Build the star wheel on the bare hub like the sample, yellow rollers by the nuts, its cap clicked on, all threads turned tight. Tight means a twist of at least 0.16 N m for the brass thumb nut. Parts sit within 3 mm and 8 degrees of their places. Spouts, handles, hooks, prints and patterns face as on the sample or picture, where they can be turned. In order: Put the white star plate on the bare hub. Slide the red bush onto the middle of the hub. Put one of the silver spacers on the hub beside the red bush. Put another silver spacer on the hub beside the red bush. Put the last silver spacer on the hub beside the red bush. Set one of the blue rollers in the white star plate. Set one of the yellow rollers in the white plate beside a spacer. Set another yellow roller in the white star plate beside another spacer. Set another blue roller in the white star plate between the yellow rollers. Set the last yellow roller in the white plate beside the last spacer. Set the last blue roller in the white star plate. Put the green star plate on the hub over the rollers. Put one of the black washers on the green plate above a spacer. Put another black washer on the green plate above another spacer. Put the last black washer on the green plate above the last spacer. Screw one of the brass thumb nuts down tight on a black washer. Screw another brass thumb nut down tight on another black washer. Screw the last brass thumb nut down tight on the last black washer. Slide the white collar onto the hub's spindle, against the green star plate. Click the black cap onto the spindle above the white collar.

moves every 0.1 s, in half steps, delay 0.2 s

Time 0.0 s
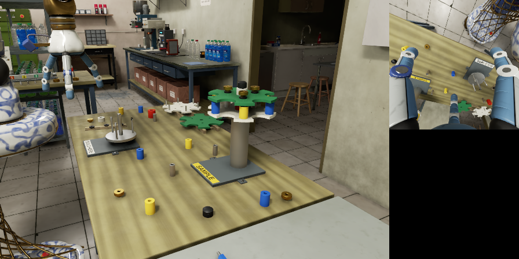C519 R420536447500600500469500595142t500418647i571541647m429541647e352450486

hold
R500504500
R500512500e500512500
R500524500e500526500
R500534500e500538500
R500542500e500542500
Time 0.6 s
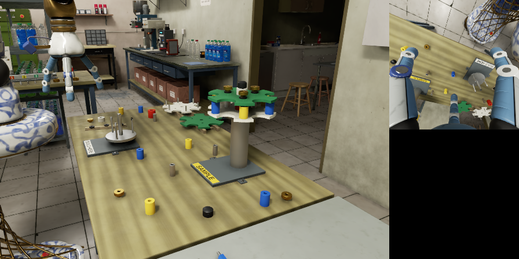C519 R420539447500600500469500595142t500418647i571541647m429541647e352453486

R500552500e502544499
R500552500e502544499
R500546500e500542500
R500540500e500540500
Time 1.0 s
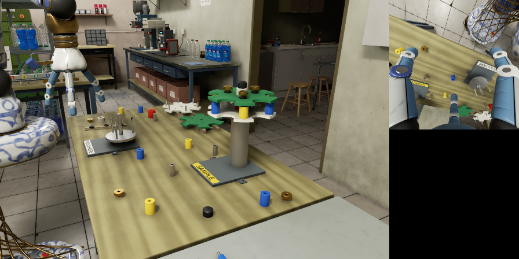C519 R420549447500600500469500595142t500418647i571541647m429541647e352462486

R500536500e500540500
R500538500e500540500
R500538500e498540501
R500540500e500540500
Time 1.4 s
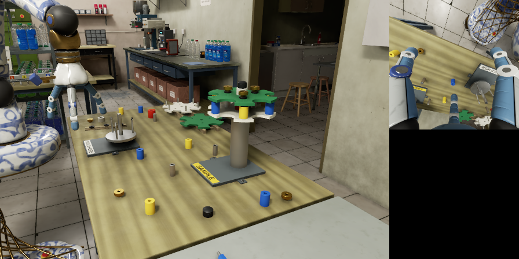C519 R420558447500600500469500595142t500418647i571541647m429541647e352471486

R500540500e500540500
R500540500e500540500
R500538500e500540500
R500538500e500540500
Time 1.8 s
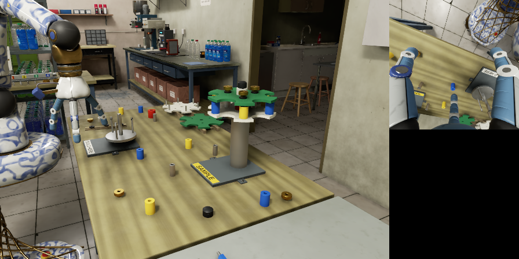C519 R420567447500600500469500595142t500418647i571541647m429541647e352480486

R500540500e500540500
R500540500e500540500
R500538500e498540501
R500530500e496540502
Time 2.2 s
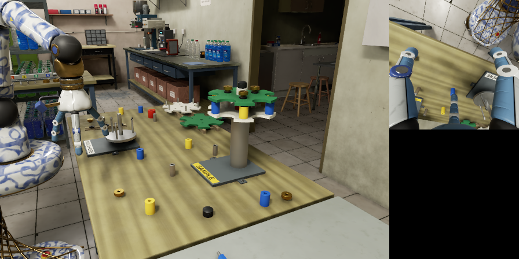C519 R420576447500600500469500595142t500418647i571541647m429541647e352489486

R500518500e496532502
R500508500
hold
hold
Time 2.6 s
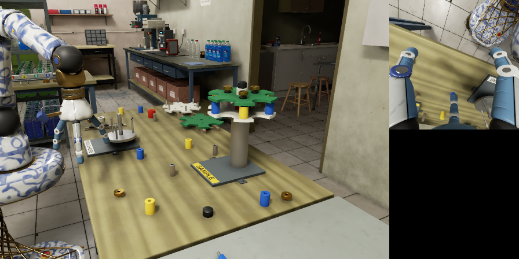C519 R420580447500600500469500595142t500418647i571541647m429541647e351495486

hold
hold
B503502502
B510506507
B521513514
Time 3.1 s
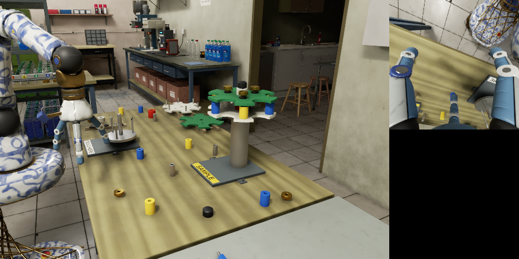C519 R420580447501600500469500595142t500418647i571541647m429541647e352495487

B531519520
B537523524
B539525526
B539524526
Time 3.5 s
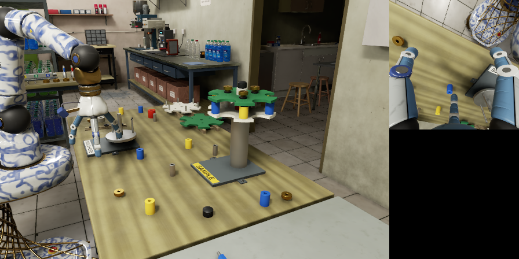C519 R432580464500600500464500593142t500418647i571541647m429541647e361495499

B535521523
B527517518
B517511512
hold
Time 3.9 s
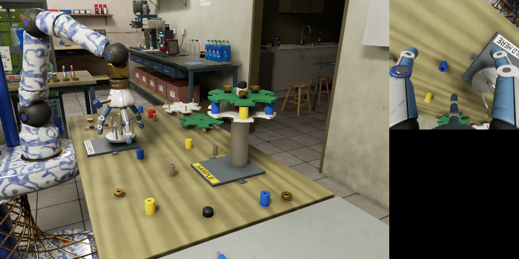C519 R445580486500600500457500590142t500418647i571541647m429541647e372495516

hold
hold
hold
hold
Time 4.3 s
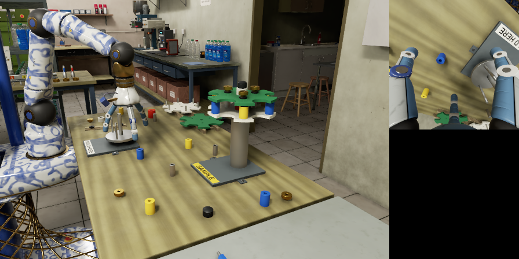C519 R445580488500600500456500590142t500418647i571541647m429541647e373495518

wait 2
Rt500494497i505503497m495503497
Rt500485491i514508492m486508492
Rt500478485i520512486m480512486
Rt500480484i520511485m480511485
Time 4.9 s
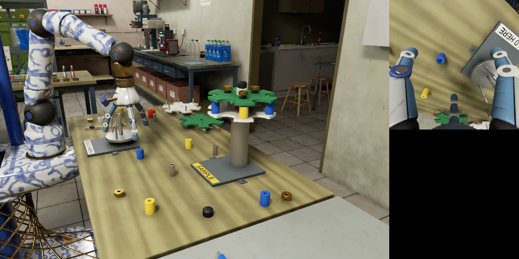C519 R446580488500600500456500590142t500415645i573542645m427542645e373495518

Rt500487489i513507489m487507489
hold
Rt500498498
hold
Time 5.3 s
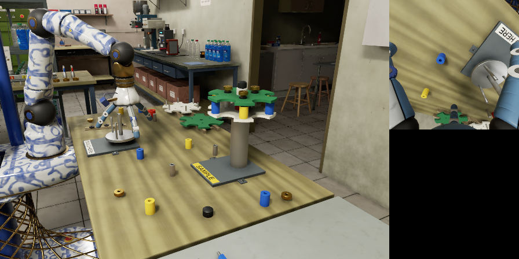C519 R446580488500600500456500590142t500392628i594554630m406554630e373495518

R501496502
R500486506500502500500
R504476514500504500500
R507474532500510500500
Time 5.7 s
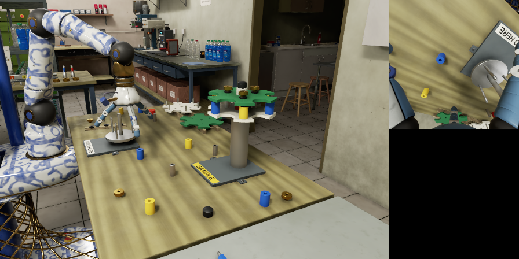C519 R446579488500600500457500590142t500391627i596555629m404555629e372495518

R512480554500516500500
R515494578498522501500
R519506596498526501500
R522510604500526500500
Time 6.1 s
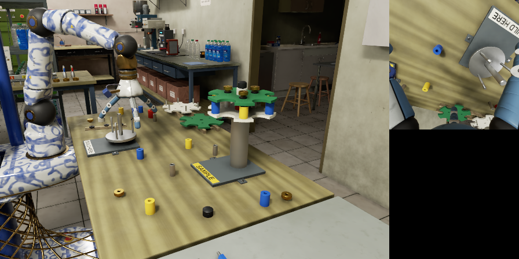C519 R448575499500600499468501595142t500391627i596555629m404555629e371494521

R522510604500526500500
R522512604500528500500
R520512604500528500500
R520510604502528499500
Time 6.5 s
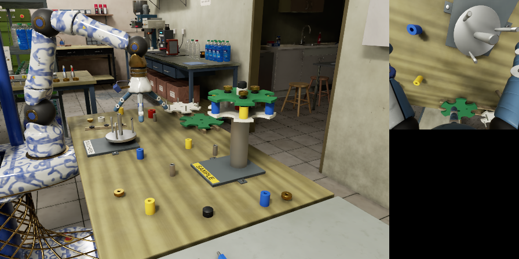C519 R453578522500600498487502599142t500391627i596555629m404555629e374495525

R522510604502528499500
R523512605500528500500
R523512605500526500500
R522510604499528498500
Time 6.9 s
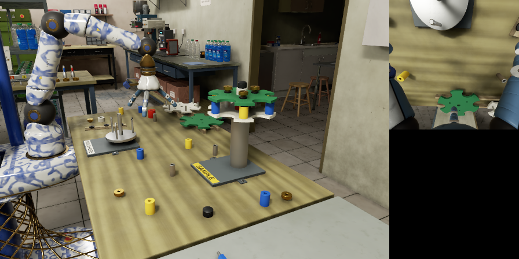C519 R458580545499600498509502600142t500391627i596555629m404555629e381497530

R522510604501528497500
R522512604502528499500
R522512604500528500500
R522510604500528500500
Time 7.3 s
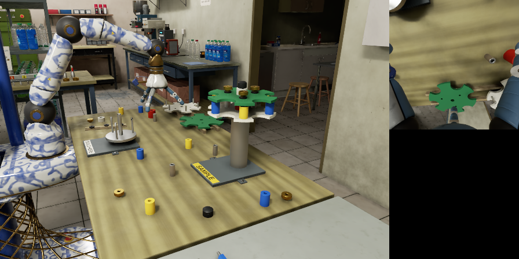C519 R463583568499600498529503596142t500391627i596555629m404555629e390502538

R523510605502526499500
R523512605501526497500
R522512604499528498500
R522512604500528500500
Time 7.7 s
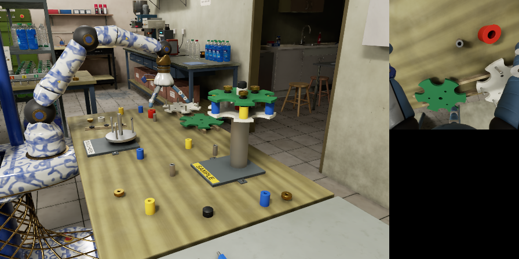C519 R467585591498600497548503588142t500391627i596555629m404555629e399511551

R522512599502526499500
R521510587502522499500
R516510569501518497500
R511510547501512497500
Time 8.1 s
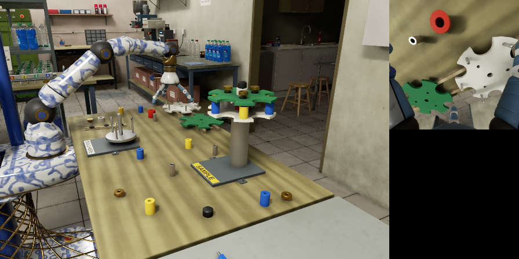C519 R472587612497600497564504577142t500391627i596555629m404555629e408528565

R506508530
R504508514
R502506506500500500500
R502502499
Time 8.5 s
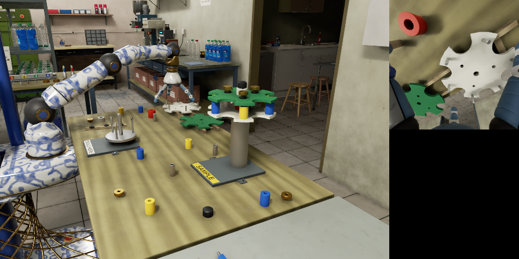C519 R473590620498600497568503573142t500391627i596555629m404555629e411537571

hold
hold
hold
R497488497
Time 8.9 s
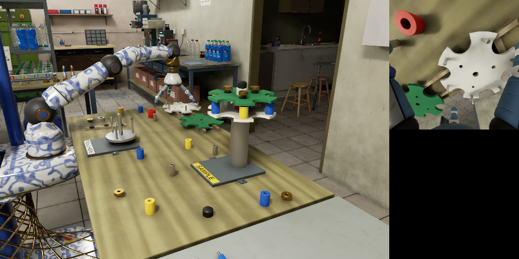C519 R474590619498600497568504573142t500391627i596555629m404555629e411538572

R493474494
R485466489
R480466484
R480470484
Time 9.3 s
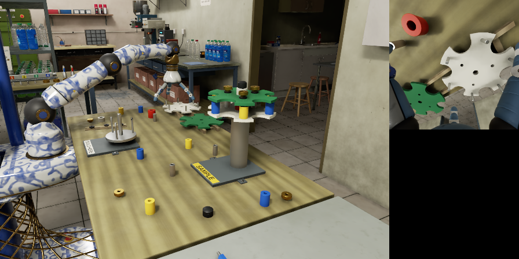C519 R472586618498600497568503573142t500391627i596555629m404555629e410534570

R484480487
R491492493
hold
hold
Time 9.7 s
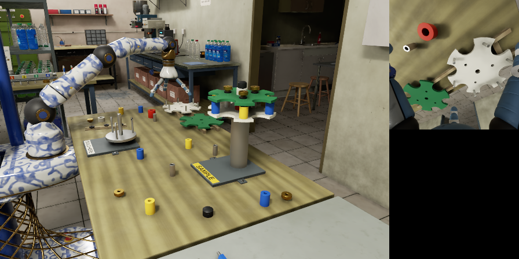C519 R469581616498600497568503573142t500391627i596555629m404555629e406527567

B500501500
B501507500
B501517500
B502524500
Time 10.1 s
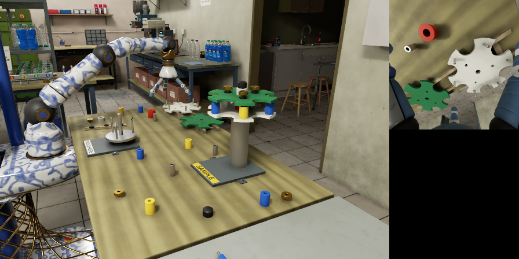C519 R468581616498600497568503573142t500391627i596555629m404555629e406527568

R496498502 B502520500
hold
hold
hold
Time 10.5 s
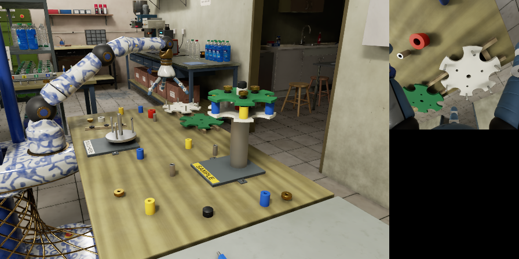C519 R465581624498600497568504573142t500391627i596555629m404555629e403527575

R501500502
hold
hold
hold
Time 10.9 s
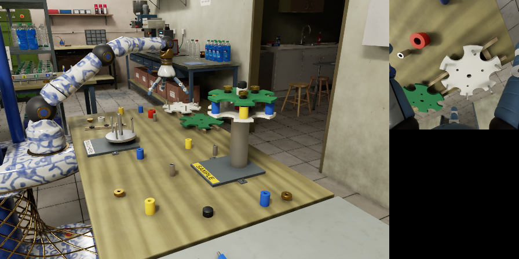C519 R466581623498600497568504573142t500391627i596555629m404555629e403527575

R504494498
R508492499
R518504497
R524522494
R530532494
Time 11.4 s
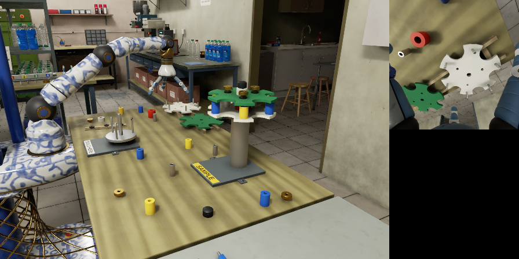C519 R467580623498600497568503573142t500391627i596555629m404555629e405530576

R532536493
R526534495
R516528497
R508518499
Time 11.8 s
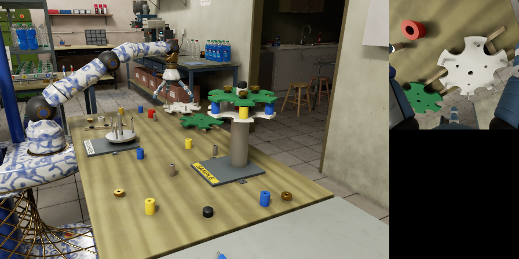C519 R473587622498600497568504573142t500391627i596555629m404555629e410537577

R504510498
hold
hold
hold
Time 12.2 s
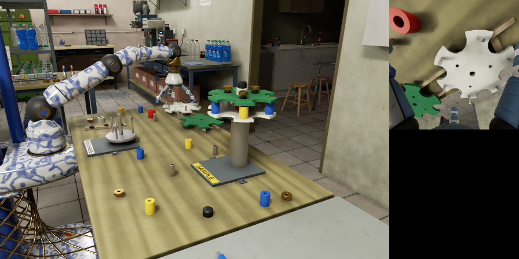C519 R475591622498600497568504573142t500391627i596555629m404555629e410538577

R503514503t500503502i497499502m503499502
R507530506t500505504i495497503m505497503
R507536506t500505505
R503532501t500505504i496498502m504498502
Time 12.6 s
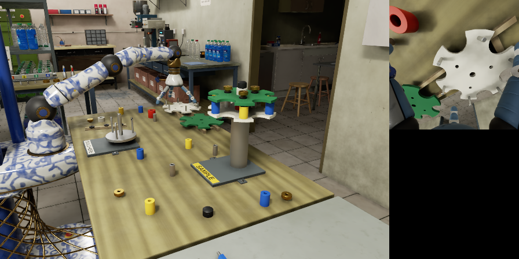C519 R476594622498600497568504573142t500394629i593553631m407553631e411540577

R500526500t500505504i495497503m505497503
R500518500t500506504i495498503m505498503
R500510500t500504504i495497504m505497504
Rt500504503i495498504m505498504
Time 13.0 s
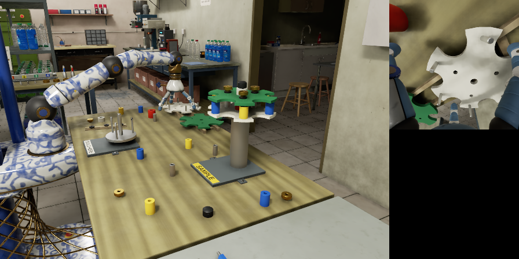C519 R476600623498600497568504573142t500400634i587550635m413550635e411540577

Rt500504503i496498503m504498503
Rt500505503i496498503m504498503
Rt500504503i496498503m504498503
Rt500503503i497498503m503498503
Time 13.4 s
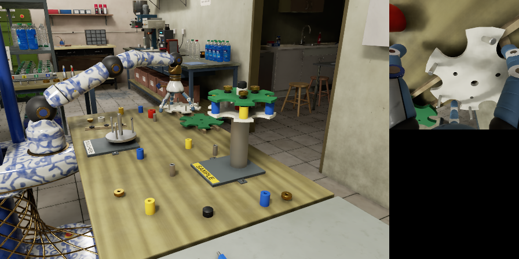C519 R476600622498600497568504573142t500405638i582548638m418548638e411540577

Rt500503503i497498503m503498503
Rt500504503i497498503m503498503
Rt500505503i495497503m505497503
Rt500505502i499499500m501499500
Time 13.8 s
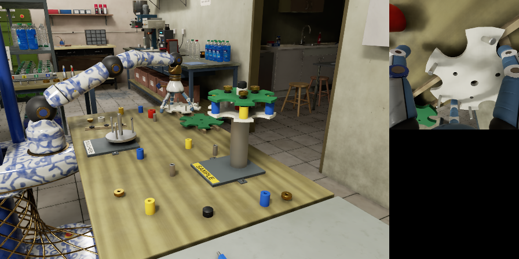C519 R476600622498600497568503573142t500409642i579546642m421546642e411540577

R500500500501500502500t500504502
Rt500503502
Ri501501499m499500500
Rt500502501
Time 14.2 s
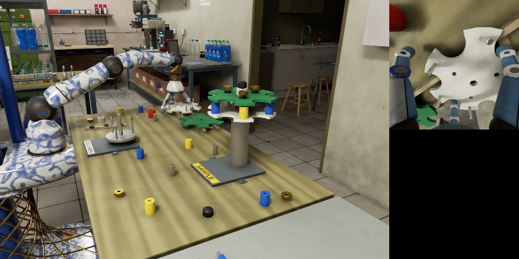C519 R476600623497600498568504573142t500415645i578545642m421545641e411540577

Rt500503501i501501499
Ri501501499
hold
Ri502501499
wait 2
Rt500497498i498499501m505498502
Rt500506502i488493506m515492507
Rt500507502i487492506m515491507
Rt500502501i495497503m508495504
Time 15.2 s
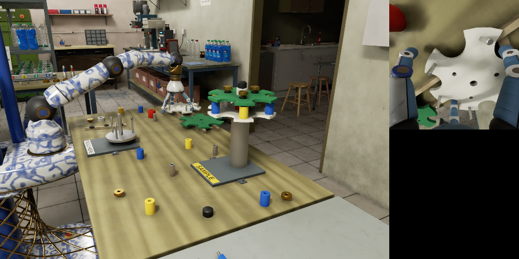C519 R476600623497600497568504573142t500417646i579546641m422545642e411540577

Rm508496503
Rt500499499i495499502m509496504
Rt500502500i493498503m510495504
Rt500503501i491497504m512495505
Rt500503501i490497504m513494505
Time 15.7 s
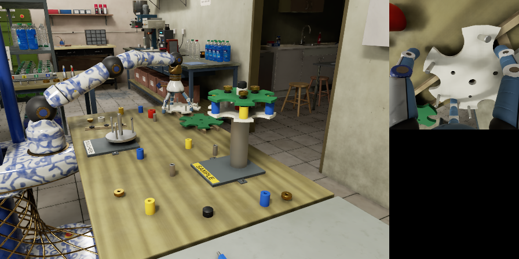C519 R476600623498600498568503573142t500423647i576542643m424543643e411540577

Rt500503501i489496504m514493506
Rt500503501i488496504m516492506
Rt500504501i487495504m517492506
Rt500504501i486495505m518492507
Rt500504501i485495505m520491507
Rt500504501i484495505m521491507
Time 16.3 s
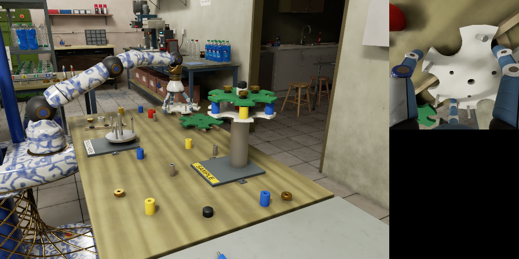C519 R476600623498600498568503573142t500428649i575539644m424541644e411540577

Rt500504501i482495505m522490507
Rt500504501i481494506m524490507
Rt500504501i479493506m525489507
Rt500505501i478493506m527488507
R497498499t500507501i477493506m528488507
R497486497t500508501i475492506m529487507
R495472487500500500500t500509501i474491506m530487507
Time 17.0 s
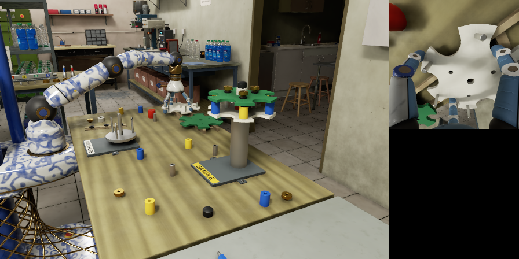C519 R476600623498600498568503573142t500431650i574537644m425540644e411540577

R488462466500496500500t500510501i472491506m531487507
R479458444502490499500t500511501i471490506m532487507
R468462424502486499500t500512501i469489506m534486507
R463466411500486500500t500513502m535486507
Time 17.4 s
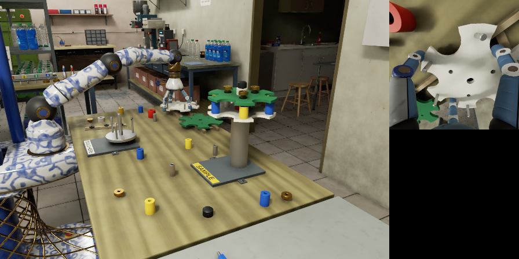C519 R474595618497600497566504575141t500431650i574537644m425539644e407529571

R462470405500484500500
R463472403500484500500
R461470401500484500500
R462470403498484501500
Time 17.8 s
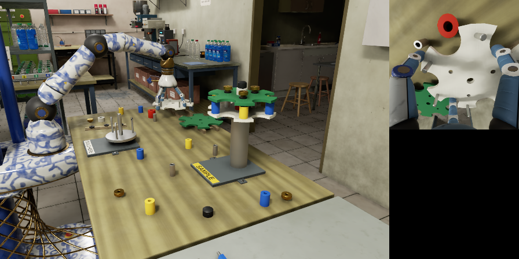C519 R467588599498600498557503582141t500431650i574537644m425539644e397511557

R462470405498484501500
R462472405498484501500
R462470403500484500500m535487507
R463470403501484502500
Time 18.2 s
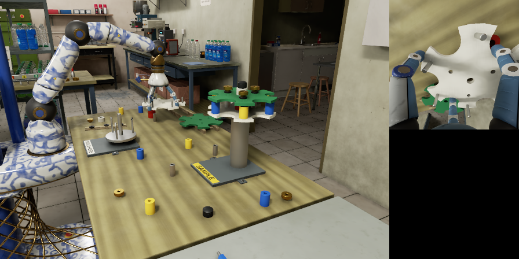C519 R458583578499600497547503588141t500431650i574537644m425539644e384501546

R463470403501486502500i468489506
R464472404498486501500
R464472404498484501500
R463470403499484503500
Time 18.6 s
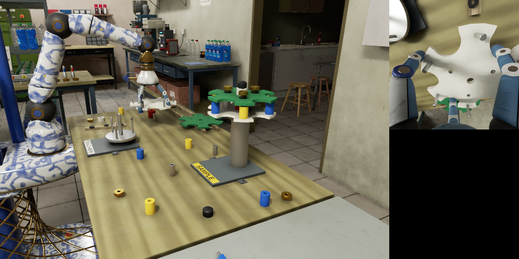C519 R450577557499600497537503593141t500432650i574537644m426539644e372495538

R463470403501484502500
R464472404500484500500
R464472404500484500500
R462472405498486501500m535487507
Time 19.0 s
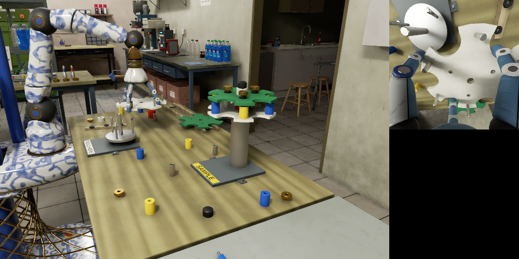C519 R442571536499600497525503597141t500432650i574537644m426539644e361492534

R463472407498486501500
R469478415500486500500
R474492428501488502500
R480506448501492502500
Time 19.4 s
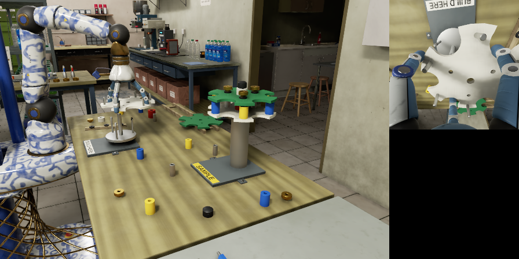C519 R433566515500600497513503599141t500432650i574537644m426539644e353492532

R489520468500494500500
R493524483m535488507
R498518494i468490506
R500508500
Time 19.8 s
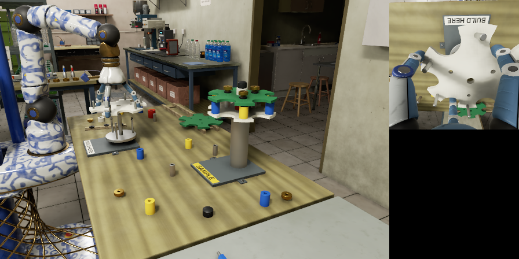C519 R430568505500600497507503600141t500432650i574537644m426539644e353492531

R501502502
R500500500
hold
R500498500
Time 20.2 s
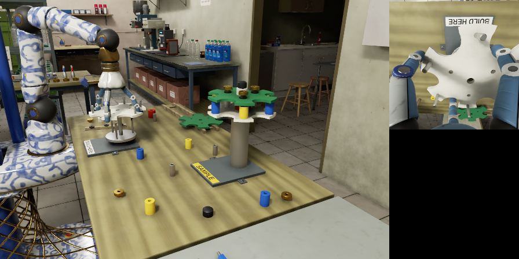C519 R429571505500600497507503600141t500432650i574537644m426539644e353492531

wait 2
R499498503
R500502506500502500500i467490506
R501504508500504500500
R501504508
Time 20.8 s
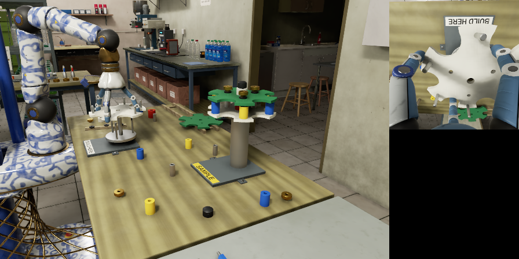C519 R429571506500600496508504600141t500432650i574537644m426539644e353492532

R500506504502502499500
R498508501
R497510499t501512501
R500510500t501512501
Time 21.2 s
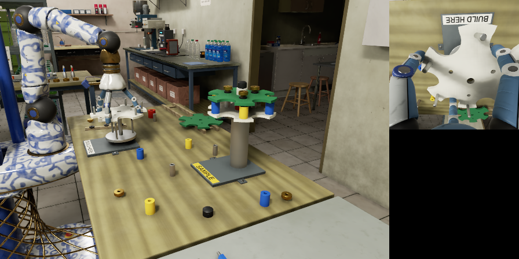C519 R430573507500600497510503599141t500432650i574537644m426539644e353492532

R500508500t501512502m535488507
R500508500t501512502
R500508500t501512502
R500510500t501512501
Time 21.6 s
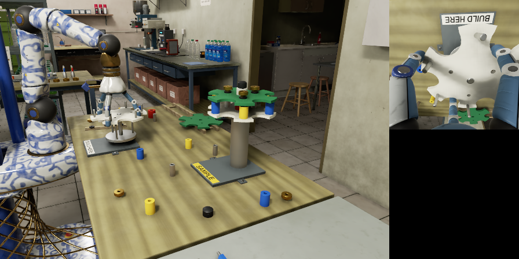C519 R430576507500600497510503599141t500432650i574537644m426539644e354492531

R500510500t501512501i467491506
R500508500t501512501
R498508501t501512502
R498508501t501512502
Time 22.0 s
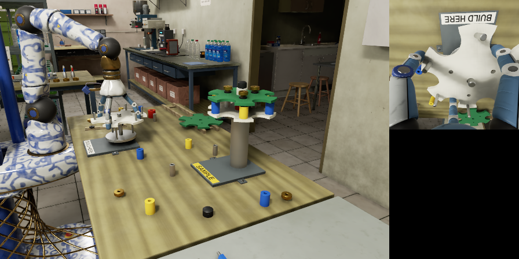C519 R430578507500600497510503599141t500432650i574537644m426539644e355492531

R500506500t501512502
Rt501512501
Rt501512501
Rt501512501
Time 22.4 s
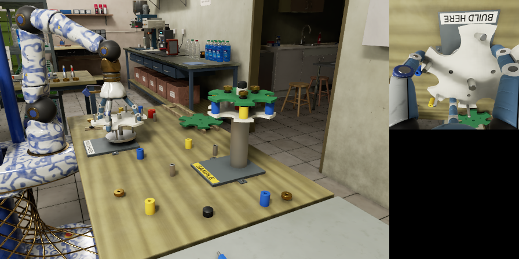C519 R430580507500600497510503599141t500432650i574537644m426539644e355492531

Rt501512502
R500506500t501512502m535489507
R500518500t501512502
R500530500t501512501i466491506
R500538500t501512501
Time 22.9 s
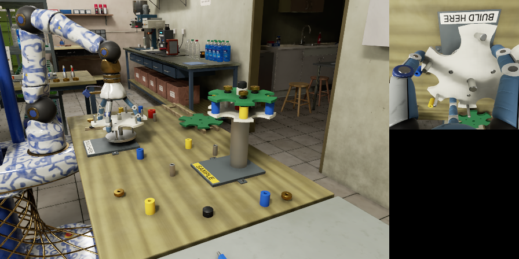C519 R430582507500600497510503599141t500432650i574537644m426540644e356492531

R498540501t501512501m535488507
R498540501t501512501
R500532500t501512502
R500522500t501512502
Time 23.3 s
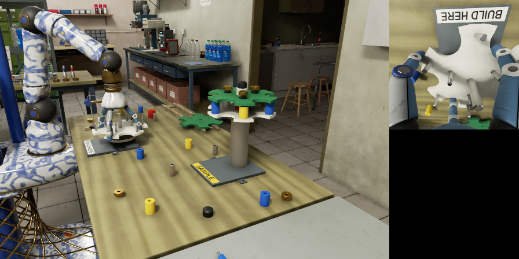C519 R430591507500600497510503599141t500432650i574537644m426540644e359492531

R498510501t501512502
Rt501512501
Rt501512501
Rt501512501
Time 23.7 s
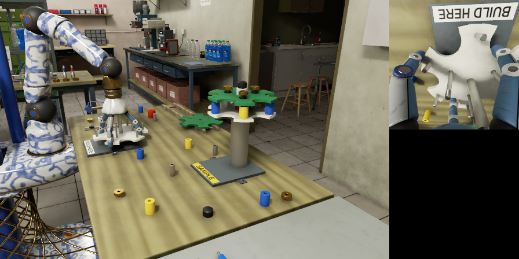C519 R429594507500600497510503599141t500432650i574537644m426540644e361493531

R500500500t501510501i471490506m530490507
Rt500504501i488496504m512496504
R500498500t500499500i500501500m499500500
R500496500i501501500m499501500
R501494502t500498500i501501500m499501500
Ri501501500m499501500
R500494500t500495500i503502500m498502499
R500490500t500486495i504506497m496504496
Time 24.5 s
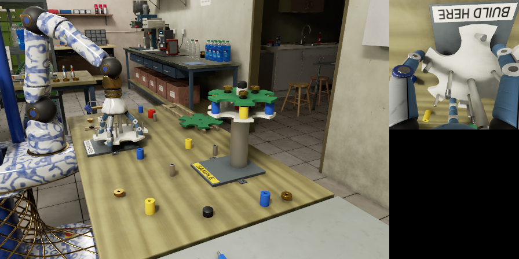C519 R430594507500600497510503599142t500430650i577538644m423541644e361492531

R500482500t500481491i505507495m495505495
R500466500t500484492i503506496m497504497
R502452499t500491495i501503498
R500454500t500496498m500501500
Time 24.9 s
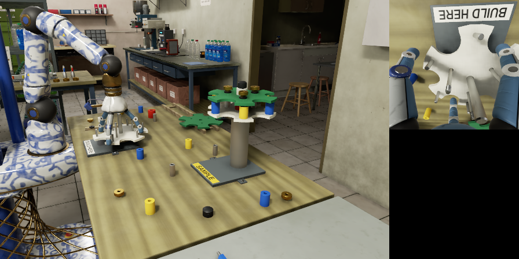C519 R430591507500600497510503599142t500413643i581544641m419545640e359492531

R500466500m501500500
R500482500
hold
hold
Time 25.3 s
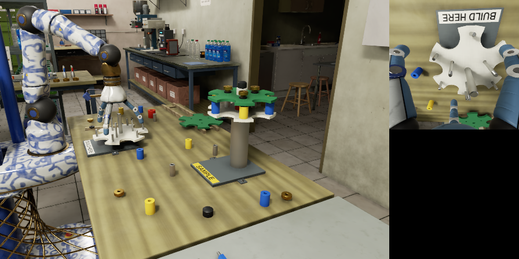C519 R430582507500600497510503599142t500407640i581546640m419546639e356492531

R500484500t500502502i499500501
R500466500t500508505i494497504m505497504
R502448504498498501500t500513506i490495507m509495507
R504438509500496500500t500512504i490494506m509495506
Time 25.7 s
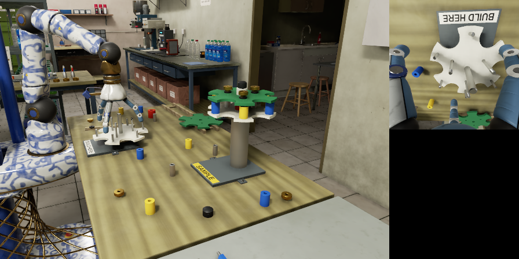C519 R430579507500600497510503599142t500408641i581546640m419546639e354492531

R504446524501494502500t500508502i490495504m510494504
R506466541501492502500i490494502m511494502
R514490564500490500500i490494500m510495501
R515508583502488499500t500503500i490494500m511494500
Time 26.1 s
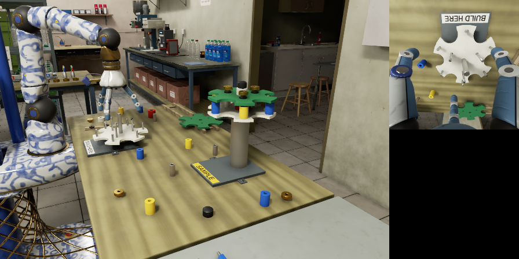C519 R430568511500600497506503600142t500422647i569540647m431540646e352492532

R518520594503486501500t500506500i491495500m510494500
R518524601503486501500t500510500i490494500m510494500
R520526604502486499500t500510500i490494500m510494500
R518526605502486499500t500509500i490495500m510494500
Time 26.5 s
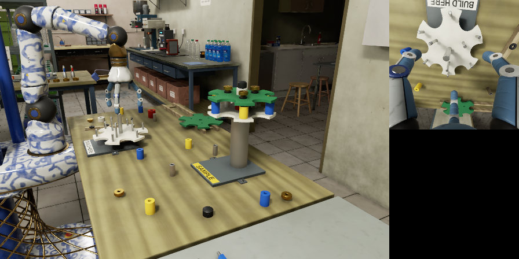C519 R434570529500600497497503600119t500427647i556532647m444532647e355492534

R518528605502484499500t500508500i490494500m510494500
R520526604502484499500t500508500i490494500m510494500
R520526604503486501500t500509500i490494500m510494500
R520526604504486500500t500510500i490495500m510495500
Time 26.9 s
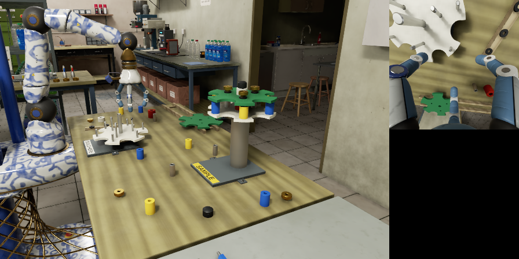C519 R438576552500600497486503599092t500439647i544525647m456525647e362493537

R520526604504486498500t500510500i495497500m505498500
R520526604502486499500t500509500i496498500m504498500
R521526606502484499500t500511500
R520526604504484498500t500502499i495497499m505497499
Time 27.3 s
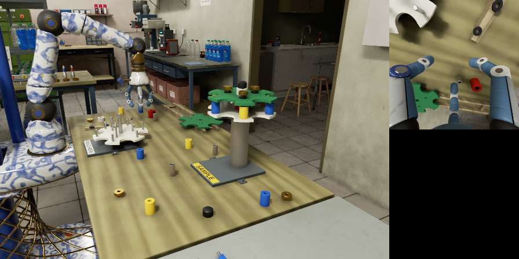C519 R442582575500600498475502597070t500451647i535520647m466520647e374496543

R518524594504486498500t500510498i486492496m514492496
R516522580502490499500t500504500i501500500m499500500
R511520558502494499500t500508499i495497498m505497498
R508520536502496499500t500500501i507504502m493504502
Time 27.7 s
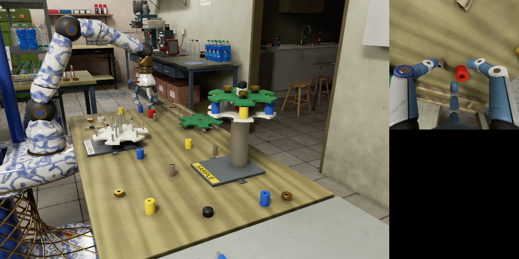C519 R446587596500600499465501594050t500461646i526515645m474515645e384502552

R504514516i505503501
R502506506
R500502500
hold
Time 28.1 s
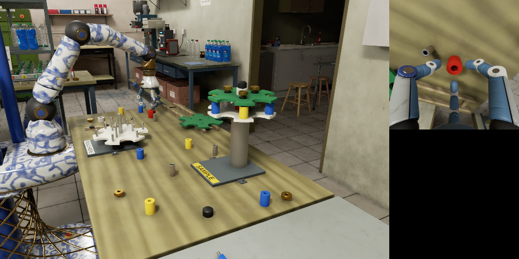C519 R448591603500600499463500593057t500463647i531518646m469518647e387504555

hold
hold
R502516504t500505500i496498500m505497500
R502532506
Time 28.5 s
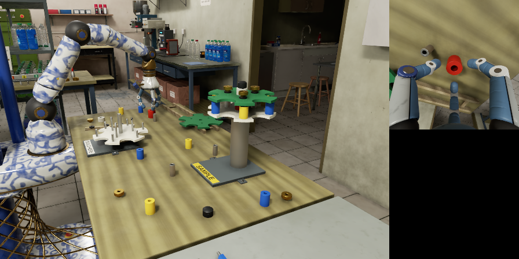C519 R448591603500600500463500593059t500462647i533519646m468519647e387504555

R502534504t500505500i496498500m505497500
R501524502t500505500i496498500m505497500
R500512500t500505500i496498500m505497500
Rt500505500i496498500m505497500
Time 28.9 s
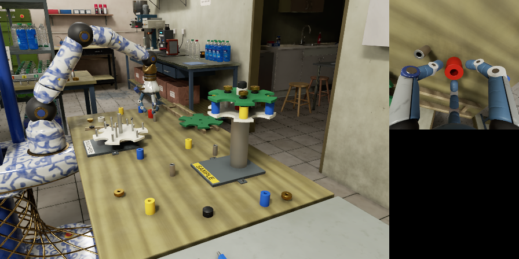C519 R448597604500600500463500593047t500469647i528517646m473516647e389506556

Rt500505500i496497500m505497500
Rt500505500i496497500m505497500
R500500500t500505500i496497500m505497500
Rt500500499i496498500m501499500
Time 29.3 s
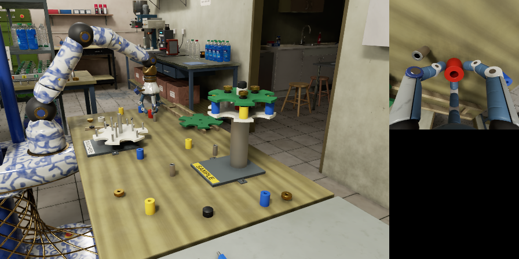C519 R448598604500600500463500593036t500475647i524514646m479512647e389506556

Rt500504498i496498498m505497497
R500498500t500509497i491495496m511493495
R499488498t500510496i490494495m512493494
R499474492t500509497
R495466472
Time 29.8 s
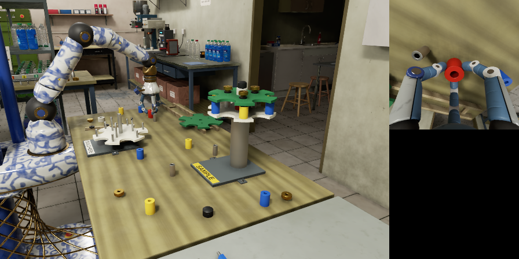C519 R448598604500600500463500593033t500476646i522513646m480512647e389506556

R491464452
R486464430
R483464414
R480464406t500509497i490494496m512493495
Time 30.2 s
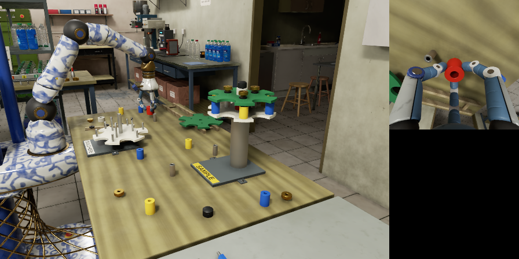C519 R447591597500600500463500593032t500476646i522513646m480511646e383501550

R480466406t500510496i488493495m513492494
R482466406t500512495i487492494m515491493
R482466406i486492494
R482466406
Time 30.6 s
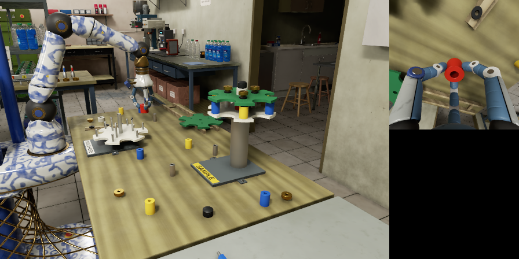C519 R443583577500600500463500593032t500476646i522513646m480511646e371495541

R482466406
R482466406
R480464406
R482466406
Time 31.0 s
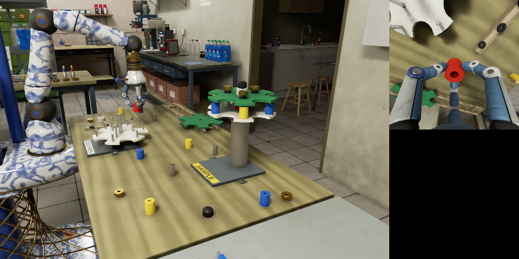C519 R439576556500600500463500593032t500476646i522513646m480511646e360492536

R482466406
R483466407
R483466412
R485474422
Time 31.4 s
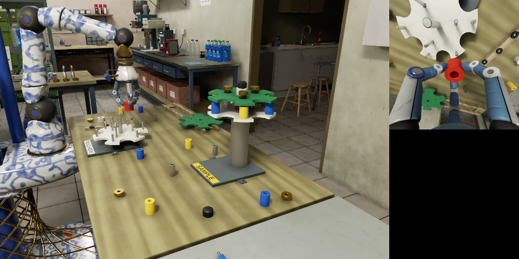C519 R434568535500600500463500593032t500476646i522513646m480511646e353492534

R488482436
R491492454t500510496i489492495m513493494
R494502470t500508497i491493496m511494495
R498508486
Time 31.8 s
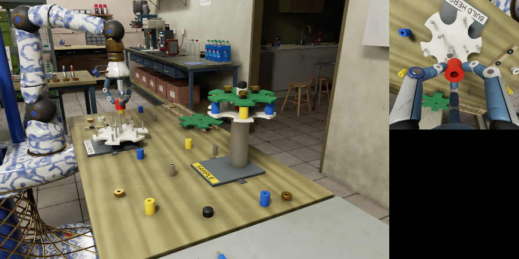C519 R431563520500600500463500593032t500476646i522513646m480511646e350492533

R500508496
R500506500i490494496
hold
hold
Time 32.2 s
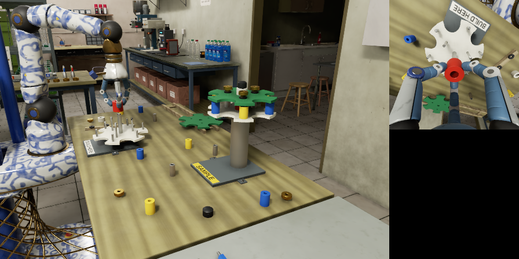C519 R430565517500600500463500593032t500476646i522512646m480512646e351492533

hold
R501502502
R503508501
R503510501
R502510499
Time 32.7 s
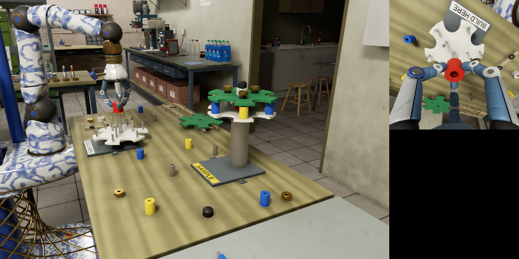C519 R431566517500600500463500593032t500476646i522512646m480512646e351492533

R500510500
R500508500
R500504500
hold
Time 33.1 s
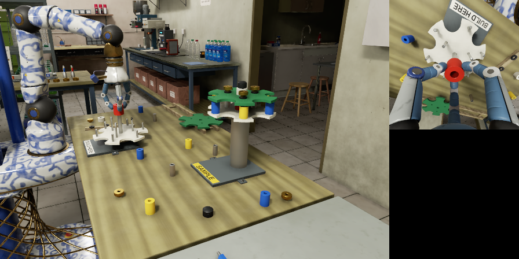C519 R431568517500600500463500593032t500476646i522512646m480512646e352492532

hold
R500510500
R500522500
R500532500
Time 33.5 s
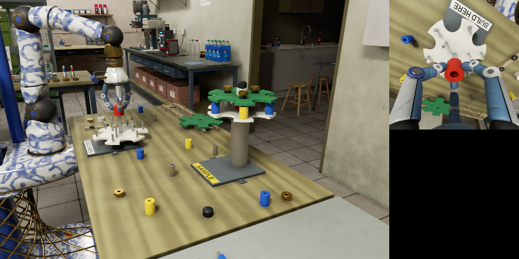C519 R431569517500600500463500593032t500476646i522512646m480512646e352492532

R500538500
R500544500
R501546502
R501542502t500509497m511493495
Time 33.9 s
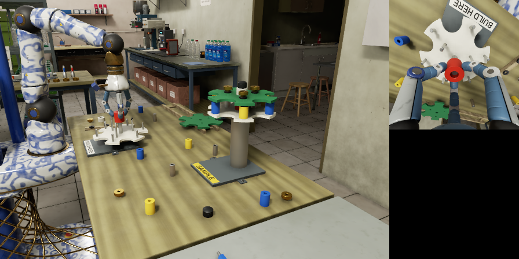C519 R431577517500600500463500593032t500476646i522512646m480512646e354492532

R500538500t500510496i488493495m512492494
R500530500t500509496i489494495m511493495
R500520500t500509497i490494496m510493496
R500510500
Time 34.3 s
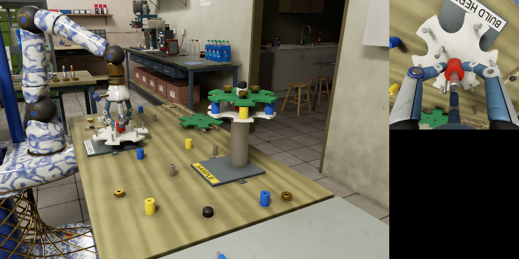C519 R431586517500600500463500593032t500476646i522513646m480511646e357492532

hold
Rt500510496i489493495m512493494
Rt500511496i487492495m514492494
Rt500509497i490494496m511493495
R500500500t500503499i497498499m504498499
Rt500499500i501500500m499500500
R500498500t500499500i501501500m499501500
R500496500t500498500i502501500m498501500
R500486500t500498500i502501500m498501500
R500474500t500494500i505503500m494503500
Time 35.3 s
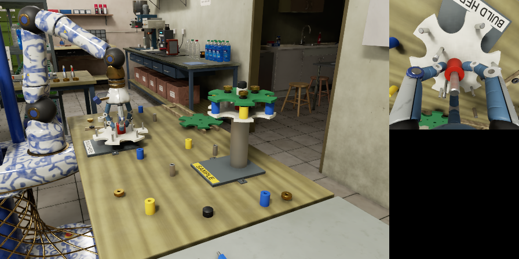C519 R431587517500600499463501593036t500475647i523514646m479512647e357492532

R501454502i504502500
R502440504500502500500i502501500
R505442511500508500500
R507454523501512502500
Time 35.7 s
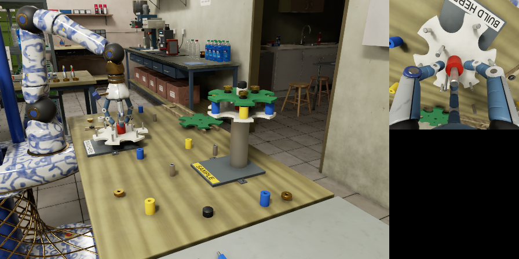C519 R431579517500600499463501593046t500469647i528516646m474515647e354492532

R514474540501516502500
R519492555500520500500
R524510572500524500500
R527522586502526499500
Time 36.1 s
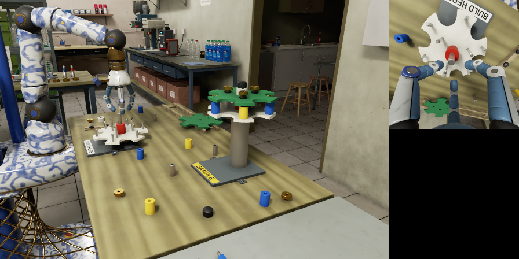C519 R433571524500600500473500596047t500468647i528516646m472516647e354492533

R530528592502528499500
R530528592500530500500
R531530593500530500500
R531530593502530499500
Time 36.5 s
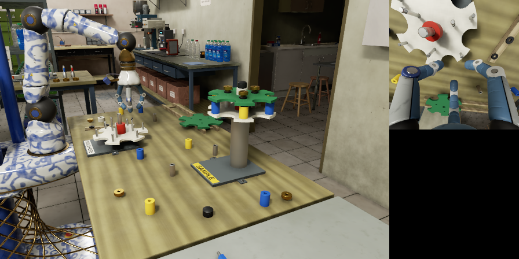C519 R439576542500600500492500600047t500468647i528516646m472516647e362493535

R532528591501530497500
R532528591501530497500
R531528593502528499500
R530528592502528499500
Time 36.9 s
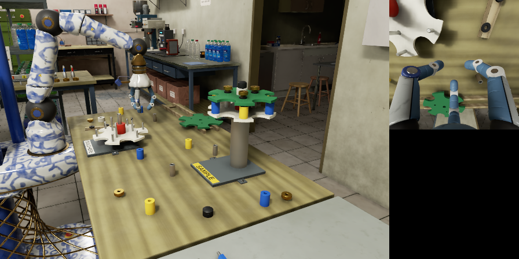C519 R446582563500600499515501599047t500468647i528516646m472516647e373496541

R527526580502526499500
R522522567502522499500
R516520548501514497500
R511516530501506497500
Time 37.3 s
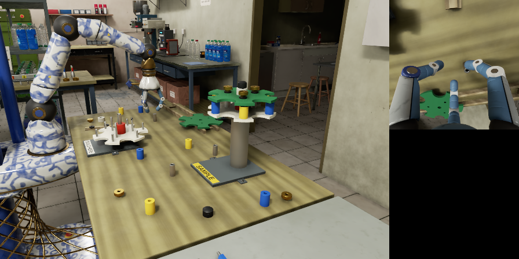C519 R452588581499600499534501594047t500468647i528516646m472516647e384501548

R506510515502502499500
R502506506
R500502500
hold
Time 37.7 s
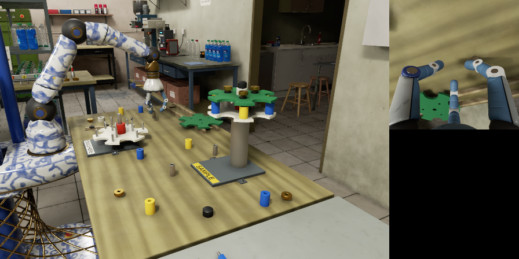C519 R455591587500600500539500592047t500468647i528516646m472516647e386503550

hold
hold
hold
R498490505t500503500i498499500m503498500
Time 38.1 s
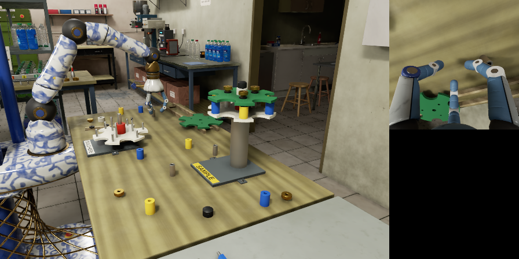C519 R454591587500600500539500592047t500468647i528516646m472516647e386502550

R496482517t500502500m503499499
R491484536500502500500t500506498i493496498m508496497
R488494553t500502500i497498500m502499500
R485502563t500504499i496498499m505497499
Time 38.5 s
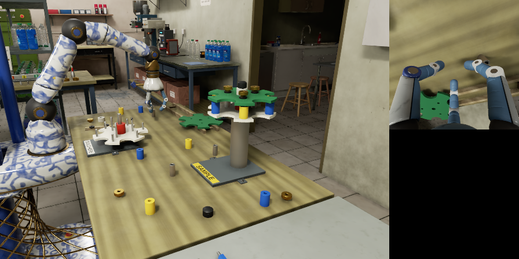C519 R454589590500600500539500592043t500470647i526515646m475514646e386503551

R486506564t500500501i501501501m498501501
R487510551
R491512534
R496508517t500499500
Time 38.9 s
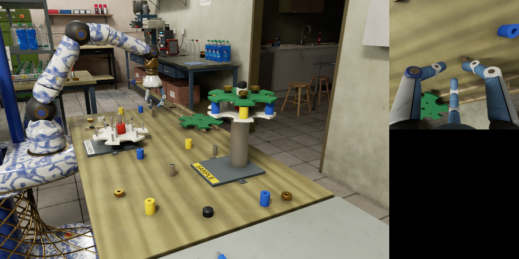C519 R451589603500600500540500592036t500474646i523513646m478513646e388505557

R500504504
hold
hold
R500500500
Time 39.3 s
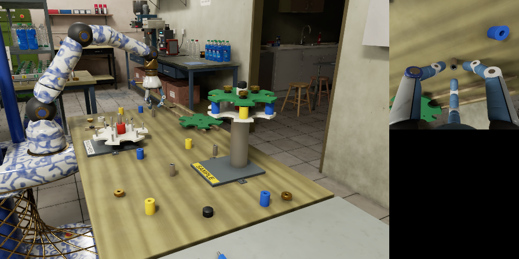C519 R450591606500600500540500592039t500472646i524514646m476514646e388506558

hold
R500502500t500502500i498499500m502499500
R500516500t500505500i496498500m504498500e509504496
R500528500
R500530500t500505500i496497500m504498500
R500522500t500505500i496497500m504498500
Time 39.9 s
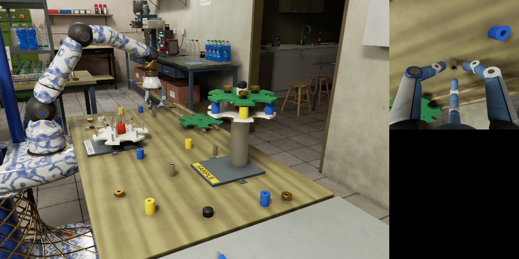C519 R450594606500600500540500592033t500476646i521513646m479513646e389506558

R500512500t500504500m504498500
Rt500505500i496498500m504498500
Rt500504500i496498500m504498500
Rt500505500i496498500m504498500
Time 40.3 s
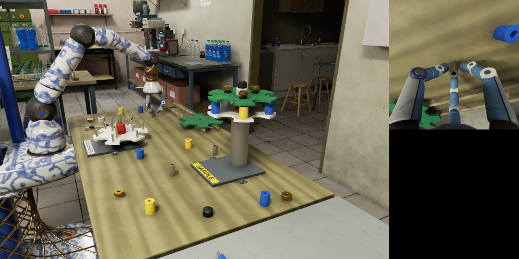C519 R450598606500600500540500592023t500481646i517510646m483510646e390507558

Rt500505500i496498500m504497500
Rt500505500i496498500m504497500
Rt500501500i499499500m500499500
R500498500t500504497i494496496m506496496
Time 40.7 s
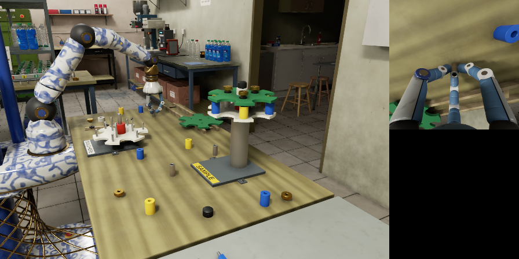C519 R450598606500600500540500592014t500486647i514508647m487508647e390507558

R498488496t500509495i488493493m511493493
R498474490t500512494i485491491m515492491
R489466470m514492492
R480466448t500511494
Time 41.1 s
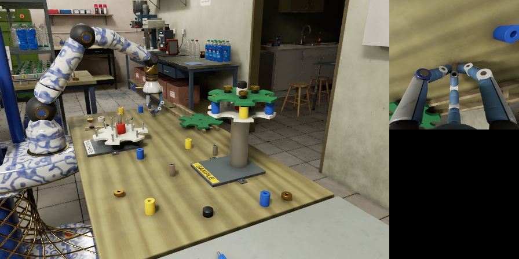C519 R450596606500600500540500592012t500487646i512507646m488507646e389506557

R473468425m513492493
R469470411
R468470403
R465470402
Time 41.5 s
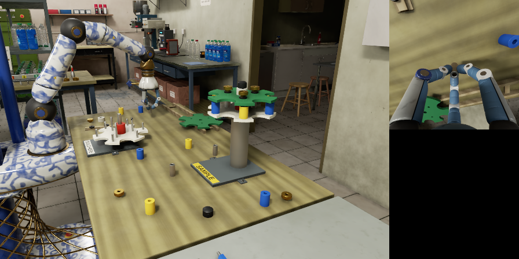C519 R446589593500600501540499592011t500487646i512507646m488507646e379499548

R465470400
R465472402
R467472401
R467472401
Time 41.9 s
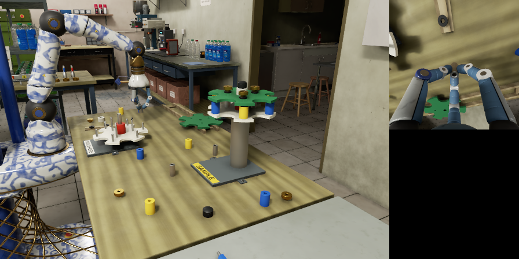C519 R438582572501600501540499592011t500487646i512507646m488507646e365493539

R465470402
R465470402
R467470401
R468472403
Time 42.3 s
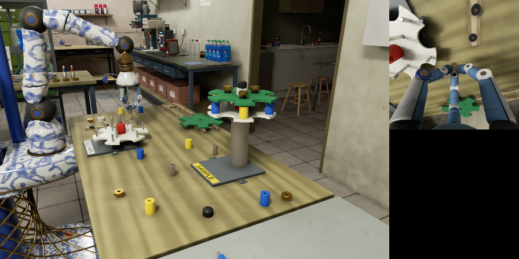C519 R430576551501600501540499592011t500487646i512507646m488507646e351492534

R470476413
R473480425i487490492
R482486442
R488494462
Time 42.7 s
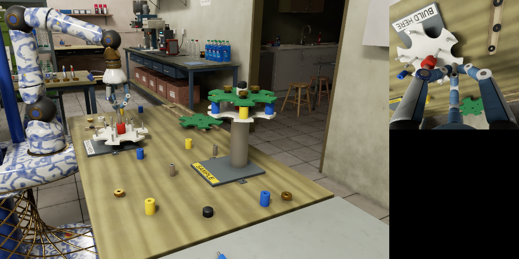C519 R423571531501600501540499592011t500487646i512507646m488507646e342492532

R494502481
R500506494
R502506499
hold
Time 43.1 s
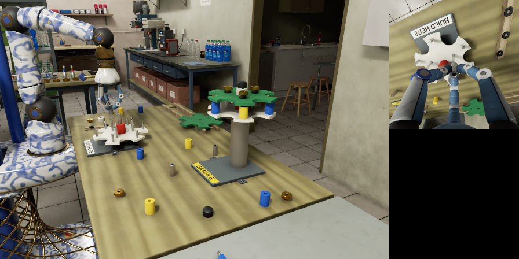C519 R421570524500600500540500592011t500487646i513507646m489507646e341492532

hold
hold
R500504500
R500508500
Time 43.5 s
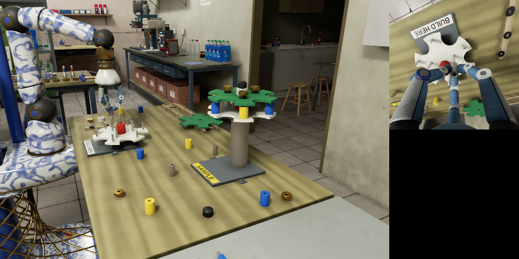C519 R421571524500600500540500592011t500487646i513507646m489507646e341492532

R502510499
R502510499
R500510500
R500508500
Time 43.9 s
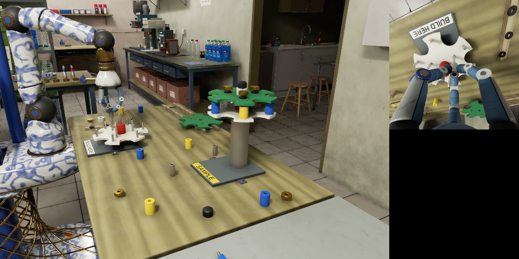C519 R421573524500600500540500592011t500487646i513507646m489507646e342492532

hold
Ri486492492m511492493
hold
hold
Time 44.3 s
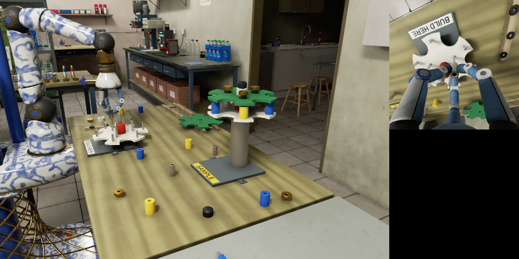C519 R421574524500600500540500592011t500487646i513507646m489507646e342492532

R500506500
R500516500
R500528500
R500538500
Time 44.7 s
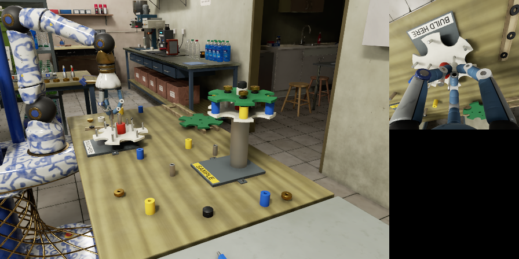C519 R421575524500600500540500592011t500487646i512507646m489507646e343492532

R503540501
R503540501
R500532500
R500522500
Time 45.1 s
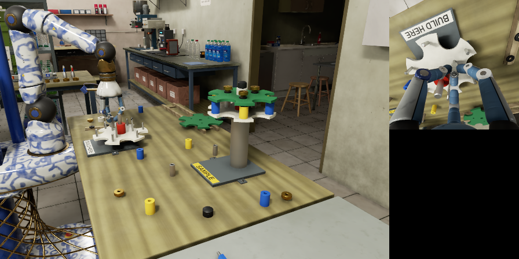C519 R421584524500600500540500592011t500487646i513506646m489506646e346492532

R500512500
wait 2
Rt500507497i491495495m507495496
Rt500502499i498499499m502499499
R500500500t500499500i501500500m499500500
Rt500499500i501501500m499501500
R500500500t500498500i501501500m498501500
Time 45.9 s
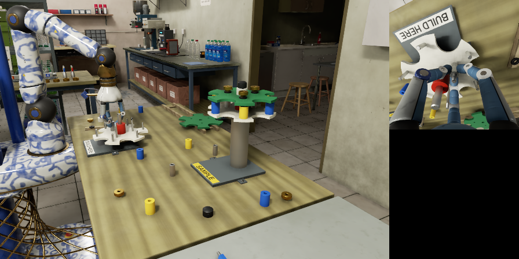C519 R421586524500600500540500592014t500485646i514507646m487507646e347492532

R502496499t500498500i502501500m498501500
R502488499t500494500i505503500m495503500
R500476500
R498454501i503502500
R500434500m498501501
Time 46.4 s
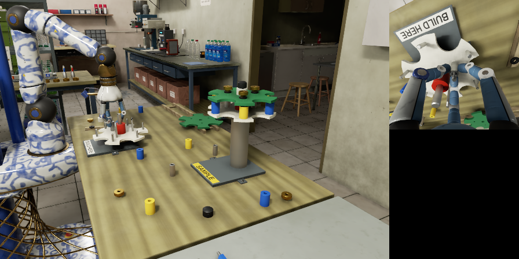C519 R421585524500600500540500592022t500481646i517509646m484509646e346492532

R502428499
R500432500
R500448500
R500466500
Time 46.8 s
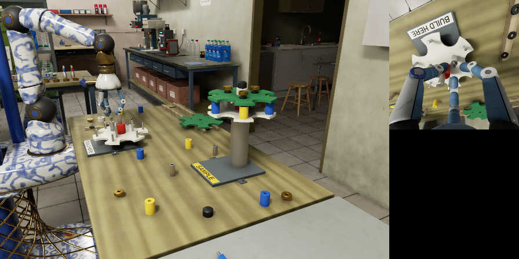C519 R421571524500600500540500592027t500479646i519510646m481511647e341492532

R502484499
hold
hold
hold
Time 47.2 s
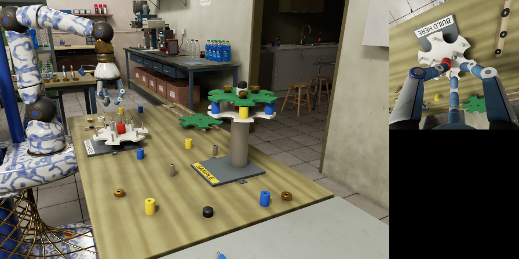C519 R421565524500600500540500592027t500479646i519510646m481511647e341492532

B500497500
B500491500
R500500500 B500483500
B500476500
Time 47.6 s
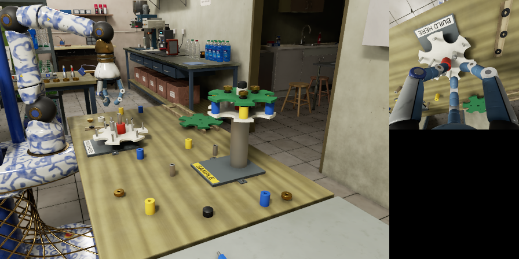C519 R422565522500600500540500592027t500479646i519510646m481511647e341492531

B500470501
B500465501
B500460501
B500455500
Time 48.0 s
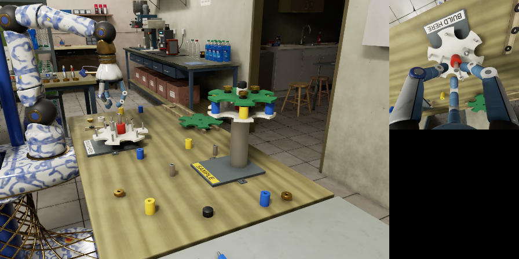C519 R427565512500600500540500592027t500479646i519510646m481511647e347492519

B500450501
B500447501
B500444501
B500442501
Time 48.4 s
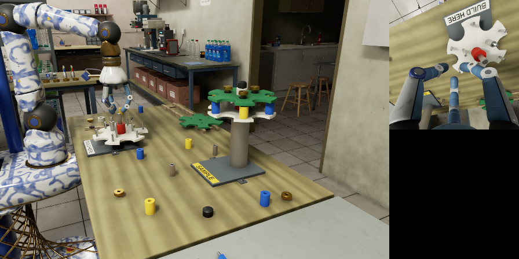C519 R436565493500600500539500592027t500479646i519510646m481511647e356492500

B500441501
B500441501
B500441501
B500442501
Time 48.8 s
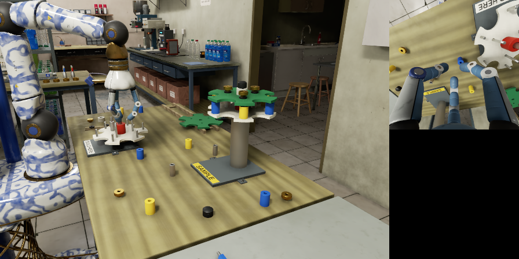C519 R448565470500600500539500592027t500479646i519510646m481511647e367492478

B500444500
B500447500
B500451501
B500455501
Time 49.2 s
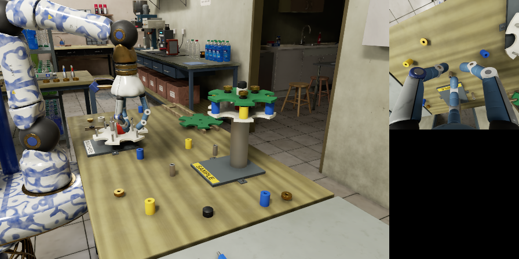C519 R458565448500600500539500592027t500479646i519510646m481511647e378492456

B500459501
B500465501
B500471500
B500477500
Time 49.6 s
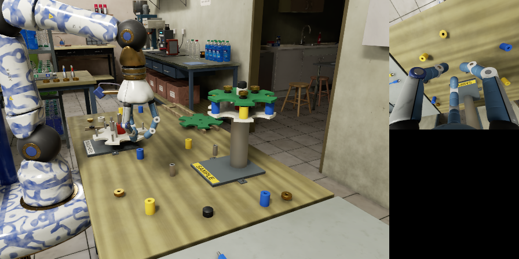C519 R466565432500600500539500592027t500479646i519510646m481511647e386492440

B500483500
B500490500
hold
hold
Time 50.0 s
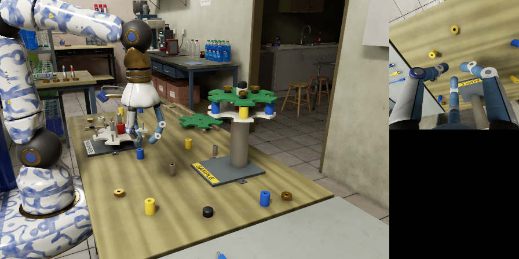C519 R470565425500600500539500592027t500479646i519510646m481511647e389492433

R502494506t500498500i501501500m499501500
R506492510500498500500t500494500i505503500m495503500
R512504519500492500500
R517518530500484500500
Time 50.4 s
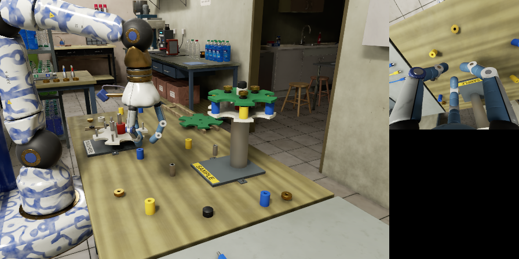C519 R470564427500600500538500592030t500477646i520511646m480512647e389492433

R521534539500474500500
R525544544500470500500
R526548547500468500500
R527550549502466499500
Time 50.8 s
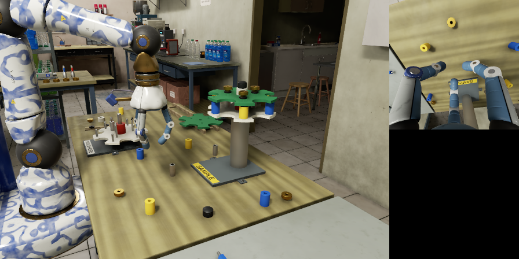C519 R475571434500600500522500598038t500473646i524513646m477514647e395492433

R527552549502466499500
R526552547499466498500
R526548546499468498500
R523544540502472499500
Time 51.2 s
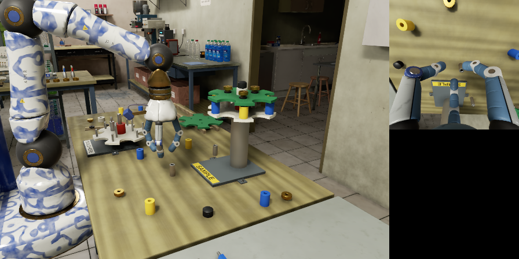C519 R481582445500600499496501600038t500473646i524513646m476514647e405492436

R518536532502482499500
R511526521502490499500
R504516509
R501508502
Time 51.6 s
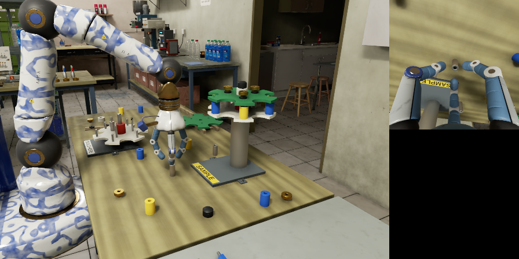C519 R485590452500600500481500598038t500473646i524513646m476514647e412493438

R500502500
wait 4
R501500497
hold
hold
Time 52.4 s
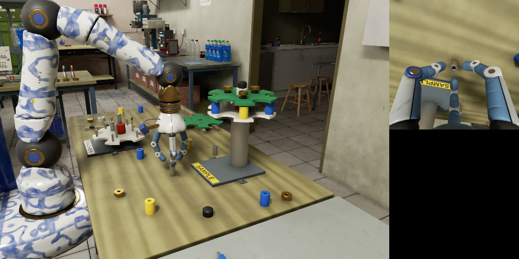C519 R485591452500600500481500598038t500473646i524513646m476514647e413493438

R500498500
hold
R500502500t500502500i498499500m503498500
R501516502t500504500i496498500m504497500
R499528503t500504500m504497500
R499528503t500504501i496498501m505497500
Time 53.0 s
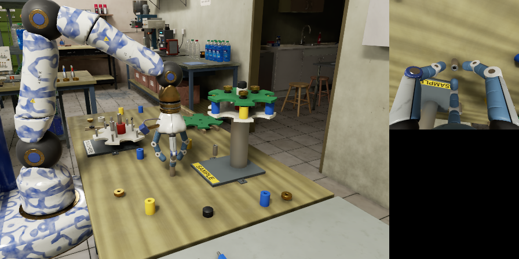C519 R485592452500600500481500598036t500474646i523513646m478513647e414493438

R500522500t500504500i496498500m505497500
R500512500t500505500i496498500m505497500
Rt500505500i495497500m505497500
R500500500t500505500m505497500
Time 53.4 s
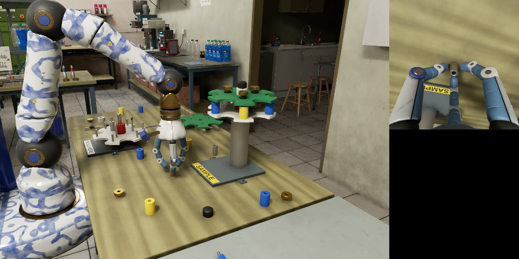C519 R485597452500600500481500598025t500479647i518510647m483509647e416494439

Rt500505500i496497500m505497500
Rt500505500i495497500m505497500
Rt500500499i495497500m501500500
Rt500504498i494497497m506496496
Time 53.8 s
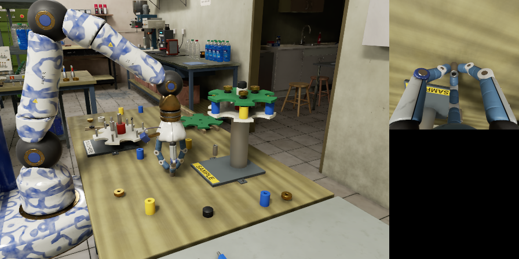C519 R485597453500600500481500598014t500485647i514508647m488507647e416494439

R500498500t500509495i489494493m512493492
R496486502
R492474508m511494494
R477466523
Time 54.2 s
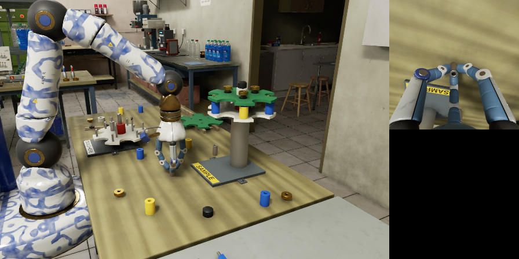C519 R485597453500600500481500598011t500485646i512507647m489506647e415494439

R460464539m510493494
R440464553
R429466564t500509496
R425468570t500511495i488493493m512492493
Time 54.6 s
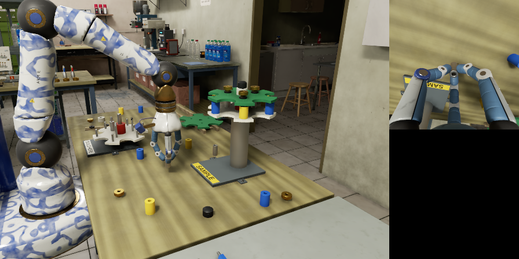C519 R479590459500600500481500598011t500485646i512507646m489506646e406492438

R425468570t500512494i487493492m513491491
R424466571i486492491m514490491
R424466571500500500500i487492492
R424468573
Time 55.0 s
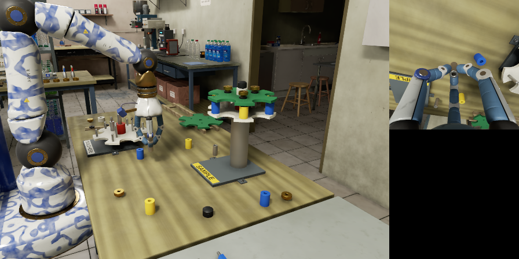C519 R463582474501600500481500598011t500486646i512507646m490506646e395492435

R426468572
R426468572
R425468570
R432472565
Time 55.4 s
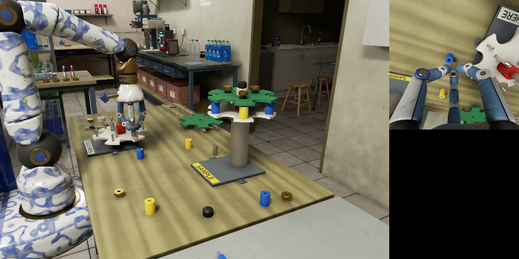C519 R446575490501600500481501598011t500486646i512507646m490506646e389492434

R443476556
R459484541
R470494528
R485502515
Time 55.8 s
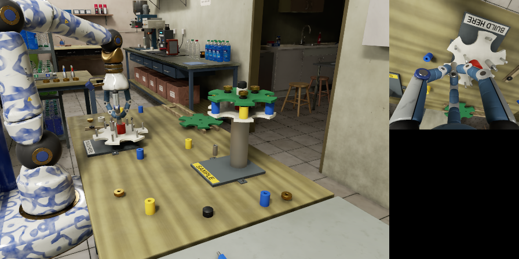C519 R433570503501600500481500598011t500486646i512507646m490506646e390492435

R496506506
R500506500
hold
Rm513489491
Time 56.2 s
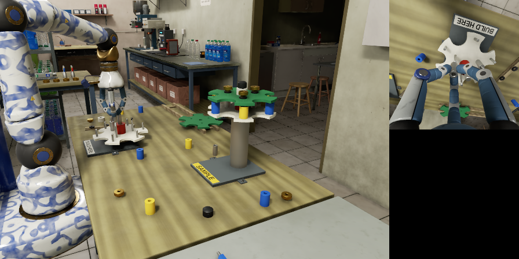C519 R430570506500600500481500598011t500486646i512507646m490506646e390492435

hold
hold
R501502502
R500506504
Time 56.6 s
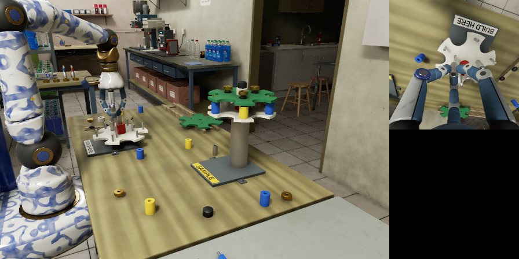C519 R430570506500600500481500598011t500485646i512507646m489505646e390492435

R499508507
R498508505
R499510503
R500508500
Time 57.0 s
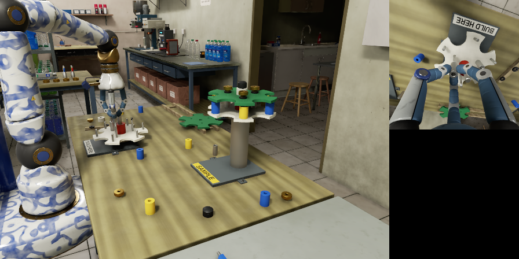C519 R430572507500600500481500598011t500485646i512507646m489505646e392492436

hold
hold
R500508500i488491493m513490492
R500520500
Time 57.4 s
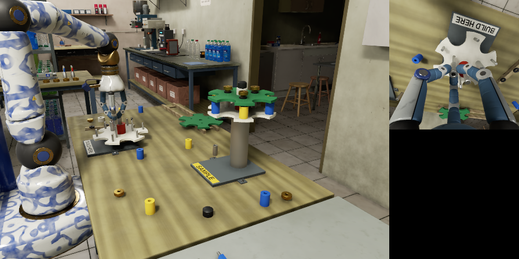C519 R430573507500600500481500598011t500485646i512507646m489505646e392492436

R500532500
R500538500
R500540500
R500538500
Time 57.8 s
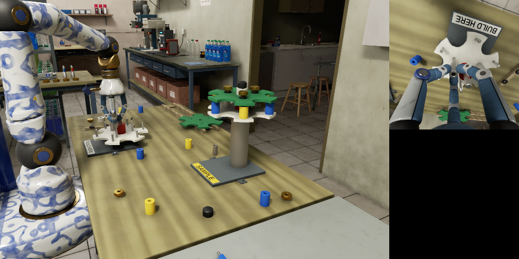C519 R430578507500600500481500598011t500485646i512506646m489505646e393492438

R500530500
R500520500
hold
R500502500
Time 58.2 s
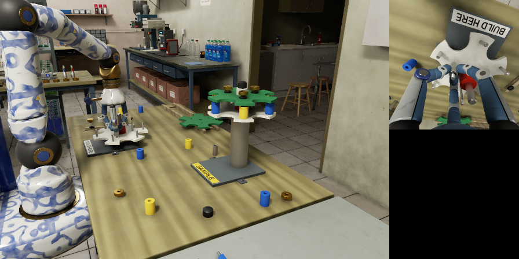C519 R430586507500600500481500598011t500485646i512506646m489505646e396492440

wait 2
R500500500t500510495i491494494m509492494
R500498500t500503498i497498498m503497498
Rt500499500i501500500m499500500
R500496500t500499500i501501500m499501500
R500486500t500499500i501501500m499501500
R500474500t500498500i502501500m498501500
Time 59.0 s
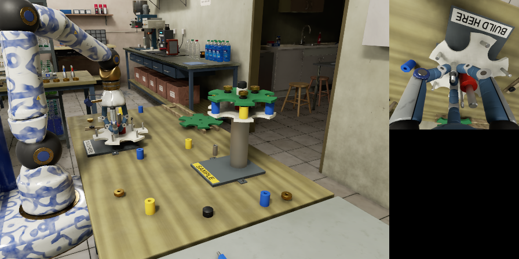C519 R430586507500600500481500598014t500484647i514507646m488506647e396492439

R504462498497502499500t500494500i505503500m494503500
R510452498497504499500t500489500i509506500m489506500
R526458495497508497500t500492500i508505500
R543472493496512495500m494504500
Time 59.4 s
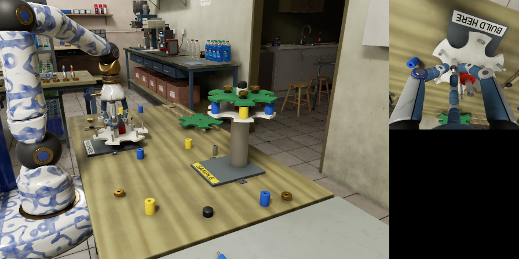C519 R431578507501600499483501598026t500477647i518510646m482509647e394492438

R563492491495516493500t500499500i503502500
R582506487494520492500
R593512485494522492500
R595514484494524490500
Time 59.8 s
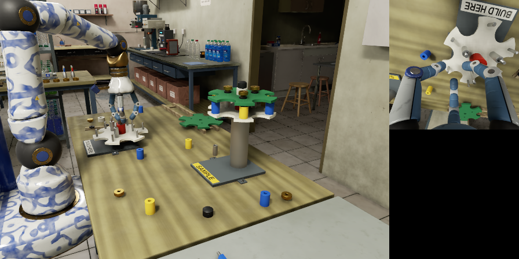C519 R444575504505600495494505600038t500473647i524513646m477513647e398492440

R597516483491524489500
R600518484491524489500
R600518484494524490500
R598516485494522490500
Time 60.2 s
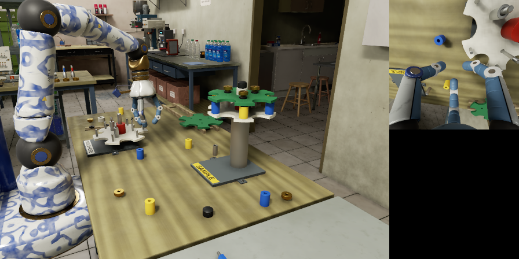C519 R465579500510599488513511599038t500473647i524514646m476513647e410493446

R598516485493522488500
R600516484493524488500
R600516484493524488500
R600518484494522490500
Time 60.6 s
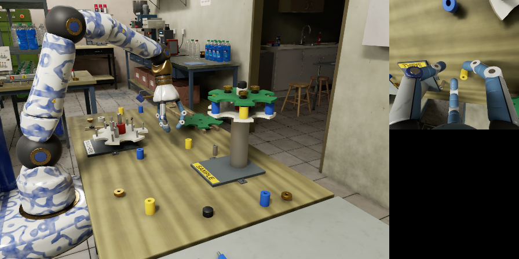C519 R486582496513597481531514594038t500473647i524514646m476513647e423498452

R598518485495514493500
R595516484498506496500
R585514486
R573514489
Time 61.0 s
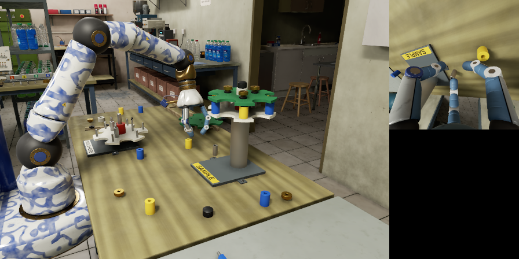C519 R507586492515596475542517589038t500473647i524514646m476513647e437505458

R553514493
R534512494
R517508495
R506506498
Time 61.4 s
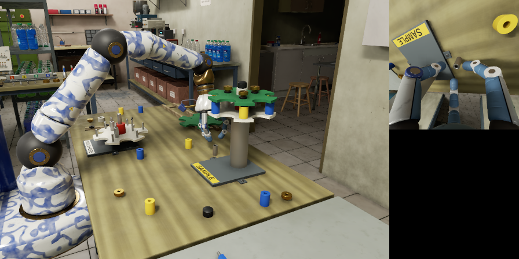C519 R519589490515596475542516589038t500473647i524514646m476513647e445511459

hold
hold
hold
R499522503t500503500i498499500m503499500
R500542504t500505500i496498500m505498500
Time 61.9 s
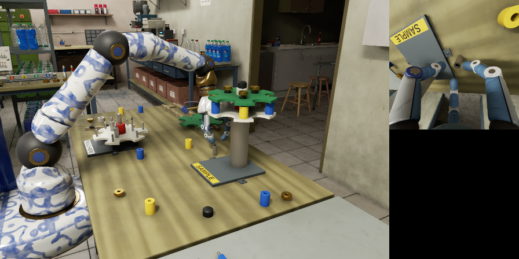C519 R520590490516596476542516589038t500473647i524514646m476513647e445512459

R499542503t500505500m505497500e513510499
R498532501t500505500i496498500m505497500
R499518498t500505500i496498500m505497500
Rt500505500i496498500m505497500
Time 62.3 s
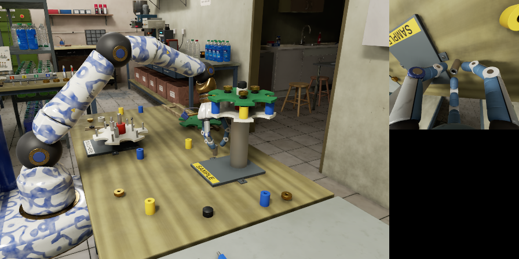C519 R520597490516596475542516589029t500478647i521512646m481511647e447514459

Rt500505500i496498500m505497500
Rt500505500i496498500m505497500
Rt500505500i496498500m505497500
Rt500500499i496497500m501499499
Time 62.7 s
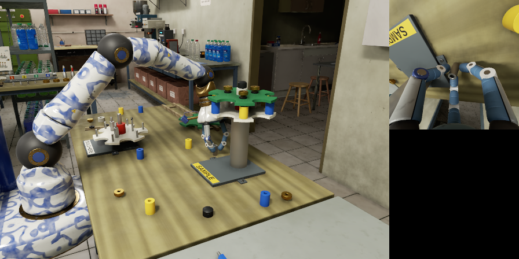C519 R520599490516596476542516589018t500484647i516510646m486508647e448514460

Rt500499499i496497500
R500498500t500505498i497498498m506496497
R498486501t500510497i493496496m512493495
R491474504t500511496i491495495m513493494
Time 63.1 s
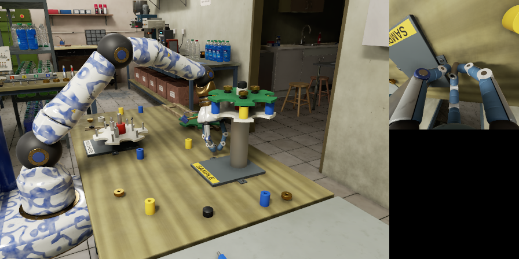C519 R520599490516596476542516589015t500484647i513507647m487507647e448514460

R470466512i490495495m512492494
R450464521i490495494m511492493
R427466528499498498500
R414470534
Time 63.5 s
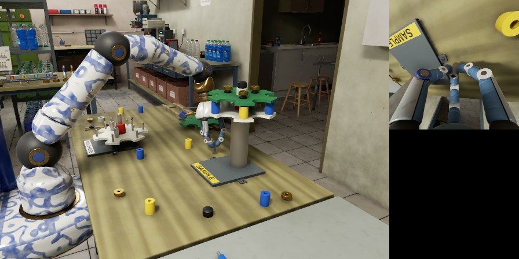C519 R516593492516596476542516590012t500487647i513507646m489507647e443510459

R405470538498498501500m512491493
R404470540499498503500t500511495i488494494m513490492
R404470540t500512494i487493493m515490491
R405470538i486493492m515489490
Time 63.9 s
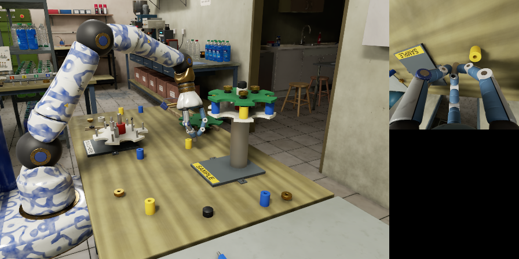C519 R497586500517595475540516590011t500487647i513507646m489507647e431503459

R405470538501498502500t500512494
R405470538
R406470539498498501500
R406470539
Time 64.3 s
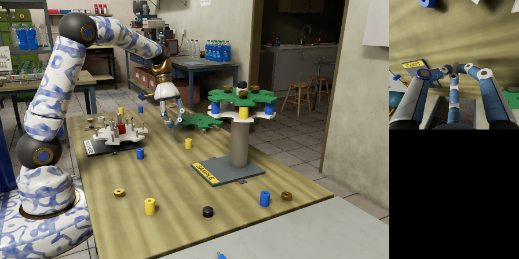C519 R476580509517596476539515591011t500487647i513508646m489507647e421499458

R406470539501498502500
R408470539
R417474535
R430480529
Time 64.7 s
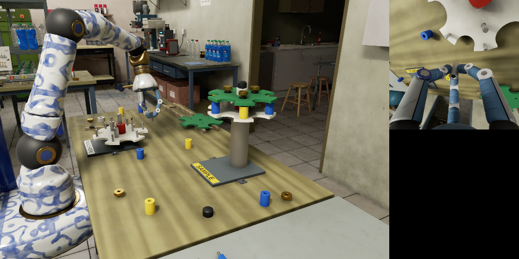C519 R456573517517596476538516591011t500487647i513508646m489507647e414497458

R448488522500498500500
R465496515
R483502507
R494506502
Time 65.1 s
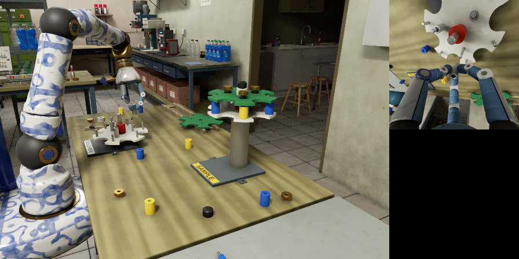C519 R442570523518596477537516592011t500487647i513508646m489507647e412497460

R500506500
R500504500
hold
hold
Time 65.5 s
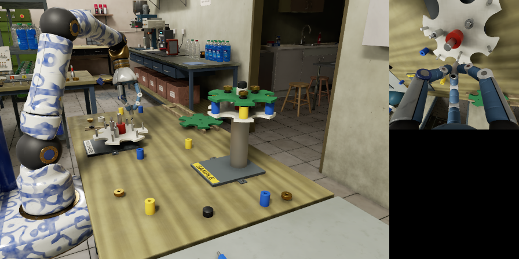C519 R441571524518596476537516592011t500487647i513508646m489507647e412497460

hold
R502502495509500507500
R501504493520500511500
R501502493515500509500
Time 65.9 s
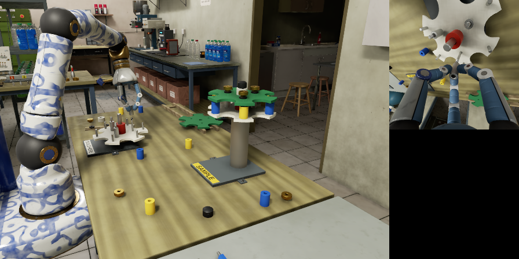C519 R441571524516596479537514592011t500487646i513508646m489507647e411497459

R501500497506500504500
hold
R500500500
hold
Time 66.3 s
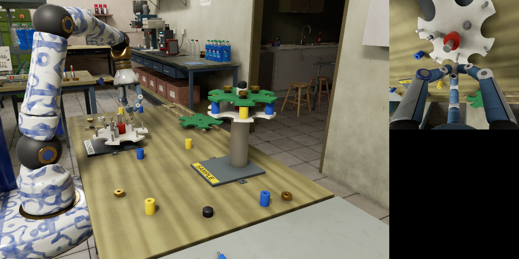C519 R441572523512598486536509593011t500487647i513508646m489507647e410495455

hold
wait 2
R500504500
R499508498
R499510498
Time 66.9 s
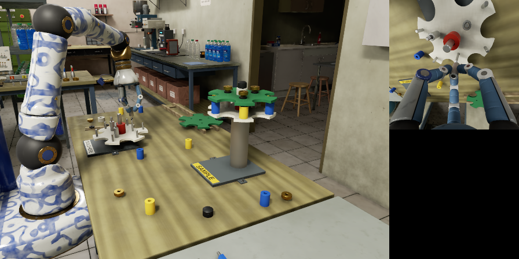C519 R441572524512598486536509593011t500487647i513508646m489507647e410495455

R500510500
R500508500
R500504500m515491491
hold
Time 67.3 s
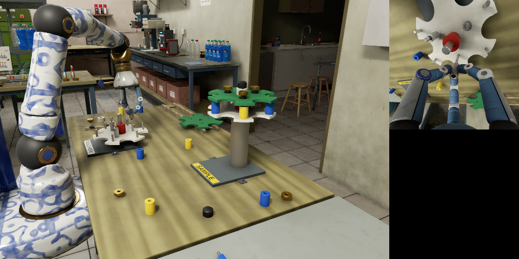C519 R441574523512598486536509593011t500487646i513508646m489506647e410495456

hold
R500510500
R500520500
R500532500
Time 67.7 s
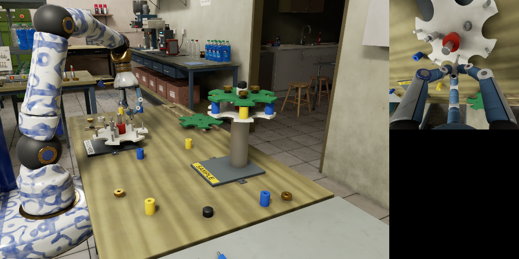C519 R441575523512598486536509593011t500487646i513508646m489506647e410495456

R500540500
R501540502
R499536503
R498530501
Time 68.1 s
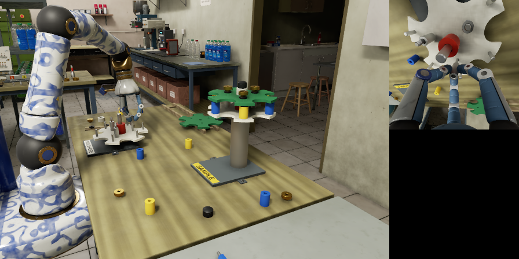C519 R441583523512598486536509593011t500487647i512508646m489506647e412496458

R498522501
hold
R501502502
hold
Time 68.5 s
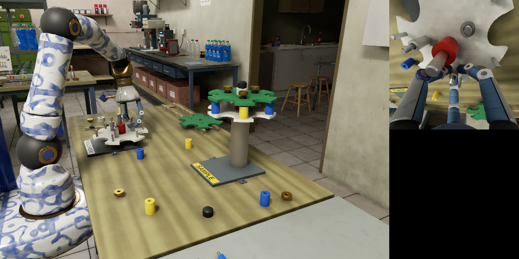C519 R441588523512598486536509593011t500487646i512508645m488506647e413497459

Ri488492493m516492491
Rt500509496i491494495m513494494
Rt500503498i497498498m504498498
R500500500t500499500i500501500m499500500
R500498500t500499500i501501500
R500496500t500499500i502501500m499501500
R500486500t500498500i502501500m499501500
R500472500t500494499i505503500m494504499
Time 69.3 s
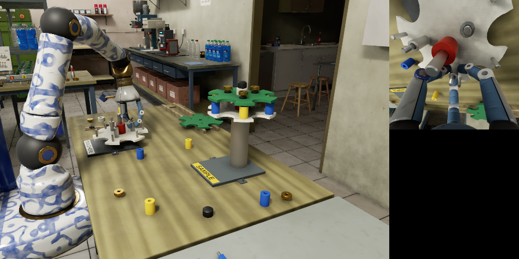C519 R441587523512598486536509593015t500485647i514509646m486507647e413497459

R502450499501496502500t500488499i510506500m490506499
R503436497502494504500t500486500i513507501m487508500
R505442485502492504500i509505501m491506500
R508460473502490504500
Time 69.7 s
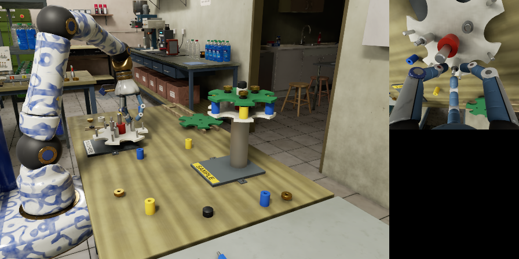C519 R441578523511599487534509594036t500473646i522514646m478512647e411495456

R516486456504488505500
R521508441505486507500
R527528426505482507500
R530542416506478508500
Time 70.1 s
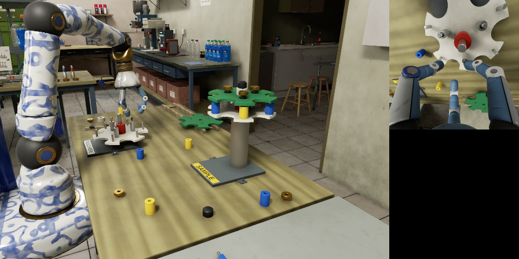C519 R444574514509599491525507597047t500469647i527516647m473516647e405493448

R532546411506478508500
R531546409506478508500
R528544417506480508500
R524542429505482507500
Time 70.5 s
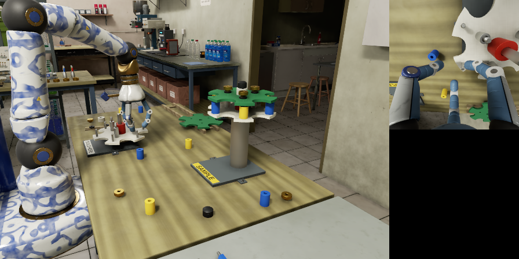C519 R451583496504600497509502600047t500469647i527516647m473516647e399492439

R518536451502488504500
R511528469501492502500
R506518484
R502508495
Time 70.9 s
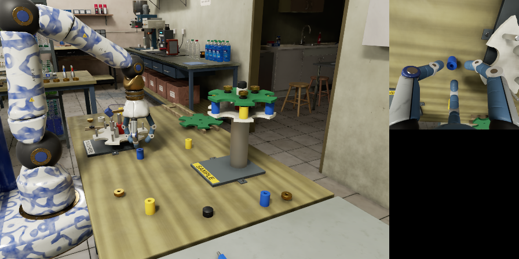C519 R455591484500600500499500600047t500469647i527516647m473516647e398492438

hold
hold
hold
R502516504t500505500i496497500m504497500
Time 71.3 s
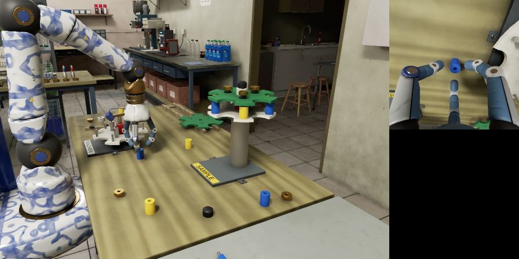C519 R455592484500600500498500600047t500469647i527516647m473516647e399492438

R500530506
R502530504t500505500i496497500m504497500
R500522500t500505500i496497500m504498500
R500512500t500505500i496498500m504498500
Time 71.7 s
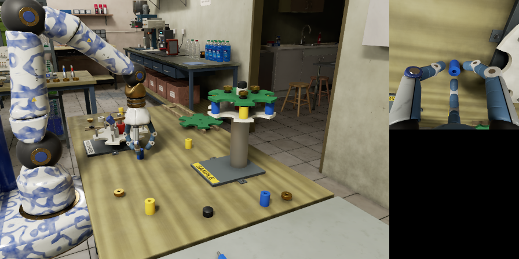C519 R455597484500600500498500600038t500473647i523513647m477513647e401492439

Rt500505500i496498500m504498500
Rt500505500i495498500m504498500
Rt500505500i496497500m504498500
Rt500505500i496497500m504498500
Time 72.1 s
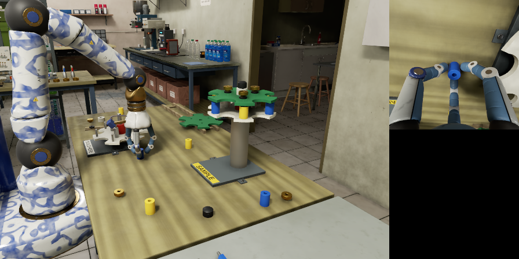C519 R455599484500600500498500600027t500480647i519511647m481511647e402492440

Rt500505500i495497500m504497500
Rt500500499i499500500m505497500
R500498500t500503498i495497497m504497498
R498488501t500508496i490494494m510495494
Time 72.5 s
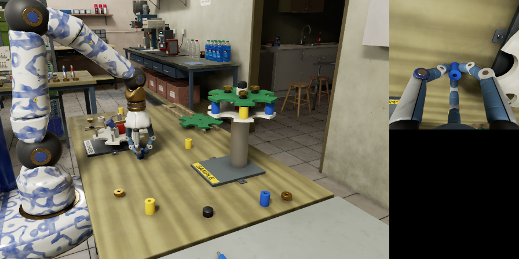C519 R455599484500600500498500600020t500483647i516510648m484509647e402492440

R496474502t500510496i488493494m510495494
R491456504
R480444510i489494495
R461442521i489493494m511494494
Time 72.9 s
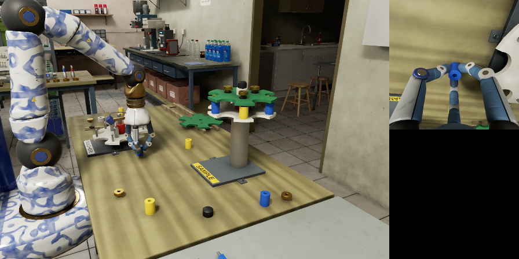C519 R454593485500600500498500600018t500484646i515509646m485509646e399492438

R443448530t500510496i487492493m512493494
R429454538t500511495i486491492m514493493
R422458541i485491491m514492492
R421460544
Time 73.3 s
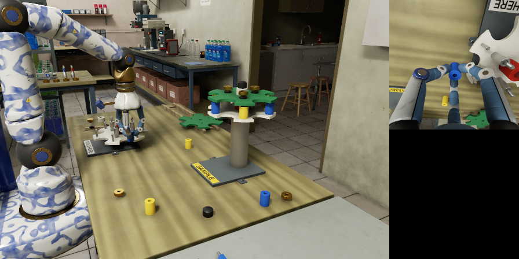C519 R443582491501600500498500600018t500484646i515509646m485509646e391492434

R421462544
R421462544
R424464541
R433474537
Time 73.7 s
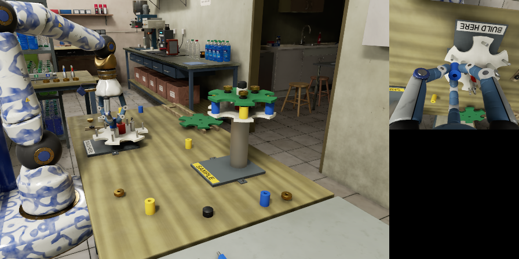C519 R425573501501600500498500600018t500484646i515509646m485508646e386492431

R444488532
R458510524
R470526517500500500500t500510496i488492494m512495494
R482534510t500508496i490493495m510496495
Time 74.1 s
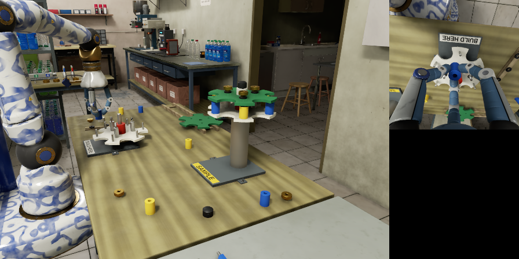C519 R413571507500600500498500600018t500484646i515509646m485508646e386492432

R493534503
R498526501
R500514500
R500506500
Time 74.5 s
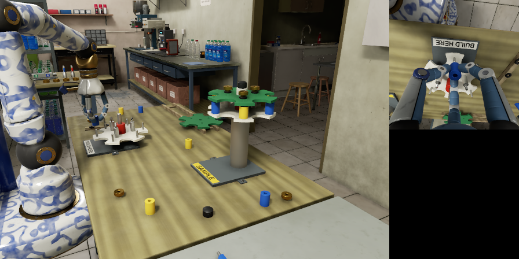C519 R410577509501600500498500600018t500484646i516509646m485509646e388492434

R500502500
hold
hold
R502500499
R499504498
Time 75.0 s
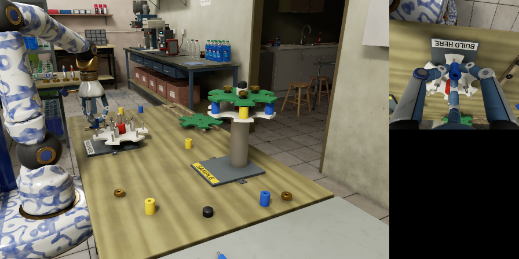C519 R410578509500600500498500600018t500484646i516509646m485509646e388492434

R499508498
R498510496
R499512498
R500510500
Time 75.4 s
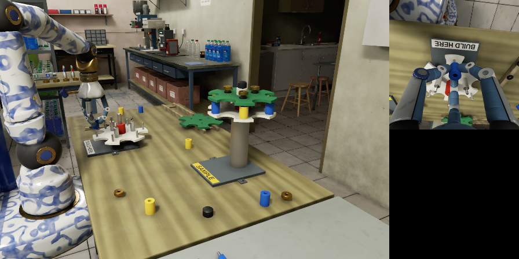C519 R410580509500600500498500600018t500484646i516509646m485509646e388492434

R500510500
R500510500
R500510500
R500512500
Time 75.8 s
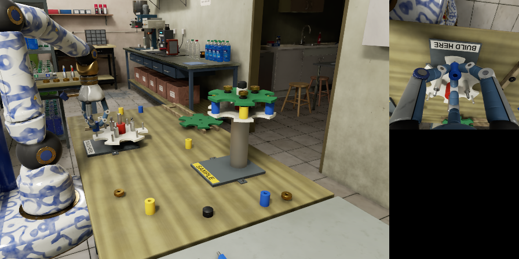C519 R410582509500600500498500600018t500484646i516509646m485509646e389492435

R501512497
R501510497
R500510500
R500512500
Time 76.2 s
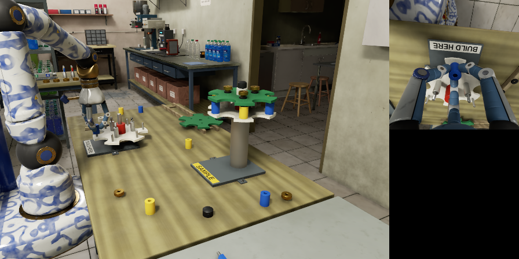C519 R410585508500600500498500600018t500484646i516509646m485509646e390492435

R500512500
R500510500
R500510500
hold
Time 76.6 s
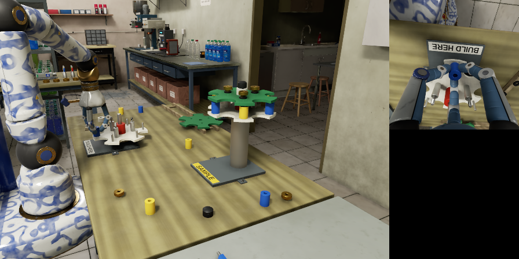C519 R410587508500600500498500600018t500484646i516509646m485509646e391492436

Ri488493494
Rt500509496i487492493m512494494
Rt500511495i486491492m513493493
Rt500508496i489493494m511494495
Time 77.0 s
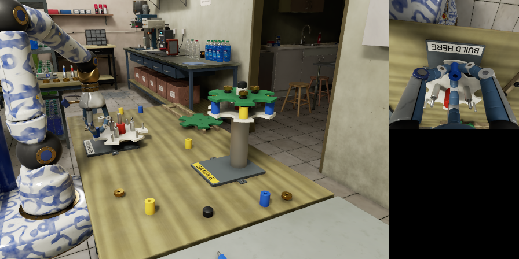C519 R410588508500600500498500600018t500484646i515509646m485509646e391492436

R502502499t500503499i496498499m504498499
R502500499t500499500i501500500m499500500
Rt500499500i501501500m499501500
R500498500t500498500i501501500m498501500
R500486500t500498500i502501500m498501500
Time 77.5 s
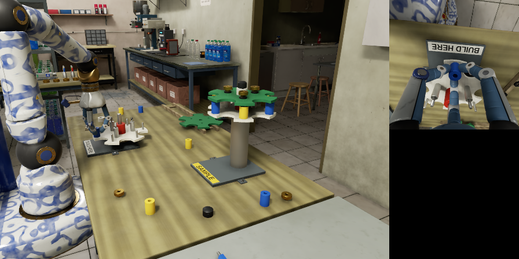C519 R410588508500600500498500600021t500483646i517509646m484509646e391492436

R500472500t500493500i505503500m495503500
R500452500t500488500i509505500m490506500
R503434501i508505500m492505500
R509432501
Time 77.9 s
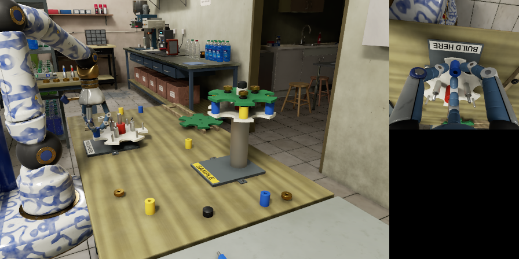C519 R410582508500600500498500600033t500475646i521512646m479512646e389492434

R520440500t500497500m498501500
R539460501
R556482498
R575504499
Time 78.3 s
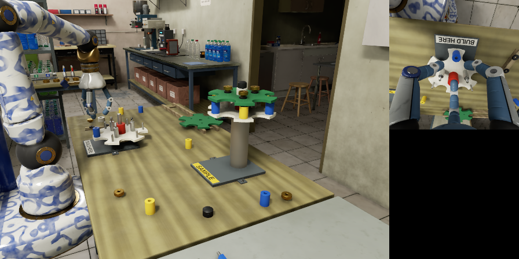C519 R415569508500600500498500600046t500469646i527516647m474515646e387492432

R589518500
R598526500
R601526499500500500500
R603526498
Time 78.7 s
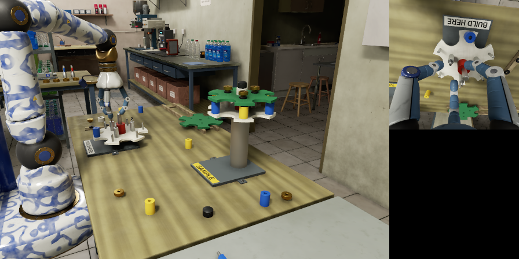C519 R433572508500600500498500600046t500468646i527516647m474515646e395492438

R603528498
R603528498
R602526501
R604528500
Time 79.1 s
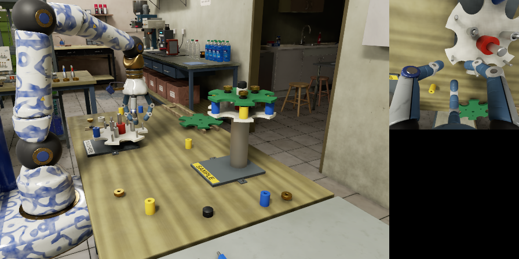C519 R456578507499600500498500600046t500468646i527516647m473515646e408493445

R603528498
R604528500
R602526501e575530518
R591528501e569530514
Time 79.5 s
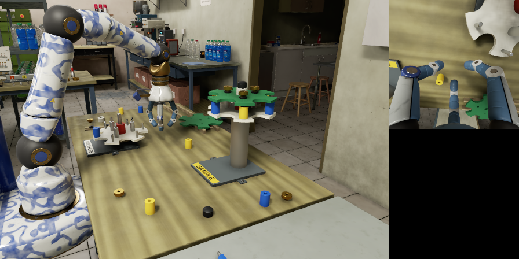C519 R478584507499600499498501600046t500468646i527516647m473515646e423498452

R577528498
R555526501
R533524501
R513518501
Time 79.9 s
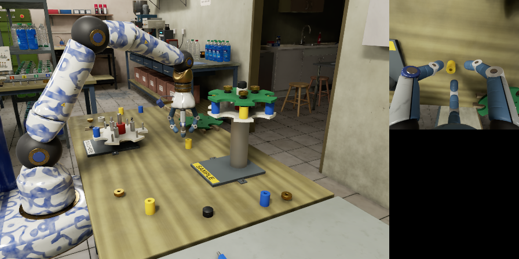C519 R495590506500600499498501600046t500468646i527516647m473515646e436504455

R504510500
hold
hold
hold
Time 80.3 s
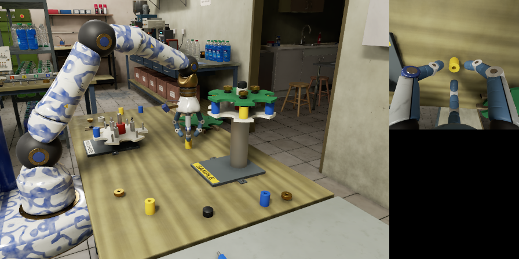C519 R497593506500600500498500600046t500468646i527516647m473515646e437505456

R501514502t500504500i496497500m504498500
R501530502
R501532502t500504500i496497500m504498500
R500522500t500504500i496498500m504498500
R500512500t500504500i496498500m504498500
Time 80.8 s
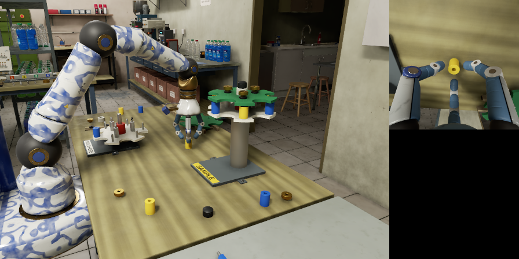C519 R497597506500600499498501600039t500472646i524513647m476514646e439506457

Rt500504500i496498500m504498500
Rt500504500i496498500m504498500
Rt500504500i496498500m504497500
Rt500504500i496498500m504497500
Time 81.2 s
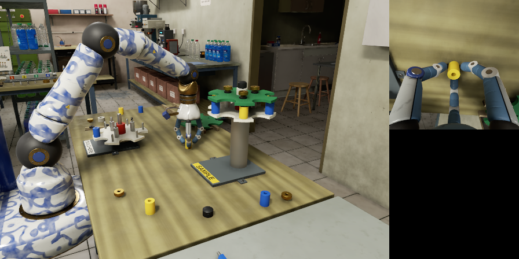C519 R497599507500600500498500600029t500477646i519511647m481512646e439507457

Rt500504500i496497500m504497500
Rt500504500i495497500m504498500
R500498500t500501500i499499500m501500500
R498486501t500504498i494496496m506497497
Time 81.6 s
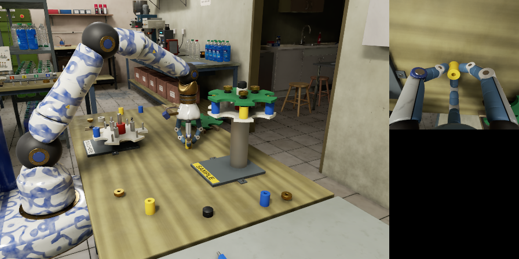C519 R497599507500600500498500600021t500481647i516509647m485509647e439506457

R491474504t500509496i488493493m511493494
R470466512t500512494i484491490m515491491
R451464523i486491492m514492492
R431462531
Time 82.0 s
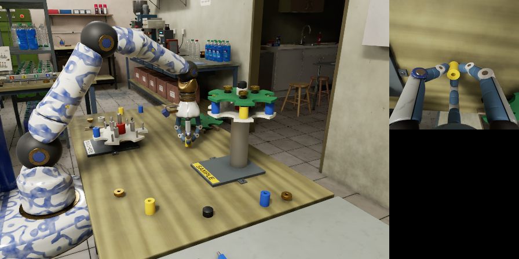C519 R495595507500600500498500600018t500481646i514509646m486508646e436505456

R416462537t500509496i489493494m511493494
R410464540t500508497i491494496m508494496
R410466540t500508496i490493495m509494495
R409466541i491494495
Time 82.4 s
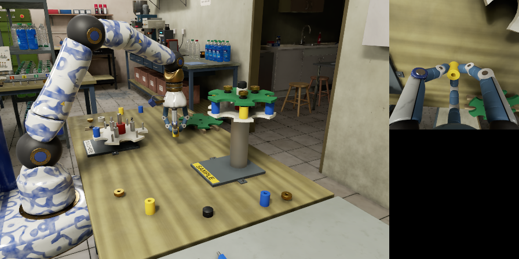C519 R480587515501600500498500600018t500482646i514509646m486508646e426500456

R410466540m509494495
R420470538t500508497
R433474532m508494495
R449484524
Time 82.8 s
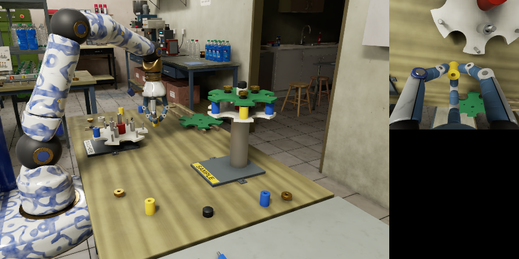C519 R460580524501600500498500600018t500481646i514508646m486508646e418497456

R465494515
R483502507
R496506502
hold
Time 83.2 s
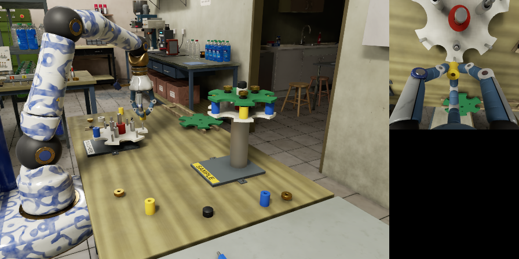C519 R450577528500600500498500600018t500481646i514508646m486508646e416497456

R502502499
R500502500
hold
hold
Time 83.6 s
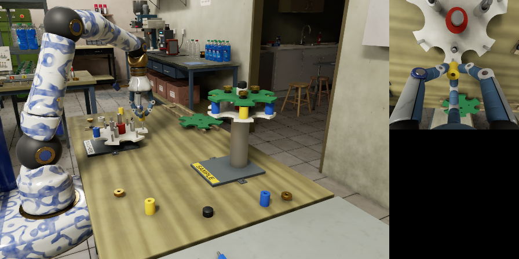C519 R450578528500600500498500600018t500481646i514508646m486508646e416497457

Rt500509496i492493496
hold
R502504499
R501508497
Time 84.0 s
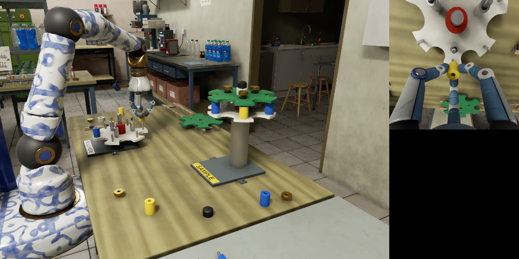C519 R450578528500600500498500600018t500481646i515508646m486508646e416497457

R503510497
R501510497
R501510497
R500510500
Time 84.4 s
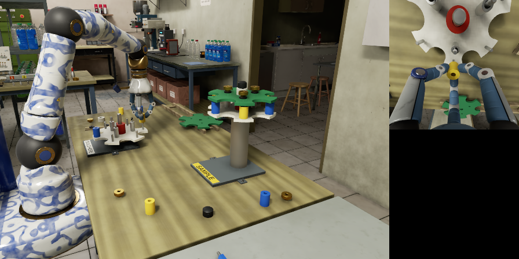C519 R450580528500600500498500600018t500481646i515508646m486508646e416497457

R500510500
R500512500
R500512500
R501512502m507494496
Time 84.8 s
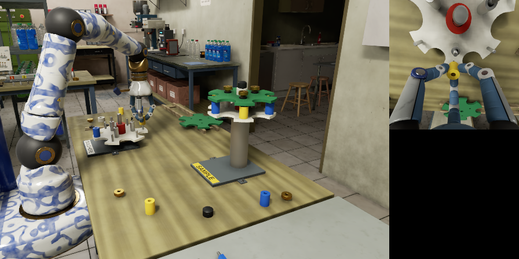C519 R451583528500600500498500600018t500481646i515508646m486508646e417497457

R500510500
R500510500
R500510500
R501510502
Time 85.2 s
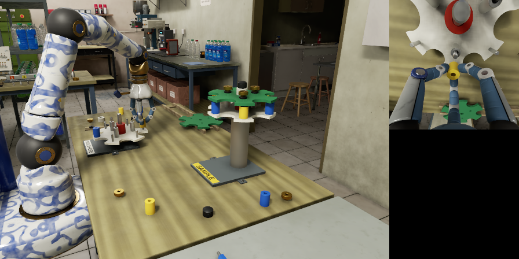C519 R451585528500600500498500600018t500481646i515508646m486508646e417497458

R501510502
R500510500
R500508500
hold
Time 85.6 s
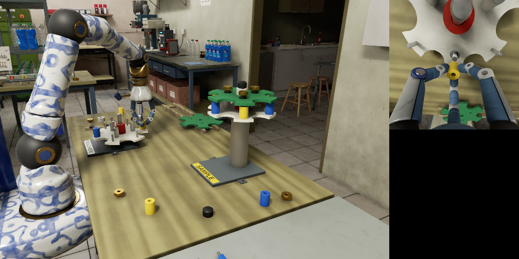C519 R451588528500600500498500600018t500481646i515508646m486508646e418498458

Rt500510495i490492494m508493495
Rt500511495i488492493m510492495
Rt500510495i489492494m509493495
R500500500t500504498i496497498m504497498
Rt500499500i501500500m500501500
R499498498t500499500i501501500m499501500
R499496498t500498500i502501500m498501500
R500488500t500498500i502501500m498501500
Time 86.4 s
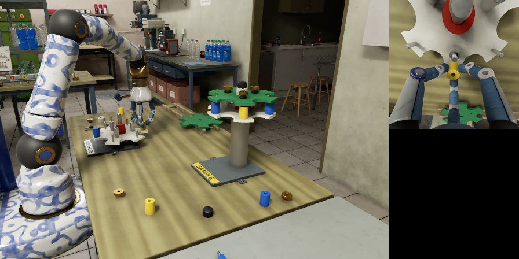C519 R451588528500600500498500600021t500480646i516509646m485509646e418498458

R500476500t500496500i504502500m496502500
R501462493t500491500i510506500m491505500
R504452483m490506500
R508458462t500494500i507504500
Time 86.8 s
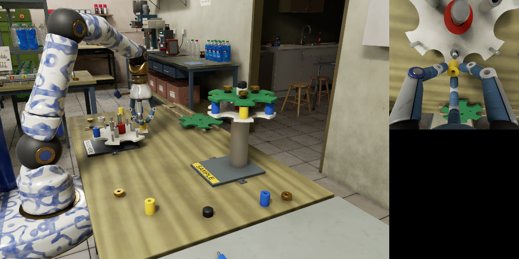C519 R451583528500600500498500600031t500475646i520511646m481511646e417497457

R511474443
R515492422
R520504407
R521510400
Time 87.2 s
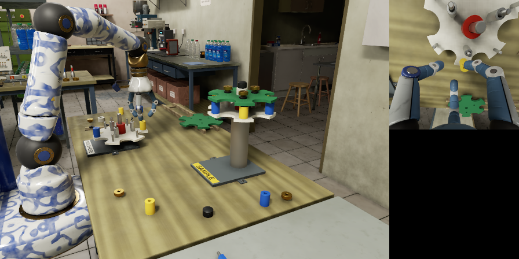C519 R453577516500600500498500600046t500469646i527515646m473515646e410494449

R521514396
R521514396
R521512396
R521512396
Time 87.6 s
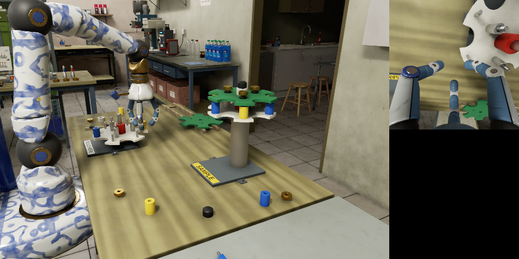C519 R457580494500600501498499600046t500469646i527515646m473515646e401492440

R521514396
R522514397
R522512397
R521512396498500501500
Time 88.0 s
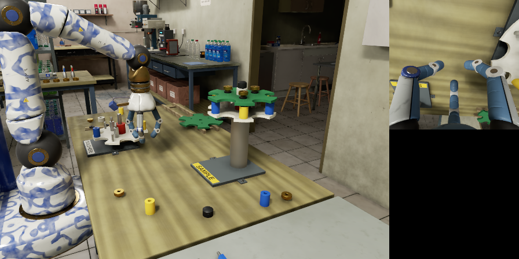C519 R462583471500600501498499600046t500469646i527515646m473515646e394491435

R521514396
R524514397
R523512395
R522512397
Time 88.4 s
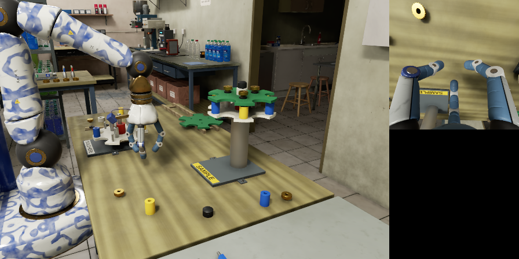C519 R466586448500600501498499600046t500469646i527515646m473515646e392492433

R524512397
R524512397
R524514397
R521512405
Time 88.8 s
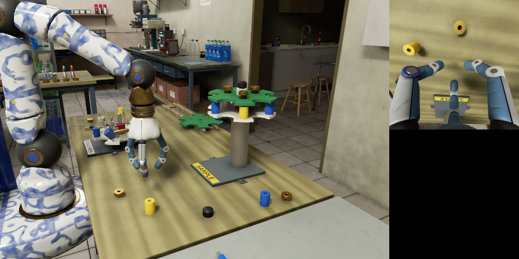C519 R471588426500600501498499600046t500469646i527515646m473515646e397491432

R519512416
R515510437
R511512459
R506510478
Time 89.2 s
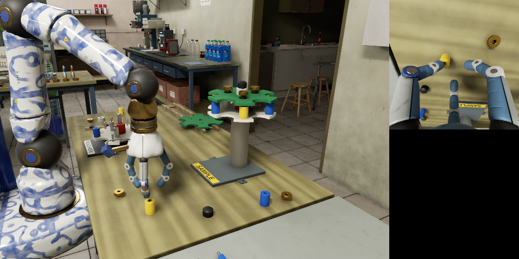C519 R474591408500600500498500600046t500469646i527515646m473515646e405492432

R503506492
R502504499500500500500
hold
R500500500
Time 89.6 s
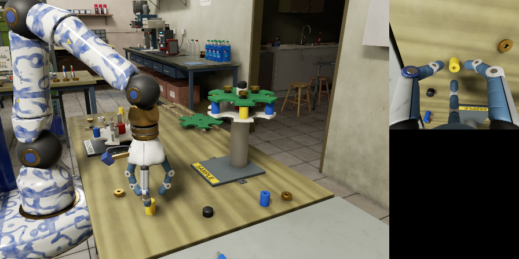C519 R475593405500600500498500600046t500469646i527515646m473516646e407492431

hold
Rt500501500i499499500
R500510500t500504500i496498500m503498500
R501524502
R501526502t500504500i496498500
R501522502t500504500i496498500m503498500
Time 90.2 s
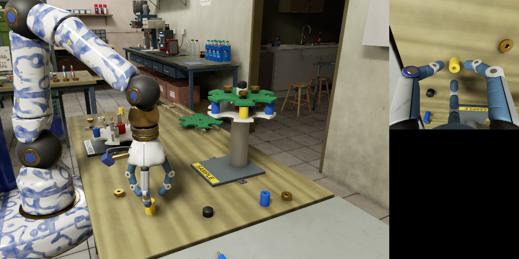C519 R475594405500600500498500600042t500471646i525514646m474515646e409492431

R498514501t500504500i496498500m503498500
Rt500504500i496498500m503498500
Rt500504500i496498500m503498500
Rt500504500i496498500m503498500
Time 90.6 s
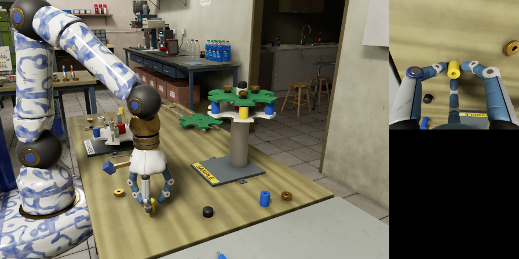C519 R475598405500600500498500600033t500476646i520512647m478513646e410493432

Rt500504500i496497500m503498500
Rt500504500i496497500m503498500
Rt500504500i496497500m503498500
R500498500t500499501i500500499m503498501
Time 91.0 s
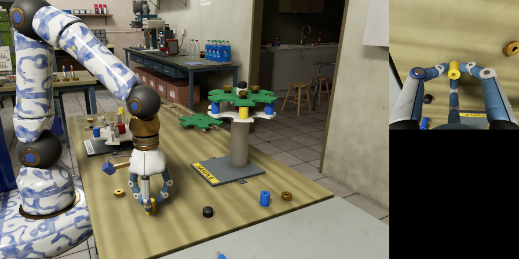C519 R475598405500600500498500600024t500481646i516509647m481510646e410493432

R499488503t500499500i500500499m504498500
R499478507t500505498i494496497m504498498
R489472524t500509496i488493495m509496495
R475472545i489494495m508496495
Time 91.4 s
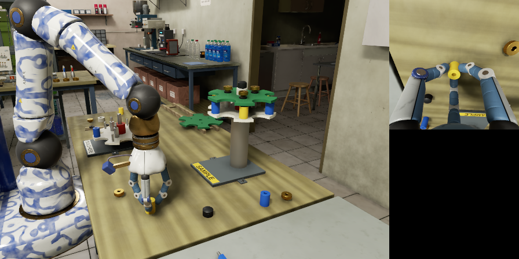C519 R475597406500600500498500600022t500481647i516509647m484509647e408492432

R462474566t500508497i488494495m509495495
R456480581t500509496i488493494m510495495
R452482592t500510496i486492493m511494494
R451482594t500511495i485491492m513493493
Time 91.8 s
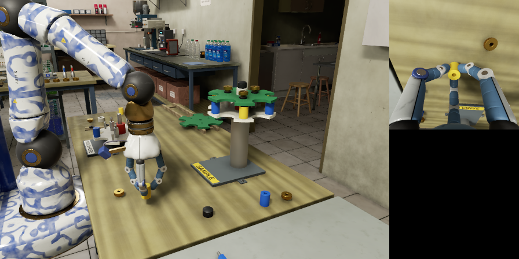C519 R469591417501600500498500600019t500483646i514508646m484509646e395491432

R451482594501500502500i484491491m514493493
R451482594
R451482596
R451482596
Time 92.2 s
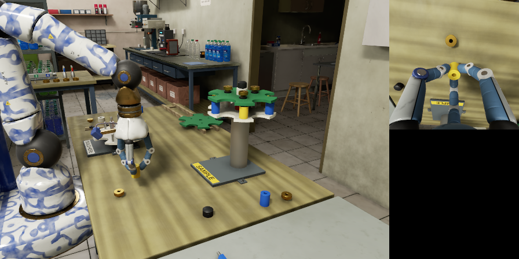C519 R459587438501600499498501600018t500483646i514508646m484509646e382493430

R451482596
R451482594e478506500
R451482596502500499500e486504504
R451482596
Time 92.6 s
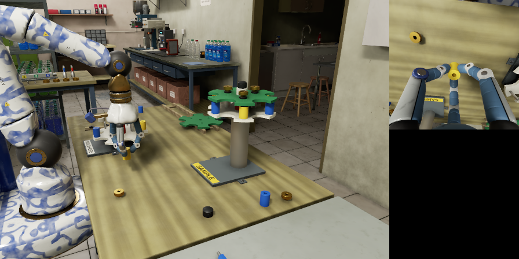C519 R448583459500600499498501600018t500483646i514508646m484509646e376494429

R451482596
R451482596
R455484590
R461486577
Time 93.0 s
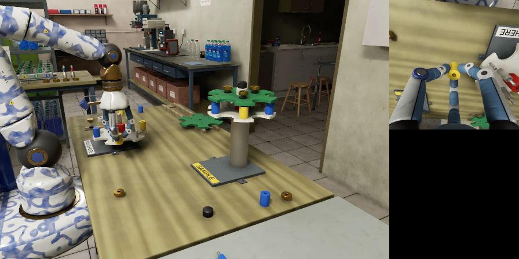C519 R437579479501600499498501600018t500483646i514508646m484509646e377494430

R471492560
R480498541
R490504522t500510496i485493492m511494495
R497508508t500507497i488495494m508496496
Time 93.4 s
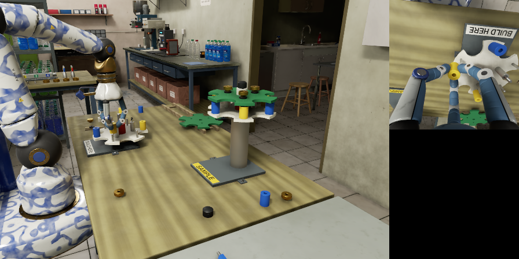C519 R430577494501600499498501600018t500483646i514508646m484509646e381493432

Rm509496496
R501504502i488494494
hold
R500500500
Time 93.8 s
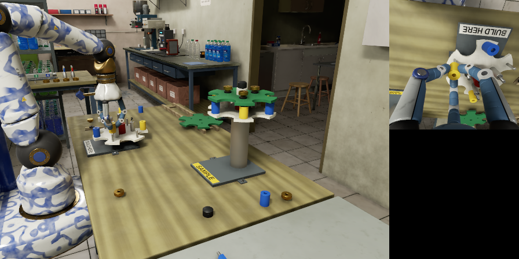C519 R429578496500600500498500600019t500483646i513509646m483509646e382493433

hold
hold
hold
R499502498
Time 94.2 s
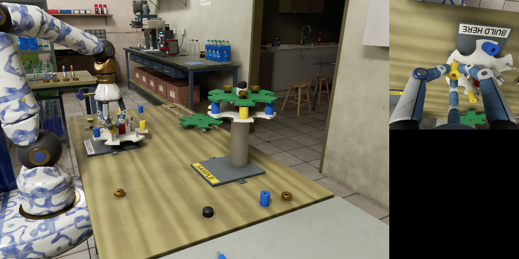C519 R429578496500600500498500600019t500483646i513509646m483509646e382493433

R497504497
R497506497
R497508499
R500510500
R500512500
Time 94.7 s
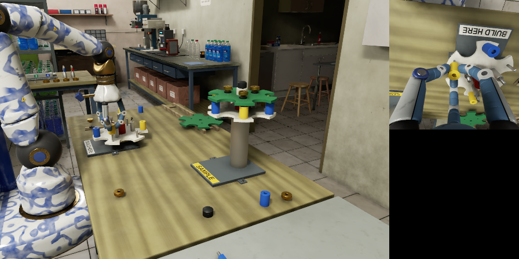C519 R428580496500600500498500600019t500483646i513509646m483509646e382493433

R500512500
R500510500
R500510500
R500512500t499507497i488493493m510497496
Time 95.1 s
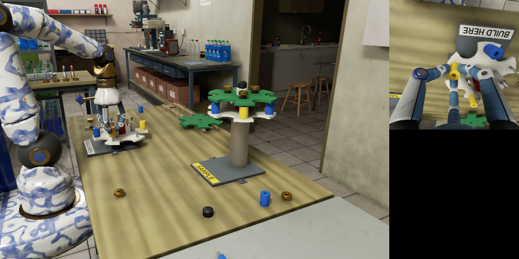C519 R428582496500600500498500600019t500483646i513509646m483509646e383493433

R500512500
R500510500
R500510500
R500510500
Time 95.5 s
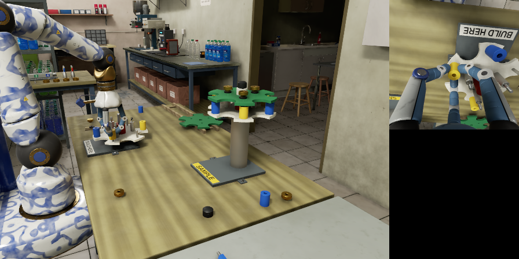C519 R428585496500600500498500600018t500483646i513509646m484509646e384492434

R500510500
R500506500
hold
hold
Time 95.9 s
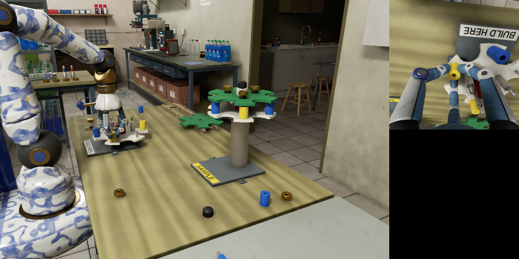C519 R428587496500600500498500600018t500483646i513509646m484509646e385492434

Rt499504499i493496497m506498498
R500498500t500501500i499500500m501500500
R500496500t500499500i501500500m499500500
R500494500t500499500i501501500m499501500
R500486500t500498499i501501499m498501499
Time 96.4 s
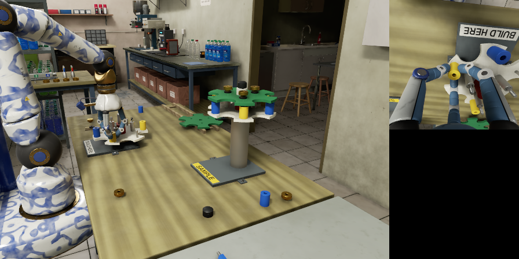C519 R428587496500600500498500600020t500482647i515509647m483510647e385492434

R504478498t500497499i502501499
R511474491t500492500i508504500m493504500
R523474482t500489500i511506500m491506500
R540482466m493504500
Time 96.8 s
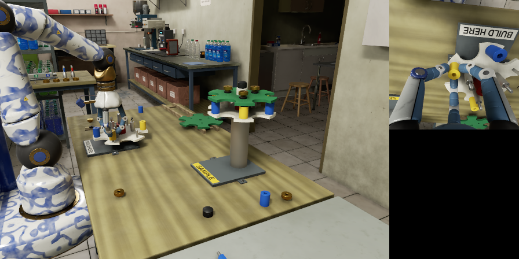C519 R429583496500600500498500600025t500479646i516510646m481511646e383493433

R556492453t500495500m496502500
R569502443
R576506438
R579508434
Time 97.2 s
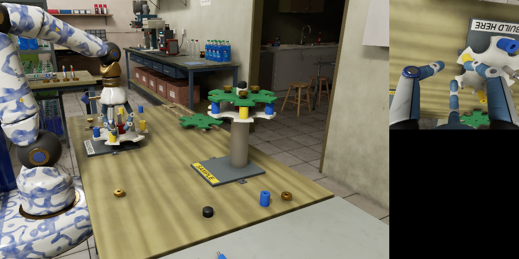C519 R439580487500600501498499600045t500469646i526516646m473515646e383493433

R579508434
R579508434
R581508434
R581508434
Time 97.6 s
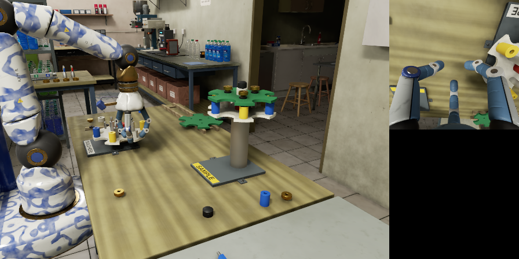C519 R455582473500600501498499600046t500469646i527516646m473515646e390492434

R581508434500500500500
R581508434
R581508434
R581508434
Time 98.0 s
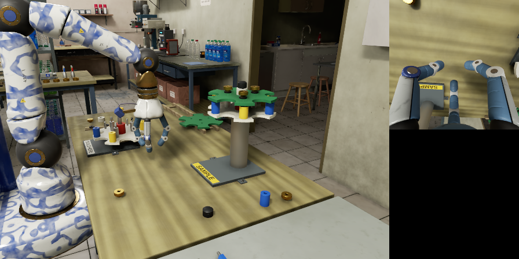C519 R473583458499600501498499600046t500469646i527516646m473515646e402492436

R581508434
R581508435
R581508435
R581508435
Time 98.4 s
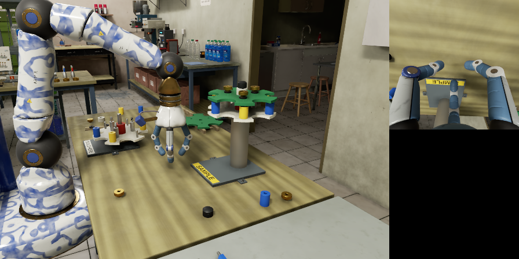C519 R490585444499600501498499600046t500469646i527516646m473515646e416494437

R583508435
R585508438e576530479
R590510445
R593510452
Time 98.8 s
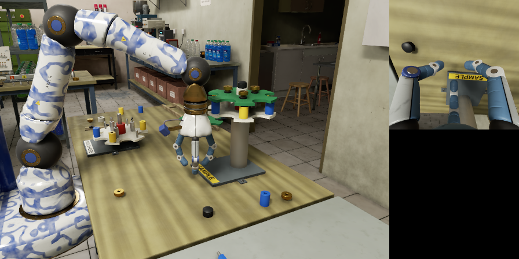C519 R507587429499600500498500600046t500469646i527516646m473515646e432499434

R597510462
R600508469
R599508472
R590510477
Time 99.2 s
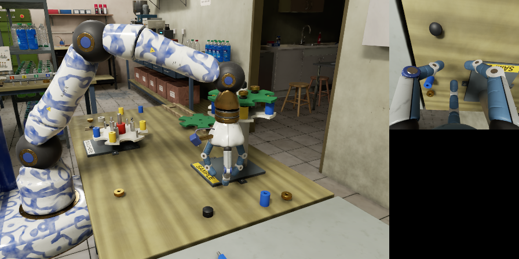C519 R527589419499600500498500600046t500469646i527516646m473515646e450511430

R577510483
R556510488
R538510493
R520508496
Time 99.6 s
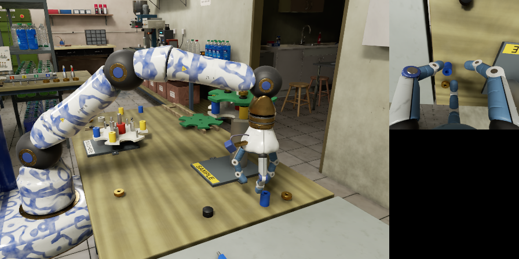C519 R544590414499600500498500600046t500469646i527516646m473515646e465527426

R506506500
hold
hold
hold
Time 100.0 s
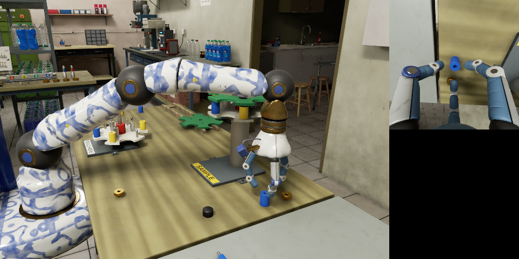C519 R548592413500600500498500600046t500469646i527516646m473515646e467530426

R498516501t500505500i497497500m503499500
R498530501
R498532501t500505500i496498500
R498524501t500505500i496498500m503498500
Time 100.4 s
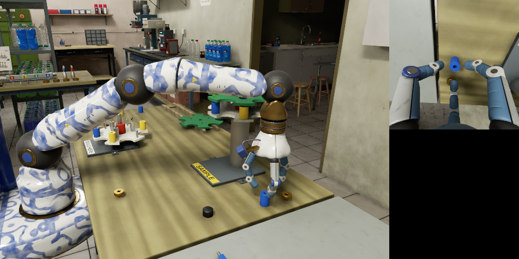C519 R548594413500600500498500600043t500471646i526515646m474515646e467530426

R498512501t500505500i496498500
R500504500t500505500i496498500m503498500
Rt500505500i496498500m503498500
Rt500505500i496498500m503498500
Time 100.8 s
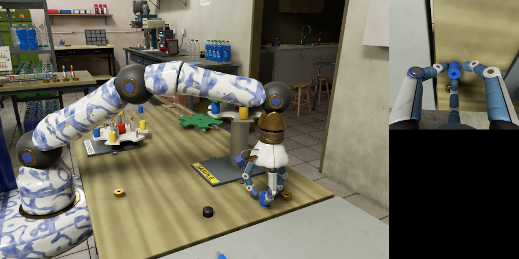C519 R547599413500600500498500600033t500478646i521512646m477513646e467530426

Rt500505500i496498500m503498500
Rt500505500i496498500m503498500
Rt500499500i500499500m503498501
R500498500t500499500m503498501
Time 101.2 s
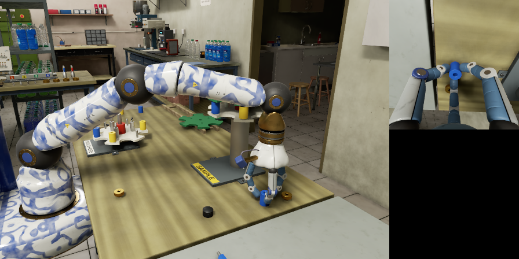C519 R547599413500600500498500600023t500483647i517511647m481511646e467530426

R498488501m504498501
R493476503m505498500
R473472507m506497500
R452474514t500504498i495498498m504498497
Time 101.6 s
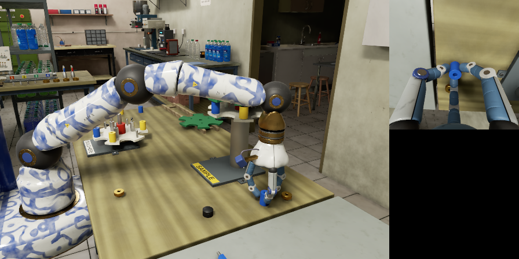C519 R547597413500600500498500600022t500482647i518510647m484509647e466529426

R429478521t500508497i490495496m508495495
R411482526t500512495i485492493m512492492
R401484528t500512494i484491491m515492491
R402486530i485491492m515492492
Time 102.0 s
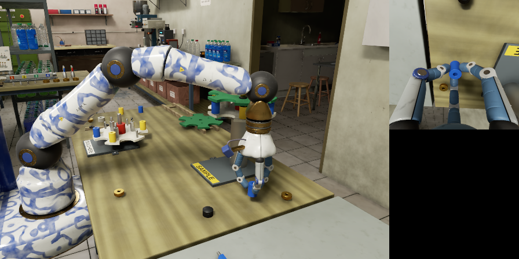C519 R535592417501600500498500600018t500484646i517510646m486508647e453513429

R405486538
R408484545
R413484556
R421486566
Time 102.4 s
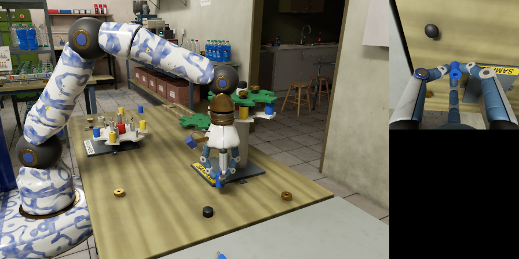C519 R515589425501600500498500600017t500485646i516510646m486507646e434500433

R429486573
R433486578
R436486581
R439486582
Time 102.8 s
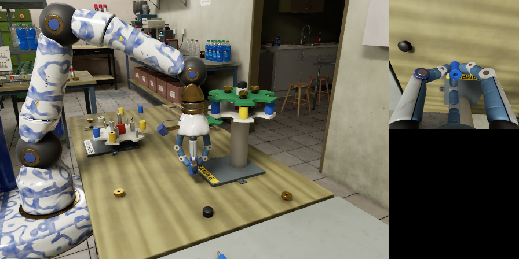C519 R498586439501600500498500600017t500485646i516510646m486507646e419495436

R439486582t500510495i485490491m515494492
R439486582
R439486582
R439486582
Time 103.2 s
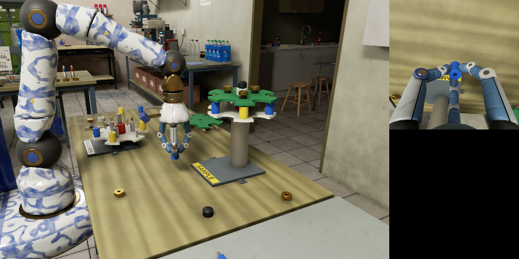C519 R485583457501600500498500600017t500485646i516509646m486508646e409492438

R441484581
R441486581
R439486582500500500500
R439486582
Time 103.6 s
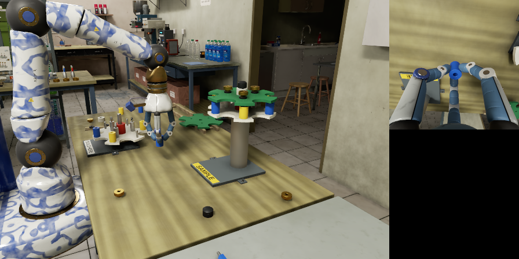C519 R472580475501600500498500600017t500485646i517509646m486508646e402492439

R441486581
R442486579
R447490570
R456492560
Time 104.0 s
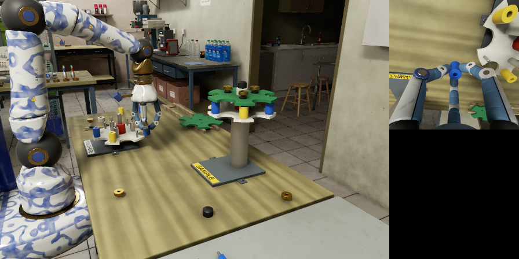C519 R458577493501600499498501600017t500485646i517509646m486508646e401492440

R468496544
R479500528t500509496i487492493m512495494
R490506513t500508497i489493494m511496495
R497508503t500507497m510496496
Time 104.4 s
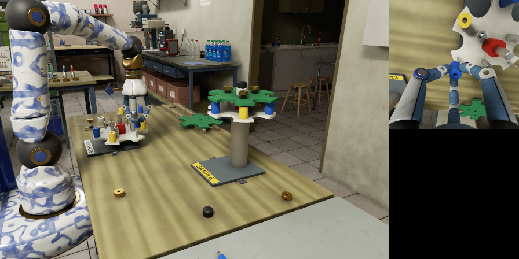C519 R450576505501600499498501600017t500485646i517509646m486508646e402492442

R500506500
hold
hold
hold
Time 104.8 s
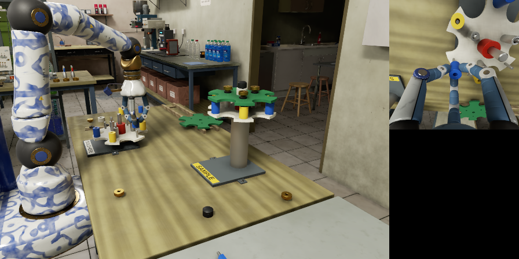C519 R449577506500600500498500600018t500484646i517509646m486508647e402492442

R502502499
R504506498
R503510497
R502510495
R503510497
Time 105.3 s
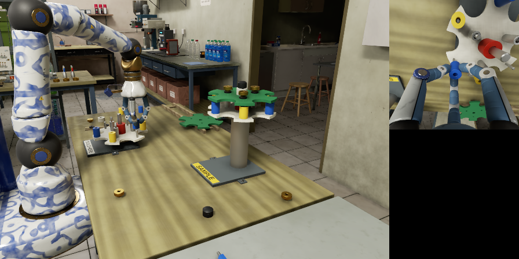C519 R449579506500600500498500600018t500484646i517509646m486508647e403492443

R502510499
R500512500
R500510500
R500510500
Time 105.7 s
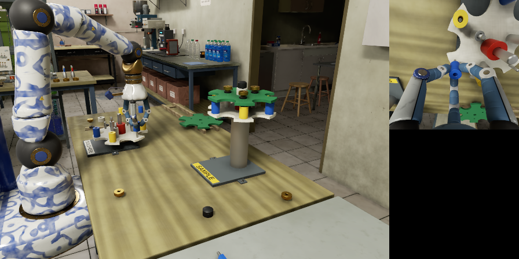C519 R449581505500600500498500600018t500484646i517509646m486508647e403492443

R500510500
R500510500
R500512500
R499512498
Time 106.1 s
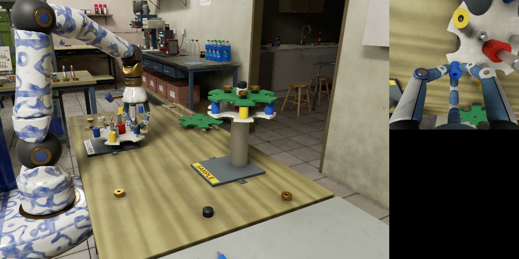C519 R450584505500600500498500600018t500484646i517509646m486508647e404492443

R500510500
R500510500
R500510500
R500510500
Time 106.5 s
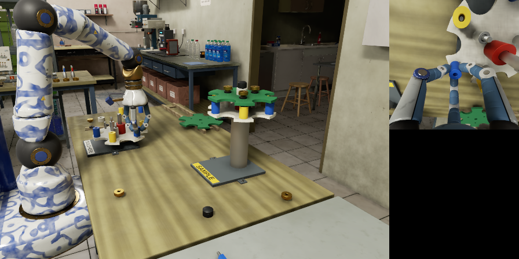C519 R450586505500600500498500600018t500484646i517509646m486508647e405492444

R500508500
hold
Rt501508496i487492493m510495495
Rt501510495i485492492m512495494
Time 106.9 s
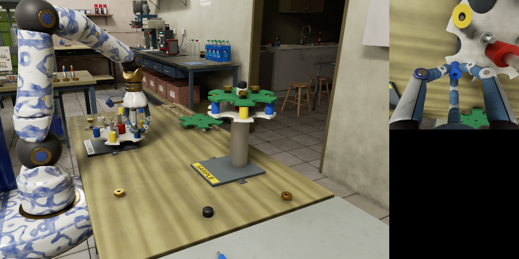C519 R450587505500600500498500600018t500484646i517509646m486508646e406492444

Rt501509496i486492493
Rt500504498i494496497m505498497
R500500500t500499500i501500500m500500501
Rt500499500m499501500
R500498500t500498500i501501500m499501500
Rt500498500i501501500m498501500
R500496500t500496500i503502500m496502500
R500488500t500493500i505503500m494504500
R500478500i504503500
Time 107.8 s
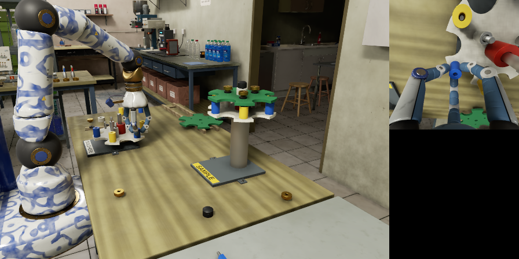C519 R449587505500600500498500600023t500481646i519510646m484509647e405492444

R500460500i501501500
R500438500
R500426500
R502426499
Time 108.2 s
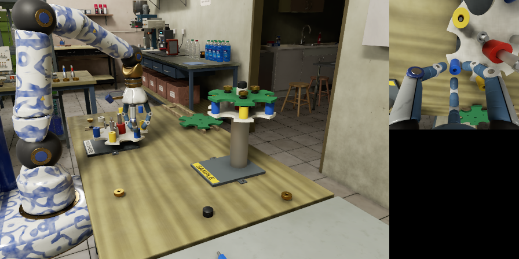C519 R449580505500600500498500600035t500475646i523513646m479512647e402492442

R502440499
R500460500
R500478500
R500492500
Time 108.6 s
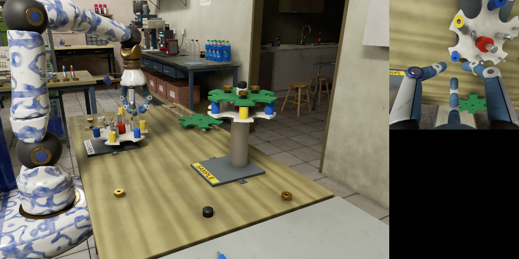C519 R449566505500600500498500600034t500475646i522513646m478513647e400492441

hold
hold
hold
hold
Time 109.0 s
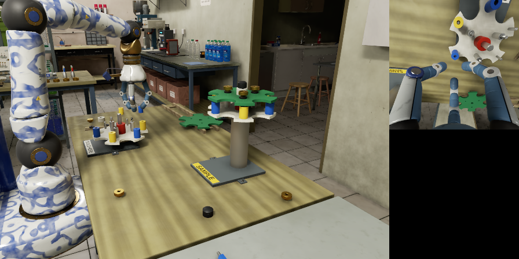C519 R449564505500600500498500600034t500475646i522513646m478513647e400492441

B500502500
B500508500
B500517500
B500525499
B500532499
B500538499
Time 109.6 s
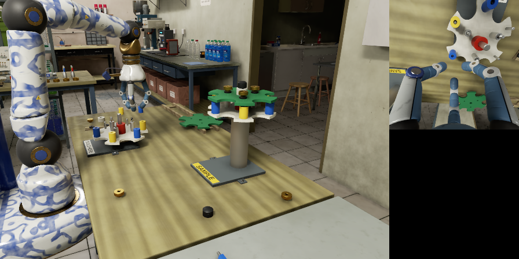C519 R447564509500600500498500600034t500475646i522513646m478513647e397492447

B500543499
B499547499
B499550499
B500551499
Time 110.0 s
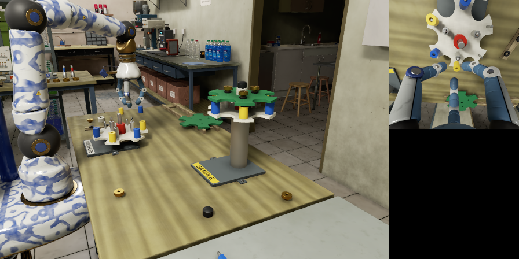C519 R440564525500600500499500600034t500475646i522513646m478513647e389492463

B500550499
B500548499
B500545499
B500541499
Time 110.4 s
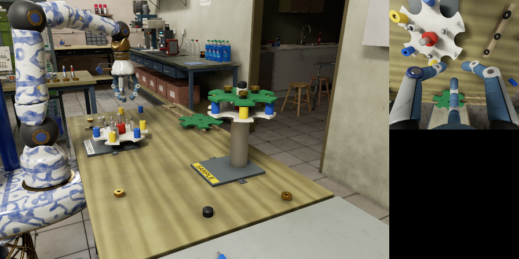C519 R430564544500600500499500600034t500475646i522513646m478513647e379492482

B500536499
B499530499
B499522499
B500514499
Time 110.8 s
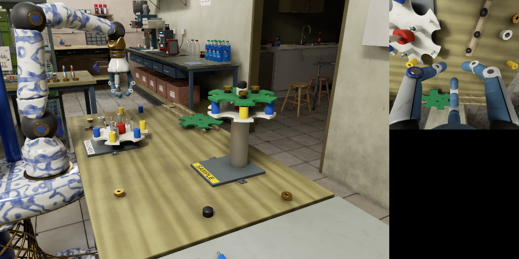C519 R423564559500600500499500600034t500475646i522513646m478513647e372492496

B501506500
hold
hold
hold
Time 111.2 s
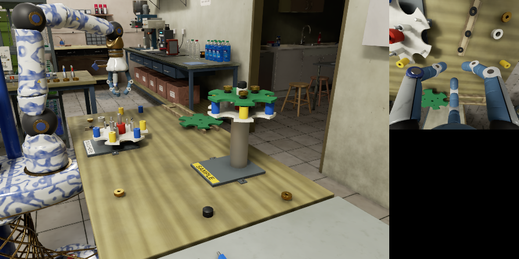C519 R421564564500600500499500600034t500475646i522513646m478513647e371492500

hold
R499494507t500494500i504503500m495503500
R495490515i505503500
R492498532
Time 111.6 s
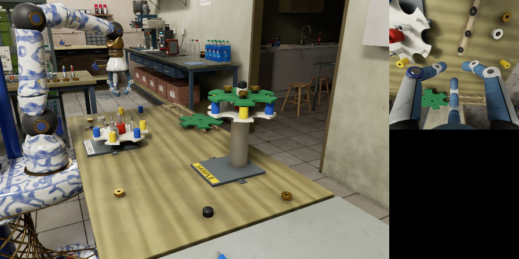C519 R421564564500600500499500600035t500475646i522513646m478513647e371492500

R487512547m498501500
R481528564
R478540577
R477546584
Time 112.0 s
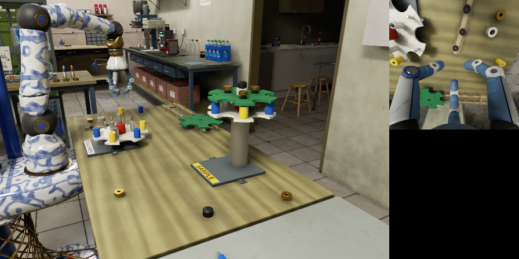C519 R419565572500600500499500600046t500469646i527516646m474515647e377493505

R475548586
R474548589502498499500
R474548589
R474548589
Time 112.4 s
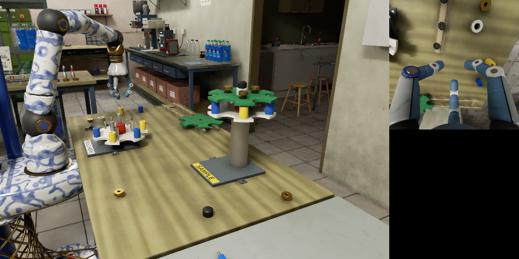C519 R414575590500600499499501600046t500469646i527516646m473516647e387497517

R475548586
R479542578
R482536566
R487530547
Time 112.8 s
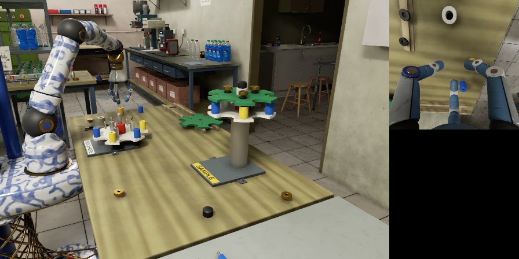C519 R408586609500600499499501600046t500469646i527516646m473516647e394506533

R493524529
R497514514
R498506505
R500502500
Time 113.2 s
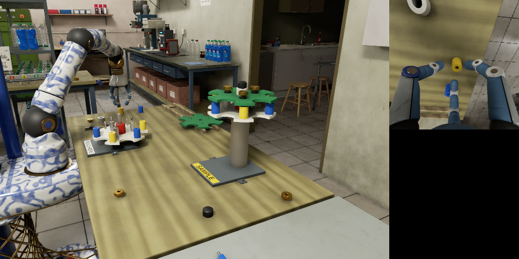C519 R406592618500600499499501600046t500469646i527516646m473516647e395511540

hold
hold
hold
R501514502t500502500i498499500m502498500
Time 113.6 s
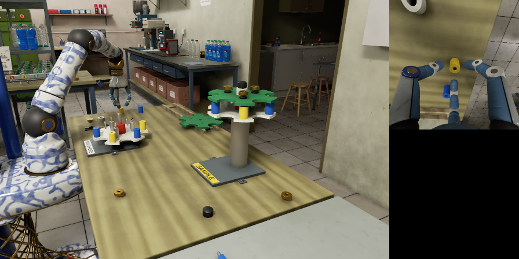C519 R406593618500600500499500600046t500469646i527516646m473516647e395511540

R502528504t500504500i496498500m504497500
R502528504t500504500m504497500
R501522502t500504500i496498500m505498500
R500512500t500504500i496498500m505498500
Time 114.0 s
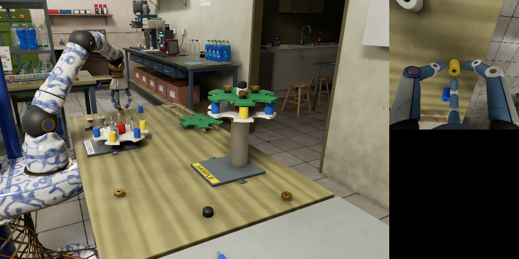C519 R406597619500600499499501600039t500472646i524514646m476513647e395512541

Rt500504500i496498500m505498500
Rt500504500i496498500m505497500
Rt500504500i496498500m504497500
Rt500504500i496497500m505497500
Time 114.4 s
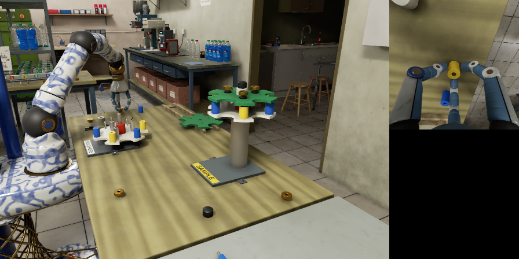C519 R406599619500600500499500600029t500477646i520512646m482511647e396512542

Rt500504500i496497500m505497500
Rt500504500i496497500m505497500
R499498498t500501500i499500500m501499499
R500488496t500504498i494497497m507496496
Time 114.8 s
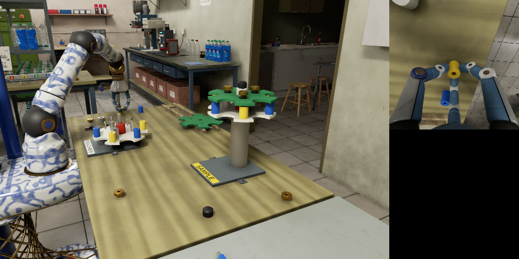C519 R406599619500600500499500600020t500481647i516509647m486508648e396512542

R502476488t500509496i488493494m512493493
R502470469t500512494i485491491m516491491
R503470445i486492492m515491491
R505472420t500510495i489493494m512493493
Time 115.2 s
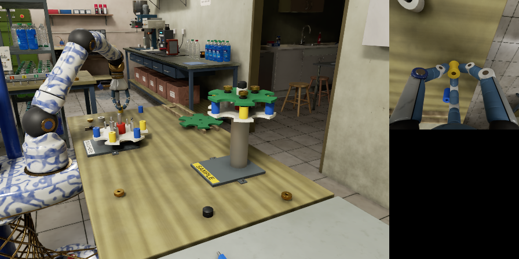C519 R406594616501600500499500600018t500481646i515509646m487508646e395509538

R507476404t500508496i491494495m510493494
R509478397t500509496i489493494m512492493
R508478395t500511495i488492493m513491492
R507480393t500512495i487492493m514491492
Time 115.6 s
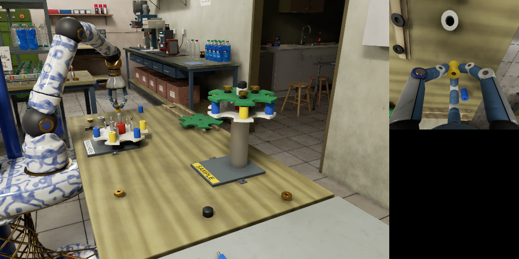C519 R408589596501600501499499600018t500481646i515509646m487508646e389499521

R509480392
R510478394
R508478395
R507478393
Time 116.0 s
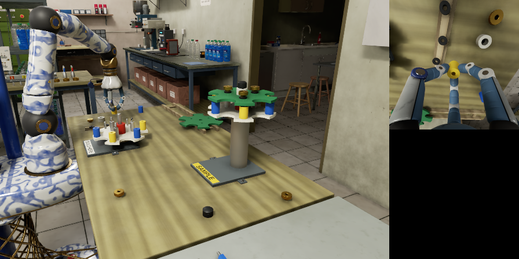C519 R409585574501600501499499600018t500481646i515508646m487507646e375492505

R507478393
R508478395
R509478397
R508482406
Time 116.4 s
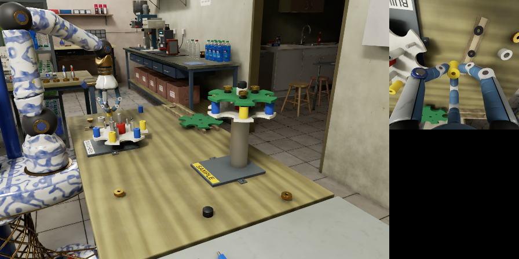C519 R411580551501600501498499600018t500481646i515508646m487507646e358492492

R505486420
R506492441496500502500
R503498462
R502502480498500501500t500510496i490493495m511492494
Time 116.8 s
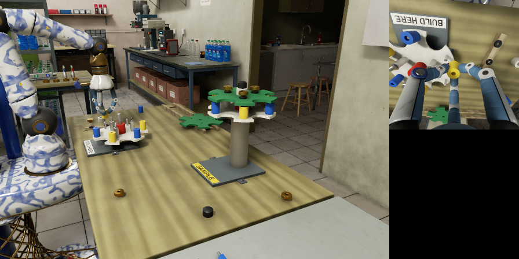C519 R412577533500600501498499600018t500482646i515509646m487507646e348494486

R501506493t500508496i492494495m508493495
R502506499
hold
Ri492494496m509494495
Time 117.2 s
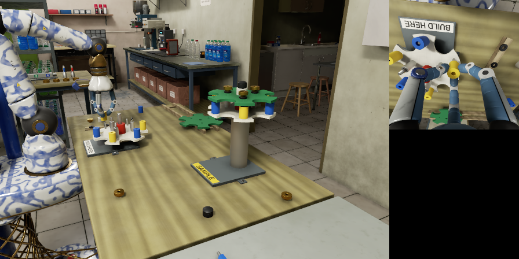C519 R412578531500600500498500600018t500481646i515508646m487507646e347494485

hold
R500500500
hold
hold
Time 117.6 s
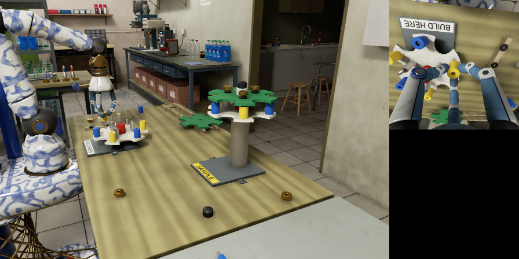C519 R412578531500600500498500600018t500481646i515508646m487507646e347494486

R503502501
R503506501
R502510499
R500510500
R500510500
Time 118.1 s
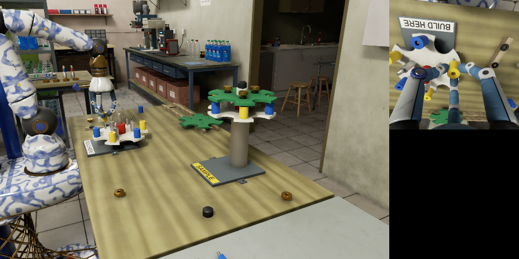C519 R412579531500600500498500600018t500481646i515508646m487507646e348494486

R500512500
R500512500
R500510500
R500510500
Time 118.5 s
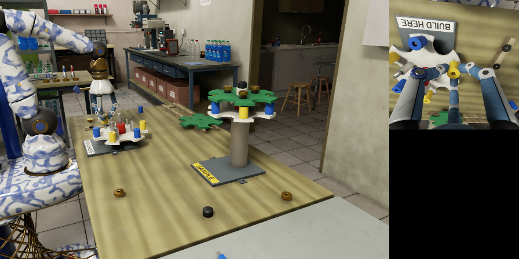C519 R412582531500600500498500600018t500481646i515508646m487507646e349494486

R500510500
R500510500
R500512500
R500512500m508493495
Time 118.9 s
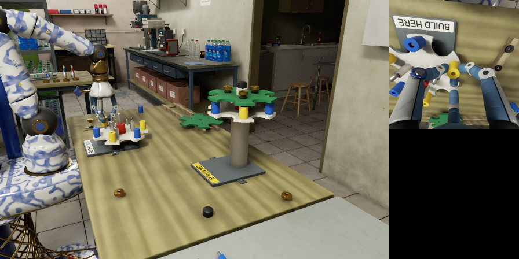C519 R413584531500600500498500600018t500481646i515508646m487507646e350493487

R500510500
R500508500
R500506500
hold
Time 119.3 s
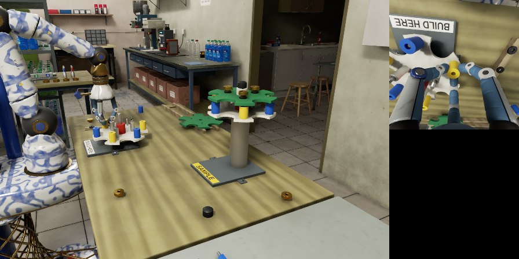C519 R413587531500600500499500600018t500481646i515508646m487507646e351493487

hold
R500498500t500506497i495495497m506495497
Rt500502499i498499499m502499499
R500496500t500499500i500501500m499500500
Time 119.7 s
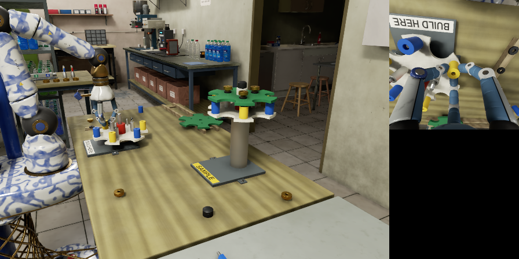C519 R413587531500600500498500600018t500481646i515508646m487507646e351493487

R500494500t500499500i501501500m499501500
R501486502t500498500i502501500m498501500
R502476504t500498500i502501500
R502468514t500494500i505503500m493504500
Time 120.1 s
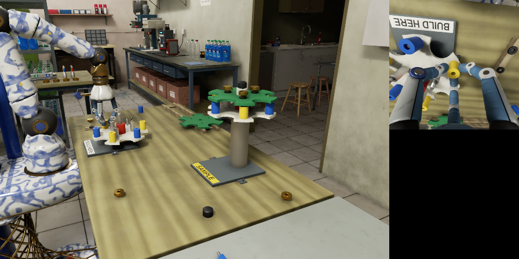C519 R412586531500600500498500600022t500479646i516509646m485508647e350493487

R504468531t500490500i509505500m489507500
R511482556t500493500m490506500
R515496578t500496500i506504500
R518506594m497502500
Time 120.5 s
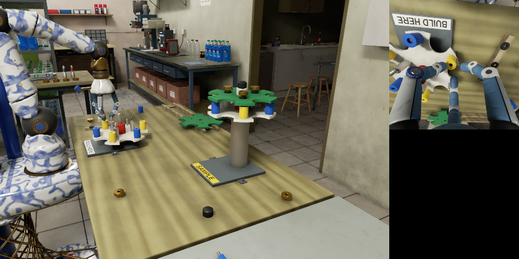C519 R413580536500600500498500600038t500471646i523513646m478513647e353493489

R519512603
R521514608
R520514609
R520516609
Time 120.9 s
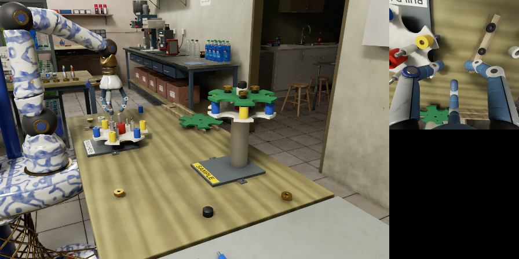C519 R417581556500600499499501600046t500469646i527516646m473515647e370492499

R519516607
R520514609
R521514608
R521516608
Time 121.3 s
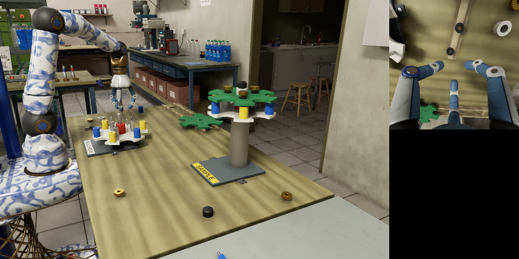C519 R421584580499600499499501600046t500469646i527516646m473516647e388496514

R520516609
R520514609
R521514606
R518514594
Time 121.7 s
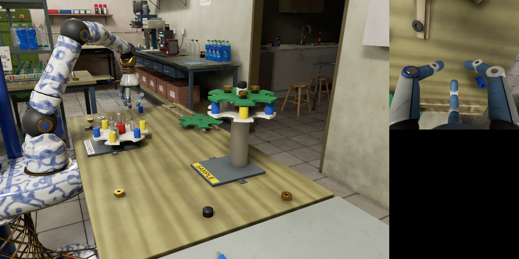C519 R426588603499600499499501600046t500469646i527516646m473516647e399508532

R517514582
R513512562
R509512542
R504510520
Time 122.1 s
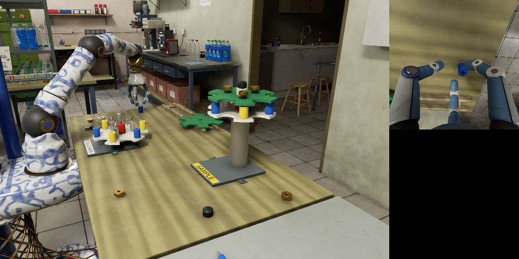C519 R430591622499600499499501600046t500469646i527516646m473516647e403522547

R502506506
R500502500
hold
hold
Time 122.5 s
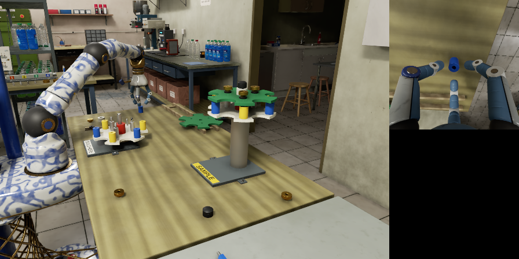C519 R430593626500600499499501600046t500469646i527516646m473516647e404524550

R500514500t500502500i499499500m503499500
R500530500t500504500i497498500m504497500
R503532501t500504500m504497500
R502524499t500504501i497498501m504497500
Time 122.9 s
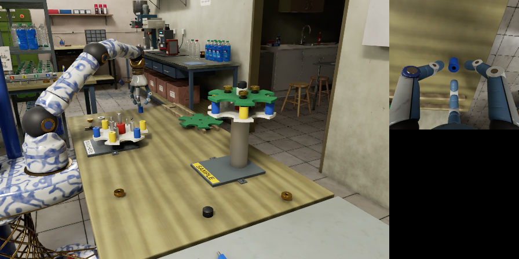C519 R430595626500600500499500600044t500470646i526515646m474515647e404524550

R500512500t500504501i497498501m505498500
Rt500505500i496498500m505498500
Rt500506500i495497500m505498500
Rt500506500i495497500m505497500
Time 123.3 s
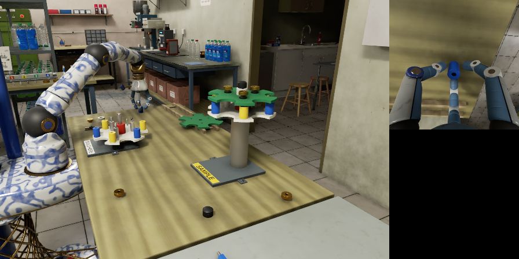C519 R430599626500600499499501600034t500475647i523513647m479512647e404525550

Rt500506500i495497500m504497500
Rt500506500i495497500m505497500
Rt500501500i495497500m501499500
R499498498t500504498i495497498m505497498
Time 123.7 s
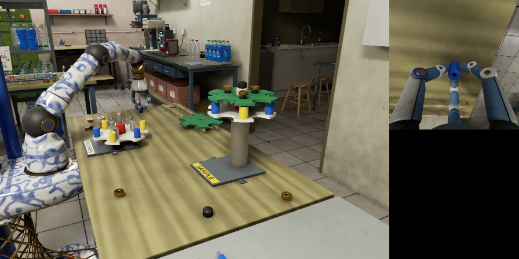C519 R430599626500600500499500600022t500482647i518510647m484509647e404525550

R500488496t500508495i490494494m511493494
R501476491t500512494i487493492m514492492
R501470471t500509496i490494494m511493494
R502470447
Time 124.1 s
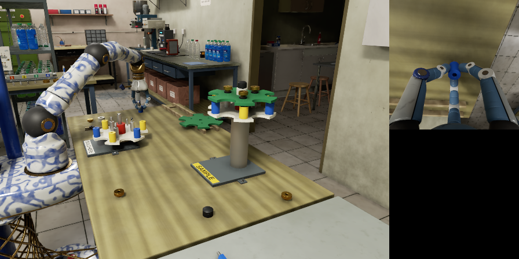C519 R430597626500600500499500600019t500483647i516509647m485509647e404524549

R502470421
R502474406t500510495i489493494m513493493
R503476399t500511495i487493493m514492492
R502478397t500512494i486492492m515491491
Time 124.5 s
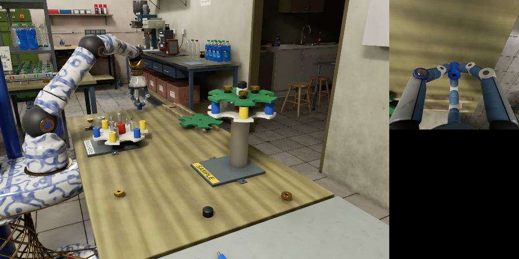C519 R431591613500600500499500600019t500483646i516509646m485509647e402511535

R502478395
R503478394
R503478394i486492493
R504476396
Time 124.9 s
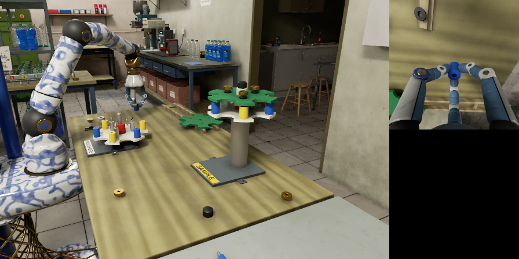C519 R431586591500600501499499600018t500484646i516509646m486509646e394500518

R504476396
R504478396
R502478397
R503478399
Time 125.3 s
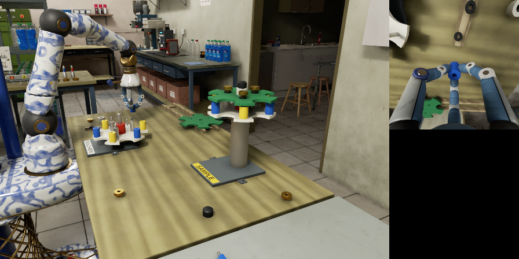C519 R432582568500600501499499600018t500484646i516509646m486509646e382493505

R503480408
R502484423
R503490445
R502496462
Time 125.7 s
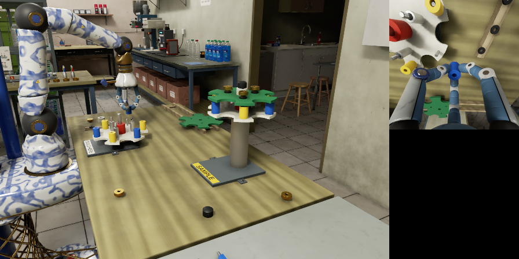C519 R432577547500600501499499600018t500484646i516509646m486509646e370491497

R500504480
R501506493
R502506499
hold
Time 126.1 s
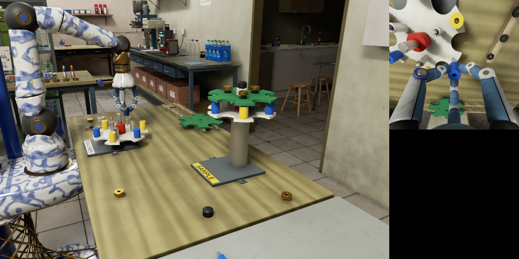C519 R432577540500600500498500600018t500484646i516509646m486509646e367491496

hold
hold
R500502500
R502506499
R501510497
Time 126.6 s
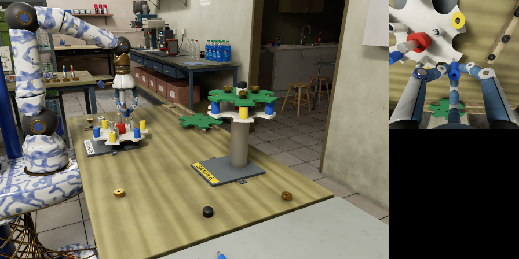C519 R432578540500600500499500600018t500484646i516509646m486509646e368491496

R501512497m514490491
R501510497
R502510499
R502510499
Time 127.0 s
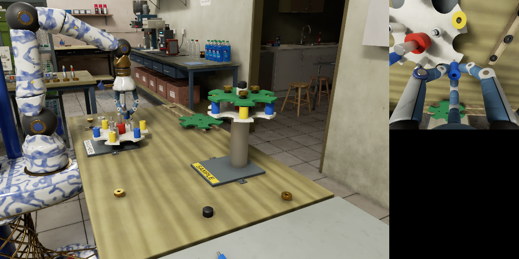C519 R433580540500600500499500600018t500484646i516509646m486508646e368491497

R500512500
R500512500
R500510500
R500510500
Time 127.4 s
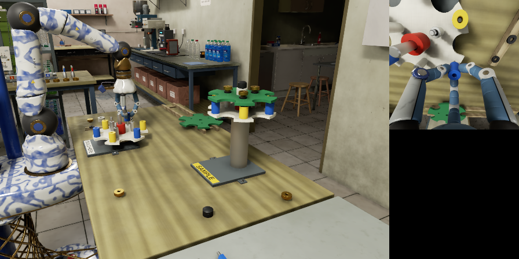C519 R433583540500600500499500600018t500484646i516509646m486508646e369491497

R500510500
R500510500
R500510500
R500512500
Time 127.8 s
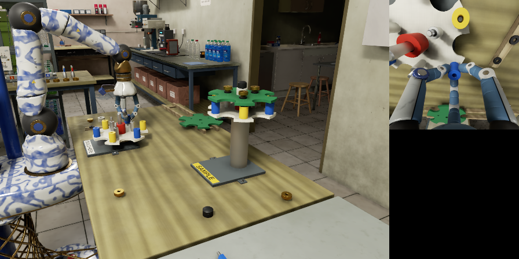C519 R433585540500600500499500600018t500484646i516509646m486508646e370491497

R500512500
R500510500
R498508501
hold
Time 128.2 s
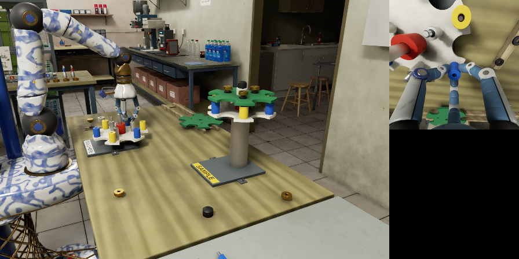C519 R433588540500600500499500600018t500484646i516509646m486508646e371492498

R500500500
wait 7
Rt500511495i487492493m513490492
R500500500t500505498i494496497m507495497
R500498500t500499500i500500501m501500500
Ri501501500m499501500
R500496500t500499500i501501500m499501500
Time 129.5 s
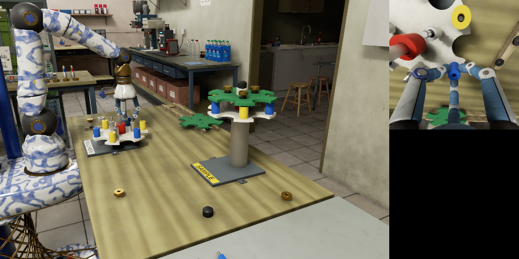C519 R433588540500600500499500600019t500483646i516509646m485508646e371492498

R500486500t500498499i502501499m498501499
R502474499t500497499i503502499m497501499
R508462503500506500500t500491500i507504500m492504500
R518456507500514500500t500486501i512507501m488507501
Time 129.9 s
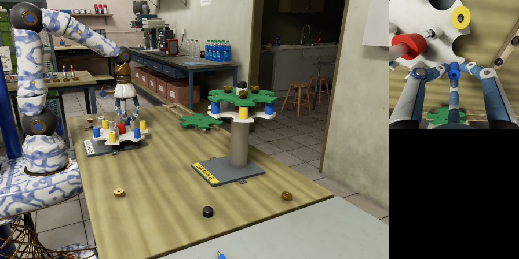C519 R433585540500600500499500600024t500480646i518510646m483510646e370491497

R537468515498520501500t500483501i515509501m485509501
R552484521498524501500t500482500i516509500m484510500
R571504529500528500500t500482500i516509500m483510500
R581516533500532500500t500482500i516509500m483510500
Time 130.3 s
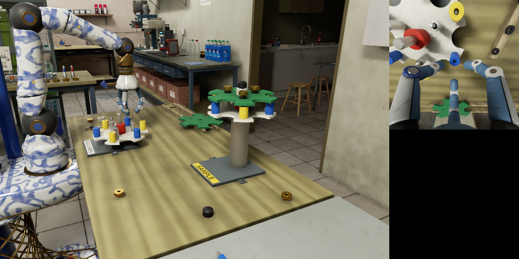C519 R438578542500600499510501600055t500464647i531518647m470517647e376492499

R589522536500536500500t500482500i517510500m483509500
R590524538499536498500t500483500i517510500m484509500
R590524538499536498500t500483499i516509499m484509499
R592524537499538498500t500483499i516509499m484509499
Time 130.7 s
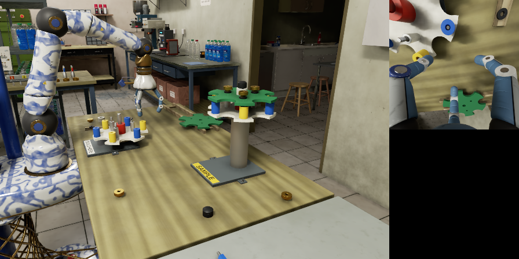C519 R456581549498600499534502594101t500441647i551529647m450529647e395497506

R591526536500538500500t500483499i515509497m484509498
R590526538499536498500t500485497i515509494m485509495
R590524538501536497500t500484492i515509491m485509492
R590524538501536497500t500483489i516509489m485509489
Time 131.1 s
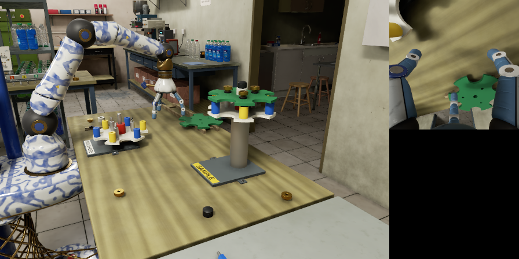C519 R476587557497600498559504581142t500418646i571541646m429541646e413508516

R584524534499534498500t500482485i517510487m483510487
R573524530499528498500t500485488i513508490m486508489
R552522521501518497500t500491492
R533520512502510499500
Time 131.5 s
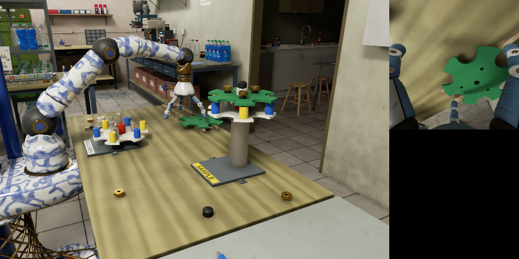C519 R494592564497600497577504563142t500397632i590552633m411552633e428526525

R516512506
R506508504
R500502500499500498500
hold
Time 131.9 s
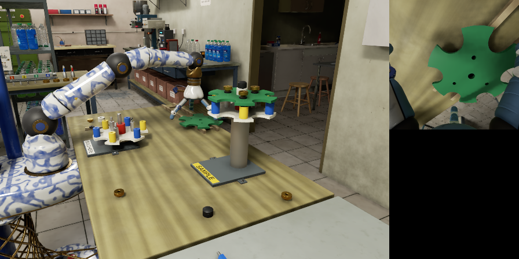C519 R500595567496600498581504558142t500391627i595555629m405555629e432533527

hold
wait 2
R499500503
hold
hold
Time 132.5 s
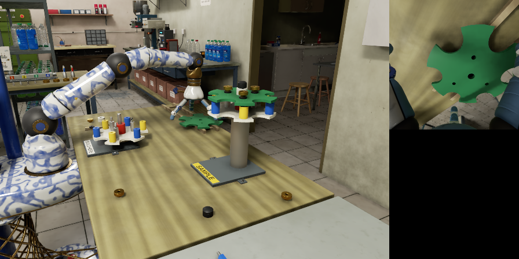C519 R500596567497600498581504558142t500391627i595555629m405555629e431532527

hold
R496506500500498500500t500505505i495497504m505497504
R490514498500496500500
R493516499i495497504m505497504
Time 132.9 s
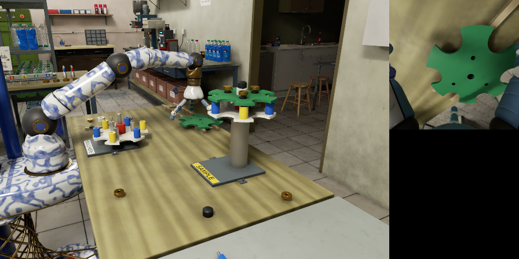C519 R500596567497600498581504558142t500391627i595555629m405555629e431532527

R497514499t500506505i496497503m504497503
R500514500t500508505i496497502m504498502
R500510500t500507505i496498502m504498502
Rt500506504i496498503m504498503
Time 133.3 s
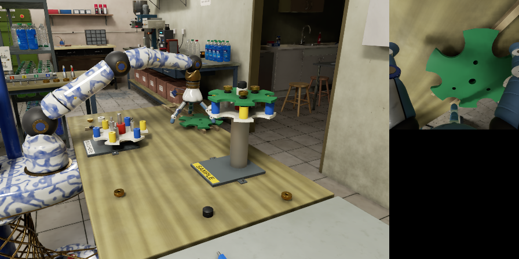C519 R499599567497600497580504559142t500399634i589551634m411551634e430531527

Ri496497504m504498504
Rt500503503i496497504m504497504
Rt500503503i495497504m505497504
Rt500504503i495497504m506496504
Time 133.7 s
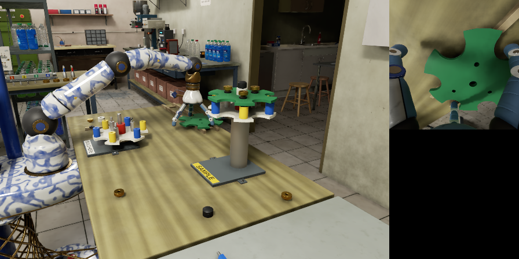C519 R499600567497600498580504559142t500406639i584548637m416549637e431531527

Rt500505503i495497504m506497504
Rt500505503i496498503
Rt500504502i495497503m504498503
Rt500503502i495497503m501499501
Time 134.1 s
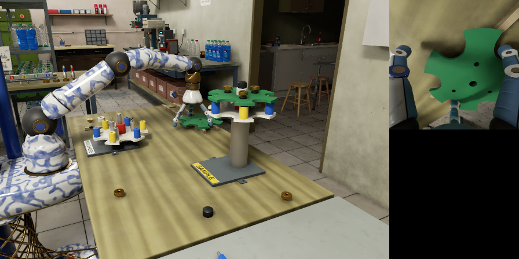C519 R499600567497600498580504559142t500411643i578545642m422545642e431531527

Rt500503501i499500500m500500499
Rt500503502i500501500
Rm500501500
Rt500502501m499502499
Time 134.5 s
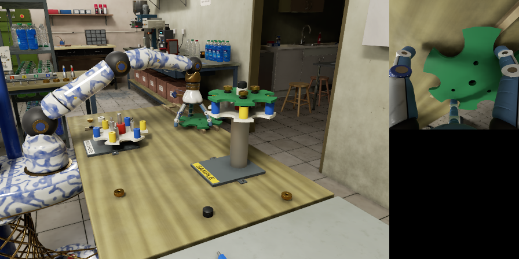C519 R499600567497600498580504559142t500416645i577544643m422544642e431531527

Rt500503501m498501499
Rm499501499
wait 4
Rt500497499i498499501
Rt500502500i490494504m508495504
Rt500498499i497498502m501499501
Rt500501500i501500499m499501499
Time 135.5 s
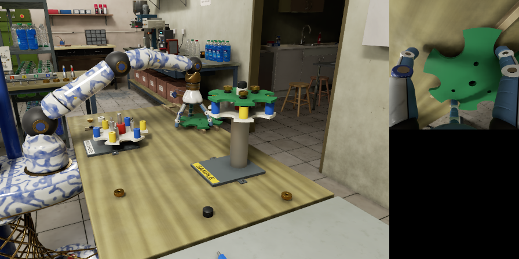C519 R499600567497600498580504559142t500418646i576544643m421546641e431531527

Ri502502499m499502499
hold
Rt500501500
Rt500502500m499500500
Rt500501500
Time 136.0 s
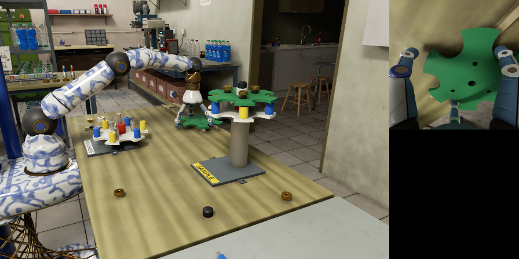C519 R499600567497600498580504559142t500420646i576544643m420546640e431531527

hold
Rt500499500
Rt500499500
hold
Rt500502501i491495504m510495505
Rt500512504i478487508m523487509
Rt500523505i465480508m535480510
Rt500521504i464482507m535482509
Rt500516502m535485508
hold
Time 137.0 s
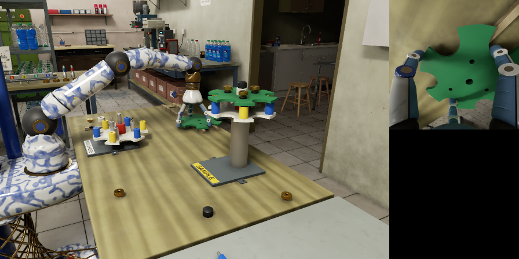C519 R499600567497600497580504559141t500430650i572536646m424539644e430531527

hold
R497492499
R497478499
R487462490
R469452478502502499500
R448448463502504499500
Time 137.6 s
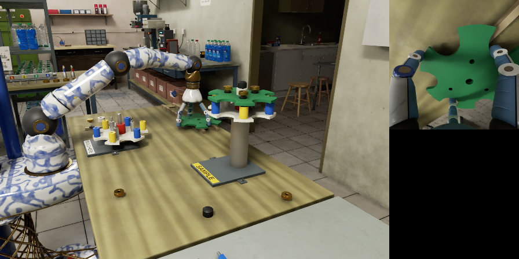C519 R498597567497600497580504559141t500430650i572536646m424539644e429529526

R432452452500506500500
R422458444
R417462442500504500500
R417462442500506500500i464487506m535486508
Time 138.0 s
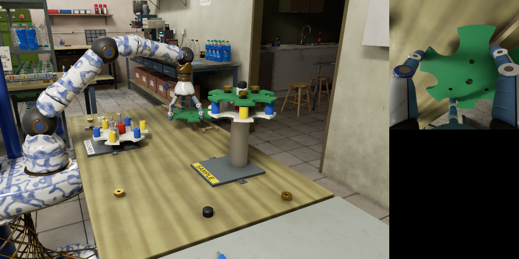C519 R486588558498600498582503557141t500430650i572536646m424539644e416511517

R417460442498506501500
R417460442499506503500
R417462442499506503500
R419462441498506501500
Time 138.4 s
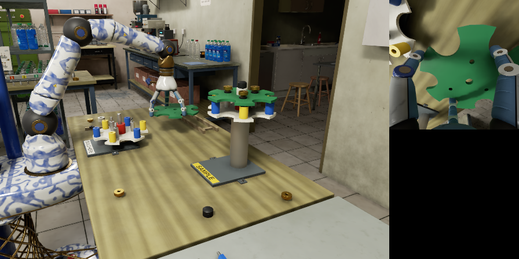C519 R468580546498600498584503554141t500430650i572536646m424539644e397498507

R419462441498506501500m536487508
R419462441501506502500
R419462441501506502500
R417462442
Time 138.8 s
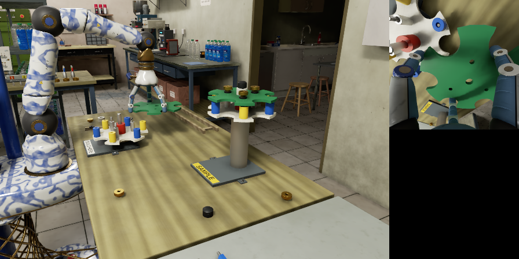C519 R450572534498600498587503550141t500430650i572536646m424539644e377492498

R418462443498504501500
R426468447498506501500
R435478454499506503500
R450498464499504503500
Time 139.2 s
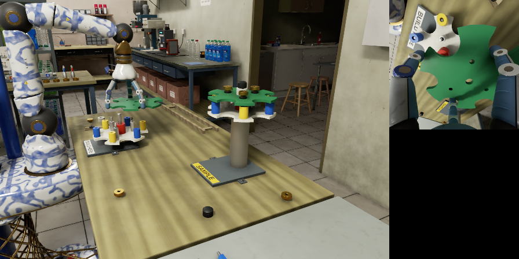C519 R433564521498600499588502547141t500430650i572536646m424539644e357492490

R463520474
R478532483498502501500
R490536491
R497530497500502500500
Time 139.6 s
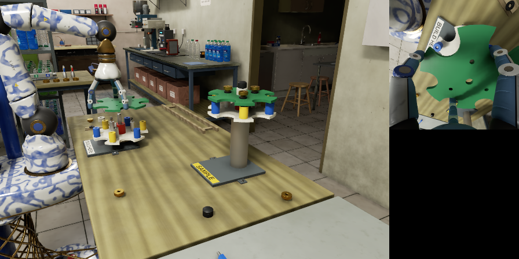C519 R423566514497600499589503545141t500430650i572536646m424539644e348494487

R499518498
R500506500
R502502499i463488506m536488508
hold
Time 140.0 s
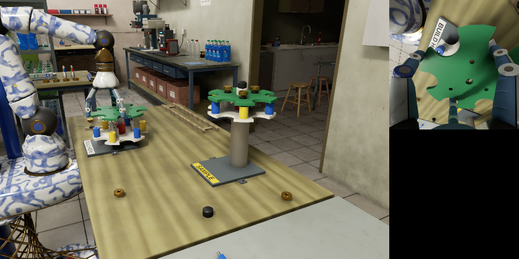C519 R422572514497600498590504543141t500430650i572536646m424539644e348494487

R500498500
hold
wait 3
R499500503
R497504503500502500500
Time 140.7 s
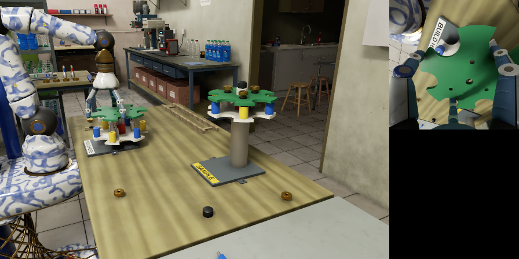C519 R422572514497600498590504543141t500431650i572537646m424540644e348494487

R499506503
R500508500
R500510500
R500512500
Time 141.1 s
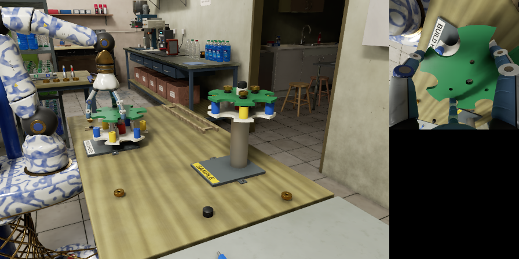C519 R422573514497600498590504543141t500431650i572537646m424540644e349494487

R500510500t500514502m537488508
R500510500
R500510500
R500510500
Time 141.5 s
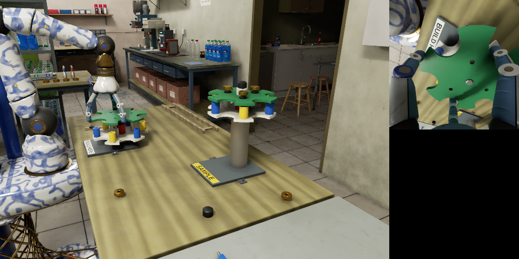C519 R422576514496600498590504543141t500431650i572537646m424540644e349493488

R500508500
R500508500501500497500
R500510500
R498510501
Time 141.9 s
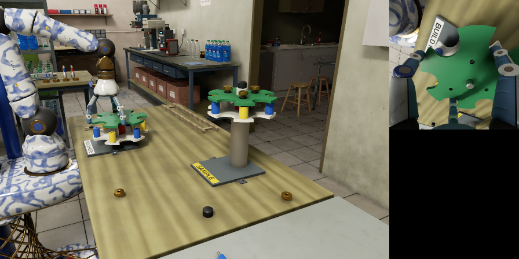C519 R422579514497600498590504543141t500431650i572537646m424540644e350493488

R500510500
R500510500m538489508
R500510500
R500508500
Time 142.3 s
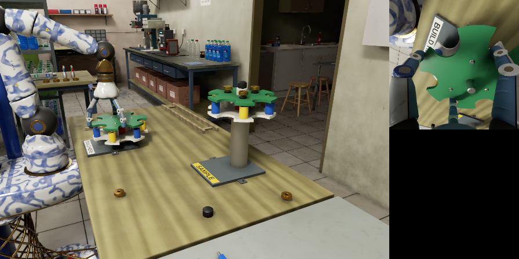C519 R421581514497600498590503542141t500431650i572537646m424540644e350493488

R500508500i463488506
hold
hold
Rt500510501i472491506m528491507
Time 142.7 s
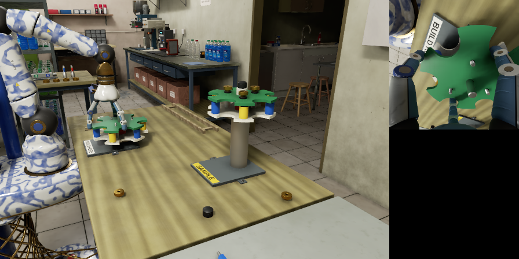C519 R421583514497600498590503542141t500431650i572537646m424540644e351493488

Rt500503501i491497503m509497504
R501500502t500499500i501500500m499500500
R501498502t500499500i501501500m499501499
R500496500t500499501i501501500m499501499
R500496500t500498501i501501500m499502499
R500492500t500491497i505504497m496505496
R500488500t500484492i507507494m492509491
R500480500t500484492i505506495m493507493
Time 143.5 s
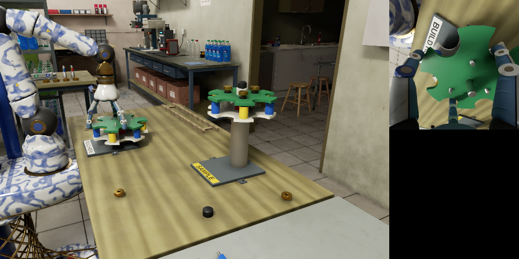C519 R422582514497600499590503542142t500427650i575539645m421541642e351493488

R500472500t500489494i502504497m497504497
R500474500m501500501
R500482500t500497498i500501500m503499503
Ri500501500m504498504
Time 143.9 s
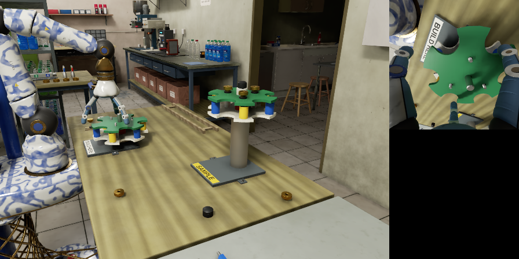C519 R421578514498600499590503543142t500410642i580545640m414549635e349494487

Rm504498504
hold
R500498500
hold
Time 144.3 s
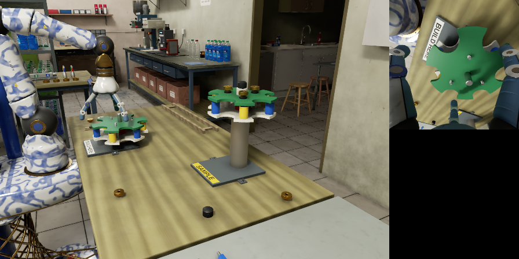C519 R421576514498600499590503543142t500408640i580546640m418547640e349494487

Rt500502501i498499501m502499501
Rt500505503i496498503m505498503
Rt500508505i493496505m507496505
Rt500508505i492496505m508496505
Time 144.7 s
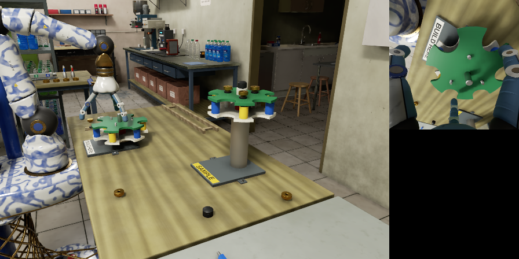C519 R421576514498600499590503543142t500410641i579545641m421545641e349494487

hold
Ri497498502m503498502
hold
hold
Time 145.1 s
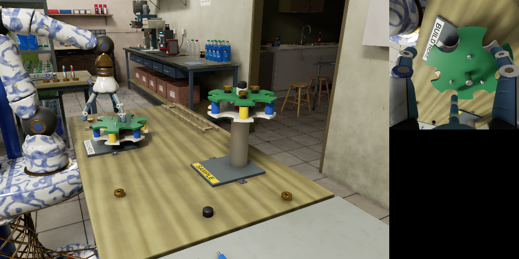C519 R421576514497600499590503543142t500418646i571541646m428542646e349494487

R500486500t500503500i497498500m503498500
R500468500t500509500i492495500m508496500
R499450503501494502500t500511500i489494500m510494500
R496440506501488502500t500510500i490494500m510494500
R487452516500486500500t500508500i490494500m510494500
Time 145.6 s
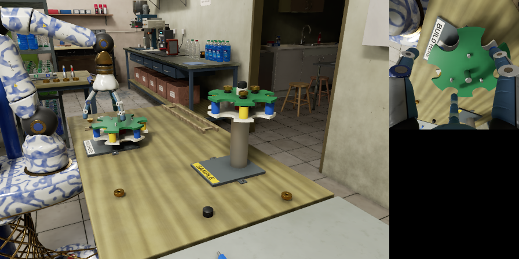C519 R421571514497600499590503543135t500424647i565538647m434538647e347494487

R479472528500484500500t500506500i490494500m510494500
R468498544500480500500t500505500i490494500m510494500
R459522556500474500500t500506500i490494500m510494500
R450538567500470500500t500507500i490494500m510494500
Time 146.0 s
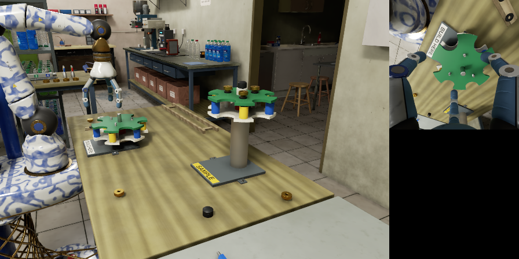C519 R418563519498600499585503553109t500435647i553530647m447531647e345495485

R447546574502466499500t500508500i490494500m510494500
R443548576502464499500t500509499i490494495m510494496
R441548577503464501500t500509500i489494492m510494492
R442550579504464500500t500509500i489494487m510494488
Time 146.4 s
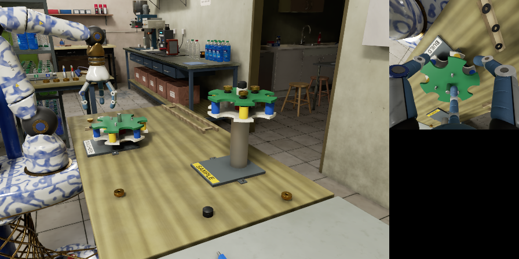C519 R407571534499600498570502571084t500443647i541523646m459524647e346495484

R444550578504464500500t500510498i490494490m510494489
R446554573503464501500t500512492i491495494m510495493
R452558566503466501500t500512489i497498498m503498497
R465566547504470500500t500512489i497498500m503498500
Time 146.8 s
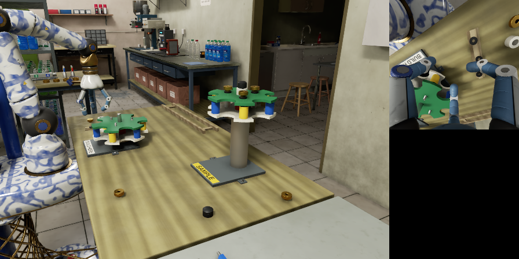C519 R395582551500600498548502588055t500456645i527515633m473516634e354493488

R478570531504472500500t500510493i498499500m502499500
R489560515503480501500t500508497
R498544505502490499500t500499503i495497498m505497498
R500526500502496499500t500494503i499500500m501499500
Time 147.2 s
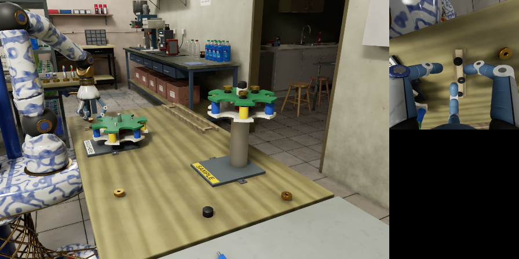C519 R388596560500600499528501596039t500471633i523513633m477513633e363491496

R499512498t500499499
R500504500t500505497i502501501m499501501
Rt500509495i496497497m504498497
Rt500504499i501500500m500501500
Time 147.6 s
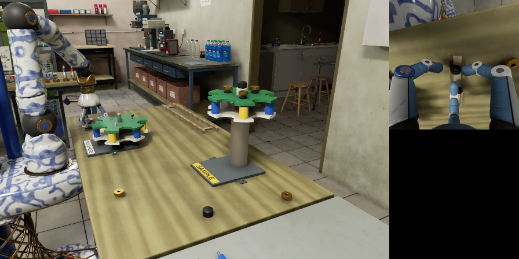C519 R388601560500600500525500597037t500469634i521512632m478512632e365491498

hold
hold
R499504503
R498506505
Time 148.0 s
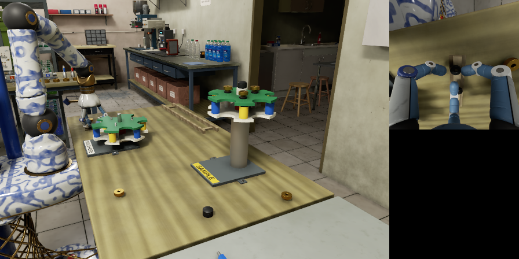C519 R388601561500600500525500597033t500475632i521512632m479513632e365491498

R498508505m499500500
R498508505
R499510503
R500510500
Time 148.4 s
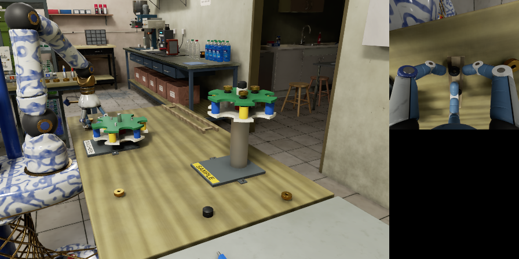C519 R387603561500600500525500597034t500475633i522512632m478513632e367492499

R499510498
R500498500
Rm499500502
hold
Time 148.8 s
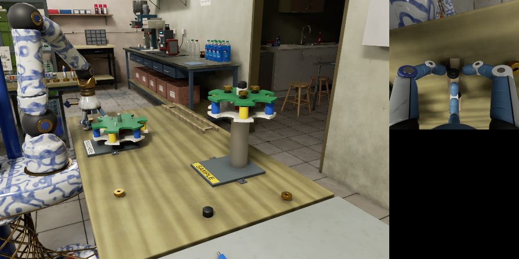C519 R387604562500600500525500597034t500475633i522512632m479512631e367492500

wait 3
Rt500502500i498499500m502499500
Rt500505500i496498500m504498500
Ri496498500m504498500
Rt500504500i496498500m504498500
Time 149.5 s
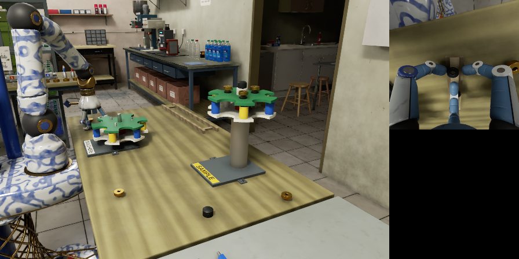C519 R387604562500600500525500597031t500477633i521512632m479512633e367492500

Rt500503500i496498500m504498500
Rt500503500i496498500m504498500
Rt500503500i496498500m504497500
Rt500499500i501500500m504497500
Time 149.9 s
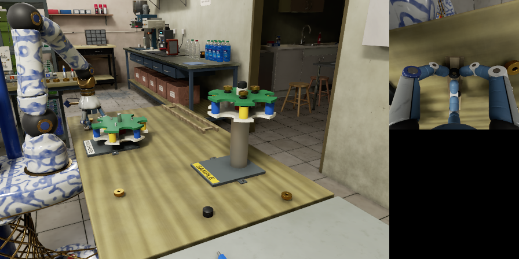C519 R387604562500600500525500597021t500481633i516510633m484509633e367492500

Ri501500500m504497500
Rm505498500
Rt500502499i497498498m501500499
Rt500505497i493497496m503499497
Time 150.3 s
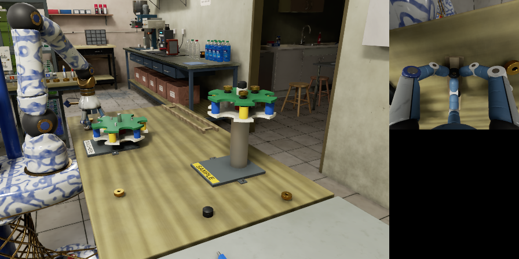C519 R387604562500600500525500597019t500480633i517509633m488506633e367492500

R500498500t500505498i494497497m502499497
R499486498
R501472497t500503499i496497498
R509456490
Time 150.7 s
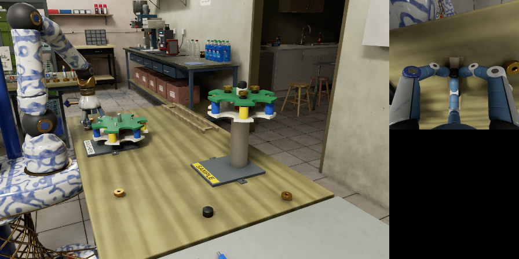C519 R387603562500600500525500597017t500482632i515509632m488507632e366492499

R519446477
R534446457
R547452441i496496497m503497498
R555458429
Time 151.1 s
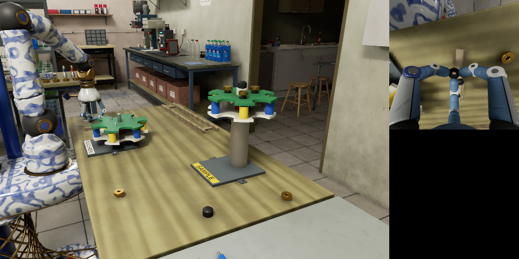C519 R391592556500600500525500597017t500482632i515509632m488507632e358492491

R559462423498500501500
R560464421t500504498
R563464422i495497497m504498497
R563464422
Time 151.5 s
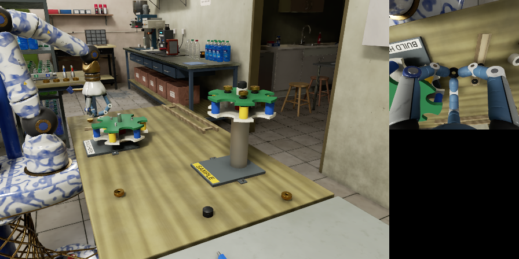C519 R403583540500600501525499597016t500482633i515508632m488506632e350494484

R563464422
R563464422
R562466424
R557472428
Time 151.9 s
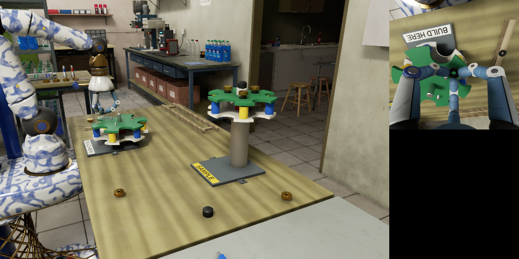C519 R417575523500600501525499597016t500482633i515508632m488506632e348494482

R551480435
R542498450
R530518463
R517532478i496497498m503498499
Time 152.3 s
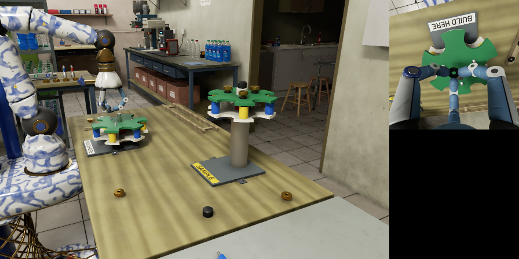C519 R427571510500600501525499597016t500482633i515508632m488506632e351493484

R509536490t500504497m503498498
R505526496500500500500
R502516499t500503498i497498498m502498499
R500508500
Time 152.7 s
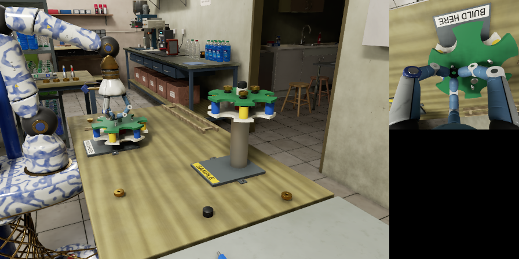C519 R430578506500600500525500597016t500482632i515509633m488507632e354493485

hold
hold
hold
R500502500
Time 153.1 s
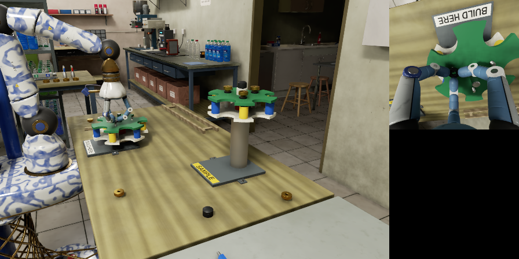C519 R430579506500600500525500597016t500483632i514509632m488506632e355493485

R502506499
R504508498
R504510498
R500512500
R501512502
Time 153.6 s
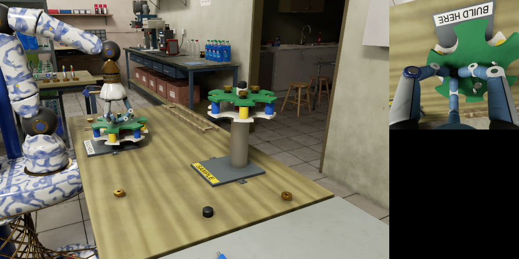C519 R430580506500600500525500597016t500482632i515508632m487506633e356493486

R501510502
R501510502i497497498m504499497
R501508502t500504498i496497498m504498497
R500500500t500503498i497498498m503499498
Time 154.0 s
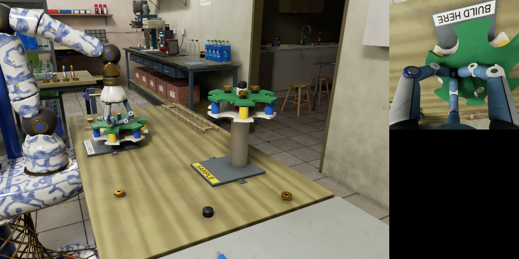C519 R430583506500600500525500597016t500482632i515508632m488506632e356492486

Rt500504498i496498498m503498498
hold
hold
Rm503497498
hold
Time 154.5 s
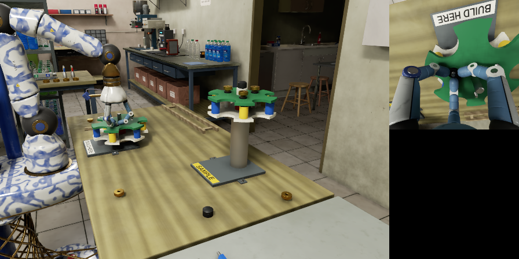C519 R430583506500600500525500597016t500482632i515508632m488506632e356492486

R501500502t500503499i497499499m502498499
Rt500501500i499500500m501499500
Rt500499500i501500500m500501500
Ri501501500m499501500
Rt500498500i502501500m498502500
Rt500497500i503502500m497502500
Rt500494500i505503500m493504500
Ri506504500m492504500
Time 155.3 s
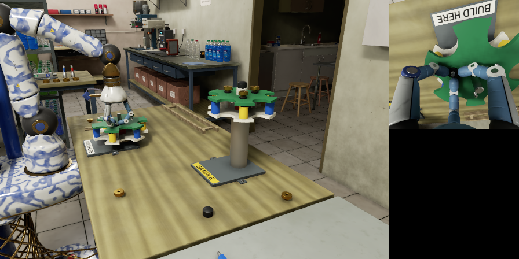C519 R430583506500600500525500597019t500480632i516508632m487508632e356492486

hold
Rm496502500
hold
hold
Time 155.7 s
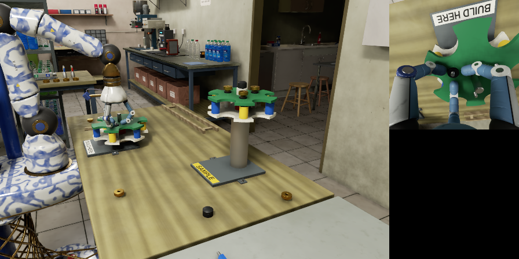C519 R430583506500600500525500597033t500475632i522512632m479512632e356492486

R500498500
R500486500
R500470500
R500456506500496500500
R497448514500490500500
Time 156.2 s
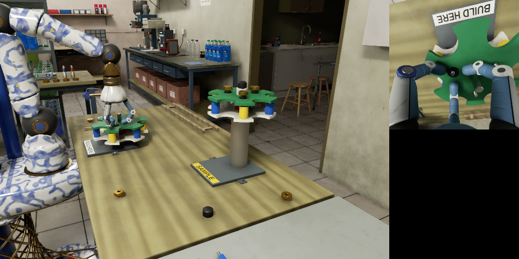C519 R430581506500600500525500597035t500475632i522513632m478512632e355493485

R493458529500484500500
R491474545500480500500
R488496564500474500500
R484512576500468500500
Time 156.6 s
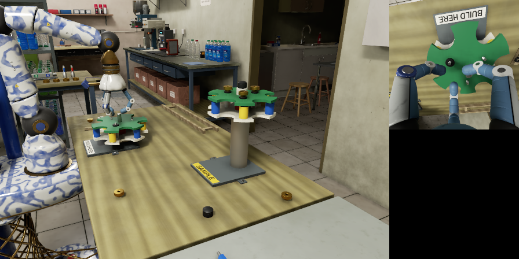C519 R429571511500600500517500599035t500475632i522513632m478512632e354493484

R483522583501466502500
R482524586501464502500
R481524588502464499500
R481524588502464499500
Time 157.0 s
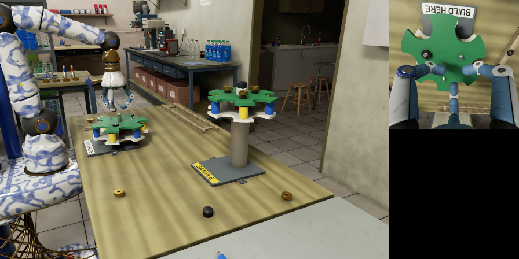C519 R426574528500600499493501600035t500475632i522513632m478512632e359492487

R481524588503464501500
R483524588503464501500
R483524588502464499500
R482526586502464499500
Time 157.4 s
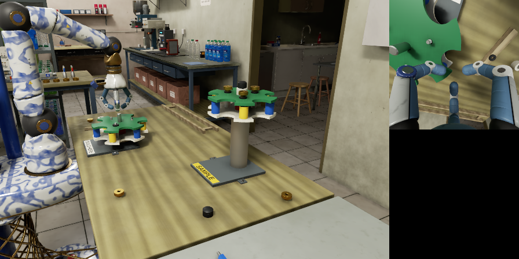C519 R422579547500600499466501594035t500475632i522513632m478512632e367491494

R484536576503466501500
R487548562503468501500
R491558541502470499500
R496564521502472499500
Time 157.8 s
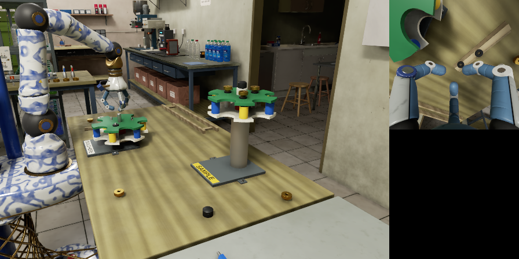C519 R418586564500600500443500582035t500475632i522513632m478512632e375492504

R499556509502480499500
R501542502500490500500
R500524500500496500500
R500510500
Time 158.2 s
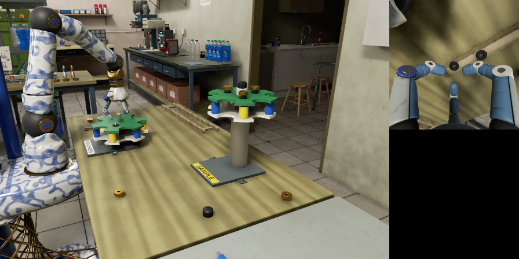C519 R417599569500600500430500571035t500475632i522513632m478512632e380494510

hold
hold
hold
R502502499
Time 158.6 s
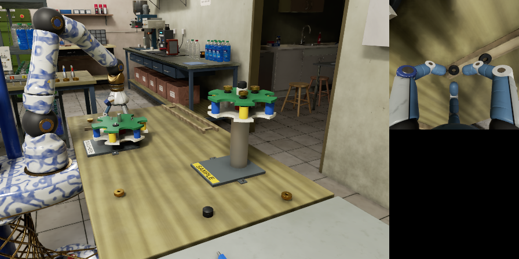C519 R417601569500600500429500570035t500475632i522513632m478512632e381494511

R502508499
R500510500
R499510498
R499510498
R500510500
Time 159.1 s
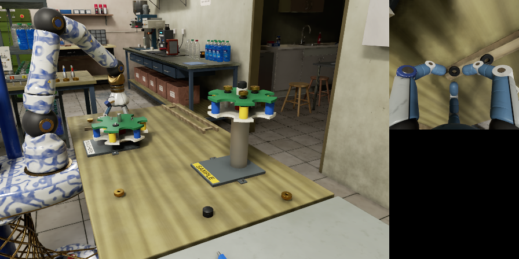C519 R417603569500600500429500570035t500475632i522513632m478512632e381495512

R500510500
R500500500
Ri501501502
hold
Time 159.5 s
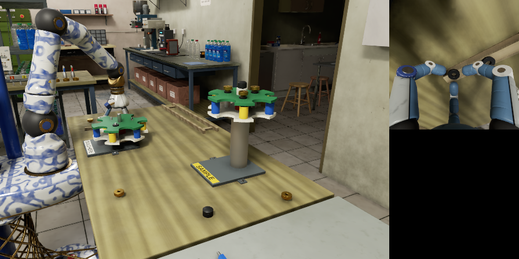C519 R417605569500600500429500570034t500475632i521512631m478512632e382495512

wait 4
Rt500505500i496498500m504498500
R500498500
Rm504498500
Rt500503500i496498500m504498500
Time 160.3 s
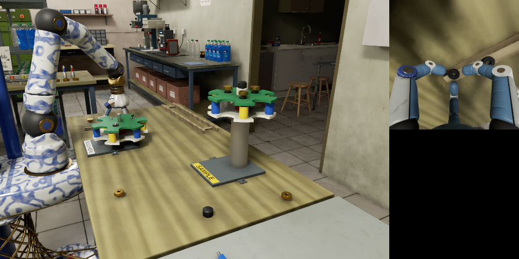C519 R417604569500600500429500570030t500477632i520512632m479512632e382495512

Rt500503500i496498500m504498500
Rt500503500i496498500m504498500
Rt500503500i496498500m504498500
Rt500504500i496497500m504498500
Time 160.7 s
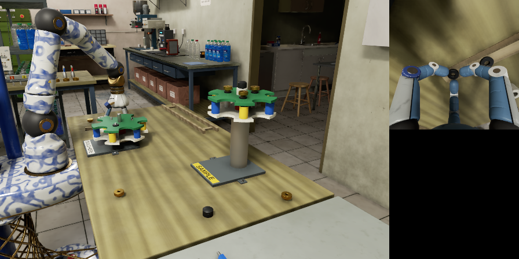C519 R417604569500600500429500570021t500481632i516509632m484509632e382495512

Rt500499500i499499500m499500500
Rt500501499i498498498m502498498
Rt500502497i496497496m505497496
Rt500503498i497498497m504498497
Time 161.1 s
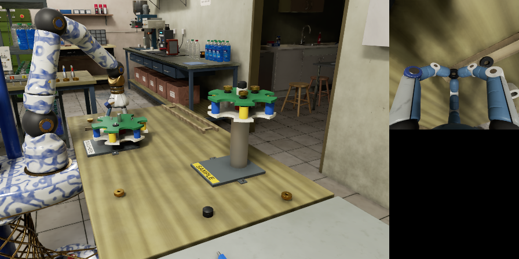C519 R417604569500600500429500570018t500482633i513508633m485508633e382495512

R500492500i497498498m504498498
R500476500
R503454497500502500500
R504436490500506500500
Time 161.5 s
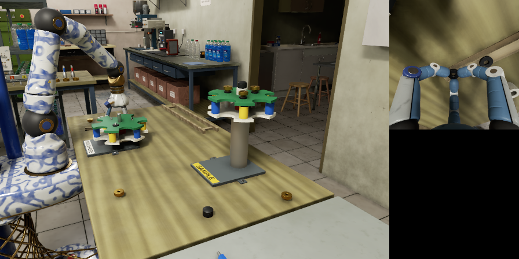C519 R417602569500600500429500570017t500483632i513508632m486508632e381494511

R511432476500510500500
R522438458500510500500t500503499i496498498m504498498
R535448438500510500500
R544460419500512500500t500504498i495497497m505497497
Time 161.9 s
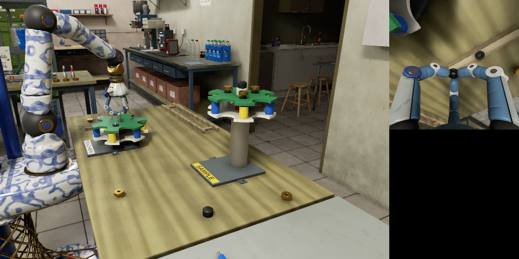C519 R420588564501600500433500575016t500483632i513508632m486508632e375492503

R549466410498514501500
R548468408498514501500
R548470408498512501500
R548470408498512501500
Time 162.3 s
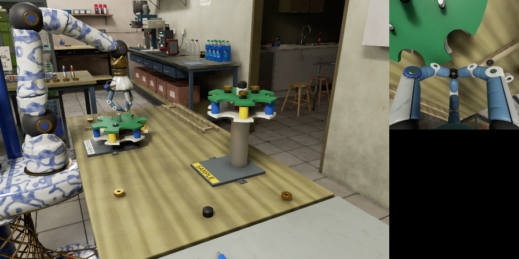C519 R430580545500600501441500581016t500483632i513508632m486508632e369491496

R546478418498512501500
R538488430498510501500
R527504450497508499500
R517518469
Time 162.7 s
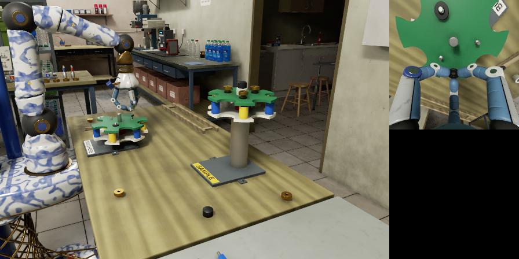C519 R439575527499600501448499585016t500483632i513508632m486508632e368491493

R507522486t500503498i497497498m504498498
R503516497500500500500
R500508500
R500504500
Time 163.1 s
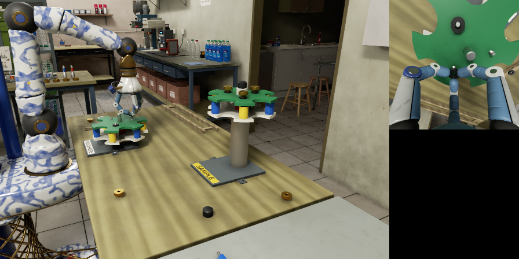C519 R441579523500600500449500586016t500483632i513508632m486508632e369491493

hold
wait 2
R500502500
R499504498
R499506498
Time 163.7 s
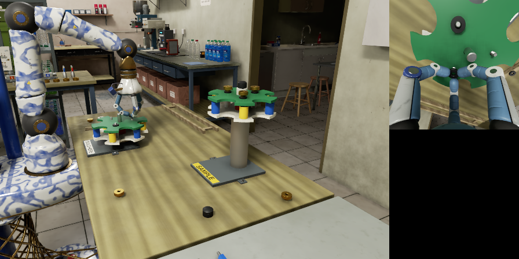C519 R441579523500600500449500586016t500483632i513508632m486508632e369491493

R500508500
R500510500
R500512500
R500512500
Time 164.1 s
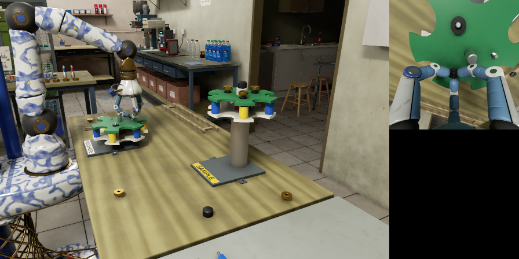C519 R441581523500600500449500586016t500483632i513508632m486508632e370491494

R500510500
hold
hold
R500502500t500502499i497498498m502498498
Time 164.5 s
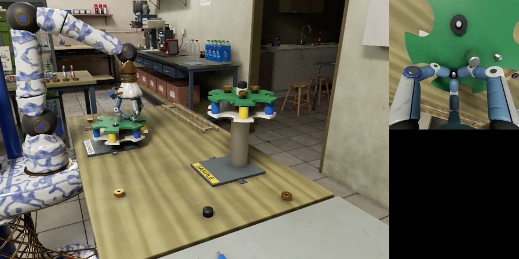C519 R441583523500600500449500586016t500483632i514508632m486508632e370491494

Rt500501500i499499500m501499500
Rt500499500i501500500m499500500
Rt500498500i501501500m499501500
Rt500497500i502501500m498501500
Rt500497500i503502500m497502500
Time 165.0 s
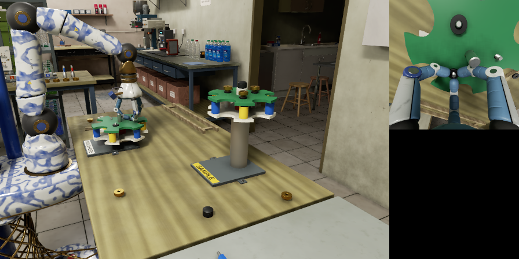C519 R441583523500600500449500586017t500482632i514508632m486508632e370491494

Rt500494500i507504500m494504500
Rm494504500
Ri505503500m495503500
hold
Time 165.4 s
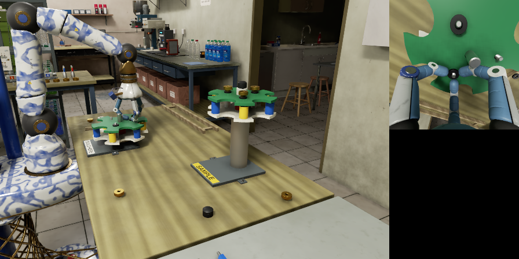C519 R441583523500600500449500586027t500477632i518511632m482511632e371491494

hold
hold
R500496500
R500484500
R498470501500502500500
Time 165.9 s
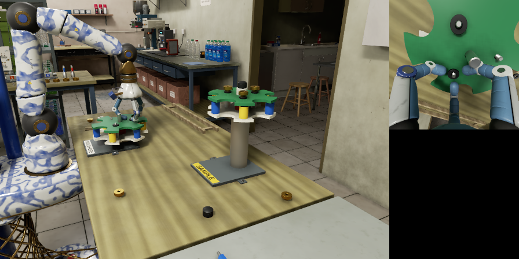C519 R441583523500600500449500586034t500475632i522513632m478513632e370491494

R490460508500508500500
R483460520500512500500
R467478535500518500500
R454498552500524500500
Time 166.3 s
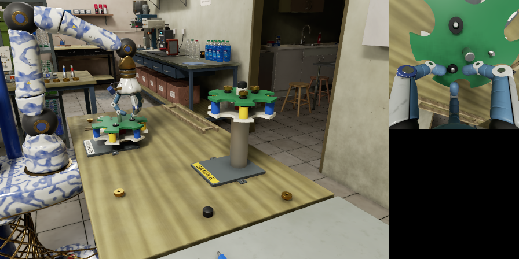C519 R440576524500600500453500588035t500475632i522513632m478513632e367491492

R443514565500530500500
R433526574500532500500
R430530577500534500500
R428530578501536502500
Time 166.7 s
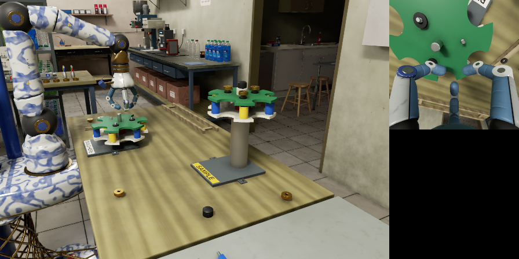C519 R429577536501600500471500596035t500475632i522513632m478513632e364491492

R428530578503536501500
R430530577503534501500
R433534574503532501500
R443542565501532502500
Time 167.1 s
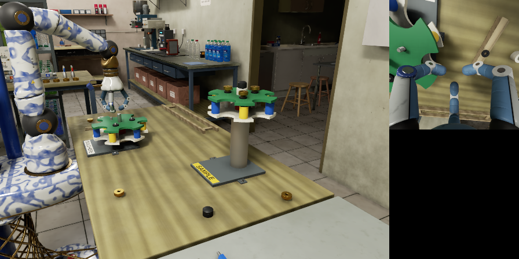C519 R414583553501600499497501600035t500475632i522513632m478513632e366491495

R457552546501528502500
R471560529503524501500
R486556514503518501500
R496542506502510499500
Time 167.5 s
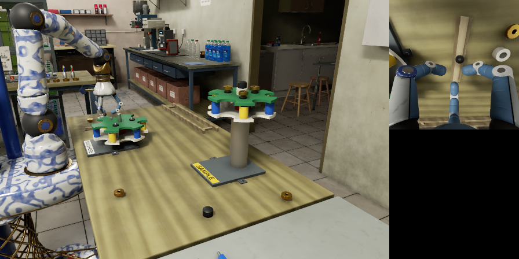C519 R403593566500600499519501598035t500475632i522513632m478513632e372492502

R498524501
R500510500
hold
hold
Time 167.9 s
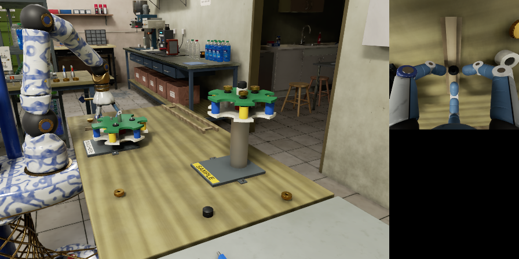C519 R402601567500600500525500597035t500475632i522513632m478513632e374492505

hold
R500500500
R502504499
R502508499
R504510498
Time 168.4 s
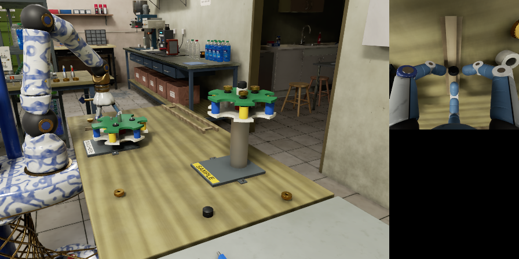C519 R402602567500600500525500597035t500475632i522513632m478513632e375493505

R502510499
R502510499
R500510500
R500510500
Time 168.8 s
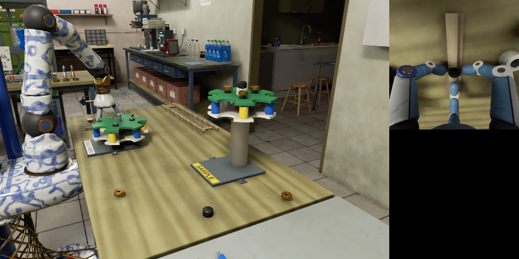C519 R403604567500600500525500597035t500475632i522513632m478513632e376493507

R500498500
Rm498501503
hold
hold
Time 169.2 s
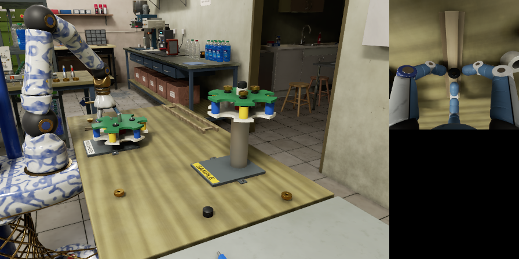C519 R403604567501600500525500597034t500475632i522513632m478513632e376493507

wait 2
Rt500503500i497499500m502498500
Rt500505500i496498500m504497500
R500500500
Rt500503500i496497500m504498500
Rt500503500i496497500m504498500
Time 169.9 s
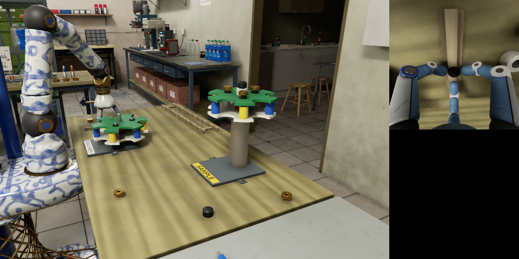C519 R403604567500600500525500597027t500479632i519511632m481511632e376493507

Ri496497500m504498500
Rt500498500i501500500m504498500
Ri501500500m504498500
Rm504498500
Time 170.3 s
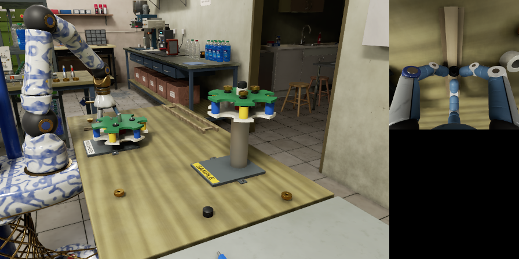C519 R403604567500600500525500597021t500480633i516510633m486508632e376493507

Rm504498500
Rm504498500
Rm504497500
Rm504497500
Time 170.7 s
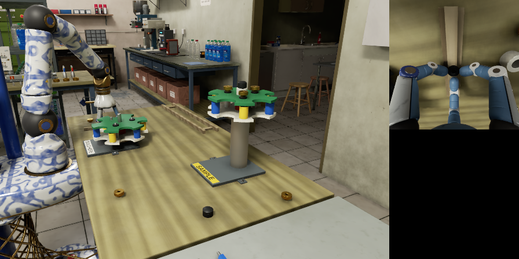C519 R403604567500600500525500597019t500478632i517510633m490506632e376493507

Rm504497500
Rm504498500
Rt500504499i497498498m502499498
R500496500i496498498
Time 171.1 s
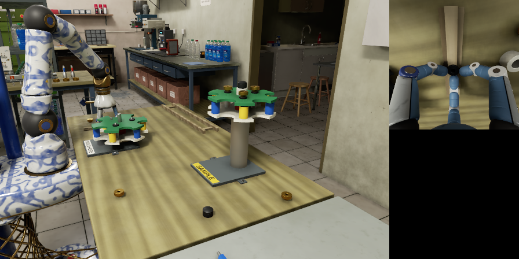C519 R403604567500600500525500597016t500478632i517510633m495503632e376493507

R500484500
R502470495m501499499
R506456484t500503499i498498499
R512446471i497497499m502498499
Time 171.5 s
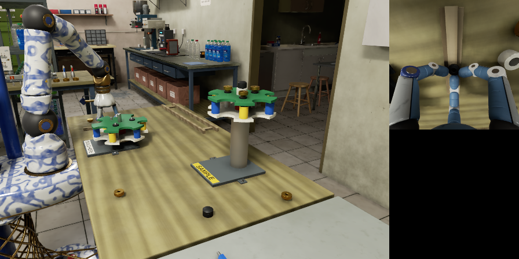C519 R403601566500600500525500597013t500480632i515510632m495503631e374492505

R523442451t500504498
R530446433i497497498m503498498
R535450423t500505497i497497498
R537454417i496497498
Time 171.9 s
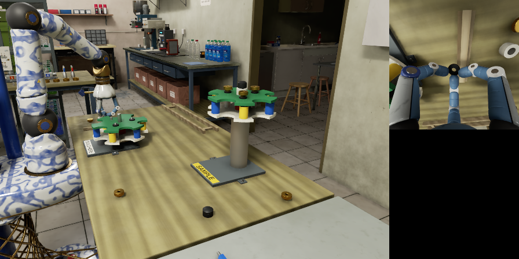C519 R407589556501600501525499597012t500480633i514509632m495503631e365491495

R537454417
R538456419498500501500
R536460424
R532468430
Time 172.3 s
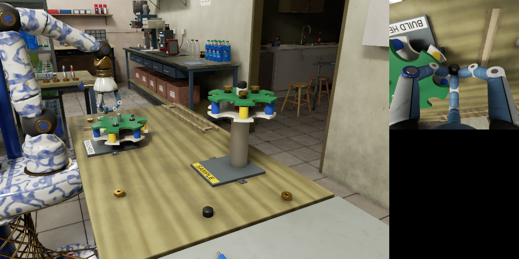C519 R415579539500600501525499597012t500480633i514509632m495503631e356492486

R526482443
R521500457
R513516473
R505524487
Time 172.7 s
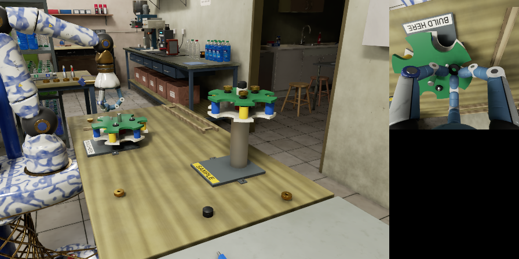C519 R420575526500600501525499597012t500480633i514509632m495503631e353493484

R504520494
R501514497t500505496i498496498
hold
R500502500
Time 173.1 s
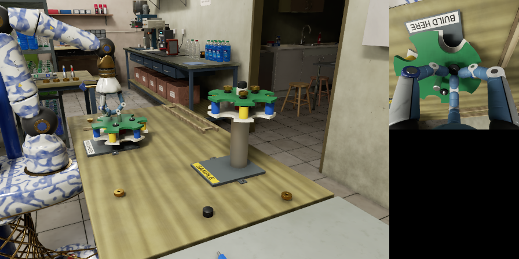C519 R421579524500600500525500597012t500480633i514509632m495503631e354493484

hold
Rm502499499
hold
hold
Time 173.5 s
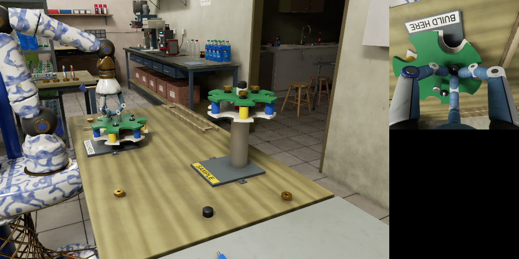C519 R421579524500600500525500597012t500480633i514509631m496503631e354493484

R501500502i498497500m501499500
R505500502t500504497i499498500
R510500504
R510502504
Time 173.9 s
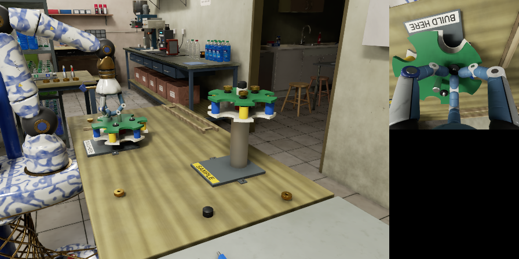C519 R422579524500600500525500597012t500481632i515510632m495503632e354493485

R508504503i498497498
R503506501
R500510500
R500512500
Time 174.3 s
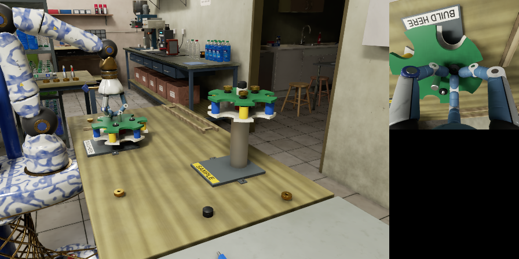C519 R423580525500600500525500597012t500481632i515510632m495503632e356492486

R500512500
R500510500i498496499
R500506500m502499499
Rt500505497m502499498
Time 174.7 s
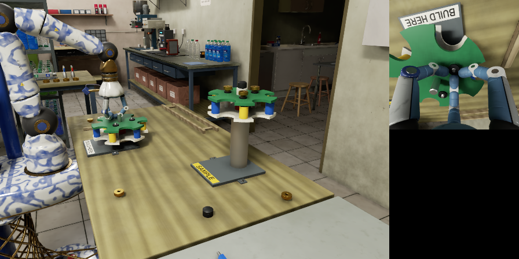C519 R423583525500600500525500597012t500480632i514510632m495503632e357492486

Ri497496498
hold
Rt500504498i498497498m501499499
Rt500501500i499499500m501500500
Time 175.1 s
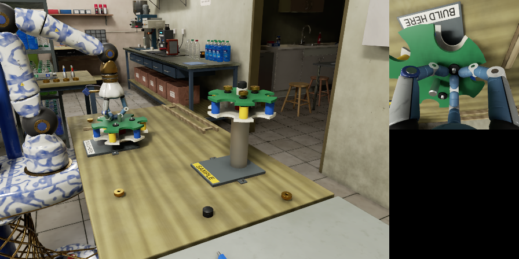C519 R423583525500600500525500597012t500480632i515509632m496503631e357492486

Rt500499500i501500500m499500500
Ri502501500m499501500
Rt500498500i502501500m498501500
Rt500497500i503501500m497502500
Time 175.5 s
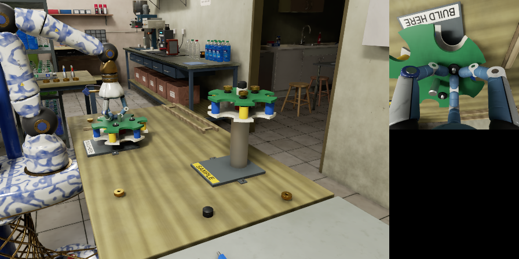C519 R423583525500600500525500597014t500480632i515510632m495503632e357492486

Rt500494500i505503500m493504500
Rt500490500i510505500m484509501
Rt500490501i510505501m482510501
Rt500495501i506503501m486508501
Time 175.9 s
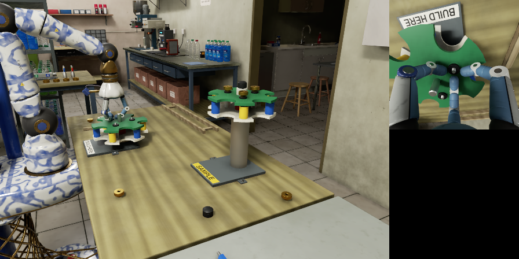C519 R423583525500600500525500597028t500473633i521513632m488507632e357492486

Rt500500499i502501500
Rt500502499
R500496500
R500486500
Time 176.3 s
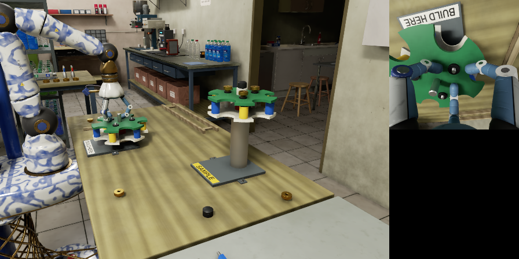C519 R423583525500600500525500597045t500469632i526516633m474515633e357492486

R499474503
R493472509
R484478520
R470492537500494500500
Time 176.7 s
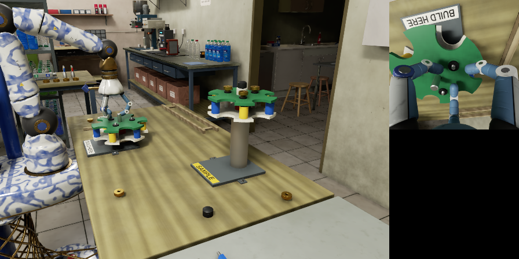C519 R423578526500600500525500597045t500470632i526516633m474515633e355493486

R460506554500486500500
R450520567500478500500
R442528574501474502500
R438530576501472502500
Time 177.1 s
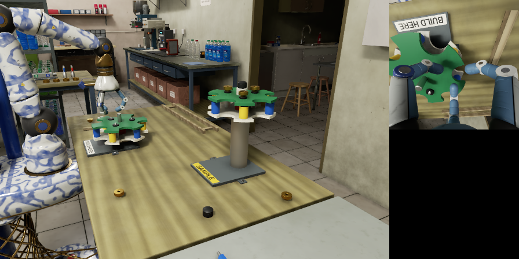C519 R415579537501600500516500599045t500470632i526516633m474515633e355493486

R439532578501470502500
R438532580503470501500
R438532580503470501500
R437530578501470502500
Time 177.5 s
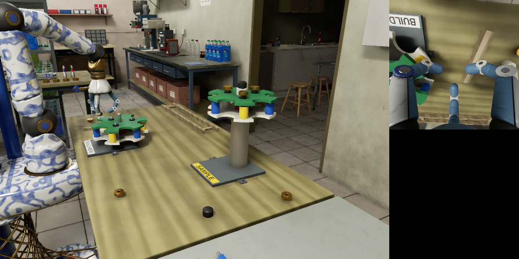C519 R401586554500600499494501600045t500470632i526516633m474515633e361492491

R438530580501470502500
R440532579503470501500
R441530577503470501500
R445528571503474501500
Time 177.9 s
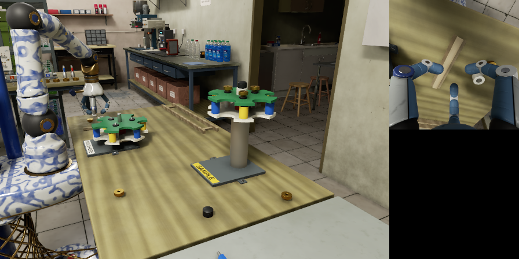C519 R388593571500600499472501596045t500470632i526516633m474515633e369492502

R454526561503478501500
R468522544503486501500
R479518528503492501500
R490512513
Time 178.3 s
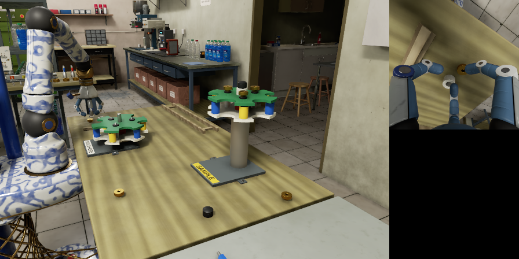C519 R378599584500600499457501590045t500470632i526516633m474515633e375494514

R497506503
R500502500500500500500
hold
hold
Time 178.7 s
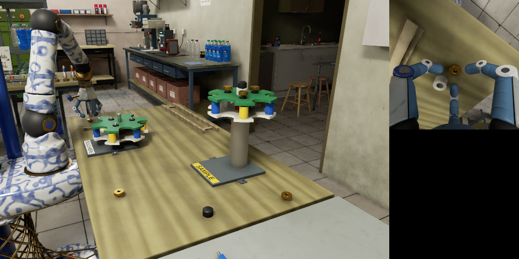C519 R377600586500600500456500590045t500470632i526516633m474515633e376495516

hold
R501514502t500503500i496497500m505497500
R500528504
R499528503t500504500i496497500
R500522500t500505500i496498500m505497500
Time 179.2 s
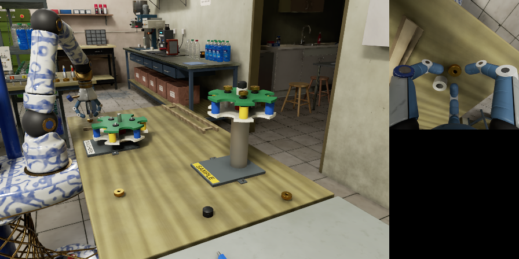C519 R377602586500600500456500590041t500471632i525514633m476514633e377496518

Ri496498500m505497500
R500504500t500503500i496498500m505497500
Rt500503500i496498500m504498500
Rt500503500i496498500m504498500
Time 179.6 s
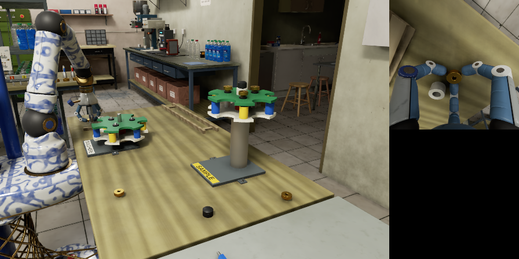C519 R377606587500600500456500590029t500476632i520511632m482510632e378496520

Rt500504500i496498500m500500501
R499498498t500504500i501500500m499500500
R501488497t500500499i499499499m502499499
R504476494t500501498i495497497m506497496
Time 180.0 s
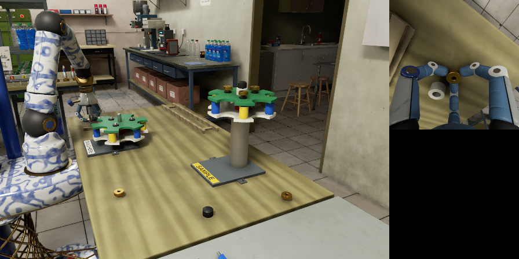C519 R377606586500600500456500590023t500480633i517510633m484509633e378496520

R516464480t500504497i491495495m509495494
R528458464
R540460444m507496496
R549464430
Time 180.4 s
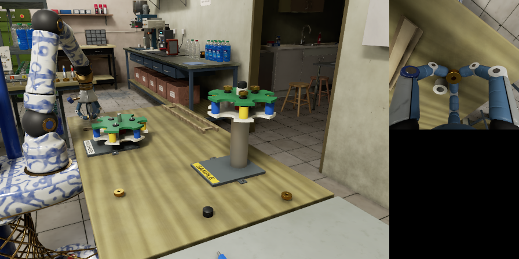C519 R379600583500600500456500590021t500480632i516509632m485508631e375494512

R554466423m507497497
R556466422
R557466424
R556466422
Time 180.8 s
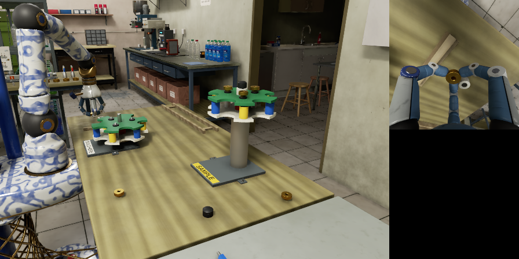C519 R389593568500600501456499590021t500480632i516509632m485508632e366491497

R556466422
R556466422
R557466424
R557466424
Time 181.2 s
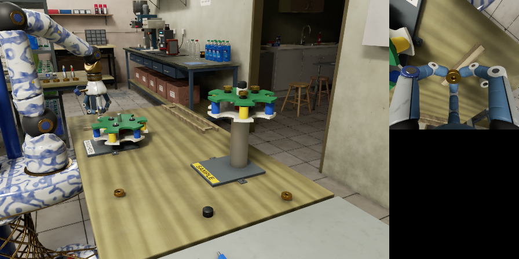C519 R402585552500600501456499590021t500480632i516509632m485508632e358492487

R555466425
R554468427
R547478437
R539488449
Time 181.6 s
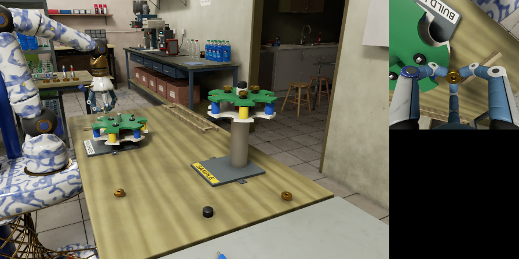C519 R413578535500600501456499590021t500480632i516509632m485508632e353493483

R527502465
R516514480498500501500
R507514491
R503510497
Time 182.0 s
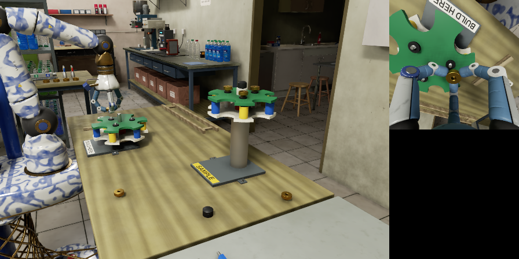C519 R420577525500600501456499590021t500480632i516509632m485508632e354493483

R500506500
R500504500
hold
hold
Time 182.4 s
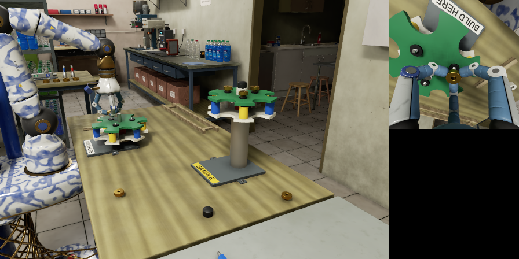C519 R421579525500600500456500590021t500480632i516509632m485508632e354493483

hold
R501504502
R501508502
R501510502
R500510500
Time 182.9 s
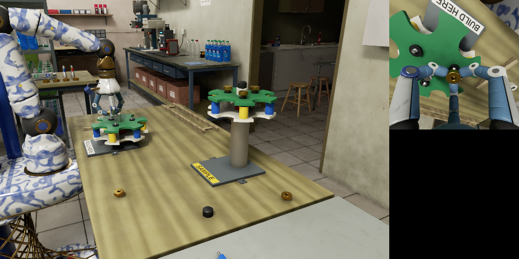C519 R421580525500600500456500590021t500480632i516509632m485508632e355493484

R500508500
R501506502500506500500
R501504502500530500500
R500504500500554500500
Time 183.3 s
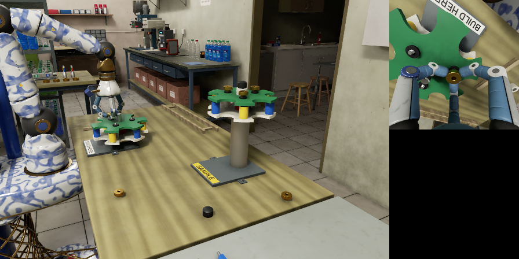C519 R421581525500600500456500590021t500480632i516509632m486508631e355493484

R500504500499568498500
R500502500500566500500
R500498500500542500500
R500494500
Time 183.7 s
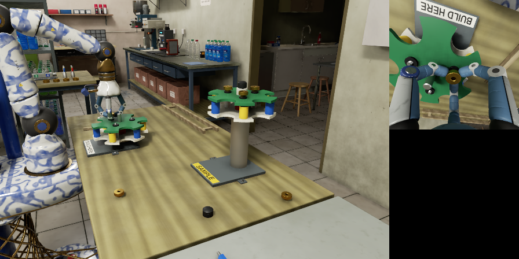C519 R421581525501600500494500600021t500480632i516509631m486508631e354493485

R500494500
Rt500505497i494496496m507496495
hold
hold
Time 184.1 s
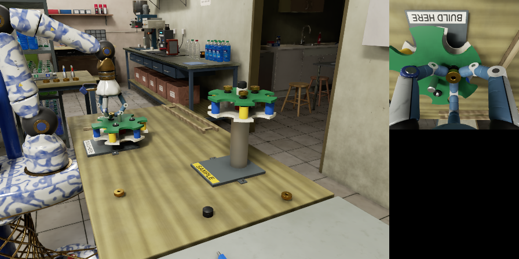C519 R421581525500600500507500600021t500479632i516509632m485508632e354493486

Rt500503499i496498498m504498498
R496498502t500501500i499500500m500500501
R477498512t500499500i501501500m499501500
R463498520t500498499m499501499
R477500503t500499499i503502500m501502499
R504500474m504501498
R522500454
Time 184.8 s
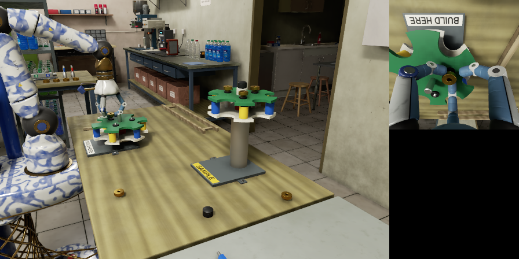C519 R417580527501600500507500600027t500477633i517509632m480510633e351493484

R521502452m502495498
R519502483t500501500m505493497
R523500525m505494497
R532500545m500499500
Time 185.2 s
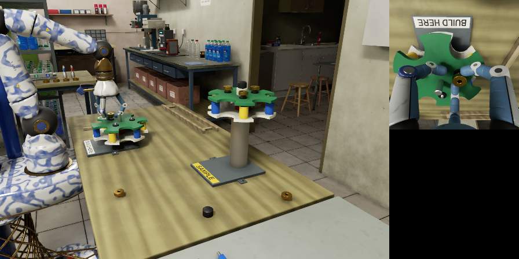C519 R421580519500600501507499600029t500476632i519511632m481512633e352493484

R533500543i495501499
R504502524i492500498m498502501
R464500507m498502501
R444498502i499501500
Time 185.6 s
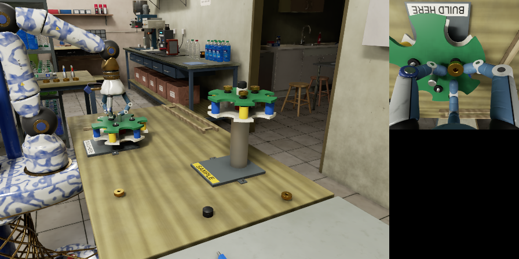C519 R426581527500600500507500600028t500477632i521511633m483509632e358492488

R447500507
R479500491t500506498
R512500467m499500500
R524500453t500501500
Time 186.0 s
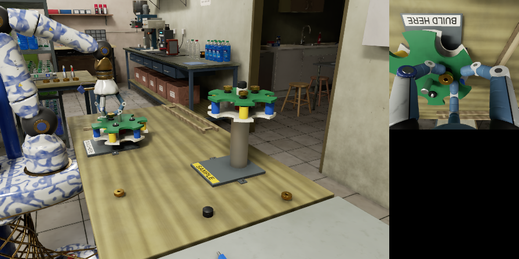C519 R416581528501600500506500600029t500476633i519511632m481511633e351494484

R522500454t500499500m500496499
R518502486t500499500m502494498
R523500525m502497499
R532500545m501499500
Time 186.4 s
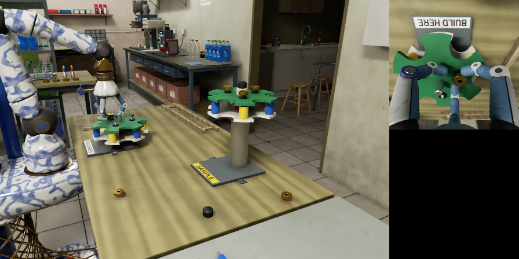C519 R421580519500600501507499600030t500478632i519511632m479512633e352493484

R533500543i496501499
R504502524i492500498m500501500
R464500507
R444498502i499500500
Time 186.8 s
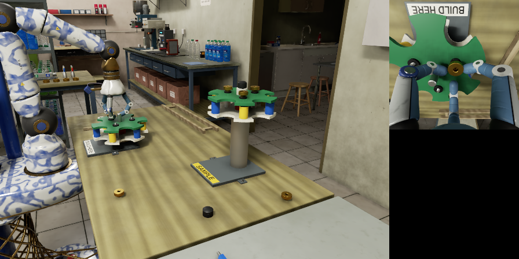C519 R426581527500600500507500600030t500477632i521511633m481511633e358492488

R447500507
R480500493t500506498
R512500467
R523500451t500501500
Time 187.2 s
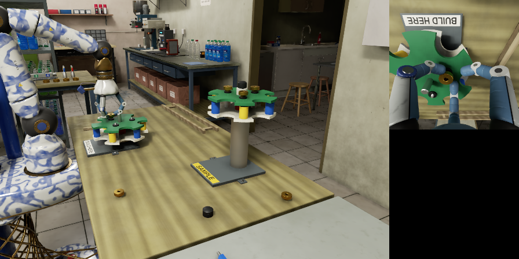C519 R416581528501600500506500600030t500476633i519511632m481511632e351493484

R521502452
R521502487t500499500m503494498
R524500527m502497499
R530500546m501499500
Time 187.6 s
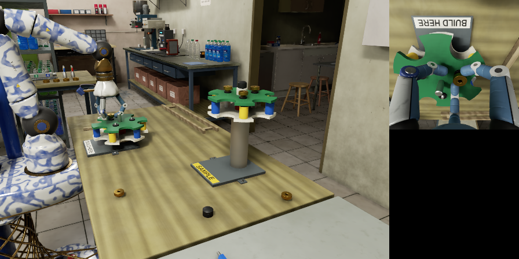C519 R421581519500600501507499600030t500478633i519511633m479512633e352493484

R531500543i496501499
R504502524i492500498
R466500506i496501499
R446498501
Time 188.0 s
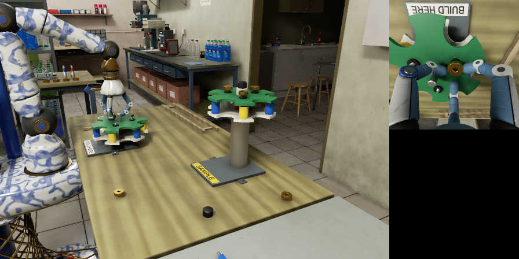C519 R426581527500600500507500600030t500477632i522510633m481511632e359492488

R446500505t500505499i500501500
R477500492t500507498
R512500467
R524500453t500500499
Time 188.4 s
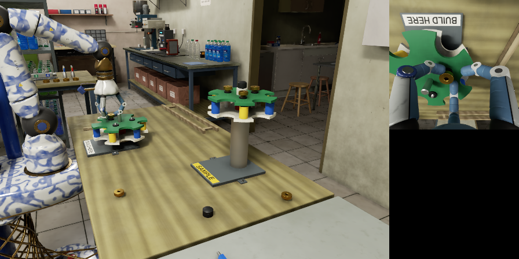C519 R416581528501600500506500600029t500477633i519512633m481511633e351493483

R522500454t500499500m500496499
R518502486m502494498
R524502527m502497499
R532500545m500499500
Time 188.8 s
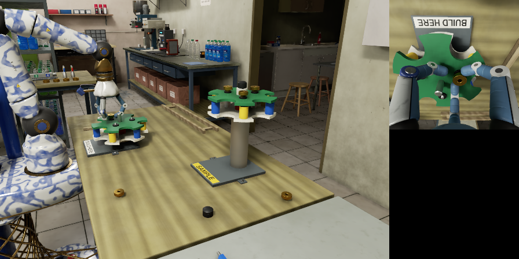C519 R421581519500600500507500600030t500478632i520512633m480512633e352493484

R533500543i495501499
R503500523i492500498m500501500
R464500507i497500499
R444498502i499500500
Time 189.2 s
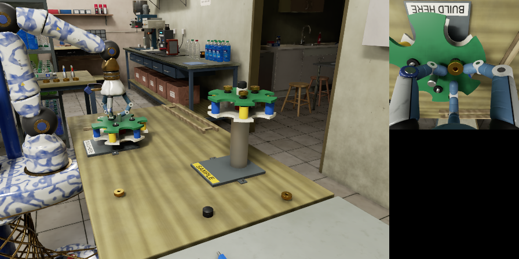C519 R426581527500600500507500600030t500478632i521512633m480511632e359492488

R447500507
R479500491t500506498
R512500467
R524500453t500501500
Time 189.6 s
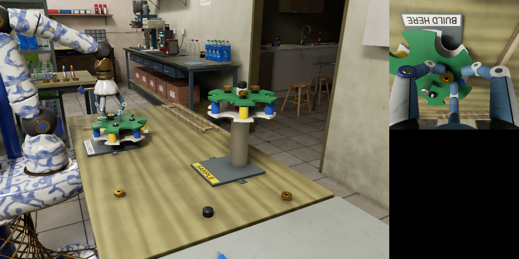C519 R417581528501600500506500600030t500476633i519512633m480511632e352493483

R520502455
R518502486t500499500m502494499
R523500525m502495499
R532500545m501499500
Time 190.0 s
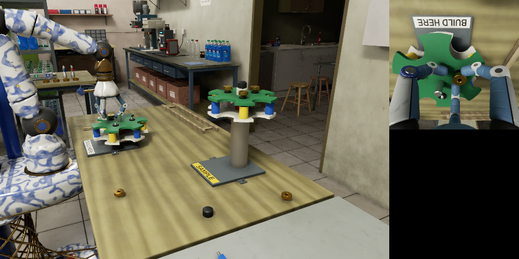C519 R421581519500600500507500600030t500478633i519512633m479513633e352493484

R534500544
R506500530i490507498m500501500
R472500512i486507497
R447500503i496501499
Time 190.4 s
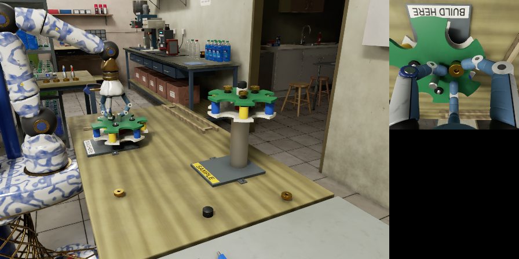C519 R426581527500600500506500600032t500477632i526509634m481511633e359492487

R439502504i500499500
R466500492t500506498
R507498469t500506498
R524500453t500502500
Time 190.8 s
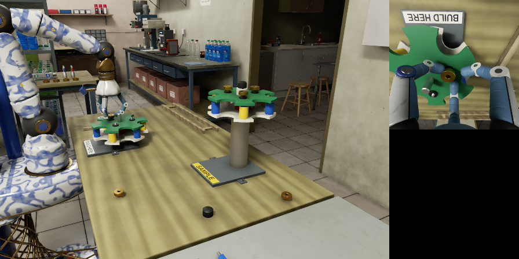C519 R417581527501600500506500600030t500475633i519511632m481511633e352493483

R521500452t500499500m499497500
R525502481t500499500m495488500
R527502517m496483499
R530500541i499501500
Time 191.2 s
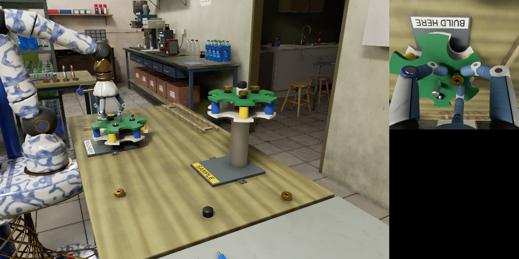C519 R421581520501600500506500600034t500478632i519511632m483524634e353493483

R532500545i496502500m500498500
R508500529i491507500m501501500
R475502513i487507498m501502500
R447500503i494504499
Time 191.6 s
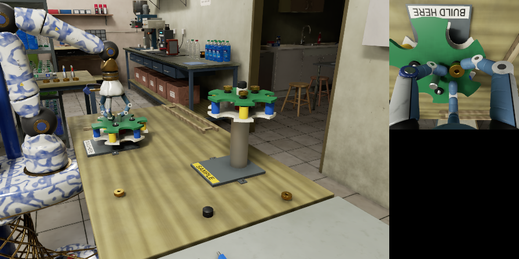C519 R425581527500600500506500600033t500477632i528507634m480510633e358492487

R441502505499498503500i498501500
R468502496499486503500t500505499
R521500483500466500500t500506498i501499500
R532500482501434502500t500502499i501500500
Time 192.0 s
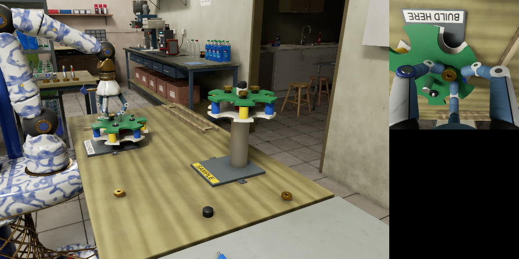C519 R417581527500600500503500600031t500475633i519512633m480511633e353493484

R515498494500412500500
R502498499500438500500
R500500500500476500500
Rt500499501
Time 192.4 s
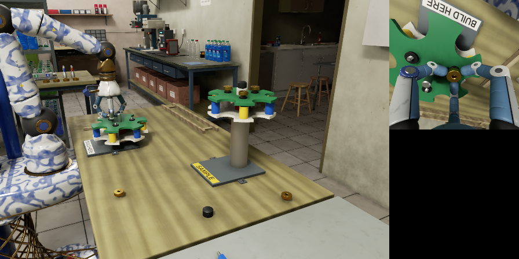C519 R421581525500600500456500590029t500478632i520511633m480511633e356493483

R500500500
Rt500502500i497498500m502499500
Rt500505500i495497500m504497500
hold
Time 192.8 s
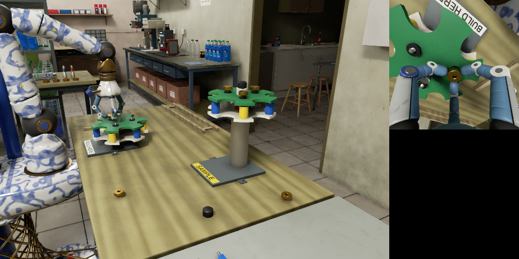C519 R421581525500600500452500588028t500478633i519511633m481511633e356493483

Rt500499500i500500499m504497500
Rm505498500
R500502500t500504497i493496495m505497496
Rt500512493i483490489m514492489
Rt500515491i479488485m518490485
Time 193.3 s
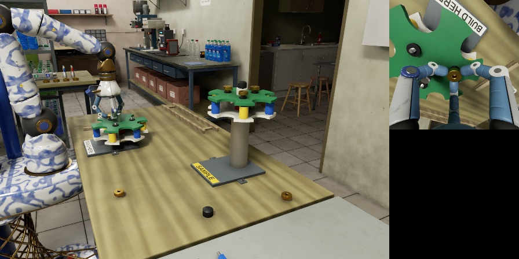C519 R421581525500600500452500588023t500480632i518510633m485508633e356493483

R500498500500504500500m517490486
R500498500500528500500t500515491i479488484m519489484
R500498500500552500500t500517489i476488481m521488482
R500498500500564500500t500518487i474487478m522486479
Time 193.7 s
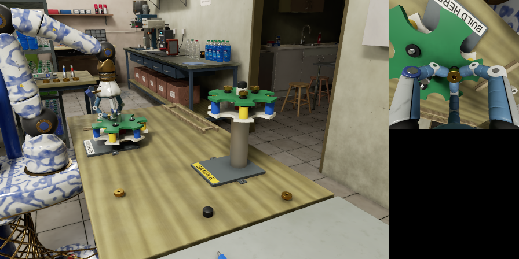C519 R421582525500600500460500591020t500482632i517508632m487509631e356493483

R499498498500566500500m519484480
R497498499499566498500m517482481
R498498501499564498500i471491478
R496498502502546499500
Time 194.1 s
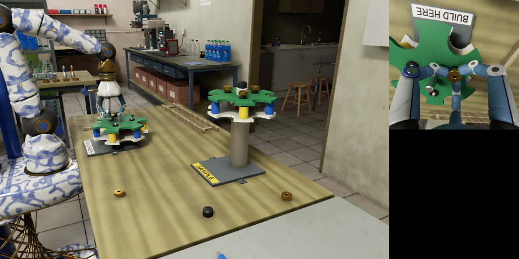C519 R422582524500600499506501600019t500482631i520504631m491511630e355493485

R496498502502526499500i469495478m514480482
R498500501498488501500
Ri468497478m513479483
R498498501
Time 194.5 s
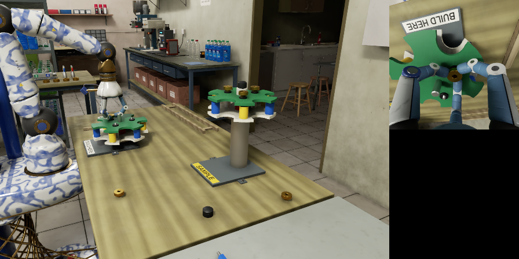C519 R422582524500600499521501598019t500482631i520503631m492512630e355493486

Rt500518487m513479482
hold
Rt500510494i481496490m509489492
R498498501t500500499i499499500m501500500
R498496501t500499500i500501500m500501500
R498496501t500499500i500501500m499500500
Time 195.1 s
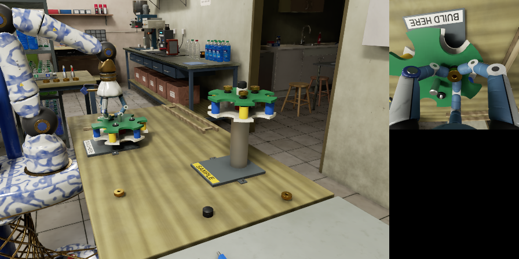C519 R422582524500600499518501598021t500481632i521504632m491512631e355493486

R498490501t500499499i500502499m498499499
R500478500t500498499i501502499m498500499
R502466495501498497500t500492500i505507500m488503500
R505460485502494499500t500489501i506509501m485504501
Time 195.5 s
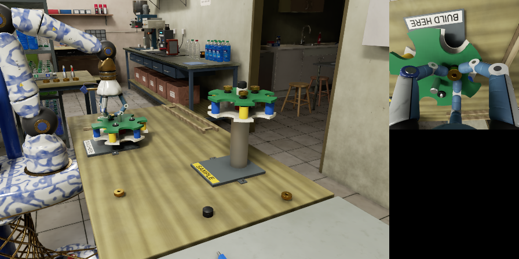C519 R422579524500600499518501598025t500479632i522506632m489513631e355493485

R510468468500492500500t500492501i504507500m487502501
R517484447498490501500t500497500i501504500
R522502428500486500500i500502500
R526518413500484500500
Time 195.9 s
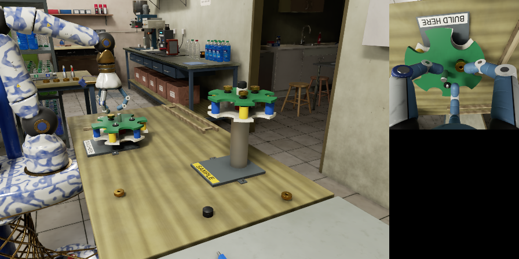C519 R424573518500600500513500599045t500469632i527514632m475516632e352494483

R529526403500482500500
R532530400498480501500
R532530400498480501500
R532530400499482498500
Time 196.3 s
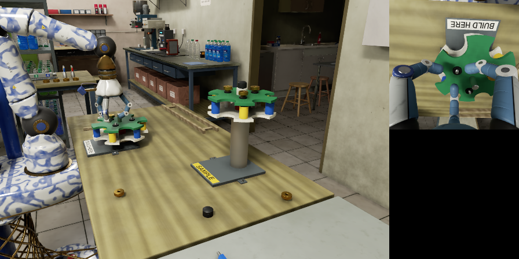C519 R430578497500600501499499600045t500469632i527515633m474516632e352493482

R531528398499482498500
R531528398497482499500
R534530399497482499500
R532530400499480498500
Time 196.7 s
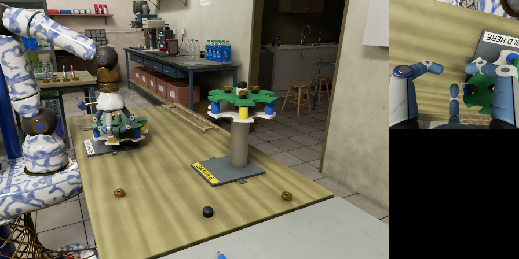C519 R436584475500600501486499599045t500469632i527515633m474516632e361492484

R532530400499480498500
R533530397497482499500
R533530397497482499500
R533530397499482498500
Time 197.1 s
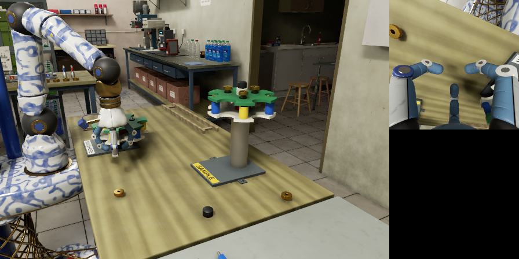C519 R443590453500600501472499596045t500469632i527515633m474516632e380492491

R531528403499482498500
R528526412497484499500
R523522432497488499500e550524464
R517520452499494498500e525516461
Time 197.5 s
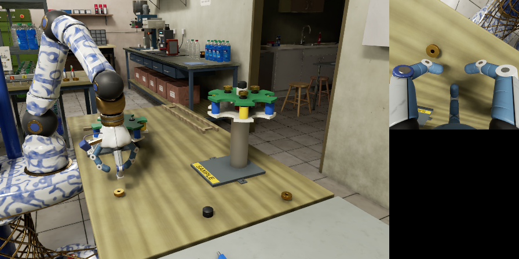C519 R449596433500600501459499591045t500469632i527515633m474516632e402499489

R510516472e510508472
R504510490e501502487
R502504499e496498495
R500502500
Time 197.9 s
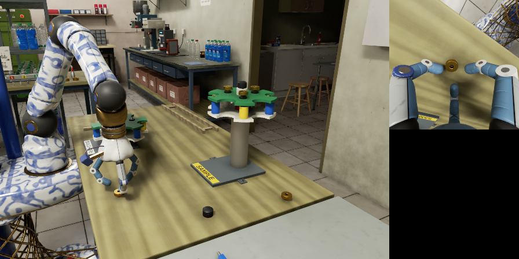C519 R451600426500600501457499590045t500469632i527515633m474516632e406501483

hold
hold
hold
R499504492t500503500i495498500m504497500
R496510486
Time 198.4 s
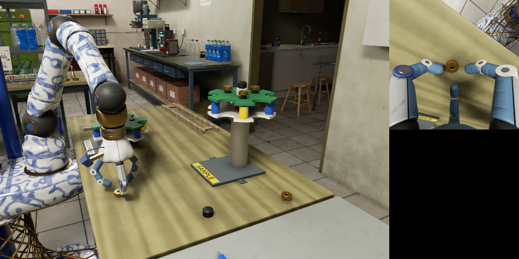C519 R451600426500600501457499590045t500469632i527515633m474516632e405501482

R497518488t500503500e500502485
R498522496t500505500i496497500m504498500e498502486
R500520500i496497500m504498500e500502489
R501516502t500504500i496497500m504498500e501502493
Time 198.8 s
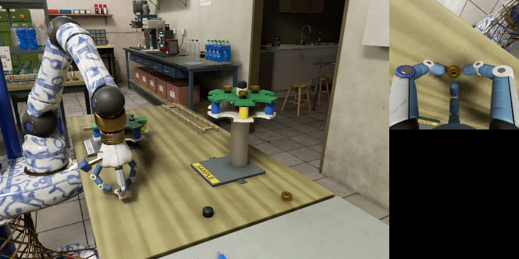C519 R450604423500600501457499590035t500473632i522513633m478513632e406502480

R500510500t500503500i495498500m504498500
R500504500t500503500i495498500m504498500
Rt500503500i495498500m504498500
R501498502t500504500i500500499m501499500
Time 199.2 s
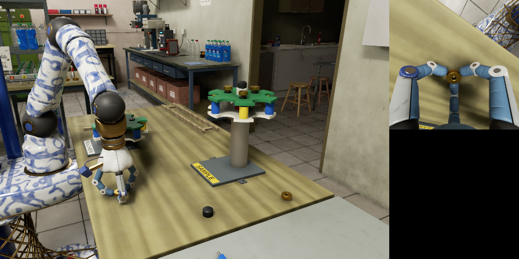C519 R451606424500600501457499590025t500478632i517510633m482510632e406503479

R500486504500498500500t500499500i499499499
R498474510t500501498i495497497m504498497e476488504
R491466530t500503497i492495495m508496495e462480514
R485464552t500506497i491495495m509495495
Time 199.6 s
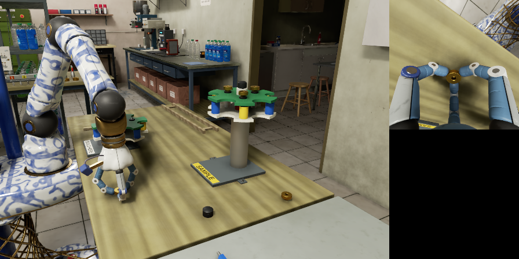C519 R451603425500600501456499590024t500479632i516509633m483510633e404501479

R480464576m508496496
R477468590i492497496m507496496
R474470598500500500500
R475470600
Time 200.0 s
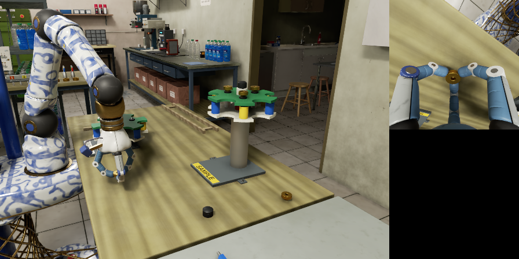C519 R447596440501600501456500590021t500480632i515508632m484509632e391495486

R473468600
R475468600501500502500
R475468600
R473468600
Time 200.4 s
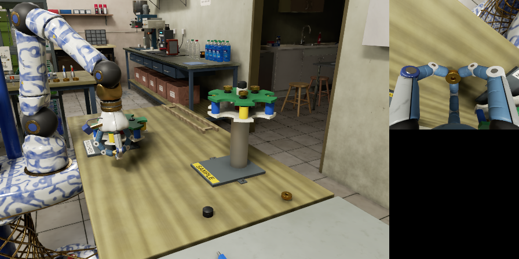C519 R441589461501600500456501590021t500480632i515508632m484509632e372492490

R475470600
R475470600
R475470600
R476470597
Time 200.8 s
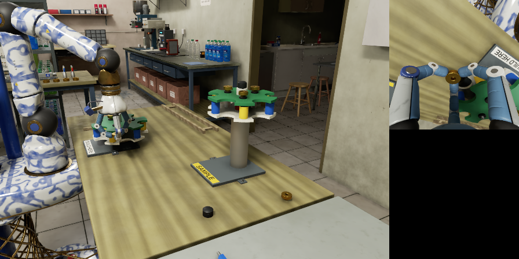C519 R436583483501600500456501590021t500480632i515508632m484509632e358492490

R477474585
R481482573
R488492553
R493502535
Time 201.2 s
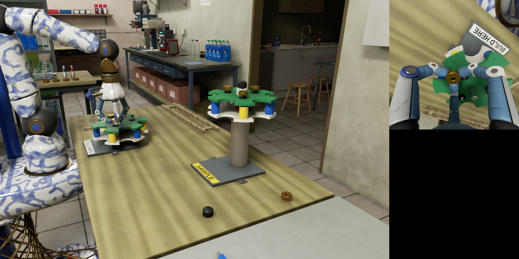C519 R431577502501600500456500590021t500480632i515508632m484509632e352493489

R498508516
R500508504500500500500
R500506500
hold
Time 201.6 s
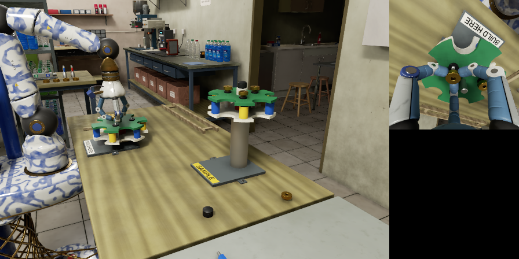C519 R430579506501600501456500590021t500480632i515508632m484509632e353493489

hold
hold
R499504498
R497508499
R497510499
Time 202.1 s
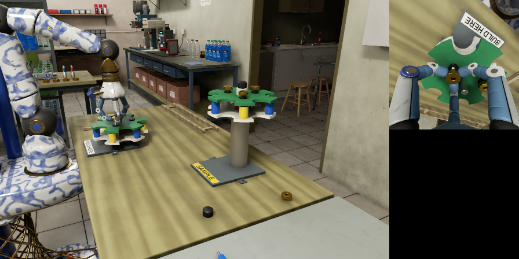C519 R430579506501600501456500590021t500480632i515508632m484509632e353493489

R500508500
R500506500
R500504500500504500500
R500504500500530500500
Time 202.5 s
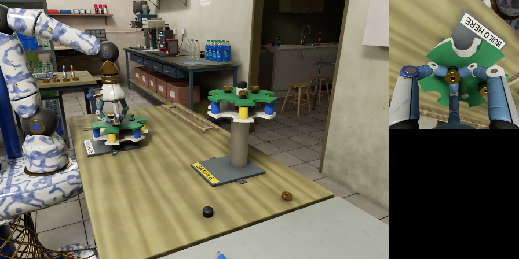C519 R429581506501600501456500590021t500479632i514508632m485509631e353493489

R500504500500556500500
R500504500500568500500
R500502500500566500500
R498498501500542500500
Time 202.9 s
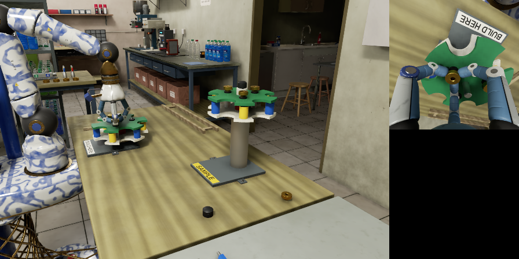C519 R430581506501600501482500598021t500480632i514508632m485509631e353493490

R498494501
R498494501
Rt500506496i494496496m506495496
hold
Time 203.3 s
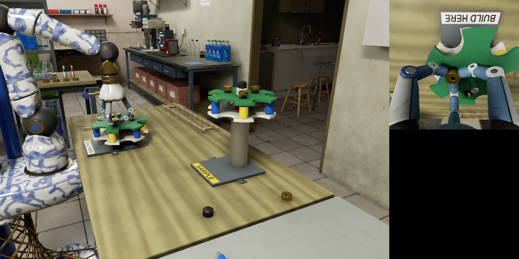C519 R430580506501600500507500600021t500479632i514509632m484509632e352493491

R500496500
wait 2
R500498500t500503498i497498498m504498498
R498500501t500501500i499500500m501500500
R479500513t500499500i501500500m499500500
R464500522t500498500i501501500m498501500
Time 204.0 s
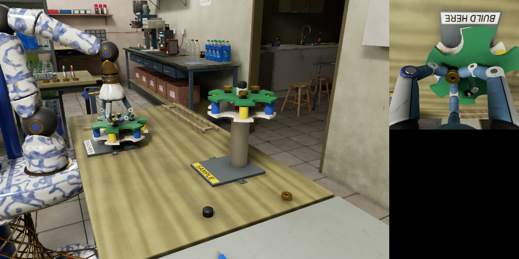C519 R430580506501600500507499600022t500479632i514509632m484509632e352493491

R479500502t500499499i503501500
R508500473m502502499
R524502453t500500499i502501500m500500499
R521500452
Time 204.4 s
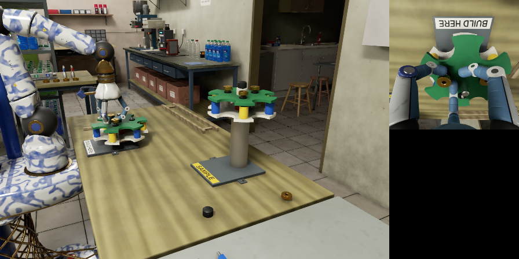C519 R426580507501600500507499600027t500477632i516509633m481513633e349493490

R518500486m503494498
R524500527m503496498
R532500545i498501499m501499499
R533500543i494502498
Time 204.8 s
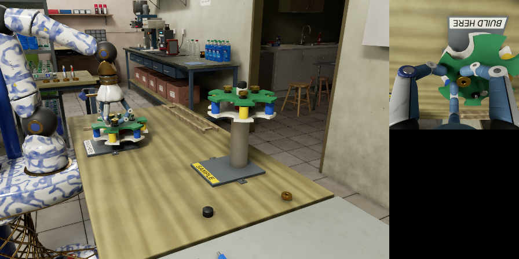C519 R430580502501600501507499600029t500477631i520508633m480511632e354493491

R504502524i491500497
R466502506t500500501i496500499m500500501
R445500504i501502500m500501501
R445500508t500505499
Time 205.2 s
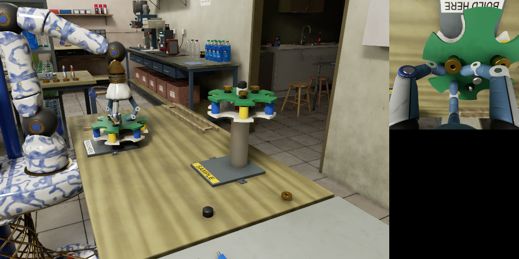C519 R433581509501600500507500600029t500475632i517510632m481510631e355492491

R479500491t500506498
R512500467t500504499
R524500453t500501500i501500500
R521500452t500499500m500496499
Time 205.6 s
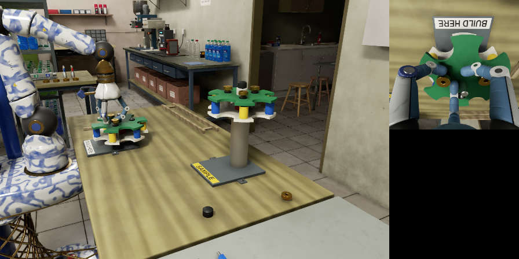C519 R426580507501600501507499600029t500477632i519512632m481513632e350493490

R520502485m503494498
R524502527m502495498
R530500546m500498500
R530500541i495501500m500500501
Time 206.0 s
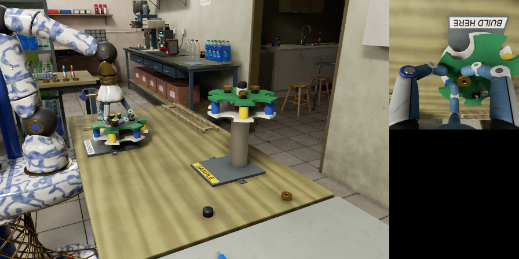C519 R431581502501600501507499600030t500477632i522510632m481512632e354492490

R503500523i493500499
R464500507i497500499m500501500
R445500504i499500500
R445500508t500505499
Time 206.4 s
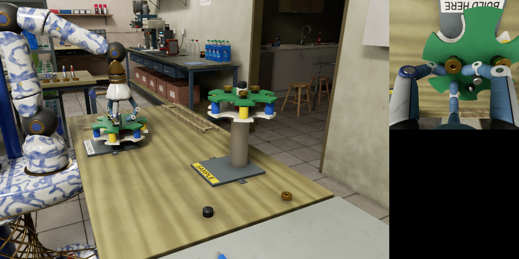C519 R433581509501600500507500600030t500475633i519512633m480511633e355492491

R479500491t500507499i501500500
R512500467
R524500453t500501500
R521500452t500499500m500496500
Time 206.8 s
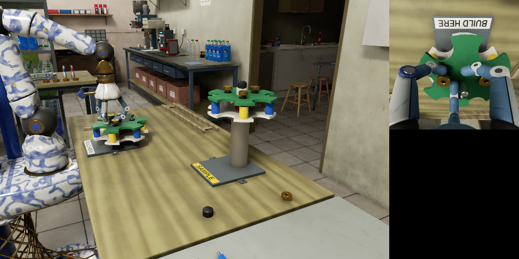C519 R426581507501600501507499600029t500478633i519512633m481513632e350493489

R520500485m503494499
R524500527
R530500546i499500500
R530500541m500500499
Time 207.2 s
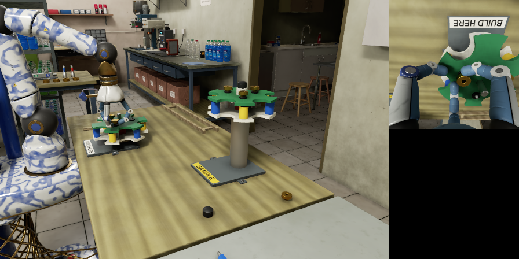C519 R431581502501600501507499600030t500478633i522510633m480511633e354492490

R503502523i493500499m500501500
R464500507i497500499
R445500504i499500500e448508494
R445502508
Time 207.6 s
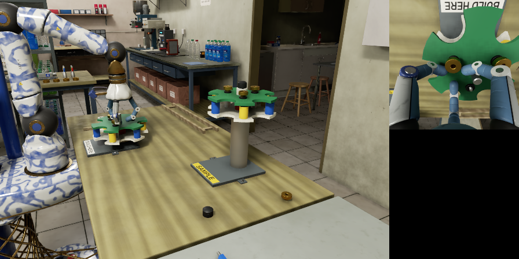C519 R434581509501600500507500600030t500476633i519512633m481511632e356492490

R479500491t500506498i501500500
R512500467t500504498
R524500453t500501500
R520500455
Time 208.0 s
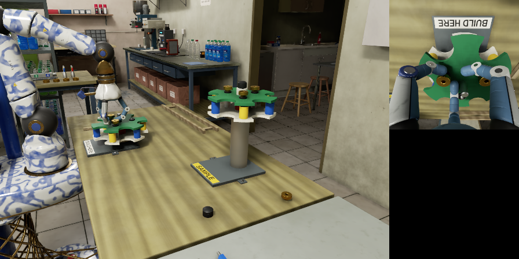C519 R426581507501600501507499600029t500478633i519512633m481513633e350493490

R518500486m502494498
R523500525t500499500m502496498
R532500545m501499500
R533500543i495501499
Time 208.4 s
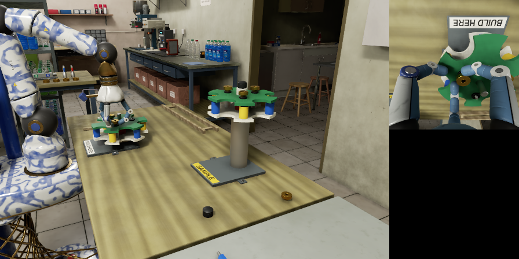C519 R431581502501600501507499600030t500478633i522510633m480512632e354492490

R501502523i493500498
R464500507i497500499
R445498504i499500500
R447500507t500505498
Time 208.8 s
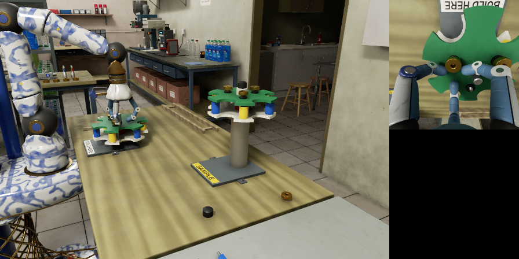C519 R433581509501600500507500600030t500475633i519512632m481511633e356492491

R479500491t500507498
R512500467
R524502453t500501500
R520500455t500499500
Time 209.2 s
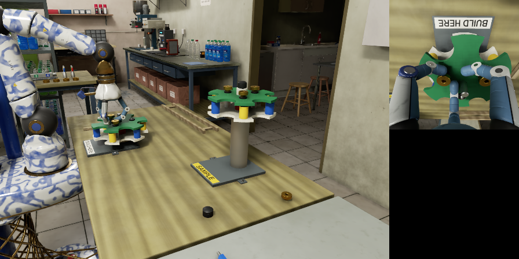C519 R426581507501600501507499600029t500478632i519512632m481513633e350493489

R518500486m502494498
R523500525m502495498
R531500543m501499499
R531500543i497502500
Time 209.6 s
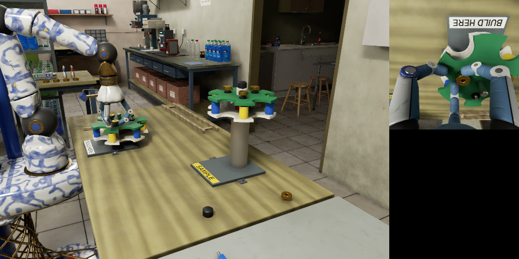C519 R431581502501600501507499600030t500478632i522509633m480511633e354492490

R505502528i492504499m500501500
R472502512i490504498
R447500503i496502499
R440502506
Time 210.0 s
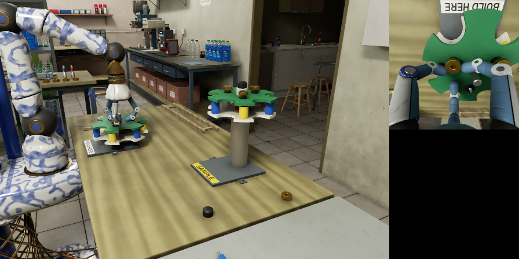C519 R434581509501600500507500600030t500476633i522510633m481511632e356492491

R466500492t500506498i500501500
R507498469t500506498
R524500453t500501499
R522500454t500499500m499497500
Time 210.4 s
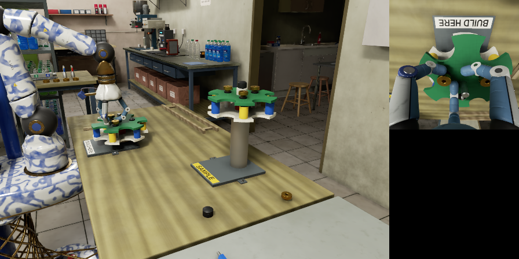C519 R426581507501600501506499600029t500477633i519511632m481513632e350493489

R525500481m495488501
R530500515m493481501
R534502535m495483499
R533500543i495501499m499496499
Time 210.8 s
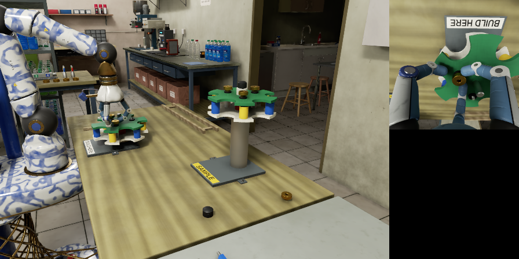C519 R430581503501600500506500600032t500477632i522511633m482517633e354492490

R505502528i491503499m501501500
R470502511i490503498m501503500
R447498503t500501500i497502499
R441502505501498502500i499501500
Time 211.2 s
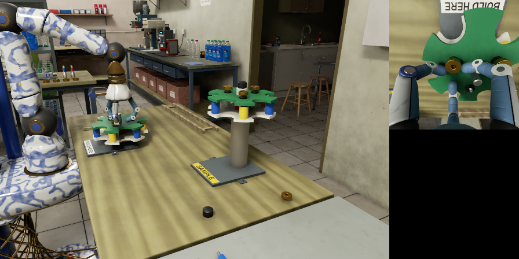C519 R434581509501600500507500600030t500476633i521510633m480510633e356492490

R468502496499486503500t500506498
R519500483500466500500t500507497i501500500
R532500482501434502500t500502499
R518498492500412500500
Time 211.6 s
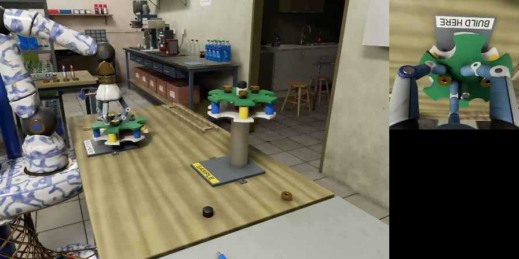C519 R427581508501600500498500600029t500477633i519511633m481511632e352493489

R504500500500436500500t500501500
R500500500500476500500
Rt500499500
hold
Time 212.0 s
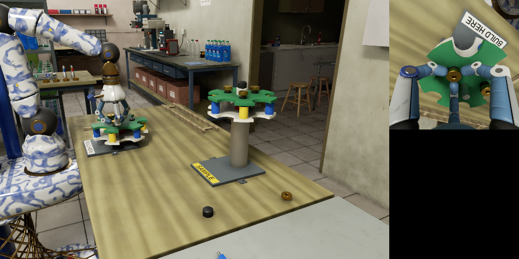C519 R430581506500600501453499588029t500478632i520511632m480511632e354493487

Rt500502500i498499500m502499500
Rt500505500i496498500m504498500
hold
Rt500499500i496498500m504498500
Ri501500500m504497500
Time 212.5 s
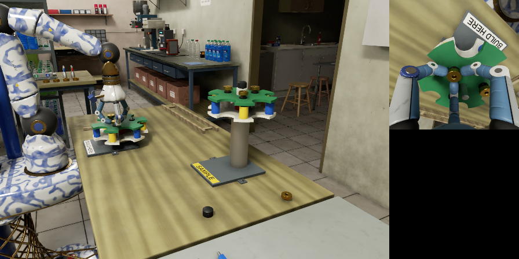C519 R430581506500600501453499588024t500480633i518510633m483510633e355493487

Rt500503498i495497497m504497497
Rt500512493i485492489m513492489
Rt500516491i481489485m517490485
R500500500500504500500
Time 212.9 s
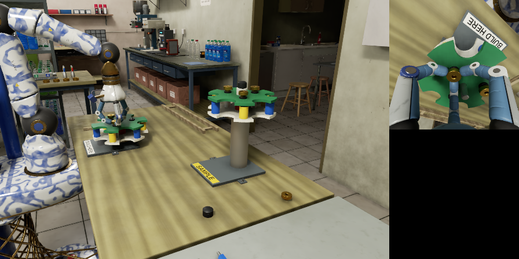C519 R430581506500600501453499588022t500480632i517509632m485508632e355493487

R500498500500526500500t500513492i483490487m516491487
R501498502500552500500m516491488e495500513
R501498502500564500500
R500498500500566500500t500515491i479491485m516488486
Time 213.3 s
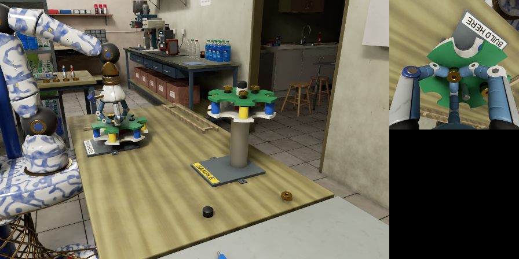C519 R430582506500600501465499594019t500482632i516508631m487509631e354493489

R498498501500566500500t500517489i475492482m517485484
R496498502499562498500t500518487i471493479m517482482
R500500500500480500500m515480482
Rt500518487i470497479m513478482
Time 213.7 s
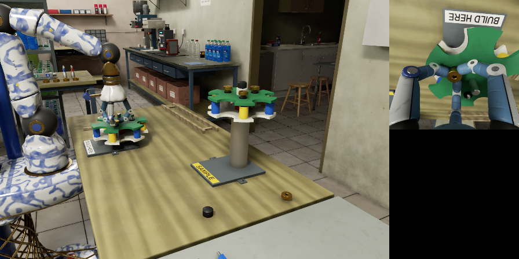C519 R430582506501600500512500599020t500482632i519502631m491513630e354493490

hold
hold
hold
R501498502t500511493i483494489m513488490
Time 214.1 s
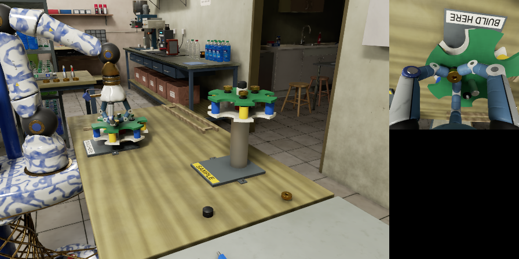C519 R430582506500600500497500600019t500482632i518505631m489512631e354493490

R501496502t500502499i496499499m503497499
Rt500499500i499500500m499500500
R500496500t500499499i500501499
R500496500t500499499i500501499m498500499
R500494500t500499499i500502499m498501499
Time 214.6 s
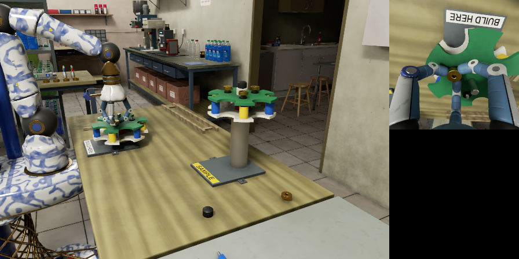C519 R430581506500600500497500600024t500479633i521505633m488513632e354493490

R500488500t500494500i503505499m491502499
R500480500t500493501i503506500m491501501
R500466500t500496500i502506500
R500452500t500499500i500504501m496499501
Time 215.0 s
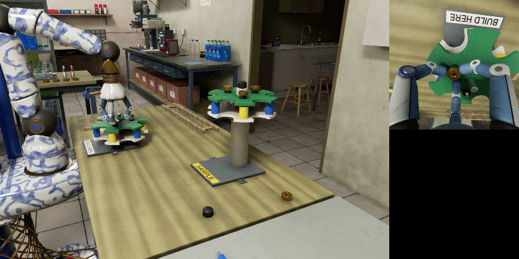C519 R430579506501600501497500600033t500474632i523509632m482514631e353493489

R500448500t500501500m498499501
R500450500
R500462500t500501500
R500474500
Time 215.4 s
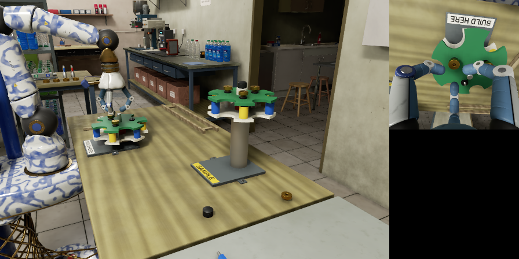C519 R430568506501600500497500600037t500473633i523513633m478513632e351493489

hold
R502496499
hold
R500500500
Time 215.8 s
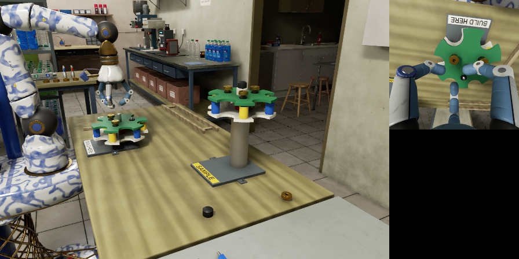C519 R430565506501600501497500600036t500474632i523513633m478513633e350493489

hold
B500495500
B500487500
B500477500
B500468500
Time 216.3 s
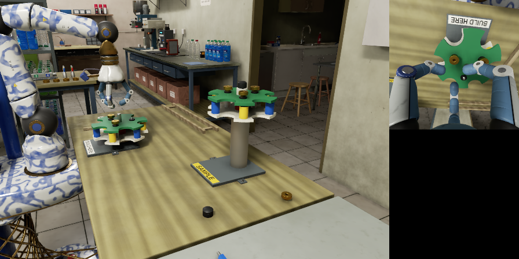C519 R431565505501600500497500600036t500474632i523513633m478513633e352493486

B500460500
B500454499
B500449499
B500446500
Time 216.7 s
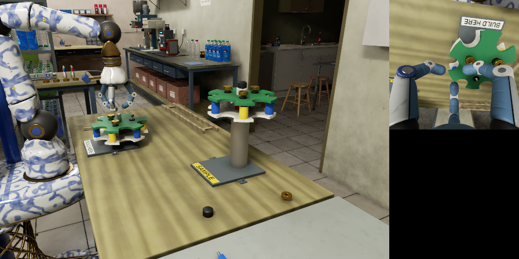C519 R437565491500600500497500600036t500474632i523513633m478513633e359493472

B500444500
B500444499
B500446499
B500450500
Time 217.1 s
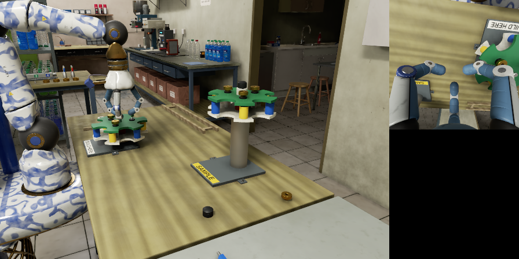C519 R448565470500600500497500600036t500474632i523513633m478513633e369493450

B500455500
B500461500
B500469500
B500478500
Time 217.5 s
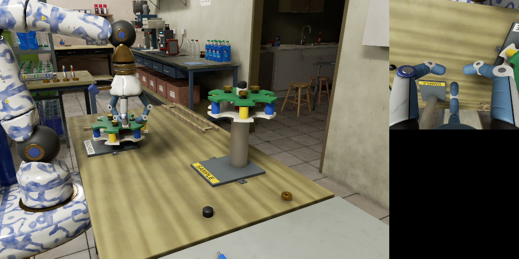C519 R457565451500600501498499600036t500474632i523513633m478513633e378493432

B500488500
hold
hold
hold
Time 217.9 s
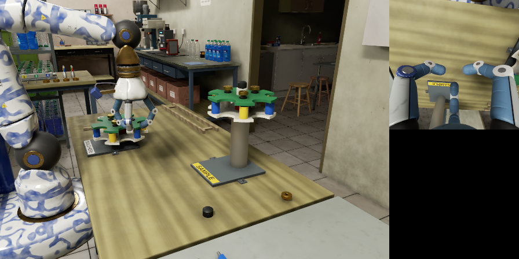C519 R460565443500600501498499600036t500474632i523513633m478513633e380493426

hold
hold
R507492497t500498500i501501500m498501500
R518486492t500496500i504502500m496502500
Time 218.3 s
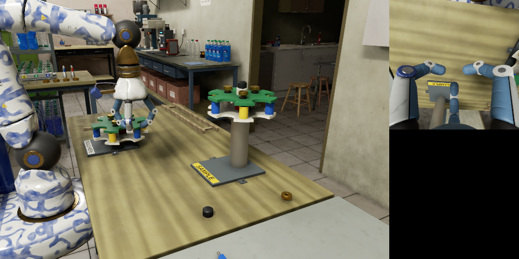C519 R460565444500600501498500600036t500474632i523513633m478513633e380493427

R538494486499502498500t500496500
R555508481501504497500
R574520475501504497500i501501500
R585528469500504496500
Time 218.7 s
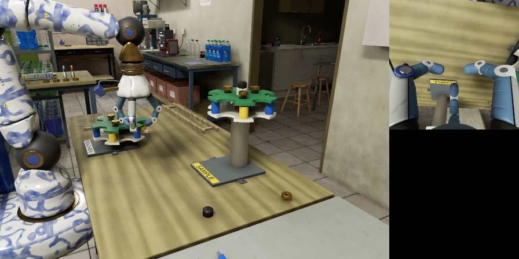C519 R466563441501600500498500600044t500470632i526515633m474515633e387492428

R592534466500504496500
R594534465500506496500
R596536466500506494500
R595534467500506494500
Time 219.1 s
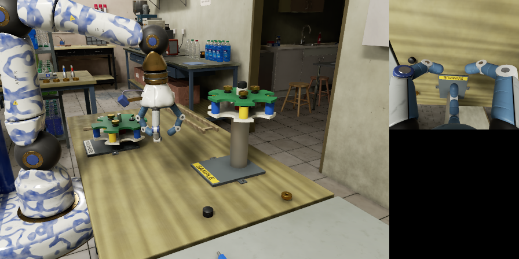C519 R484570435503600501501499600045t500469632i527515633m474515633e405492431

R595534467500504494500
R596534464501506493500
R596534466501506493500
R597534468500506494500
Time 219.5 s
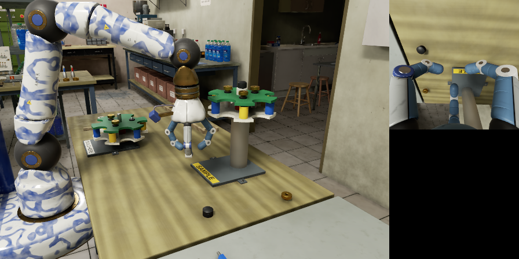C519 R505577427505600501505499600045t500469632i527515633m474515633e425496433

R596536471500504494500
R598534474501504493500
R600534484501506493500
R602534494500506496500
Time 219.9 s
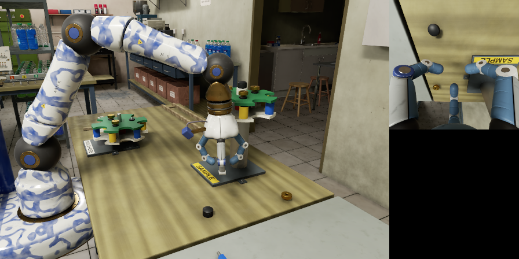C519 R526585420508600501509498600045t500469632i527515633m474515633e444506432

R602534501500506494500
R602534505501506493500
R592532507
R578528504500504496500
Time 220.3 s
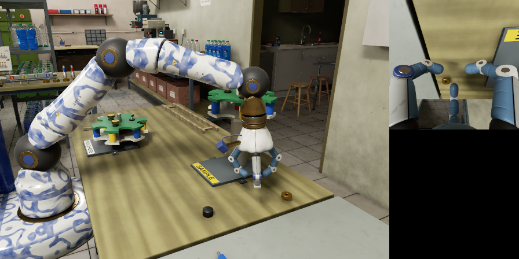C519 R547592419511599501513498599045t500469632i527515633m474515633e462522431

R556522505500504496500
R536518504500502496500
R520512500
R509506501
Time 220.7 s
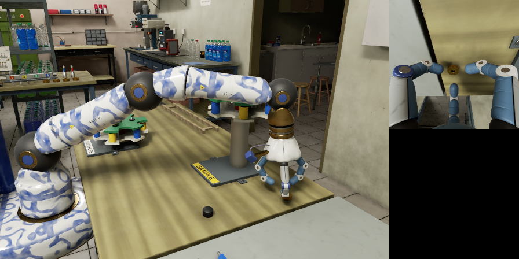C519 R562598420513599501515497599045t500469632i527515633m474515633e473539429

hold
R500500500
hold
hold
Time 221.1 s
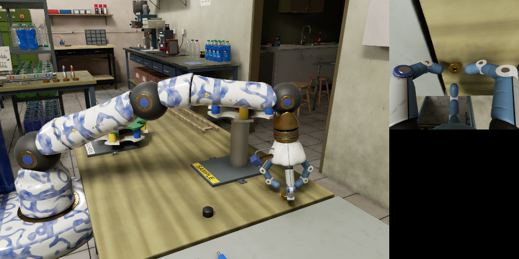C519 R563600420514599501515497599045t500469632i527515633m474515633e474541428

R498514501t500501500i497499500m503498500
R498530501t500503500i495497500m504497500
R500532500m504497500
R500524500t500506500i496497500m505498500
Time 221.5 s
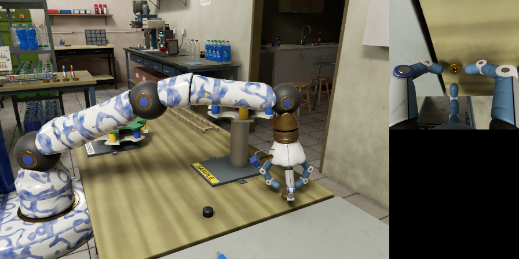C519 R563602420514599501515497599043t500470632i525515633m475514633e474540429

R500512500i495497500m505498500
Rt500504500m505498500
Rt500503500i496498500m504497500
Rt500503500i496498500m504497500
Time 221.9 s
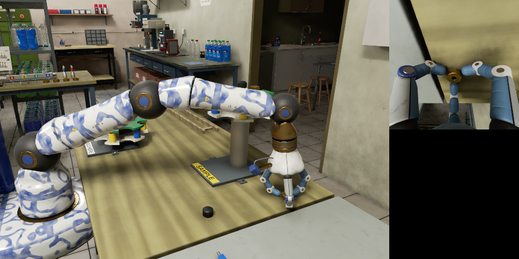C519 R563606420514599501515497599030t500476632i520511632m481512633e474540429

Rt500503500i496498501m504497500
R500498500t500504500i501500500m500500499
R496488500t500500499i499500500m502500499
R489476500t500502498i496498497m505498496
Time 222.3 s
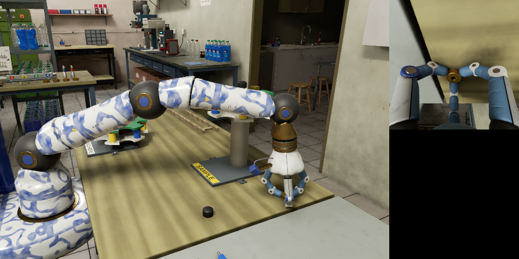C519 R563606420514599501515497599023t500479633i516509633m484509633e474540429

R469470504500496500500t500503497i492495495m508495495
R445470508500494500500t500505497i491495494m509495495
R418472511500492500500i492496495m508496496
R399478512500490500500
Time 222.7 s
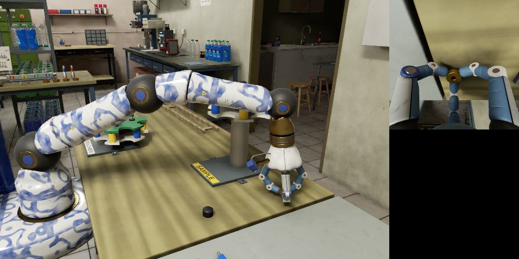C519 R559601420514599501514497599021t500480632i516509632m485508632e467529430

R392480513501488502500
R391480515499488503500
R393482519499488503500
R394482527499488503500
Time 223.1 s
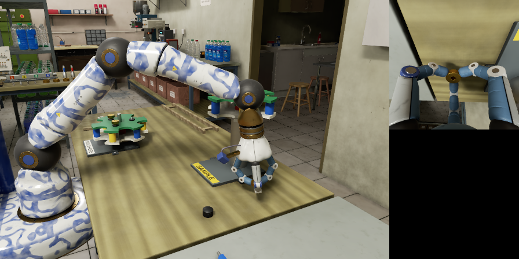C519 R538596423515599502506497600021t500480632i516509632m485508632e448509432

R401480537501488502500
R406480550501488502500
R413480562500488504500
R421480574500488504500
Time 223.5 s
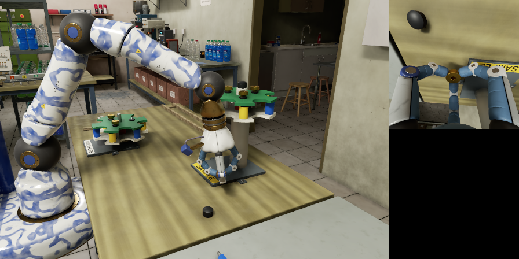C519 R516592430515599503498497600021t500480632i516509632m485508632e429498433

R429482580499488503500
R433482582501490502500
R435480584501490502500
R436480585501488502500
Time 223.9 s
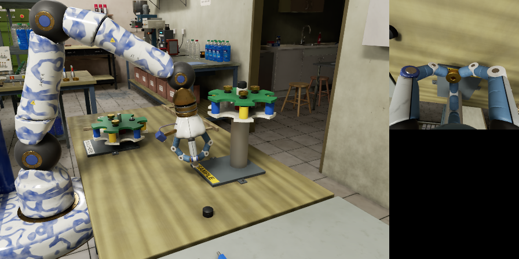C519 R499588446514599504489498599021t500480632i516509632m485508632e414493435

R434480586501488502500
R436482585501488502500
R437480587501488502500
R436480585501488502500
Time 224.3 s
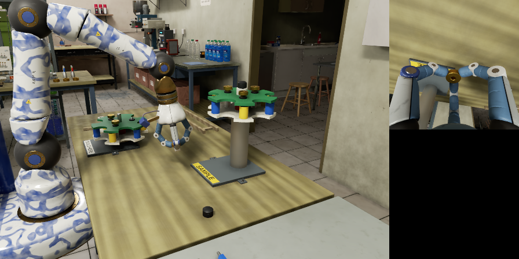C519 R485584465514599505481498598021t500480632i516509632m485508632e404492435

R436480585501490502500
R436482585501490502500
R437482587501488502500
R436480585501488502500
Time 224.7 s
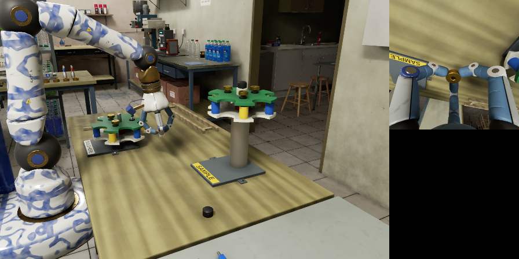C519 R471580483513599506473498596021t500480632i516509632m485508632e400492435

R436480585501488502500
R436482585503488501500
R436482585503488501500
R439482582500490500500
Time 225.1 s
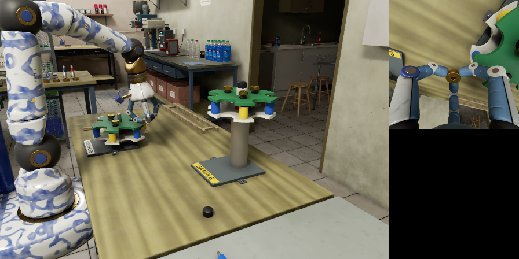C519 R457576502512599507464498593021t500480632i516509632m485508632e400492437

R448492572500492500500
R458504559503492501500
R472516538503494501500
R484526520
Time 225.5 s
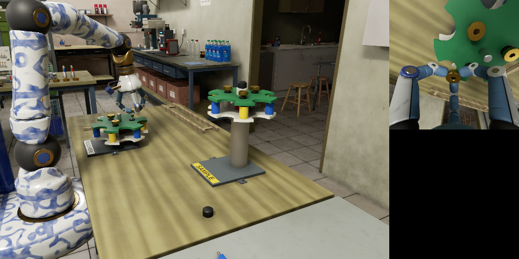C519 R445574519512599508458498591021t500480632i516509632m485508632e404493443

R494522507i492496495m507496497
R498512501
R500506500
hold
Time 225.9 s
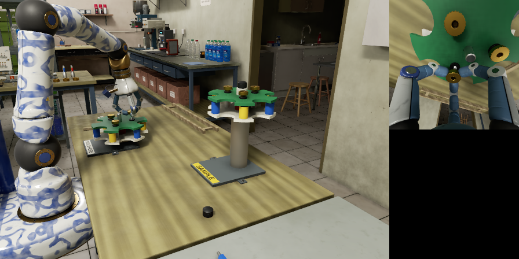C519 R441578523511599508456497590021t500480632i516509631m485508632e406493445

hold
hold
R501504502500498500500
R500508504
R500510504
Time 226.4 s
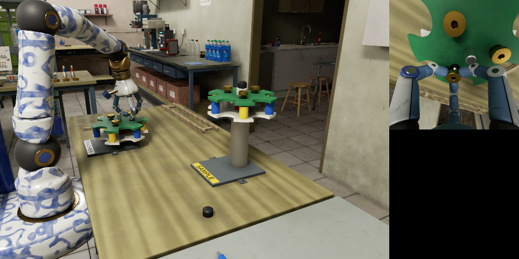C519 R441579523511599509456497590021t500480632i515509631m485508633e406493445

R499508503
R500506500
R500506500500506500500
R500506500500530500500
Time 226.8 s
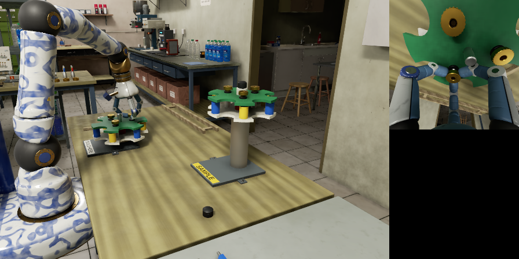C519 R441581524511599509456497590021t500480632i515509631m485508633e407493446

R500506500500554500500
R500504500500568500500
R501504502500566500500
R500498500500542500500
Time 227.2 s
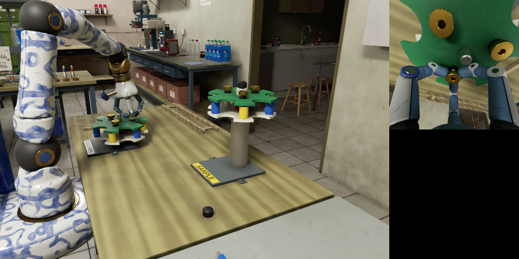C519 R441581524513599506481497598020t500480631i515508630m485508633e407494447

R498494501500516500500
R498494501i493497497m508496495
hold
hold
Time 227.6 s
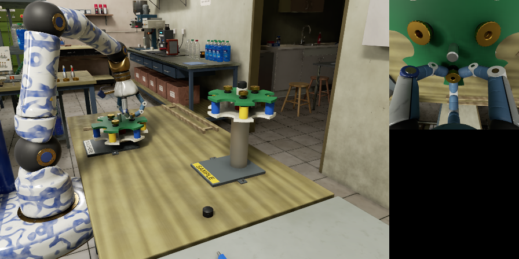C519 R442581524514599502507497600021t500479632i515508631m484508633e408494448

R500500500
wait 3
Rt500503499i496498498m505498497
Rt500501500i499500500m501500500
Rt500499500i501500500m499500500
Rt500498500i501501500m499501500
Rt500498499i502501499m499501499
Rt500498499m499501499
Ri501501500
Rt500501500
R500498500499500503500i501501501m498502500
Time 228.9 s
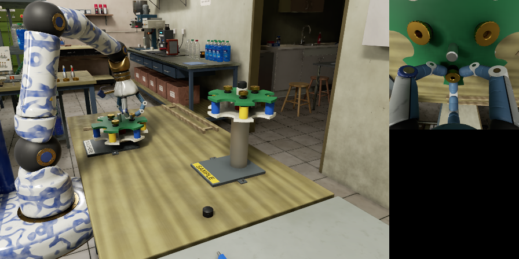C519 R441581524514599502507497600027t500476632i518510631m482509633e408494449

R500498500498500510500t500501501i502501501
R502498499498500516500
R503498501497500519500
R503498501498500516500
R501500502499502509500
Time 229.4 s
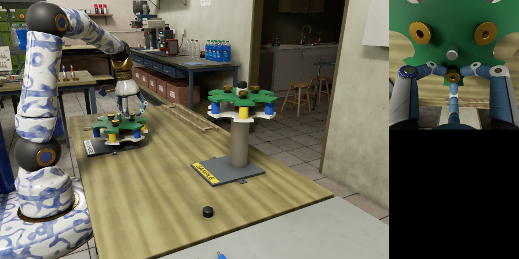C519 R441580524506600501507499600029t500477632i519511632m480511633e411495450

hold
hold
Rt500501500
R499500498
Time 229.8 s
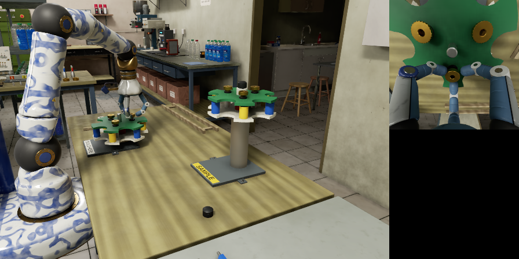C519 R441580524500600500507500600029t500477633i519511632m480511633e412495451

R498500496
R492500501
R472500516
R467500518
R491500493
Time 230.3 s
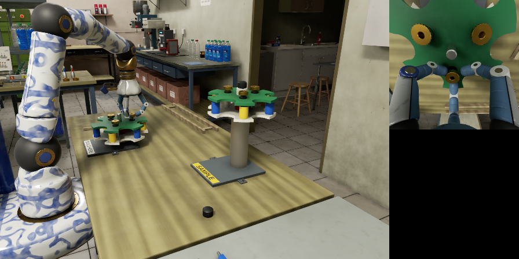C519 R439580525500600500507500600030t500477633i519511632m479511633e411495451

R517500463
R524500449
R520500459m502495499
R521500498m504494498
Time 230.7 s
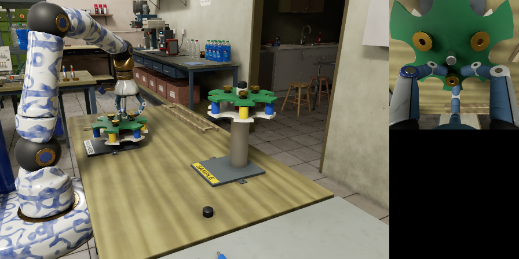C519 R440580520500600500507500600032t500478633i519511632m477516634e409494448

R527500534m502498499
R533500547
R525500539500500500500i495502499
R492502516i493501498
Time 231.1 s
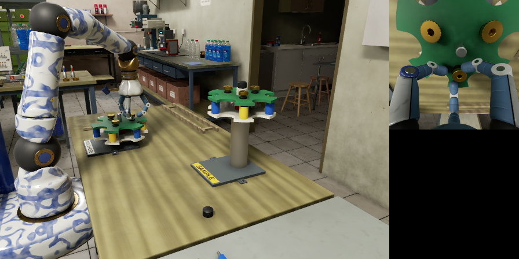C519 R445580524500600500507500600032t500478633i525511634m481511632e413496452

R456500503i497500499
R441500505i499500500
R453500507
R491502484t500505498
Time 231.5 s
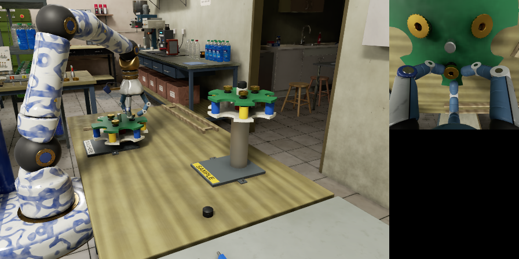C519 R439580526500600500507500600031t500474634i519511632m481511632e412495452

R518500460t500502499
R522498449t500500499m499499500
R520500459t500499500m501495499
R521500498m503494498
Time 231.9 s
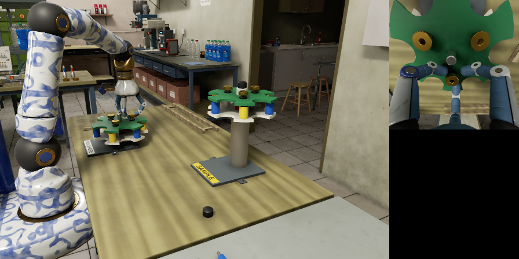C519 R440580520500600500507500600032t500478632i519511632m477516634e409494448

R525500535
R532502545i499502500m501499500
R524502537i494503499
R492502516i494501498
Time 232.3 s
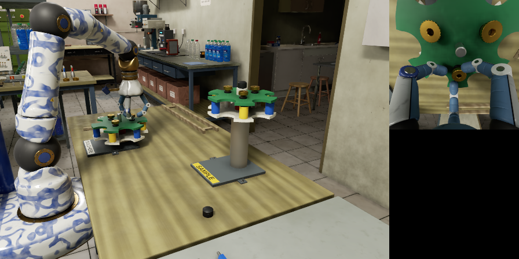C519 R445580524500600500507500600032t500477632i524511634m480511632e413496452

R457498505i497500499
R443498504i500499500
R452500505t500505498
R489502485t500506498
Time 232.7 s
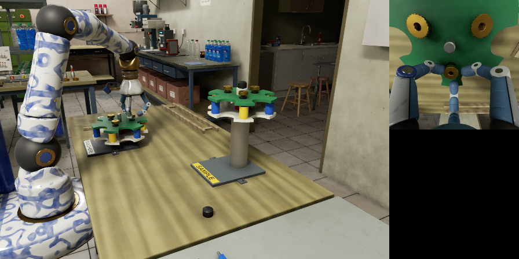C519 R439580526500600500507500600032t500473634i519512632m481511633e412495452

R518500460t500502499
R524500449m499499500
R522500458t500499500m501495498
R519500499t500499501m503493498
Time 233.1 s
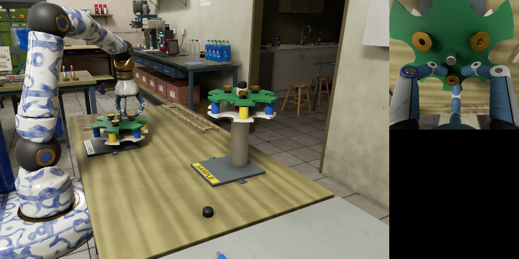C519 R440581520500600500507499600032t500478632i520511632m478517634e409494448

R525500535m502497499
R533500547i499502500m500499500
R524500537i495501499
R492502516i493501498
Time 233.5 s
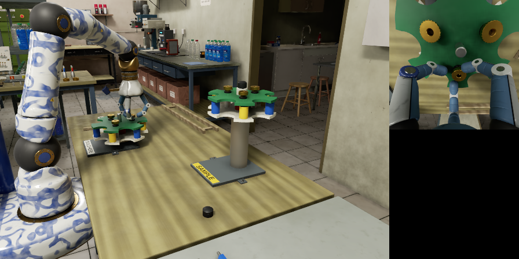C519 R445580524500600500507500600032t500477633i525511634m481510632e413496452

R458500504i497500499m500501500
R443500504i499501500
R452500505t500505498i501500500
R489500483t500506497
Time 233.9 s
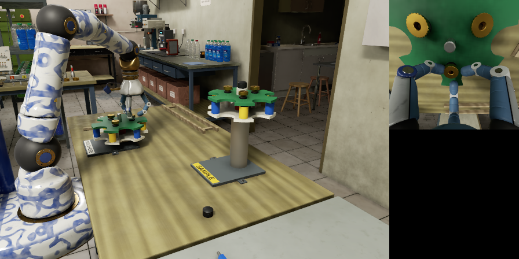C519 R439581526500600500507500600032t500473634i519512632m481511632e412496452

R516500461t500502499
R524500449
R522502458m502495499
R519500499t500499500m504493498
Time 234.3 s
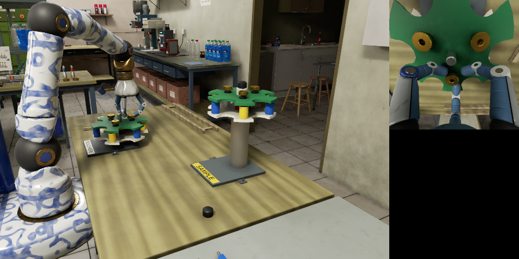C519 R440581520500600500507500600032t500478632i520512632m477517634e409494448

R525500535m501497499
R533500547m500499500
R524500537i494501499
R492502516i493500499
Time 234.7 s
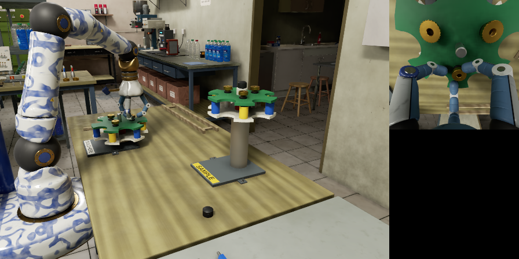C519 R445581524500600500507500600032t500477632i524512634m481511632e413496452

R458500504i497500499
R440500506t500501500i499500500
R450502506t500505499i501500500
R489500485
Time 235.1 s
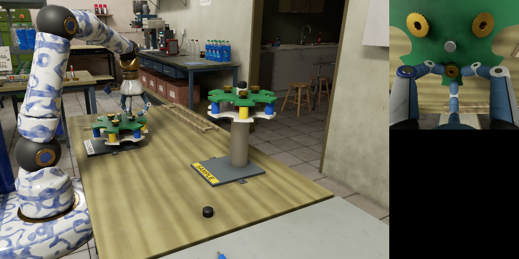C519 R439581526500600500507500600031t500473634i518512632m481511632e412496452

R518500460
R524500449t500499500
R523500458t500499500
R523500493m500488498
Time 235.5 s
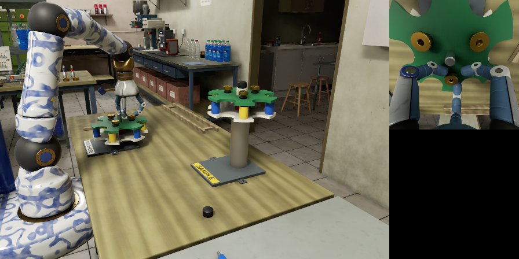C519 R440581521500600501507499600033t500478632i519512632m480522634e409494448

R526500530m502491498
R533502547m501498499
R526500541i495505500m500501500
R495502524i490508499
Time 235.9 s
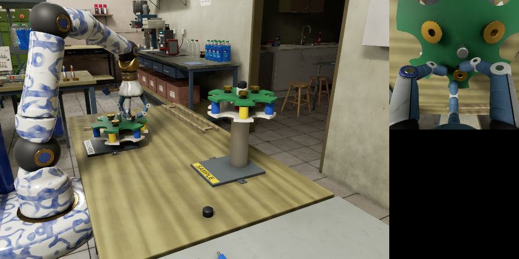C519 R444581523500600500506500600034t500477632i530502633m480510632e413496452

R462502507i489505498
R440500506i496503499
R434500504i499501500
R466500486t500505499
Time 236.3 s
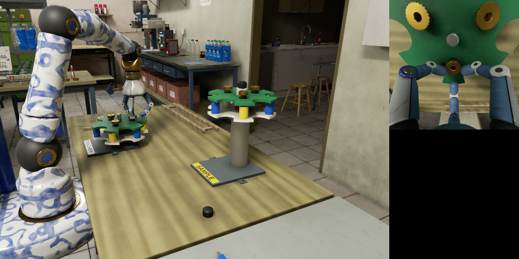C519 R443581525500600500507500600031t500473634i519511632m480511632e413496452

R512500462
R527500450t500501500i501500500
R525500457m497494500
R528500490m494486501
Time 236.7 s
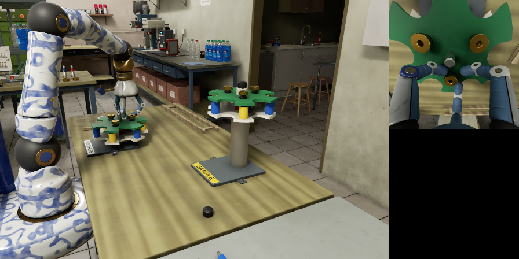C519 R439581521500600501506499600032t500478633i519511632m487526632e409494448

R535500520m493480500
R537502537m495484499
R526502537i495501499m498495500
R497502523i490504499m500501500
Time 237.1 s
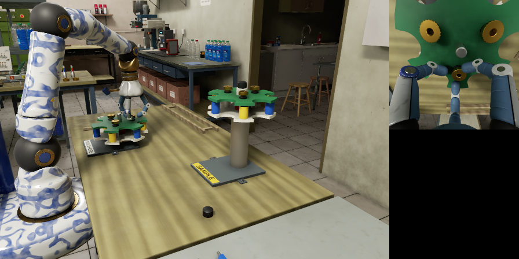C519 R444581523500600500506500600033t500478633i529506633m480510632e413496452

R462500507i491502498
R441498505i497502499
R446500505500494500500i499501500
R484500494500480500500
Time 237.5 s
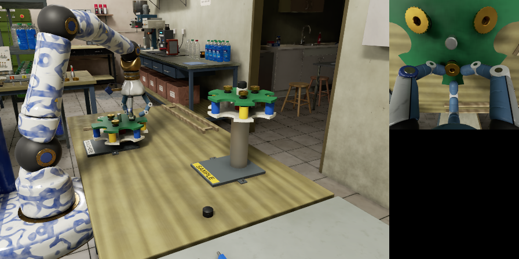C519 R442581525500600500507500600032t500473634i519511632m480511632e413496452

R526500480500456500500t500504498i501500501
R527500482501424502500i501500500
R513500495500416500500
R503500501500450500500
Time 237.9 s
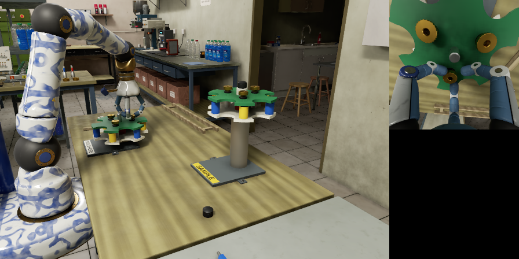C519 R441581523500600500473500596029t500478632i519511633m480511632e412495451

R500498500500484500500t500499500
hold
hold
Rt500504500i496498500m504498500
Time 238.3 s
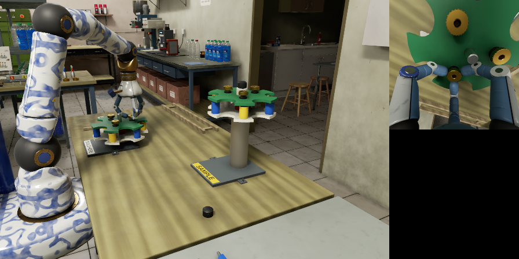C519 R441581523500600500452500588030t500477632i520511632m480511632e412495450

Rt500505500
Ri496498500m504498500
R500502500t500498500i501500500m504498500
Rt500501499i497498498m503498498
Rt500510494i486492490m512493491
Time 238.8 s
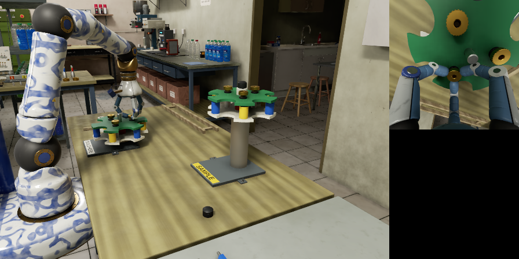C519 R441581523500600500452500588024t500480633i518510633m484510633e412495450

Rt500517489i478487482m520488482
Ri479488484m519489484
R499498498500510500500t500514492i482488487m517490487
R499498498500536500500t500515491i480487484m519489485
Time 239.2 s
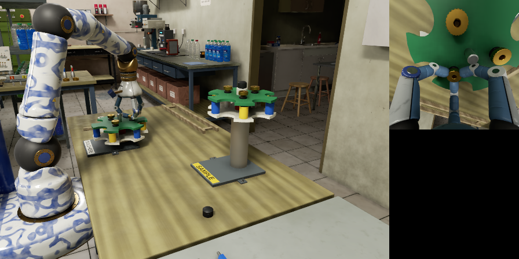C519 R441582523500600500452500588019t500481631i515510631m486508631e412495451

R499498498500556500500t500517489i478486481m520487482
R500498500500564500500t500517488m520486481
R498498501500566500500t500516489i478489483m518486483
R498496501500566500500t500517488i474490480m519484481
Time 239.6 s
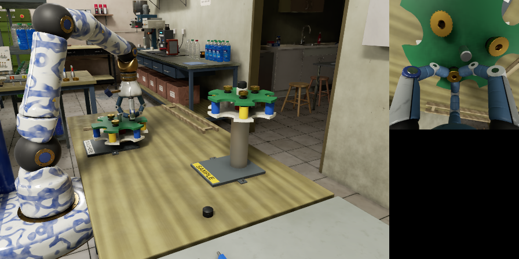C519 R442582523500600500485500599019t500482631i517506631m488511631e412495451

R497496499501558497500i473492480m517482482
R500500500500500500500i471494480m515481482
R498498501i471496480m513480482
hold
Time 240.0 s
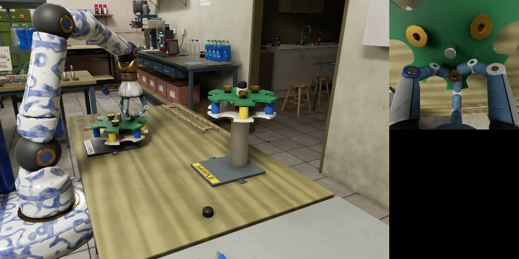C519 R442582523499600499514501599019t500482631i520503631m491512630e412495451

hold
Ri471495480m514479482
Ri472494480m514480482
Rt500508495i486495492m509492493
Rt500499500i499499500m501500500
R497496499i500501500m499500500
R497496499t500499500i500501500m498500500
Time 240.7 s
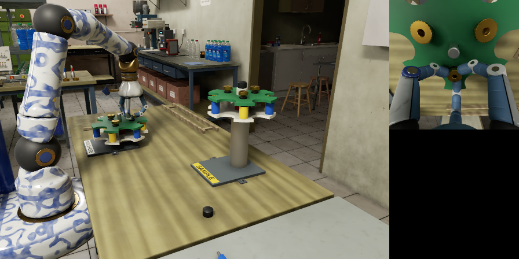C519 R442582523499600499510501600021t500481631i520504632m491513631e412495451

R497490499t500498499i500501499m498500499
R498480501t500497499i501502499m498500499
R495470504500498500500t500491500i506507500m488503500
R490464513500494500500t500490502i506509501m486503501
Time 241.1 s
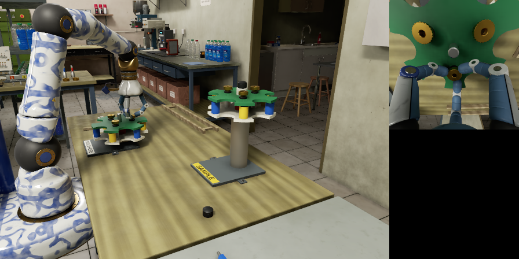C519 R442579523499600499510501600025t500478631i521505631m488514631e411495451

R480472526500490500500t500493501m488502501
R468488542502488499500i502505501m494500501
R456506555501484497500
R445518566501480497500
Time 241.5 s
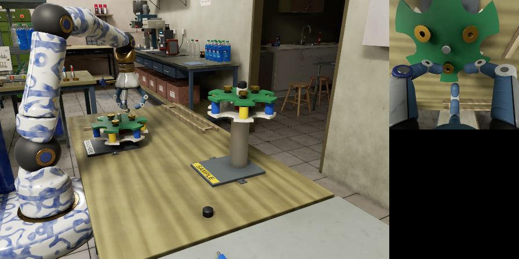C519 R437574529500600500503500600045t500469632i527514632m475516632e412496453

R440526575502478499500m499500500
R437528576502476499500
R437528576502476499500
R437526576502478499500
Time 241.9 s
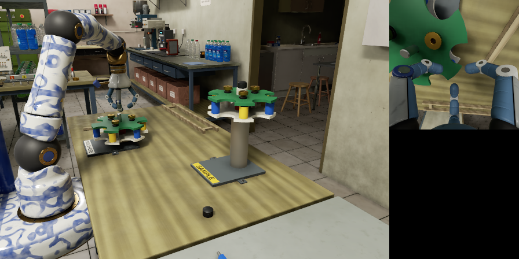C519 R425579544501600500487500599046t500469632i527515633m474516632e414500465

R437528578502478499500
R437528578502476499500
R437528576504476500500
R437528576504476500500
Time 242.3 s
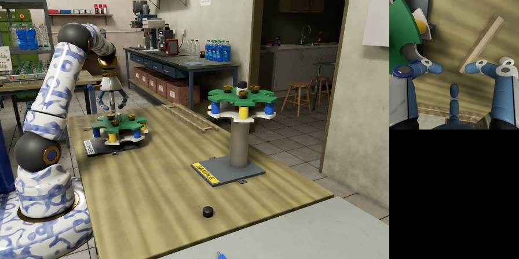C519 R411585561502600500470500595046t500469632i527515633m473516632e414509481

R439526578502478499500
R439528578502478499500
R443528572504478498500
R448528563504480498500
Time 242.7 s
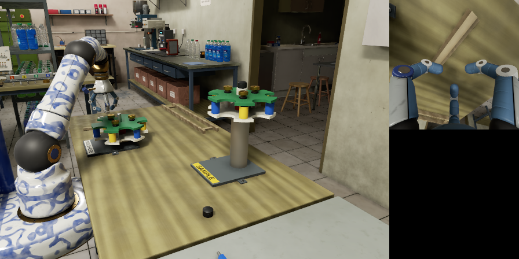C519 R398591578502600501454500589046t500469632i527515633m473516632e408523497

R464528548502486499500
R478528531502492499500
R489520515
R496512506503498501500
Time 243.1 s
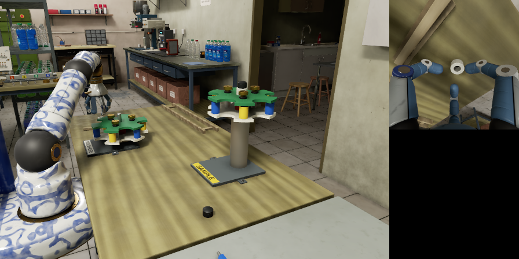C519 R389597588503600502445500583046t500469632i527515633m473516632e400537507

hold
hold
hold
hold
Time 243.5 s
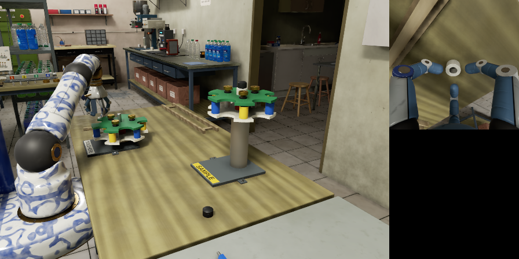C519 R389599589502600503444499583046t500469632i527515633m473516632e400538507

R502500499
hold
R502498499
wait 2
R500502500t500499500i499500499
R502516499t500504500i495498499m504497500
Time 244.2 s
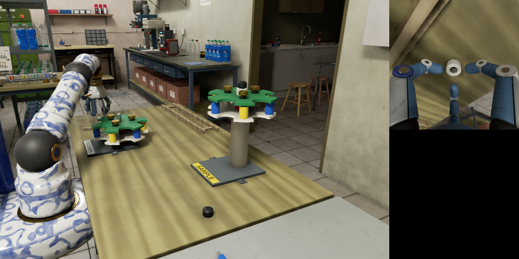C519 R389599589502600503444499583046t500469632i527515633m473516632e401538507

R502528499i495498500
R502528499i496498500m504498500
R499522498t500505500i496498500m504498500
R499512498i496497500m504498500
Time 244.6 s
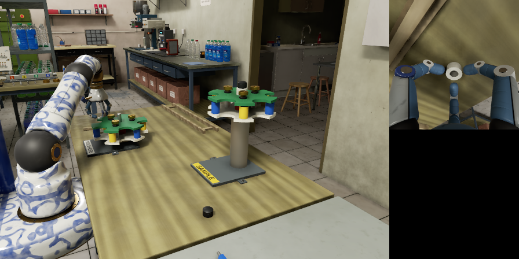C519 R389604589502600503444499583038t500473632i523513632m477513632e401538507

R500504500t500504500i496497500m504498500
Rt500503500i496497500m504498500
Rt500498500i499500500m501500500
Rt500500499i497498498m503498498
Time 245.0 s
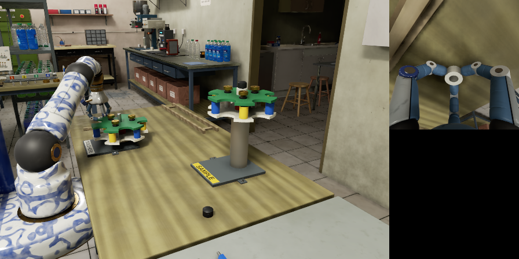C519 R389605589502600503444499583029t500477632i519511633m480511633e402538507

R500498500t500503498i494497496m506496496
R501486497t500505497i492496495m508495495
R503470492m507496496
R514458477t500502499i496498498m504498498
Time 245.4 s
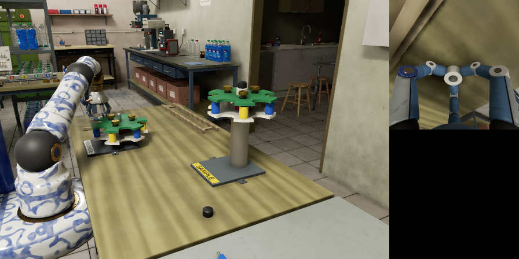C519 R389604589502600503444499583027t500477632i518510632m482510632e402538507

R525452457
R540452435t500503499i495498498m505498498
R547458420i494498497m505498497
R551460414t500504498i494497497m506497497
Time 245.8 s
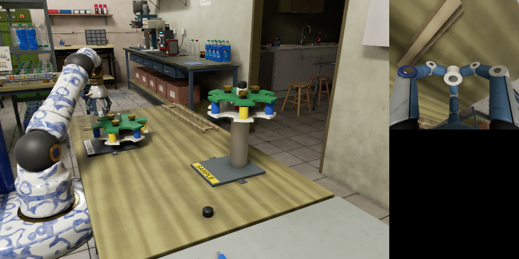C519 R395595580502600504444498583028t500476632i518510632m482510632e407525498

R552462411i493497496m507496496
R553462410497500499500t500504498
R552462411
R552462413
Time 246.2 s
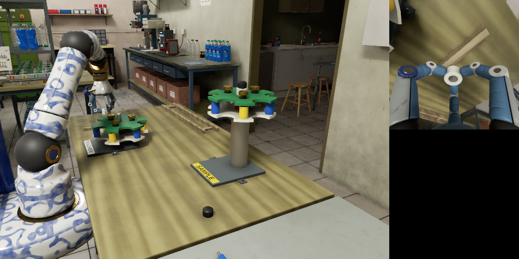C519 R406587562502600504444498583027t500477631i518510632m482510632e413508479

R552462413
R552462413
R552462413
R552462413
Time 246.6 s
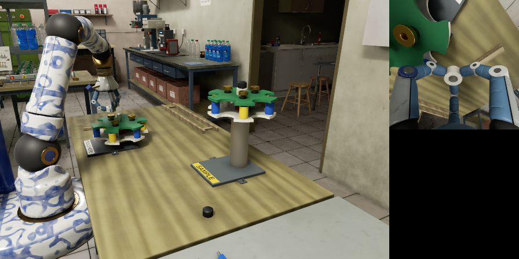C519 R416579543503600504444498583027t500477631i518510632m482510632e412498460

R549464416
R545472427
R538482441
R526496459
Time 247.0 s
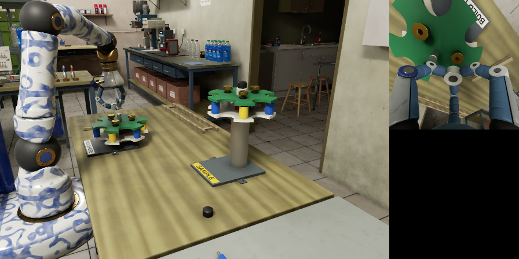C519 R427571525503600504444498583027t500477631i518510632m482510632e404493445

R515510474
R508514488
R503510497
hold
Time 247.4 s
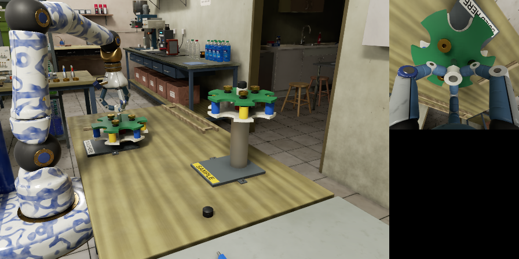C519 R431572518502600504444498583027t500477631i518510632m482510632e402492441

R500502500
hold
hold
hold
R498502501
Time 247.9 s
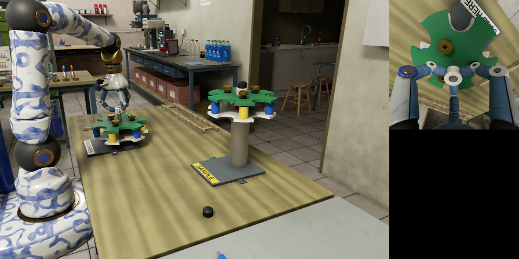C519 R431573518503600503444499583027t500477631i518510632m482510632e402492441

R497504499
R497508499
R500510500
R500510500
R500510500
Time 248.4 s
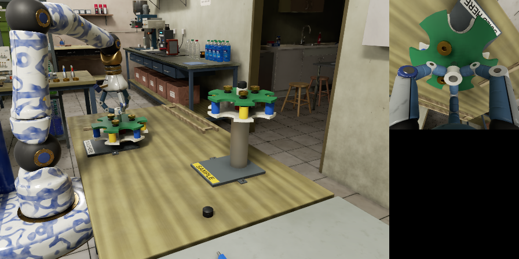C519 R431575518503600503444499583027t500477631i518510632m482510632e402492442

R500512500
R500512500
R500510500
R500510500t500505498i493497497m506497497
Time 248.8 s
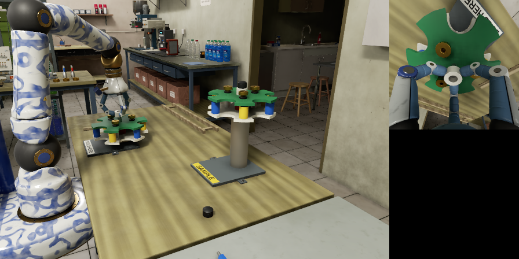C519 R430578518502600503444499583027t500477631i518510631m482510631e403492442

R500510500
R500510500
R500512500
R500512500
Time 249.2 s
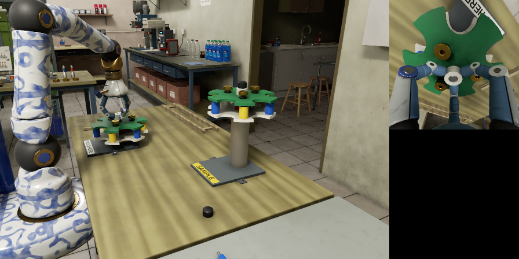C519 R430580518503600503444499583027t500477631i518510632m482511632e403492443

R500510500
R500510500
R502508499
hold
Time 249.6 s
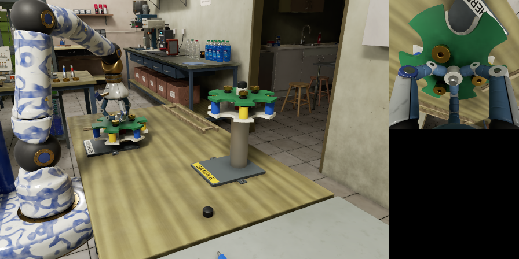C519 R430582518503600503444499583027t500477631i518510632m482511632e404493443

R500502500
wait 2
R500500500t500502499i496499499m503498499
Rt500500501i499500500m501500500
R500498500t500499500i501500500m499500500
R500496500t500498500i502501500m499501500
R500486500t500498499m498501499
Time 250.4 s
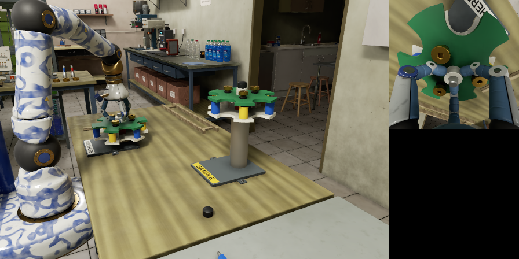C519 R430583518503600503444499583028t500477632i518510632m481511632e404493443

R502474499t500497500i502501500
R509466490500502500500t500494500i506504500m494503500
R517464478498506501500t500495501i506504500m494503501
R530476457498508501500
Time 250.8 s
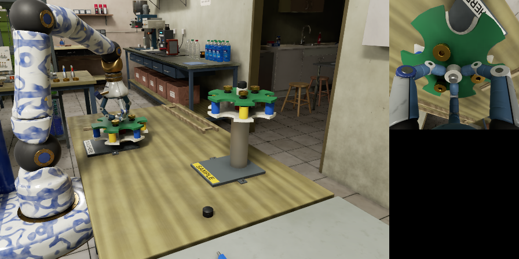C519 R431579518503600503444499583034t500473632i521511632m479512631e402492442

R542494441500508500500
R552508426500510500500
R558514417498512501500
R561518412498514501500
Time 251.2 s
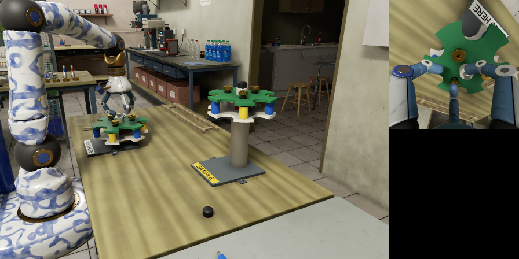C519 R438575508503600503449498586045t500469632i526515632m474515632e397492436

R561518412498514501500
R561518412498512501500
R561520414498512501500
R561520414497514499500
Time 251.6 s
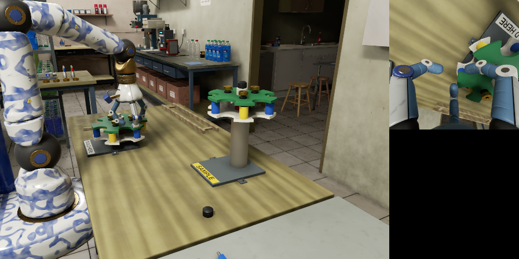C519 R451579489502600503458498591045t500469632i526515632m474515632e394492432

R563518413497514499500
R561518414498512501500
R561518414498512501500
R563518413497512499500
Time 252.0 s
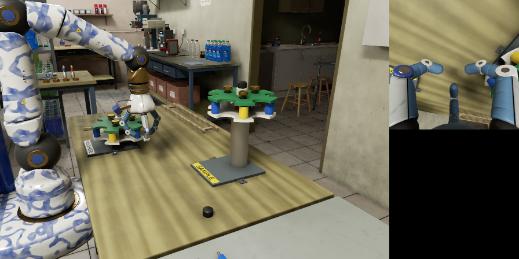C519 R464583470501600502467498594045t500469632i526515632m474515632e397492432

R563518413497512499500
R563520413497514499500
R563520413497514499500
R563518413497512499500
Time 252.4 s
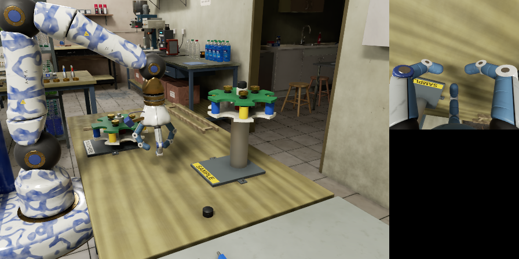C519 R477587450500600502476498597045t500469632i526515632m474515632e405492433

R563518413499512498500
R563520413499512498500
R564520415498514501500
R566520414498514501500
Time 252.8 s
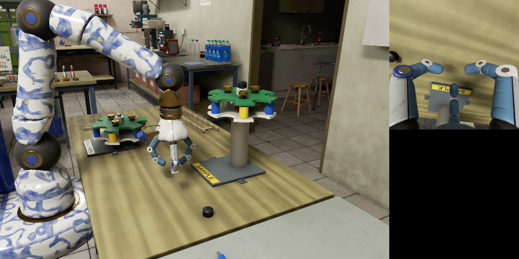C519 R491591431501600502485498599045t500469632i526515632m474515632e418494433

R564518415497512499500
R556518422497512499500
R548516434499510498500
R536516452499506498500
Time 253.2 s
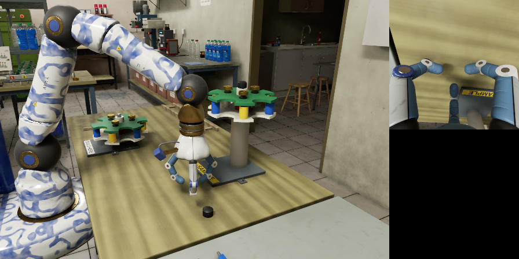C519 R504595412500600501494499600045t500469632i526515632m474515632e433500430

R524514468
R513510484
R504506494
hold
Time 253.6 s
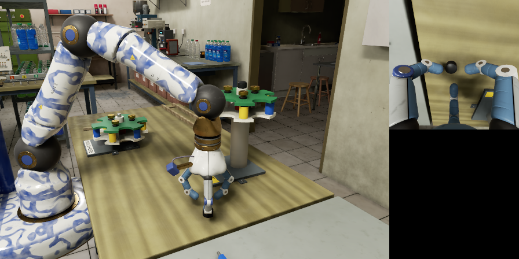C519 R510599403500600501498499600045t500469632i526515632m474515632e440503427

hold
R501500502500502500500
hold
hold
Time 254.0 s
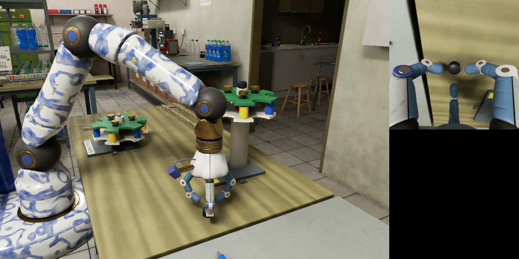C519 R511599403500600500498500600045t500469632i526515632m474515632e440503427

hold
hold
R497500499
hold
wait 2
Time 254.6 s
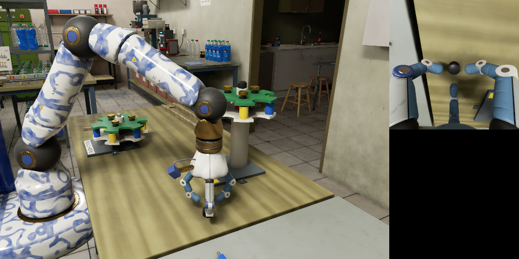C519 R510599403500600500499500600045t500469632i526515632m474515632e440503427

R498516501t500503500i496498500m504498500
R498528501
R500530500i496498500m504498500
R500522500t500505500i496498500m504498500
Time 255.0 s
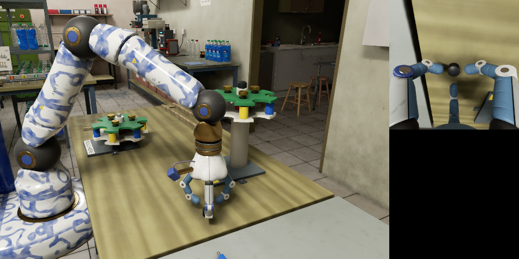C519 R510602403500600500499500600040t500471632i524514632m476514632e441504427

R500512500i496498500m504498500
Rt500504500i496498500m504498500
Rt500503500i496498500m504498500
Rt500503500i496498500m504498500
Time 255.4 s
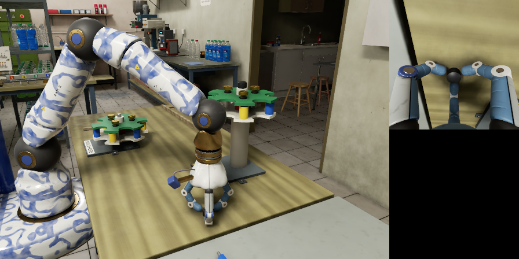C519 R510606403500600500499500600030t500476632i519511632m481511632e442505427

Rt500503500i496497500m504498500
R498498501t500504500i496497500m504497500
R497488503t500500499i499499500m501499500
R494476507t500502498i496498497m504497497
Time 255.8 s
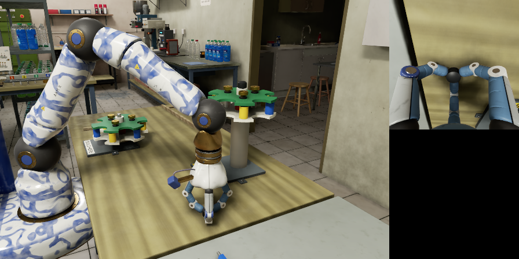C519 R510605403500600500499500600023t500479633i516509633m484509633e442504427

R483470522t500505497i492496494m508496494
R472470542t500507496i490495493m510495493
R458472561
R447476574
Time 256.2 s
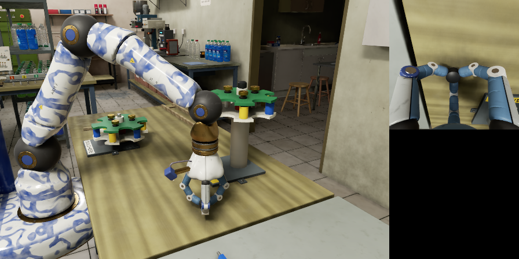C519 R507600408501600500499500600021t500479632i515509632m484509632e436501429

R441476581
R442478583
R442478583
R442478583
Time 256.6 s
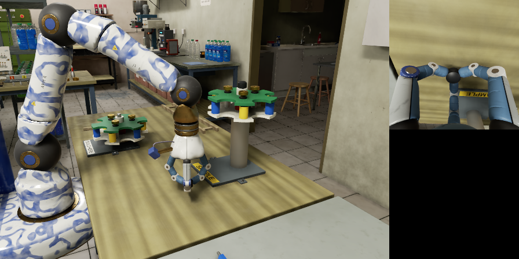C519 R495595425501600500499500600021t500480632i515509632m484509632e422495433

R442478583
R442478583
R442478583
R442478583501498502500
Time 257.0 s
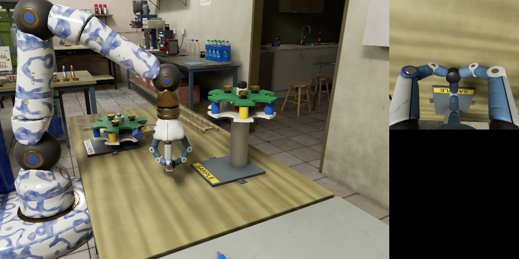C519 R482590443501600500499500600021t500480631i515509632m484509632e408492433

R442478583
R442478583501500502500
R442478585
R442478585
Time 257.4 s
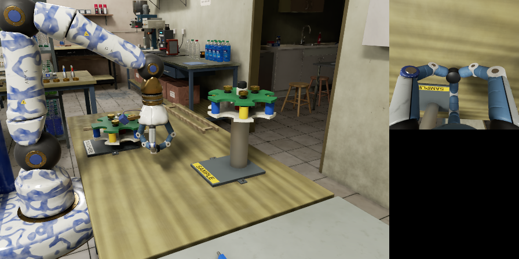C519 R470585461501600500499500600021t500480631i515509632m484509632e399492432

R442476585
R441476586
R442478585
R442478585500500500500
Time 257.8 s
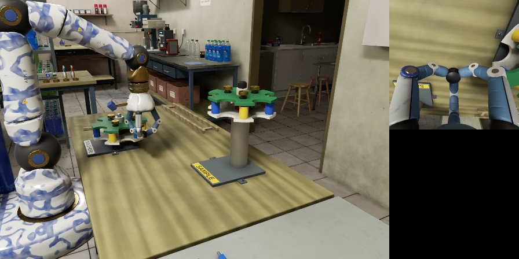C519 R457580480501600500499500600021t500480631i515509632m484509632e395492432

R442478585
R442478585
R442478585
R443478582
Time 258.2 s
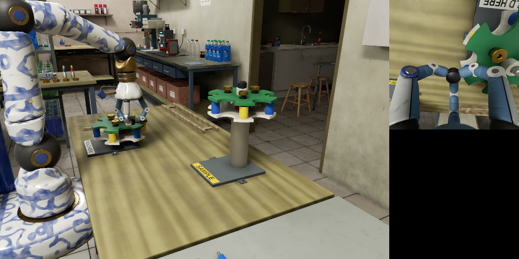C519 R444576498501600499499501600021t500480631i515509632m484509632e397492435

R449482576
R457486563
R469492545503500501500i492494494
R479498528
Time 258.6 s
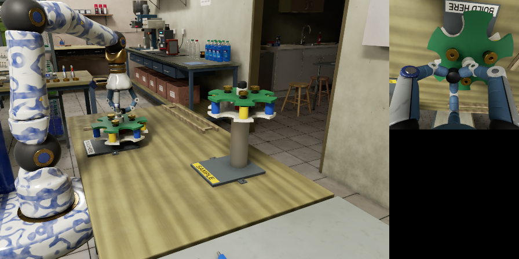C519 R433572514501600499499501600021t500480631i515509632m484509632e402492441

R489504515
R498506505
R500506500
hold
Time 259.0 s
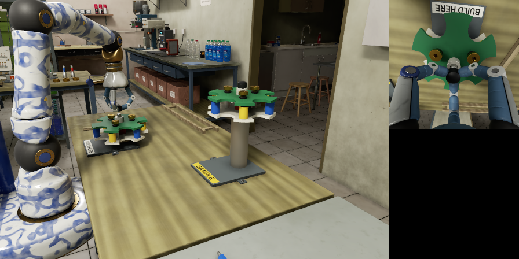C519 R430572518500600500499500600021t500480632i515509631m485509632e403492443

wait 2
R502502499t500510494i485491489m516493489
R502508499t500517489i478487481m523488480
R500510500t500518488i477486479m524487478
R501510502
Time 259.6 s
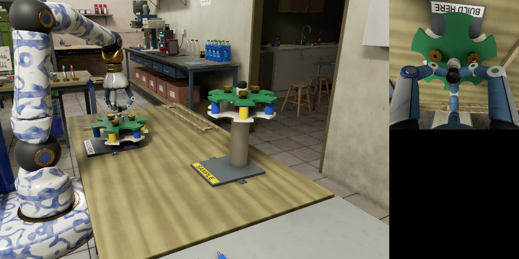C519 R430573518500600500499500600021t500480631i515508631m485509632e403493443

R500510500
R500512500
R500510500
R500510500
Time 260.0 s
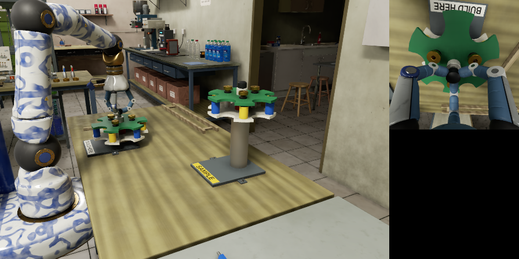C519 R431576518500600500499500600021t500480632i515509631m485509632e404493444

R500510500
R500510500
hold
hold
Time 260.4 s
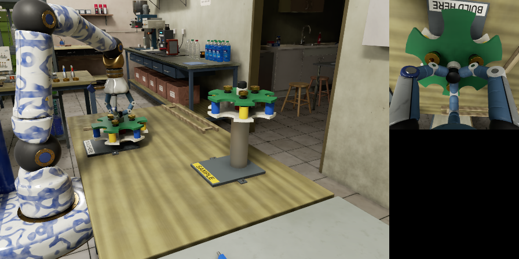C519 R430578518500600500499500600021t500480631i515509631m484509632e404493444

R502508499
R502512499
R502518499
R500522500
R500524500
R502528499
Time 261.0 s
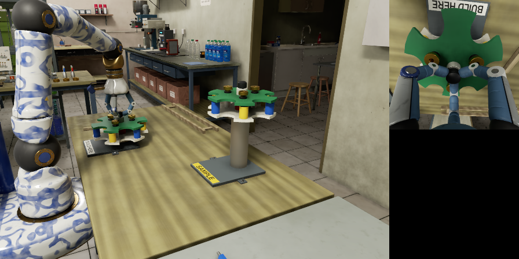C519 R430578518501600501499499600021t500480631i515509631m484509631e404493444

R502532499
R502536499i477486482m524487481
R502540499
hold
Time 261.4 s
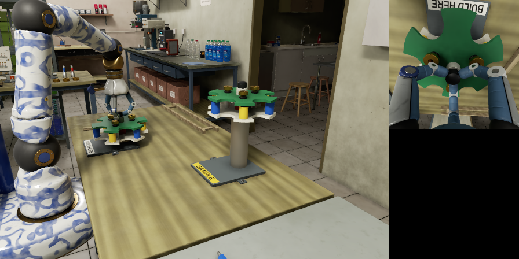C519 R430579518501600501498499600022t500480629i515510629m483508629e404493444

hold
Rt500515494i479487486m523488486
hold
hold
R502524499
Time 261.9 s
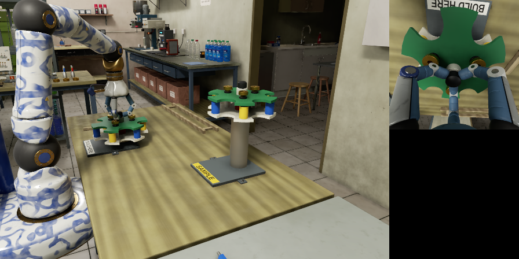C519 R430580518501600501498499600018t500482627i513509627m485508628e405493444

R502518499
R502514499
R502510499
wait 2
R501500502500500500500t500516491i479487483m523488483
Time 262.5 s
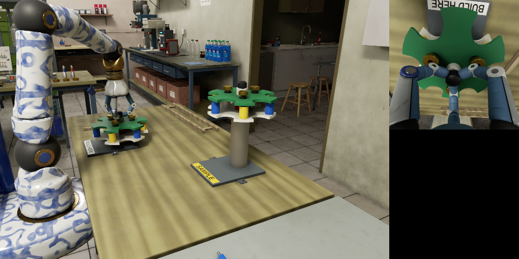C519 R430579518501600501499499600019t500481629i514509629m485508629e404493444

hold
hold
hold
R500500500
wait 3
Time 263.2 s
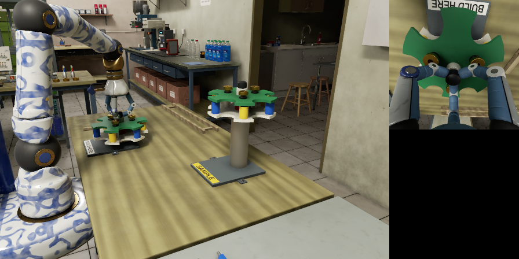C519 R430579518501600501499499600019t500481630i514508630m485507630e404493444

Rm522488482
Rt500508496i489493493m512494493
Rt500499500i499500500m501500500
Ri501500500m500501500
Rt500499500i501501500m500501500
Rt500499500i501501500m499501500
Rt500497500i502501500m498501500
Rt500490502i510505501m491506501
Rt500488502i513507501m488508501
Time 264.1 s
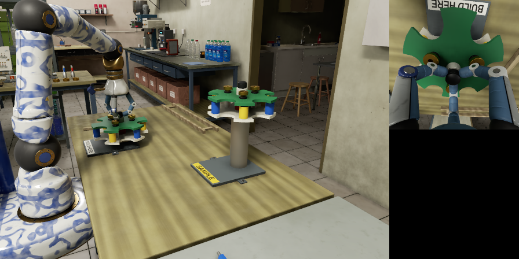C519 R430579519501600501499499600024t500478630i516510630m483509631e404493444

Rt500493501i509505501m491507501
Ri504502501m496503501
R500496500t500500502i502501502
R502490499t500500501i502501502
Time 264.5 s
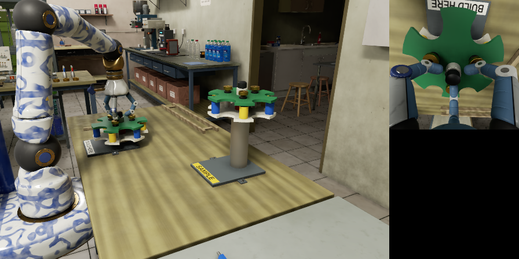C519 R430579519501600501499499600046t500468632i526515631m473515632e404493444

R498470496
R494444496m501500500
R486432493
R478434490498500501500
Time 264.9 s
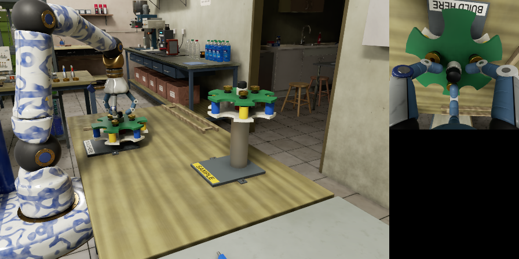C519 R430574518501600501499499600048t500468633i527516633m472516632e402492442

R476448490
R482464493
R489480494
hold
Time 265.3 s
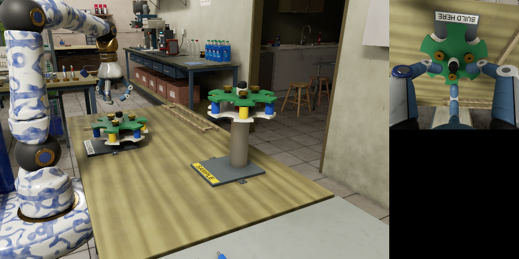C519 R426561516501600500499500600047t500468633i528516633m473516632e399492439

hold
hold
hold
hold
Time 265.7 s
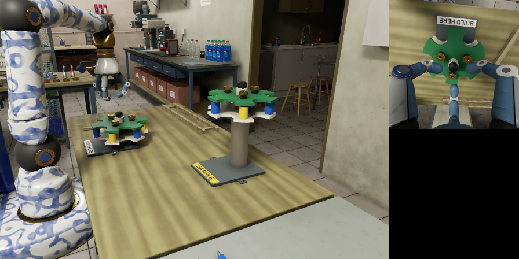C519 R425560516500600500498500600047t500468633i528516633m473516632e398492438

hold
hold
hold
hold
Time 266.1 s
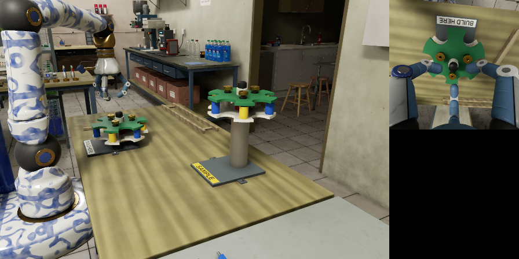C519 R425560516500600500498500600047t500468633i528516633m473516632e398492438

hold
hold
hold
hold
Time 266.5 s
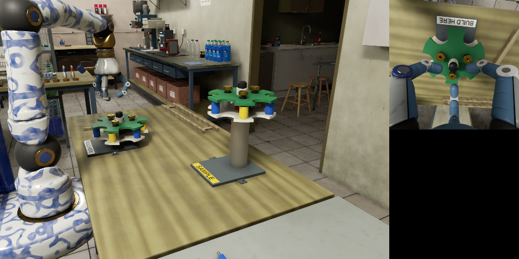C519 R425560516500600500499500600047t500468633i528516633m473516632e398492438

done
